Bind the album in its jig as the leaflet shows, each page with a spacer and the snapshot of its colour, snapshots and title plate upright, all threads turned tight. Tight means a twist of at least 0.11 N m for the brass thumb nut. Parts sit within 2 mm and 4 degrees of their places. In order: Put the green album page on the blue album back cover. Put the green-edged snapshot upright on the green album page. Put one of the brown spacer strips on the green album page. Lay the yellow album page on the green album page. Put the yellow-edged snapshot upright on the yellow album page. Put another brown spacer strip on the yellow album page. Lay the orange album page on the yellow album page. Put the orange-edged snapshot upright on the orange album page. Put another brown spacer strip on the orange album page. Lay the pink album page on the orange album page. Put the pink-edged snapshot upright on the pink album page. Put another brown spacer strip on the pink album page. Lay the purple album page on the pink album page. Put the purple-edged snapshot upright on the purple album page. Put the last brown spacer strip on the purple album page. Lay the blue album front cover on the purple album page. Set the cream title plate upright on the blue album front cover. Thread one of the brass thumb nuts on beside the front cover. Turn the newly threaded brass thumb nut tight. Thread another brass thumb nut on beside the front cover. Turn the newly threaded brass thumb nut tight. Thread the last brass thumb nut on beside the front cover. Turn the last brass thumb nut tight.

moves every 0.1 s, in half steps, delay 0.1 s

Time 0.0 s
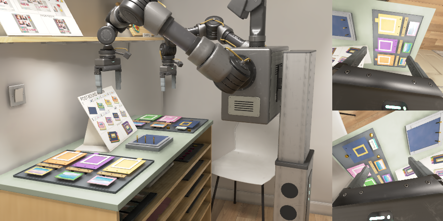C511 R502568718500600500451500413110e563486716 L441550590500600500451500413110e476473539

hold
R504502498500498500500 L502504498500504500500
R512508497500494500497 L507510495500512500494
R527518493500486500500 L511518489500528500500
R541528490500474500493 L516528484500546500494
R562540486500460500500 L522536480500564500500
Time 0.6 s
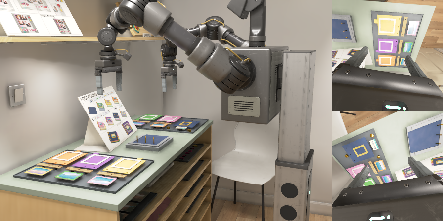C511 R504569718500600500455500411110e565486718 L442552589500600500445500417104e476473537

R578552482500448500496 L527544475500580500495e497506468
R593562478500438500500 L529546475500588500500e494512463
R603570475498432500500 L529548473500592500494e488522463
R609574473498428500500e569544554 L529550473500592500500
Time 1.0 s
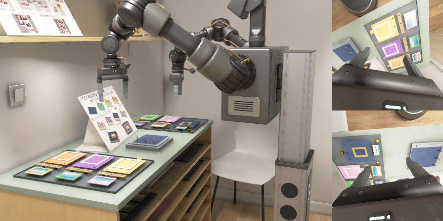C511 R517579715500600501484501401099e575489726 L446559585500600500413500451093e475475531

R609574473498428500500e565550551 L529552473500592500495e484532464
R599566478500434500500e556548540 L529550473500592500500e484534466
R589560479500440500500e549552535 L529550473500592500494
R570548481500452500500e539550528 L527550471500592498500e487532470
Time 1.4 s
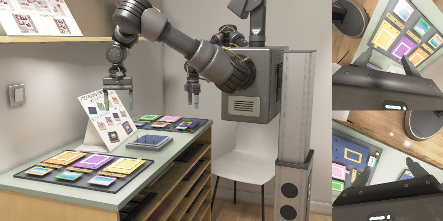C511 R537592710500600500530500404099e587497735 L451569580500600500400500509082e472481524

R554536488500466500500e528538521 L527548473500592500500e485538470
R535524494500480498500e515520510 L527550473500592500500
R521514496500488498500 L527550473500594500500
R508506497 L529552473500592500500e487540474
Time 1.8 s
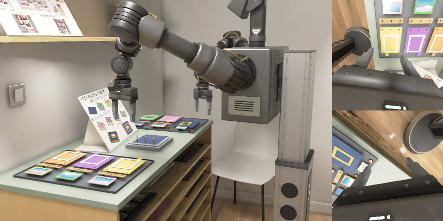C511 R548600708500600500553500415099e593504739 L457578575500600500423500564076e469487519

L529548473500592500497e487544474
L529548473500592500497
L527548473500592500500
L527550473500590500500
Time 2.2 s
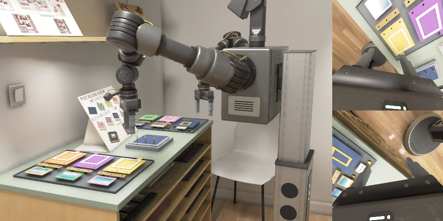C511 R549601708500600500555500416099e593505740 L462588570500600500474500596073e467494514

L527548473500588500500
L525542476500578500500e492542483
L522536480500564500500
L516526486500544500500
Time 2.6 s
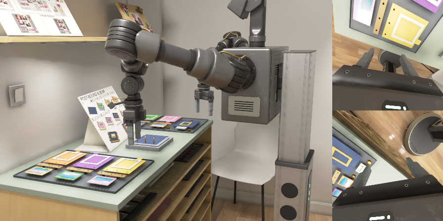C511 R549601708500600500555500416099e593504740 L467597565500600500529500596073e466501511

L509516491500524500500
hold
R502500500 L502502500500502500500
hold
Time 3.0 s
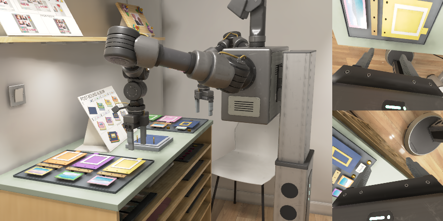C511 R549601708500600500555500416099e593504740 L469601563500600500549500587073e465505509

hold
hold
B500500497
B500500489
B500500477
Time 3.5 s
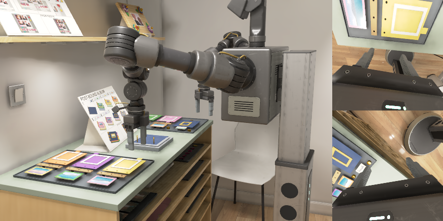C511 R550600708500600500554500416099e594505740 L469601564500600500549500587073e465505509

B500500465
B500500454
R504500502 B500500444
L502500502 B500500436
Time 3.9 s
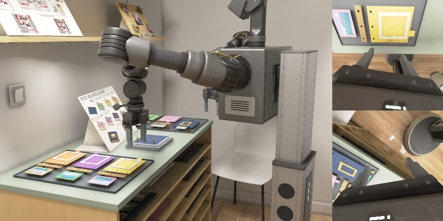C511 R563601712500600500545500411099e608504739 L467601578500600500558500581073e459505522

L502500502 B500500428
R502500500 B500500423
B500500419
L500498502 B500500417
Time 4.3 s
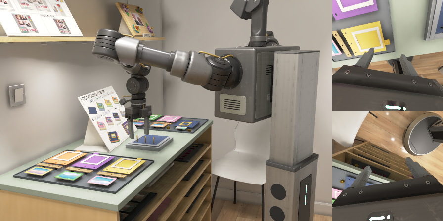C511 R590601717500600500526500403099e638505735 L469601605500600500573500568073e449505551

R502500498500502500500 B500500416
L500500500500502500500 B500500418
B500500422
L500500498 B500500427
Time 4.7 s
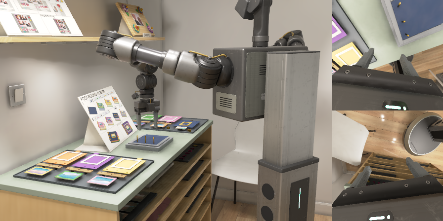C511 R622601715500600500501500400099e672505721 L477601636500600500588500548073e445504587

B500500432
R498498500 B500500439
B500500450
L498500498 B500500460
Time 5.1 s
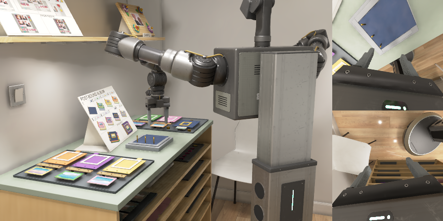C511 R646601709500600500483500402099e698505704 L489601657500600500595500531073e448505617

R498500500 B500500472
R496500500500498500500 L496500498500498500500 B500500483
R496500502 L496500498 B502500497
B508500512
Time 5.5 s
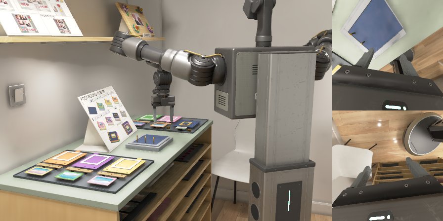C511 R654601705500600500476500403099e708505695 L494600665500600500597500524073e451505631

B518500529
R496500504 L496502502 B529501546
R493502505 L496504504 B538502560
B544503569
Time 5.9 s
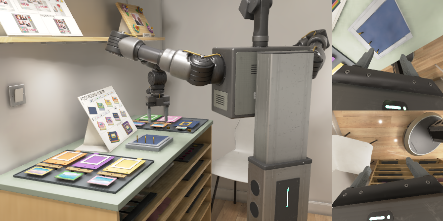C511 R641600717500600500485500401099e698505708 L485600662500600500594500533073e447505627

R494500501 L496504500 B547503572
R496498500 B547503570
R500498498 B544503566
B537502557
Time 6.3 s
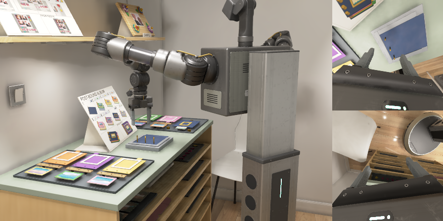C511 R605601742500600500506500400099e664505744 L464601656500600500586500552073e435505612

L502498498 B528501543
R504498496 B517501526
L506496499 B507500513
R510498497 B501500508
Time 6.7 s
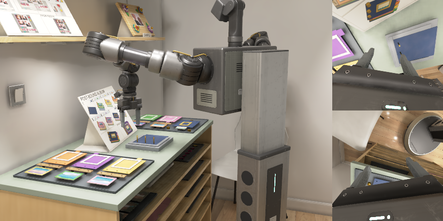C511 R585601751501600500517500401099e639505762 L454601651500600500579500561073e429505602

B500500514
R502500500 B500500526
R494500499 B500500536
L494502497 B500500545
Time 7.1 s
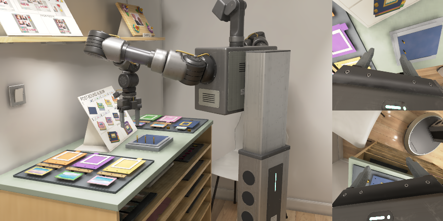C511 R580601751500600500522500402099e634505765 L454600644500600500576500565073e430505597

R496498498 B500500554
B500500562
B500500568
B500500573
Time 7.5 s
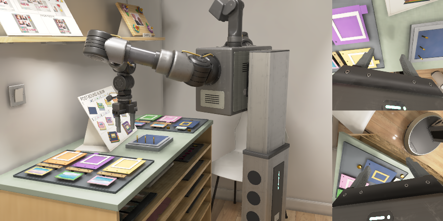C511 R558601749500600500537500407099e611505771 L451600623500600500565500576073e435505574

R498500500 B500500579
B500500581
B500500586
R500498498 L502500496 B500500586
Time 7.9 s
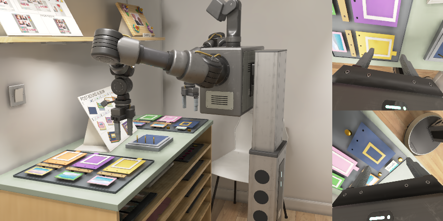C511 R529601740500600500557500418099e577505774 L453601594500600500546500589073e449505543

B500501586
B500501584
B500501581
B500501578
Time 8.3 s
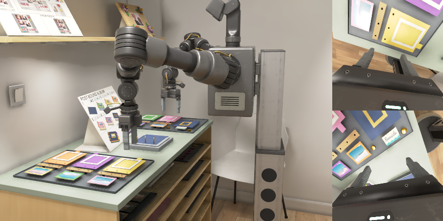C511 R501600723500600500575500434099e540505768 L464601563500600500523500597073e471505512

R502500500 B500501573
L500498502 B499501568
B499501561
B500501552
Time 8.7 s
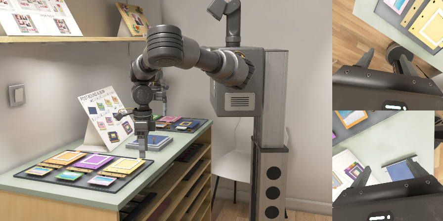C511 R482601705500600500587500451099e510505755 L478601540500600500503500600073e497505491

R502500502 B500501543
B500501534
L498500502 B500501524
R502500502 B500501515
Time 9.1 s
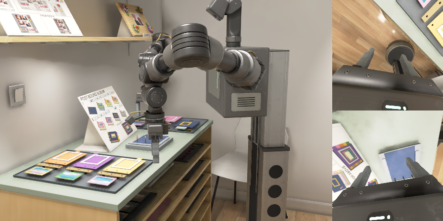C511 R473601692500600500592500461099e493505745 L488601528500600500491500600073e514505481

R502500504 L498500504
hold
hold
hold
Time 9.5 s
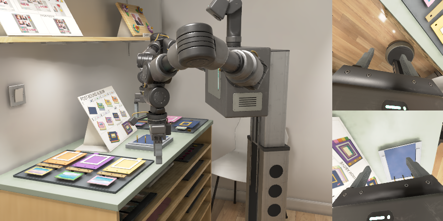C511 R472601691500600500593500463099e490505743 L489601527500600500489500599073e517505480

hold
R501500512 B500500500
R501502528
R502504561
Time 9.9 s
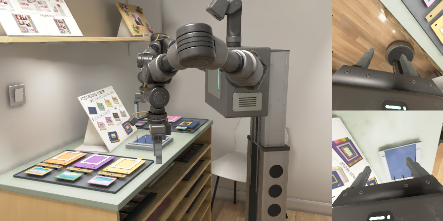C511 R472601692500600500593500463099e490505743 L489601527500600500489500599073e517505480

R501506587
R502508617
R502510635e592530578
R501510641
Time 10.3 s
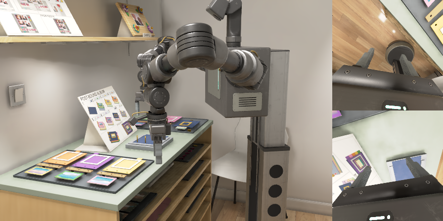C511 R472602709500600500593500463099e500509754 L489601527500600500489500599073e517505480

R501510643
R503510645
R502510647
R500512647
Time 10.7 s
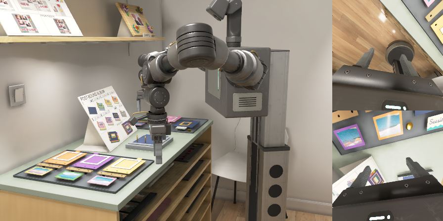C511 R472604736500600499593499463099e518516767 L489601527500600500489500599073e517505480

R500510649e550528521
R500510647e537518514
R500508647e525520511
R501510645e508514503
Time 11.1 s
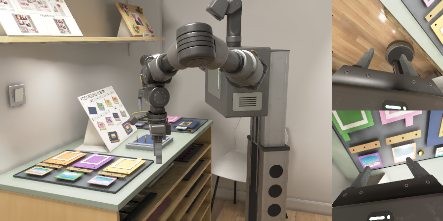C511 R472606763500600499593499463099e529522772 L489601527500600500489500599073e517505480

R500510647
R498510647
R499512645
R498518633
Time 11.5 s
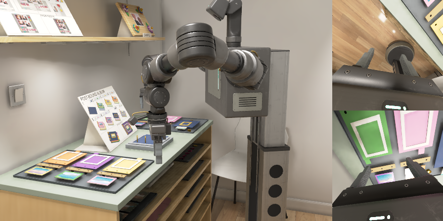C511 R472608791500600499593499463099e528524772 L489601527500600500489500599073e517505480

R499526619502502500500e408526462
R495536580e419540463
R494550540504500500500e450548477
R495548512e481538490
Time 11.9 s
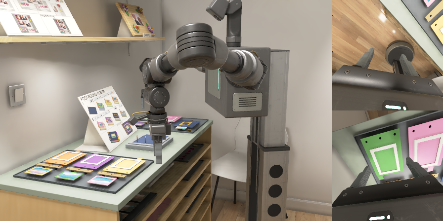C511 R473613810500600499592499462099e513527766 L489601527500600500489500599073e517505480

R498534502e494526495
R500518502
R498510500
R498506500
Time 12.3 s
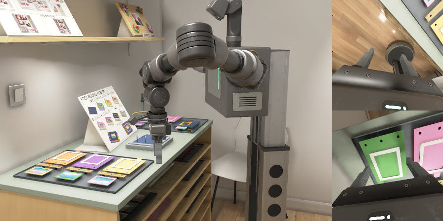C511 R472620811500600500593500462099e511533764 L489600527500600500489500599073e517505480

hold
hold
hold
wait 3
R500512500
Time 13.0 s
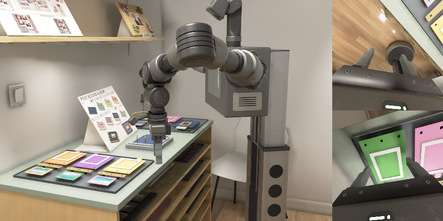C511 R472620811500600500593500462099e510533764 L489601527500600500489500599073e517505480

R500524500
R498530502
R498526502
R498516500
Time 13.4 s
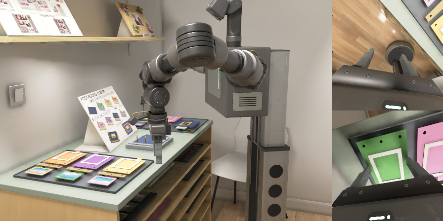C511 R472624811500600500593500462099e510536764 L489601527500600500489500599073e517505480

R500510500
hold
hold
hold
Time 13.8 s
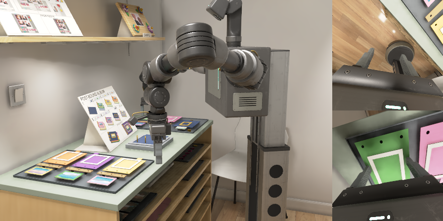C511 R472626811500600500593500462098e509538763 L489601527500600500489500599073e517505480

R500502500500500500479
hold
hold
hold
hold
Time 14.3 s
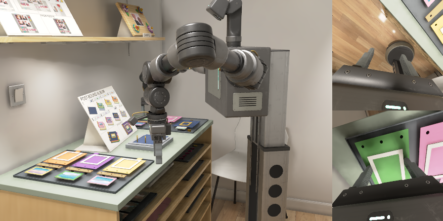C511 R472626811500600500593500462087e509538763 L489601527500600500489500599073e517505480

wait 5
R500488500500498500500
R500472500500494500500
R500444496500482500500
R502426484500468500500
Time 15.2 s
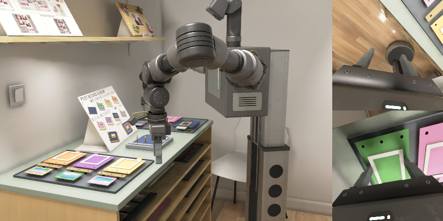C511 R472624811500600500593500464086e509536764 L489601527500600500489500599073e517505480

R503424452498448500500
R505438414498430500500
R507464382500416500500
R506484366500410500500
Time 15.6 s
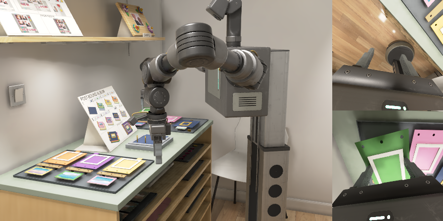C511 R472611803500600500600500493086e520526769 L489601527500600500489500599073e517505480

R507496356498406500500
R508500354498406500500
R508502354498406500500
R510502352498408498500
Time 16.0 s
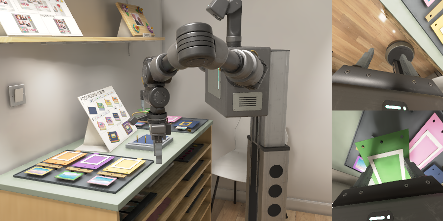C511 R473609778499600501586500550086e532527774 L489601527500600500489500599073e517505480

R510500352498408498500
R508500352498408498500e458482483
R508502354498406498500e446476480
R508502352498406498500e429472470
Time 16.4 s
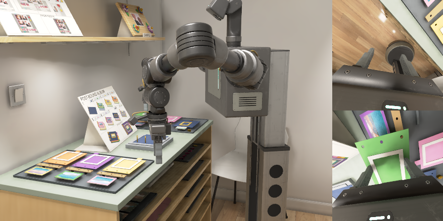C511 R475609751499600501543499590086e529526772 L489601527500600500489500599073e517505480

R510502352496406498500e418472461
R510502352496408498500
R510502352498406498500
R510502350498406498500
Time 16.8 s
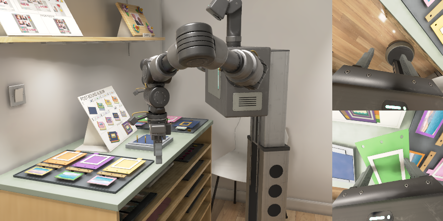C511 R476609724499600501484499599086e515521766 L489600527500600500489500599073e517504480

R508502350498406498500e383474409
R509502356498410498500e386476395
R508504366498418498500e397482394
R509506378498428498500e409492394
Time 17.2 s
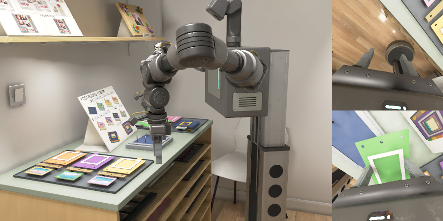C511 R478609697499600501431499572086e493516750 L489601527500600500489500599073e517505480

R508510404498448498500
R506514426498468498500
R503516452498484500500
R501514472500492500500
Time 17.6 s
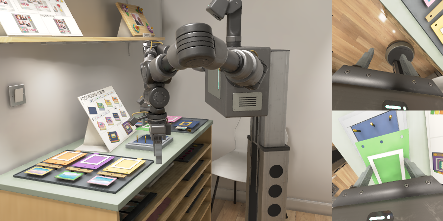C511 R479611678500600500409500542086e479515733 L489601527500600500489500599073e517505480

R501512490
hold
R502504500
hold
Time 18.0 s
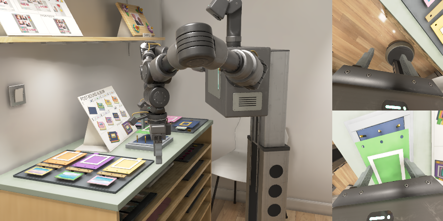C511 R479613674500600500408500538086e476517728 L489601527500600500489500599073e517505480

hold
R500500500
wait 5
R495500487500498500500
R491502475
R489504471
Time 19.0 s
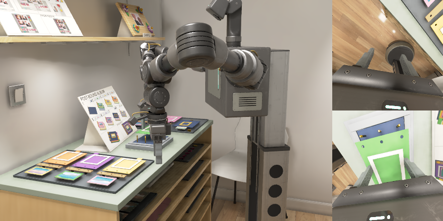C511 R479613674500600500408500538086e476517728 L489601527500600500489500599073e517505480

R490508477
R495510487
R498512496
R500514500
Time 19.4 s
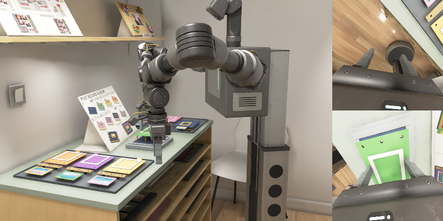C511 R477614669500600500407500537086e474518723 L489601527500600500489500599073e517505480

R500516500
R500514500
R500510500
R500506500
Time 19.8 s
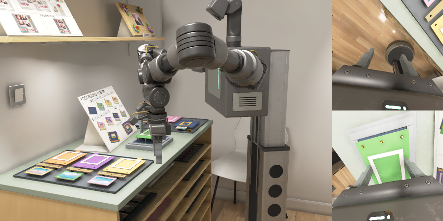C511 R477617669500600500407500537086e473521723 L489601527500600500489500599073e517505480

hold
hold
hold
R500516500
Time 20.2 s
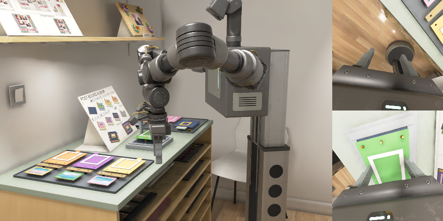C511 R477618669500600500407500537086e473521723 L489601527500600500489500599073e517505480

R500530500
R502534500
R502522500500500500510
R500510500500500502508
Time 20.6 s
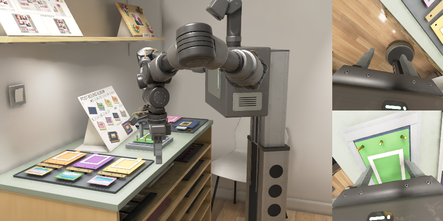C511 R477623669500600500407500538086e472525722 L489601527500600500489500599073e517505480

R500504500
hold
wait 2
R500498500
R500490500
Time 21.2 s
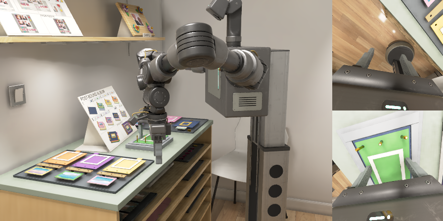C511 R477624669500600500407500538094e472526722 L489601527500600500489500599073e517505480

R500478500e502476502
R500458500e504460500
R500442500
R500438500
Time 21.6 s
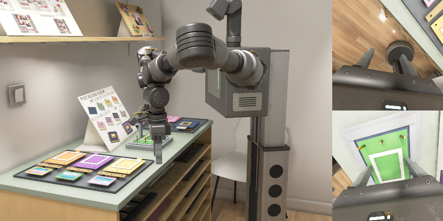C511 R477620669500600500407500538094e473522722 L489601527500600500489500599073e517505480

R502446500
R502466500
R500480500
hold
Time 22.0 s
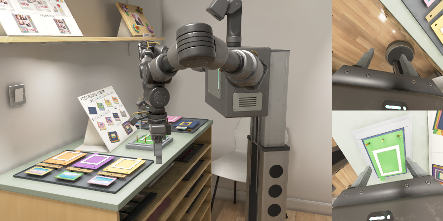C511 R477610669499600500407499538094e474515724 L489601527500600500489500599073e517505480

hold
hold
B500500499
B500500492
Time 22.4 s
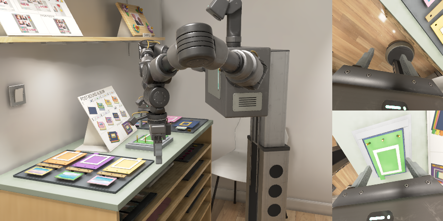C511 R477609669500600500407500538094e475514724 L489601527500600500489500599073e517505480

B500500479
B500500462
L497498506 B500500448
R501500506 B500500436
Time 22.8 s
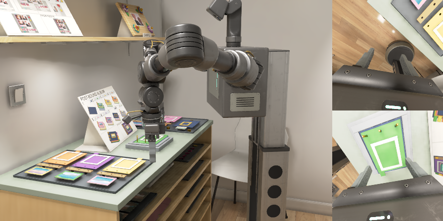C511 R481609676500600501410499544094e480514729 L483601533500600500497500600073e510505484

B500500428
B500500425
B500500424
L500500500 B500500428
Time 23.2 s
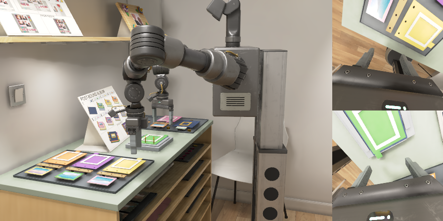C511 R495609697500600500421500561094e504514747 L467601556500600500517500599073e484505501

B500500434
B500500445
L502500498 B500500458
B500500474
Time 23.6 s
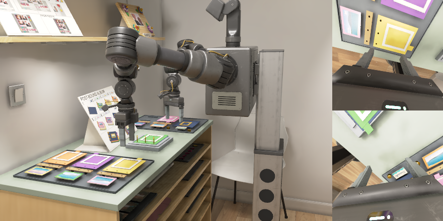C511 R510609711500600500433500574094e529514760 L458600578500600500534500594073e464505522

R498500496 L501500494 B500500488
R496500496
hold
L500500498
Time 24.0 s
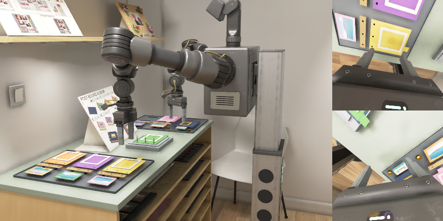C511 R513609713500600500436500577094e536514762 L457601581500600500537500593073e459505527

hold
hold
hold
hold
R493500509500502500500 L490502495
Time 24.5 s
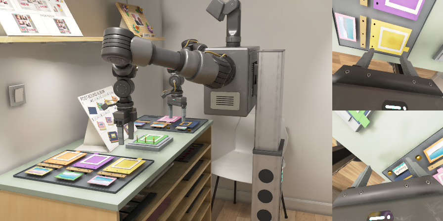C511 R513609713500600500436500577094e536514762 L457600581500600500537500593073e459505527

R484500522500508500500 L477504489
R467500545500518500500 L452508477
R451500563500528500495 L429512466
R435500586500540500500 L404516456
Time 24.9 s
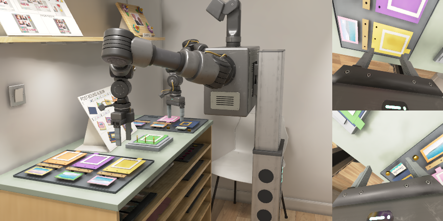C511 R510609716500600500439500580094e537514763 L453601579500600500537500593073e460506525

R421500600500548500476 L387520448
R413500613500554500500e508502505 L377520443
R409500617500554500474 L373520442e492528503
R409498617502556502500 L375522442
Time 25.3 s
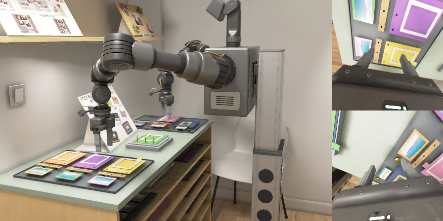C511 R496609734501600500465500594071e541516766 L433605570501600500537500593073e460510522

R409498617502556502476 L377526443
R409500617502556500500 L391536448e476540536
R411504615500554500492 L412548460e476548538
R419514602502550500500 L448554476500498502500
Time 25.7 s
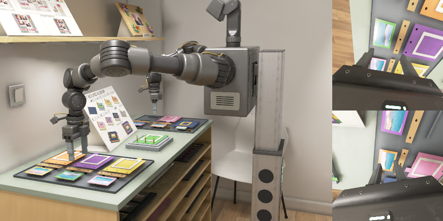C511 R479609756501600500501500600032e535518762 L411609559501600500537499593073e457516527

R432526587502546502500 L477552491
R456540556502536502500 L496538500
R479550526502524502500 L502526500
R493546505502512500500 L502514502e500518496
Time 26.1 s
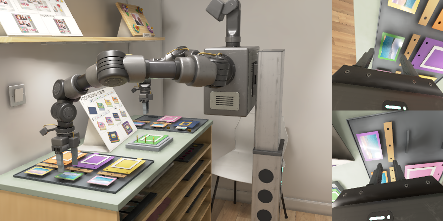C511 R466613773500600499530501595029e521526751 L404619556500600500536500593073e454523531

R500534500502506500500e496518496 L502508500e500518496
R500518498
R498508498
hold
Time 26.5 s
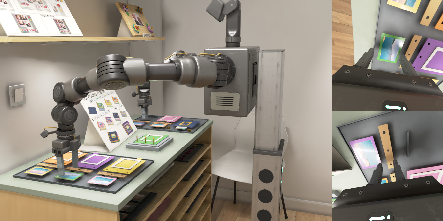C511 R465620774500600500536500593029e519531749 L404621556500600500536500593073e454526531

R500502500
hold
hold
hold
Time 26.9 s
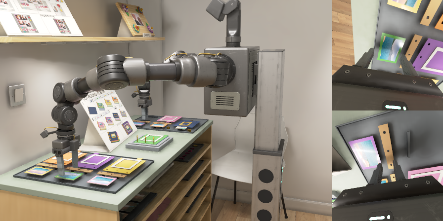C511 R465621773500600500536500593029e519531749 L404621556500600500536500593073e454526531

L499510506
L497520512500502500500
L497528514
L497526508
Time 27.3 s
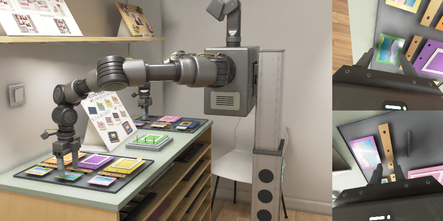C511 R465621773500600500536500593029e519531749 L404623557500600500537500593073e453527532

L500520502
L500510500
L502504500
hold
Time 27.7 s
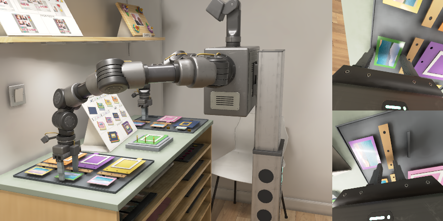C511 R465621773500600500536500593029e519531749 L403627558500600500537500593073e453529534

L500500500500500500483
L500500500
hold
hold
hold
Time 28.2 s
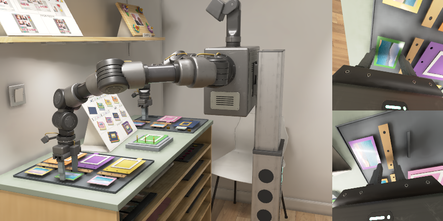C511 R465621773500600500536500593029e519531749 L403627558500600500537500593065e453530534

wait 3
L500486500
L500470500500498500500
L502438504500490500500
L511418513500482500500
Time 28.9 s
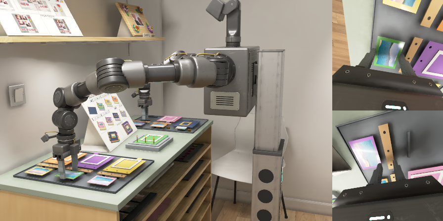C511 R465621773500600500536500593029e519531749 L403625558500600500537500593065e453528533

L533420548500470500500
L555440584500462500500e502464504
L574466613500456498500e493472527
L579484623500456498500e488482541
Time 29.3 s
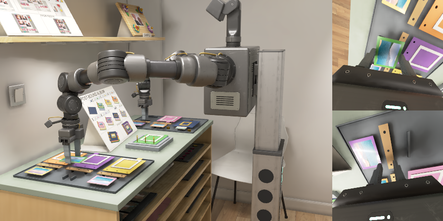C511 R465621773500600500536500593029e519531749 L408611566499600500520500598065e454521531

L583498628500456498500e485492551
L583502628500454500500e481490566
L583502626500454498500e482486578
L585500626500454498500
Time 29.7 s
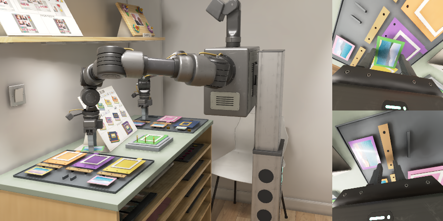C511 R465621773500600500536500593029e519531749 L423609589499600500491500600065e452518540

L585500626500454498500e485494599
L583498628500454500500e489488603
L581500625502454500500e494492610
L585500628502454500500e500502617
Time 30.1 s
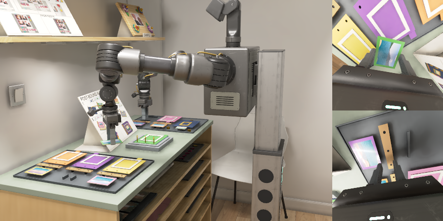C511 R465621773500600500536500593029e519531749 L439609612500600499463501593065e449516558

L585500626500454500500e507500621
L583500626500454498500e518492631
L581500623500454498500e526494630
L581500623500454500500e533506626
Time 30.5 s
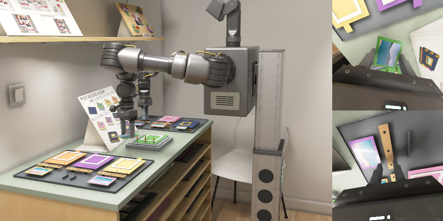C511 R465621773500600500536500593029e519531749 L454609636500600500437500577065e450515582

L583500624500454500500e543506627
L583502624502454500500e556498631
L576510617502456500500e560504619
L568522602502462500500
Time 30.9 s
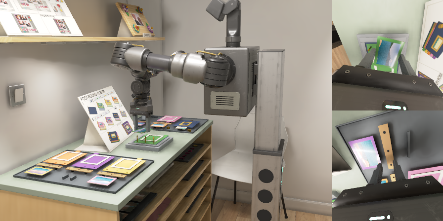C511 R465621773500600500536500593029e519531749 L469610660500600499417501555065e457516606

L543542565500474500500
L519554530502484500500
L502552504
L500534498
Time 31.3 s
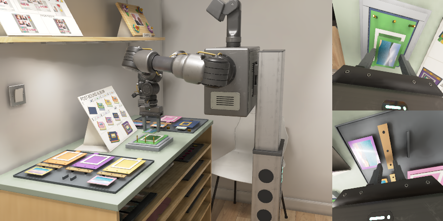C511 R466621774500600500536500593029e519531749 L479616674500600499408500538065e465522621

L500518498
L502510498
L500504500
hold
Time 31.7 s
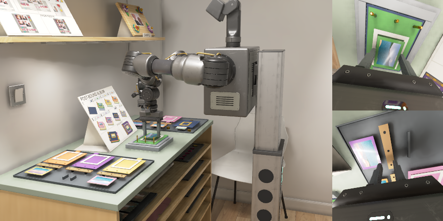C511 R465621773500600500536500593029e519531749 L479621674500600500407500537065e465526621

hold
hold
hold
hold
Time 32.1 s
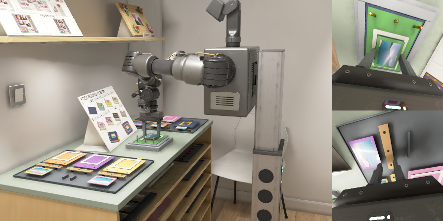C511 R465621773500600500536500593029e519531749 L479621674500600500407500537065e465526621

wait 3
L502504498
L502508498
L502510498
hold
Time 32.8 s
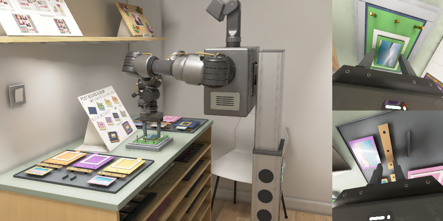C511 R465621773500600500536500593029e519531749 L479622674500600500407500537065e465526621

L500504500
hold
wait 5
L502500498
hold
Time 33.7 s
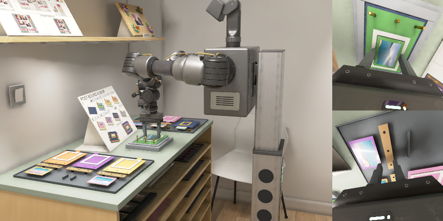C511 R465621773500600500536500593029e519531749 L479623674500600500407500537065e465527621

hold
hold
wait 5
R506508505500502500500
R511518509 L500498498500500500510
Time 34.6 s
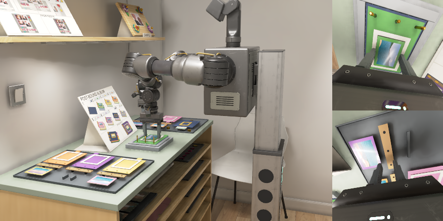C511 R465621773500600500536500593029e519531749 L479623674500600500407500537065e465527621

R513526509500504500500 L500498500500500500507
R508526505
R502520502
R500510500500500500482 L500498498
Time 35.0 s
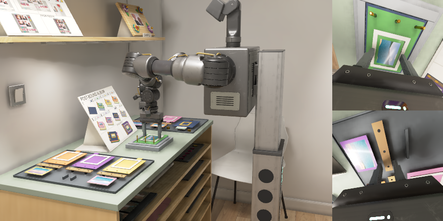C511 R467625775500600500538500593029e520534750 L479623674500600500407500537072e465527621

R500504498 L500490498
L500480498
R500500500 L502460500
L500446500
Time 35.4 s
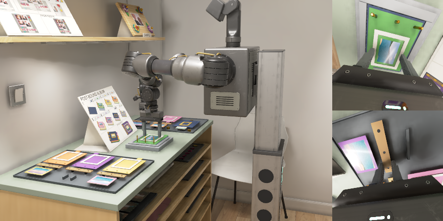C511 R467626775500600500538500593021e520535750 L479621674500600500407500537072e465526620

L500442500
L500452500
L500468500e504472500
L500482500
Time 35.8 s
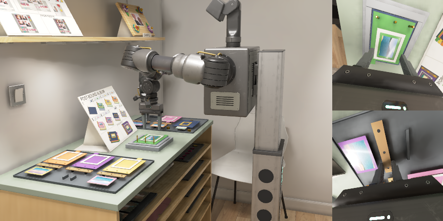C511 R467626775500600500538500593021e520535750 L479611674500600500407500537072e464519619

hold
hold
hold
R500488500 L497498490
R500470498 L493496473500498500500
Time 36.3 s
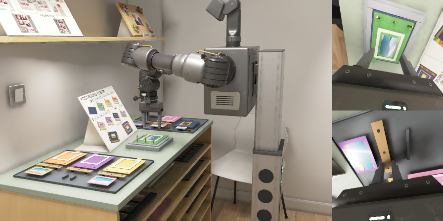C511 R467626775500600500538500593021e520535750 L479609674500600500407500537072e465517619

R501438494 L488494446500496500500
R502418480 L482492422500494500500
R508420441 L475490395500490500500
R515440397 L469488376500488500507e452484388
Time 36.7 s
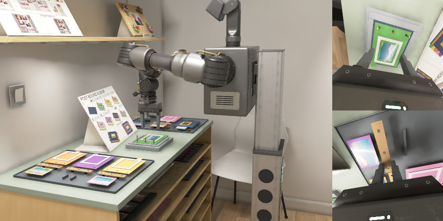C511 R467617774500600500538500593021e522528752 L477609665500600500406500535072e460516611

R518468365 L466488366498488500500e455482377
R517486355e511476507 L466488362498488500510e463482371
R518498349e495484493 L466488362498486500500e472478368
R518500351e480476478 L466488364500486500506e486464370
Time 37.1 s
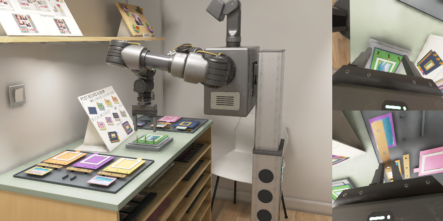C511 R470609752500600500538500593021e528520757 L471606641500600500404500528086e452513589

R518500347e471480469 L466486364498486500500e492464364
R520500349e462488460 L468486362498488498506e501478359
R520500349e457500453 L468486362498488498500e508490350
R518502349e450500442 L466488364500488500500e518498347
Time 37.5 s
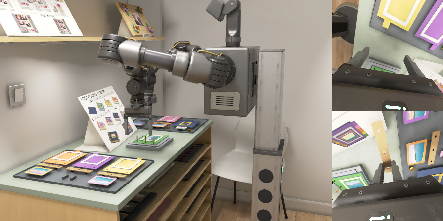C511 R473609725500600500538500593021e523516751 L465604616500600500402500519098e450508564

R518502349e443486428 L467490372500488500500e529500358
R518500351e442484417 L472490384498488500500
R520500353e443488409 L480492407498492500500
R520500353e445504408 L485494434498494500500
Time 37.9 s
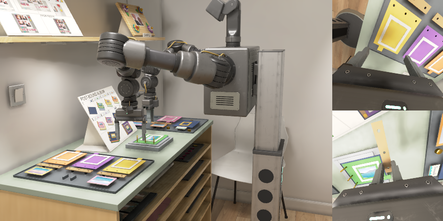C511 R477609697500600500538500593021e513515739 L459602592500600500401500512098e455508536

R519502357e448508402 L490496461
R516504369 L493496475
R513510393 L496498485
R511514419 L499498492
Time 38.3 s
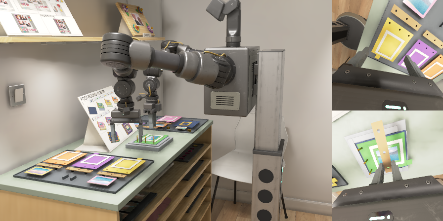C511 R481610670500600500538500593021e503516721 L457601582500600500400500509098e459508526

R507516452
R505516476
R501514494 L500500502
R500510500
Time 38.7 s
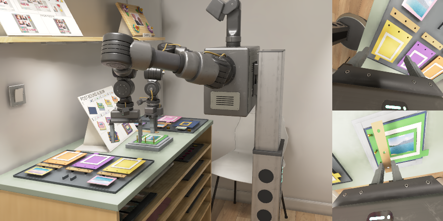C511 R482612658500600500538500593021e500519711 L457601581500600500400500509098e459508525

hold
hold
hold
hold
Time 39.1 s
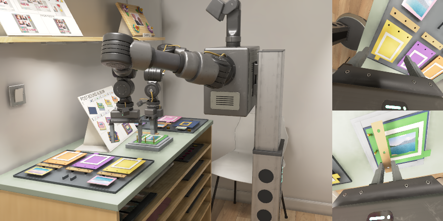C511 R482614658500600500538500593021e500520711 L457601581500600500400500509098e459508525

hold
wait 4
R497500488
R492500477
R489502467
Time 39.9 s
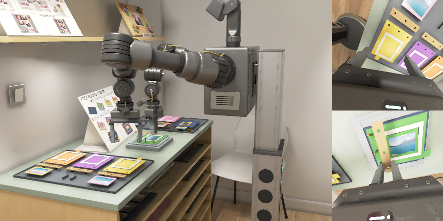C511 R482614658500600500538500593021e499520711 L457601581500600500400500509098e459508525

R487504466
R493508475500498500500
R495510489
R500510498
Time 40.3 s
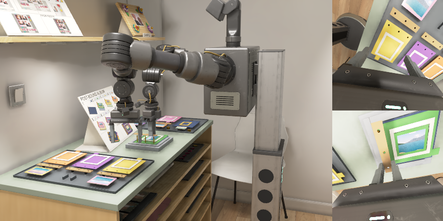C511 R480614652500600500537500593021e498521705 L457601581500600500400500509098e459508525

R500510502
R500512500
R500516500
R500514500
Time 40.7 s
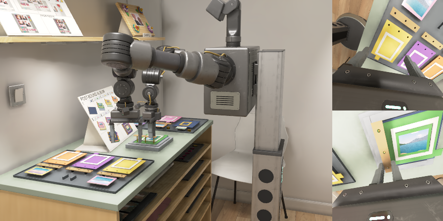C511 R480616652500600500537500593021e498522704 L457601581500600500400500509098e459508525

R500510500
hold
R502506500500500500500
hold
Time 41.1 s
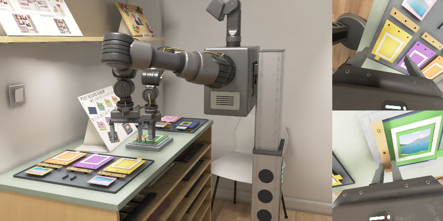C511 R480618652500600500537500593021e498523704 L457601581500600500400500509098e459508525

hold
R504504500
R506502499
R506502501
R504502504
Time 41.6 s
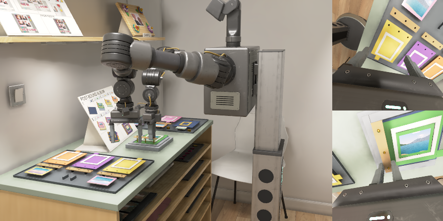C511 R480618652500600500537500593021e498523704 L457601581500600500400500509098e459508525

R500502504
R496502504
R494502499
R496500496
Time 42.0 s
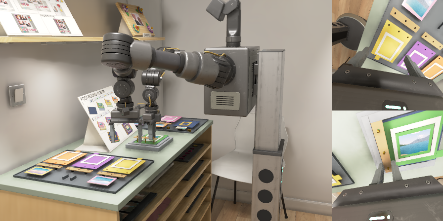C511 R480618652500600500537500593021e498524704 L457601581500600500400500509098e459508525

R501500494
R503500494
R504500496
R502500498
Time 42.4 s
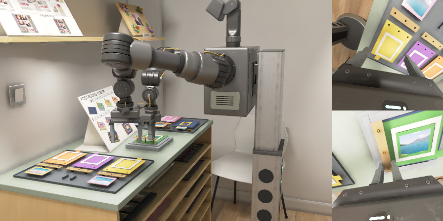C511 R480618652500600500537500593021e498524704 L457601581500600500400500509098e459508525

R502500500
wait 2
R504500500
R506500501
R504498502
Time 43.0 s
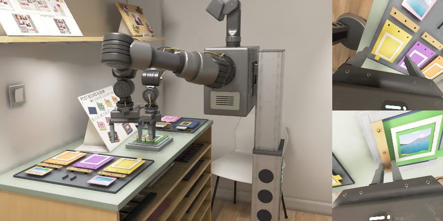C511 R480618652500600500537500593021e498524704 L457601581500600500400500509098e459508525

R500498504
R498498504
R494500501
R494500497
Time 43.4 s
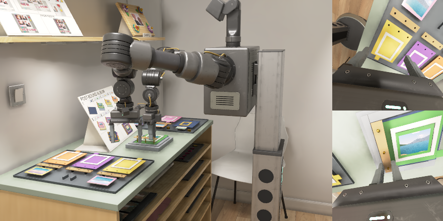C511 R480618652500600500537500593021e498524705 L457601581500600500400500509098e459508525

R497500494
R501500492
R505500494
R504500496
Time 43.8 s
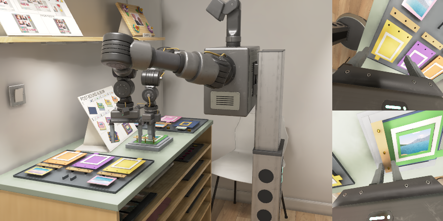C511 R480618652500600500537499593021e498524704 L457601581500600500400500509098e459508525

R502500500
hold
hold
hold
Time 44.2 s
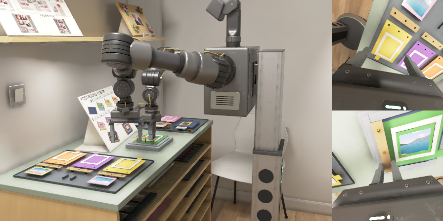C511 R480618652500600500537500593021e498524704 L457601581500600500400500509098e459508525

R500500504
R499500506
R498500504
R494500497
R497500494
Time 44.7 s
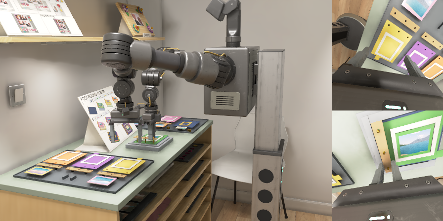C511 R480618652500600500537500593021e498524705 L457601581500600500400500509098e459508525

R499500492
R503500494
R507500495
R508500499
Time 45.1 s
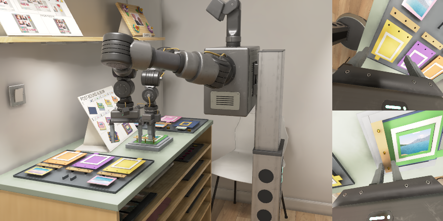C511 R480618652500600501537499593021e498524704 L457601581500600500400500509098e459508525

R508498503
R502498502
R498500502
R498500500
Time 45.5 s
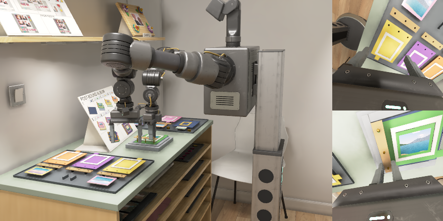C511 R480618652500600500537500593021e498524705 L457601581500600500400500509098e459508525

hold
hold
R500514500
R500528500
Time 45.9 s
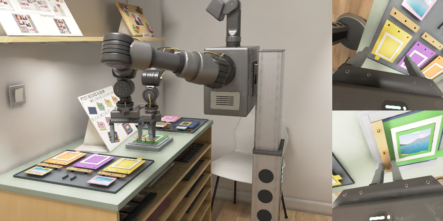C511 R480618652500600500537500593021e498524704 L457601581500600500400500509098e459508525

R500532500
R498522502500500500510
R500510500500500500506
hold
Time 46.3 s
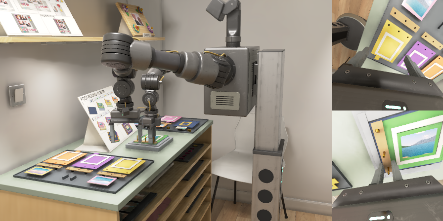C511 R480623652501600500537500593029e497528704 L457601581500600500400500509098e459508525

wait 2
R500500500
R500498500
R500490500e500484498
R500478500
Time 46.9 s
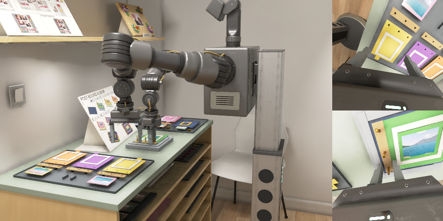C511 R480623652500600500537500593027e497528704 L457601581500600500400500509098e459508525

R502458500
R502444500
R500440500
R500450502
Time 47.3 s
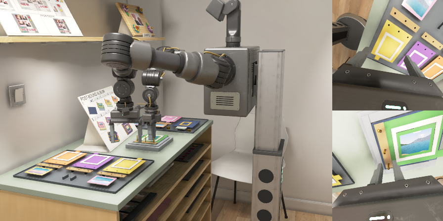C511 R480617652500600500537500593027e498522704 L457601581500600500400500509098e459508525

R500466502
R500482500
hold
R500498500
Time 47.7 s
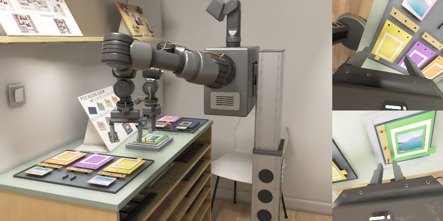C511 R480610652500600500537500593027e498517705 L457601581500600500400500509098e459508525

hold
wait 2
B500500499
B500500490
B500500473
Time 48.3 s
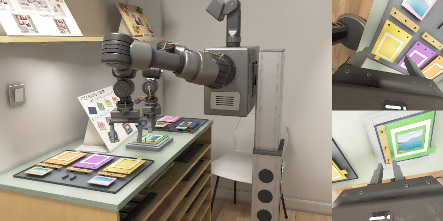C511 R480609652500600500537500593027e499517705 L457601581500600500400500509098e459508525

L500498504 B500500454
R501500506 B500500442
B500500435
B500500437
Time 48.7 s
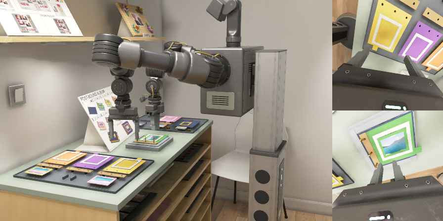C511 R485609666500600500549500587027e509517714 L453601598500600500403500523098e449508540

B500500444
B500500458
B500500476
hold
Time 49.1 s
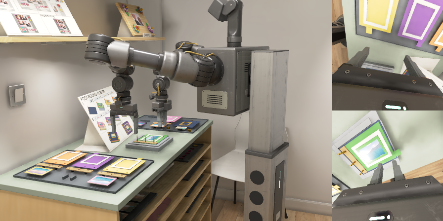C511 R493609679500600500561500579027e525517724 L451601618500600499407500536098e438508562

R498500496 L500500496
hold
L500500498
hold
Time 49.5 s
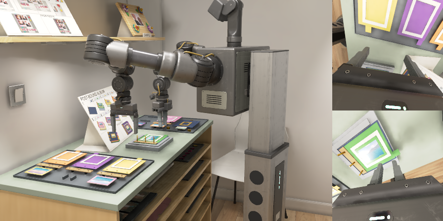C511 R493609679500600500562500579027e526517725 L451601618500600500407500537098e437508564

hold
hold
hold
R507498507500498500500 L501502488
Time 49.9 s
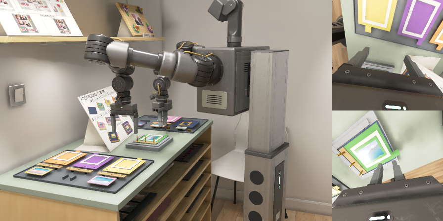C511 R493609679500600500562500579027e526517725 L451601618500600499407500537098e438508564

R518498518500494500500e512478515 L501504476
R534494538500486500500e525468533 L501510452
R549492553500478500500e535466546 L500514428
R567490573500468500500e553472570 L501520400
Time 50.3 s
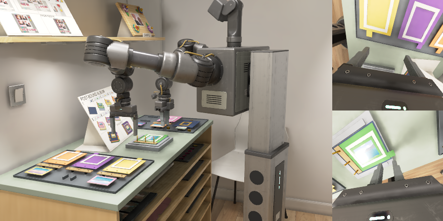C511 R497609684500600500557500582027e528514727 L451602612500600499407501537098e438510559

R579490587500460500518 L501522381
R590486600500454500500 L502528371
R594486603500452500536 L501530373
R594486603500452500500 L502542392
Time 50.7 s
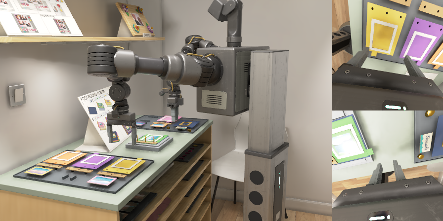C511 R512607700500600500534500594038e540509743 L451607590500600500407500537098e445517537

R593488605500452500536e612480582 L501552416
R593488605500452498500 L499554450
R593488605500452498522 L498548480
R593488605500452498500 L498534498
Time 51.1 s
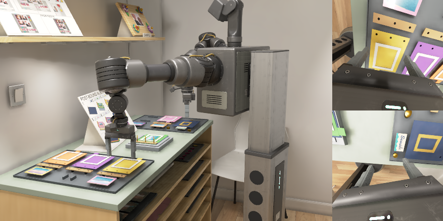C511 R529604720500600500503500600088e561505759 L451616575501600500407501537098e455527520

R591488604500454500500 L500524502
R585488594500458500500e632498540 L502512500
R574488580500462500500e616498526 L502506500
R556492560500472498500
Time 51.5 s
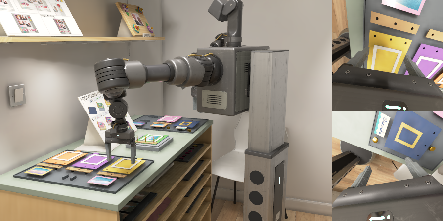C511 R546602739499600500474500597096e587505770 L451620576500600499407500537098e454528521

R541494547500482498500 L498502500
R525496531
R518498520502496500500
R511500509
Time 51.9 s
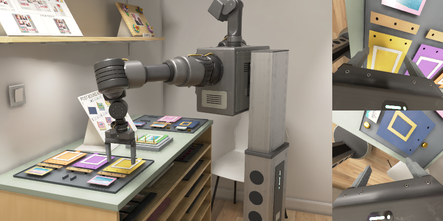C511 R553601747500600499463501593096e601505773 L451620576500600499407500537098e454528521

R506500505500498500500
R502498502
hold
hold
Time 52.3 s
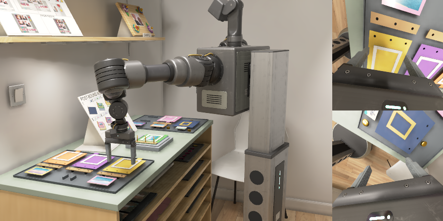C511 R554601748500600500462500593096e603506773 L451620576500600499407500537098e454528521

hold
L502512502
L500522504
L500530504
L498526504502502500500e498514502
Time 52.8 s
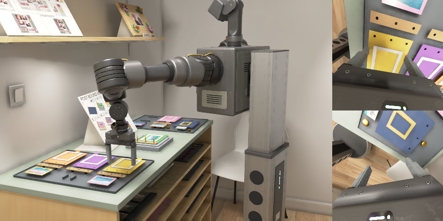C511 R554601748500600500462500593096e603506773 L451622576500600499407501537098e453528522

L500518500e500516496
Re500502500 L500510498e502514496
Le500506500
hold
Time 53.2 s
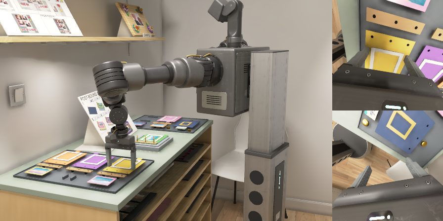C511 R554601748500600500462500593096e603506773 L451626576500600500407500538098e453531522

hold
L500502500500500500480
hold
hold
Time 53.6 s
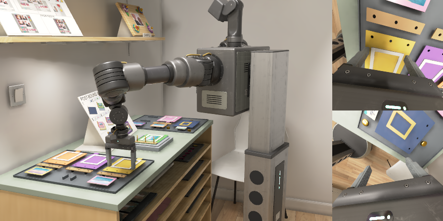C511 R554601748500600500462500593096e603506773 L451626576500600500407500537098e453531522

hold
hold
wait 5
L500490500
L500476500
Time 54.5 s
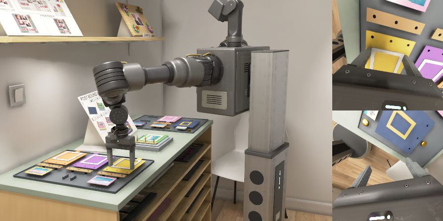C511 R554601748500600500462500593096e603506773 L451626576500600500407500537087e453531522

L502446504
L502426514
L507420551
L510438592
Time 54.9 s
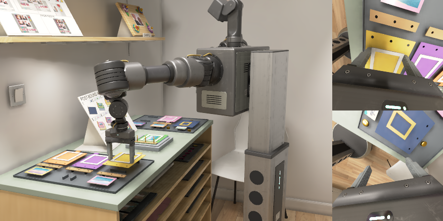C511 R554601748500600500462500593096e603506773 L451618577500600501407500537087e454529520

L515464624
L517486643e424450663
L519496643e440450671
L521498641e457458672
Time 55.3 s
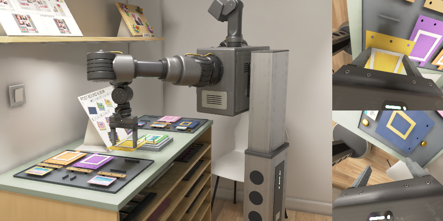C511 R554601748500600500462500593096e603506773 L453609597500600500407500537087e442521542

L528498638e472476664
L534500638e485486659
R500500500 L540500637
L546500636
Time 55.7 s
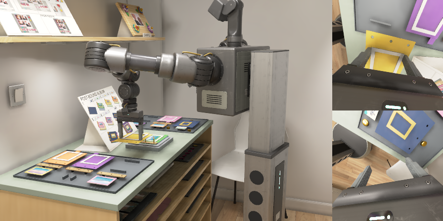C511 R554601748500600500462500593096e603506773 L458609624500600500407500537087e435515574

L554500631
L559500629e531498644
L558502619e538498631
L555504610
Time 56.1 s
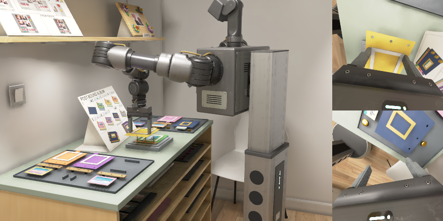C511 R554601748500600500462500593096e603506773 L467609649500600500407500537087e438514603

L545508587
L531510564
L518514536
L508514519
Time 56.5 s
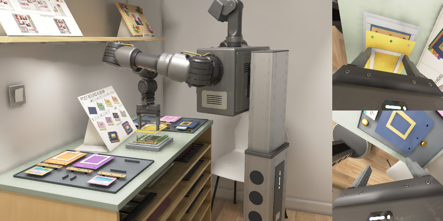C511 R554601748500600500462500593096e603506773 L476611667500600500407500537087e445516621

L503512506
hold
L500504500
hold
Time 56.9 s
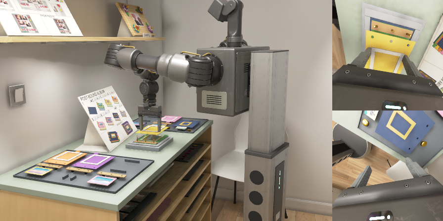C511 R554601748500600500462500593096e603506773 L477613669500600500407500537087e446518624

hold
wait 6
L496500485
L491500475
L489504471
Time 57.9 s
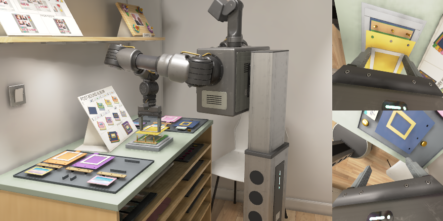C511 R554601748500600500462500593096e603506773 L477613669500600500407500538087e446518624

L490506477
L495510487
L498510496
L500514500
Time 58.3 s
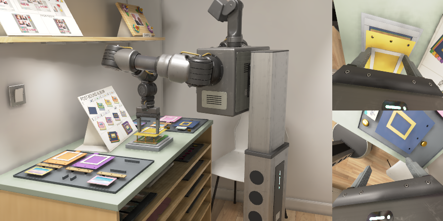C511 R554601748500600500462500593096e603506773 L475614664500600500407500538087e443519620

L500516500
L500516500
L500512500
hold
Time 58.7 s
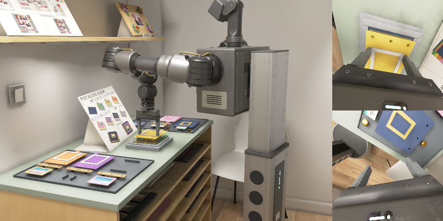C511 R554601748500600500462500593096e603506773 L475617664500600500407500538087e443521620

hold
hold
L500512498
L500524498
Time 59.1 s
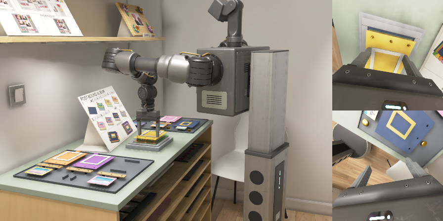C511 R554601748500600500462500593096e603506773 L475618664500600500407500538087e443522620

L500526498
L500518500500500500510
L500508500500500500508
hold
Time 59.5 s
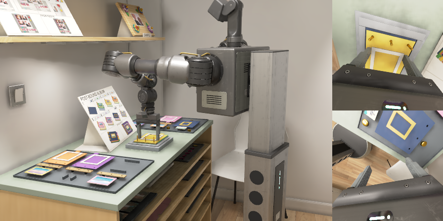C511 R554601748500600500462500593096e603506773 L475622664500600500407500537096e443525621

L500500500
hold
hold
L500498500
L500486500e502482500
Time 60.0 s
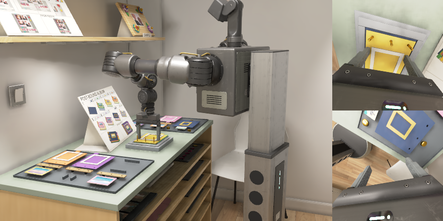C511 R554601748500600500462500593096e603506773 L475623664500600500407500538095e443525621

L500470498
L494444495500506500500
L485426486500512500500
L452440457500524500500
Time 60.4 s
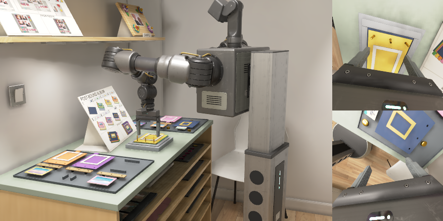C511 R554601748500600500462500593096e604506773 L475616664500600500408500539095e443521620

L420466425500534500500
L398490403500542500500e461482373
L390496396500544500497
L390500398500546500500
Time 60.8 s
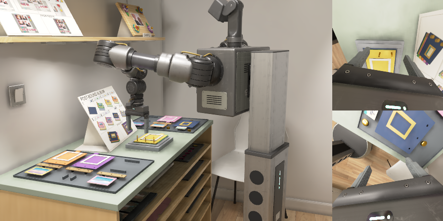C511 R554601748500600500462500593096e604506773 L460609650500600500419500559095e438514603

L392500400498546500500
L392500400498546502496e495498381
L392500398500546502493e502498388
L392500398500546500500e507498398
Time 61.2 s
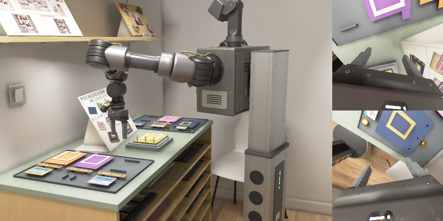C511 R554601748500600500463500593096e603506773 L440609631500600500440500580085e435513579

L390500398500546500497e510500409
L390500398500548502500
L392500400500548502496
L392498400500548502500
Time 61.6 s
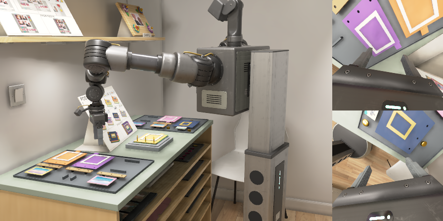C511 R554601748500600500462500593096e603506773 L420609611500600500466500594078e437513561

L390500400500546502497
L390500400500546502500e505518472
L392500400498546502500e499528488
L392500400498546502500e496524504
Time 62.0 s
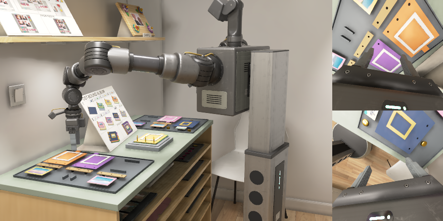C511 R554601748500600500462500593096e603506773 L399609592500600501496499600075e439515552

L392502400498546502500e489526527
L399512409500544500500e482536552
L414526422500540500500e480552572
L443542452500530502500e484558559
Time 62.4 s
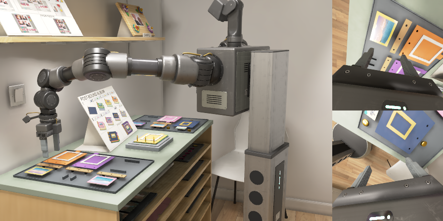C511 R554601748500600500462500593096e603506773 L380610574501600501524499597075e437521556

L472552481498522502500e492552539
Re498496498 L494546499498512502500e496536518
L500532502e499524508
L500514502500502502500e500510502
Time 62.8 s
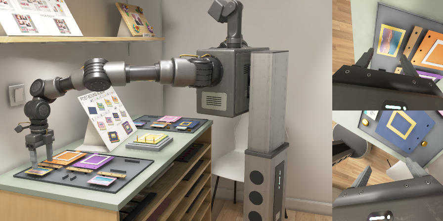C511 R554601748500600500462500593096e604507773 L375619569501600500537500593075e435531565

L500514500e500508502
Le502504502
hold
hold
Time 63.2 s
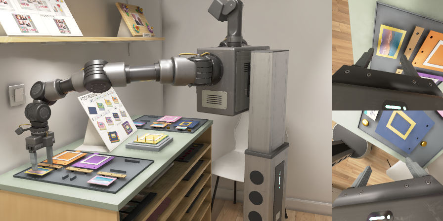C511 R554601748500600500462500593096e603505773 L375621569500600500537500593075e435532565

hold
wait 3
L496510504
L491520505
L491528505
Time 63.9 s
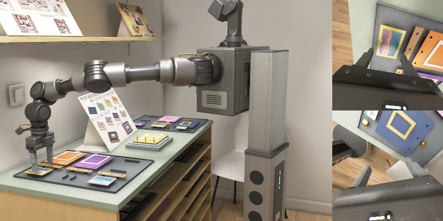C511 R554601748500600500462500593096e603505773 L375621569500600500537500593075e435533566

L494524501
L498518500
L500510498
L500504500
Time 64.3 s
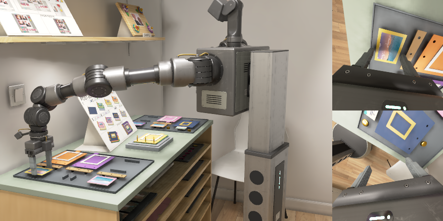C511 R554601748500600500462500593096e603506773 L373626570500600500537500593075e434537570

hold
hold
L500500500500500500481
hold
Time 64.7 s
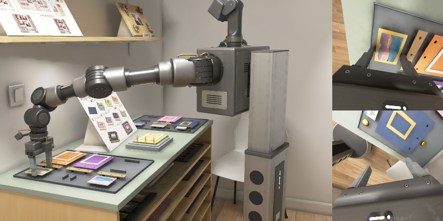C511 R554601748500600500462500593096e603506773 L373626570500600500537500593075e434538571

hold
hold
hold
hold
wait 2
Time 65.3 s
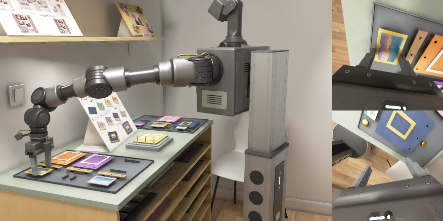C511 R554601748500600500462500593096e603506773 L373626570500600500537500593065e434538571

L500488500
L500470500500504500500
L504442500502508500500
L514424503500514500500
L543426511500522500500
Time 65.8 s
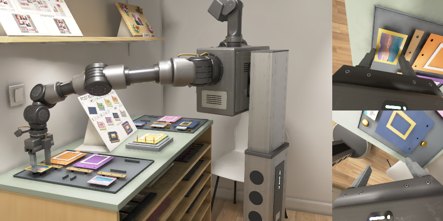C511 R554601748500600500462500593096e603506773 L373622570500600500539500592065e434534569

L574440522500530498500
L598460541500536498500
L610480562500540498500
L614496581500542498500
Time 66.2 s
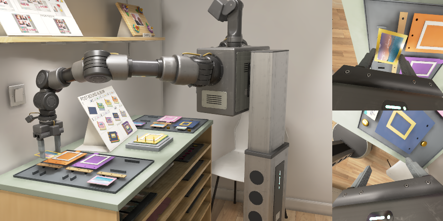C511 R554601748500600500462500593096e603506773 L385610574500600500555500584065e438522551

L615500595500542498500
L610500602502542498500
L607502606502542498500
L605502606500542498500
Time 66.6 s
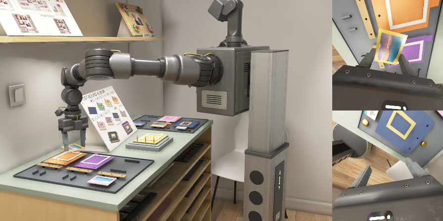C511 R554601748500600500463500593096e603506773 L405609591499600500575501566065e440520545

L603502608500542498500
L601502609500544498500
L601504609500544498500e481490588
L601502609500544498500e483490605
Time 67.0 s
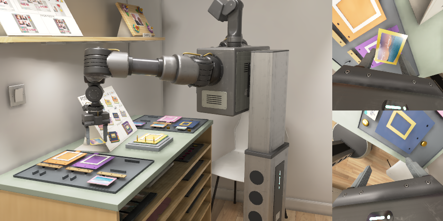C511 R554601748500600500462500593096e603505773 L424609610499600500590501543065e437520555

L599500607500542498500e488488613
L599500609500542498500e491494618
L599502609500542498500e499492625
L599500609500542498500
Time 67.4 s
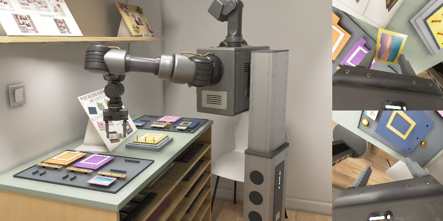C511 R554601748500600500462500593096e603506773 L442609631499600500599501516065e435517576

L599500607500542498500
L599500607500542498500e528486636
L597500607500542500500e539486639
L594506603500540500500e546494634
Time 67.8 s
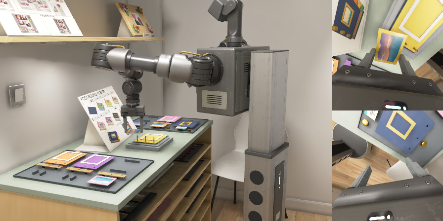C511 R554601748500600500462500593096e603506773 L460609651500600500599500489065e437516601

L587514594502534500500e546510616
L563532569502526498500
L532546536502516500500
L509548511500508500500
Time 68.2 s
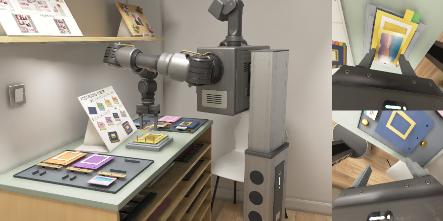C511 R554601748500600500462500593096e603505773 L476612669500600500594500466065e446517623

L500536500500504500500
L500522500
L500512500
hold
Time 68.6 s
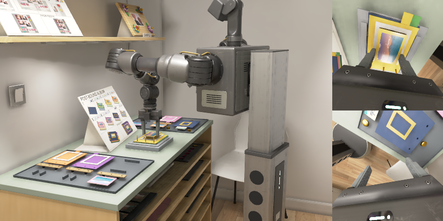C511 R554601748500600500462500593096e603505773 L477619670500600500593500462065e447522626

L500502498
hold
hold
hold
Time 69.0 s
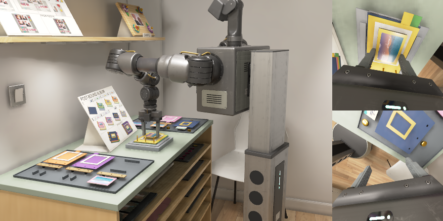C511 R554601748500600500462500593096e603505773 L478620670500600500593500462065e446523626

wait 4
L500504500
L500508500
L500510500
L500508500
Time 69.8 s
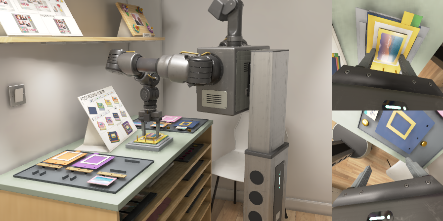C511 R554601748500600500462500593096e603505773 L478621670500600500593500462065e446524627

hold
hold
hold
hold
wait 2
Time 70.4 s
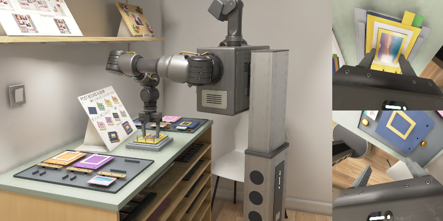C511 R554601748500600500462500593096e603505773 L478622670500600500593500462065e447525627

hold
L500500500500498500510
L500500500500498500507
hold
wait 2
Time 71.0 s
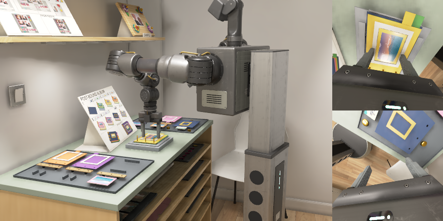C511 R554601748500600500462500593096e603505773 L478622670500600500593500463072e447525627

hold
L500492498
L500482498
L498460498502498500500
L495438493500494500500
L470436477500484500500
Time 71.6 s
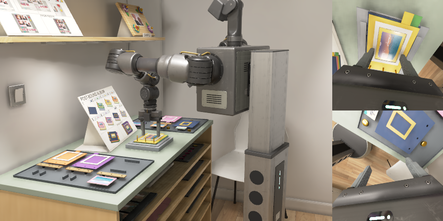C511 R554601748500600500462500593096e603505773 L478619670500600500593500463072e446522626

L437454445500470500500
L408480420500460500500e455482391
L395494406500456500500e457492379
L392500404500454500493e465498378
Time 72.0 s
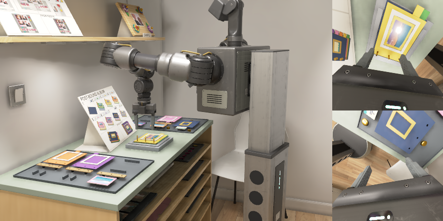C511 R554601748500600499463500593096e603505773 L468609662500600500598500479072e441516613

L393500406500454500500e471502376
L393498408500452500486
L393498406500452500500
L393500406500452500493
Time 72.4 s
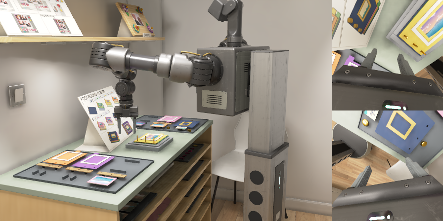C511 R554601748500600500462500593096e603505773 L448609644500600501600500509058e435516590

L392502404498454500500
L391500406498454500494
L393500406500454502500e508500424
L395500408500454502493e509500433
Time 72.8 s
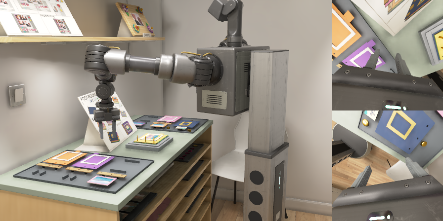C511 R554601748500600500462500593096e603505773 L428609626501600500592499539045e435518571

L393500406500454502500
L393498406500454500493
L393500406500454502500
L393500408498454502500
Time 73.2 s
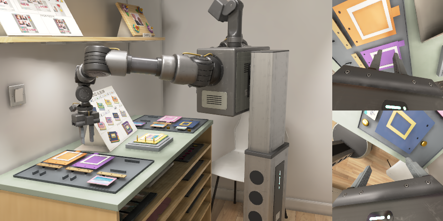C511 R554601748500600500462500593096e603506773 L408609609500600501576499565031e437519559

L393502406498454502500
L401510413498456500500
L414524424500460502500
L437538449500468502500
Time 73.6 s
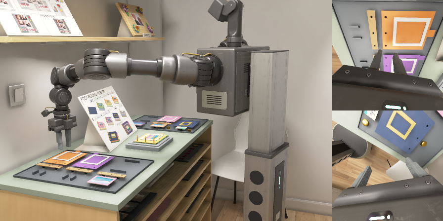C511 R554601748500600500462500593096e603506773 L388610591501600500554499584031e436522559

L467548474500478502500
L488546495498488502500
L500536502498494502500
L502522502500496502500
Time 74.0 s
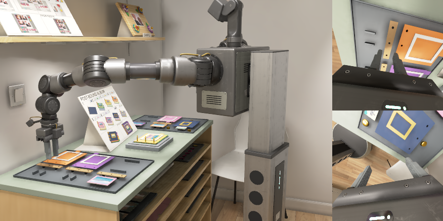C511 R554601748500600500462500593096e603506773 L380618584500600500539500592031e435528564

L502512500
L500506500
L500502500500500500500
hold
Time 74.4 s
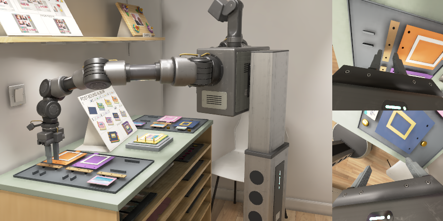C511 R554601748500600500462500593096e603506773 L380621584500600500537500593031e435530564

hold
hold
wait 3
L500512502
L500522500
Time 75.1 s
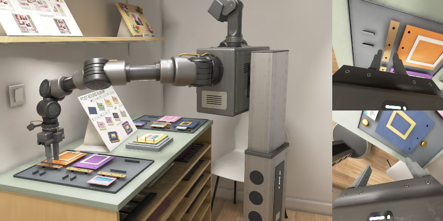C511 R554601748500600500462500593096e603506773 L380621584500600500537500593031e435530564

L500528500
L500524500
L500516502
L502510500
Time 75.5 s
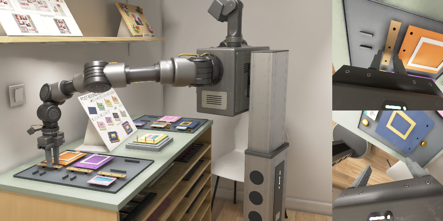C511 R554601748500600500462500593096e603506773 L380626584500600500537500593031e435533565

hold
hold
hold
L500500500500500500481
hold
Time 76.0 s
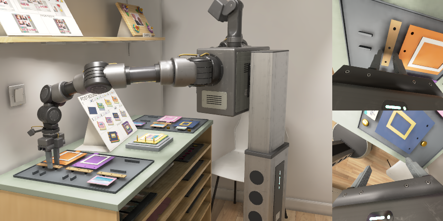C511 R554601748500600500462500593096e603506773 L380626584500600500537500593031e435533565

hold
hold
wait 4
L500486500
L500470500
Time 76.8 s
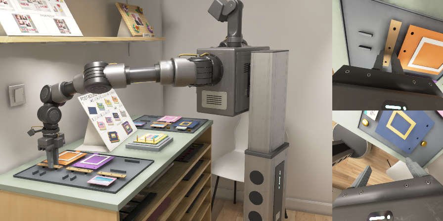C511 R554601748500600500462500593096e603506773 L380627584500600500537500593021e435533565

L502442502
L513422507e506448481
L545420529e510438459
L581438553e513452449
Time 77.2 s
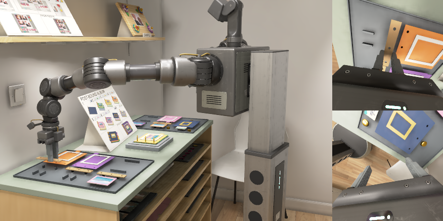C511 R554601748500600500462500593096e603506773 L381618585499600500537500593021e435528563

L609466570e513476451
L618484577e509486469
L620498579e503486494
L622502581e499486512
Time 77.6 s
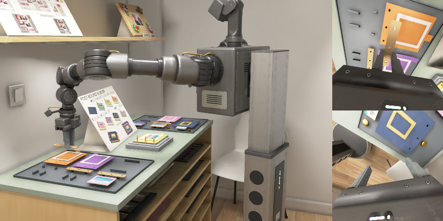C511 R554601748500600500462500593096e603506773 L398609596499600500537501593021e438521554

L622502583e495486526
L624502582
L624500582
L624500582
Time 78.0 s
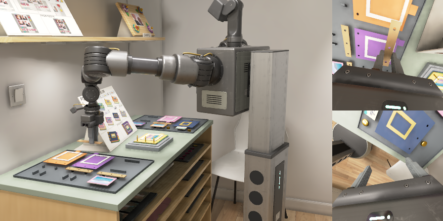C511 R554601748500600500462500593096e603506773 L420609611499600500537501593021e437518557

L624502582e489490585
L624502584e493478604
L622502581e498476614
L622502581e503486621
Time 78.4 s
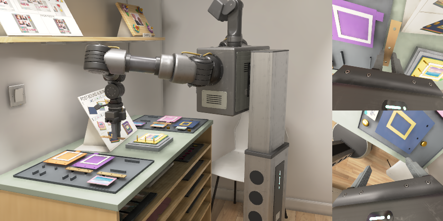C511 R554601748500600500462500593096e603505773 L443609627499600500537500593021e435516572

L618504577e509496624
L607506570e515502620
L586510557e516506598
L562514541e516512576
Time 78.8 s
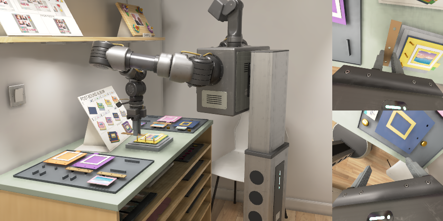C511 R554601748500600500462500593096e603505773 L465610641499600500537500593021e436515595

L536518524
L517516510
L506514503
L502508500
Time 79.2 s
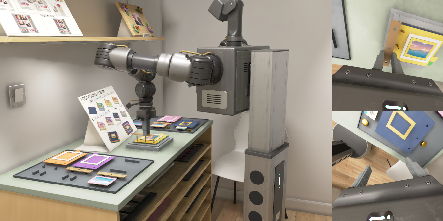C511 R554601748500600500462500593096e603505773 L474613647500600500537500593021e438517606

L500504500
hold
hold
hold
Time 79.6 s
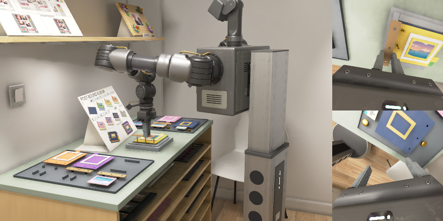C511 R554601748500600500462500593096e603505773 L474614647500600500537500593021e438518606

hold
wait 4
L505500511
L510500521
L513502530
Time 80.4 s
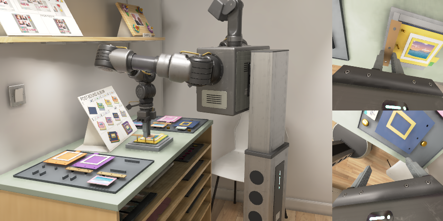C511 R554601748500600500462500593096e603505773 L474614648500600500537500593021e438518607

L513504532
L510506523
L505508511
L500510502
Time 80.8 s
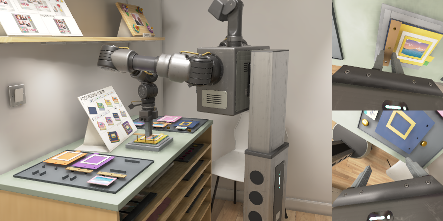C511 R554601748500600500462500593096e603505773 L476614653500600500537500593021e440519612

L500510500
L500512500
L500516500
L500514500
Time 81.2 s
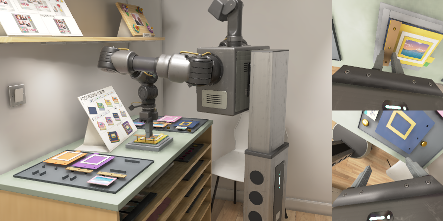C511 R554601748500600500462500593096e603505773 L476616653500600500537500593021e440520613

L500510500
hold
L500502498
hold
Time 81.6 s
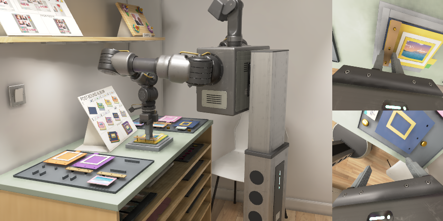C511 R554601748500600500462500593096e603505773 L476619653500600500537500593021e440522613

hold
L498500500
L496500500
L498500498
L500500496
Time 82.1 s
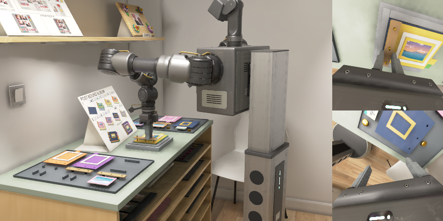C511 R554601748500600500462500593096e603505773 L476619653500600500537500593021e440522613

L504500496
L506500499
L506500501
L502500504
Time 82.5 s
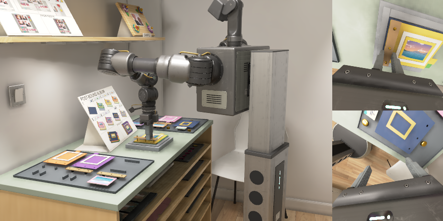C511 R554601748500600500462500593096e603505773 L476619653500600500537500593021e440522613

L499500506
L498498504
L498498500
hold
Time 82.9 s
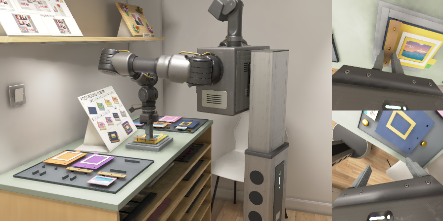C511 R554601748500600500462500593096e603505773 L476619654500600500537500593021e440523614

L500500496
hold
hold
hold
L500512500
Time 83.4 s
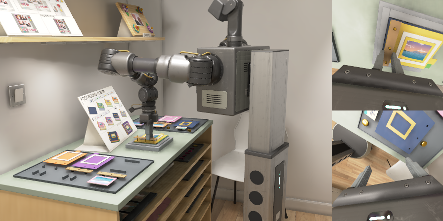C511 R554601748500600500462500593096e603505773 L476619653500600500537500593021e440522613

L500522500
L500524500
L500516500500500500510
L500508500500500500506
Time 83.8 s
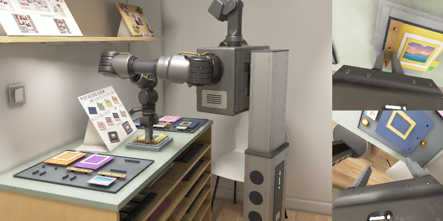C511 R554601748500600500462500593096e603505773 L476622653500600500537500593021e440525614

hold
hold
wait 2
L500498500
L500486500
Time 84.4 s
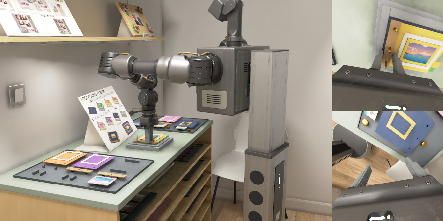C511 R554601748500600500462500593096e603505773 L476623653500600500537500593027e440526614

L500470500500498500500e502470498
L496444498500494500500e499450488
L485430488500488500500e497440472
L449438466500472500500e483450432
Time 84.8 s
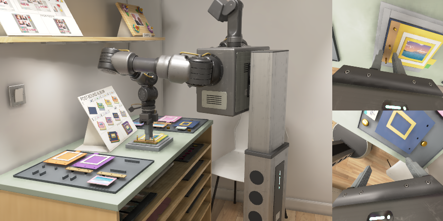C511 R554601748500600500462500593096e603506773 L476616653500600500535500594027e440521613

L414466441500458500508
L385486423500446498500
L376496418500442500522
L376500416500442500500
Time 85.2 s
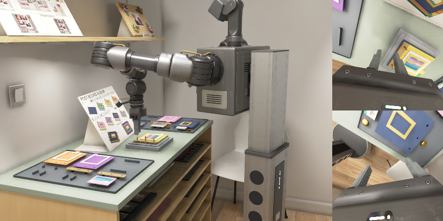C511 R554601748500600500462500593096e603505773 L460609643500600500508500600042e436515596

L378500419500442500514e496504387
L380500421500442500500
L378500421500442500514
L376500420498442502500
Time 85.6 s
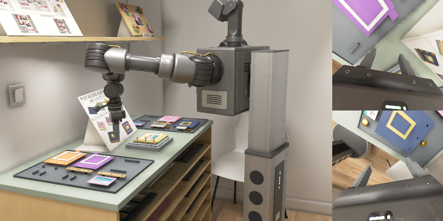C511 R554601748500600500462500593096e603506773 L437609627501600501471500596070e435516573

L374500422498442502514
L373500428500442502500
L370500434500442502508e502508484
L367500444500444502500e496506516
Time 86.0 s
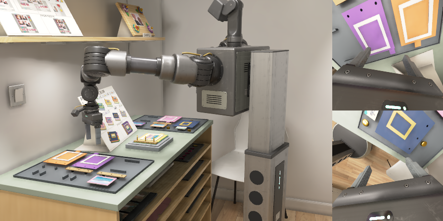C511 R554601748500600500462500593096e603505773 L413609613501600500437500578097e436519561

L364502455500444502500e491508545
L372512474500448502500
L391524488500452502500
L432540499498466502500
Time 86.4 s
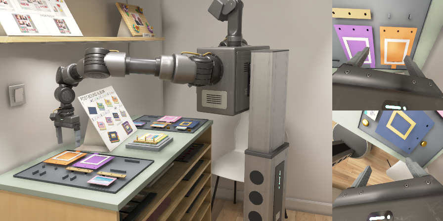C511 R554601748500600500462500593096e603505773 L389610604501600501414500551098e435520567

L470550501498476502500
L494546503500488502500
L500532502500494502500
L500516502
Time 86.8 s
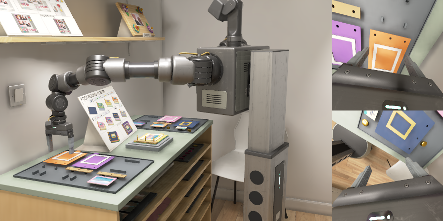C511 R554601748500600500462500593096e603505773 L383619604500600500407500538098e434528577

L502508502
L500504502
L502502502
hold
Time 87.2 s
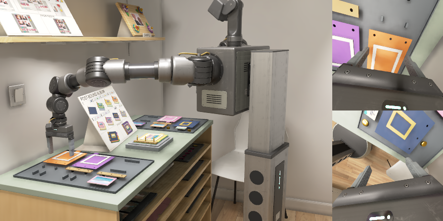C511 R554601748500600500462500593096e603505773 L383620604500600500407500537098e434529577

hold
hold
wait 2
L500512500
L500522500
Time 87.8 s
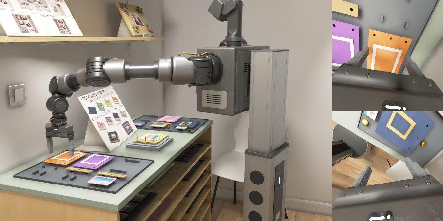C511 R554601748500600500462500593096e603505773 L383620605500600500407500538098e434529577

L500528500
L500524500
L500518500
L500510500
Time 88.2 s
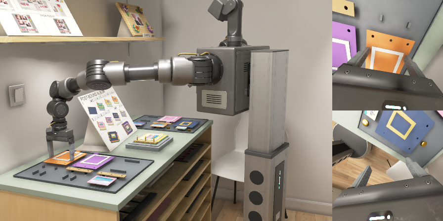C511 R554601748500600500462500593096e603505773 L383625604500600500407501538098e434532578

hold
hold
L500502500500498500500
L500502500500498500480
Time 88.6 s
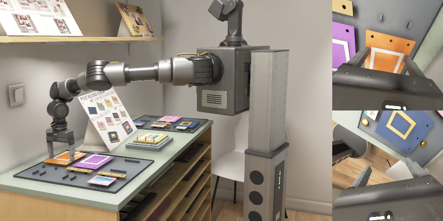C511 R554601748500600500462500593096e603505773 L383626605500600500407500538099e434533578

hold
hold
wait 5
L500490498
L500474498
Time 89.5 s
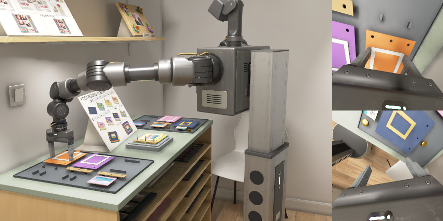C511 R554601748500600500462500593096e603505773 L383626605500600500407500537087e434533578

L502444498
L515422496
L547422477
L585438459e519448377
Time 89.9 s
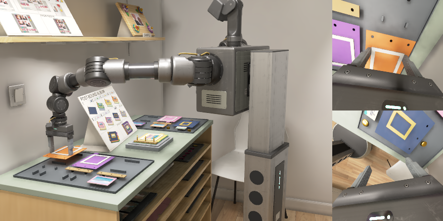C511 R554601748500600500462500593096e603505773 L384617604500600500407500537087e434527575

L613464444
L627486441
L633498456
L637500478e529500421
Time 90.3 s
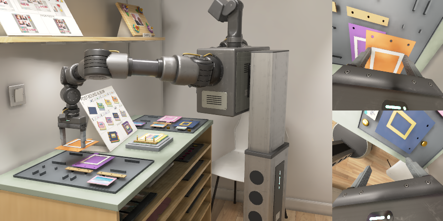C511 R554601748500600500462500593096e603506773 L402609596499600500407499537087e438521551

L637500517e514490463
L630500546e499484508
L618502577e482484552
L607502594
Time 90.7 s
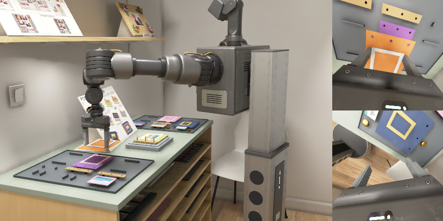C511 R554601748500600500462500593096e603505773 L427609596499600500407499537087e442520542

L595500611
L588502616
L582502621e477488642
L579500623e486488647
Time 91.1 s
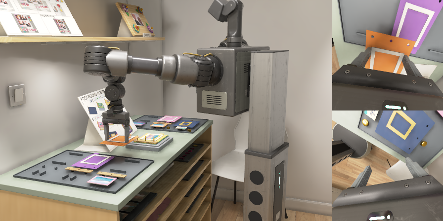C511 R554601748500600500462500593096e603506773 L444609615499600499407500537087e436518560

L575500623e496490646
L575500623e508496648
L573500622e517498643
L574500619e528500638
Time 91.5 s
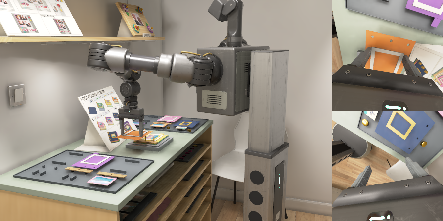C511 R554601748500600500462500593096e603505773 L459609639500600499407500537087e435516589

L570502614e535500628
L565504604
L551508584
L538512562
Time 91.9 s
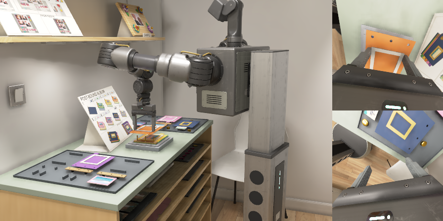C511 R554601748500600500462500593096e603505773 L472610660500600499407500537087e441516614

L520514534
L510514517
L503512506
hold
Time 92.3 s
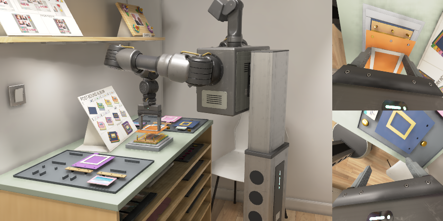C511 R554601748500600500462500593096e603505773 L477612669500600500407500537087e445519624

L500504500
hold
hold
hold
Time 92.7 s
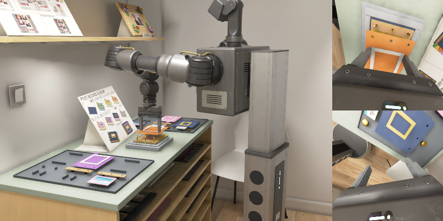C511 R554601748500600500462500593096e603505773 L477613669500600500407500537087e446520624

hold
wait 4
L495500487
L491500475502502500500
L489504471
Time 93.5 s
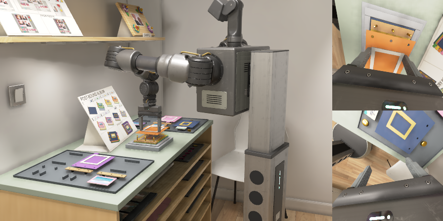C511 R554601748500600500462500593096e603505773 L477613669500600500407500537087e445520624

L490506477
L495510487
L498510496
L500514500
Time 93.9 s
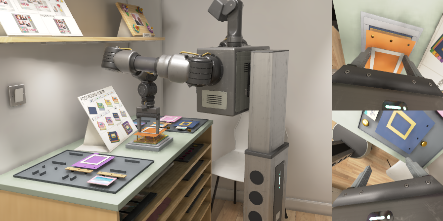C511 R554601748500600500462500593096e603505773 L475614664500600501407500538087e443520619

L500516500
L500516498
L500510498
L500506500
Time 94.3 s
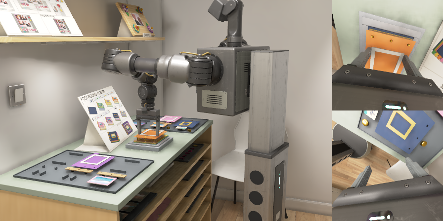C511 R554601748500600500462500593096e603505773 L475617664500600500407500538087e443523620

hold
hold
hold
hold
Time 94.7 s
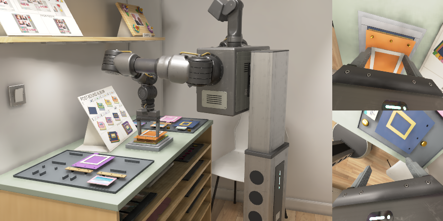C511 R554601748500600500462500593096e603505773 L475618664500600500407500538087e443523620

L500508500
L500516500
L500518500
L500514500500500500510
L500506498500500500508
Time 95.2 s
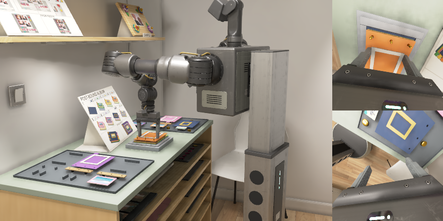C511 R554601748500600500462500593096e603505773 L475620664500600500407500538087e443525620

hold
hold
L500500500
hold
L500498500
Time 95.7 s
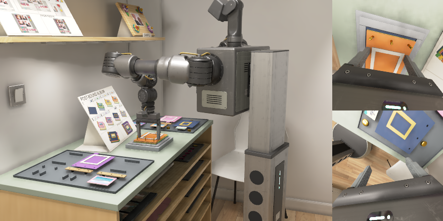C511 R554601748500600500462500593096e603505773 L475621664500600500407500538095e443526620

L500486500
L500470500
L500450500e502456496
L500438500e505444494
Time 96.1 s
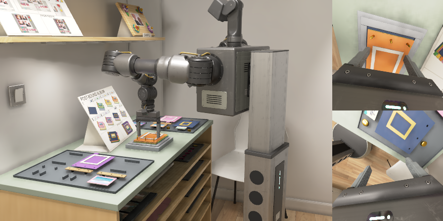C511 R554601748500600500462500593096e603505773 L475618664500600500407500538095e443524620

L500448500e506448497
L500468500e506464499
L500488500
hold
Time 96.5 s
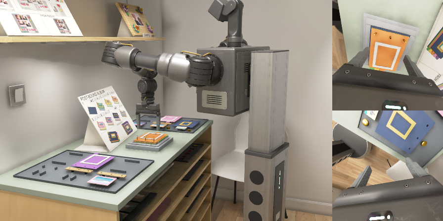C511 R554601748500600500462500593096e603506773 L475609664500600501407500538095e444515619

hold
hold
B500500501
B500500510
B500500526
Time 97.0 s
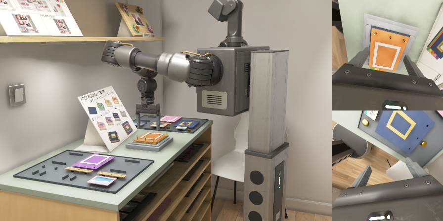C511 R554601748500600500462500593096e603506773 L475609664500600500407500538095e444514619

L498500498 B500500545
R494498497 L496500496 B500500558
R494498495 L497500494 B500500565
B500500565
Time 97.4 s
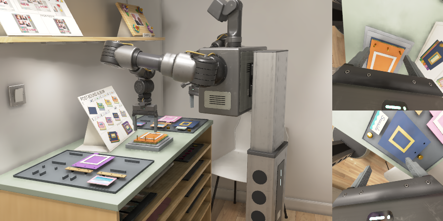C511 R540601744500600499453500588096e586506774 L471609652500600500404500527095e445514604

B500500558
B500500545
B500500528
hold
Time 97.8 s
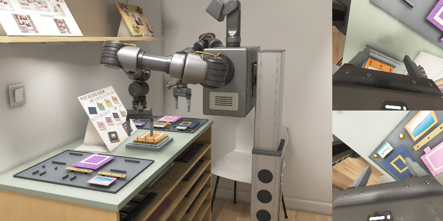C511 R520601735500600500439500579096e561506773 L467609633500600501401500511095e449514581

R504500504 L502500504
hold
hold
R500500498
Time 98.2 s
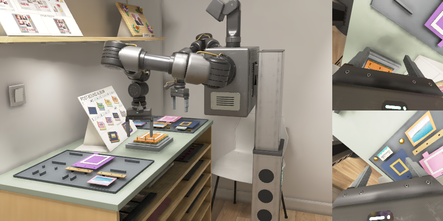C511 R518601734500600500437500578096e558506772 L467609631500600500400500509095e450515579

hold
hold
hold
hold
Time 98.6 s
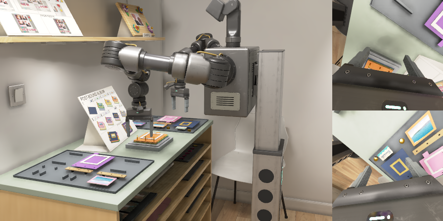C511 R518601734500600500437500578096e558506772 L467609631500600500400500509095e450515579

R491502507500496500500 L497500490500504500500
R476506516500492500500 L492500477500510500500
R454512531500484500500 L486500458500524500500
R433518545500474500500 L480500442500538500500
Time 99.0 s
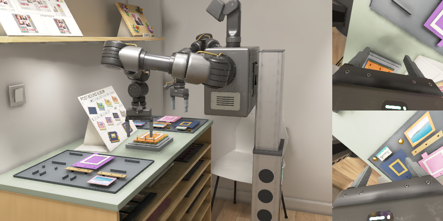C511 R517601736500600499436500576096e558506772 L466609630500600500401500512095e450514577

R411526563500462500500 L472500419500554500500
R396532573502454500500 L466500400500568500484
R393542575502452502500 L462500383500580500500e509490380
R404552566502456502500e438542477 L459500377500586500467
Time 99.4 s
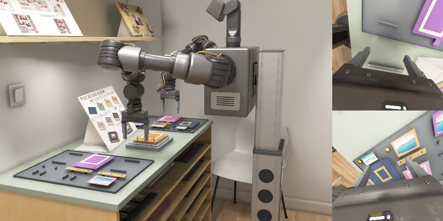C511 R501606746501600499421501561096e550509770 L462609616500600501409500542095e449514562

R441558542502466502500 L459498375500588500500
R474560519502476502500 L459498375498588500469
R496548504502486502500 L459498373498590500500
R500532500500494500500 L461500375498588502483
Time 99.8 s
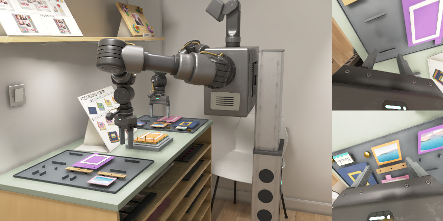C511 R488616755500600500409500540096e541517767 L454609593500600501446500584048e453513538

R502516500500498500500 L461502377500588502500e550504393
R500510500 L460508381500586500500
L468520402500576500500
L476534427500566500500
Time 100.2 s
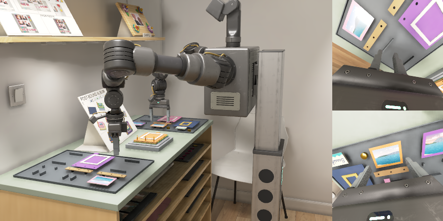C511 R488621755500600500407500538096e540520766 L447610570500600500500500600031e463514517

L486544460500548502500
L494546483498532502500e499536494
L500536498498518502500
L500524502500510500500
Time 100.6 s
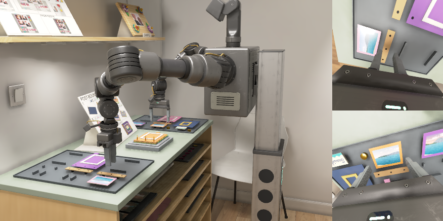C511 R488621755500600500407500538096e540520766 L443617559500600500533500594031e466519511

L500514500
L500508500
hold
hold
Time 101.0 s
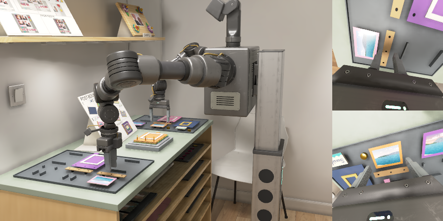C511 R488621755500600500407500538096e540520766 L444621559500600500538500593031e465522511

hold
R498512498
R497522494
R497528494
R498524498
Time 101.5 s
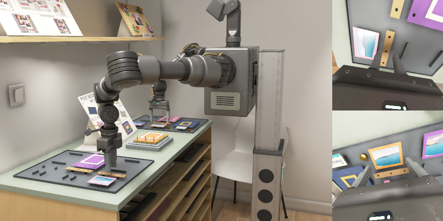C511 R488623755500600500407500538096e539521766 L443621560500600500538500593031e465522511

R498516500
R500510500
R500504500
hold
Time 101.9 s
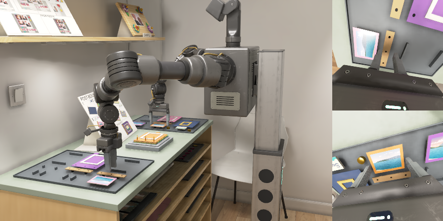C511 R488626754500600500407500538096e538523766 L443621560500600500538500593031e465522511

hold
R500500500500500500482
hold
hold
hold
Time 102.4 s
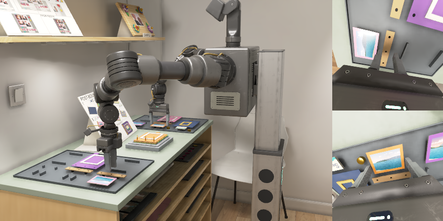C511 R488627754500600500407500538087e538524766 L443621560500600500538500593031e465522511

hold
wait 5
R500486500
R500470500500504500500
R500444498500514500500
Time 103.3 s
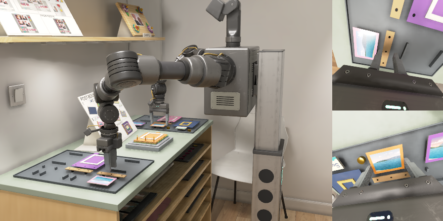C511 R488625754500600500407500538087e538523766 L443621560500600500538500593031e465522511

R501428488500526500500
R497424453500546500500
R493436413500562500500
R489462376500572498500
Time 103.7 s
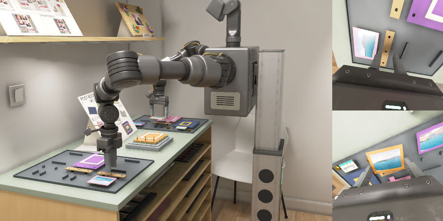C511 R488613749499600500417500556087e540517766 L444621560500600500538500593031e465522511

R487482360500576498500e440498457
R487498354500580498500e431502448
R490500352500580500500
R490500352500580500500e421494425
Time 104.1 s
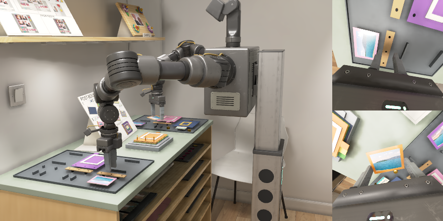C511 R485609723500600501454500589087e531515759 L443621560500600500538500593031e465522511

R490500352498580500500e421492415
R488500350498580500500e421496407
R490504352500578500500
R490510364500570500500e432510400
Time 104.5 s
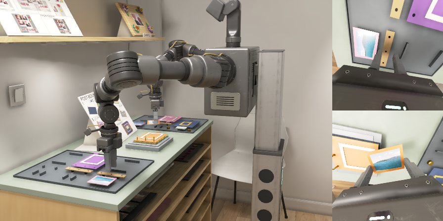C511 R483609696500600500504500600087e516515744 L443621560500600500538500593031e465522511

R492520385500558500500e444504405
R493532415500538502500e458512423
R496538443500520502500
R499536472
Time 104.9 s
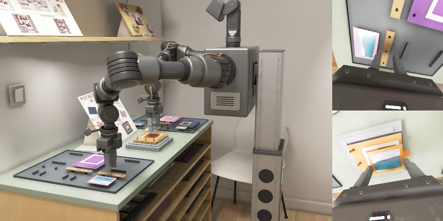C511 R482614675500600501537499593087e505517726 L443621559500600500538500593031e465522511

R499528490
R500516500
R500508502
R502504500
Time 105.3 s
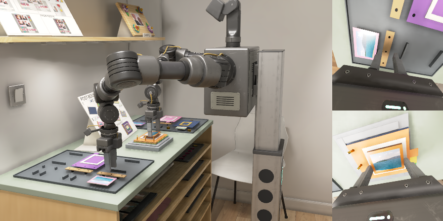C511 R482618673500600500538500592087e503521722 L443621560500600500538500593031e465522511

hold
hold
hold
hold
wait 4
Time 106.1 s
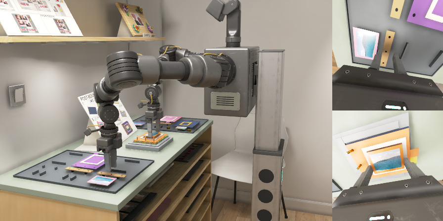C511 R482619673500600500538500593087e503522722 L443621560500600500538500593031e465522511

R500504502
R502508502500498500500
R502510502
R502508500
R500504500
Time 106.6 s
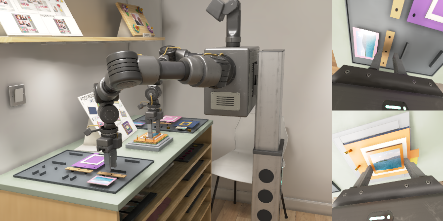C511 R482620673500600500537500593087e503523723 L443621560500600500538500593031e465522511

hold
hold
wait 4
R500500500500500500510 L502512496
R500500500500500500507 L503522492e503522494
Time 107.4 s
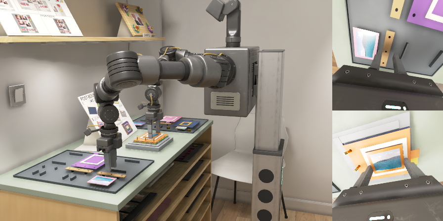C511 R482621673500600500537500593087e503523723 L443621560500600500538500593031e465522511

L503528492e503528492
R500496500 L502524496e500522498
R500484500 L502516500e500514498
R502470500 L502510500500500502482
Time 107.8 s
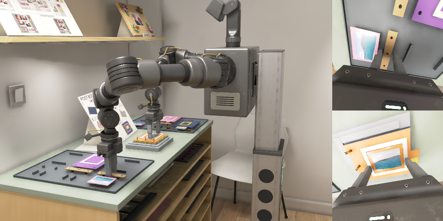C511 R482620673500600500537500593094e503523723 L444625558500600500537500593031e466526510

R502454500
R502442500 L500500500
R500452502
R500470500
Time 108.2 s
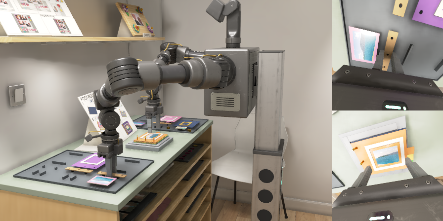C511 R482612673500600500537500593094e504518723 L444626559499600500537500593021e466528510

hold
hold
hold
R503500512500502500500 L500488500
R505500527500506500500 L500474500
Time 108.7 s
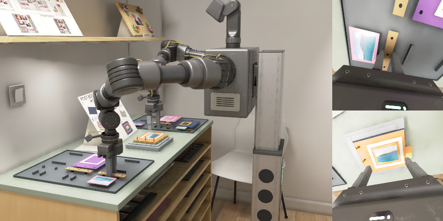C511 R482609673500600500537500593094e504515724 L444626559499600500537500593021e466527510

R510500553500514500500e523492549 L502446504
R516500578498524500500 L504426515
R523500607500534500500 L515420548
R527500626500542500500 L525434585498500498500
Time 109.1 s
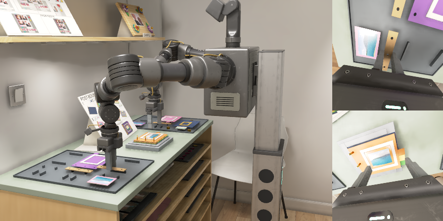C511 R483609681500600500545500590094e508514731 L444618559499600501537500593021e467523509

R528500638500546500500 L532460616
R527500644500548500500e586500600 L534484630
R529502646500550500500e591500592 L540498637
R527498642500548500503e592500582 L540502635
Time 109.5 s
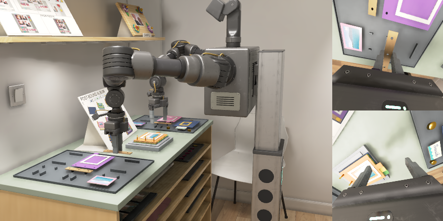C511 R488609706500600500568500573094e522515750 L449609578500600500537501593021e459518523

R529498642500550500500e593504574 L540500633
R529500642500548500500e590506564 L540500635
R529500644500550500500 L540500637
R529500644500548500500 L540500637e490486646
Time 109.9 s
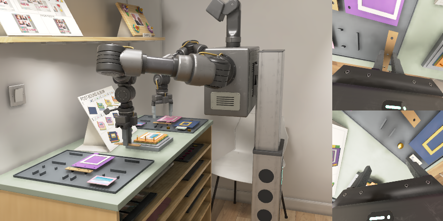C511 R493609733500600500588500548097e539516765 L456609603500600500537500593021e450517548

R529500642502548500500 L540500635e502484647
R529500640502548500500 L538500633
R527500642502550500500 L537502627
R527498642500550500500 L532506614
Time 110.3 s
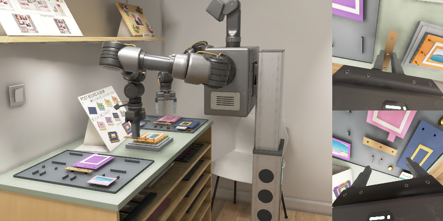C511 R498609760500600500598500518097e553517773 L464609629500600499537500593021e449515576

R527500644500548498500 L527510589
R528504638500548500500e513506505 L519514564
R527512628502546500500 L510514535
R521522609502540500500 L504514517
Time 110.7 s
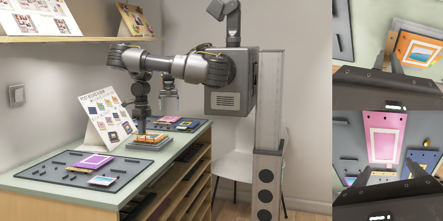C511 R504610787500600499599500486097e560520776 L469611647500600499537501593021e453517594

R513538568502530500500 L502512504
R503550530502520500500
R498544504502510500500 L498504500
R498530498
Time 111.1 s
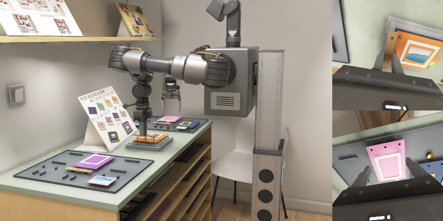C511 R507616802500600499594500465097e558524775 L469613650500600500537500593021e454519597

R498514498502502500500
R500508498
R500504498
hold
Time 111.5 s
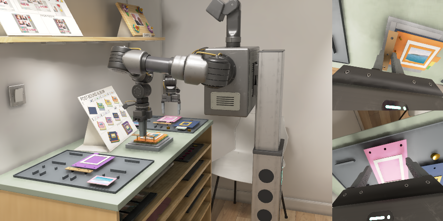C511 R506620802500600500593500463097e557527775 L469613650500600500538500593021e454519597

hold
hold
hold
L505500511
L510502521
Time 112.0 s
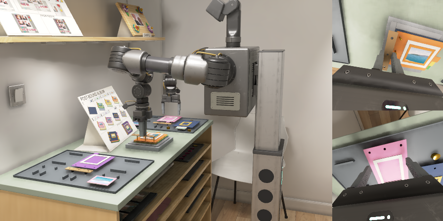C511 R506620801500600500593500463097e557527775 L469613650500600500537500593021e453519596

L513502532
L511504531
R500500500 L508506523
L505508511
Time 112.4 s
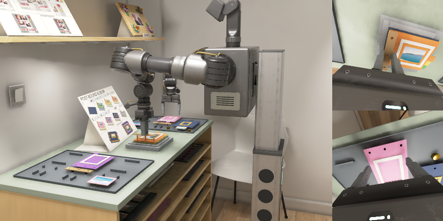C511 R507620802500600500593500463097e557527775 L471614655500600500537500593021e455520601

L502510502
L500510500
L500514500
L500516500
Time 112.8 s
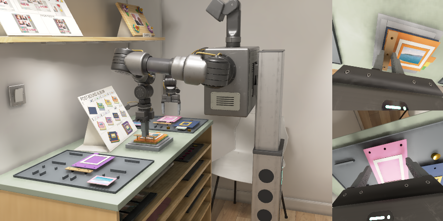C511 R506620801500600500593500463097e557527775 L471616656500600500537500593021e456522603

L500516500500498500500
L500510500
hold
hold
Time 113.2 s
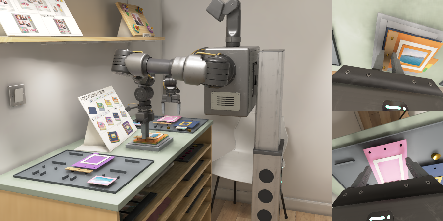C511 R506620801500600500593500463097e557527775 L471618656500600500537500593021e456523603

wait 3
L498504500
L496504500
L496502498
L498502496
L502502496
L504502496
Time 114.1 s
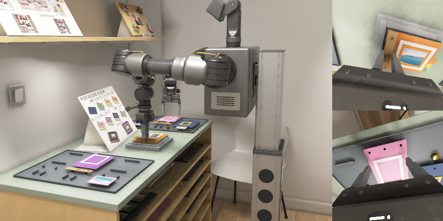C511 R507620802500600500593500463097e557527775 L471618656500600500537500593021e456523603

L504502500
L504502504
L499500506e503494506
L497500506
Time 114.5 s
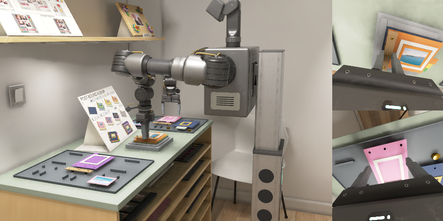C511 R506620801500600500593500463097e557527775 L472618656500600500537500593021e456524603

L498500504
L500500500
hold
hold
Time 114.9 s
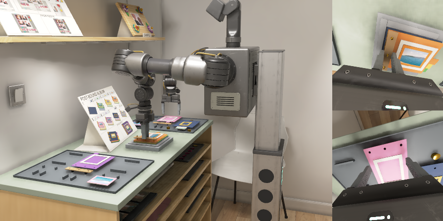C511 R506620801500600500593500463097e557527775 L471618656500600499537500593021e456523604

L502500498
L502500496
L504500498
L504498502
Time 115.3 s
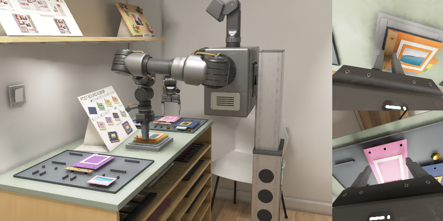C511 R506620802500600500593500463097e557527775 L472618656500600500537500593021e456523603

L501498506
L497498508
L495500506
L494500503
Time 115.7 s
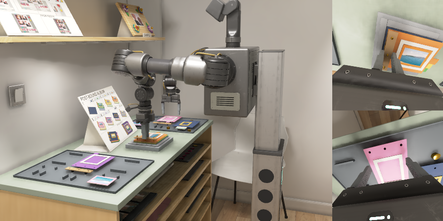C511 R506620801500600500593500463097e557527775 L472618656500600499537501593021e456523604

L494500499
L496498496
L500498498
L502500500
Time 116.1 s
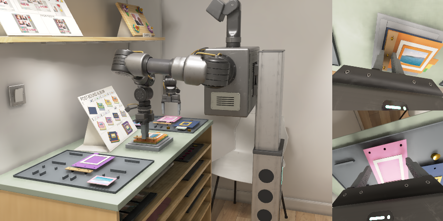C511 R507620802500600500593500463097e557527775 L471618656500600500537500593021e456523603

hold
L502500500
hold
hold
hold
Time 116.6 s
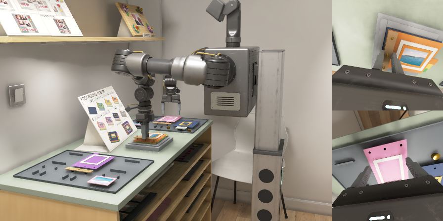C511 R506620801500600500593500463097e557527775 L471618656500600500537500593021e456523603

hold
L502500502
L504500504
L499500506
L495500506
L494500501
L496498498
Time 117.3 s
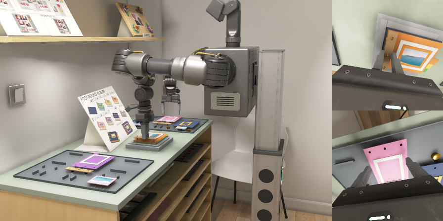C511 R506620801500600500593500463097e557527775 L471618656500600499537501593021e456523604

L499498494
L501500492
L504500496
L508500501
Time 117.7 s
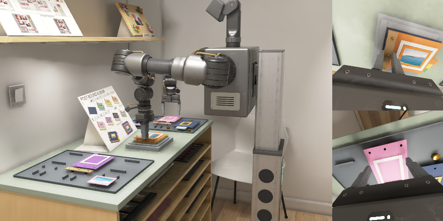C511 R506620802500600500593500463097e557527775 L471618655500600500537500593021e455523603

L504500502
L498500504
hold
hold
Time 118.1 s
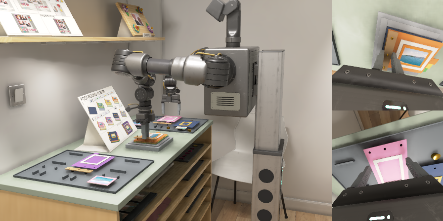C511 R506620802500600500593500463097e557527775 L472618656500600500537500593021e456523603

hold
R500512500 L500508500
R502522500 L500514500
R502528500 L500516500
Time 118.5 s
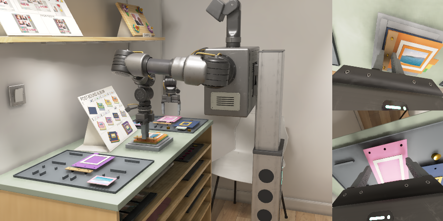C511 R507622801500600500593500463097e557527775 L471619656500600500537500593021e456523603

R500524500 L500512500500500500510
R500518500 L500506500500500500506
R500510500
hold
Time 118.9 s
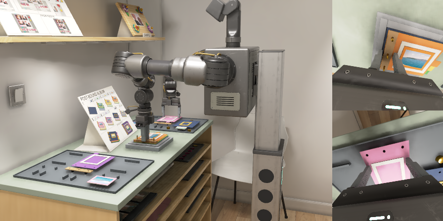C511 R507626802500600500593500463097e556530775 L471621656500600500537500593027e456525604

hold
R500500500500500500481
hold
hold
hold
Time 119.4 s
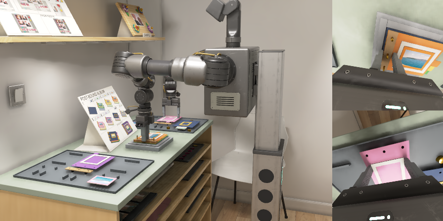C511 R507626802500600500593500463087e556531775 L471621656500600500537500593027e456525604

L500498500
L500486500
L500470500
L500452500
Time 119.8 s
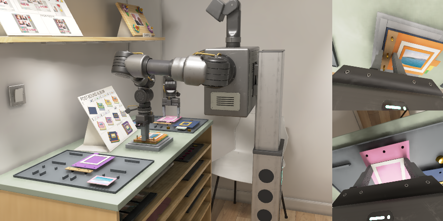C511 R507626802500600500593500463087e556531775 L471619656500600500537500593027e456525604

L500442500
L500450500
L500470498
L500488498
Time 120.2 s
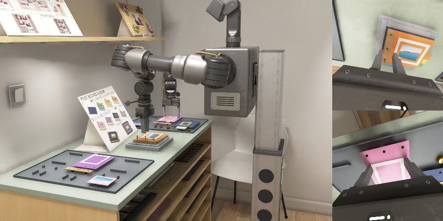C511 R507626802500600500593500463086e556531775 L472610656500600500537500593027e456518602

hold
hold
hold
R500488498500498500500 L497500490
R500472498500494500500 L493500473
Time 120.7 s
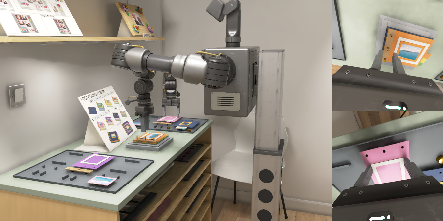C511 R507626802500600500593500463086e556531775 L471609656500600500537500593027e456517602

R498444496500482500500 L482500446e483490452
R498426486500468500500 L474500419
R489422453500446500500 L465498392
R483438416500430500500 L463498375500500500505
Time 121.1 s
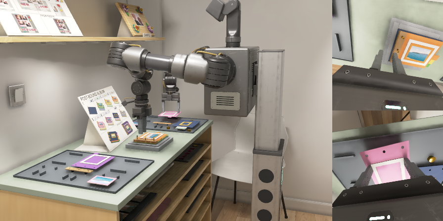C511 R506616800500600500597500476087e558525776 L468609645500600500537500593027e453516594

R474462385500416500500e502460496 L458500367
R470484368498410500500e485468490 L456500363500500500514
R468496362498408498500 L456500363
R466500362498408500500 L456500363500500500509
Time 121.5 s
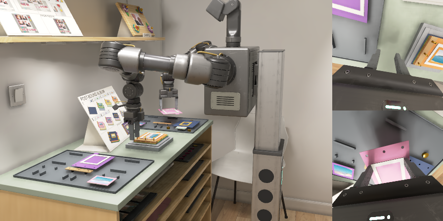C511 R501609779500600500595500530087e559517775 L460609620500600500537500593041e449515569

R468500362500408500500 L458500365e517500357
R468500362498408500500 L458500365500502500510e529496364
R469500360498406500500 L458500363
R467500360498408500500 L456500363498500500509
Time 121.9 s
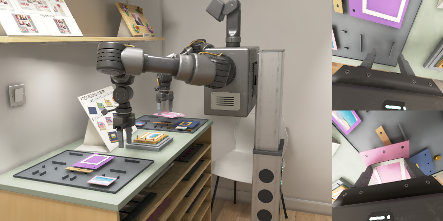C511 R496609753500600500561500579087e550514771 L452609594500600501537500593060e452515542

R469500360500408500500e417480445 L456500363
R467500360500408500500 L456500365500500500505
R468498362500408500500 L456500363500500500500
R468498362498408500500 L458504365e560512408
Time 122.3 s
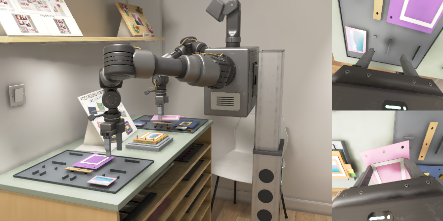C511 R490609727500600501505499600087e534511761 L444609569500600501537499593074e461517518

R468500362498408500500 L461514375
R468502364498408500500 L467530394
R468502364500410500500 L479544433
R468500364500410500500e427488390 L491550471
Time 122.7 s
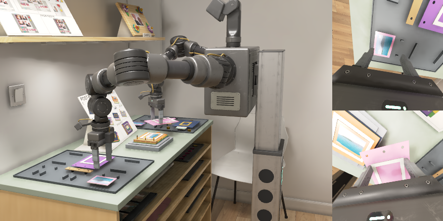C511 R484609701500600500447500585087e518510745 L438613546500600501537499593074e472520503

R471500374500418500500e439486393 L498542498
R476502389498428500500 L500528502
R479508411498450500500 L500514502
R485512432500468500500 L502508502
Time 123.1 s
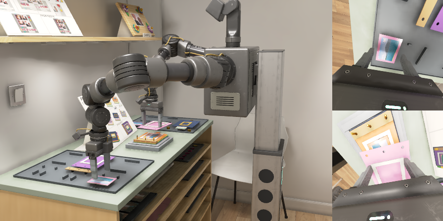C511 R479610678500600500412500548087e506508725 L437620544500600500537500593074e472524503

R491514457500484500500
R493514475500492502500
R497512490
R500508498
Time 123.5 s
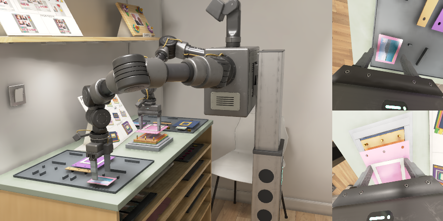C511 R477612670500600500407500537087e502510716 L437621544500600500537500593074e472524503

R502504500500500500500
hold
hold
hold
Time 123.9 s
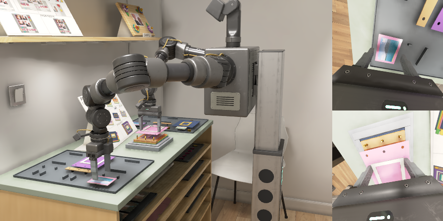C511 R477613669500600500407500537086e502511715 L437621545500600500537500593074e472524503

hold
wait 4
R495500487
R491500475
R489504471
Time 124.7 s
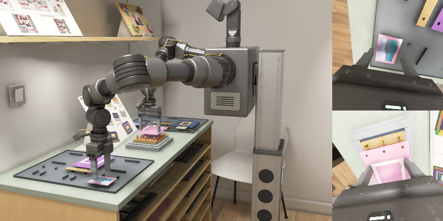C511 R476613668500600500407500537087e502511715 L437621545500600500537500593074e472524503

R493506475
R495510487
R498512496
R500514502
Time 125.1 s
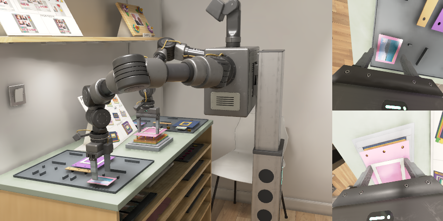C511 R475615664500600500407500537087e500512710 L437621544500600500537500593074e472524503

R502516500
R502514500
R500512500
hold
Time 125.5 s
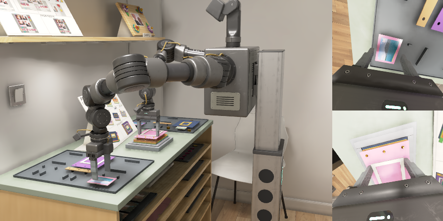C511 R475618664500600500407500537087e500515710 L437621545500600500537500593074e472524503

hold
hold
R502506500 L500510500
R500510500 L502522500
R500512500 L502528500
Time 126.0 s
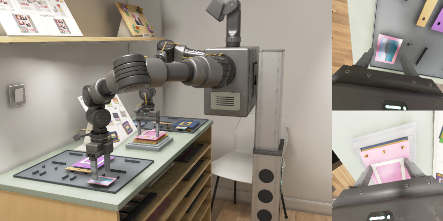C511 R475618664500600500407500537087e499515710 L437621545500600500537500593074e471525503

R500508500500500500510 L500524500e498522502
R502504500500500500508 L500516500
hold
L500504500
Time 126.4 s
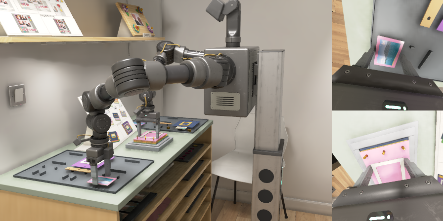C511 R475620664500600500407500537089e499517710 L437626544500600500537500593074e471528503

hold
L500500502500500500482
hold
hold
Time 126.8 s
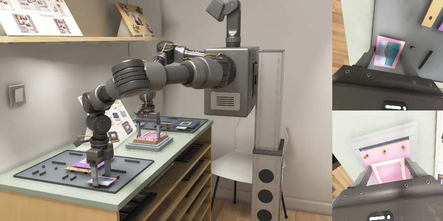C511 R475620664500600500407500537095e499517710 L437627544500600500537500593074e471528503

hold
hold
L500500500
R500492500
R500480500
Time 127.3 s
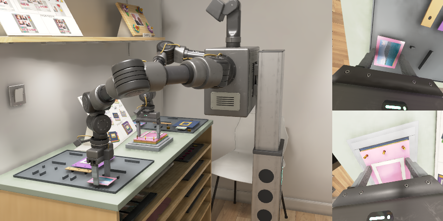C511 R475620664500600500407500537095e499517710 L437626545500600500537500593065e471528503

R500462500
R500448500
R500448500
R500464500
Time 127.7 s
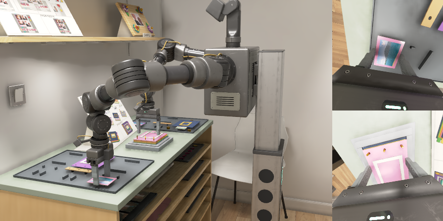C511 R475614664500600500407500537095e500512710 L437626545500600500537500593065e471528503

R500482500
R500494500
hold
hold
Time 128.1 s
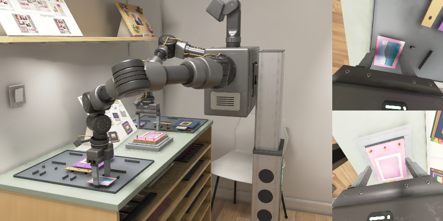C511 R475609664500600500407500538095e501509711 L437626545500600500537500593065e471528503

R503500512500504500500 L500486500500502500500
R505500527500508500500 L500470500500504500500
R511498551500518500500 L502442504500508500500
R514498576498528500500e525492565 L506424515500516500500
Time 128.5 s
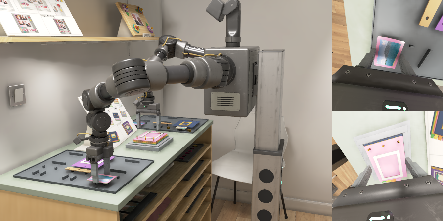C511 R475609667500600500409500540095e501509713 L437623544500600500539500592065e471527503

R519500605498542500500 L517422550500528500500
R521500625500552500489 L531438590498538500500
R525500639500558500500 L541464621498544500500e448468573
R525502645500560500476 L544484635498546498500
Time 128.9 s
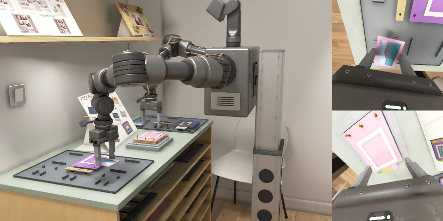C511 R479609687500600500423500564086e508508728 L441610555499600500555500583065e470522505

R527502646500562500500 L545498640500546498500
R525500641500562498485 L547500640500546498500
R527498644500562498500 L548500638502546500500e445490621
R525500643500560500485 L548500638502546500500e452490630
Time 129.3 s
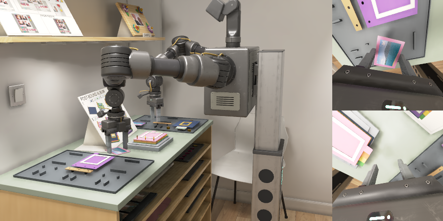C511 R483609714500600499455501589055e521510748 L449609581500600499578501563065e458518524

R527500644502562500500 L546500638502546500500e461488639
R527500644502562500489 L547500640500546498500
R527500644500562500500 L547498640500546498500
R525504641500560500500e566508543 L547500640500546500500
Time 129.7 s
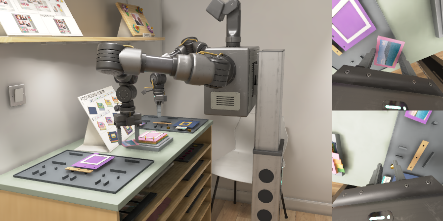C511 R488609741500600500493500600030e536511762 L457609607500600500593500537065e450516549

R521516627500556500500 L545500640502548500500
R517528604502550500500e534528524 L547500640502546500500
R511542564502536500500e518548518 L546500638502546500500
R505548527502524500500e507546511 L546500638500546500500
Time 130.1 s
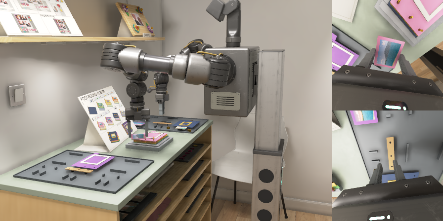C511 R492613763500600499528501596030e546515769 L466609634500600500600500508065e449516577

R502542504502514500500e498536504 L546500638500546500500
R498530498 L546498638502546500500
R498516498 L544500631502542500500
R500508498500500500500 L540506617502536500500
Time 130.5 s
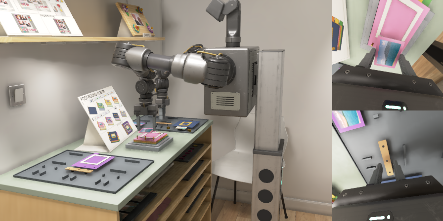C511 R492620765500600500537500593030e546522770 L474609660500600499597500478065e457516603

R500502498 L529524584502524500500
L515538548502514500500
L504540517
L500530502
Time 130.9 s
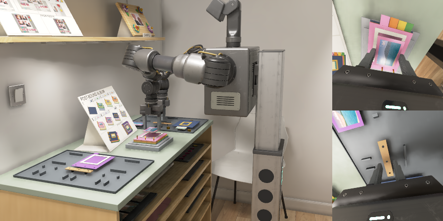C511 R492621765500600500537500593030e546523770 L479614674500600500593499463065e465519620

L500516498
L500510498500502500500
L500504500
hold
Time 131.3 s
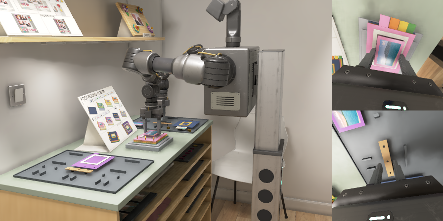C511 R492621765500600500537500593030e546523770 L479617674500600500593500462065e466522621

hold
hold
hold
hold
hold
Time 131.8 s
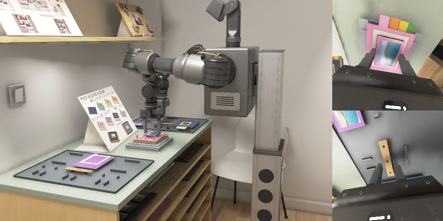C511 R492621765500600500537500593030e546523770 L479617674500600500593500462065e466522621

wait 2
L498504500
L498508500500498502500
L498510500
L500508500
hold
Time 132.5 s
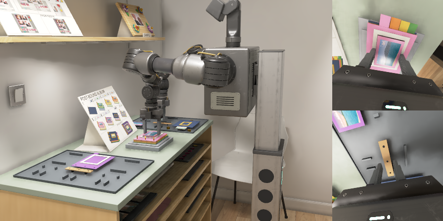C511 R492621765500600500537500593030e546523770 L479619674500600500593500463065e466523621

hold
hold
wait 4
R500512500 L500500500500500500510
R500522500500502500500 L500500500500500500507
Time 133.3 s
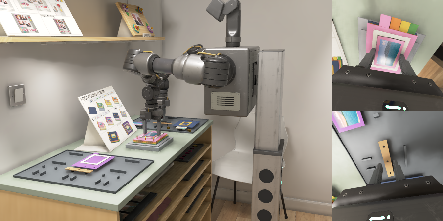C511 R492621765500600500537500593030e546523770 L479619674500600500593500463065e466524621

R500528500
R500524500 L500498500
R498516500 L500488500
R500510498500500500482 L500474498
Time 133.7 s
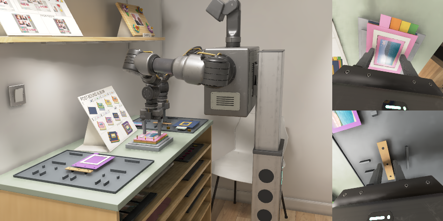C511 R492626765500600500538500593030e545525770 L479619675500600500593500463072e466524621

L500456498
L500448498e501456492
R500500500 L500458500
L500476500
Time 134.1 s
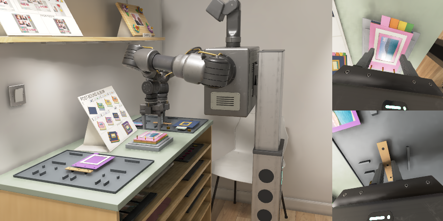C511 R492626765500600500538500593021e545526770 L479611674499600500593501463072e466519620

L500490500
hold
L500500500
hold
hold
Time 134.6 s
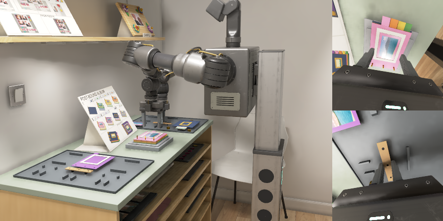C511 R492626765500600500538500593021e545526770 L479609674500600500593500463072e466516620

R500486500 L495500491500496500500
R500470498 L486500482500488500500
R499438494 L474500465500474500500
R496418479 L465500452500458500500
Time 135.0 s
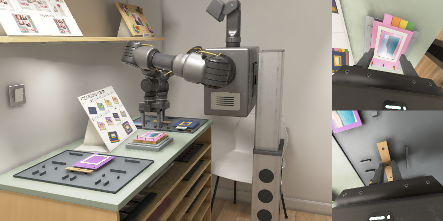C511 R492623765500600500538500593021e545525770 L477609673500600500595500467072e465516619

R488420440 L452498437500440500500e464496440
R481440395 L444498426500424500500e460488423
R476470365e449476466 L438498419500416500500e460492419
R473488354e436486457 L437502415500412500504e457506409
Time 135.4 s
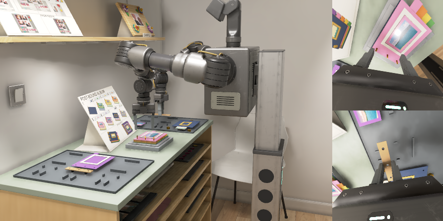C511 R490610752500600500538500593021e545517769 L468609661500600500600500508072e459515608

R473498354e427494450 L437502415500412500500e462510405
R474500352e422500441 L435500415500410500509e469502410
R474500352e419502433 L435498415500412500500e475498411
R474500350e416504423 L437498415500410500504e479500411
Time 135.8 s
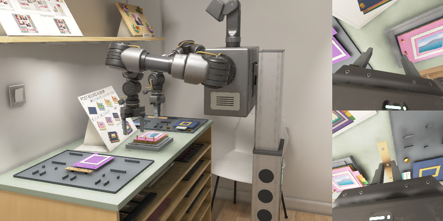C511 R485609725500600500538500593021e531515760 L456609645500600500579500561081e452516591

R474500352e419504415 L437500413500412500500e483502414
R474500352e419504407 L437502415500412500504e491492419
R474500352e422504397 L435500415500412500500e494492421
R475500355e428488386 L436498417500412500504e498498425
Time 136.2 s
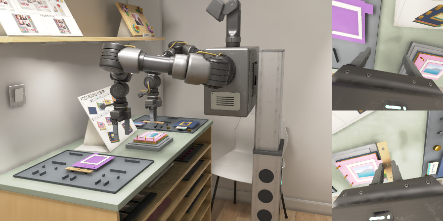C511 R480609697500600500538500593021e516516744 L444609629500600500533500594089e449516574

R475502357e436486381 L437498415498410500500
R476504367e446494384 L437500415500410500504
R481510391 L437500415500412500500
R486514420 L435500415500412500500
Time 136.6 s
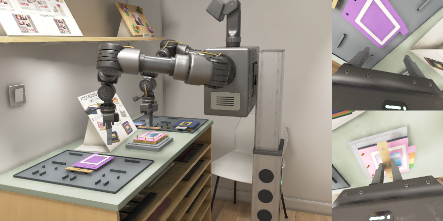C511 R475610671501600500538500593021e503515722 L433609612500600500475500597097e449517560

R491516453 L436502417498412500500e506504448
R496516477 L440508419498414502500e506500458
R499512494 L447518430498418502500e506504464
R500510500 L458530443500428502500
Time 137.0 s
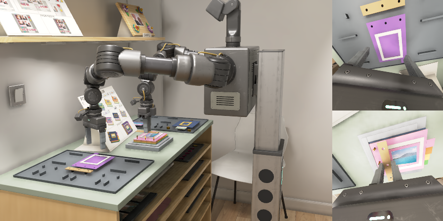C511 R474613662500600500538500593021e499517711 L421610597500600500426500568097e450518549

L475540467500448500500
R500502500 L489544487500464500500
L498536498500480500500
L502524502500490502500
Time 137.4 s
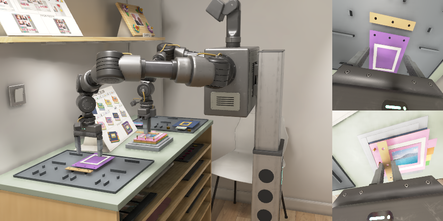C511 R474614662500600500538500593021e499519711 L416618591500600500408500540097e450523546

L502514502500496500500
L500508500
L500504500
hold
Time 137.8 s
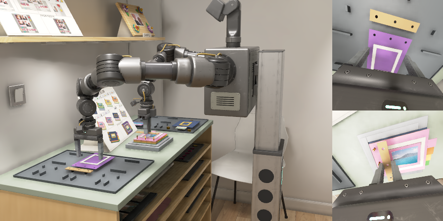C511 R474614662500600500538500593021e499519711 L416620591500600500407500537097e450525547

hold
hold
R497500490
R492500479
R489502469
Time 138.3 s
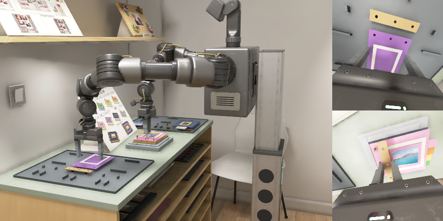C511 R474614661500600500538500593021e499519711 L417620591500600500407500537097e450526547

R487504466
R493506475
R495508487500500502500
R498508498
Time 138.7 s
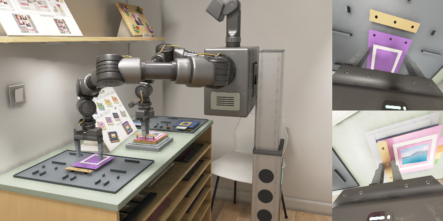C511 R472615656500600500538500593021e498520705 L416620591500600500407500537097e450526547

R500510500
R500512502
R502516500
R500514500
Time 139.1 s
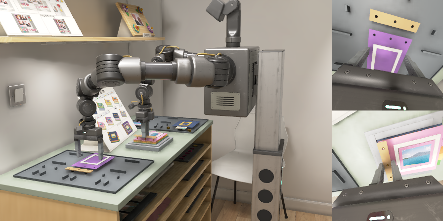C511 R472617656500600500538500593021e497521705 L417620591500600500407500537097e450526547

R500510500
hold
R502502500
L500500500
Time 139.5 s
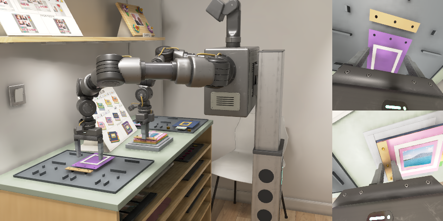C511 R471618656500600500538500593021e497523704 L417620591500600500407500537097e450526547

hold
hold
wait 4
R500506502 L500510500
R500510502500500500510 L502522502
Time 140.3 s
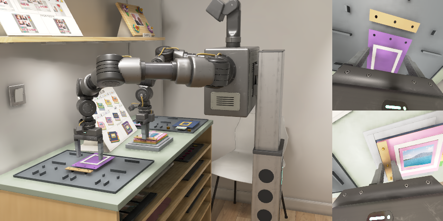C511 R472619655500600500538500593021e497523704 L416621591500600500407500537097e450526547

R500510500500500500506 L502528502
L502524500
L500516500500500502500
R502498500 L502510500500500502481
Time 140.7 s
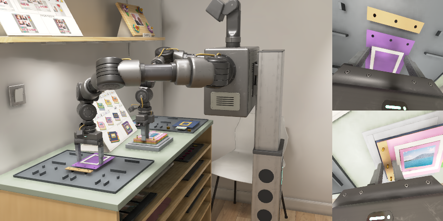C511 R471620656500600500538500593027e497524704 L417625591500600500407500537097e449528547

R502486500
R500472500
R498454500
R500446500
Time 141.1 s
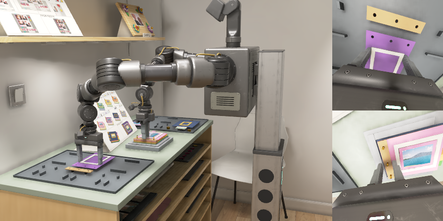C511 R472617656500600500537500593027e497522705 L417626591500600500407500537087e449529547

R500454500
R500472500
R500488500
hold
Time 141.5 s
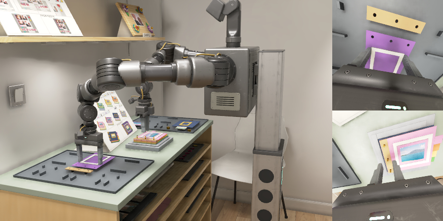C511 R472609656499600500537500593027e498517705 L417626591500600500407500537087e449529547

hold
hold
R499500514 L500488500
R497500530 L500472500
R494500560e512492541 L502442504
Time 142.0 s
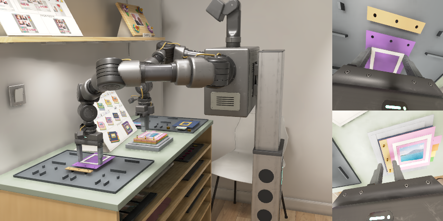C511 R471609657500600500537500593027e498516706 L417625591500600500407500537087e449529547

R493500586e519488562 L511422513
R490500616 L534422544
R488500633500500500508 L560440577e498456538
R485500643 L578466603e494470560
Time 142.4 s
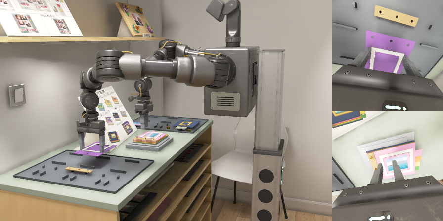C511 R470609673500600500537500593027e502515717 L420612595499600500407499537087e450522546

R484500647500500500518 L586484614e493476580
R486500647 L590498616e496478594
R486498645500500500511 L590500614e500480599
R486498645 L591500612
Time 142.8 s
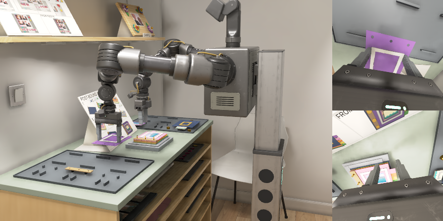C511 R466609701500600500537500593051e509514733 L436609616499600499407499537087e449516560

R486500645500500500510 L591498612
R485500645 L590500614
R483500645502500500508 L588500614
R485500643 L588500614e528500616
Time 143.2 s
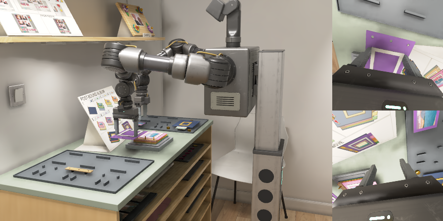C511 R464609728500600499537501593072e517514744 L453609638499600500407500537087e450516580

R485502643 L589500612e541486623
R486512635e499536508 L585502608e548482618
R489526620e490556499 L578504599e547494604
R494544576 L562508579
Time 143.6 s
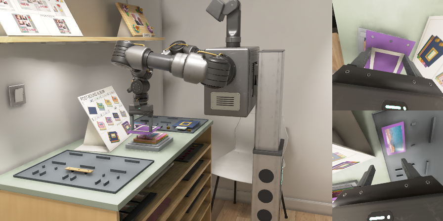C511 R461610754500600500537500593074e519517747 L469609659499600499407500537087e457515602

R497554532 L546512557
R498546502 L527514533
R499530494 L514514516
R498514496 L505510507
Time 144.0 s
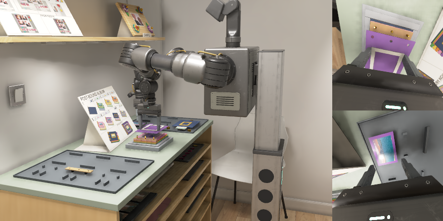C511 R460619761500600500537500593074e517527747 L477612669500600499407500537087e463517615

R500510498 L502508502
hold
hold
hold
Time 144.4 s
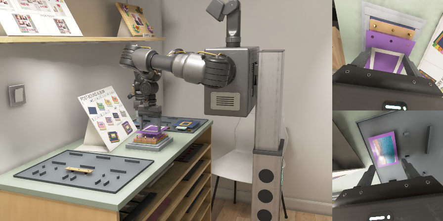C511 R460621761500600500537500593074e516528746 L477613670500600500407500537087e463518616

hold
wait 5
L495500487
L491502475
L487504470
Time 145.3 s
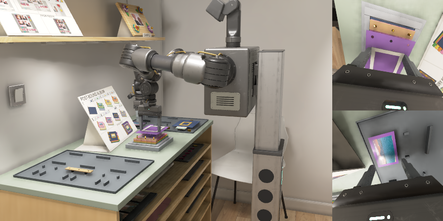C511 R460621761500600500537500593074e516528746 L477613669500600500407500537087e463518616

L489506475
L494510485
R500500500 L499512494
L502514500
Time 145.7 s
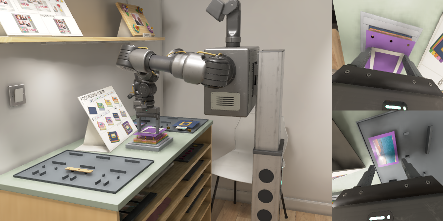C511 R460621761500600500537500593074e516528746 L475614664500600500407500537087e460519612

L500516500
L500514500
L500512498
hold
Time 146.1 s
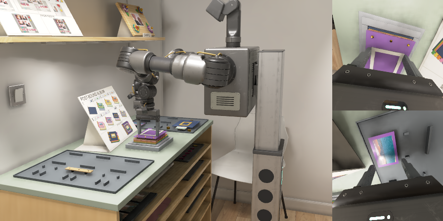C511 R460621761500600500537500593074e516528746 L475617664500600500407500537087e460521612

hold
hold
R500510500 L500502500
R500522500 L500504500500500498510
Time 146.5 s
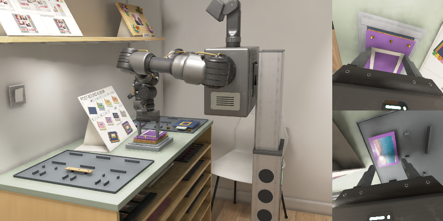C511 R460621761500600500537500593074e516528746 L475618664500600500407500537087e460522612

R500528500 L500504500500500498508
R500526500
R500518500
R502510500500500500482
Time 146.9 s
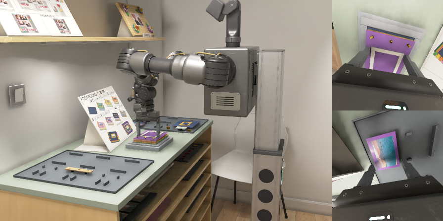C511 R460626761500600500537500593074e516531745 L475619664501600500407501537095e460522612

L500488500
L500476500
L500460500
L500454498e504460496
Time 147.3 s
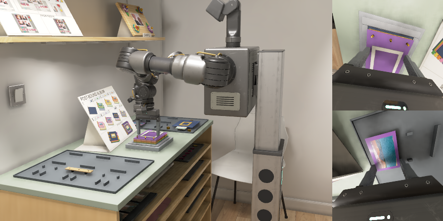C511 R460626761500600500537500593065e515532745 L475616664500600500407500537095e460521611

L500460500e504462496
L500476500e502480498
R500500500 L502490500
hold
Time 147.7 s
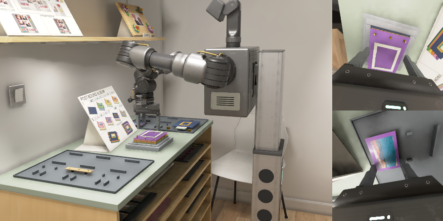C511 R460626761500600500537500593065e516532745 L475609664500600500407500537095e461515611

hold
hold
R500488500 L493500491500504500500
R500472500500502500500 L484500478500508500500
R500444498500512500500 L468500456500516500500
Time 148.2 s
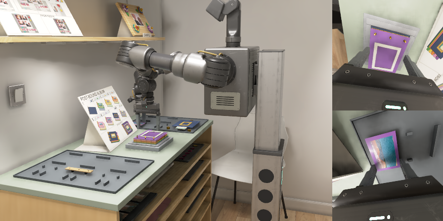C511 R460626761500600500537500593065e515532745 L475609664500600500407500538095e460515610

R503424490500524500500 L458500439500524500500
R512420459500540500500 L441498415500536500500
R524434424500554500500 L428498400500546500494e468480404
R530462389498562500500e527472525 L419498389500552500500e469476390
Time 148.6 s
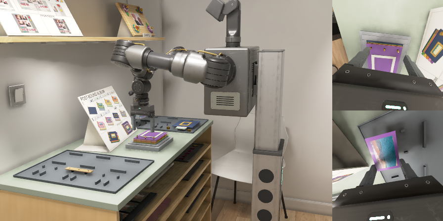C511 R460614759500600500550500587065e518524748 L467609654500600500414500551095e456514600

R528482368498566500500e511482507 L418500385500554500481e476478389
R525496356498568498500e491480487 L416500382500554500500
R524500352498568498500e479482474 L416500382500556500482
R522502351498568498500e468480460 L416500382500556500500
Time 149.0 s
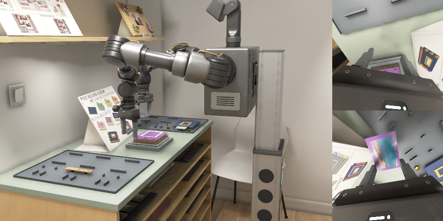C511 R466609737499600500581500559065e522519751 L452609633500600500436500577076e451510579

R522502351498568500500e463492454 L416500382500556502487
R522502353498568500500e456492443 L416500386500554502500e501506400
R522502353498568500500e453496435 L416498384500556500487e504514402
R519500355500568500500e450494424 L418500385500554500500e506524408
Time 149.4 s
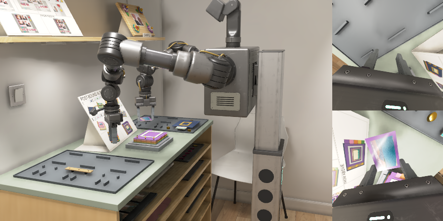C511 R470609709500600500598500518065e515517743 L436609611500600500468500595050e450508559

R520502353500566498500e449494414 L416502382500556500494e509524416
R519506363500560500500e453502415 L416502384500556502500e508532428
R519514381498548500500e460514421 L418504387500556502500e508526443
R516522409498532500500 L428516400498550502500e506526458
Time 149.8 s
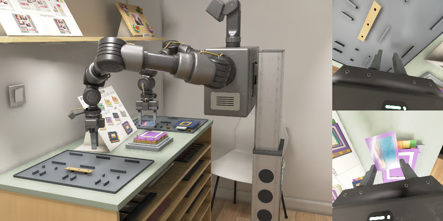C511 R474610682500600501597500476065e506515727 L421609589500600501503499600030e452513543

R509526435498516500500 L442530421498544502500e503530474
R504526464 L467544454498532500500e497538492
R502522482 L486550482500522500500
R500514496 L498540500500512500500
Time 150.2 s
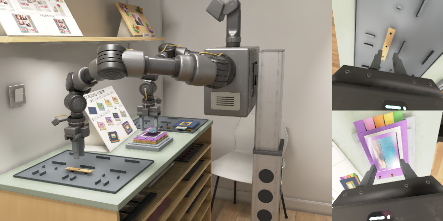C511 R476614668500600500593500463065e501520718 L410614573500600500532500595030e453519538

R502508500 L502526504500506502500
R502504500 L500512502
L500508500
L500504500
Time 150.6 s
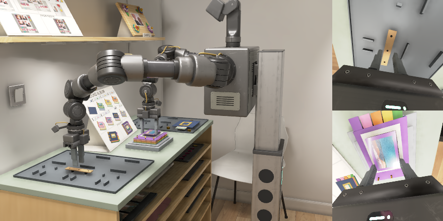C511 R476616667500600500593500463065e501521717 L409620573500600500537500593030e452523538

hold
hold
hold
hold
hold
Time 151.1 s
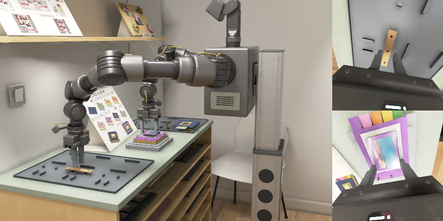C511 R476616667500600500593500463065e501522717 L409621573500600500537500593030e452523538

hold
R502504500
R502510500
R502512500
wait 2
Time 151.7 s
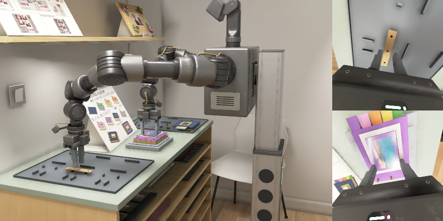C511 R476618667500600500593500463065e501523717 L409621573500600500537500593030e452523538

hold
R502500500
hold
hold
R500500500
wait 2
R500500500500500500510 L500510500500502500500
R500500500500500500507 L502522500
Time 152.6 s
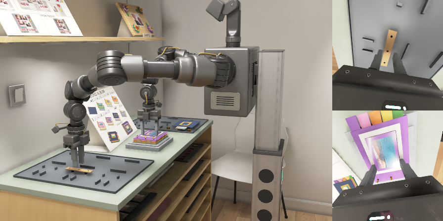C511 R476618667500600500593500463065e501523717 L409621573500600500537500593030e452523538

L502528500
R500498500 L500524500
R500488500 L500516500
R502476500 L500508500500500500482
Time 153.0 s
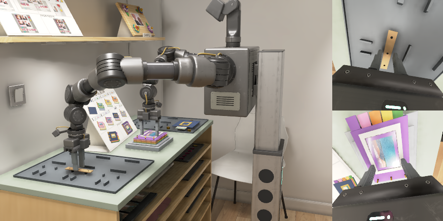C511 R476618667500600500593500463072e500523717 L409625573500600500538500593030e451526539

R502462500 L500502500
R502456500
R500462500
R500476500
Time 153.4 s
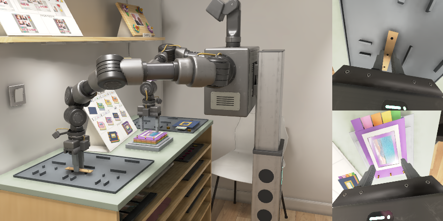C511 R476612667500600500593500463072e501519718 L409626572500600500538500593021e451526539

hold
hold
hold
R507500511 L500488500
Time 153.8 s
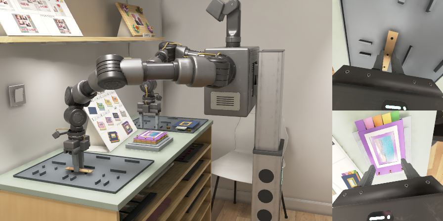C511 R476609667500600500593500463072e502517718 L409626572500600500538500593021e451526539

R515500526 L502472502
R530500554 L504444504
R544500577 L511422513
R559500603e552492598 L532420542
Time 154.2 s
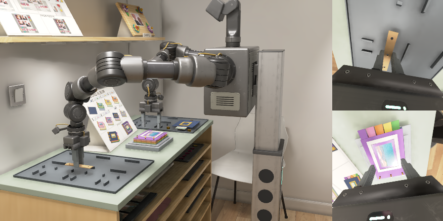C511 R480609673500600500593500463072e503517722 L409620573500600500538500593021e452524538

R570500618e567488608 L559436573
R575498629 L580464599
R577500629 L587484610e491482545
R575500627 L588498614
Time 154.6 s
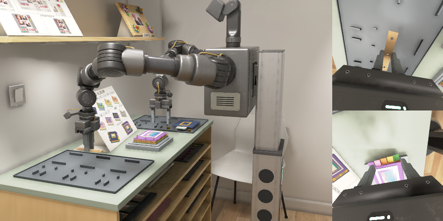C511 R492609696499600500593501463072e515515743 L420609587499600500538500593021e452516539

R573500626 L589500612
R573500628502498498500 L591500612
R575500627e624500584 L589500610
R577500627e631502574 L591500612
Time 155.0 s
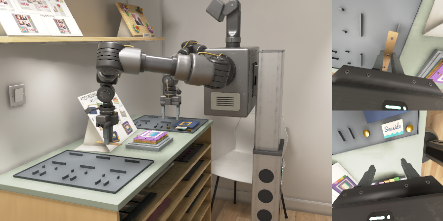C511 R506609719500600500593500463072e536516763 L437609608500600500537500593021e450515552

R575498629e638504565 L591500612
R573500626e641512555 L589500612
R573502626e638516543 L589500610
R572510620e631522532 L585504608
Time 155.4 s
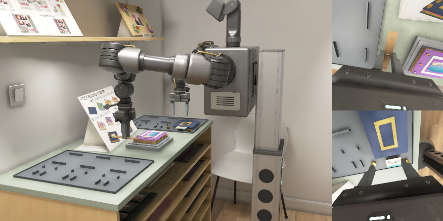C511 R520609744500600500593500464072e561517776 L453609629500600500537500593021e449516571

R565520608e612526522 L578506599
R543538571e563528511 L560510577
R520550534e522528504 L542514555
R501544506e494516501 L523516529
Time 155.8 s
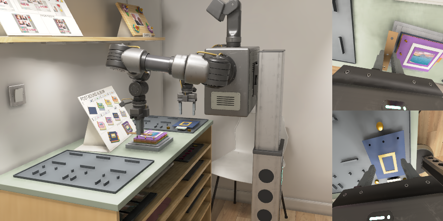C511 R531614762500600500593500463072e582522781 L467610647500600499538501593021e452517591

R496530498 L511518513
R496514498 L502510504
R502510498 L502508500
R502504500
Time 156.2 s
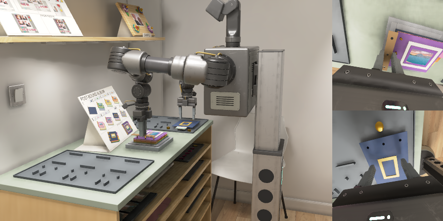C511 R530620762500600500593500463072e581524781 L469613649500600500537500593021e453520596

hold
hold
hold
hold
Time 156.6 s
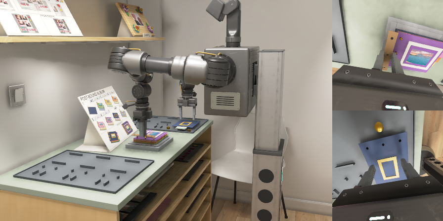C511 R530620762500600500593500463072e581524781 L469613649500600500538500593021e453520596

R500500500
hold
hold
L500500500
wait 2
L505500511
L510502521
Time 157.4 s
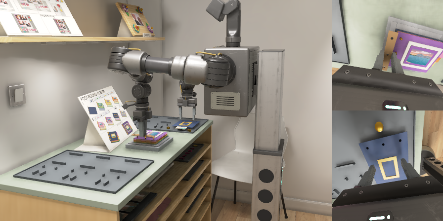C511 R530620762500600500593500463072e581524781 L469613649500600500538500593021e453520596

L513504532
L511504531
L508506523
L503508510
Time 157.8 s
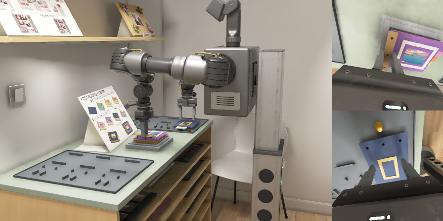C511 R530620762500600500593500463072e581524781 L471614654500600500538500593021e455521601

L502510502
L500510498
L500514498
L500516500
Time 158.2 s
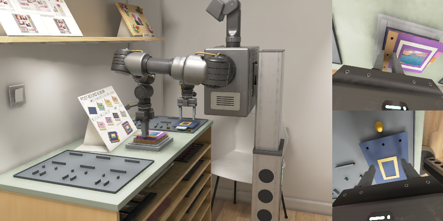C511 R530620762500600500593500463072e581524781 L471616656500600500538500593021e456522603

L500516500
L500510500
hold
hold
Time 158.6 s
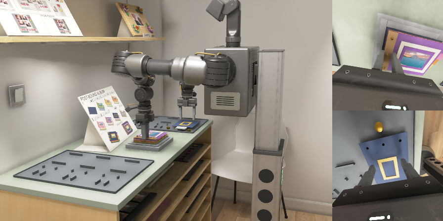C511 R530620762500600500593500463072e581524781 L471619656500600500538500593021e455525603

L500500500
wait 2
R500510498 L500500500500500500510
R498522498500502500500 L500500498500500500506
R498528498
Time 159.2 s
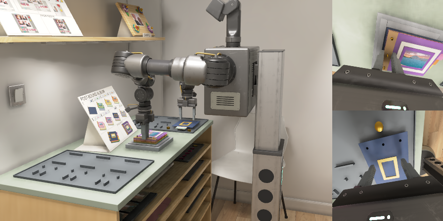C511 R530621762500600500593500463072e581525781 L471619656500600500538500593025e455525603

R498526498 L500498500
R500518498 L500488500
R500510498500500500476 L500474500
L500460500e501464494
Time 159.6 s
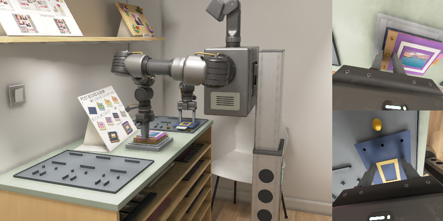C511 R530626761500600500593500463071e579527781 L471618656500600500538500593027e455524603

R500500500 L500454500e504450496
L500460500e506450499
L500474500e506464501
Le504484502
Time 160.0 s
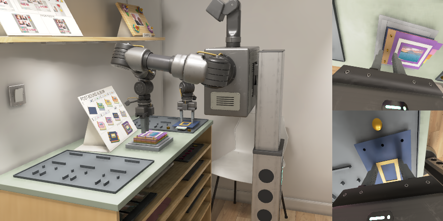C511 R530626761500600500593500463057e579527781 L471610656500600500538500593027e456516602

hold
hold
hold
R500488500500498500500 L499498490500496500500
R500474500500494500500 L497498475500490500500
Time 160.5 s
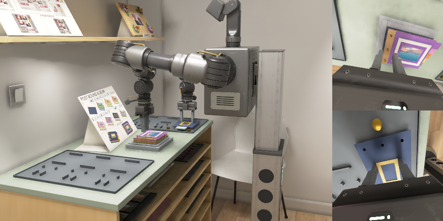C511 R530626761500600500593500463057e579527781 L471609656500600500538500593027e457514602

R498448498500480500500 L491494455500476500500
R495432489500466500500 L487492434500462500503
R483428470500444500500 L481490410500446500500
R470438446500426500500e459460492 L477488391500432500515e473492393
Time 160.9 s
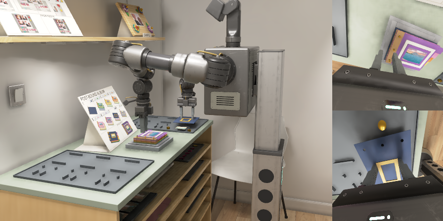C511 R530618761500600500596500473057e581524781 L470608649500600500524500597028e454514596

R456460427500414498500e429464486 L475486375500420500500e477488377
R449480414500410498500e410470480 L472486366500414500513e486478368
R447494408500410500500e400482475 L471486360500412500500e495482357
R447498408498410500500e399484469 L472484362500412498514e506486354
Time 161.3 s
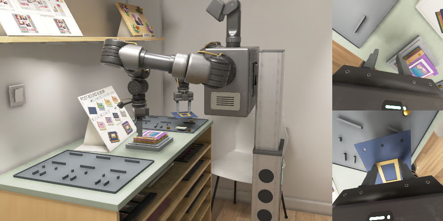C511 R523609749500600501597500525057e570517778 L466606626500600500476500597056e450512573

R447500408498410500500e401488465 L474484363500412500500
R445500408498410500500e398488457 L476484369498416500500
R445500408500408500500e399488451 L477486381498424500500
R445500408500410500500e401492445 L479488399498436498500
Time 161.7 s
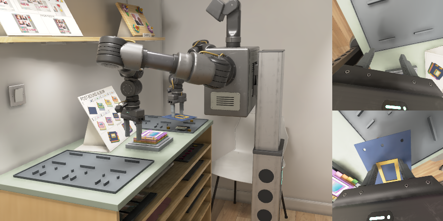C511 R513609732500600500566500575057e551515771 L461603601499600501427499569070e452510545

R445500408500408500500e406492440 L484492422500452500500e529494417
R445498408498410502500e410492434 L488494440500468500500e528482443
R447500410498410500500 L492494461498484500500
R445500410500410500500 L495496475498492500500
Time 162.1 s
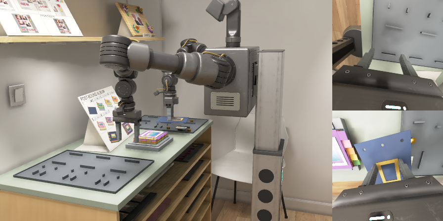C511 R503609714500600500513500599057e532513760 L458601585500600501408499540070e458509528

R445500410500408500500 L498498486
R445500408500408502500
R445500408498408502500 L499498494
R447500410500410502500e441490413 L500498498
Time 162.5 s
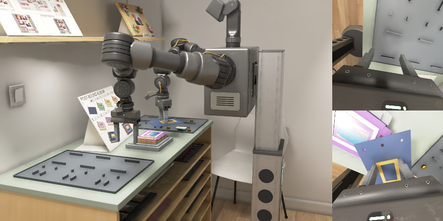C511 R493609697500600500455500589057e518513745 L457601581500600500407500537070e459508525

R451500414500418500500e447490414
R454504421500426500500e454492419
R461506433500446500500
R467512448500464500500
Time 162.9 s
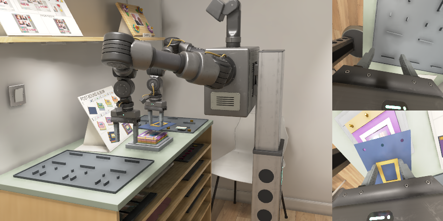C511 R483610681500600500415500553057e507511729 L457601581500600500407500537070e460508525

R480512466500482500500
R488512481
R495510491
R498508498500500502500
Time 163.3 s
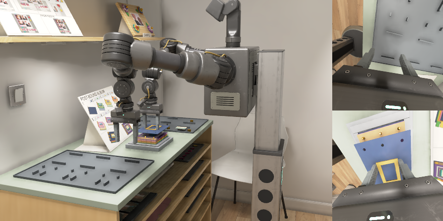C511 R479612673501600500407500537057e503513720 L457601581500600500407500537070e460508525

hold
hold
hold
hold
hold
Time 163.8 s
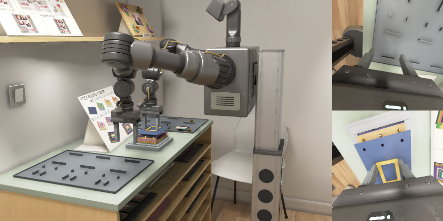C511 R478613673500600500407500537057e503514720 L457601581500600500407500537070e460508525

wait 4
R495500487
R492502477
R491504471
R492506477
R495508487
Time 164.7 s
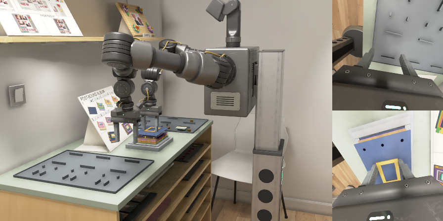C511 R477613670500600500407500538057e502514717 L457601581500600500407500537070e460508525

R498510496
R500512500
R500514500
R500514500
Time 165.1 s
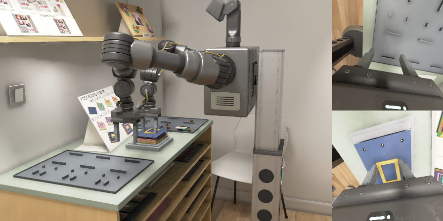C511 R476615668500600500407500537057e501516715 L457601581500600500407500537070e460508525

R500512500
hold
hold
hold
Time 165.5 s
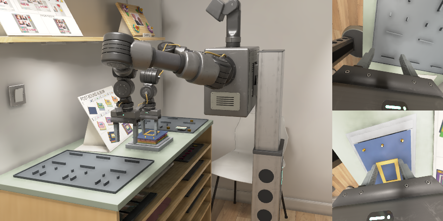C511 R476618668500600500407500537057e500518715 L457601581500600500407500537070e460508525

R500500500500500500510
R500500500500500500509
hold
hold
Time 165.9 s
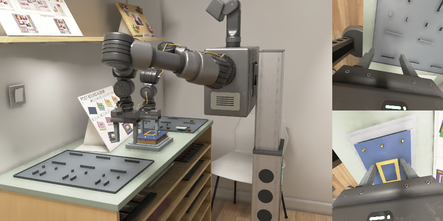C511 R476618668500600500407500537067e500518715 L457601581500600500407500537070e460508525

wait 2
R502492500
R502482500
R505468509500508500500
R514458522500520500500
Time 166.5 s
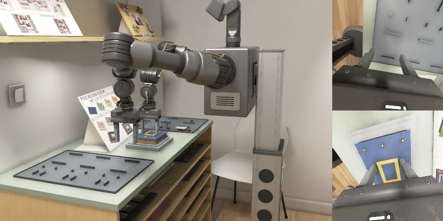C511 R477616668500600500407500537066e501517715 L457601581500600500407500537070e460508525

R533460548500536500500
R552474576498552500500
R570490602498564500495e555492606
R576498615500572498500
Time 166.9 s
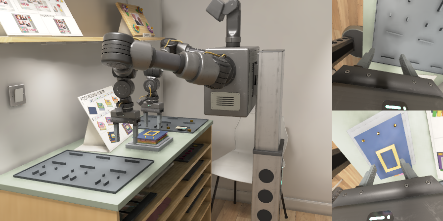C511 R482609675499600500417499556066e505512725 L457601580500600500407500537070e460508525

R580500617500574498489
R582500617500576498500
R582500617500576500495
R582500619500576500500e608500602
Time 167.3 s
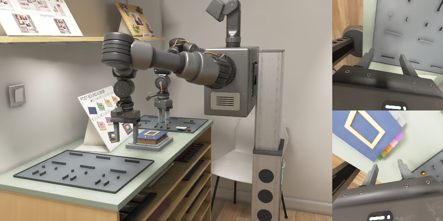C511 R496609697500600500451500587055e519513747 L457601581500600500407500537070e460508525

R582502619500576500495
R580502617500576498500
R573510606500570498500
R559524587500562498500
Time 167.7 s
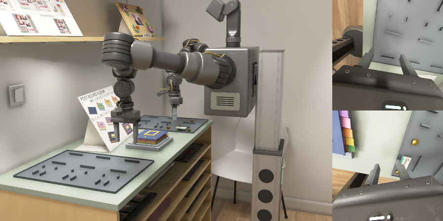C511 R511609719499600499499501600045e541514766 L457601581500600500407500537070e460508525

R542538557502546498500
R521546528502532500500
R505542509502520500500
R498532500500510500500
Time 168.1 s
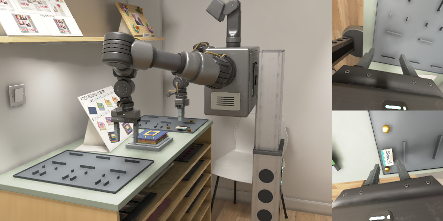C511 R520615732500600500532500595045e554519774 L457601581500600500407500537070e460508525

R498520498500504500500
R500512498
hold
hold
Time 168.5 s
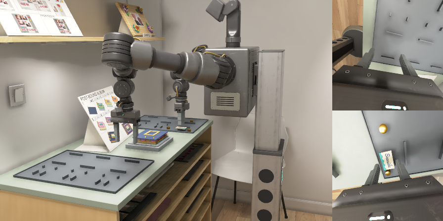C511 R520620732500600500537500593045e553523774 L457601581500600500407500537070e460508525

R500500500
hold
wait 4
R500510500e494500497
R500522500500502500500
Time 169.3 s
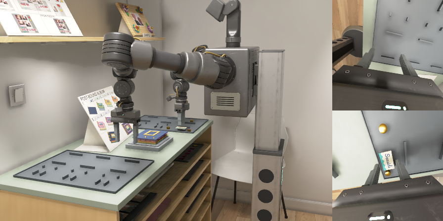C511 R520621732500600500537500593045e553523774 L457601581500600500407500537070e460508525

R500528500
R500524498
R500516498
R498508500
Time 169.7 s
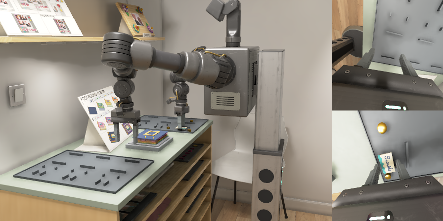C511 R520625732500600500537500593045e552525773 L457601581500600500407500537070e459508525

R500504500
hold
hold
R500500500500500500481
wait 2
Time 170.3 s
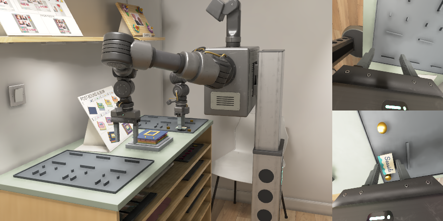C511 R520626732500600500537500593045e552526773 L457601581500600500407500537070e460508525

hold
hold
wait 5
R500486500
R500470500500496500500
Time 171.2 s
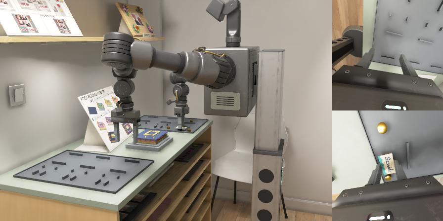C511 R520626732500600500537500593035e552526773 L457601581500600500407500537070e460508525

R498444496500484500500
R493428489500466500500
R472426461500444500500
R451440430500426498500e422446454
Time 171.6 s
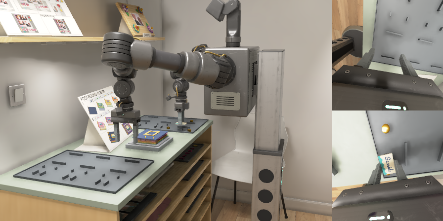C511 R519617731499600500528500596035e553521773 L457601581500600500407500537070e459508525

R428464400500414498500
R419484389500410498500
R414496380500408500500
R416500380500406502500
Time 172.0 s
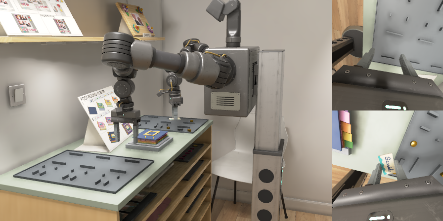C511 R508609715501600500477500597035e535513762 L457601581500600500407500537070e460508525

R418500383498406502500e399494393
R418500385498408502500e409492388
R423502393500418500500
R430508402500432502500
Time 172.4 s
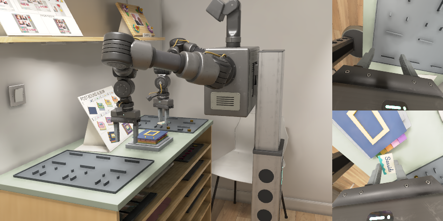C511 R492609693500600500425500567035e515512742 L457601581500600500407500537070e459508525

R444514420500454502500
R456516439500476502500
R474518463
R486516480
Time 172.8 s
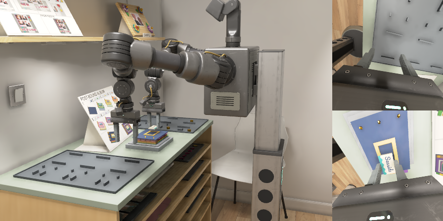C511 R481611677500600500407500538035e505514725 L457601581500600500407500537070e459508525

R495514493
R498508498
R500504500
hold
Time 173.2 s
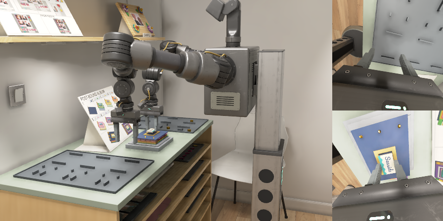C511 R479614674500600500407500538035e503516722 L457601581500600500407500537070e459508525

hold
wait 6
R500508500
R502514500
R502514500
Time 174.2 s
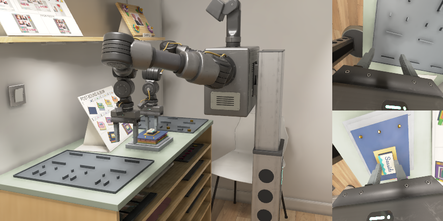C511 R479614674500600500407500538035e503516722 L457601581500600500407500537070e459508525

R500508502
hold
R500502500
hold
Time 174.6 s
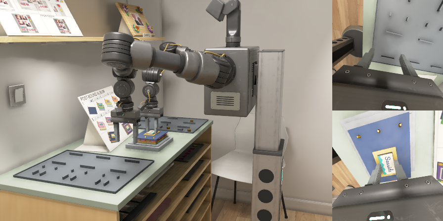C511 R479617674500600500407500538035e503518722 L457601581500600500407500537070e459508525

hold
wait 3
R502500500500500500510
R500500500500500500507
hold
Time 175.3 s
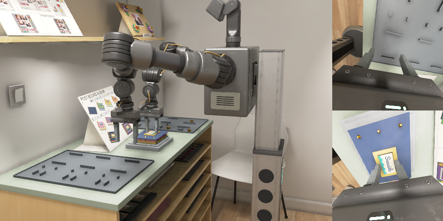C511 R479617674500600500407500538044e503518722 L457601581500600500407500537070e459508525

hold
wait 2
R502494500500502500500
R502482500500504500500
R505470507500516498500
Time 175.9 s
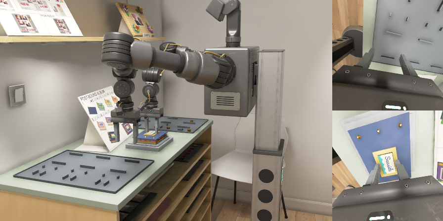C511 R479616674500600500408500538042e503518722 L457601581500600500407500537070e459508525

R514464516502532498500
R529468529504552496500
R546478543507568495500
R555488554507580493500e525492547
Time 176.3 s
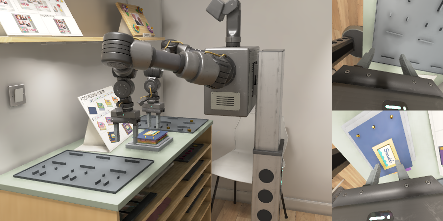C511 R483610678501600502419500559042e505514725 L457601581500600500407500537070e459508525

R560496559507588491500e528480543
R560498559505590490497e533478548
R562500557505590490500
R561500555503588490500
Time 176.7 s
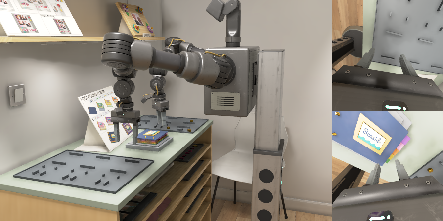C511 R493609688508600503463500593040e510511733 L457601581500600500407500537070e460508525

R561500555501588488500
R561500555499588488497
R561500553497588490500e568512578
R561500553497588490500
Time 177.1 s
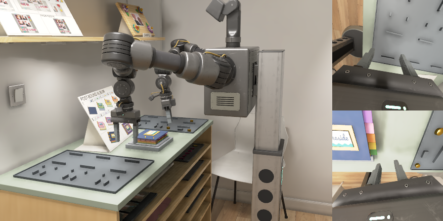C511 R505609699515599497519500598036e519514747 L457601581500600500407500537070e460508525

R559498553495588489500
R557500550495588491496
R557500552493588491500
R555500552493586493500
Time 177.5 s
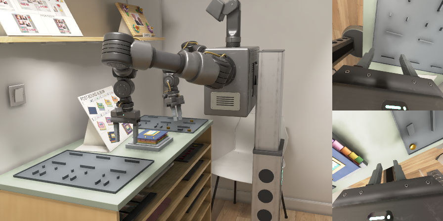C511 R515609709515598484570500571032e536517763 L457601581500600500407500537070e460508525

R555500552490588495500e636518567
R553502550490588497497
R551506552490588497500
R543514547490584497500
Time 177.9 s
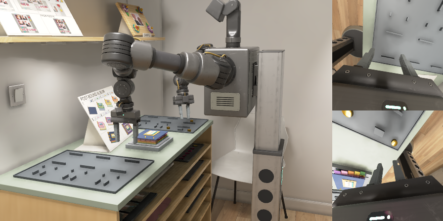C511 R526609718505596472598501521029e560521776 L457601581500600500407500537070e460508525

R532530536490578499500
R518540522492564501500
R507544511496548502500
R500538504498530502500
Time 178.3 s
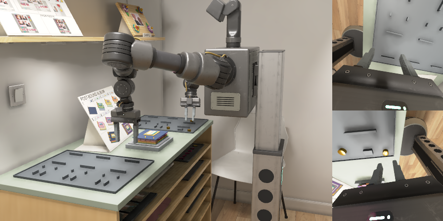C511 R531615725491594467597500474029e583528781 L457601581500600500407500537070e460508525

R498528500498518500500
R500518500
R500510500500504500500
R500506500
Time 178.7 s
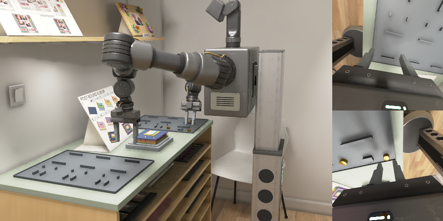C511 R531620725487594467593500463029e586531781 L457601581500600500407500537070e460508525

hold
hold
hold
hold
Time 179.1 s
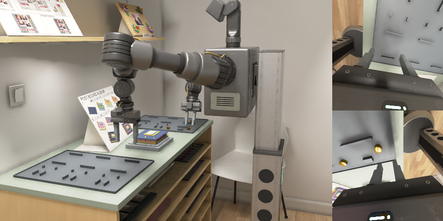C511 R531621725487594468593500463029e585532781 L457601581500600500407500537070e460508525

hold
hold
R499502508506500499500e490490499
R500502518515500496500
R498506536527500489500
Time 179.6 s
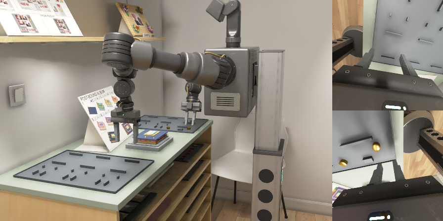C511 R531621725487594468593500463029e585532781 L457601581500600500407500537070e460508525

R499510546538500484500
R498520542542498482500
R499528530540498484500
R500532516525500489500
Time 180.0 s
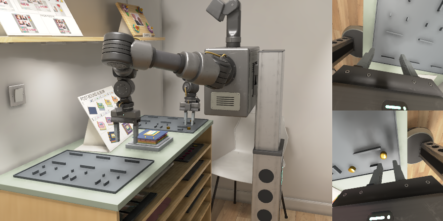C511 R531623733495599488593500463029e573529780 L457601581500600500407500537070e460508525

R501528506513500495500
R502520502
R502512500500500500482
hold
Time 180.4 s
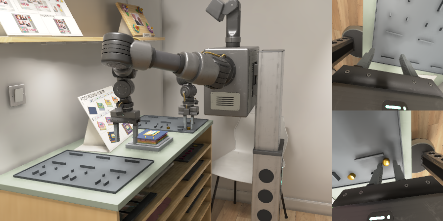C511 R531628734500600500593500463029e563530777 L457601581500600500407500537070e460508525

R500500500500500500500
hold
hold
hold
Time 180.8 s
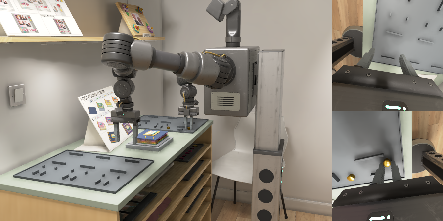C511 R531628735500600500593500463018e563531777 L457601581500600500407500537070e460508525

hold
R500500500500500500504
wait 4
R500488500
R500472498500498500500
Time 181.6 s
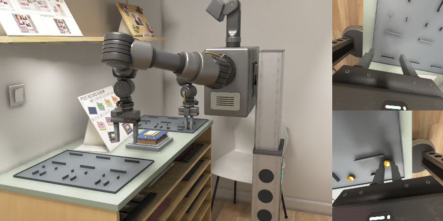C511 R531628735500600500593500463018e563531777 L457601581500600500407500537070e460508525

R500450498500488500500e506464501
R498434498500472500500e508452501
R491426491500450500500e498448496
R480432482500430500500e479454488
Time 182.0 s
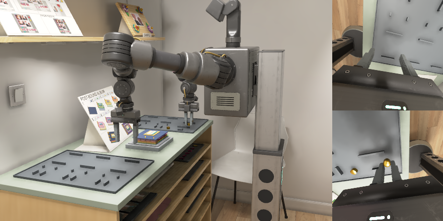C511 R531621734500600500596500471018e564525778 L457601581500600500407500537070e460508525

R465450468500418500500e456462481
R454466459500412498500
R447484452500412498500
R445492448500412500500
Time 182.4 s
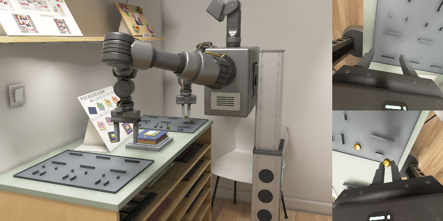C511 R525610729500600500598500520018e557518775 L457601581500600500407500537070e460508525

R447498448500414502500
R447500448500414502500e428492460
R445500448500412500500
R443500448500412500500
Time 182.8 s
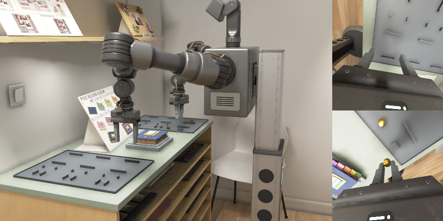C511 R515609720500600500572500570018e543516768 L457601581500600500407500537070e460508525

R443498448500412500500
R445500450500412502500
R447500448500410502500e443494452
R447500450498412500500e447492450
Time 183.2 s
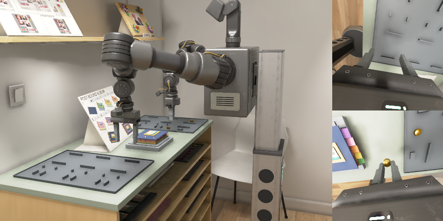C511 R504609710500600500522500598018e530516759 L457601581500600500407500537070e460508525

R445498448500412500500e447490448
R445498448500412500500e451494449
R445498446500410502500e452494443
R445500448500412500500e454490441
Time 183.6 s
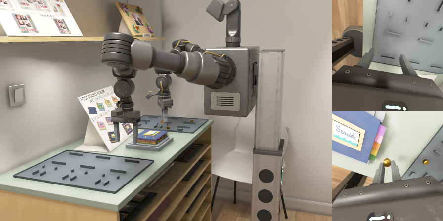C511 R494609700500600500465500594018e520514749 L457601581500600500407500537070e460508525

R445500450500412500500
R445500450500412500500
R445500450500412502500
R445500448500410502500
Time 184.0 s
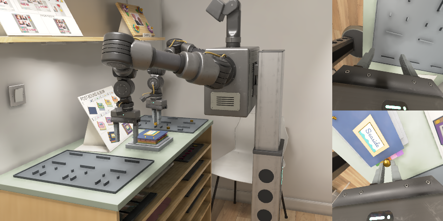C511 R484609690501600500420500560018e512513737 L457601581500600500407500537070e460508525

R445498448500412500500
R445498448500410500500
R445498448500410500500
R445500448498412500500
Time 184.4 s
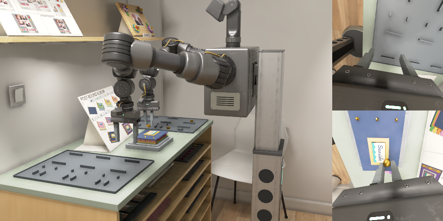C511 R474609681501600500400501507018e505512725 L457601581500600500407500537070e460508525

R447502450500418500500
R449502452500426502500e480488425
R454504457500444502500
R462504464500464502500
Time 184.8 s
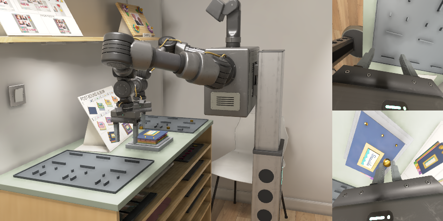C511 R464610671501600500411501454018e501510711 L457601581500600500407500537070e460508525

R473504475500482500500
R482504484500490500500
R491506493
R496506496
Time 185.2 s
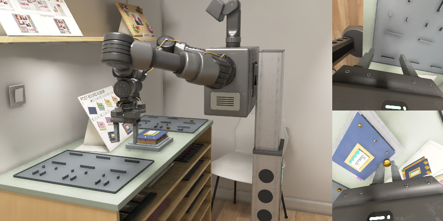C511 R458610666500600500420501439018e499511702 L457601581500600500407500537070e460508525

hold
hold
hold
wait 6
R509500491
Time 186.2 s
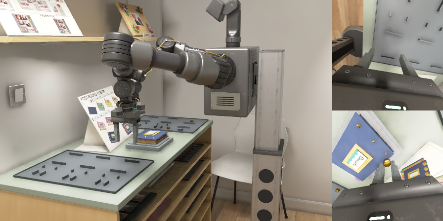C511 R457611665500600500421500439018e498511701 L457601581500600500407500537070e460508525

R516502482
R521506474
R521512474
R514514481
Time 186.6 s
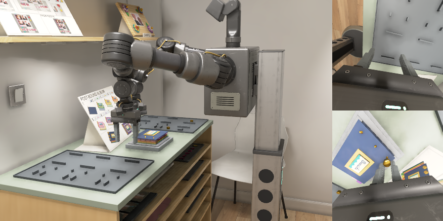C511 R460612662500600500421500439018e498511700 L457601581500600500407500537070e460508525

R507514491
R502512498
R500512500
R500510500
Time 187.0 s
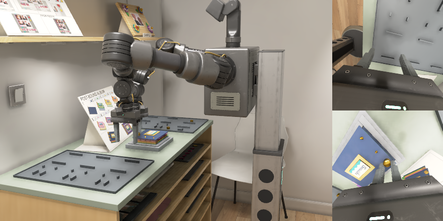C511 R461615660500600500421500439018e498513699 L457601581500600500407500537070e460508525

R500508500
hold
hold
hold
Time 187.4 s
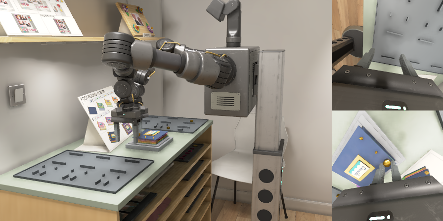C511 R461615660500600500421500439018e498514699 L457601581500600500407500537070e460508525

R498500504
R495492506
R495490506
R498490502
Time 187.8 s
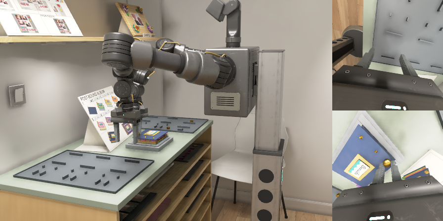C511 R461614660500600500421500439018e498514699 L457601581500600500407500537070e460508525

R500498500
R500502500
R500508500
R500510500
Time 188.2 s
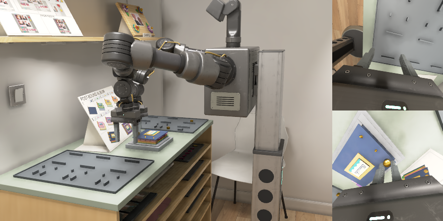C511 R461614660500600500421500439018e498513699 L457601581500600500407500537070e460508525

R500510500
R500508500
hold
hold
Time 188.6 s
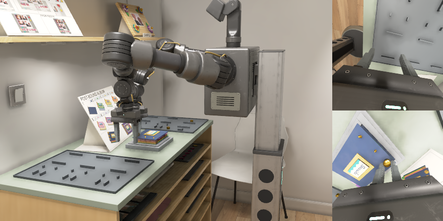C511 R461615660500600500421500439018e498514699 L457601581500600500407500537070e460508525

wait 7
R500506502
R502506502
R502504500
R502504498
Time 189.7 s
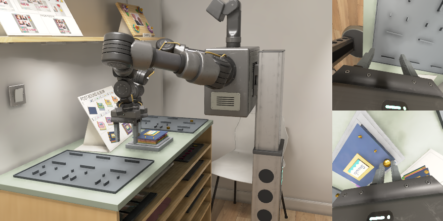C511 R461615660500600500421500439018e498514699 L457601581500600500407500537070e460508525

R500504498
R498504500
hold
hold
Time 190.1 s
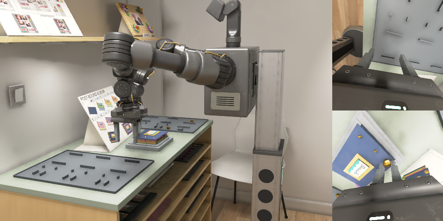C511 R461615660500600500421501439018e497514699 L457601581500600500407500537070e460508525

R500504502
R500504504
hold
hold
R504504504
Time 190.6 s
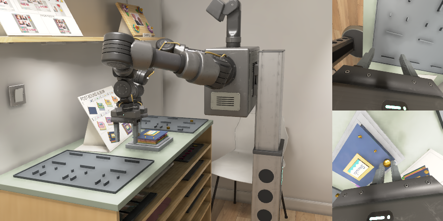C511 R461615660500600500421500439018e498514699 L457601581500600500407500537070e460508525

hold
R504504504500500500500
R504504502
R506504501
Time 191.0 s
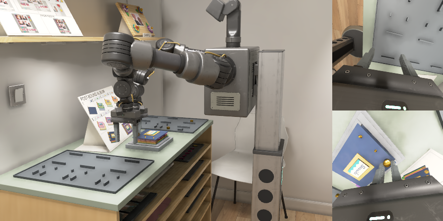C511 R461615661500600500421500439018e498514700 L457601581500600500407500537070e460508525

R504504498
R502504496
R500504496
R499504494
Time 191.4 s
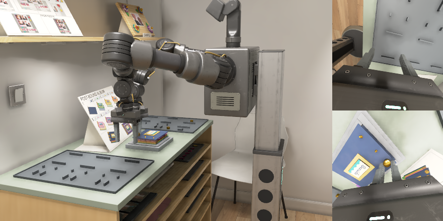C511 R461615661500600500421500439018e498514700 L457601581500600500407500537070e460508525

R497504494
R494504495
R494504499
hold
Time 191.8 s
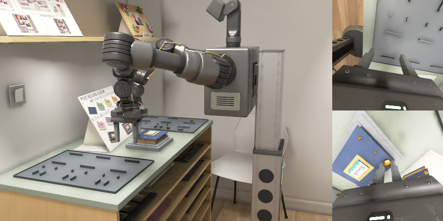C511 R461615660500600500421500439018e497514699 L457601581500600500407500537070e460508525

R497504506
R497504508
hold
R497504508
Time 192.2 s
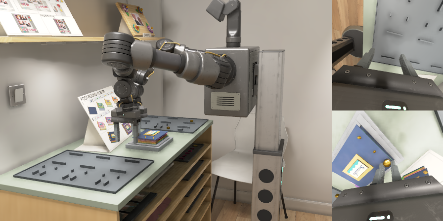C511 R460615660500600500421500439018e497514699 L457601581500600500407500537070e460508525

R499504510
R501504510
R505504509
hold
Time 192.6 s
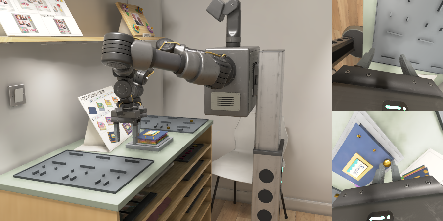C511 R460615661500600500421500439018e498514700 L457601581500600500407500537070e460508525

R506504505
hold
R502502500
R502504500
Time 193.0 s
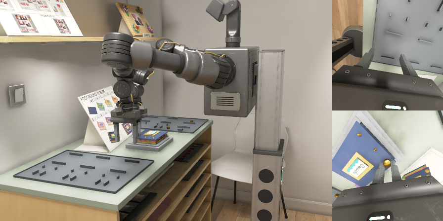C511 R460615661500600500421500439018e498514700 L457601581500600500407500537070e460508525

hold
R502504500
R502504502500502500500
R502506502
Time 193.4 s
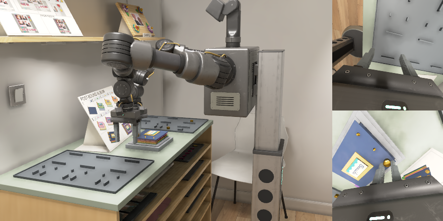C511 R460616661500600500421500439018e498515700 L457601581500600500407500537070e460508525

R500506502
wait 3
R500504500
R500504502
hold
hold
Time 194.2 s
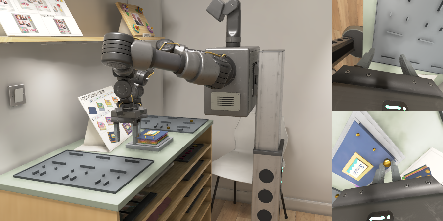C511 R460616661500600500420500440018e497515700 L457601581500600500407500537070e460508525

hold
R502502502
R502504500
hold
R500504498
hold
R498502500
hold
R498504500
R496504500
R496504502
R498504504
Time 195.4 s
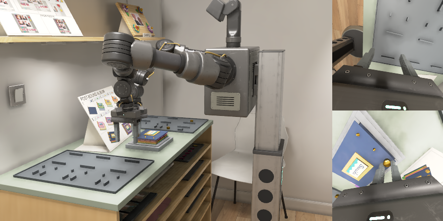C511 R460616661500600500420500440018e497515700 L457601581500600500407500537070e460508525

R500504504500500502500
hold
R499504506
R503502506
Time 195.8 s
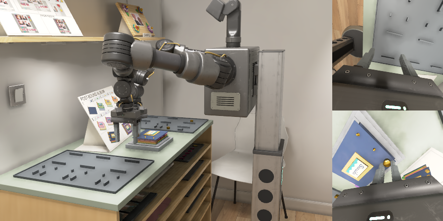C511 R460616661500600499420499440018e498515700 L457601581500600500407500537070e460508525

R504504504
R506504503
hold
R506504501
R508502499
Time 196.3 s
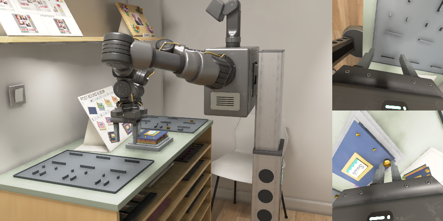C511 R460616661499600499420499440018e498515701 L457601581500600500407500537070e460508525

R508504497
R508504497
R506504497
R504504496
R502502496
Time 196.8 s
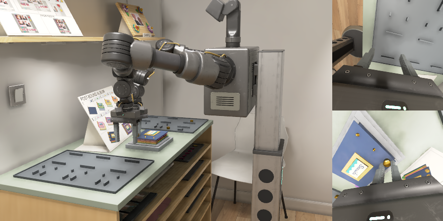C511 R460616661499600500420499440018e498514701 L457601581500600500407500537070e460508525

R500504498
R498504498500500498500
R498504500
hold
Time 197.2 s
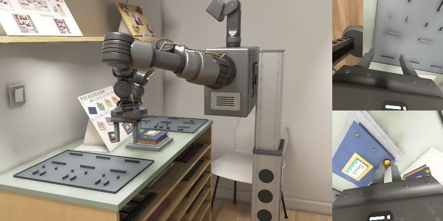C511 R460616661499600500420499440018e498515700 L457601581500600500407500537070e460508525

R498502502
hold
R496504500
hold
R494504499
hold
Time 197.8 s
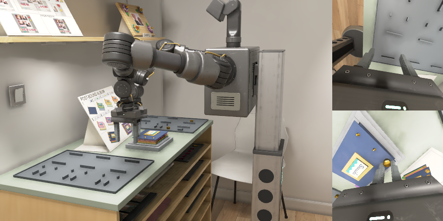C511 R460616661500600500420500440018e497515700 L457601581500600500407500537070e460508525

R494502501
R494504503
R492504503
R491502505
R498500500500500500500
hold
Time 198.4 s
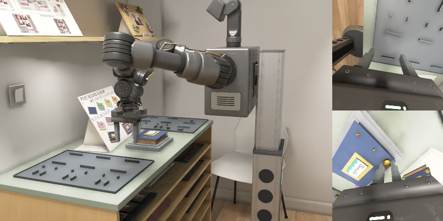C511 R460616661500600500420500440018e497515700 L457601581500600500407500537070e460508525

hold
hold
hold
hold
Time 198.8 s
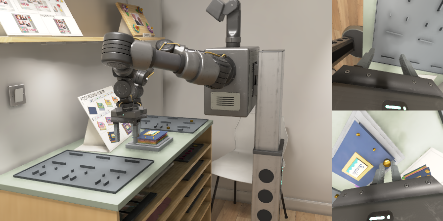C511 R460616661500600500420500440018e497515700 L457601581500600500407500537070e460508525

R500502500500524500500
R502502500502554502500
R502502500502592500500
R502502500502618500500
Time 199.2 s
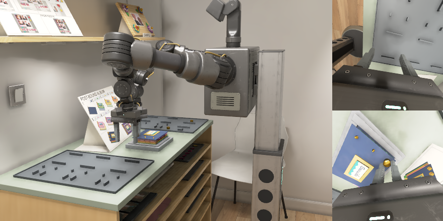C511 R460616661500600500413500451018e497516701 L457601581500600500407500537070e460508525

R502502498500634500500
R500502498500640502500
R498502496500640502500e499524508
R496502496500640502500e500516504
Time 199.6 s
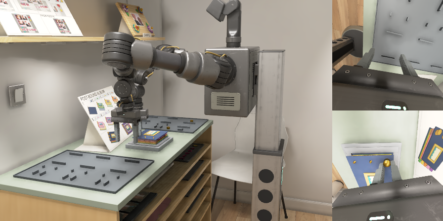C511 R461616662501600501404500528018e497522703 L457601581500600500407500537070e460508525

R494502495500640502500e500506502
R492502497500640502500e500500500
R490502497500640502500e500498500
R488502499502642502500e500496498
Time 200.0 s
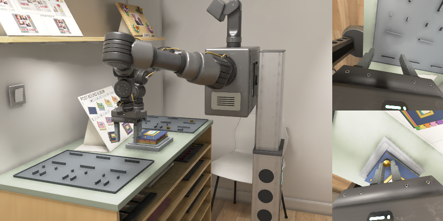C511 R463616660501600500462500592018e497524704 L457600581500600500407500537070e460508525

R486502501502642502500e500496498
R486502502502640502500e500498500
R485502504502640502500e500498502
R487502507502640502500e500506502
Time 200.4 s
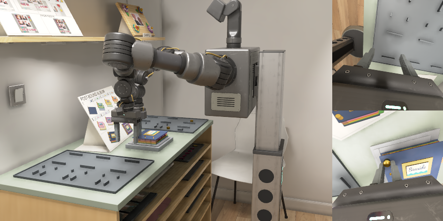C511 R462616659502600499549500587018e497523703 L457601580500600500407500537070e460508525

R489502509502640502500e500506502
R489502509502640502500e500500500
R491502511502642502500e500498498
R491502511502642500500e500498500
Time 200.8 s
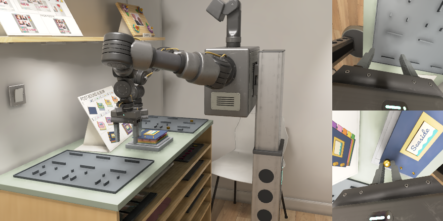C511 R461616658501600499598499517018e497524703 L457601580500600500407500537070e460508525

R493502513502640500500e500502500
R495502513502640500500e500502500
R497502514502640500500e500498500
R499502512502636500500e500506502
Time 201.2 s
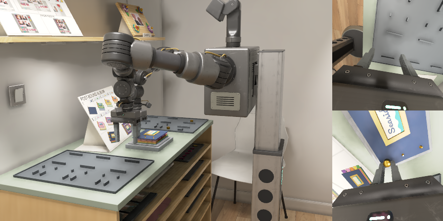C511 R460616659500600499575500434018e497524703 L457601580500600500407500537070e460508525

R501502510500614498500e501512508
R501502508500588498500
R501502506500550498500
hold
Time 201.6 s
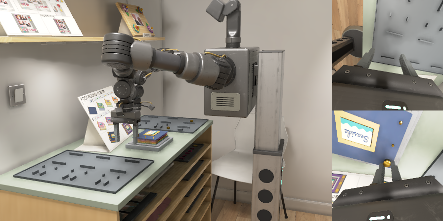C511 R459616660500600499509499400018e497526703 L457601581500600500407500537070e460509525

hold
R502502504502502500500
hold
hold
hold
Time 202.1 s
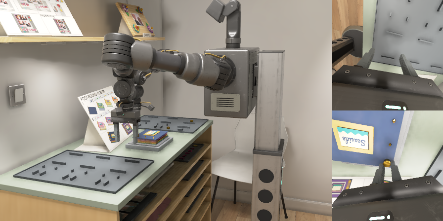C511 R459616660500600500499500400018e497526703 L457601581500600500407500537070e460509525

R502502504500500500500
hold
R504502504500480500510
R508502505502444500508
R510502505502406500500
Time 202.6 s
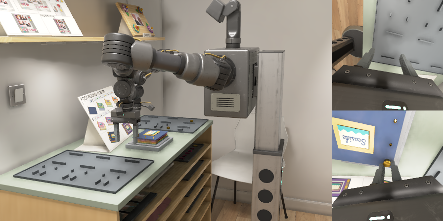C511 R459616660500600499507499400019e497526704 L457601581500600500407500537070e460509525

R506500501500380500500e501468490
R502498500500368500500
R500498500500362500500
R500498500500362500500
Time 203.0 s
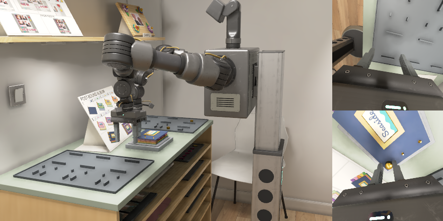C511 R460616660500600500574500433026e497521703 L457601581500600500407500537070e460509525

R500500500500364500500e502462478
R500498502500364500500
R502498502500362500500e501478486
R502500500500362500500e500498498
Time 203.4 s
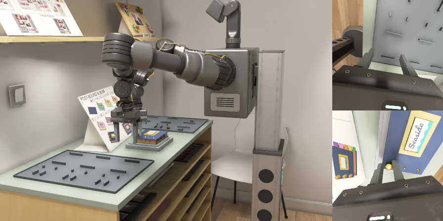C511 R460616661500600500599500515026e498515699 L457601581500600500407500537070e460509525

R500500500500362500500e500506504
R500500502500362500500e500500500
R500498500500362500500e500496498
R500500500500362500500e500498498
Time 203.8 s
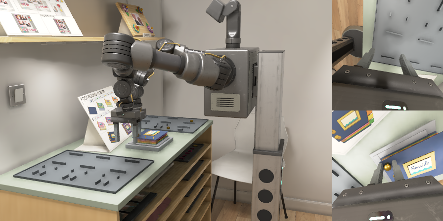C511 R460616661501600500550500587026e498514699 L457601581500600500407500537070e460508525

R500500500500360500500e500504502
R500500500500362500500e500504502
R500500500500362500500e500498498
R500500500500362500500e500498498
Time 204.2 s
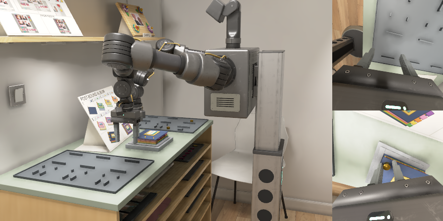C511 R460616660500600500463500593026e498514699 L457601581500600500407500537070e460509525

R500500500500362500500e500500500
R500500500500362500500e500500500
R500500500498360500500e500498500
R500500500498360500500e500502502
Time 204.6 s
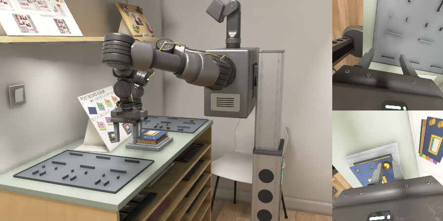C511 R460616660500600501405500530026e498514698 L457601581500600500407500537070e460509525

R502500502500360500500
R502500502500368500500
R500498500500380500500
R500498498500430500485
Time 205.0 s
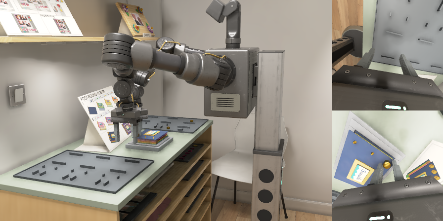C511 R460616661500600500416500445026e498512697 L457601581500600500407500537070e460509525

R500500500500508500500
R500500502500578500500
R500500502500618500500
R498500500500634500500
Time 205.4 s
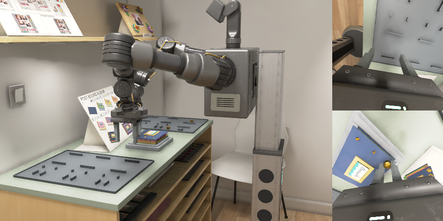C511 R461616661500600500412500453019e498511697 L457601581500600500407500537070e460509525

R498500500500640500500
R496500500500640500500
R496500500500642502500
R494500499500640502500
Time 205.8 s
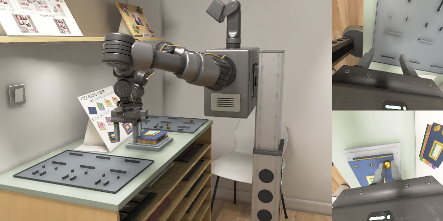C511 R461616661501600500408501538019e497518701 L457601581500600500407500537070e460509525

R494502499500642502500
R492502501500642502500e499518506
R492502501502640502500e500502502
R492502503502640502500e500498500
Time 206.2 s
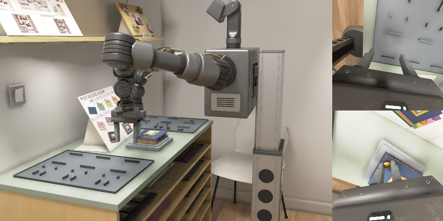C511 R462616660501600500473501596019e497524703 L457601581500600500407500537070e460509525

R492502503502638502500e500502500
R491502505502640502500e500500500
R491502507502642502500e500504500
R493502507502642502500e500502500
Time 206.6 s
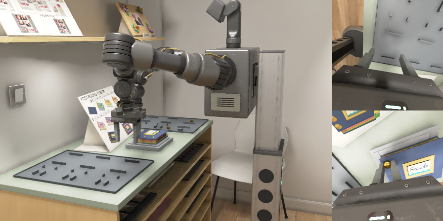C511 R461616659501600499558500582019e497524703 L457601580500600500407500537070e460509525

R493502507502640502500e502494504
R495502510502640502500e501498506
R495502510502642502500e501498506
R495502510502642500500e500500500
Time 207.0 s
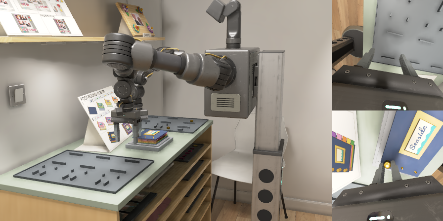C511 R461616659500600499600500506019e497524703 L457601580500600500407500537070e460509525

R497502510502640500500e500500500
R497502510502640500500e500500500
R499502510500642500500e501506506
R499502508500634500500e500502500
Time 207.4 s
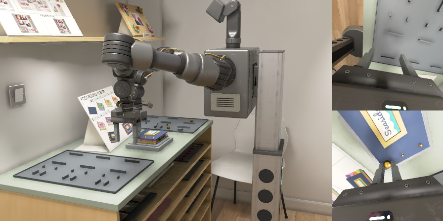C511 R460616659500600500567500426019e497524703 L457601580500600500407500537070e460509525

R501500508500622500500e500506502
R501500506500592500500
R501500506500550500500
hold
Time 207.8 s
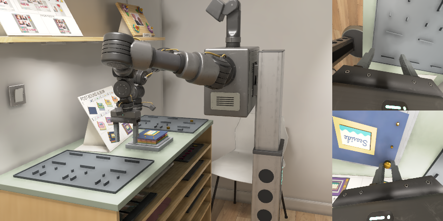C511 R460616660499600500503500400019e497525704 L457601581500600500407500537070e460508525

hold
hold
R500500502500500500500
hold
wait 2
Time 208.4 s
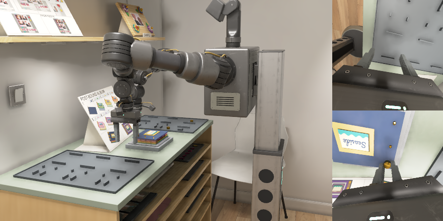C511 R460616660499600500500500400019e497526704 L457601581500600500407500537070e460508525

R500500500
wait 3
R502500502500464498510
R502500504500424498507
R501500506500388498500
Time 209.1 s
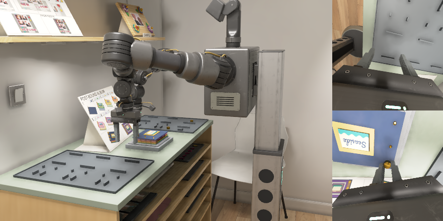C511 R460616660499600500505500400019e497525704 L457601581500600500407500537070e460508525

R502500504500372500500e501464488
R502500500500364500500
R502500500500362500500
R500500500500362500500
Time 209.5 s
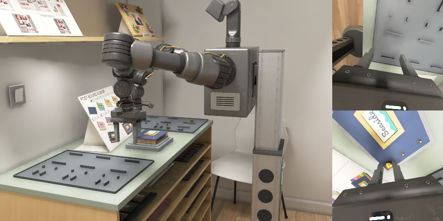C511 R460617660500600500574500432026e497520702 L457601581500600500407500537070e460508525

R500498502500362500500
R500500502500362500500e501478486
R500498500500360502500e501488494
R502500500500362500500e500502502
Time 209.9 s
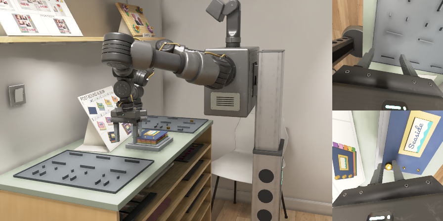C511 R460617661500600500599500515026e497514699 L457601581500600500407500537070e460508525

R500500500500362500500
R500500500500362500500e500498498
R500498500500362500500e500500500
R502498500500362500500e499506506
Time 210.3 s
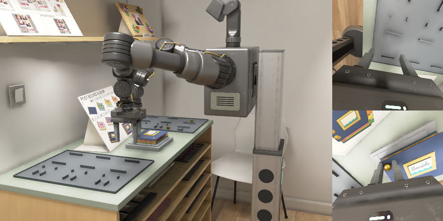C511 R460617661500600500549500587026e497514698 L457601581500600500407500537070e460508525

R500500500500364500500e500502502
R500500500498364500500e500498500
R500500500500360500500e500500500
R500500500500360500500e500502500
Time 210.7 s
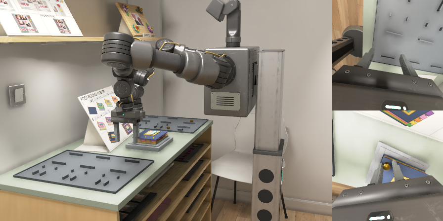C511 R460616661500600500464500593026e497514699 L457601581500600500407500537070e460508525

R502500500500362500500e500498498
R500500502498362500500e500498500
R500500502500362500500e500500500
R500500502500362500500e500504502
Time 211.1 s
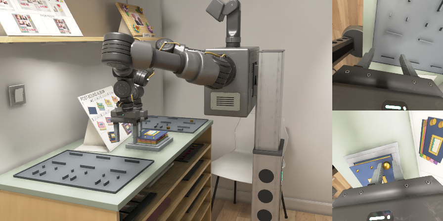C511 R460616660500600500404500529026e497514698 L457601581500600500407500537070e460508525

R500500500500364500500e500500500
R500500500500376500500
R500500500500400500485
R502498500500468500500
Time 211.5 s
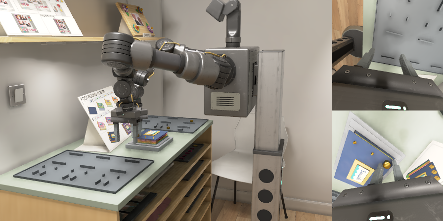C511 R460617661500600500416500446026e497513698 L457601581500600500407500537070e460508525

R502498500500542500500
R502500498500602500500
R500500500500626500500
R498502500500636500500
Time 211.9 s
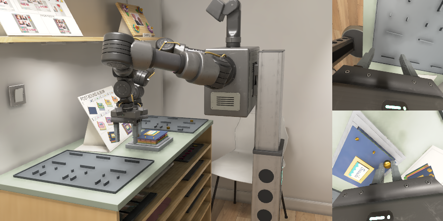C511 R461616661500600500411500454019e497514699 L457601581500600500407500537070e460508525

R498502500500638500500
R498500500500638500500
R496500500500638502500
R494502501500638502500e501522512
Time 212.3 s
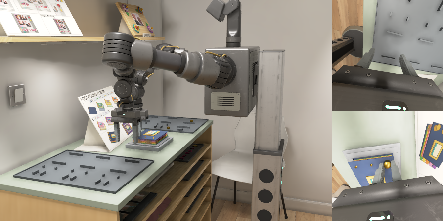C511 R461616661501600500408500539019e497521702 L457601581500600500407500537070e460508525

R494502501500638502500e500510502
R492502503500638502500e500502500
R492502503502640502500e500500502
R491502505502640502500e500500498
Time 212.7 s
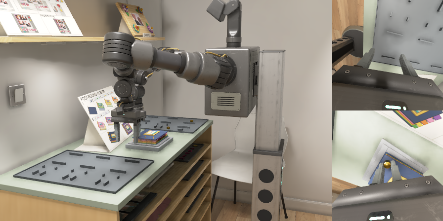C511 R462616660501600500473501596019e497524703 L457600581500600500407500537070e460508525

R491502505502642502500e500498498
R491502507502640502500e500500500
R493502509502638502500e502502504
R493502509502640502500e500498500
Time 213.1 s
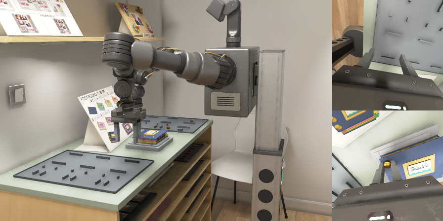C511 R461616659501600499558500581019e497524703 L457601580500600500407500537070e460508525

R495502512502638502500e501500506
R495502512502640500500e500500502
R495502512502638500500e500502500
R497502512502640500500e500500500
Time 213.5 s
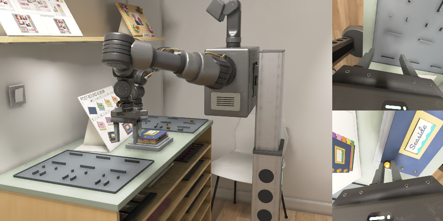C511 R461616659500600499600500505019e497524703 L457601580500600500407500537070e460508525

R499502510502638500500e500498500
R499502510502640500500e500498500
R501502510502638500500e500502500
R501502508500626500500e501512508
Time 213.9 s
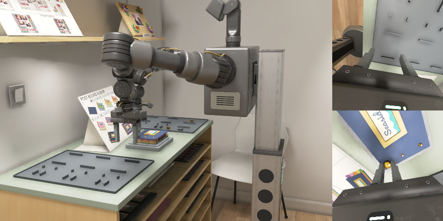C511 R460616659500600500566500425019e497524703 L457601580500600500407500537070e459508525

R503502508500610500500e502512504
R501500506500570498500
R501500506500532498500
hold
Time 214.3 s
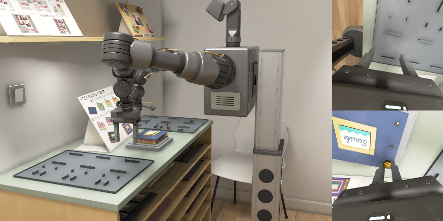C511 R460617660500600500502500400019e497525704 L457601581500600500407500537070e459508525

hold
R500500502500500500500
hold
hold
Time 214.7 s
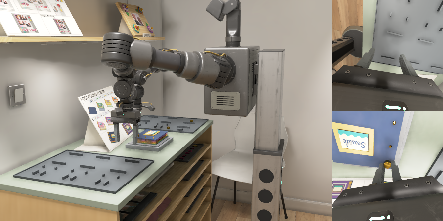C511 R460617660500600500499500400019e497526704 L457601581500600500407500537070e459508525

hold
R500500500
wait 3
R500500500500494500510
R502500502500462500507
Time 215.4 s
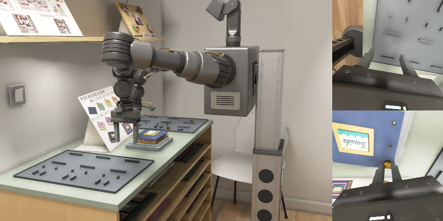C511 R460617660500600500499500400019e497526703 L457601581500600500407500537070e459508525

R504500504500424500500
R503500506500390500500
R503500506500374500500e501466490
R502500504500364500500
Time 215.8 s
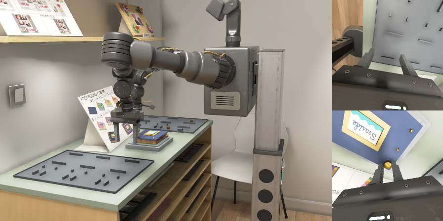C511 R460617660500600500548500412026e497523703 L457601580500600500407500537070e459508525

R500500500500362500500
R500500500500360500500e502462480
R500500500500360500500
R500498502500362500500e501480488
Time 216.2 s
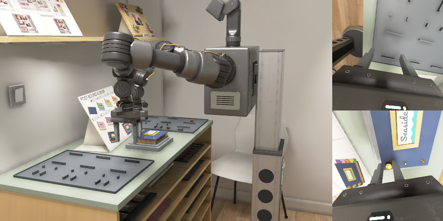C511 R460617661500600500598500482026e497517700 L457601581500600500407500537070e459508525

R502498502500364500500e500496498
R502500502500362500500e500504504
R500500500500360502500e500502502
R500500498500362500500e500498498
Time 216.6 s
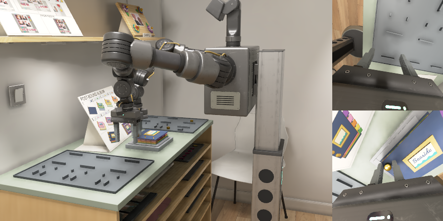C511 R461617661500600500576500565026e497514699 L457601581500600500407500537070e459508525

R500500498500362500500e500498498
R500500500500362500500e500500500
R500500500500362500500e502498504
R500500502500360500500e500500500
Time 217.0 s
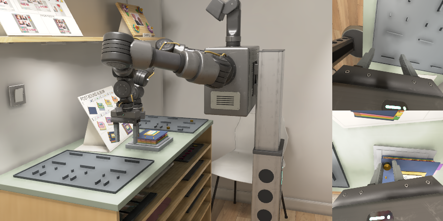C511 R460617661500600500496500600026e497514699 L457601581500600500407500537070e459508525

R500498500500360500500e500502502
R502500500500362500500e500500502
R502500502500364500500e500496498
R500500502500362500500e500496498
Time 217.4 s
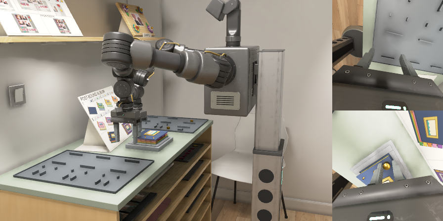C511 R461617661500600500419500559026e497514699 L457601581500600500407500537070e459508525

R500500500500362500500e500500500
R500500500500362500500e500504502
R500500500500366500500e500500500
R500500500500374500500
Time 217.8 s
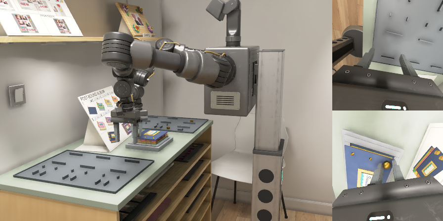C511 R460617661500600500403500474026e497514699 L457601581500600500407500537070e459508525

R500498500500398500485
R502500500500468500500
R500498500500544500500
R500500500500602500500
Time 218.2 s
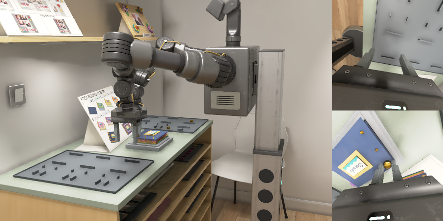C511 R460617660500600500426500433019e498512697 L457601581500600500407500537070e459508525

R500500500500628500500
R500500500500636500500
R498500500500638500500
R498500500500640500500
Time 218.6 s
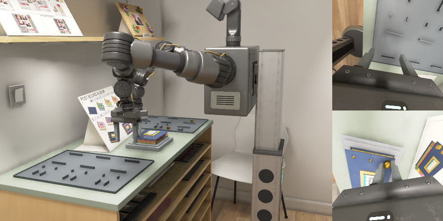C511 R461617661500600500400500506019e497517701 L457601581500600500407500537070e459508525

R496500500498640500500
R496500502500638502500e501526512
R494500501500638502500e501510508
R494500503502638502500e500502500
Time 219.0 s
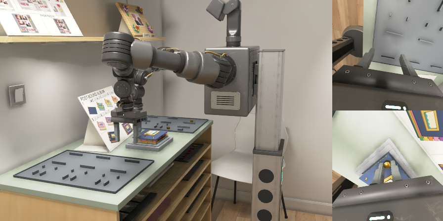C511 R461617660501600500442501582019e497524703 L457601581500600500407500537070e459508525

R492500503500640502500e500496498
R491502505502640502500e500496502
R491502505502640502500e500498500
R493502507502640502500e500500502
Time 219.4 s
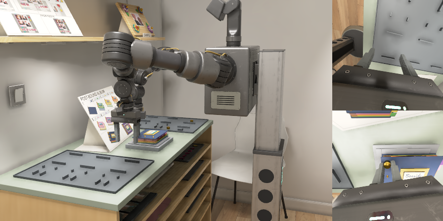C511 R461617660501600499528501596019e497524703 L457601581500600500407500537070e459508525

R493502507502640502500e502502504
R495502510502640502500e502496504
R495502510502640502500e502500504
R495502512502638500500e500500500
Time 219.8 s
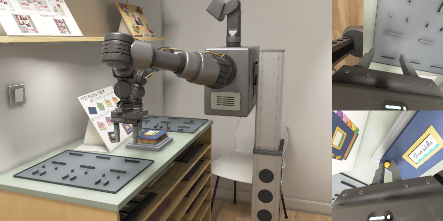C511 R461617659500600499593500538019e497524703 L457601580500600500407500537070e459508525

R495502510502638500500e500496502
R497502510502640500500e500500504
R499500510502638500500e500500502
R499500510500640500500e502500504
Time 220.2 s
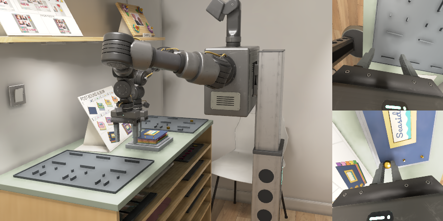C511 R461617659500600500588500452019e497524703 L457601580500600500407500537070e459508525

R501500510500638500500e501500506
R501500508500626500500
R503500508502610498500e499512506
R501502506500568498500e500510502
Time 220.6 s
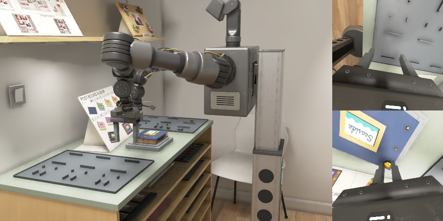C511 R460617660499600500521500402019e497525704 L457601581500600500407500537070e459508525

R501502506500532498500
hold
hold
hold
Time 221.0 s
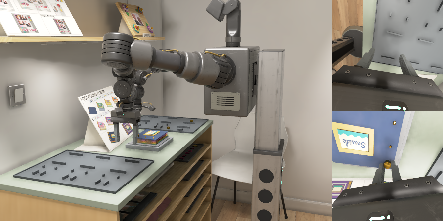C511 R460617660500600500499500400019e497526704 L457601581500600500407500537070e459508525

R500500502500500500500
hold
hold
hold
R500500500
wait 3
R502500504500462500510
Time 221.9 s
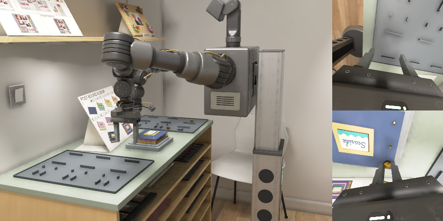C511 R460617660500600500499500400019e497526704 L457601581500600500407500537070e459508525

R503500506500422500507
R503500506500388500500
R502500502500374500500e501464490
R500500500500364500500
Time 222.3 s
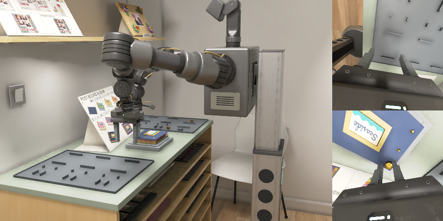C511 R460617661500600500548500412026e497524704 L457601581500600500407500537070e459508525

R500498502502360500500
R500498502500362500500
R502500500500362500500
R502500500500364500500
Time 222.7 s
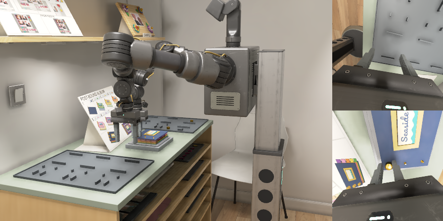C511 R460617661500600500598500482026e497517701 L457601581500600500407500537070e459508525

R502500500500362500500e501488492
R500498500500362500500e500498498
R500500500500362500500e500500500
R500500500500362500500e500498498
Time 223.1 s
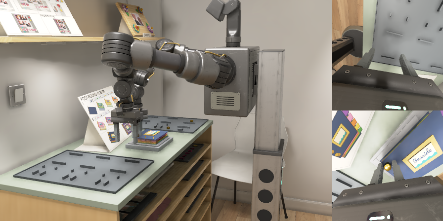C511 R461617661500600500575500566026e497514699 L457601581500600500407500537070e459508525

R500500500500362500500e500500500
R500500500500362500500e500506504
R500500500500364500500e500500500
R500500500500360500500e500500500
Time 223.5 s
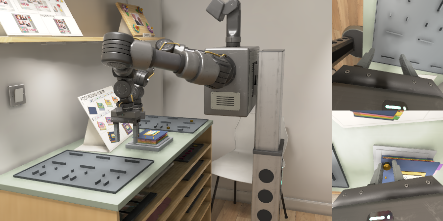C511 R461617661500600500496500600026e497514699 L457601581500600500407500537070e459508525

R500500500500360500500e500500500
R502500502500362500500e500500500
R500500502498362500500e500498500
R500498502500360500500e500502502
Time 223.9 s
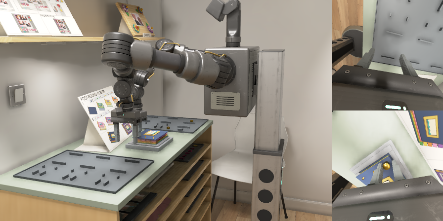C511 R461617661500600500419500559026e497514699 L457601581500600500407500537070e459508525

R500498500500362500500e500502502
R502500500500364500500e500500500
R500500500500366500500e500498498
R500500500500374500500
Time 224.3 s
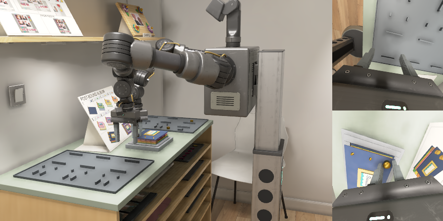C511 R461617661500600500403500474026e497514699 L457601581500600500407500537070e460508525

R500500500500396500485
R500498500500456500500
R500498500500520500500
R502500500500582498500
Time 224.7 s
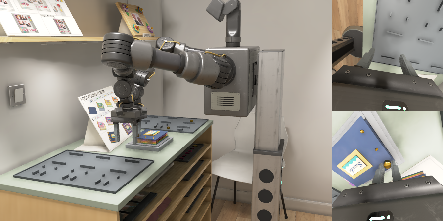C511 R460617661500600500429500429019e498512697 L457601581500600500407500537070e460508525

R502500500500616500500
R502500500500634500500
R500500500500636500500
R498500500500636500500
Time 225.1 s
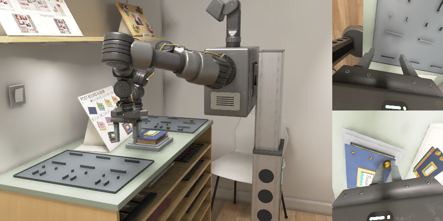C511 R461617661500600500400500494018e497517700 L457601581500600500407500537070e460508525

R498500500500636500500
R496500500500636502500e500526516
R494500501500636502500e501514510
R494500501500636502500e501504506
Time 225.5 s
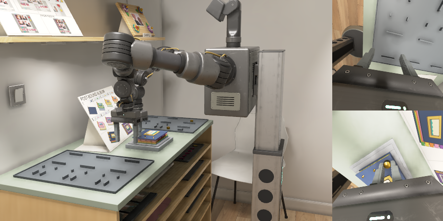C511 R462617660501600500432501573018e497523703 L457601581500600500407500537070e460508525

R492500503502636502500e500506504
R491500505502638502500e500502502
R491500505502636502500e500496500
R493502507502636502500e500494498
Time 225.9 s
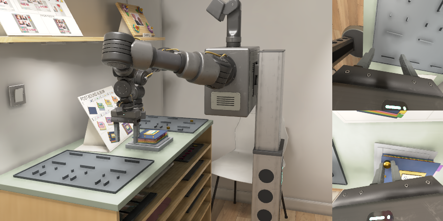C511 R461617660501600499513501599018e497525704 L457601581500600500407500537070e460508525

R495502508502638502500e500494496
R495502510502636500500e500500498
R495502510502638500504e500504500
R495500512502636500500e502500504
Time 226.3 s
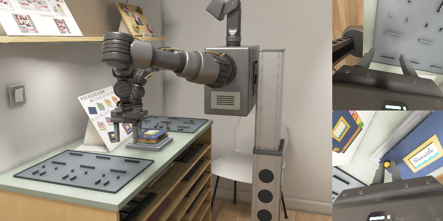C511 R461617659501600499585500553018e497524703 L457601580500600500407500537070e459508525

R497500512502638500500e501502506
R497500512502634500500e500496500
R499500512502632500500e500496498
R501502510502610500500e500494500
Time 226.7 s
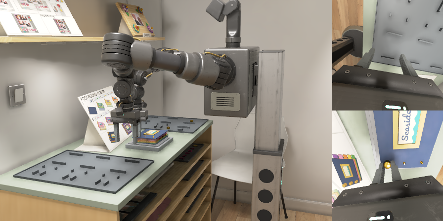C511 R460617659500600499595499468018e497525704 L457601580500600500407500537070e460508525

R501502510502586500500e500500498
R503500510502558498500e500504500
R503500510502540498500
hold
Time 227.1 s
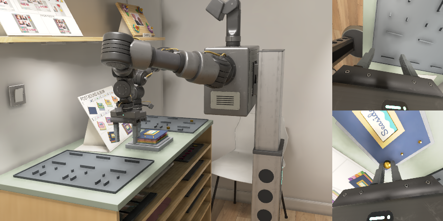C511 R460617660500600499566500425018e497524703 L457601580500600500407500537070e459508525

R503500510502508498500
hold
hold
R503502510500514500500e502492504
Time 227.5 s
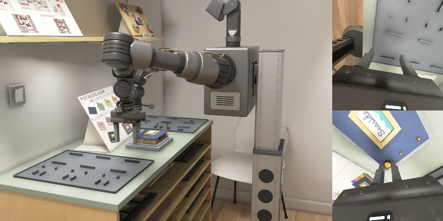C511 R460617660500600500561500421018e497525703 L457601580500600500407500537070e459508525

R503502510500530500500e502488504
R503500510500540498500
R503500510502540498500
R503500510502536498500
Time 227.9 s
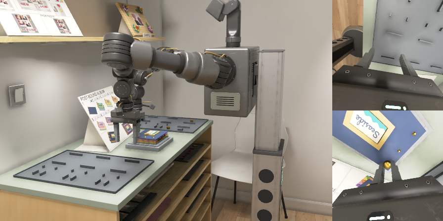C511 R460617660500600499546499411018e497524704 L457601580500600500407500537070e460508525

R503502508502530498500
R503500508502520500500
hold
R503500508
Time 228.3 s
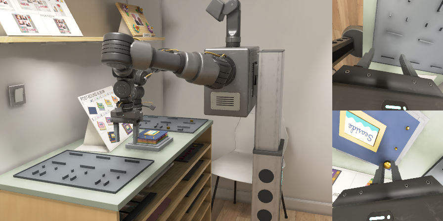C511 R460617660500600500529500404018e497526704 L457601580500600500407500537070e460508525

hold
hold
R502500502500500500500
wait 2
R502498502
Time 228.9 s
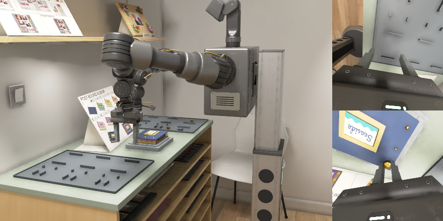C511 R460617660499600500528500404018e497526704 L457601581500600500407500537070e459508525

R502500500500500500500
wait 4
R502500500500500500500
hold
hold
hold
R504498504500460498510
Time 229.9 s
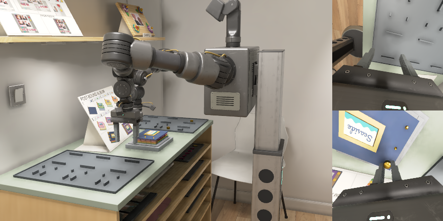C511 R460617660499600500528500404018e497526703 L457601581500600500407500537070e460508525

R503498508500422498508
R503498508500386500500
R502500504500376500500e501466490
R502500502500378500500
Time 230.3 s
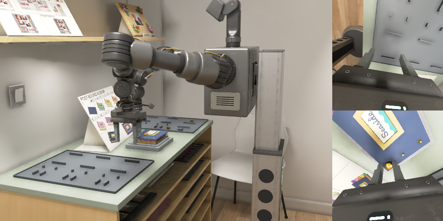C511 R461617661500600500572500431026e497523703 L457601581500600500407500537070e460508525

R500500500500400500485
R500500500500464500500
R498500504502532500500
R498500502500576500500e499516506
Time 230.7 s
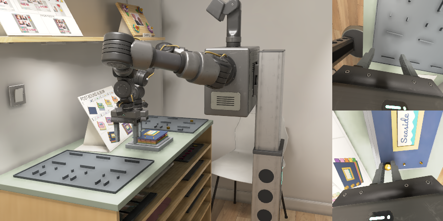C511 R461617661500600500596500471018e497519702 L457601581500600500407500537070e460508525

R498500502500584500500
R496500504500568502500
R496500504500548502500
hold
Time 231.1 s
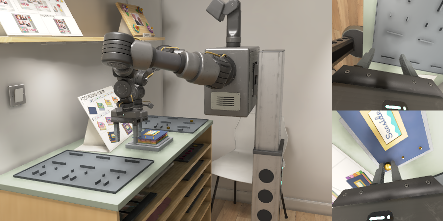C511 R461617660500600500573500432018e497522703 L457601581500600500407500537070e460508525

R496500504500512500500
hold
hold
R494500503502518502500
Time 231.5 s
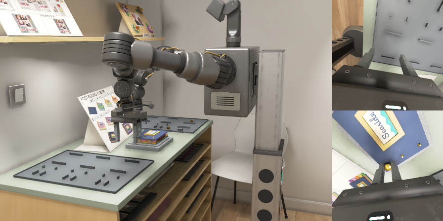C511 R461617660501600500568499427018e497523703 L457601581500600500407500537070e460508525

R494500503502532502500
R494500503502542502500
R494500503502544502500
R493500505502540502500
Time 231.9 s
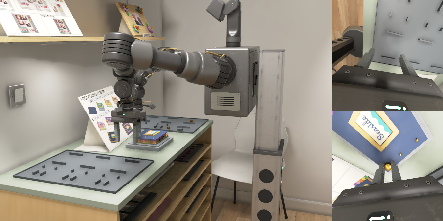C511 R461617660501600500554500416018e497524703 L457601581500600500407500537070e460508525

R493500505500534502500
R493500505500522502500
hold
hold
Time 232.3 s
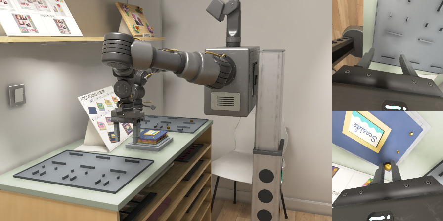C511 R461617660500600500539500408018e497526704 L457601581500600500407500537070e460508525

hold
R500500502500500500500
hold
hold
R498500502
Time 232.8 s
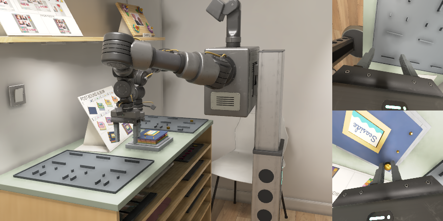C511 R461617660501600500539500408018e497526704 L457601581500600500407500537070e460508525

R500500500500500500500
hold
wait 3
R500500500500500500510
hold
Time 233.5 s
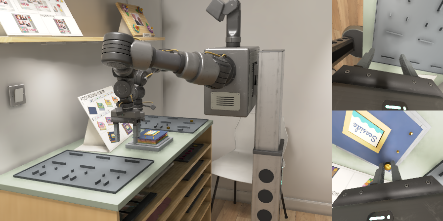C511 R461617660501600500539500408018e497526704 L457601581500600500407500537070e460508525

hold
hold
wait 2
R500492502500502500500
R495480506e502470500
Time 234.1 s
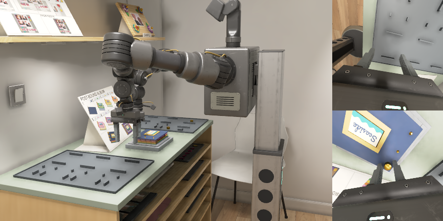C511 R461617660501600500539500408028e497526704 L457601581500600500407500537070e460508525

R502466518500496502500e507454513
R518458538502486502500e514446538
R543464567500476500500
R562478599500466500500
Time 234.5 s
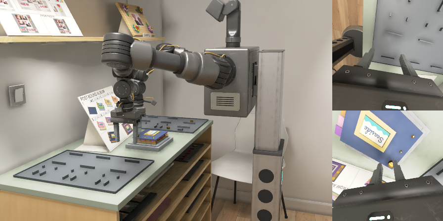C511 R463611664500600501543501410028e498519707 L457601580500600500407500537070e460508525

R576494621500460498500
R581500627500456500500
R583500626500454498500e569480622
R581500623500454498500e578480617
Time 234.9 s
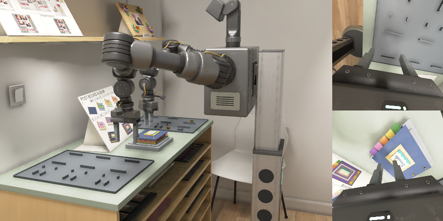C511 R477609687499600500565501424028e507515729 L457601581500600500407500537070e460508525

R581498625500456498500e585482608
R581500625500456500500e597498611
R581500627500456500500
R581500627500456500500
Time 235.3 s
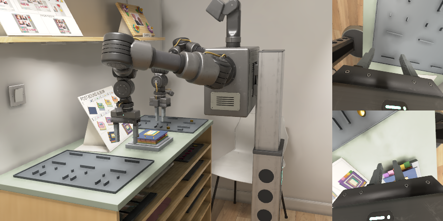C511 R491609710499600500584501446028e522512750 L457601581500600500407500537070e460508525

R581500625500456498500
R581500623502454498500
R581500623502454498500e626500566
R581500625500454500500e633504556
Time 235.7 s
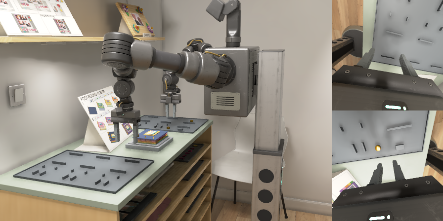C511 R507609734500600500596500473028e545513768 L457601581500600500407500537070e460508525

R581498627500456500500e638506549
R581500627500456500500
R579500625502454500500
R579502623502454500500
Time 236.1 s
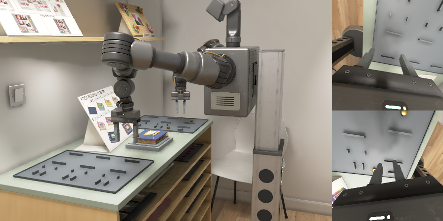C511 R522609758499600499600501502028e570515778 L457601581500600500407500537070e460508525

R576506619502456500500
R574516615502458498500e586524505
R555532588502464500500
R531548550502474500500
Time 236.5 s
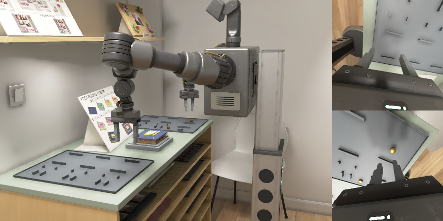C511 R536611780499600499596501530028e591520781 L457601581500600500407500537070e460508525

R508552515502484500500e498528502
R498540502e494524503
R496524500e496520502
R500512500500500500500e500512502
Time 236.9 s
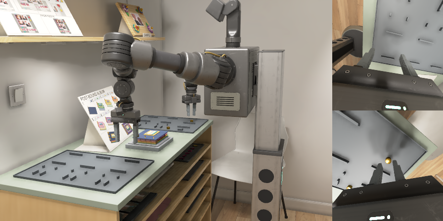C511 R538620783499600500592501539028e593525781 L457601581500600500407500537070e460508525

R502508500
hold
hold
hold
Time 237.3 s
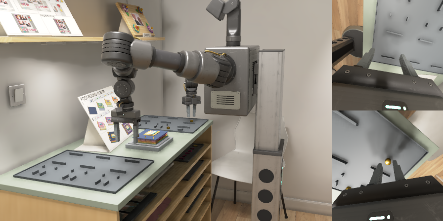C511 R538621784500600500592501539028e593526781 L457601581500600500407500537070e459508525

hold
R502514498
R504528498
R504536498e494520499
R502532500e496520500
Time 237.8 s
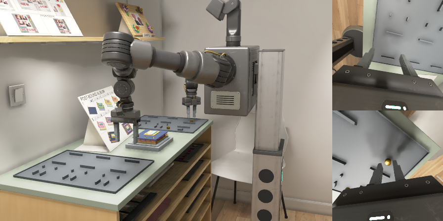C511 R538623783500600500592501539028e593527781 L457601581500600500407500537070e459508525

R500522500
R498512500
hold
R500502500
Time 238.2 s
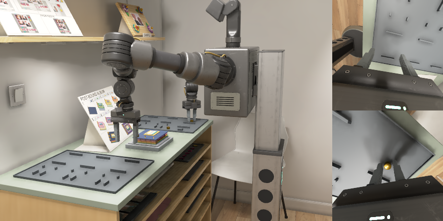C511 R539628783500600500592501539028e592530781 L457601581500600500407500537070e460508525

hold
R500500500500500500482
hold
hold
hold
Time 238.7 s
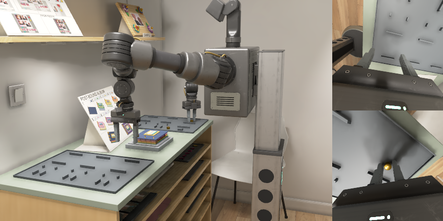C511 R539629783500600500592501539019e592530781 L457601581500600500407500537070e460508525

hold
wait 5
R502488500500498500500
R502470500500496500500
R500444498500488500500
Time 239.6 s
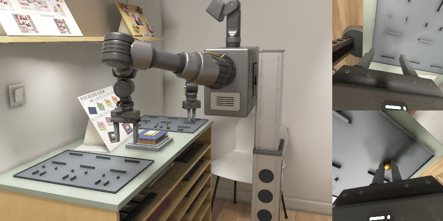C511 R539627783500600500592501540019e592530781 L457601581500600500407500537070e460508525

R497424494500476500500
R483416472500454500500
R468424446500434498500
R450452418500418498500
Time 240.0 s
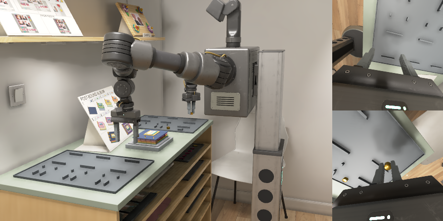C511 R537614780499600500582501557019e595526781 L457601581500600500407500537070e460508525

R442476401500412498500
R437494391500410500500e408476492
R435498391500410500500e403474490
R437500393498410500500e395478483
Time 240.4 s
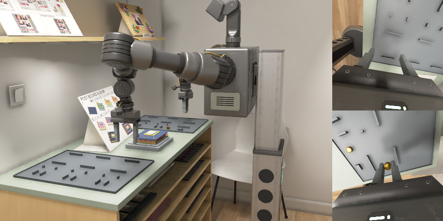C511 R526609762500600501539499592019e583522781 L457601581500600500407500537070e460508525

R435500391498408500500e390482476
R437500391498410500500e387486468
R435500391498410500500e384488459
R437500391498410500500e384488451
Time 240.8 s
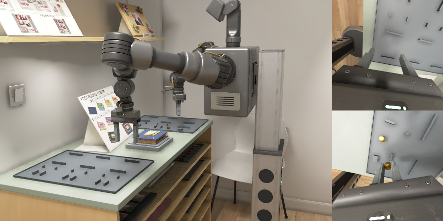C511 R515609742500600500480500598019e562518776 L457601581500600500407500537070e460508525

R437500393500412502500e387488444
R437498391500410502500
R437498391500410500500
R437498391498410500500
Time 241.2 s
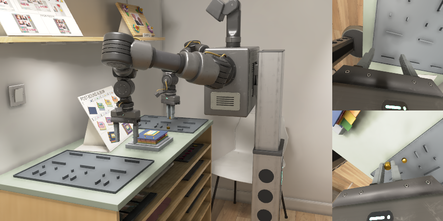C511 R503609721500600500429500570019e540516766 L457601581500600500407500537070e459508525

R435500391498410500500
R437500393498412500500
R437500393500412500500e414490402
R437498393500410502500e422486397
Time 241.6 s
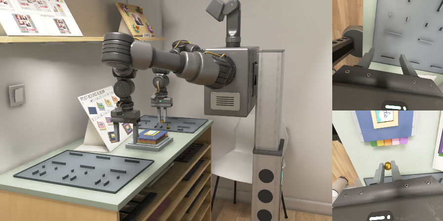C511 R491609701501600500402501520019e521515750 L457601581500600500407500537070e459508525

R435498391500408502500
R435498391500410502500
R437500393500412500500
R442502401500420500500
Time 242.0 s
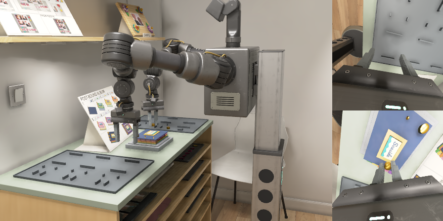C511 R479609681500600500408501462019e508513730 L457601581500600500407500537070e460508525

R449502410498430500500
R459504427498450502500
R468504444500468502500
R478506463500484502500
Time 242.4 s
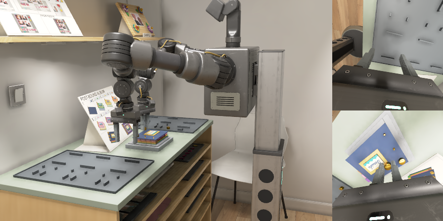C511 R470610664501600500431500428019e500513712 L457601581500600500407500537070e460508525

R484506476500492500500
R493506487
R497504494
hold
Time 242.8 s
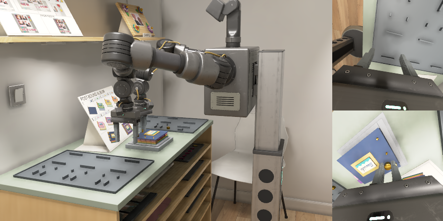C511 R467611660501600500435501424019e499514705 L457601581500600500407500537070e460508525

hold
hold
hold
R500500500
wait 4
R511500493
R520502484
R524506478
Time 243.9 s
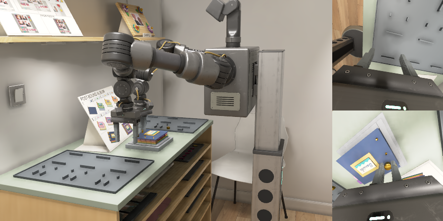C511 R467611660500600500435500424019e498514705 L457601581500600500407500537070e460508525

R524512478
R516514486
R507514493
R502512500
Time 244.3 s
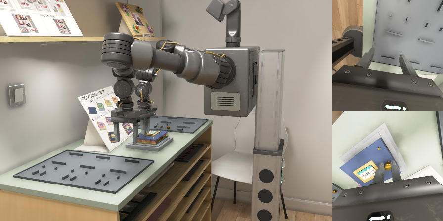C511 R472613656500600500435500424019e498516703 L457601581500600500407500537070e460508525

R500512502
R500510500
R500508500
hold
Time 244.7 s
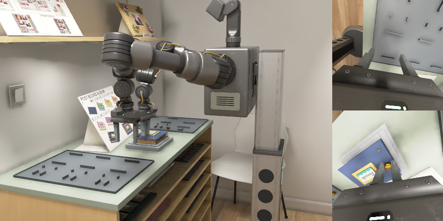C511 R472615656501600500435500424019e498517703 L457601581500600500407500537070e460508525

hold
R500500500
R500494500
R500492500
R500490500
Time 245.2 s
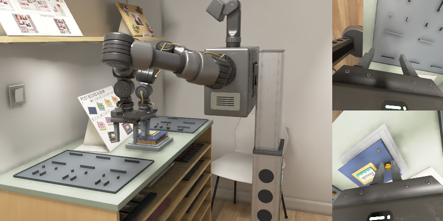C511 R472615656500600500435500424019e498517703 L457601581500600500407500537070e460508525

R502496500
R502502500
R500508500
R500510500
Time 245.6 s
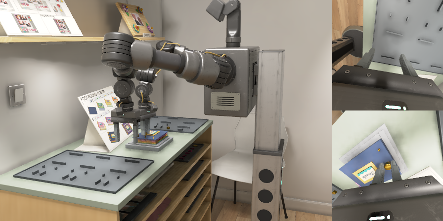C511 R472614656500600500435500424019e498516703 L457601581500600500407500537070e460508525

R500510500
R500508500
hold
R500502502
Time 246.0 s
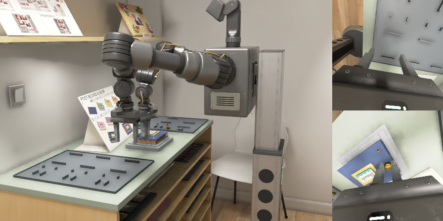C511 R472616655501600500435500424019e498518703 L457601581500600500407500537070e460508525

hold
hold
R500500502500528502500
R498500502500560502500
R498500500500598500500
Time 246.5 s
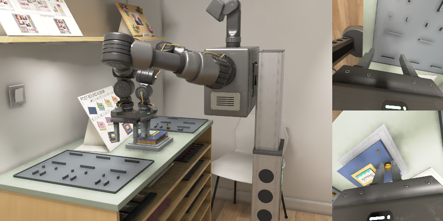C511 R472616655500600500432500427019e498518703 L457601581500600500407500537070e460508525

R496500502500622500500
R496500502500634500500e500512504
R496500502500638500500
R496500504502638500500e500496500
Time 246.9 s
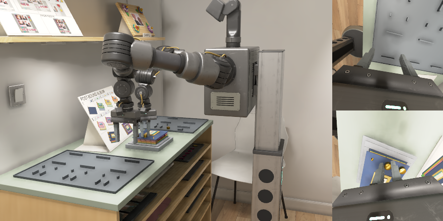C511 R471616655500600500400500490019e497522705 L457601581500600500407500537070e460508525

R496500504502640500500e500500502
R496500504502638500500e500488498
R497500506500638500500
R497500506500640500500e500498498
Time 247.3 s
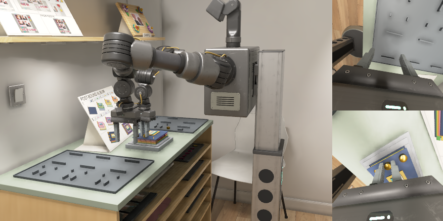C511 R471616655500600500430500571019e497522705 L457601581500600500407500537070e460508525

R497500506500638500500
R499500506500636500500e500492496
R499500506500638500500e500498498
R499500506500640500500e500492496
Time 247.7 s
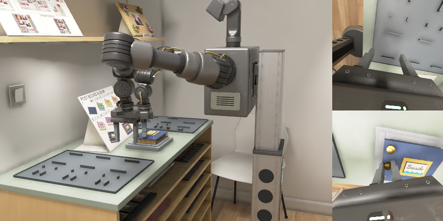C511 R471616656500600500512500599019e497523705 L457601581500600500407500537070e460508525

R501500506500638500500e500504500
R502500504500640500500e502498504
R502500504500638500500e500498498
R502500504500638500500e500500498
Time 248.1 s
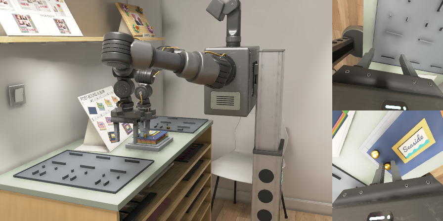C511 R471616656500600500585500553019e497522706 L457601581500600500407500537070e459508525

R502500502500638500500e500498500
R502500502500638500500e500502500
R502500502500638500500e500498498
R502500500500638500500e500500500
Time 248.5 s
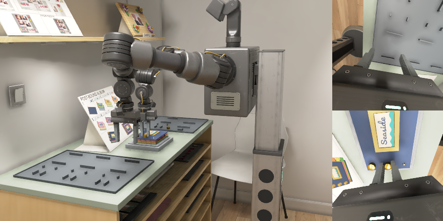C511 R472616656500600500594500467019e498522706 L457601581500600500407500537070e459508525

R502500500500634500500e500506502
R502500500500620500500e500498500
R500500500500594500500
R500500502500556500500
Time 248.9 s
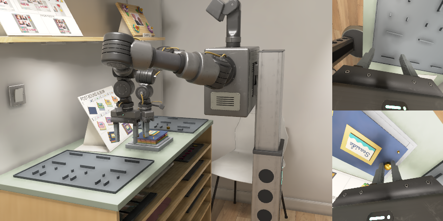C511 R472616656500600500536500407019e497523706 L457601581500600500407500537070e460508525

R500500502
hold
hold
R496500502500462500510e500488498
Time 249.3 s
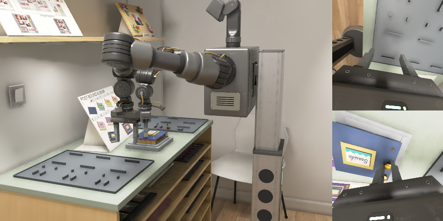C511 R472616656500600500512500401019e497523706 L457601581500600500407500537070e460508525

R494500501500422500507
R494500501500386500500e501466488
R494500501500372500500
R498500500500362500500
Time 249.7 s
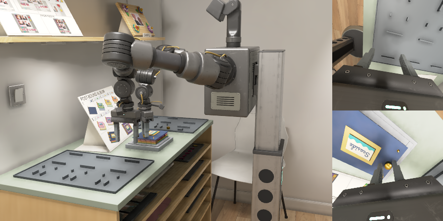C511 R471616656500600500549500413026e497520704 L457601581500600500407500537070e460508525

R502500498500360500500e502464482
R502500500500362500500
R502500500500364500500
R500500500500362500500
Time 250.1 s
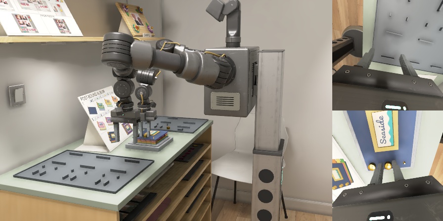C511 R471616656500600500599500484026e498514701 L457601581500600500407500537070e460508525

R500498500500362500500e503480490
R500498500500362500500e500496496
R500500500500362500500
R500500500500362500500e500500500
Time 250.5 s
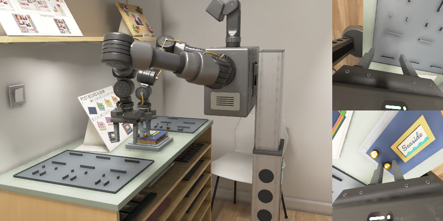C511 R471616656500600500574500567026e498510699 L457601581500600500407500537070e460508525

R500500500500362500500e500502502
R500500500500362500500e500502502
R500500502500364500500e500502502
R500500500500362500500
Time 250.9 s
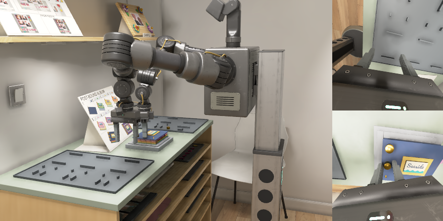C511 R471616656500600500494500600026e498510699 L457601581500600500407500537070e460508525

R500498500500360500500e500502502
R500498500500362500500e500500500
R502500500500364500500e500504504
R500500502500362500500e500504504
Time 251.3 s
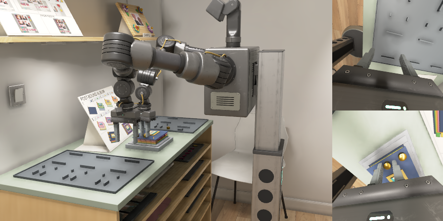C511 R471616656500600500418500558026e498510699 L457601581500600500407500537070e460508525

R500500500500362500500
R500500500500362500500e500500500
R502500500500362500500
R502500500500374498500
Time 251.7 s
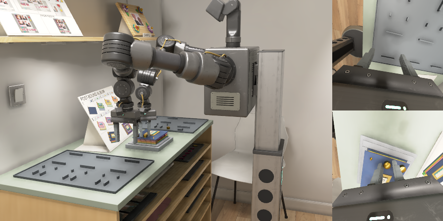C511 R471616656500600500404500472026e498509698 L457601581500600500407500537070e460508525

R500500500500396500485
R500500500500470500500
R500500500500544500500
R502500500500604500500
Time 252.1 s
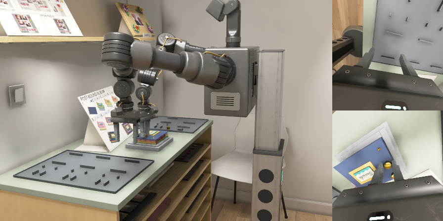C511 R471616656500600500439500421019e499507696 L457601581500600500407500537070e460508525

R502500500500628500500
R500500500498636500500
R500500500498636500500
R500500500500638500500
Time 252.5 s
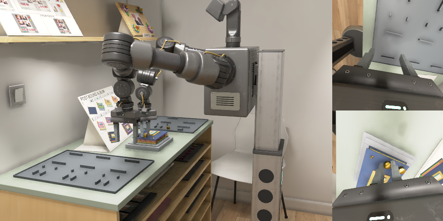C511 R471616656500600500401500483019e498513700 L457601581500600500407500537070e460508525

R500500500500640500500
R498500500500640500500
R498500500500638500500e499528512
R498500502500638500500
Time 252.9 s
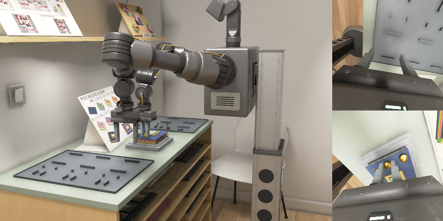C511 R472616656500600500425500566019e497520704 L457601581500600500407500537070e460508525

R498500502500636500500e500510502
R498500502500640502500e501506506
R498500502500638502500e500496498
R498500504500640500500e500498498
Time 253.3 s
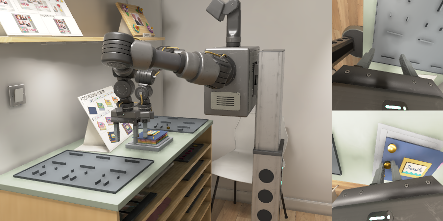C511 R472616656501600500504500600019e497523705 L457601581500600500407500537070e460508525

R498500504500638500500e500494500
R498500504502638500500e500498500
R498500504502638500500e500500500
R498500504502638500500e500498500
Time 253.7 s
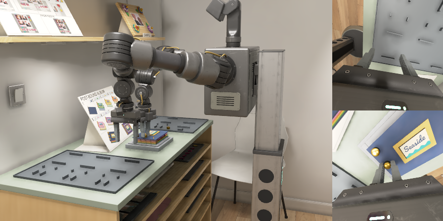C511 R472616655500600499581500559019e497522705 L457601581500600500407500537070e460508525

R497500506502640500500e500498500
R499500506502638500500e500498500
R499500506502638500500e500502502
R499500506500638500500e500494498
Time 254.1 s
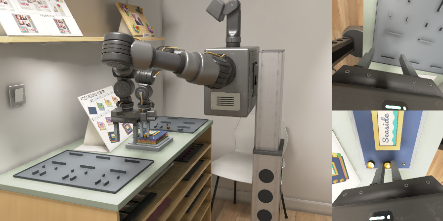C511 R471616655500600499596500474019e497523705 L457601581500600500407500537070e460508525

R500500504500636498500e500496500
R502500504500626498500
R502500504500608498500
R502500504500570500500
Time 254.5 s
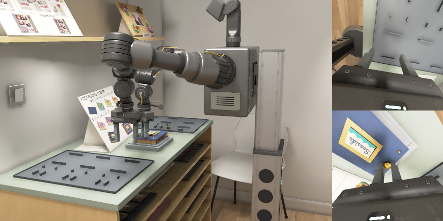C511 R471616656500600500542500409019e497523705 L457601581500600500407500537070e459508525

R502500504500532500500
hold
hold
hold
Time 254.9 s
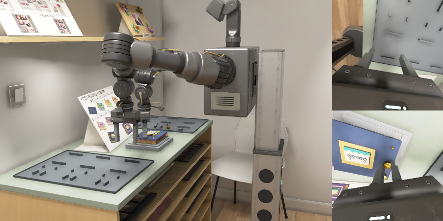C511 R471616656500600500512500401019e497526706 L457601581500600500407500537070e460508525

R502500502500460500510
R502500502500422500507e501474494
R502500502500386500500
R502498502500370500500
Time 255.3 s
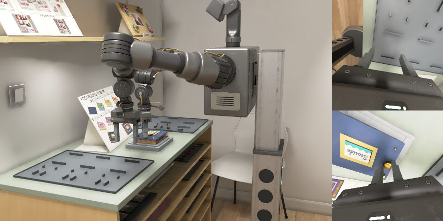C511 R471616656500600500532500405029e497524706 L457601581500600500407500537070e460508525

R502498500500364500500
R500500500502362500500e502464484
R500500500500362500500
R500500500500362500500
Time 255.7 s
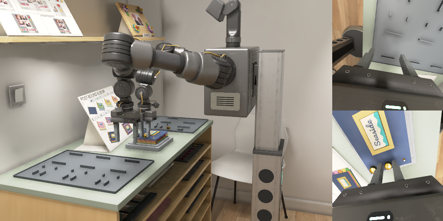C511 R471616656500600500593500463026e498518704 L457601581500600500407500537070e460508525

R502498500500362500500e502466478
R500498500500362500500
R500498500500364500500e502478484
R500500500500364500500e501492494
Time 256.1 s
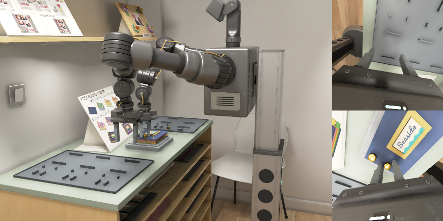C511 R471616656500600500587500550026e498511700 L457601581500600500407500537070e460508525

R500500500500364500500e500498498
R500500502500362500500e500504504
R500500500500362500500
R500500500500364500500e500502502
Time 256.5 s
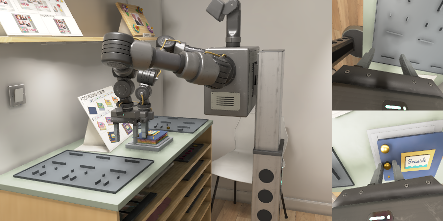C511 R471616656500600500516500599026e498510699 L457601581500600500407500537070e460508525

R500500500500362500500e500500500
R500500500498362500500e501502508
R500498500498360500500e502496504
R500500500500360500500e500500500
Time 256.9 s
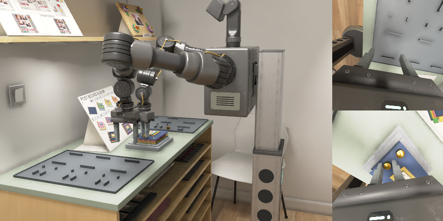C511 R471616656500600500433500575026e498510699 L457601581500600500407500537070e460508525

R500498500500360500500e500502502
R500500500500364500500e500502502
R500500500500364500500e500498498
R502500500500364500500e500500500
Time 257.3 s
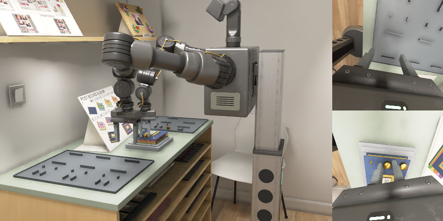C511 R471616656500600500400500494026e498510699 L457601581500600500407500537070e460508525

R502500500500372500500
R500500500500398500485
R500500500500468500500
R502500500500544500500
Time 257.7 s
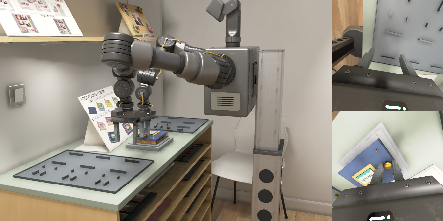C511 R471616656500600500435500424026e498509698 L457601581500600500407500537070e460508525

R502500500500602500500
R500500502500626500500
R500500500500636500500
R500500500500640500500
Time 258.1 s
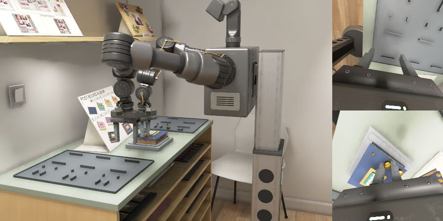C511 R471616656500600500408500461018e498513700 L457601581500600500407500537070e460508525

R500500500500638500500
R500500500498638500500
R498500500498636500500
R498500500500638500500e499520508
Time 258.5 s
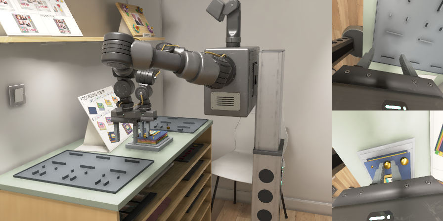C511 R472616656500600500412500548018e497519704 L457601581500600500407500537070e460508525

R498500500500638500500e500508502
R498500502500640502500e500500498
R498500502502638502500e500502500
R496500502500638500500e500500500
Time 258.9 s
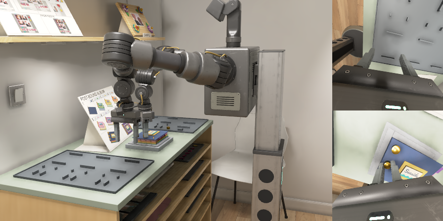C511 R472616656500600500483500599018e497522705 L457601581500600500407500537070e460508525

R496500504500638500500e500502500
R496500504500638500500e500494498
R498500504502640500500e500500500
R497500506502638500500e500496500
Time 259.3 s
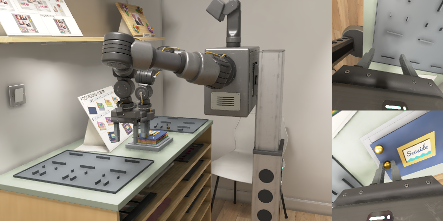C511 R472616655500600500566500575018e497523705 L457601581500600500407500537070e460508525

R497500506502638500500e500504502
R497500506502638500500e500494500
R499500506502640500500e500498500
R499500506502640500500e500492498
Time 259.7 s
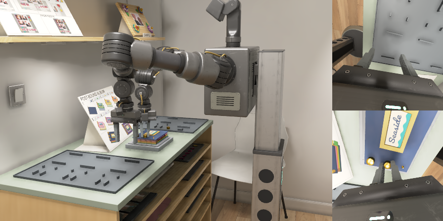C511 R471616655500600499600500496018e497523705 L457601581500600500407500537070e460508525

R499500506500638500500e500498498
R501500506500636500500e500496498
R502500504500626498500
R502500504500608498500
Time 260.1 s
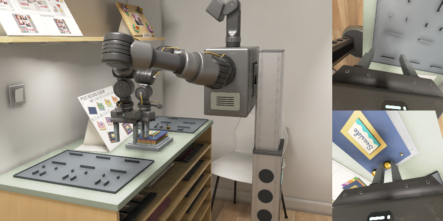C511 R471616656500600500559500420018e497522705 L457601581500600500407500537070e460508525

R502500504500568498500e500510502
R502500504500530500500
hold
hold
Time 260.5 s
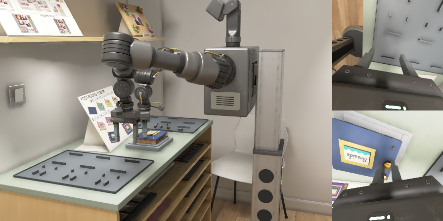C511 R471617656500600500513500401018e497524706 L457601581500600500407500537070e459508525

hold
R504500502500462500510
R504500502500422500507
R502500502500388500500
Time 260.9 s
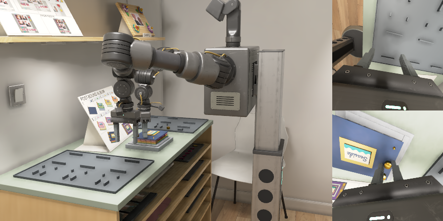C511 R471617656500600500525500403028e497524706 L457601581500600500407500537070e459508525

R500498500500372500500e501466488
R500498500500364500500
R502500500500362500500
R500500500500360500500e502464480
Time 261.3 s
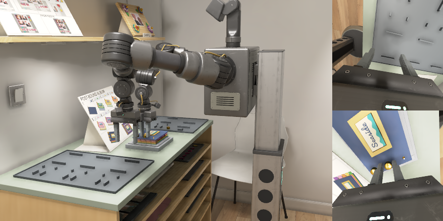C511 R471616656500600500588500452025e498519704 L457601581500600500407500537070e459508525

R500500500500362500500
R500498500500362500500
R502500500500364500500
R500498500500362500500e501484488
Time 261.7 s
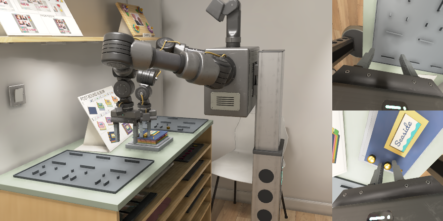C511 R471616656500600500592500539025e498512700 L457601581500600500407500537070e460508525

R500500500500362500500e500496498
R500498502500362502500
R500500502500362502500e500500500
R500500500500362500500e500504504
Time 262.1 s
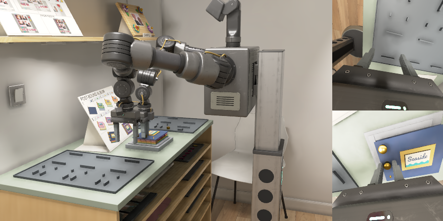C511 R471616656500600500527500596025e498510699 L457601581500600500407500537070e459508525

R500500498500362500500e500506504
R500500500500362500500e500502502
R500500500500362500500e500498498
R502500500500362500500e500500500
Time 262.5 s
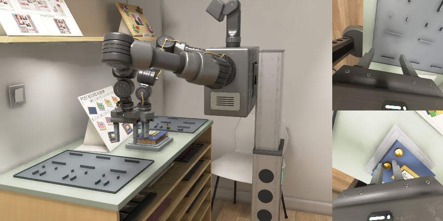C511 R471617656500600500442500582025e498510699 L457601581500600500407500537070e460508525

R500500500500360500500e500500500
R500498502500362500500e500500500
R500498500500360500500e500502502
R500500500500362500500e500500500
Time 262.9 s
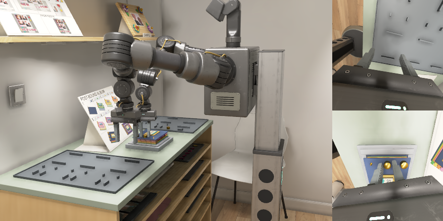C511 R471616656500600500400500505025e498510699 L457601581500600500407500537070e460508525

R502500500500366500500e500500500
R500500500500376500500
R500500500500398500485
R500500500500468500500
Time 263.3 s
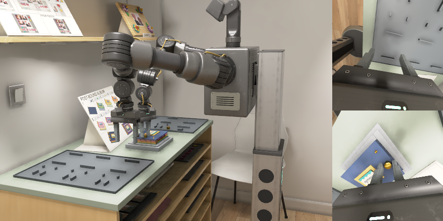C511 R471616656500600500430500429025e498510699 L457601581500600500407500537070e460508525

R502500500500542500500
R502500500500602500500
R502500502500626500500
R500500502500638500500
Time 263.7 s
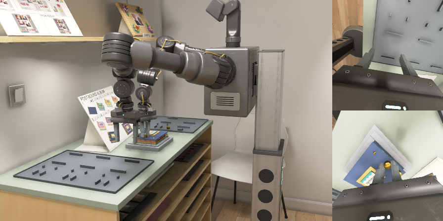C511 R471616656500600500413500451018e498511699 L457601581500600500407500537070e460508525

R500500500498638500500
R500500500498640500500
R500500500498640500500
R500500500500638500500
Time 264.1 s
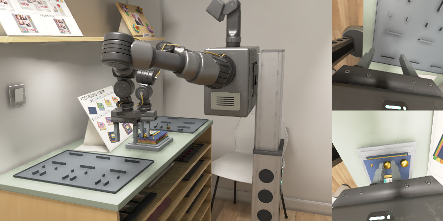C511 R471617656500600500407500537018e498518703 L457601581500600500407500537070e460508525

R498500500500638500500e499528510
R498500502500638500500e500508502
R498500502500640500500
R498500502500640500500e500496498
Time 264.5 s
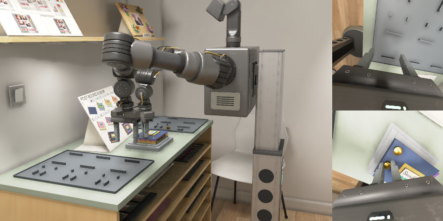C511 R472616656500600500472500596018e497523705 L457601581500600500407500537070e460508525

R498500502500638500500
R498500504500638500500e500492498
R498500504500638500500e500496498
R498500504500638500500e500492498
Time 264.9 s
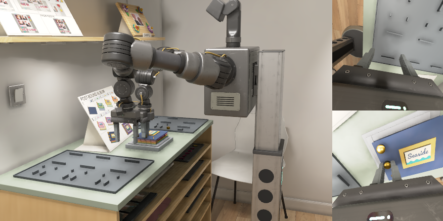C511 R472617656500600500557500582018e497524705 L457601581500600500407500537070e460508525

R498500504502638500500e500502502
R498500504502640500500e500496500
R499500506502638500500e500500500
R499500506502638500500e500496498
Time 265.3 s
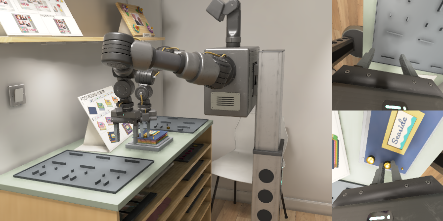C511 R471617655500600499600500507018e497523705 L457601581500600500407500537070e460508525

R499500506502638500500e500494500
R501500506502638500500e500494500
R502500504500636500500e500502500
R502500504500626498500e500500500
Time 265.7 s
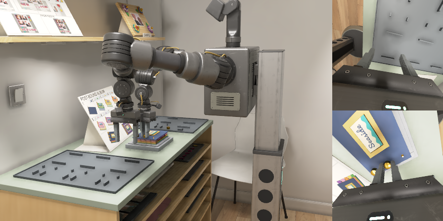C511 R471617656500600500568500427018e497523705 L457601581500600500407500537070e460508525

R502500504500610498500
R502500504500568498500
R502500504500530500500
hold
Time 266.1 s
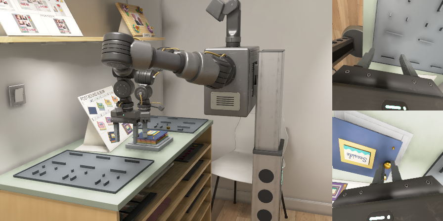C511 R471617656500600500514500401018e497524705 L457601581500600500407500537070e459508525

hold
hold
R500500502500500500500
hold
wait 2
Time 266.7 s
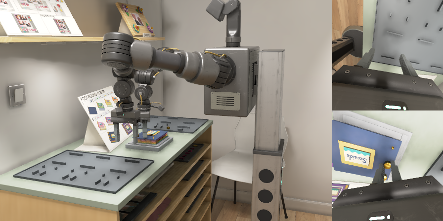C511 R471617656500600500511500401018e497524706 L457601581500600500407500537070e459508525

R500500500500500500500
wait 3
R502500502500460500510
R502500502500420500507
R502500502500386500500
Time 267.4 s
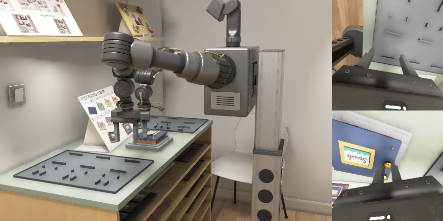C511 R471617656500600500517500401021e497524705 L457601581500600500407500537070e459508525

R502500500500372500500e501464488
R502498500500362500500
R502498500500360500500
R500498500500362500500
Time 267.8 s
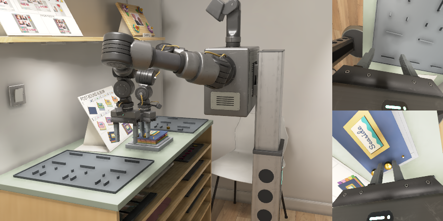C511 R471617656500600500582500443025e497518703 L457601581500600500407500537070e459508525

R500500502500362500500e502464478
R500500500500362500500
R500500500500362500500e501480486
R500500498500360500500
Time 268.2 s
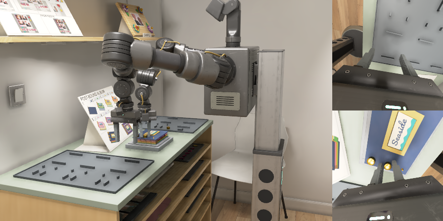C511 R471617656500600500596500528025e498512700 L457601581500600500407500537070e459508525

R500500502500362500500e500498498
R500498502500362502500e502496504
R500498502498364502500e501498506
R500500500500362500500e500500500
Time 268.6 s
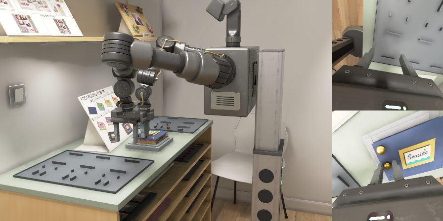C511 R471617656500600500538500593025e498511699 L457601581500600500407500537070e459508525

R500500500500362500500e500502502
R500500498500362500500e500504502
R500500500500362500500e500502502
R502500500500362500500e500498498
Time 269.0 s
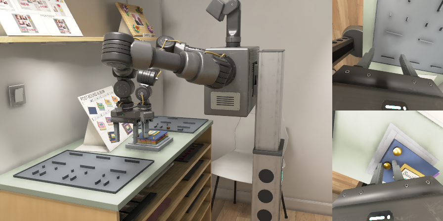C511 R471617656500600500452500587025e498511699 L457601581500600500407500537070e459508525

R502500500500362500500e500500500
R500500500500360500500
R500500500500362500500e500500500
R500498500500364500500e500504504
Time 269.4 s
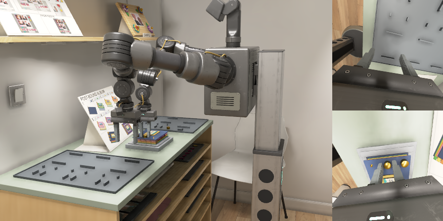C511 R471617656500600500401500516025e498510699 L457601581500600500407500537070e460508525

R502500500500366500500
R500500502500376500500
R500500502500396500486
R500498500500454500500
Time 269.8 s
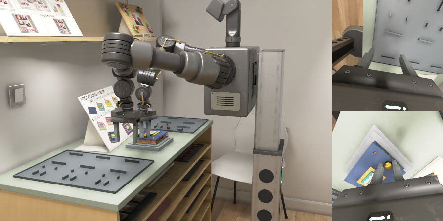C511 R471617656500600500424500435025e498509698 L457601581500600500407500537070e460508525

R502500500500520500500
R502500500500580500500
R502500502500614500500
R502500500500628500500
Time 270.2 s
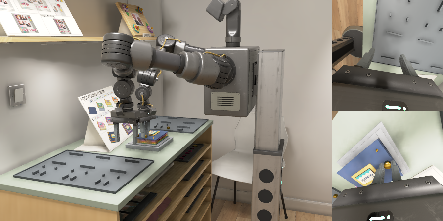C511 R471617656500600500425500434018e498509698 L457601581500600500407500537070e460508525

R500500500500632500500
R500500500500634500500
R500500500498634500500
R500500500498632500500
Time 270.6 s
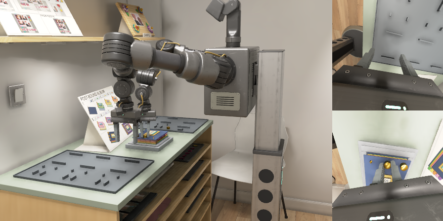C511 R471617656500600500401500513018e498516702 L457601581500600500407500537070e460508525

R500500500500632500500
R498500502500632500500
R498500502500634500500e500516504
R498500502500636500500e500508502
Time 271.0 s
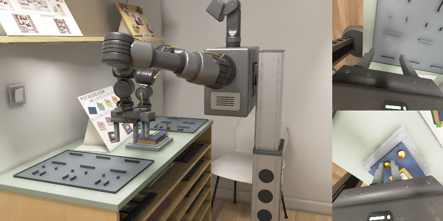C511 R472617656500600500444500583018e497522705 L457601581500600500407500537070e460508525

R498500502500632500500e500494498
R498500504500634500500
R498500504502632500500e500496500
R498500504502634500500e500498502
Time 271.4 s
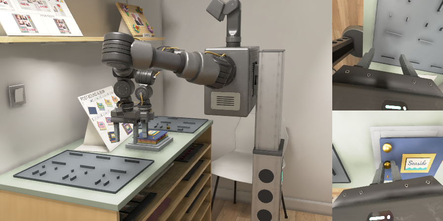C511 R472617656500600500527500596018e497523705 L457601581500600500407500537070e460508525

R498500504502634500500e500486498
R497500506502634500500
R497500506502634500500e500494500
R499500506502634500500e500500502
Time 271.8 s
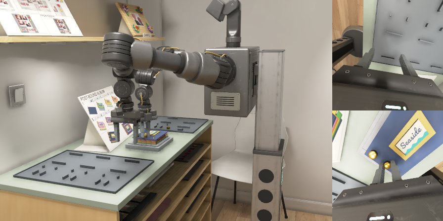C511 R472617655500600499591500542018e497523705 L457601581500600500407500537070e460508525

R499500506502630500500e500486498
R500500504502612500500
R500500502500586500500
R500500500500560500500e500506502
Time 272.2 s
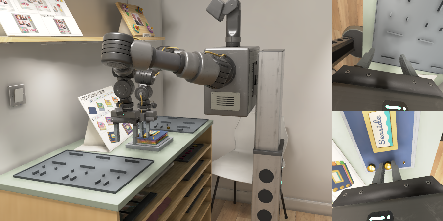C511 R471617656500600500593500462019e497523705 L457601581500600500407500537070e459508525

R498500502500540500500
Re500488498
hold
R498500500500502502500
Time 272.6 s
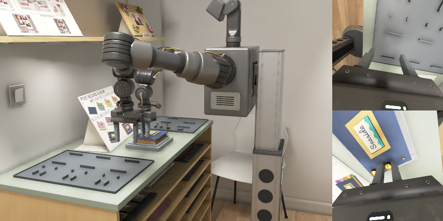C511 R472617656501600500577500436019e497523705 L457601581500600500407500537070e459508525

hold
hold
hold
R496500500500514500500
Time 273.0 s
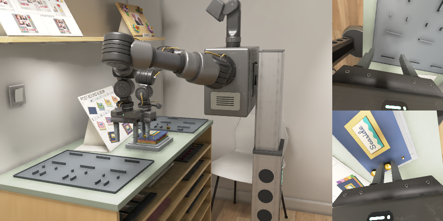C511 R472617656500600500576500436019e497523705 L457601581500600500407500537070e460508525

R496500500500528500500
R496500500500540500500
R498500502500542502500e500496498
R498500502500538502500e500486496
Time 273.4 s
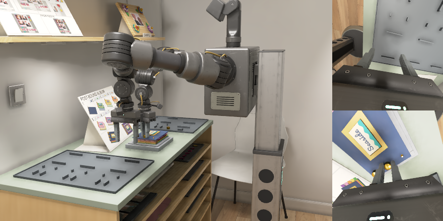C511 R472617656501600500567500425019e497524705 L457601581500600500407500537070e460508525

R498500502502530500500
R498500502502518500500
hold
hold
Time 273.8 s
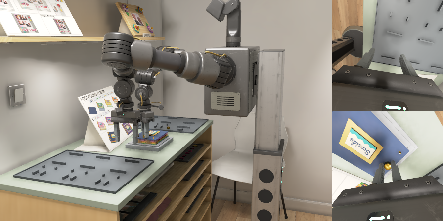C511 R472617656500600500550500414019e497523705 L457601581500600500407500537070e459508525

hold
R498500502500500500510
R498500502500500500509
hold
hold
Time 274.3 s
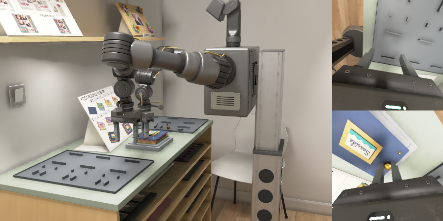C511 R471617656500600500549500413025e497523705 L457601581500600500407500537070e459508525

hold
hold
R502492500
R500482500500498500500
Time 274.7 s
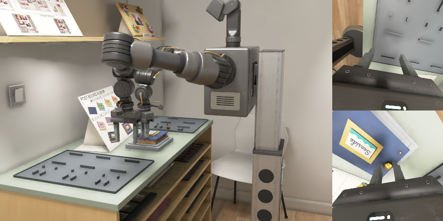C511 R471617656500600500549500413028e497522705 L457601581500600500407500537070e459508525

R503470510500492500500
R511462529500482500500
R522464561500470500500
R532476592500458500500e531464586
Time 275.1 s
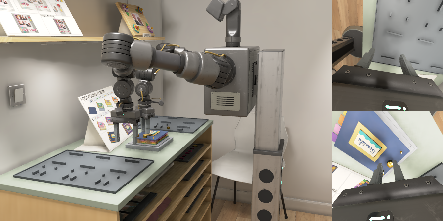C511 R472611659500600501556500417028e498519707 L457601581500600500407500537070e459508525

R542492617500448500500e543468607
R546498630500444500500
R548500632500440500500
R548500632500440498500
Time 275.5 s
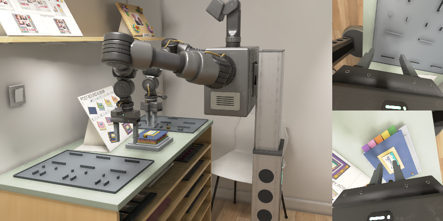C511 R480609681499600500580501440028e505513725 L457601581500600500407500537070e460508525

R546500632500440498500e573484604
R546500634500440498500e582482601
R548500634500440500500e588486596
R548500634500440500500e591488586
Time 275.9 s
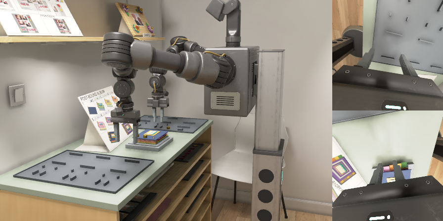C511 R488609706500600500597500475028e519510746 L457601581500600500407500537070e459508525

R546500632500440500500
R546502632500440500500
R544512619502442500500e589524568
R536526598502448500500e569536552
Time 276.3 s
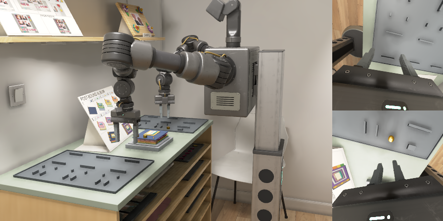C511 R497610731500600499599500514028e536509762 L457601581500600500407500537070e460508525

R525542565502460500500
R511548533500472500500
R503544510500484500500
R498532500502492500500
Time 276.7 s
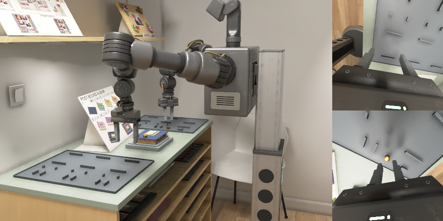C511 R501617742500600499593501537028e546515769 L457601581500600500407500537070e459508525

R500520498e496524502
R500510498500498500500e502522504
R500506500e504518504
hold
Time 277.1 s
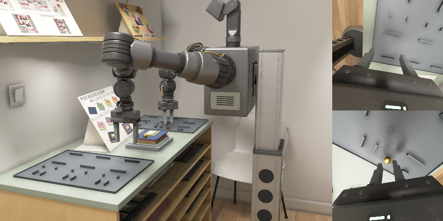C511 R501621742500600500592500540028e545520770 L457601581500600500407500537070e459508525

R500500500
hold
hold
R500514500
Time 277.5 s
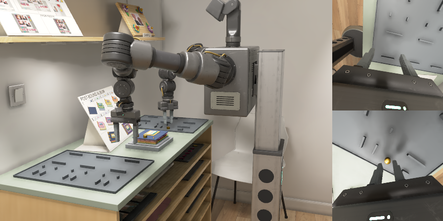C511 R501621742500600500592500540028e546521770 L457601581500600500407500537070e459508525

R500528500500502500500
R500538500
R498534500
R500524500
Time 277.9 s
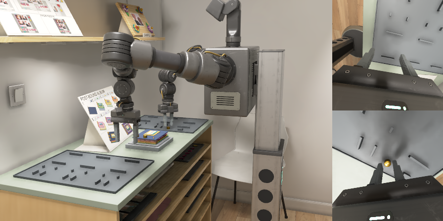C511 R501626742500600500592500539028e545524770 L457601581500600500407500537070e459508525

R500514498
hold
hold
hold
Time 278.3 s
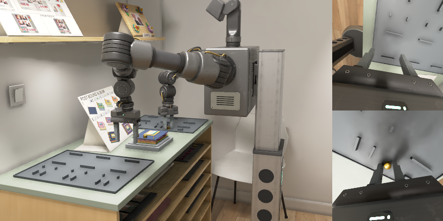C511 R501629742500600500592500539028e544526769 L457601581500600500407500537070e459508525

R500498500500502500483
hold
hold
R500500500
hold
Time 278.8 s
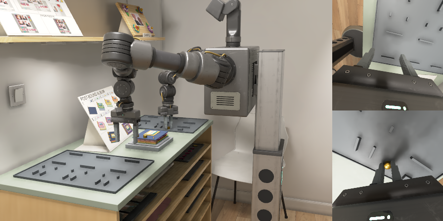C511 R501628742500600500592500538018e544526769 L457601581500600500407500537070e459508525

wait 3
R500486500
R500470500500496500500
R500446500500484500504
R500430496500468500500
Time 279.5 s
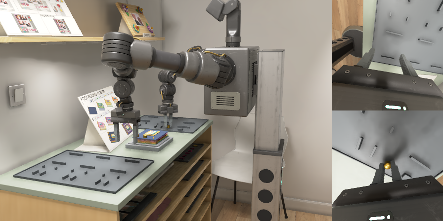C511 R501625742500600500592500540018e544524770 L457601581500600500407500537070e459508525

R496424485500446500500
R491430469500424500500e490442485
R485450450500410500500
R481470438502408500500
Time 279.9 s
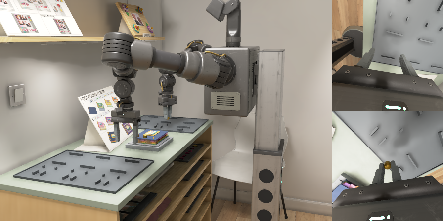C511 R500612738499600500571501571018e545516769 L457601581500600500407500537070e459508525

R480486427500408498500
R478494427500410500500
R480498425498408500500
R480500425500408500500e445486454
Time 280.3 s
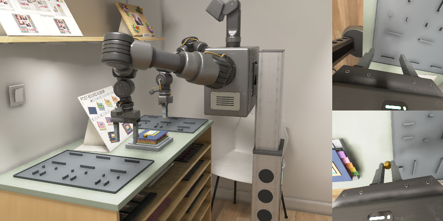C511 R496609725500600500518500598019e536511762 L457601581500600500407500537070e460508525

R480500425500408500500e443482448
R478500425500408500500
R478498425498408500500
R478500425498408500500
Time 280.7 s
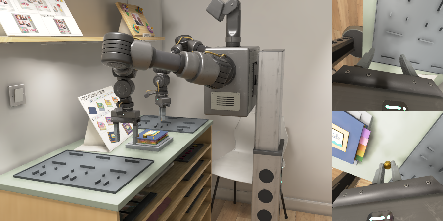C511 R492609711500600500459500591019e526508753 L457601581500600500407500537070e459508525

R480500425500408502500
R480500425500408502500
R480498425500408500500
R478498425500408500500e457486431
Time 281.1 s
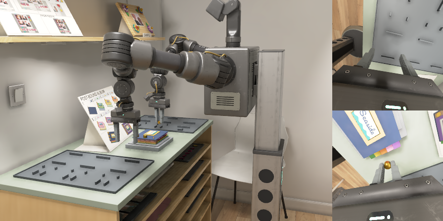C511 R488609697500600500415500552019e517507742 L457601581500600500407500537070e459508525

R478500425500408500500
R478500427500408500500
R480500427500408500500
R480500427500408500500
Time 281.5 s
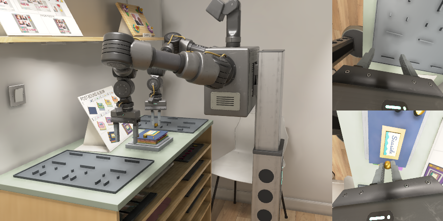C511 R484609683500600500400500494019e509505729 L457601581500600500407500537070e459508525

R480500425498408500500
R478500425498408500500
R480500427500414500500e478488423
R481502432500420502500e482486424
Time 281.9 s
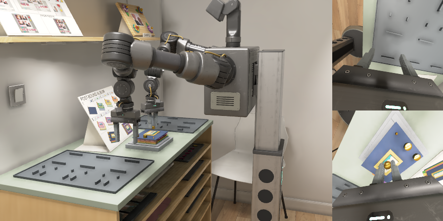C511 R480609669500600500421500439019e504504716 L457601581500600500407500537070e459508525

R483502436500436502500e485492430
R484504446500458500500
R488506461500478500500
R493506475500490500500
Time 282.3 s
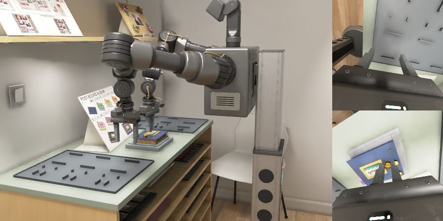C511 R477610657500600500449500414019e501503703 L457601581500600500407500537070e460508525

R498506486
R499504494
hold
hold
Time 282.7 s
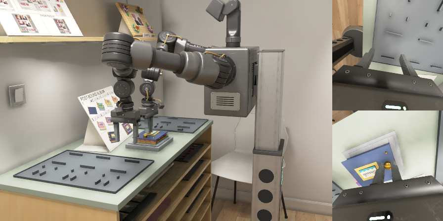C511 R476611655500600500451500413019e500504699 L457601581500600500407500537070e460508525

R500500500
hold
R500500500500498500500
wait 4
R513500493
R524502486
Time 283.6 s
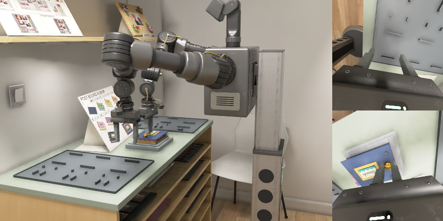C511 R476611655500600500452500412019e500504699 L457601581500600500407500537070e460508525

R530506481
R528510483
R519514488
R509514495
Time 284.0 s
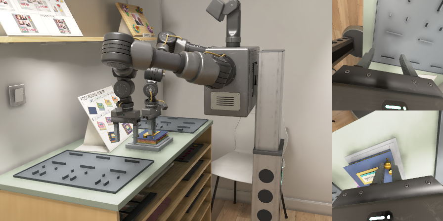C511 R481612652500600500452500412019e499505697 L457601581500600500407500537070e460508525

R504514500
R502512500
R500510500
R500506500
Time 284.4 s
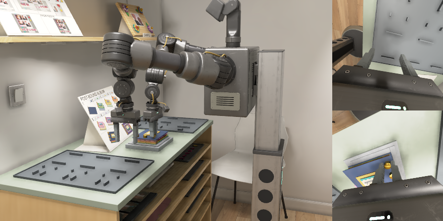C511 R482615651500600500452500412019e499507697 L457601581500600500407500537070e460508525

R500504500
hold
hold
R500500500500530500500
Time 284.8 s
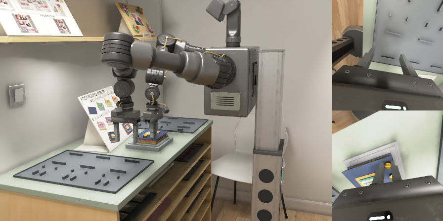C511 R482616651500600500452500412019e499508697 L457601581500600500407500537070e460508525

R500500500500562500500
R500500500500598500500
R500500500500620500500
R500500500500634502500
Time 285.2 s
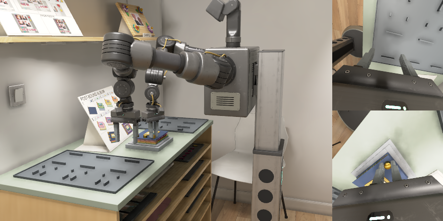C511 R482616651500600500419500441019e498510698 L457601581500600500407500537070e460508525

R500500500500638502500
R500500500500638500500
R500500500498638500500e499526514
R500500500500638502500
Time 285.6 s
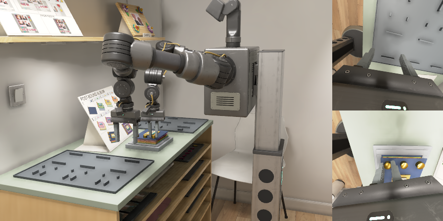C511 R482616651500600500403500525019e498516702 L457601581500600500407500537070e460508525

R500500500500638502500
R500500500500636500500
R500500502500638500500e500508502
R500500502500638500500
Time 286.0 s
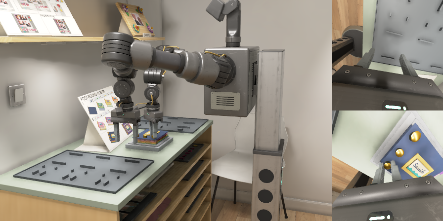C511 R482616651500600500459500591019e497521704 L457601581500600500407500537070e459508525

R500500502500638500500e500490496
R500500502500638500500
R500500502500638500500e500502500
R500500502500638500500e500500498
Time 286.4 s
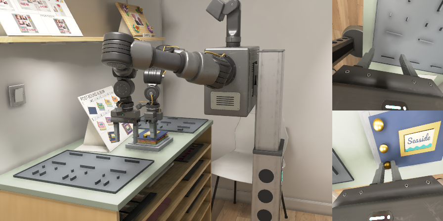C511 R482616651500600500545500589018e497521704 L457601581500600500407500537070e459508525

R500500502500638500500
R500500502500638500500e500492496
R500500502500638500500
R500500502500638500500e500488496
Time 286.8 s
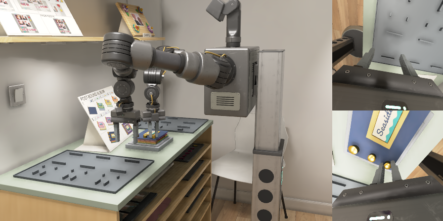C511 R482616651500600500598500520018e497522705 L457601581500600500407500537070e460508525

R500500502500638500500e500498498
R500500500500638500500e500492498
R500500500500636500500e500498500
R500500500500618500500
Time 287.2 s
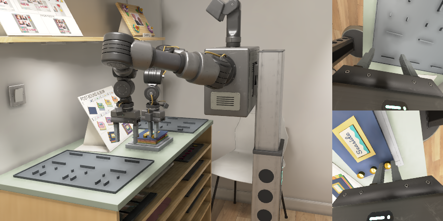C511 R482616651500600500577500436018e497521704 L457601581500600500407500537070e459508525

R500500500500592500500
R500500500500554500500
R500500500500524500500
hold
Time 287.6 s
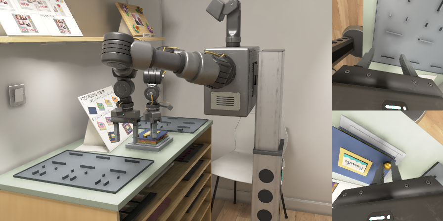C511 R482616651500600500534500406019e497523705 L457601581500600500407500537070e459508525

hold
hold
R500500500500462500510
R500500500500422500507e501476494
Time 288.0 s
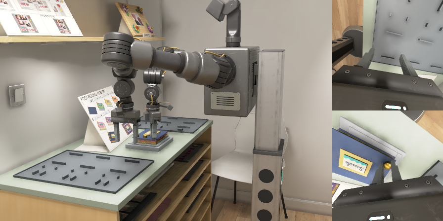C511 R482616651500600500533500406019e497523705 L457601581500600500407500537070e459508525

R500500500500388500500
R500500500500374500500
R502500500500366500500
R500500500500362500500e502468484
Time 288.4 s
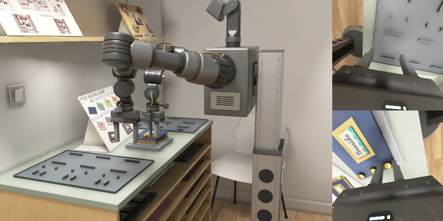C511 R482616651500600500587500451026e497519703 L457601581500600500407500537070e459508525

R500500500500362500500
R500498500500362500500
R502498500500362500500e504466480
R502500500500362500500
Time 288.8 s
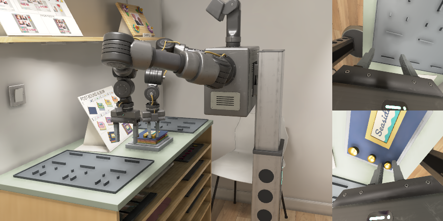C511 R482616651500600500593500537026e498513700 L457601581500600500407500537070e459508525

R500500502500362500500
R500500500500364500500e503484494
R500498500500360500500
R500500500500362500500e500496498
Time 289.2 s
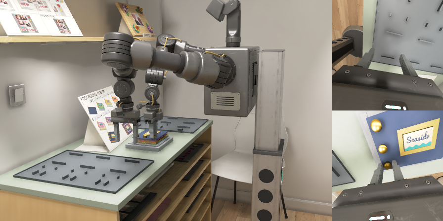C511 R482616651500600500529500596026e498508697 L457601581500600500407500537070e460508525

R500500500500360500500
R500500500498362500500e499504506
R500500500500360500500e500500502
R500500500500362500500e499506508
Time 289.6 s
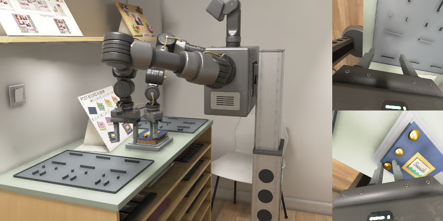C511 R482616651500600500443500582026e499507696 L457601581500600500407500537070e459508525

R500500502500362500500
R500500500500362500500e501498506
R500498500500360500500e500500500
R502500498500362500500e499506506
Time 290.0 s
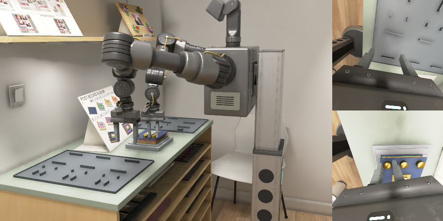C511 R482616651500600500400500507026e499507696 L457601581500600500407500537070e459508525

R500500502500360500500
R502500500500364500500
R500498500500374500500
R502500500500398500485
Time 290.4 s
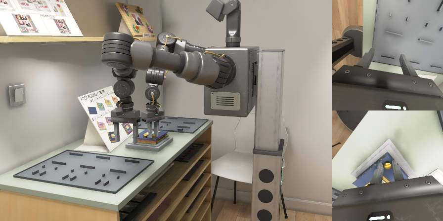C511 R482616651500600500432500427026e499506696 L457601581500600500407500537070e460508525

R500500500500470500500
R500500500500544498500
R500500500500602498500
R500500500500626500500
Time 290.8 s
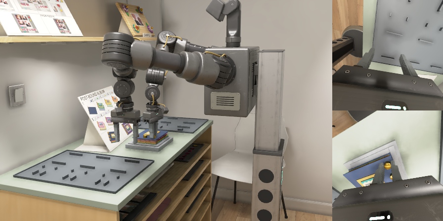C511 R482616651500600500439500421019e499505694 L457601581500600500407500537070e460508525

R500500500500636500500
R500500500500638500500
R500500500500638500500
R500500500500640500500
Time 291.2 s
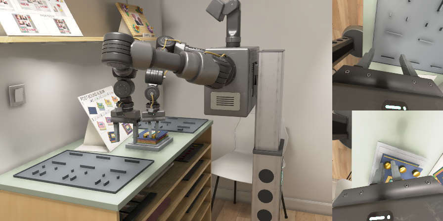C511 R482616651500600500400500495018e498510699 L457601581500600500407500537070e460508525

R500500500500638500500
R500500500500638500500
R500500500500638502500e499526514
R500500500500640502500
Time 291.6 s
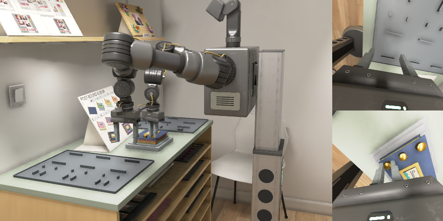C511 R482616651500600500433500575018e497517702 L457601581500600500407500537070e460508525

R500500500500640500500
R500500500500638500500e499514506
R500500500500638500500e500500502
R500500500500638500500e500498500
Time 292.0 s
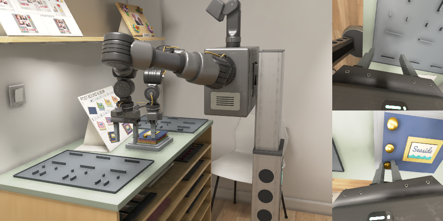C511 R482616651500600500517500599018e497522704 L457601581500600500407500537070e460508525

R500500500500640500500e500498500
R500500500500640500500
R500500500500638500500e500498500
R500500502500638500500e500500500
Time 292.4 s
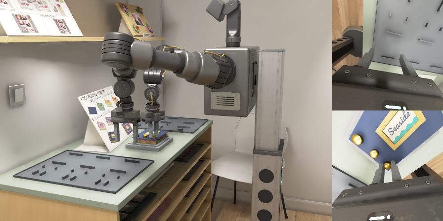C511 R482616651500600500588500548018e497522704 L457601581500600500407500537070e459508525

R500500500500638500500e500494498
R500500500500638500500e500500500
R500500500500638500500e500504502
R500500500500636500500e500496500
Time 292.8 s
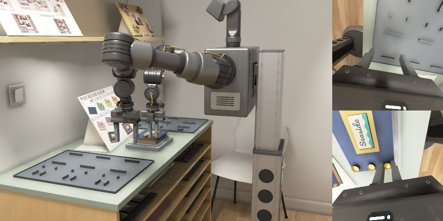C511 R482616651500600500592500462018e497521704 L457601581500600500407500537070e460508525

R500500500500626500500
R500500500500608500500e500508502
R500500500500570500500
hold
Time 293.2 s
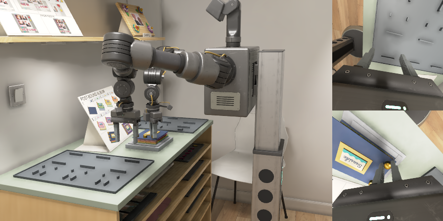C511 R482616651500600500539500408018e497522705 L457601581500600500407500537070e459508525

hold
hold
R500500500500464500510
R500500500500424500507
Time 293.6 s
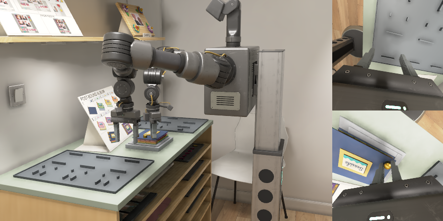C511 R482616651500600500534500406018e497523705 L457601581500600500407500537070e459508525

R500500500500388500500e501472490
R500498502500372500500
R500498500500364500500
R502498500500362500500e502470484
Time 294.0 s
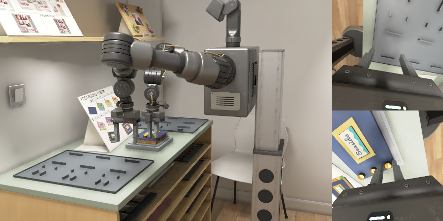C511 R481616651500600500587500451025e497519703 L457601581500600500407500537070e460508525

R502500500500360500500
R500500502500360500500
R500500500500360500500e504466482
R500500500500362500500
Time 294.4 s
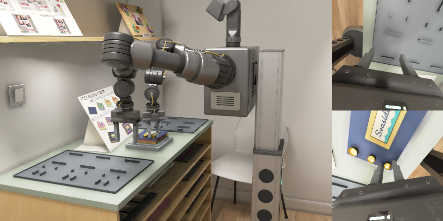C511 R482616651500600500593500538025e498514701 L457601581500600500407500537070e459508525

R500500500500364500500
R500500500500362500500
R500498500500360500500e503484494
R502500500500360500500e500498500
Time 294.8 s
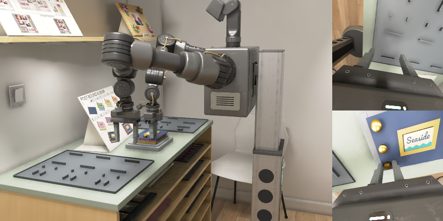C511 R482616651500600500529500596025e498508697 L457601581500600500407500537070e460508525

R500500500500362500500e500502504
R500500500500362500500e500502504
R500500500500364500500
R500500500500362500500e500500502
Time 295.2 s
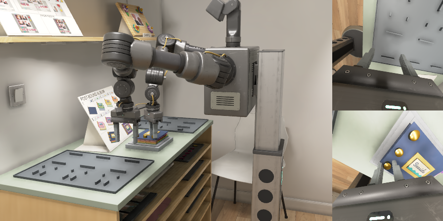C511 R482616651500600500443500582025e498508697 L457601581500600500407500537070e459508525

R500500500500362500500e500502502
R500498500500362500500e499506506
R500500502500362500500
R502500500500362500500e500502502
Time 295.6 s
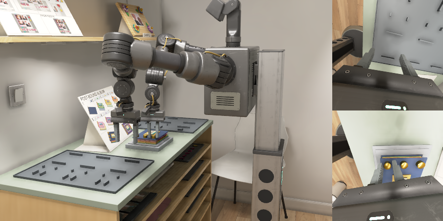C511 R482616651500600500400500506025e498508697 L457601581500600500407500537070e459508525

R502500500500362500500
R502498498500364500500
R500500502500374500500
R500500500500398498485
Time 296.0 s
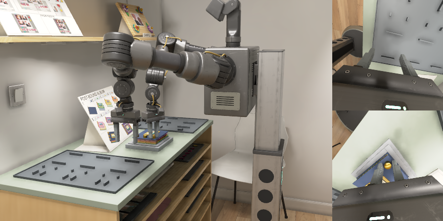C511 R482616651500600500431500427025e499506696 L457601581500600500407500537070e459508525

R500500500500468500500
R500498500500544500500
R500500500500602500500
R500500500500628500500
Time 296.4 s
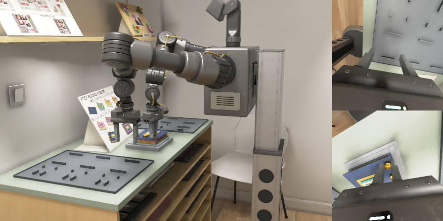C511 R482616651500600500439500420019e499505695 L457601581500600500407500537070e459508525

R500500500500636500500
R500500500500638500500
R500500500500638500500
R500500500500638500500
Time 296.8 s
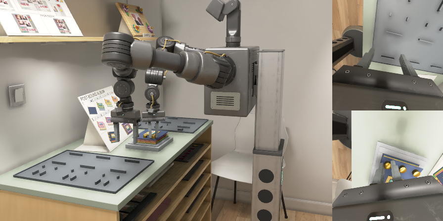C511 R482616651500600500400500495019e498511699 L457601581500600500407500537070e459508525

R500500500500638500500
R500500500500638500500
R500500500500640502500e499526514
R500500500500638502500
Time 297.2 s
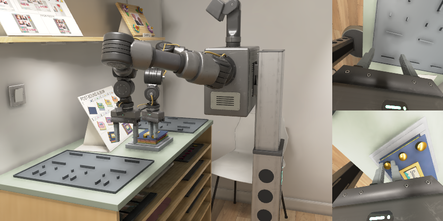C511 R482616651500600500434500575019e497517702 L457601581500600500407500537070e459508525

R500500500500640502500
R500500500500638500500e500514504
R500500502500636500500e500504500
R500500502500638500500e500502500
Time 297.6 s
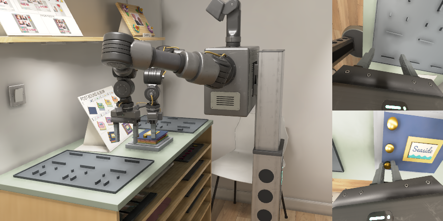C511 R482616651500600500517500598019e497522704 L457601581500600500407500537070e459508525

R500500502500638500500e500500498
R500500502500640500500e500504500
R500500502500640500500e500494496
R500500502500640500500
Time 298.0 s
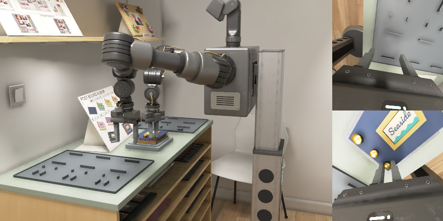C511 R482616651500600500588500548019e497522704 L457601581500600500407500537070e459508525

R500500502500638500500e500494496
R500500502500638500500e500500498
R500500502500638500500e500500498
R500500502500638500500e500500498
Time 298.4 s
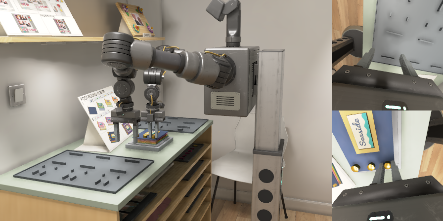C511 R482616651500600500592500462019e497522704 L457601581500600500407500537070e459508525

R500500502500626500500
R500500502500606500500e500506500
R500500502500570500500
hold
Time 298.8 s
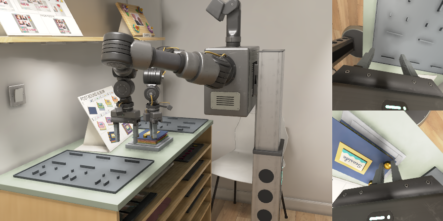C511 R482616651500600500539500408019e497523705 L457601581500600500407500537070e459508525

hold
hold
R500500500500462500510
R500500500500422500507
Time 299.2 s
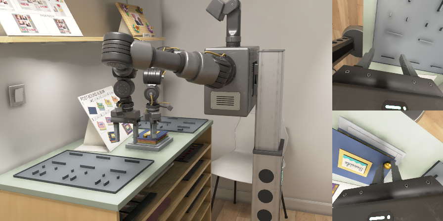C511 R482616651500600500533500406019e497523705 L457601581500600500407500537070e459508525

R502500500500386500500
R502498500500372500500e501470488
R502498500500364500500
R500498500500362500500
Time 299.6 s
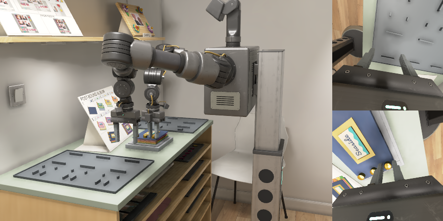C511 R482616651500600500587500451026e497520704 L457601581500600500407500537070e459508525

R500500500500362500500e502468482
R500500500500362500500
R500500500500362500500
R502500500500362500500e504468480
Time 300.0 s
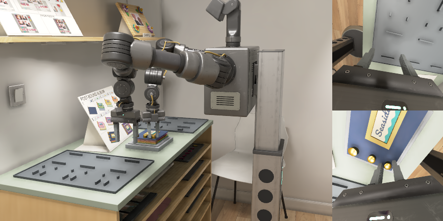C511 R482616651500600500593500537026e498514700 L457601581500600500407500537070e459508525

R500500500500362500500
R500498500500362500500e503478486
R500498500498360500500
R500500500498360500500e500500500
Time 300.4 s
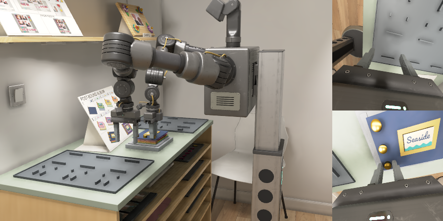C511 R482616651500600500529500596026e498508697 L457601581500600500407500537070e460508525

R500500502500362500500e500500502
R500500500500362500500e500504504
R500500500500362500500e500498500
R500500498500362500500e500502502
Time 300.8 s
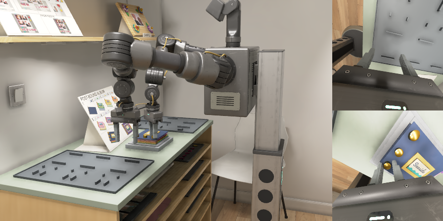C511 R482616651500600500443500582026e498508697 L457601581500600500407500537070e459508525

R500500500500362500500
R502500500500364500500e500502502
R500500502500364500500
R500500500498362500500e499504506
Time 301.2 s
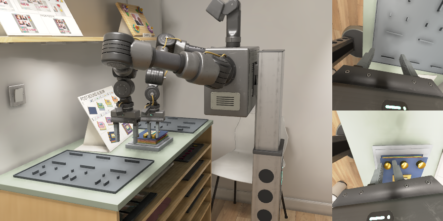C511 R482616651500600500400500507026e498508696 L457601581500600500407500537070e460508525

R500500500500362500500e500500502
R500498500500362500500
R502500500500374500500
R502500500500398500485
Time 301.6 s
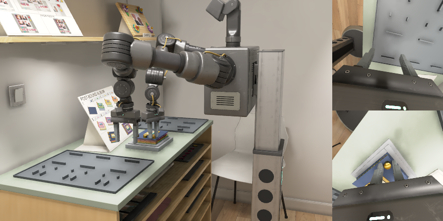C511 R482616652500600500432500427026e498507696 L457601581500600500407500537070e459508525

R502500500500468500500
R500498500500542500500
R500500502500602500500
R500500502500626500500
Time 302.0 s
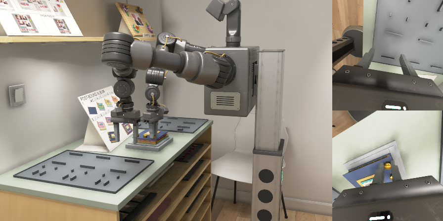C511 R482616651500600500440500420019e499506695 L457601581500600500407500537070e459508525

R500500502500636500500
R500500502500638500500e498524522
R500500502500640500500
R500500502500638500500
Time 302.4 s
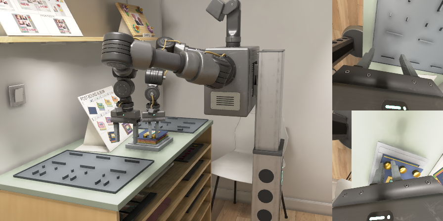C511 R482617651500600500400500495019e498512699 L457601581500600500407500537070e459508525

R500500502500638500500
R500500502500638500500
R500500500500638500500
R500500500500638500500
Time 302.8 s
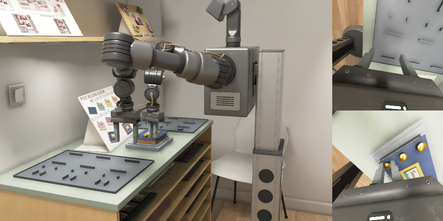C511 R482617651500600500434500575019e497518702 L457601581500600500407500537070e460508525

R500500500500638500500e499524510
R500500500500638500500e500504502
R500500500500638500500
R500500500500638500500e500498498
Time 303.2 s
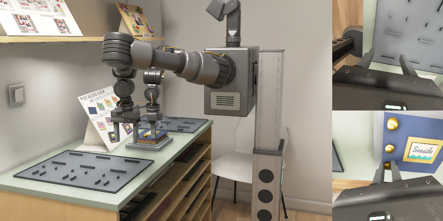C511 R482617651500600500517500598019e497522704 L457601581500600500407500537070e459508525

R500500500500638500500e500496500
R500500500500638500500
R500500500500636500500e500498498
R500500500500638500500
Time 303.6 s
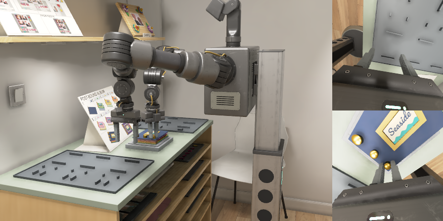C511 R482617651500600500588500548019e497522704 L457601581500600500407500537070e459508525

R500500500500638500500e500492496
R500500500500638500500e500500500
R500500500500638500500e500494498
R500500500500638500500e500498500
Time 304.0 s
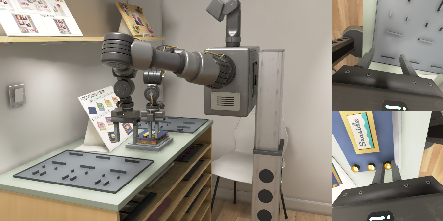C511 R482617651500600500593500462019e497522704 L457601581500600500407500537070e459508525

R500500500500628500500
R500500500500608500500
R500498500500568500500
R500498500500530500500
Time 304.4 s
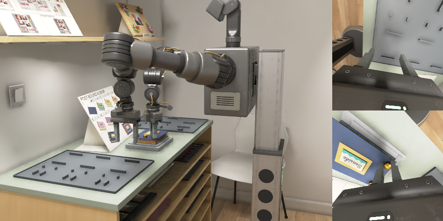C511 R482617651500600500539500408019e497523705 L457601581500600500407500537070e459508525

hold
hold
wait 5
R500498500500464500510e500482496
R500498500500424500507
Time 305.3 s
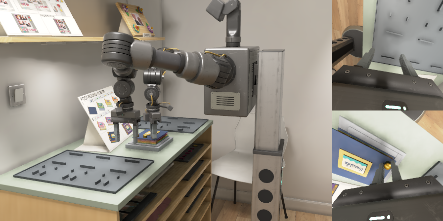C511 R482617651500600500533500406019e497524705 L457601581500600500407500537070e459508525

R500498500500388500500
R500498500500374500500
R500500500500364500500e501468488
R500500502500360500500
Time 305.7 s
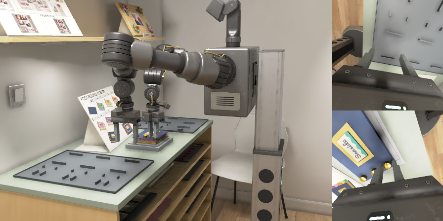C511 R482616651500600500581500441026e497520704 L457601581500600500407500537070e460508525

R502500502500362500500
R502500500500362500500
R500498500500362500500e504464482
R500498500500362500500
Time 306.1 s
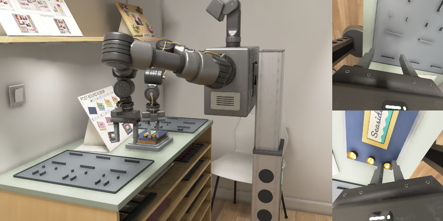C511 R482617651500600500596500527026e498515701 L457601581500600500407500537070e459508525

R500498500500362500500
R502500500500362500500
R500500502500364502500e502486496
R500500500498364500500
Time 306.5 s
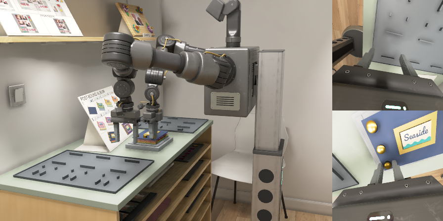C511 R482616651500600500539500592026e498509697 L457601581500600500407500537070e460508525

R500500500500362500500e500502502
R500500500500362500500
R500500500500360500500e499506506
R500498500500362500500
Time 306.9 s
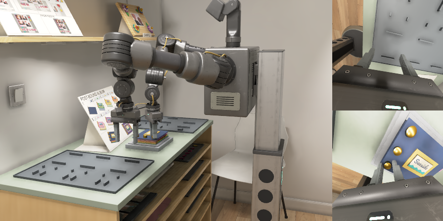C511 R482616651500600500453500588026e498508697 L457601581500600500407500537070e459508525

R500500500500362500500e499502506
R500500500500360500500e500498500
R500500500500362500500e499504506
R500500500500362500500e500498500
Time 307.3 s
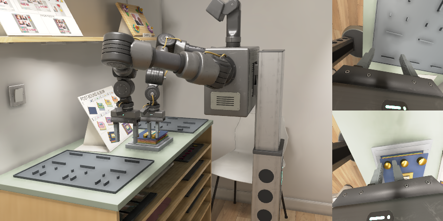C511 R482616651500600500402500518026e498508697 L457601581500600500407500537070e459508525

R500500500500362500500e500502502
R502500500500364500500
R502500500500374500500
R500498502500396500485
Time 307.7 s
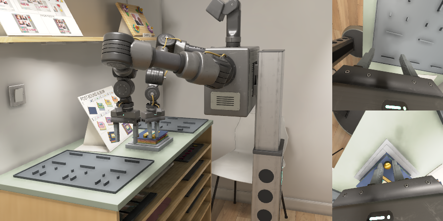C511 R482617651500600500424500435026e499508696 L457601581500600500407500537070e460508525

R500500500500454500500
R500500500500520500500
R500500500500580500500
R500500500500614500500
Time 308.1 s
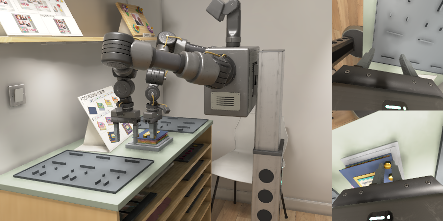C511 R482616651500600500453500412019e499506695 L457601581500600500407500537070e460508525

R500500500500630500500
R500500500500632500500
R500500500498634500500
R500500500498632500500
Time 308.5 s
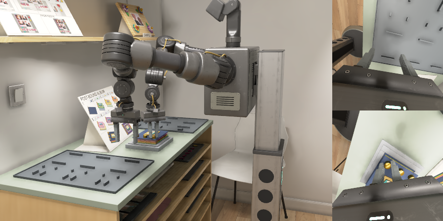C511 R482616651500600500404500471019e498511699 L457601581500600500407500537070e460508525

R500500500498634500500e498526518
R500500500500632500500
R500500500500634500500
R500500500500632500500
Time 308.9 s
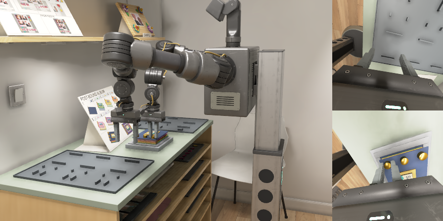C511 R482616651500600500416500554019e497516702 L457601581500600500407500537070e459508525

R500500500500632500500
R500500500500634500500e499524510
R500500500500636500500e500504502
R500500500500634500500
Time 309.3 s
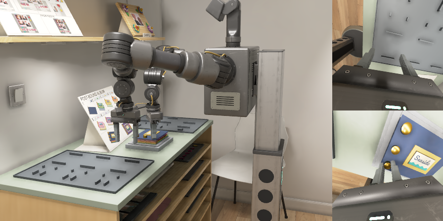C511 R482616651500600500486500599019e497522704 L457601581500600500407500537070e459508525

R500500500500634500500e500494498
R500500500500632500500e500498500
R500500500500632500500e500500500
R500500500500632500500e500498500
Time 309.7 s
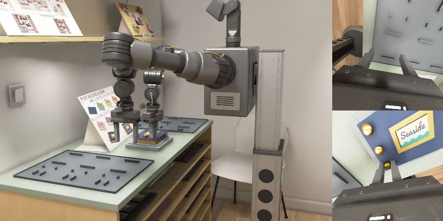C511 R482616651500600500567500575019e497522704 L457601581500600500407500537070e459508525

R500500500500634500500
R500500500500630500500e500492498
R500500502500610500500
R500500502500586500500e500498498
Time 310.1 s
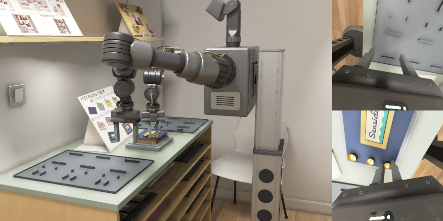C511 R482617651500600500600500499019e497522704 L457601581500600500407500537070e459508525

R500500500500560500500
R500500500500540500500
R500500500500522500500
hold
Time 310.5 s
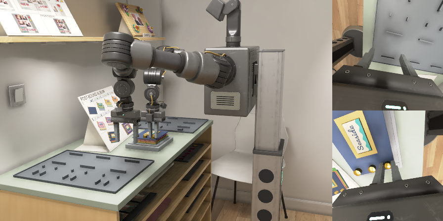C511 R482617651500600500590500457019e497522704 L457601581500600500407500537070e459508525

hold
hold
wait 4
R500502500500500500510
hold
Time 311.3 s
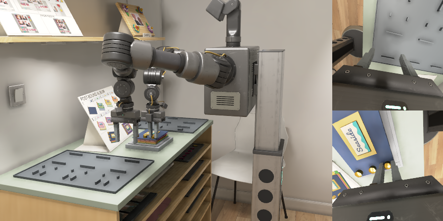C511 R482617651500600500588500453018e497523704 L457601581500600500407500537070e459508525

hold
R500500500
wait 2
R500492500
R500480500
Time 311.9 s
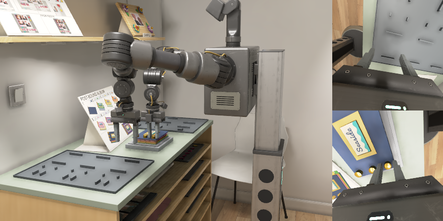C511 R482617651500600500588500453028e497523704 L457601581500600500407500537070e459508525

R501456508e507452507
R506432521e515424514
R515416548500500500518e527410547
R525418583e539424583
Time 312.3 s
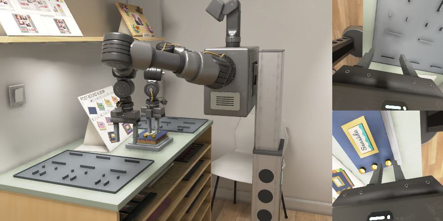C511 R482610653500600500588500453028e498515706 L457601581500600500407500537070e460508525

R534428614500502500537e552440612
R537440627e562450617
R534450614500500500527
R526460591
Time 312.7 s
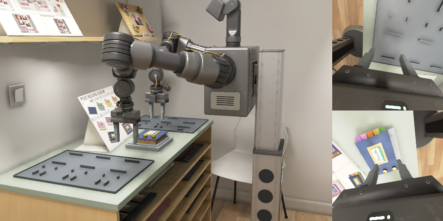C511 R487596671500600500588500452057e507503724 L457601581500600500407500537070e459508525

R518472560
R510484535
R504494517
hold
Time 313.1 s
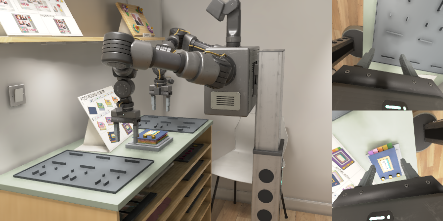C511 R491590684499600500588501453070e516498736 L457601581500600500407500537070e459508525

hold
hold
hold
hold
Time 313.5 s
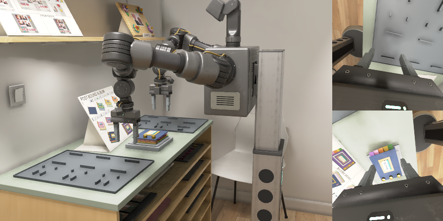C511 R491590685500600500588500453070e516498736 L457601581500600500407500537070e459508525

hold
hold
hold
hold
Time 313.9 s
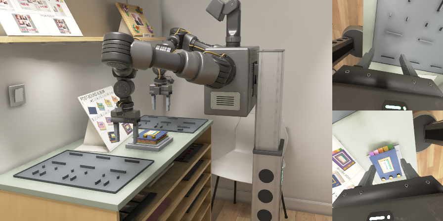C511 R491590685500600500588500453070e516498736 L457601581500600500407500537070e459508525

hold
hold
hold
hold
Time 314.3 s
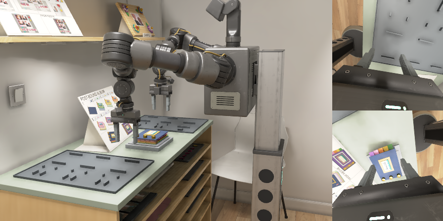C511 R491590685500600500588500453070e516498736 L457601581500600500407500537070e459508525

done
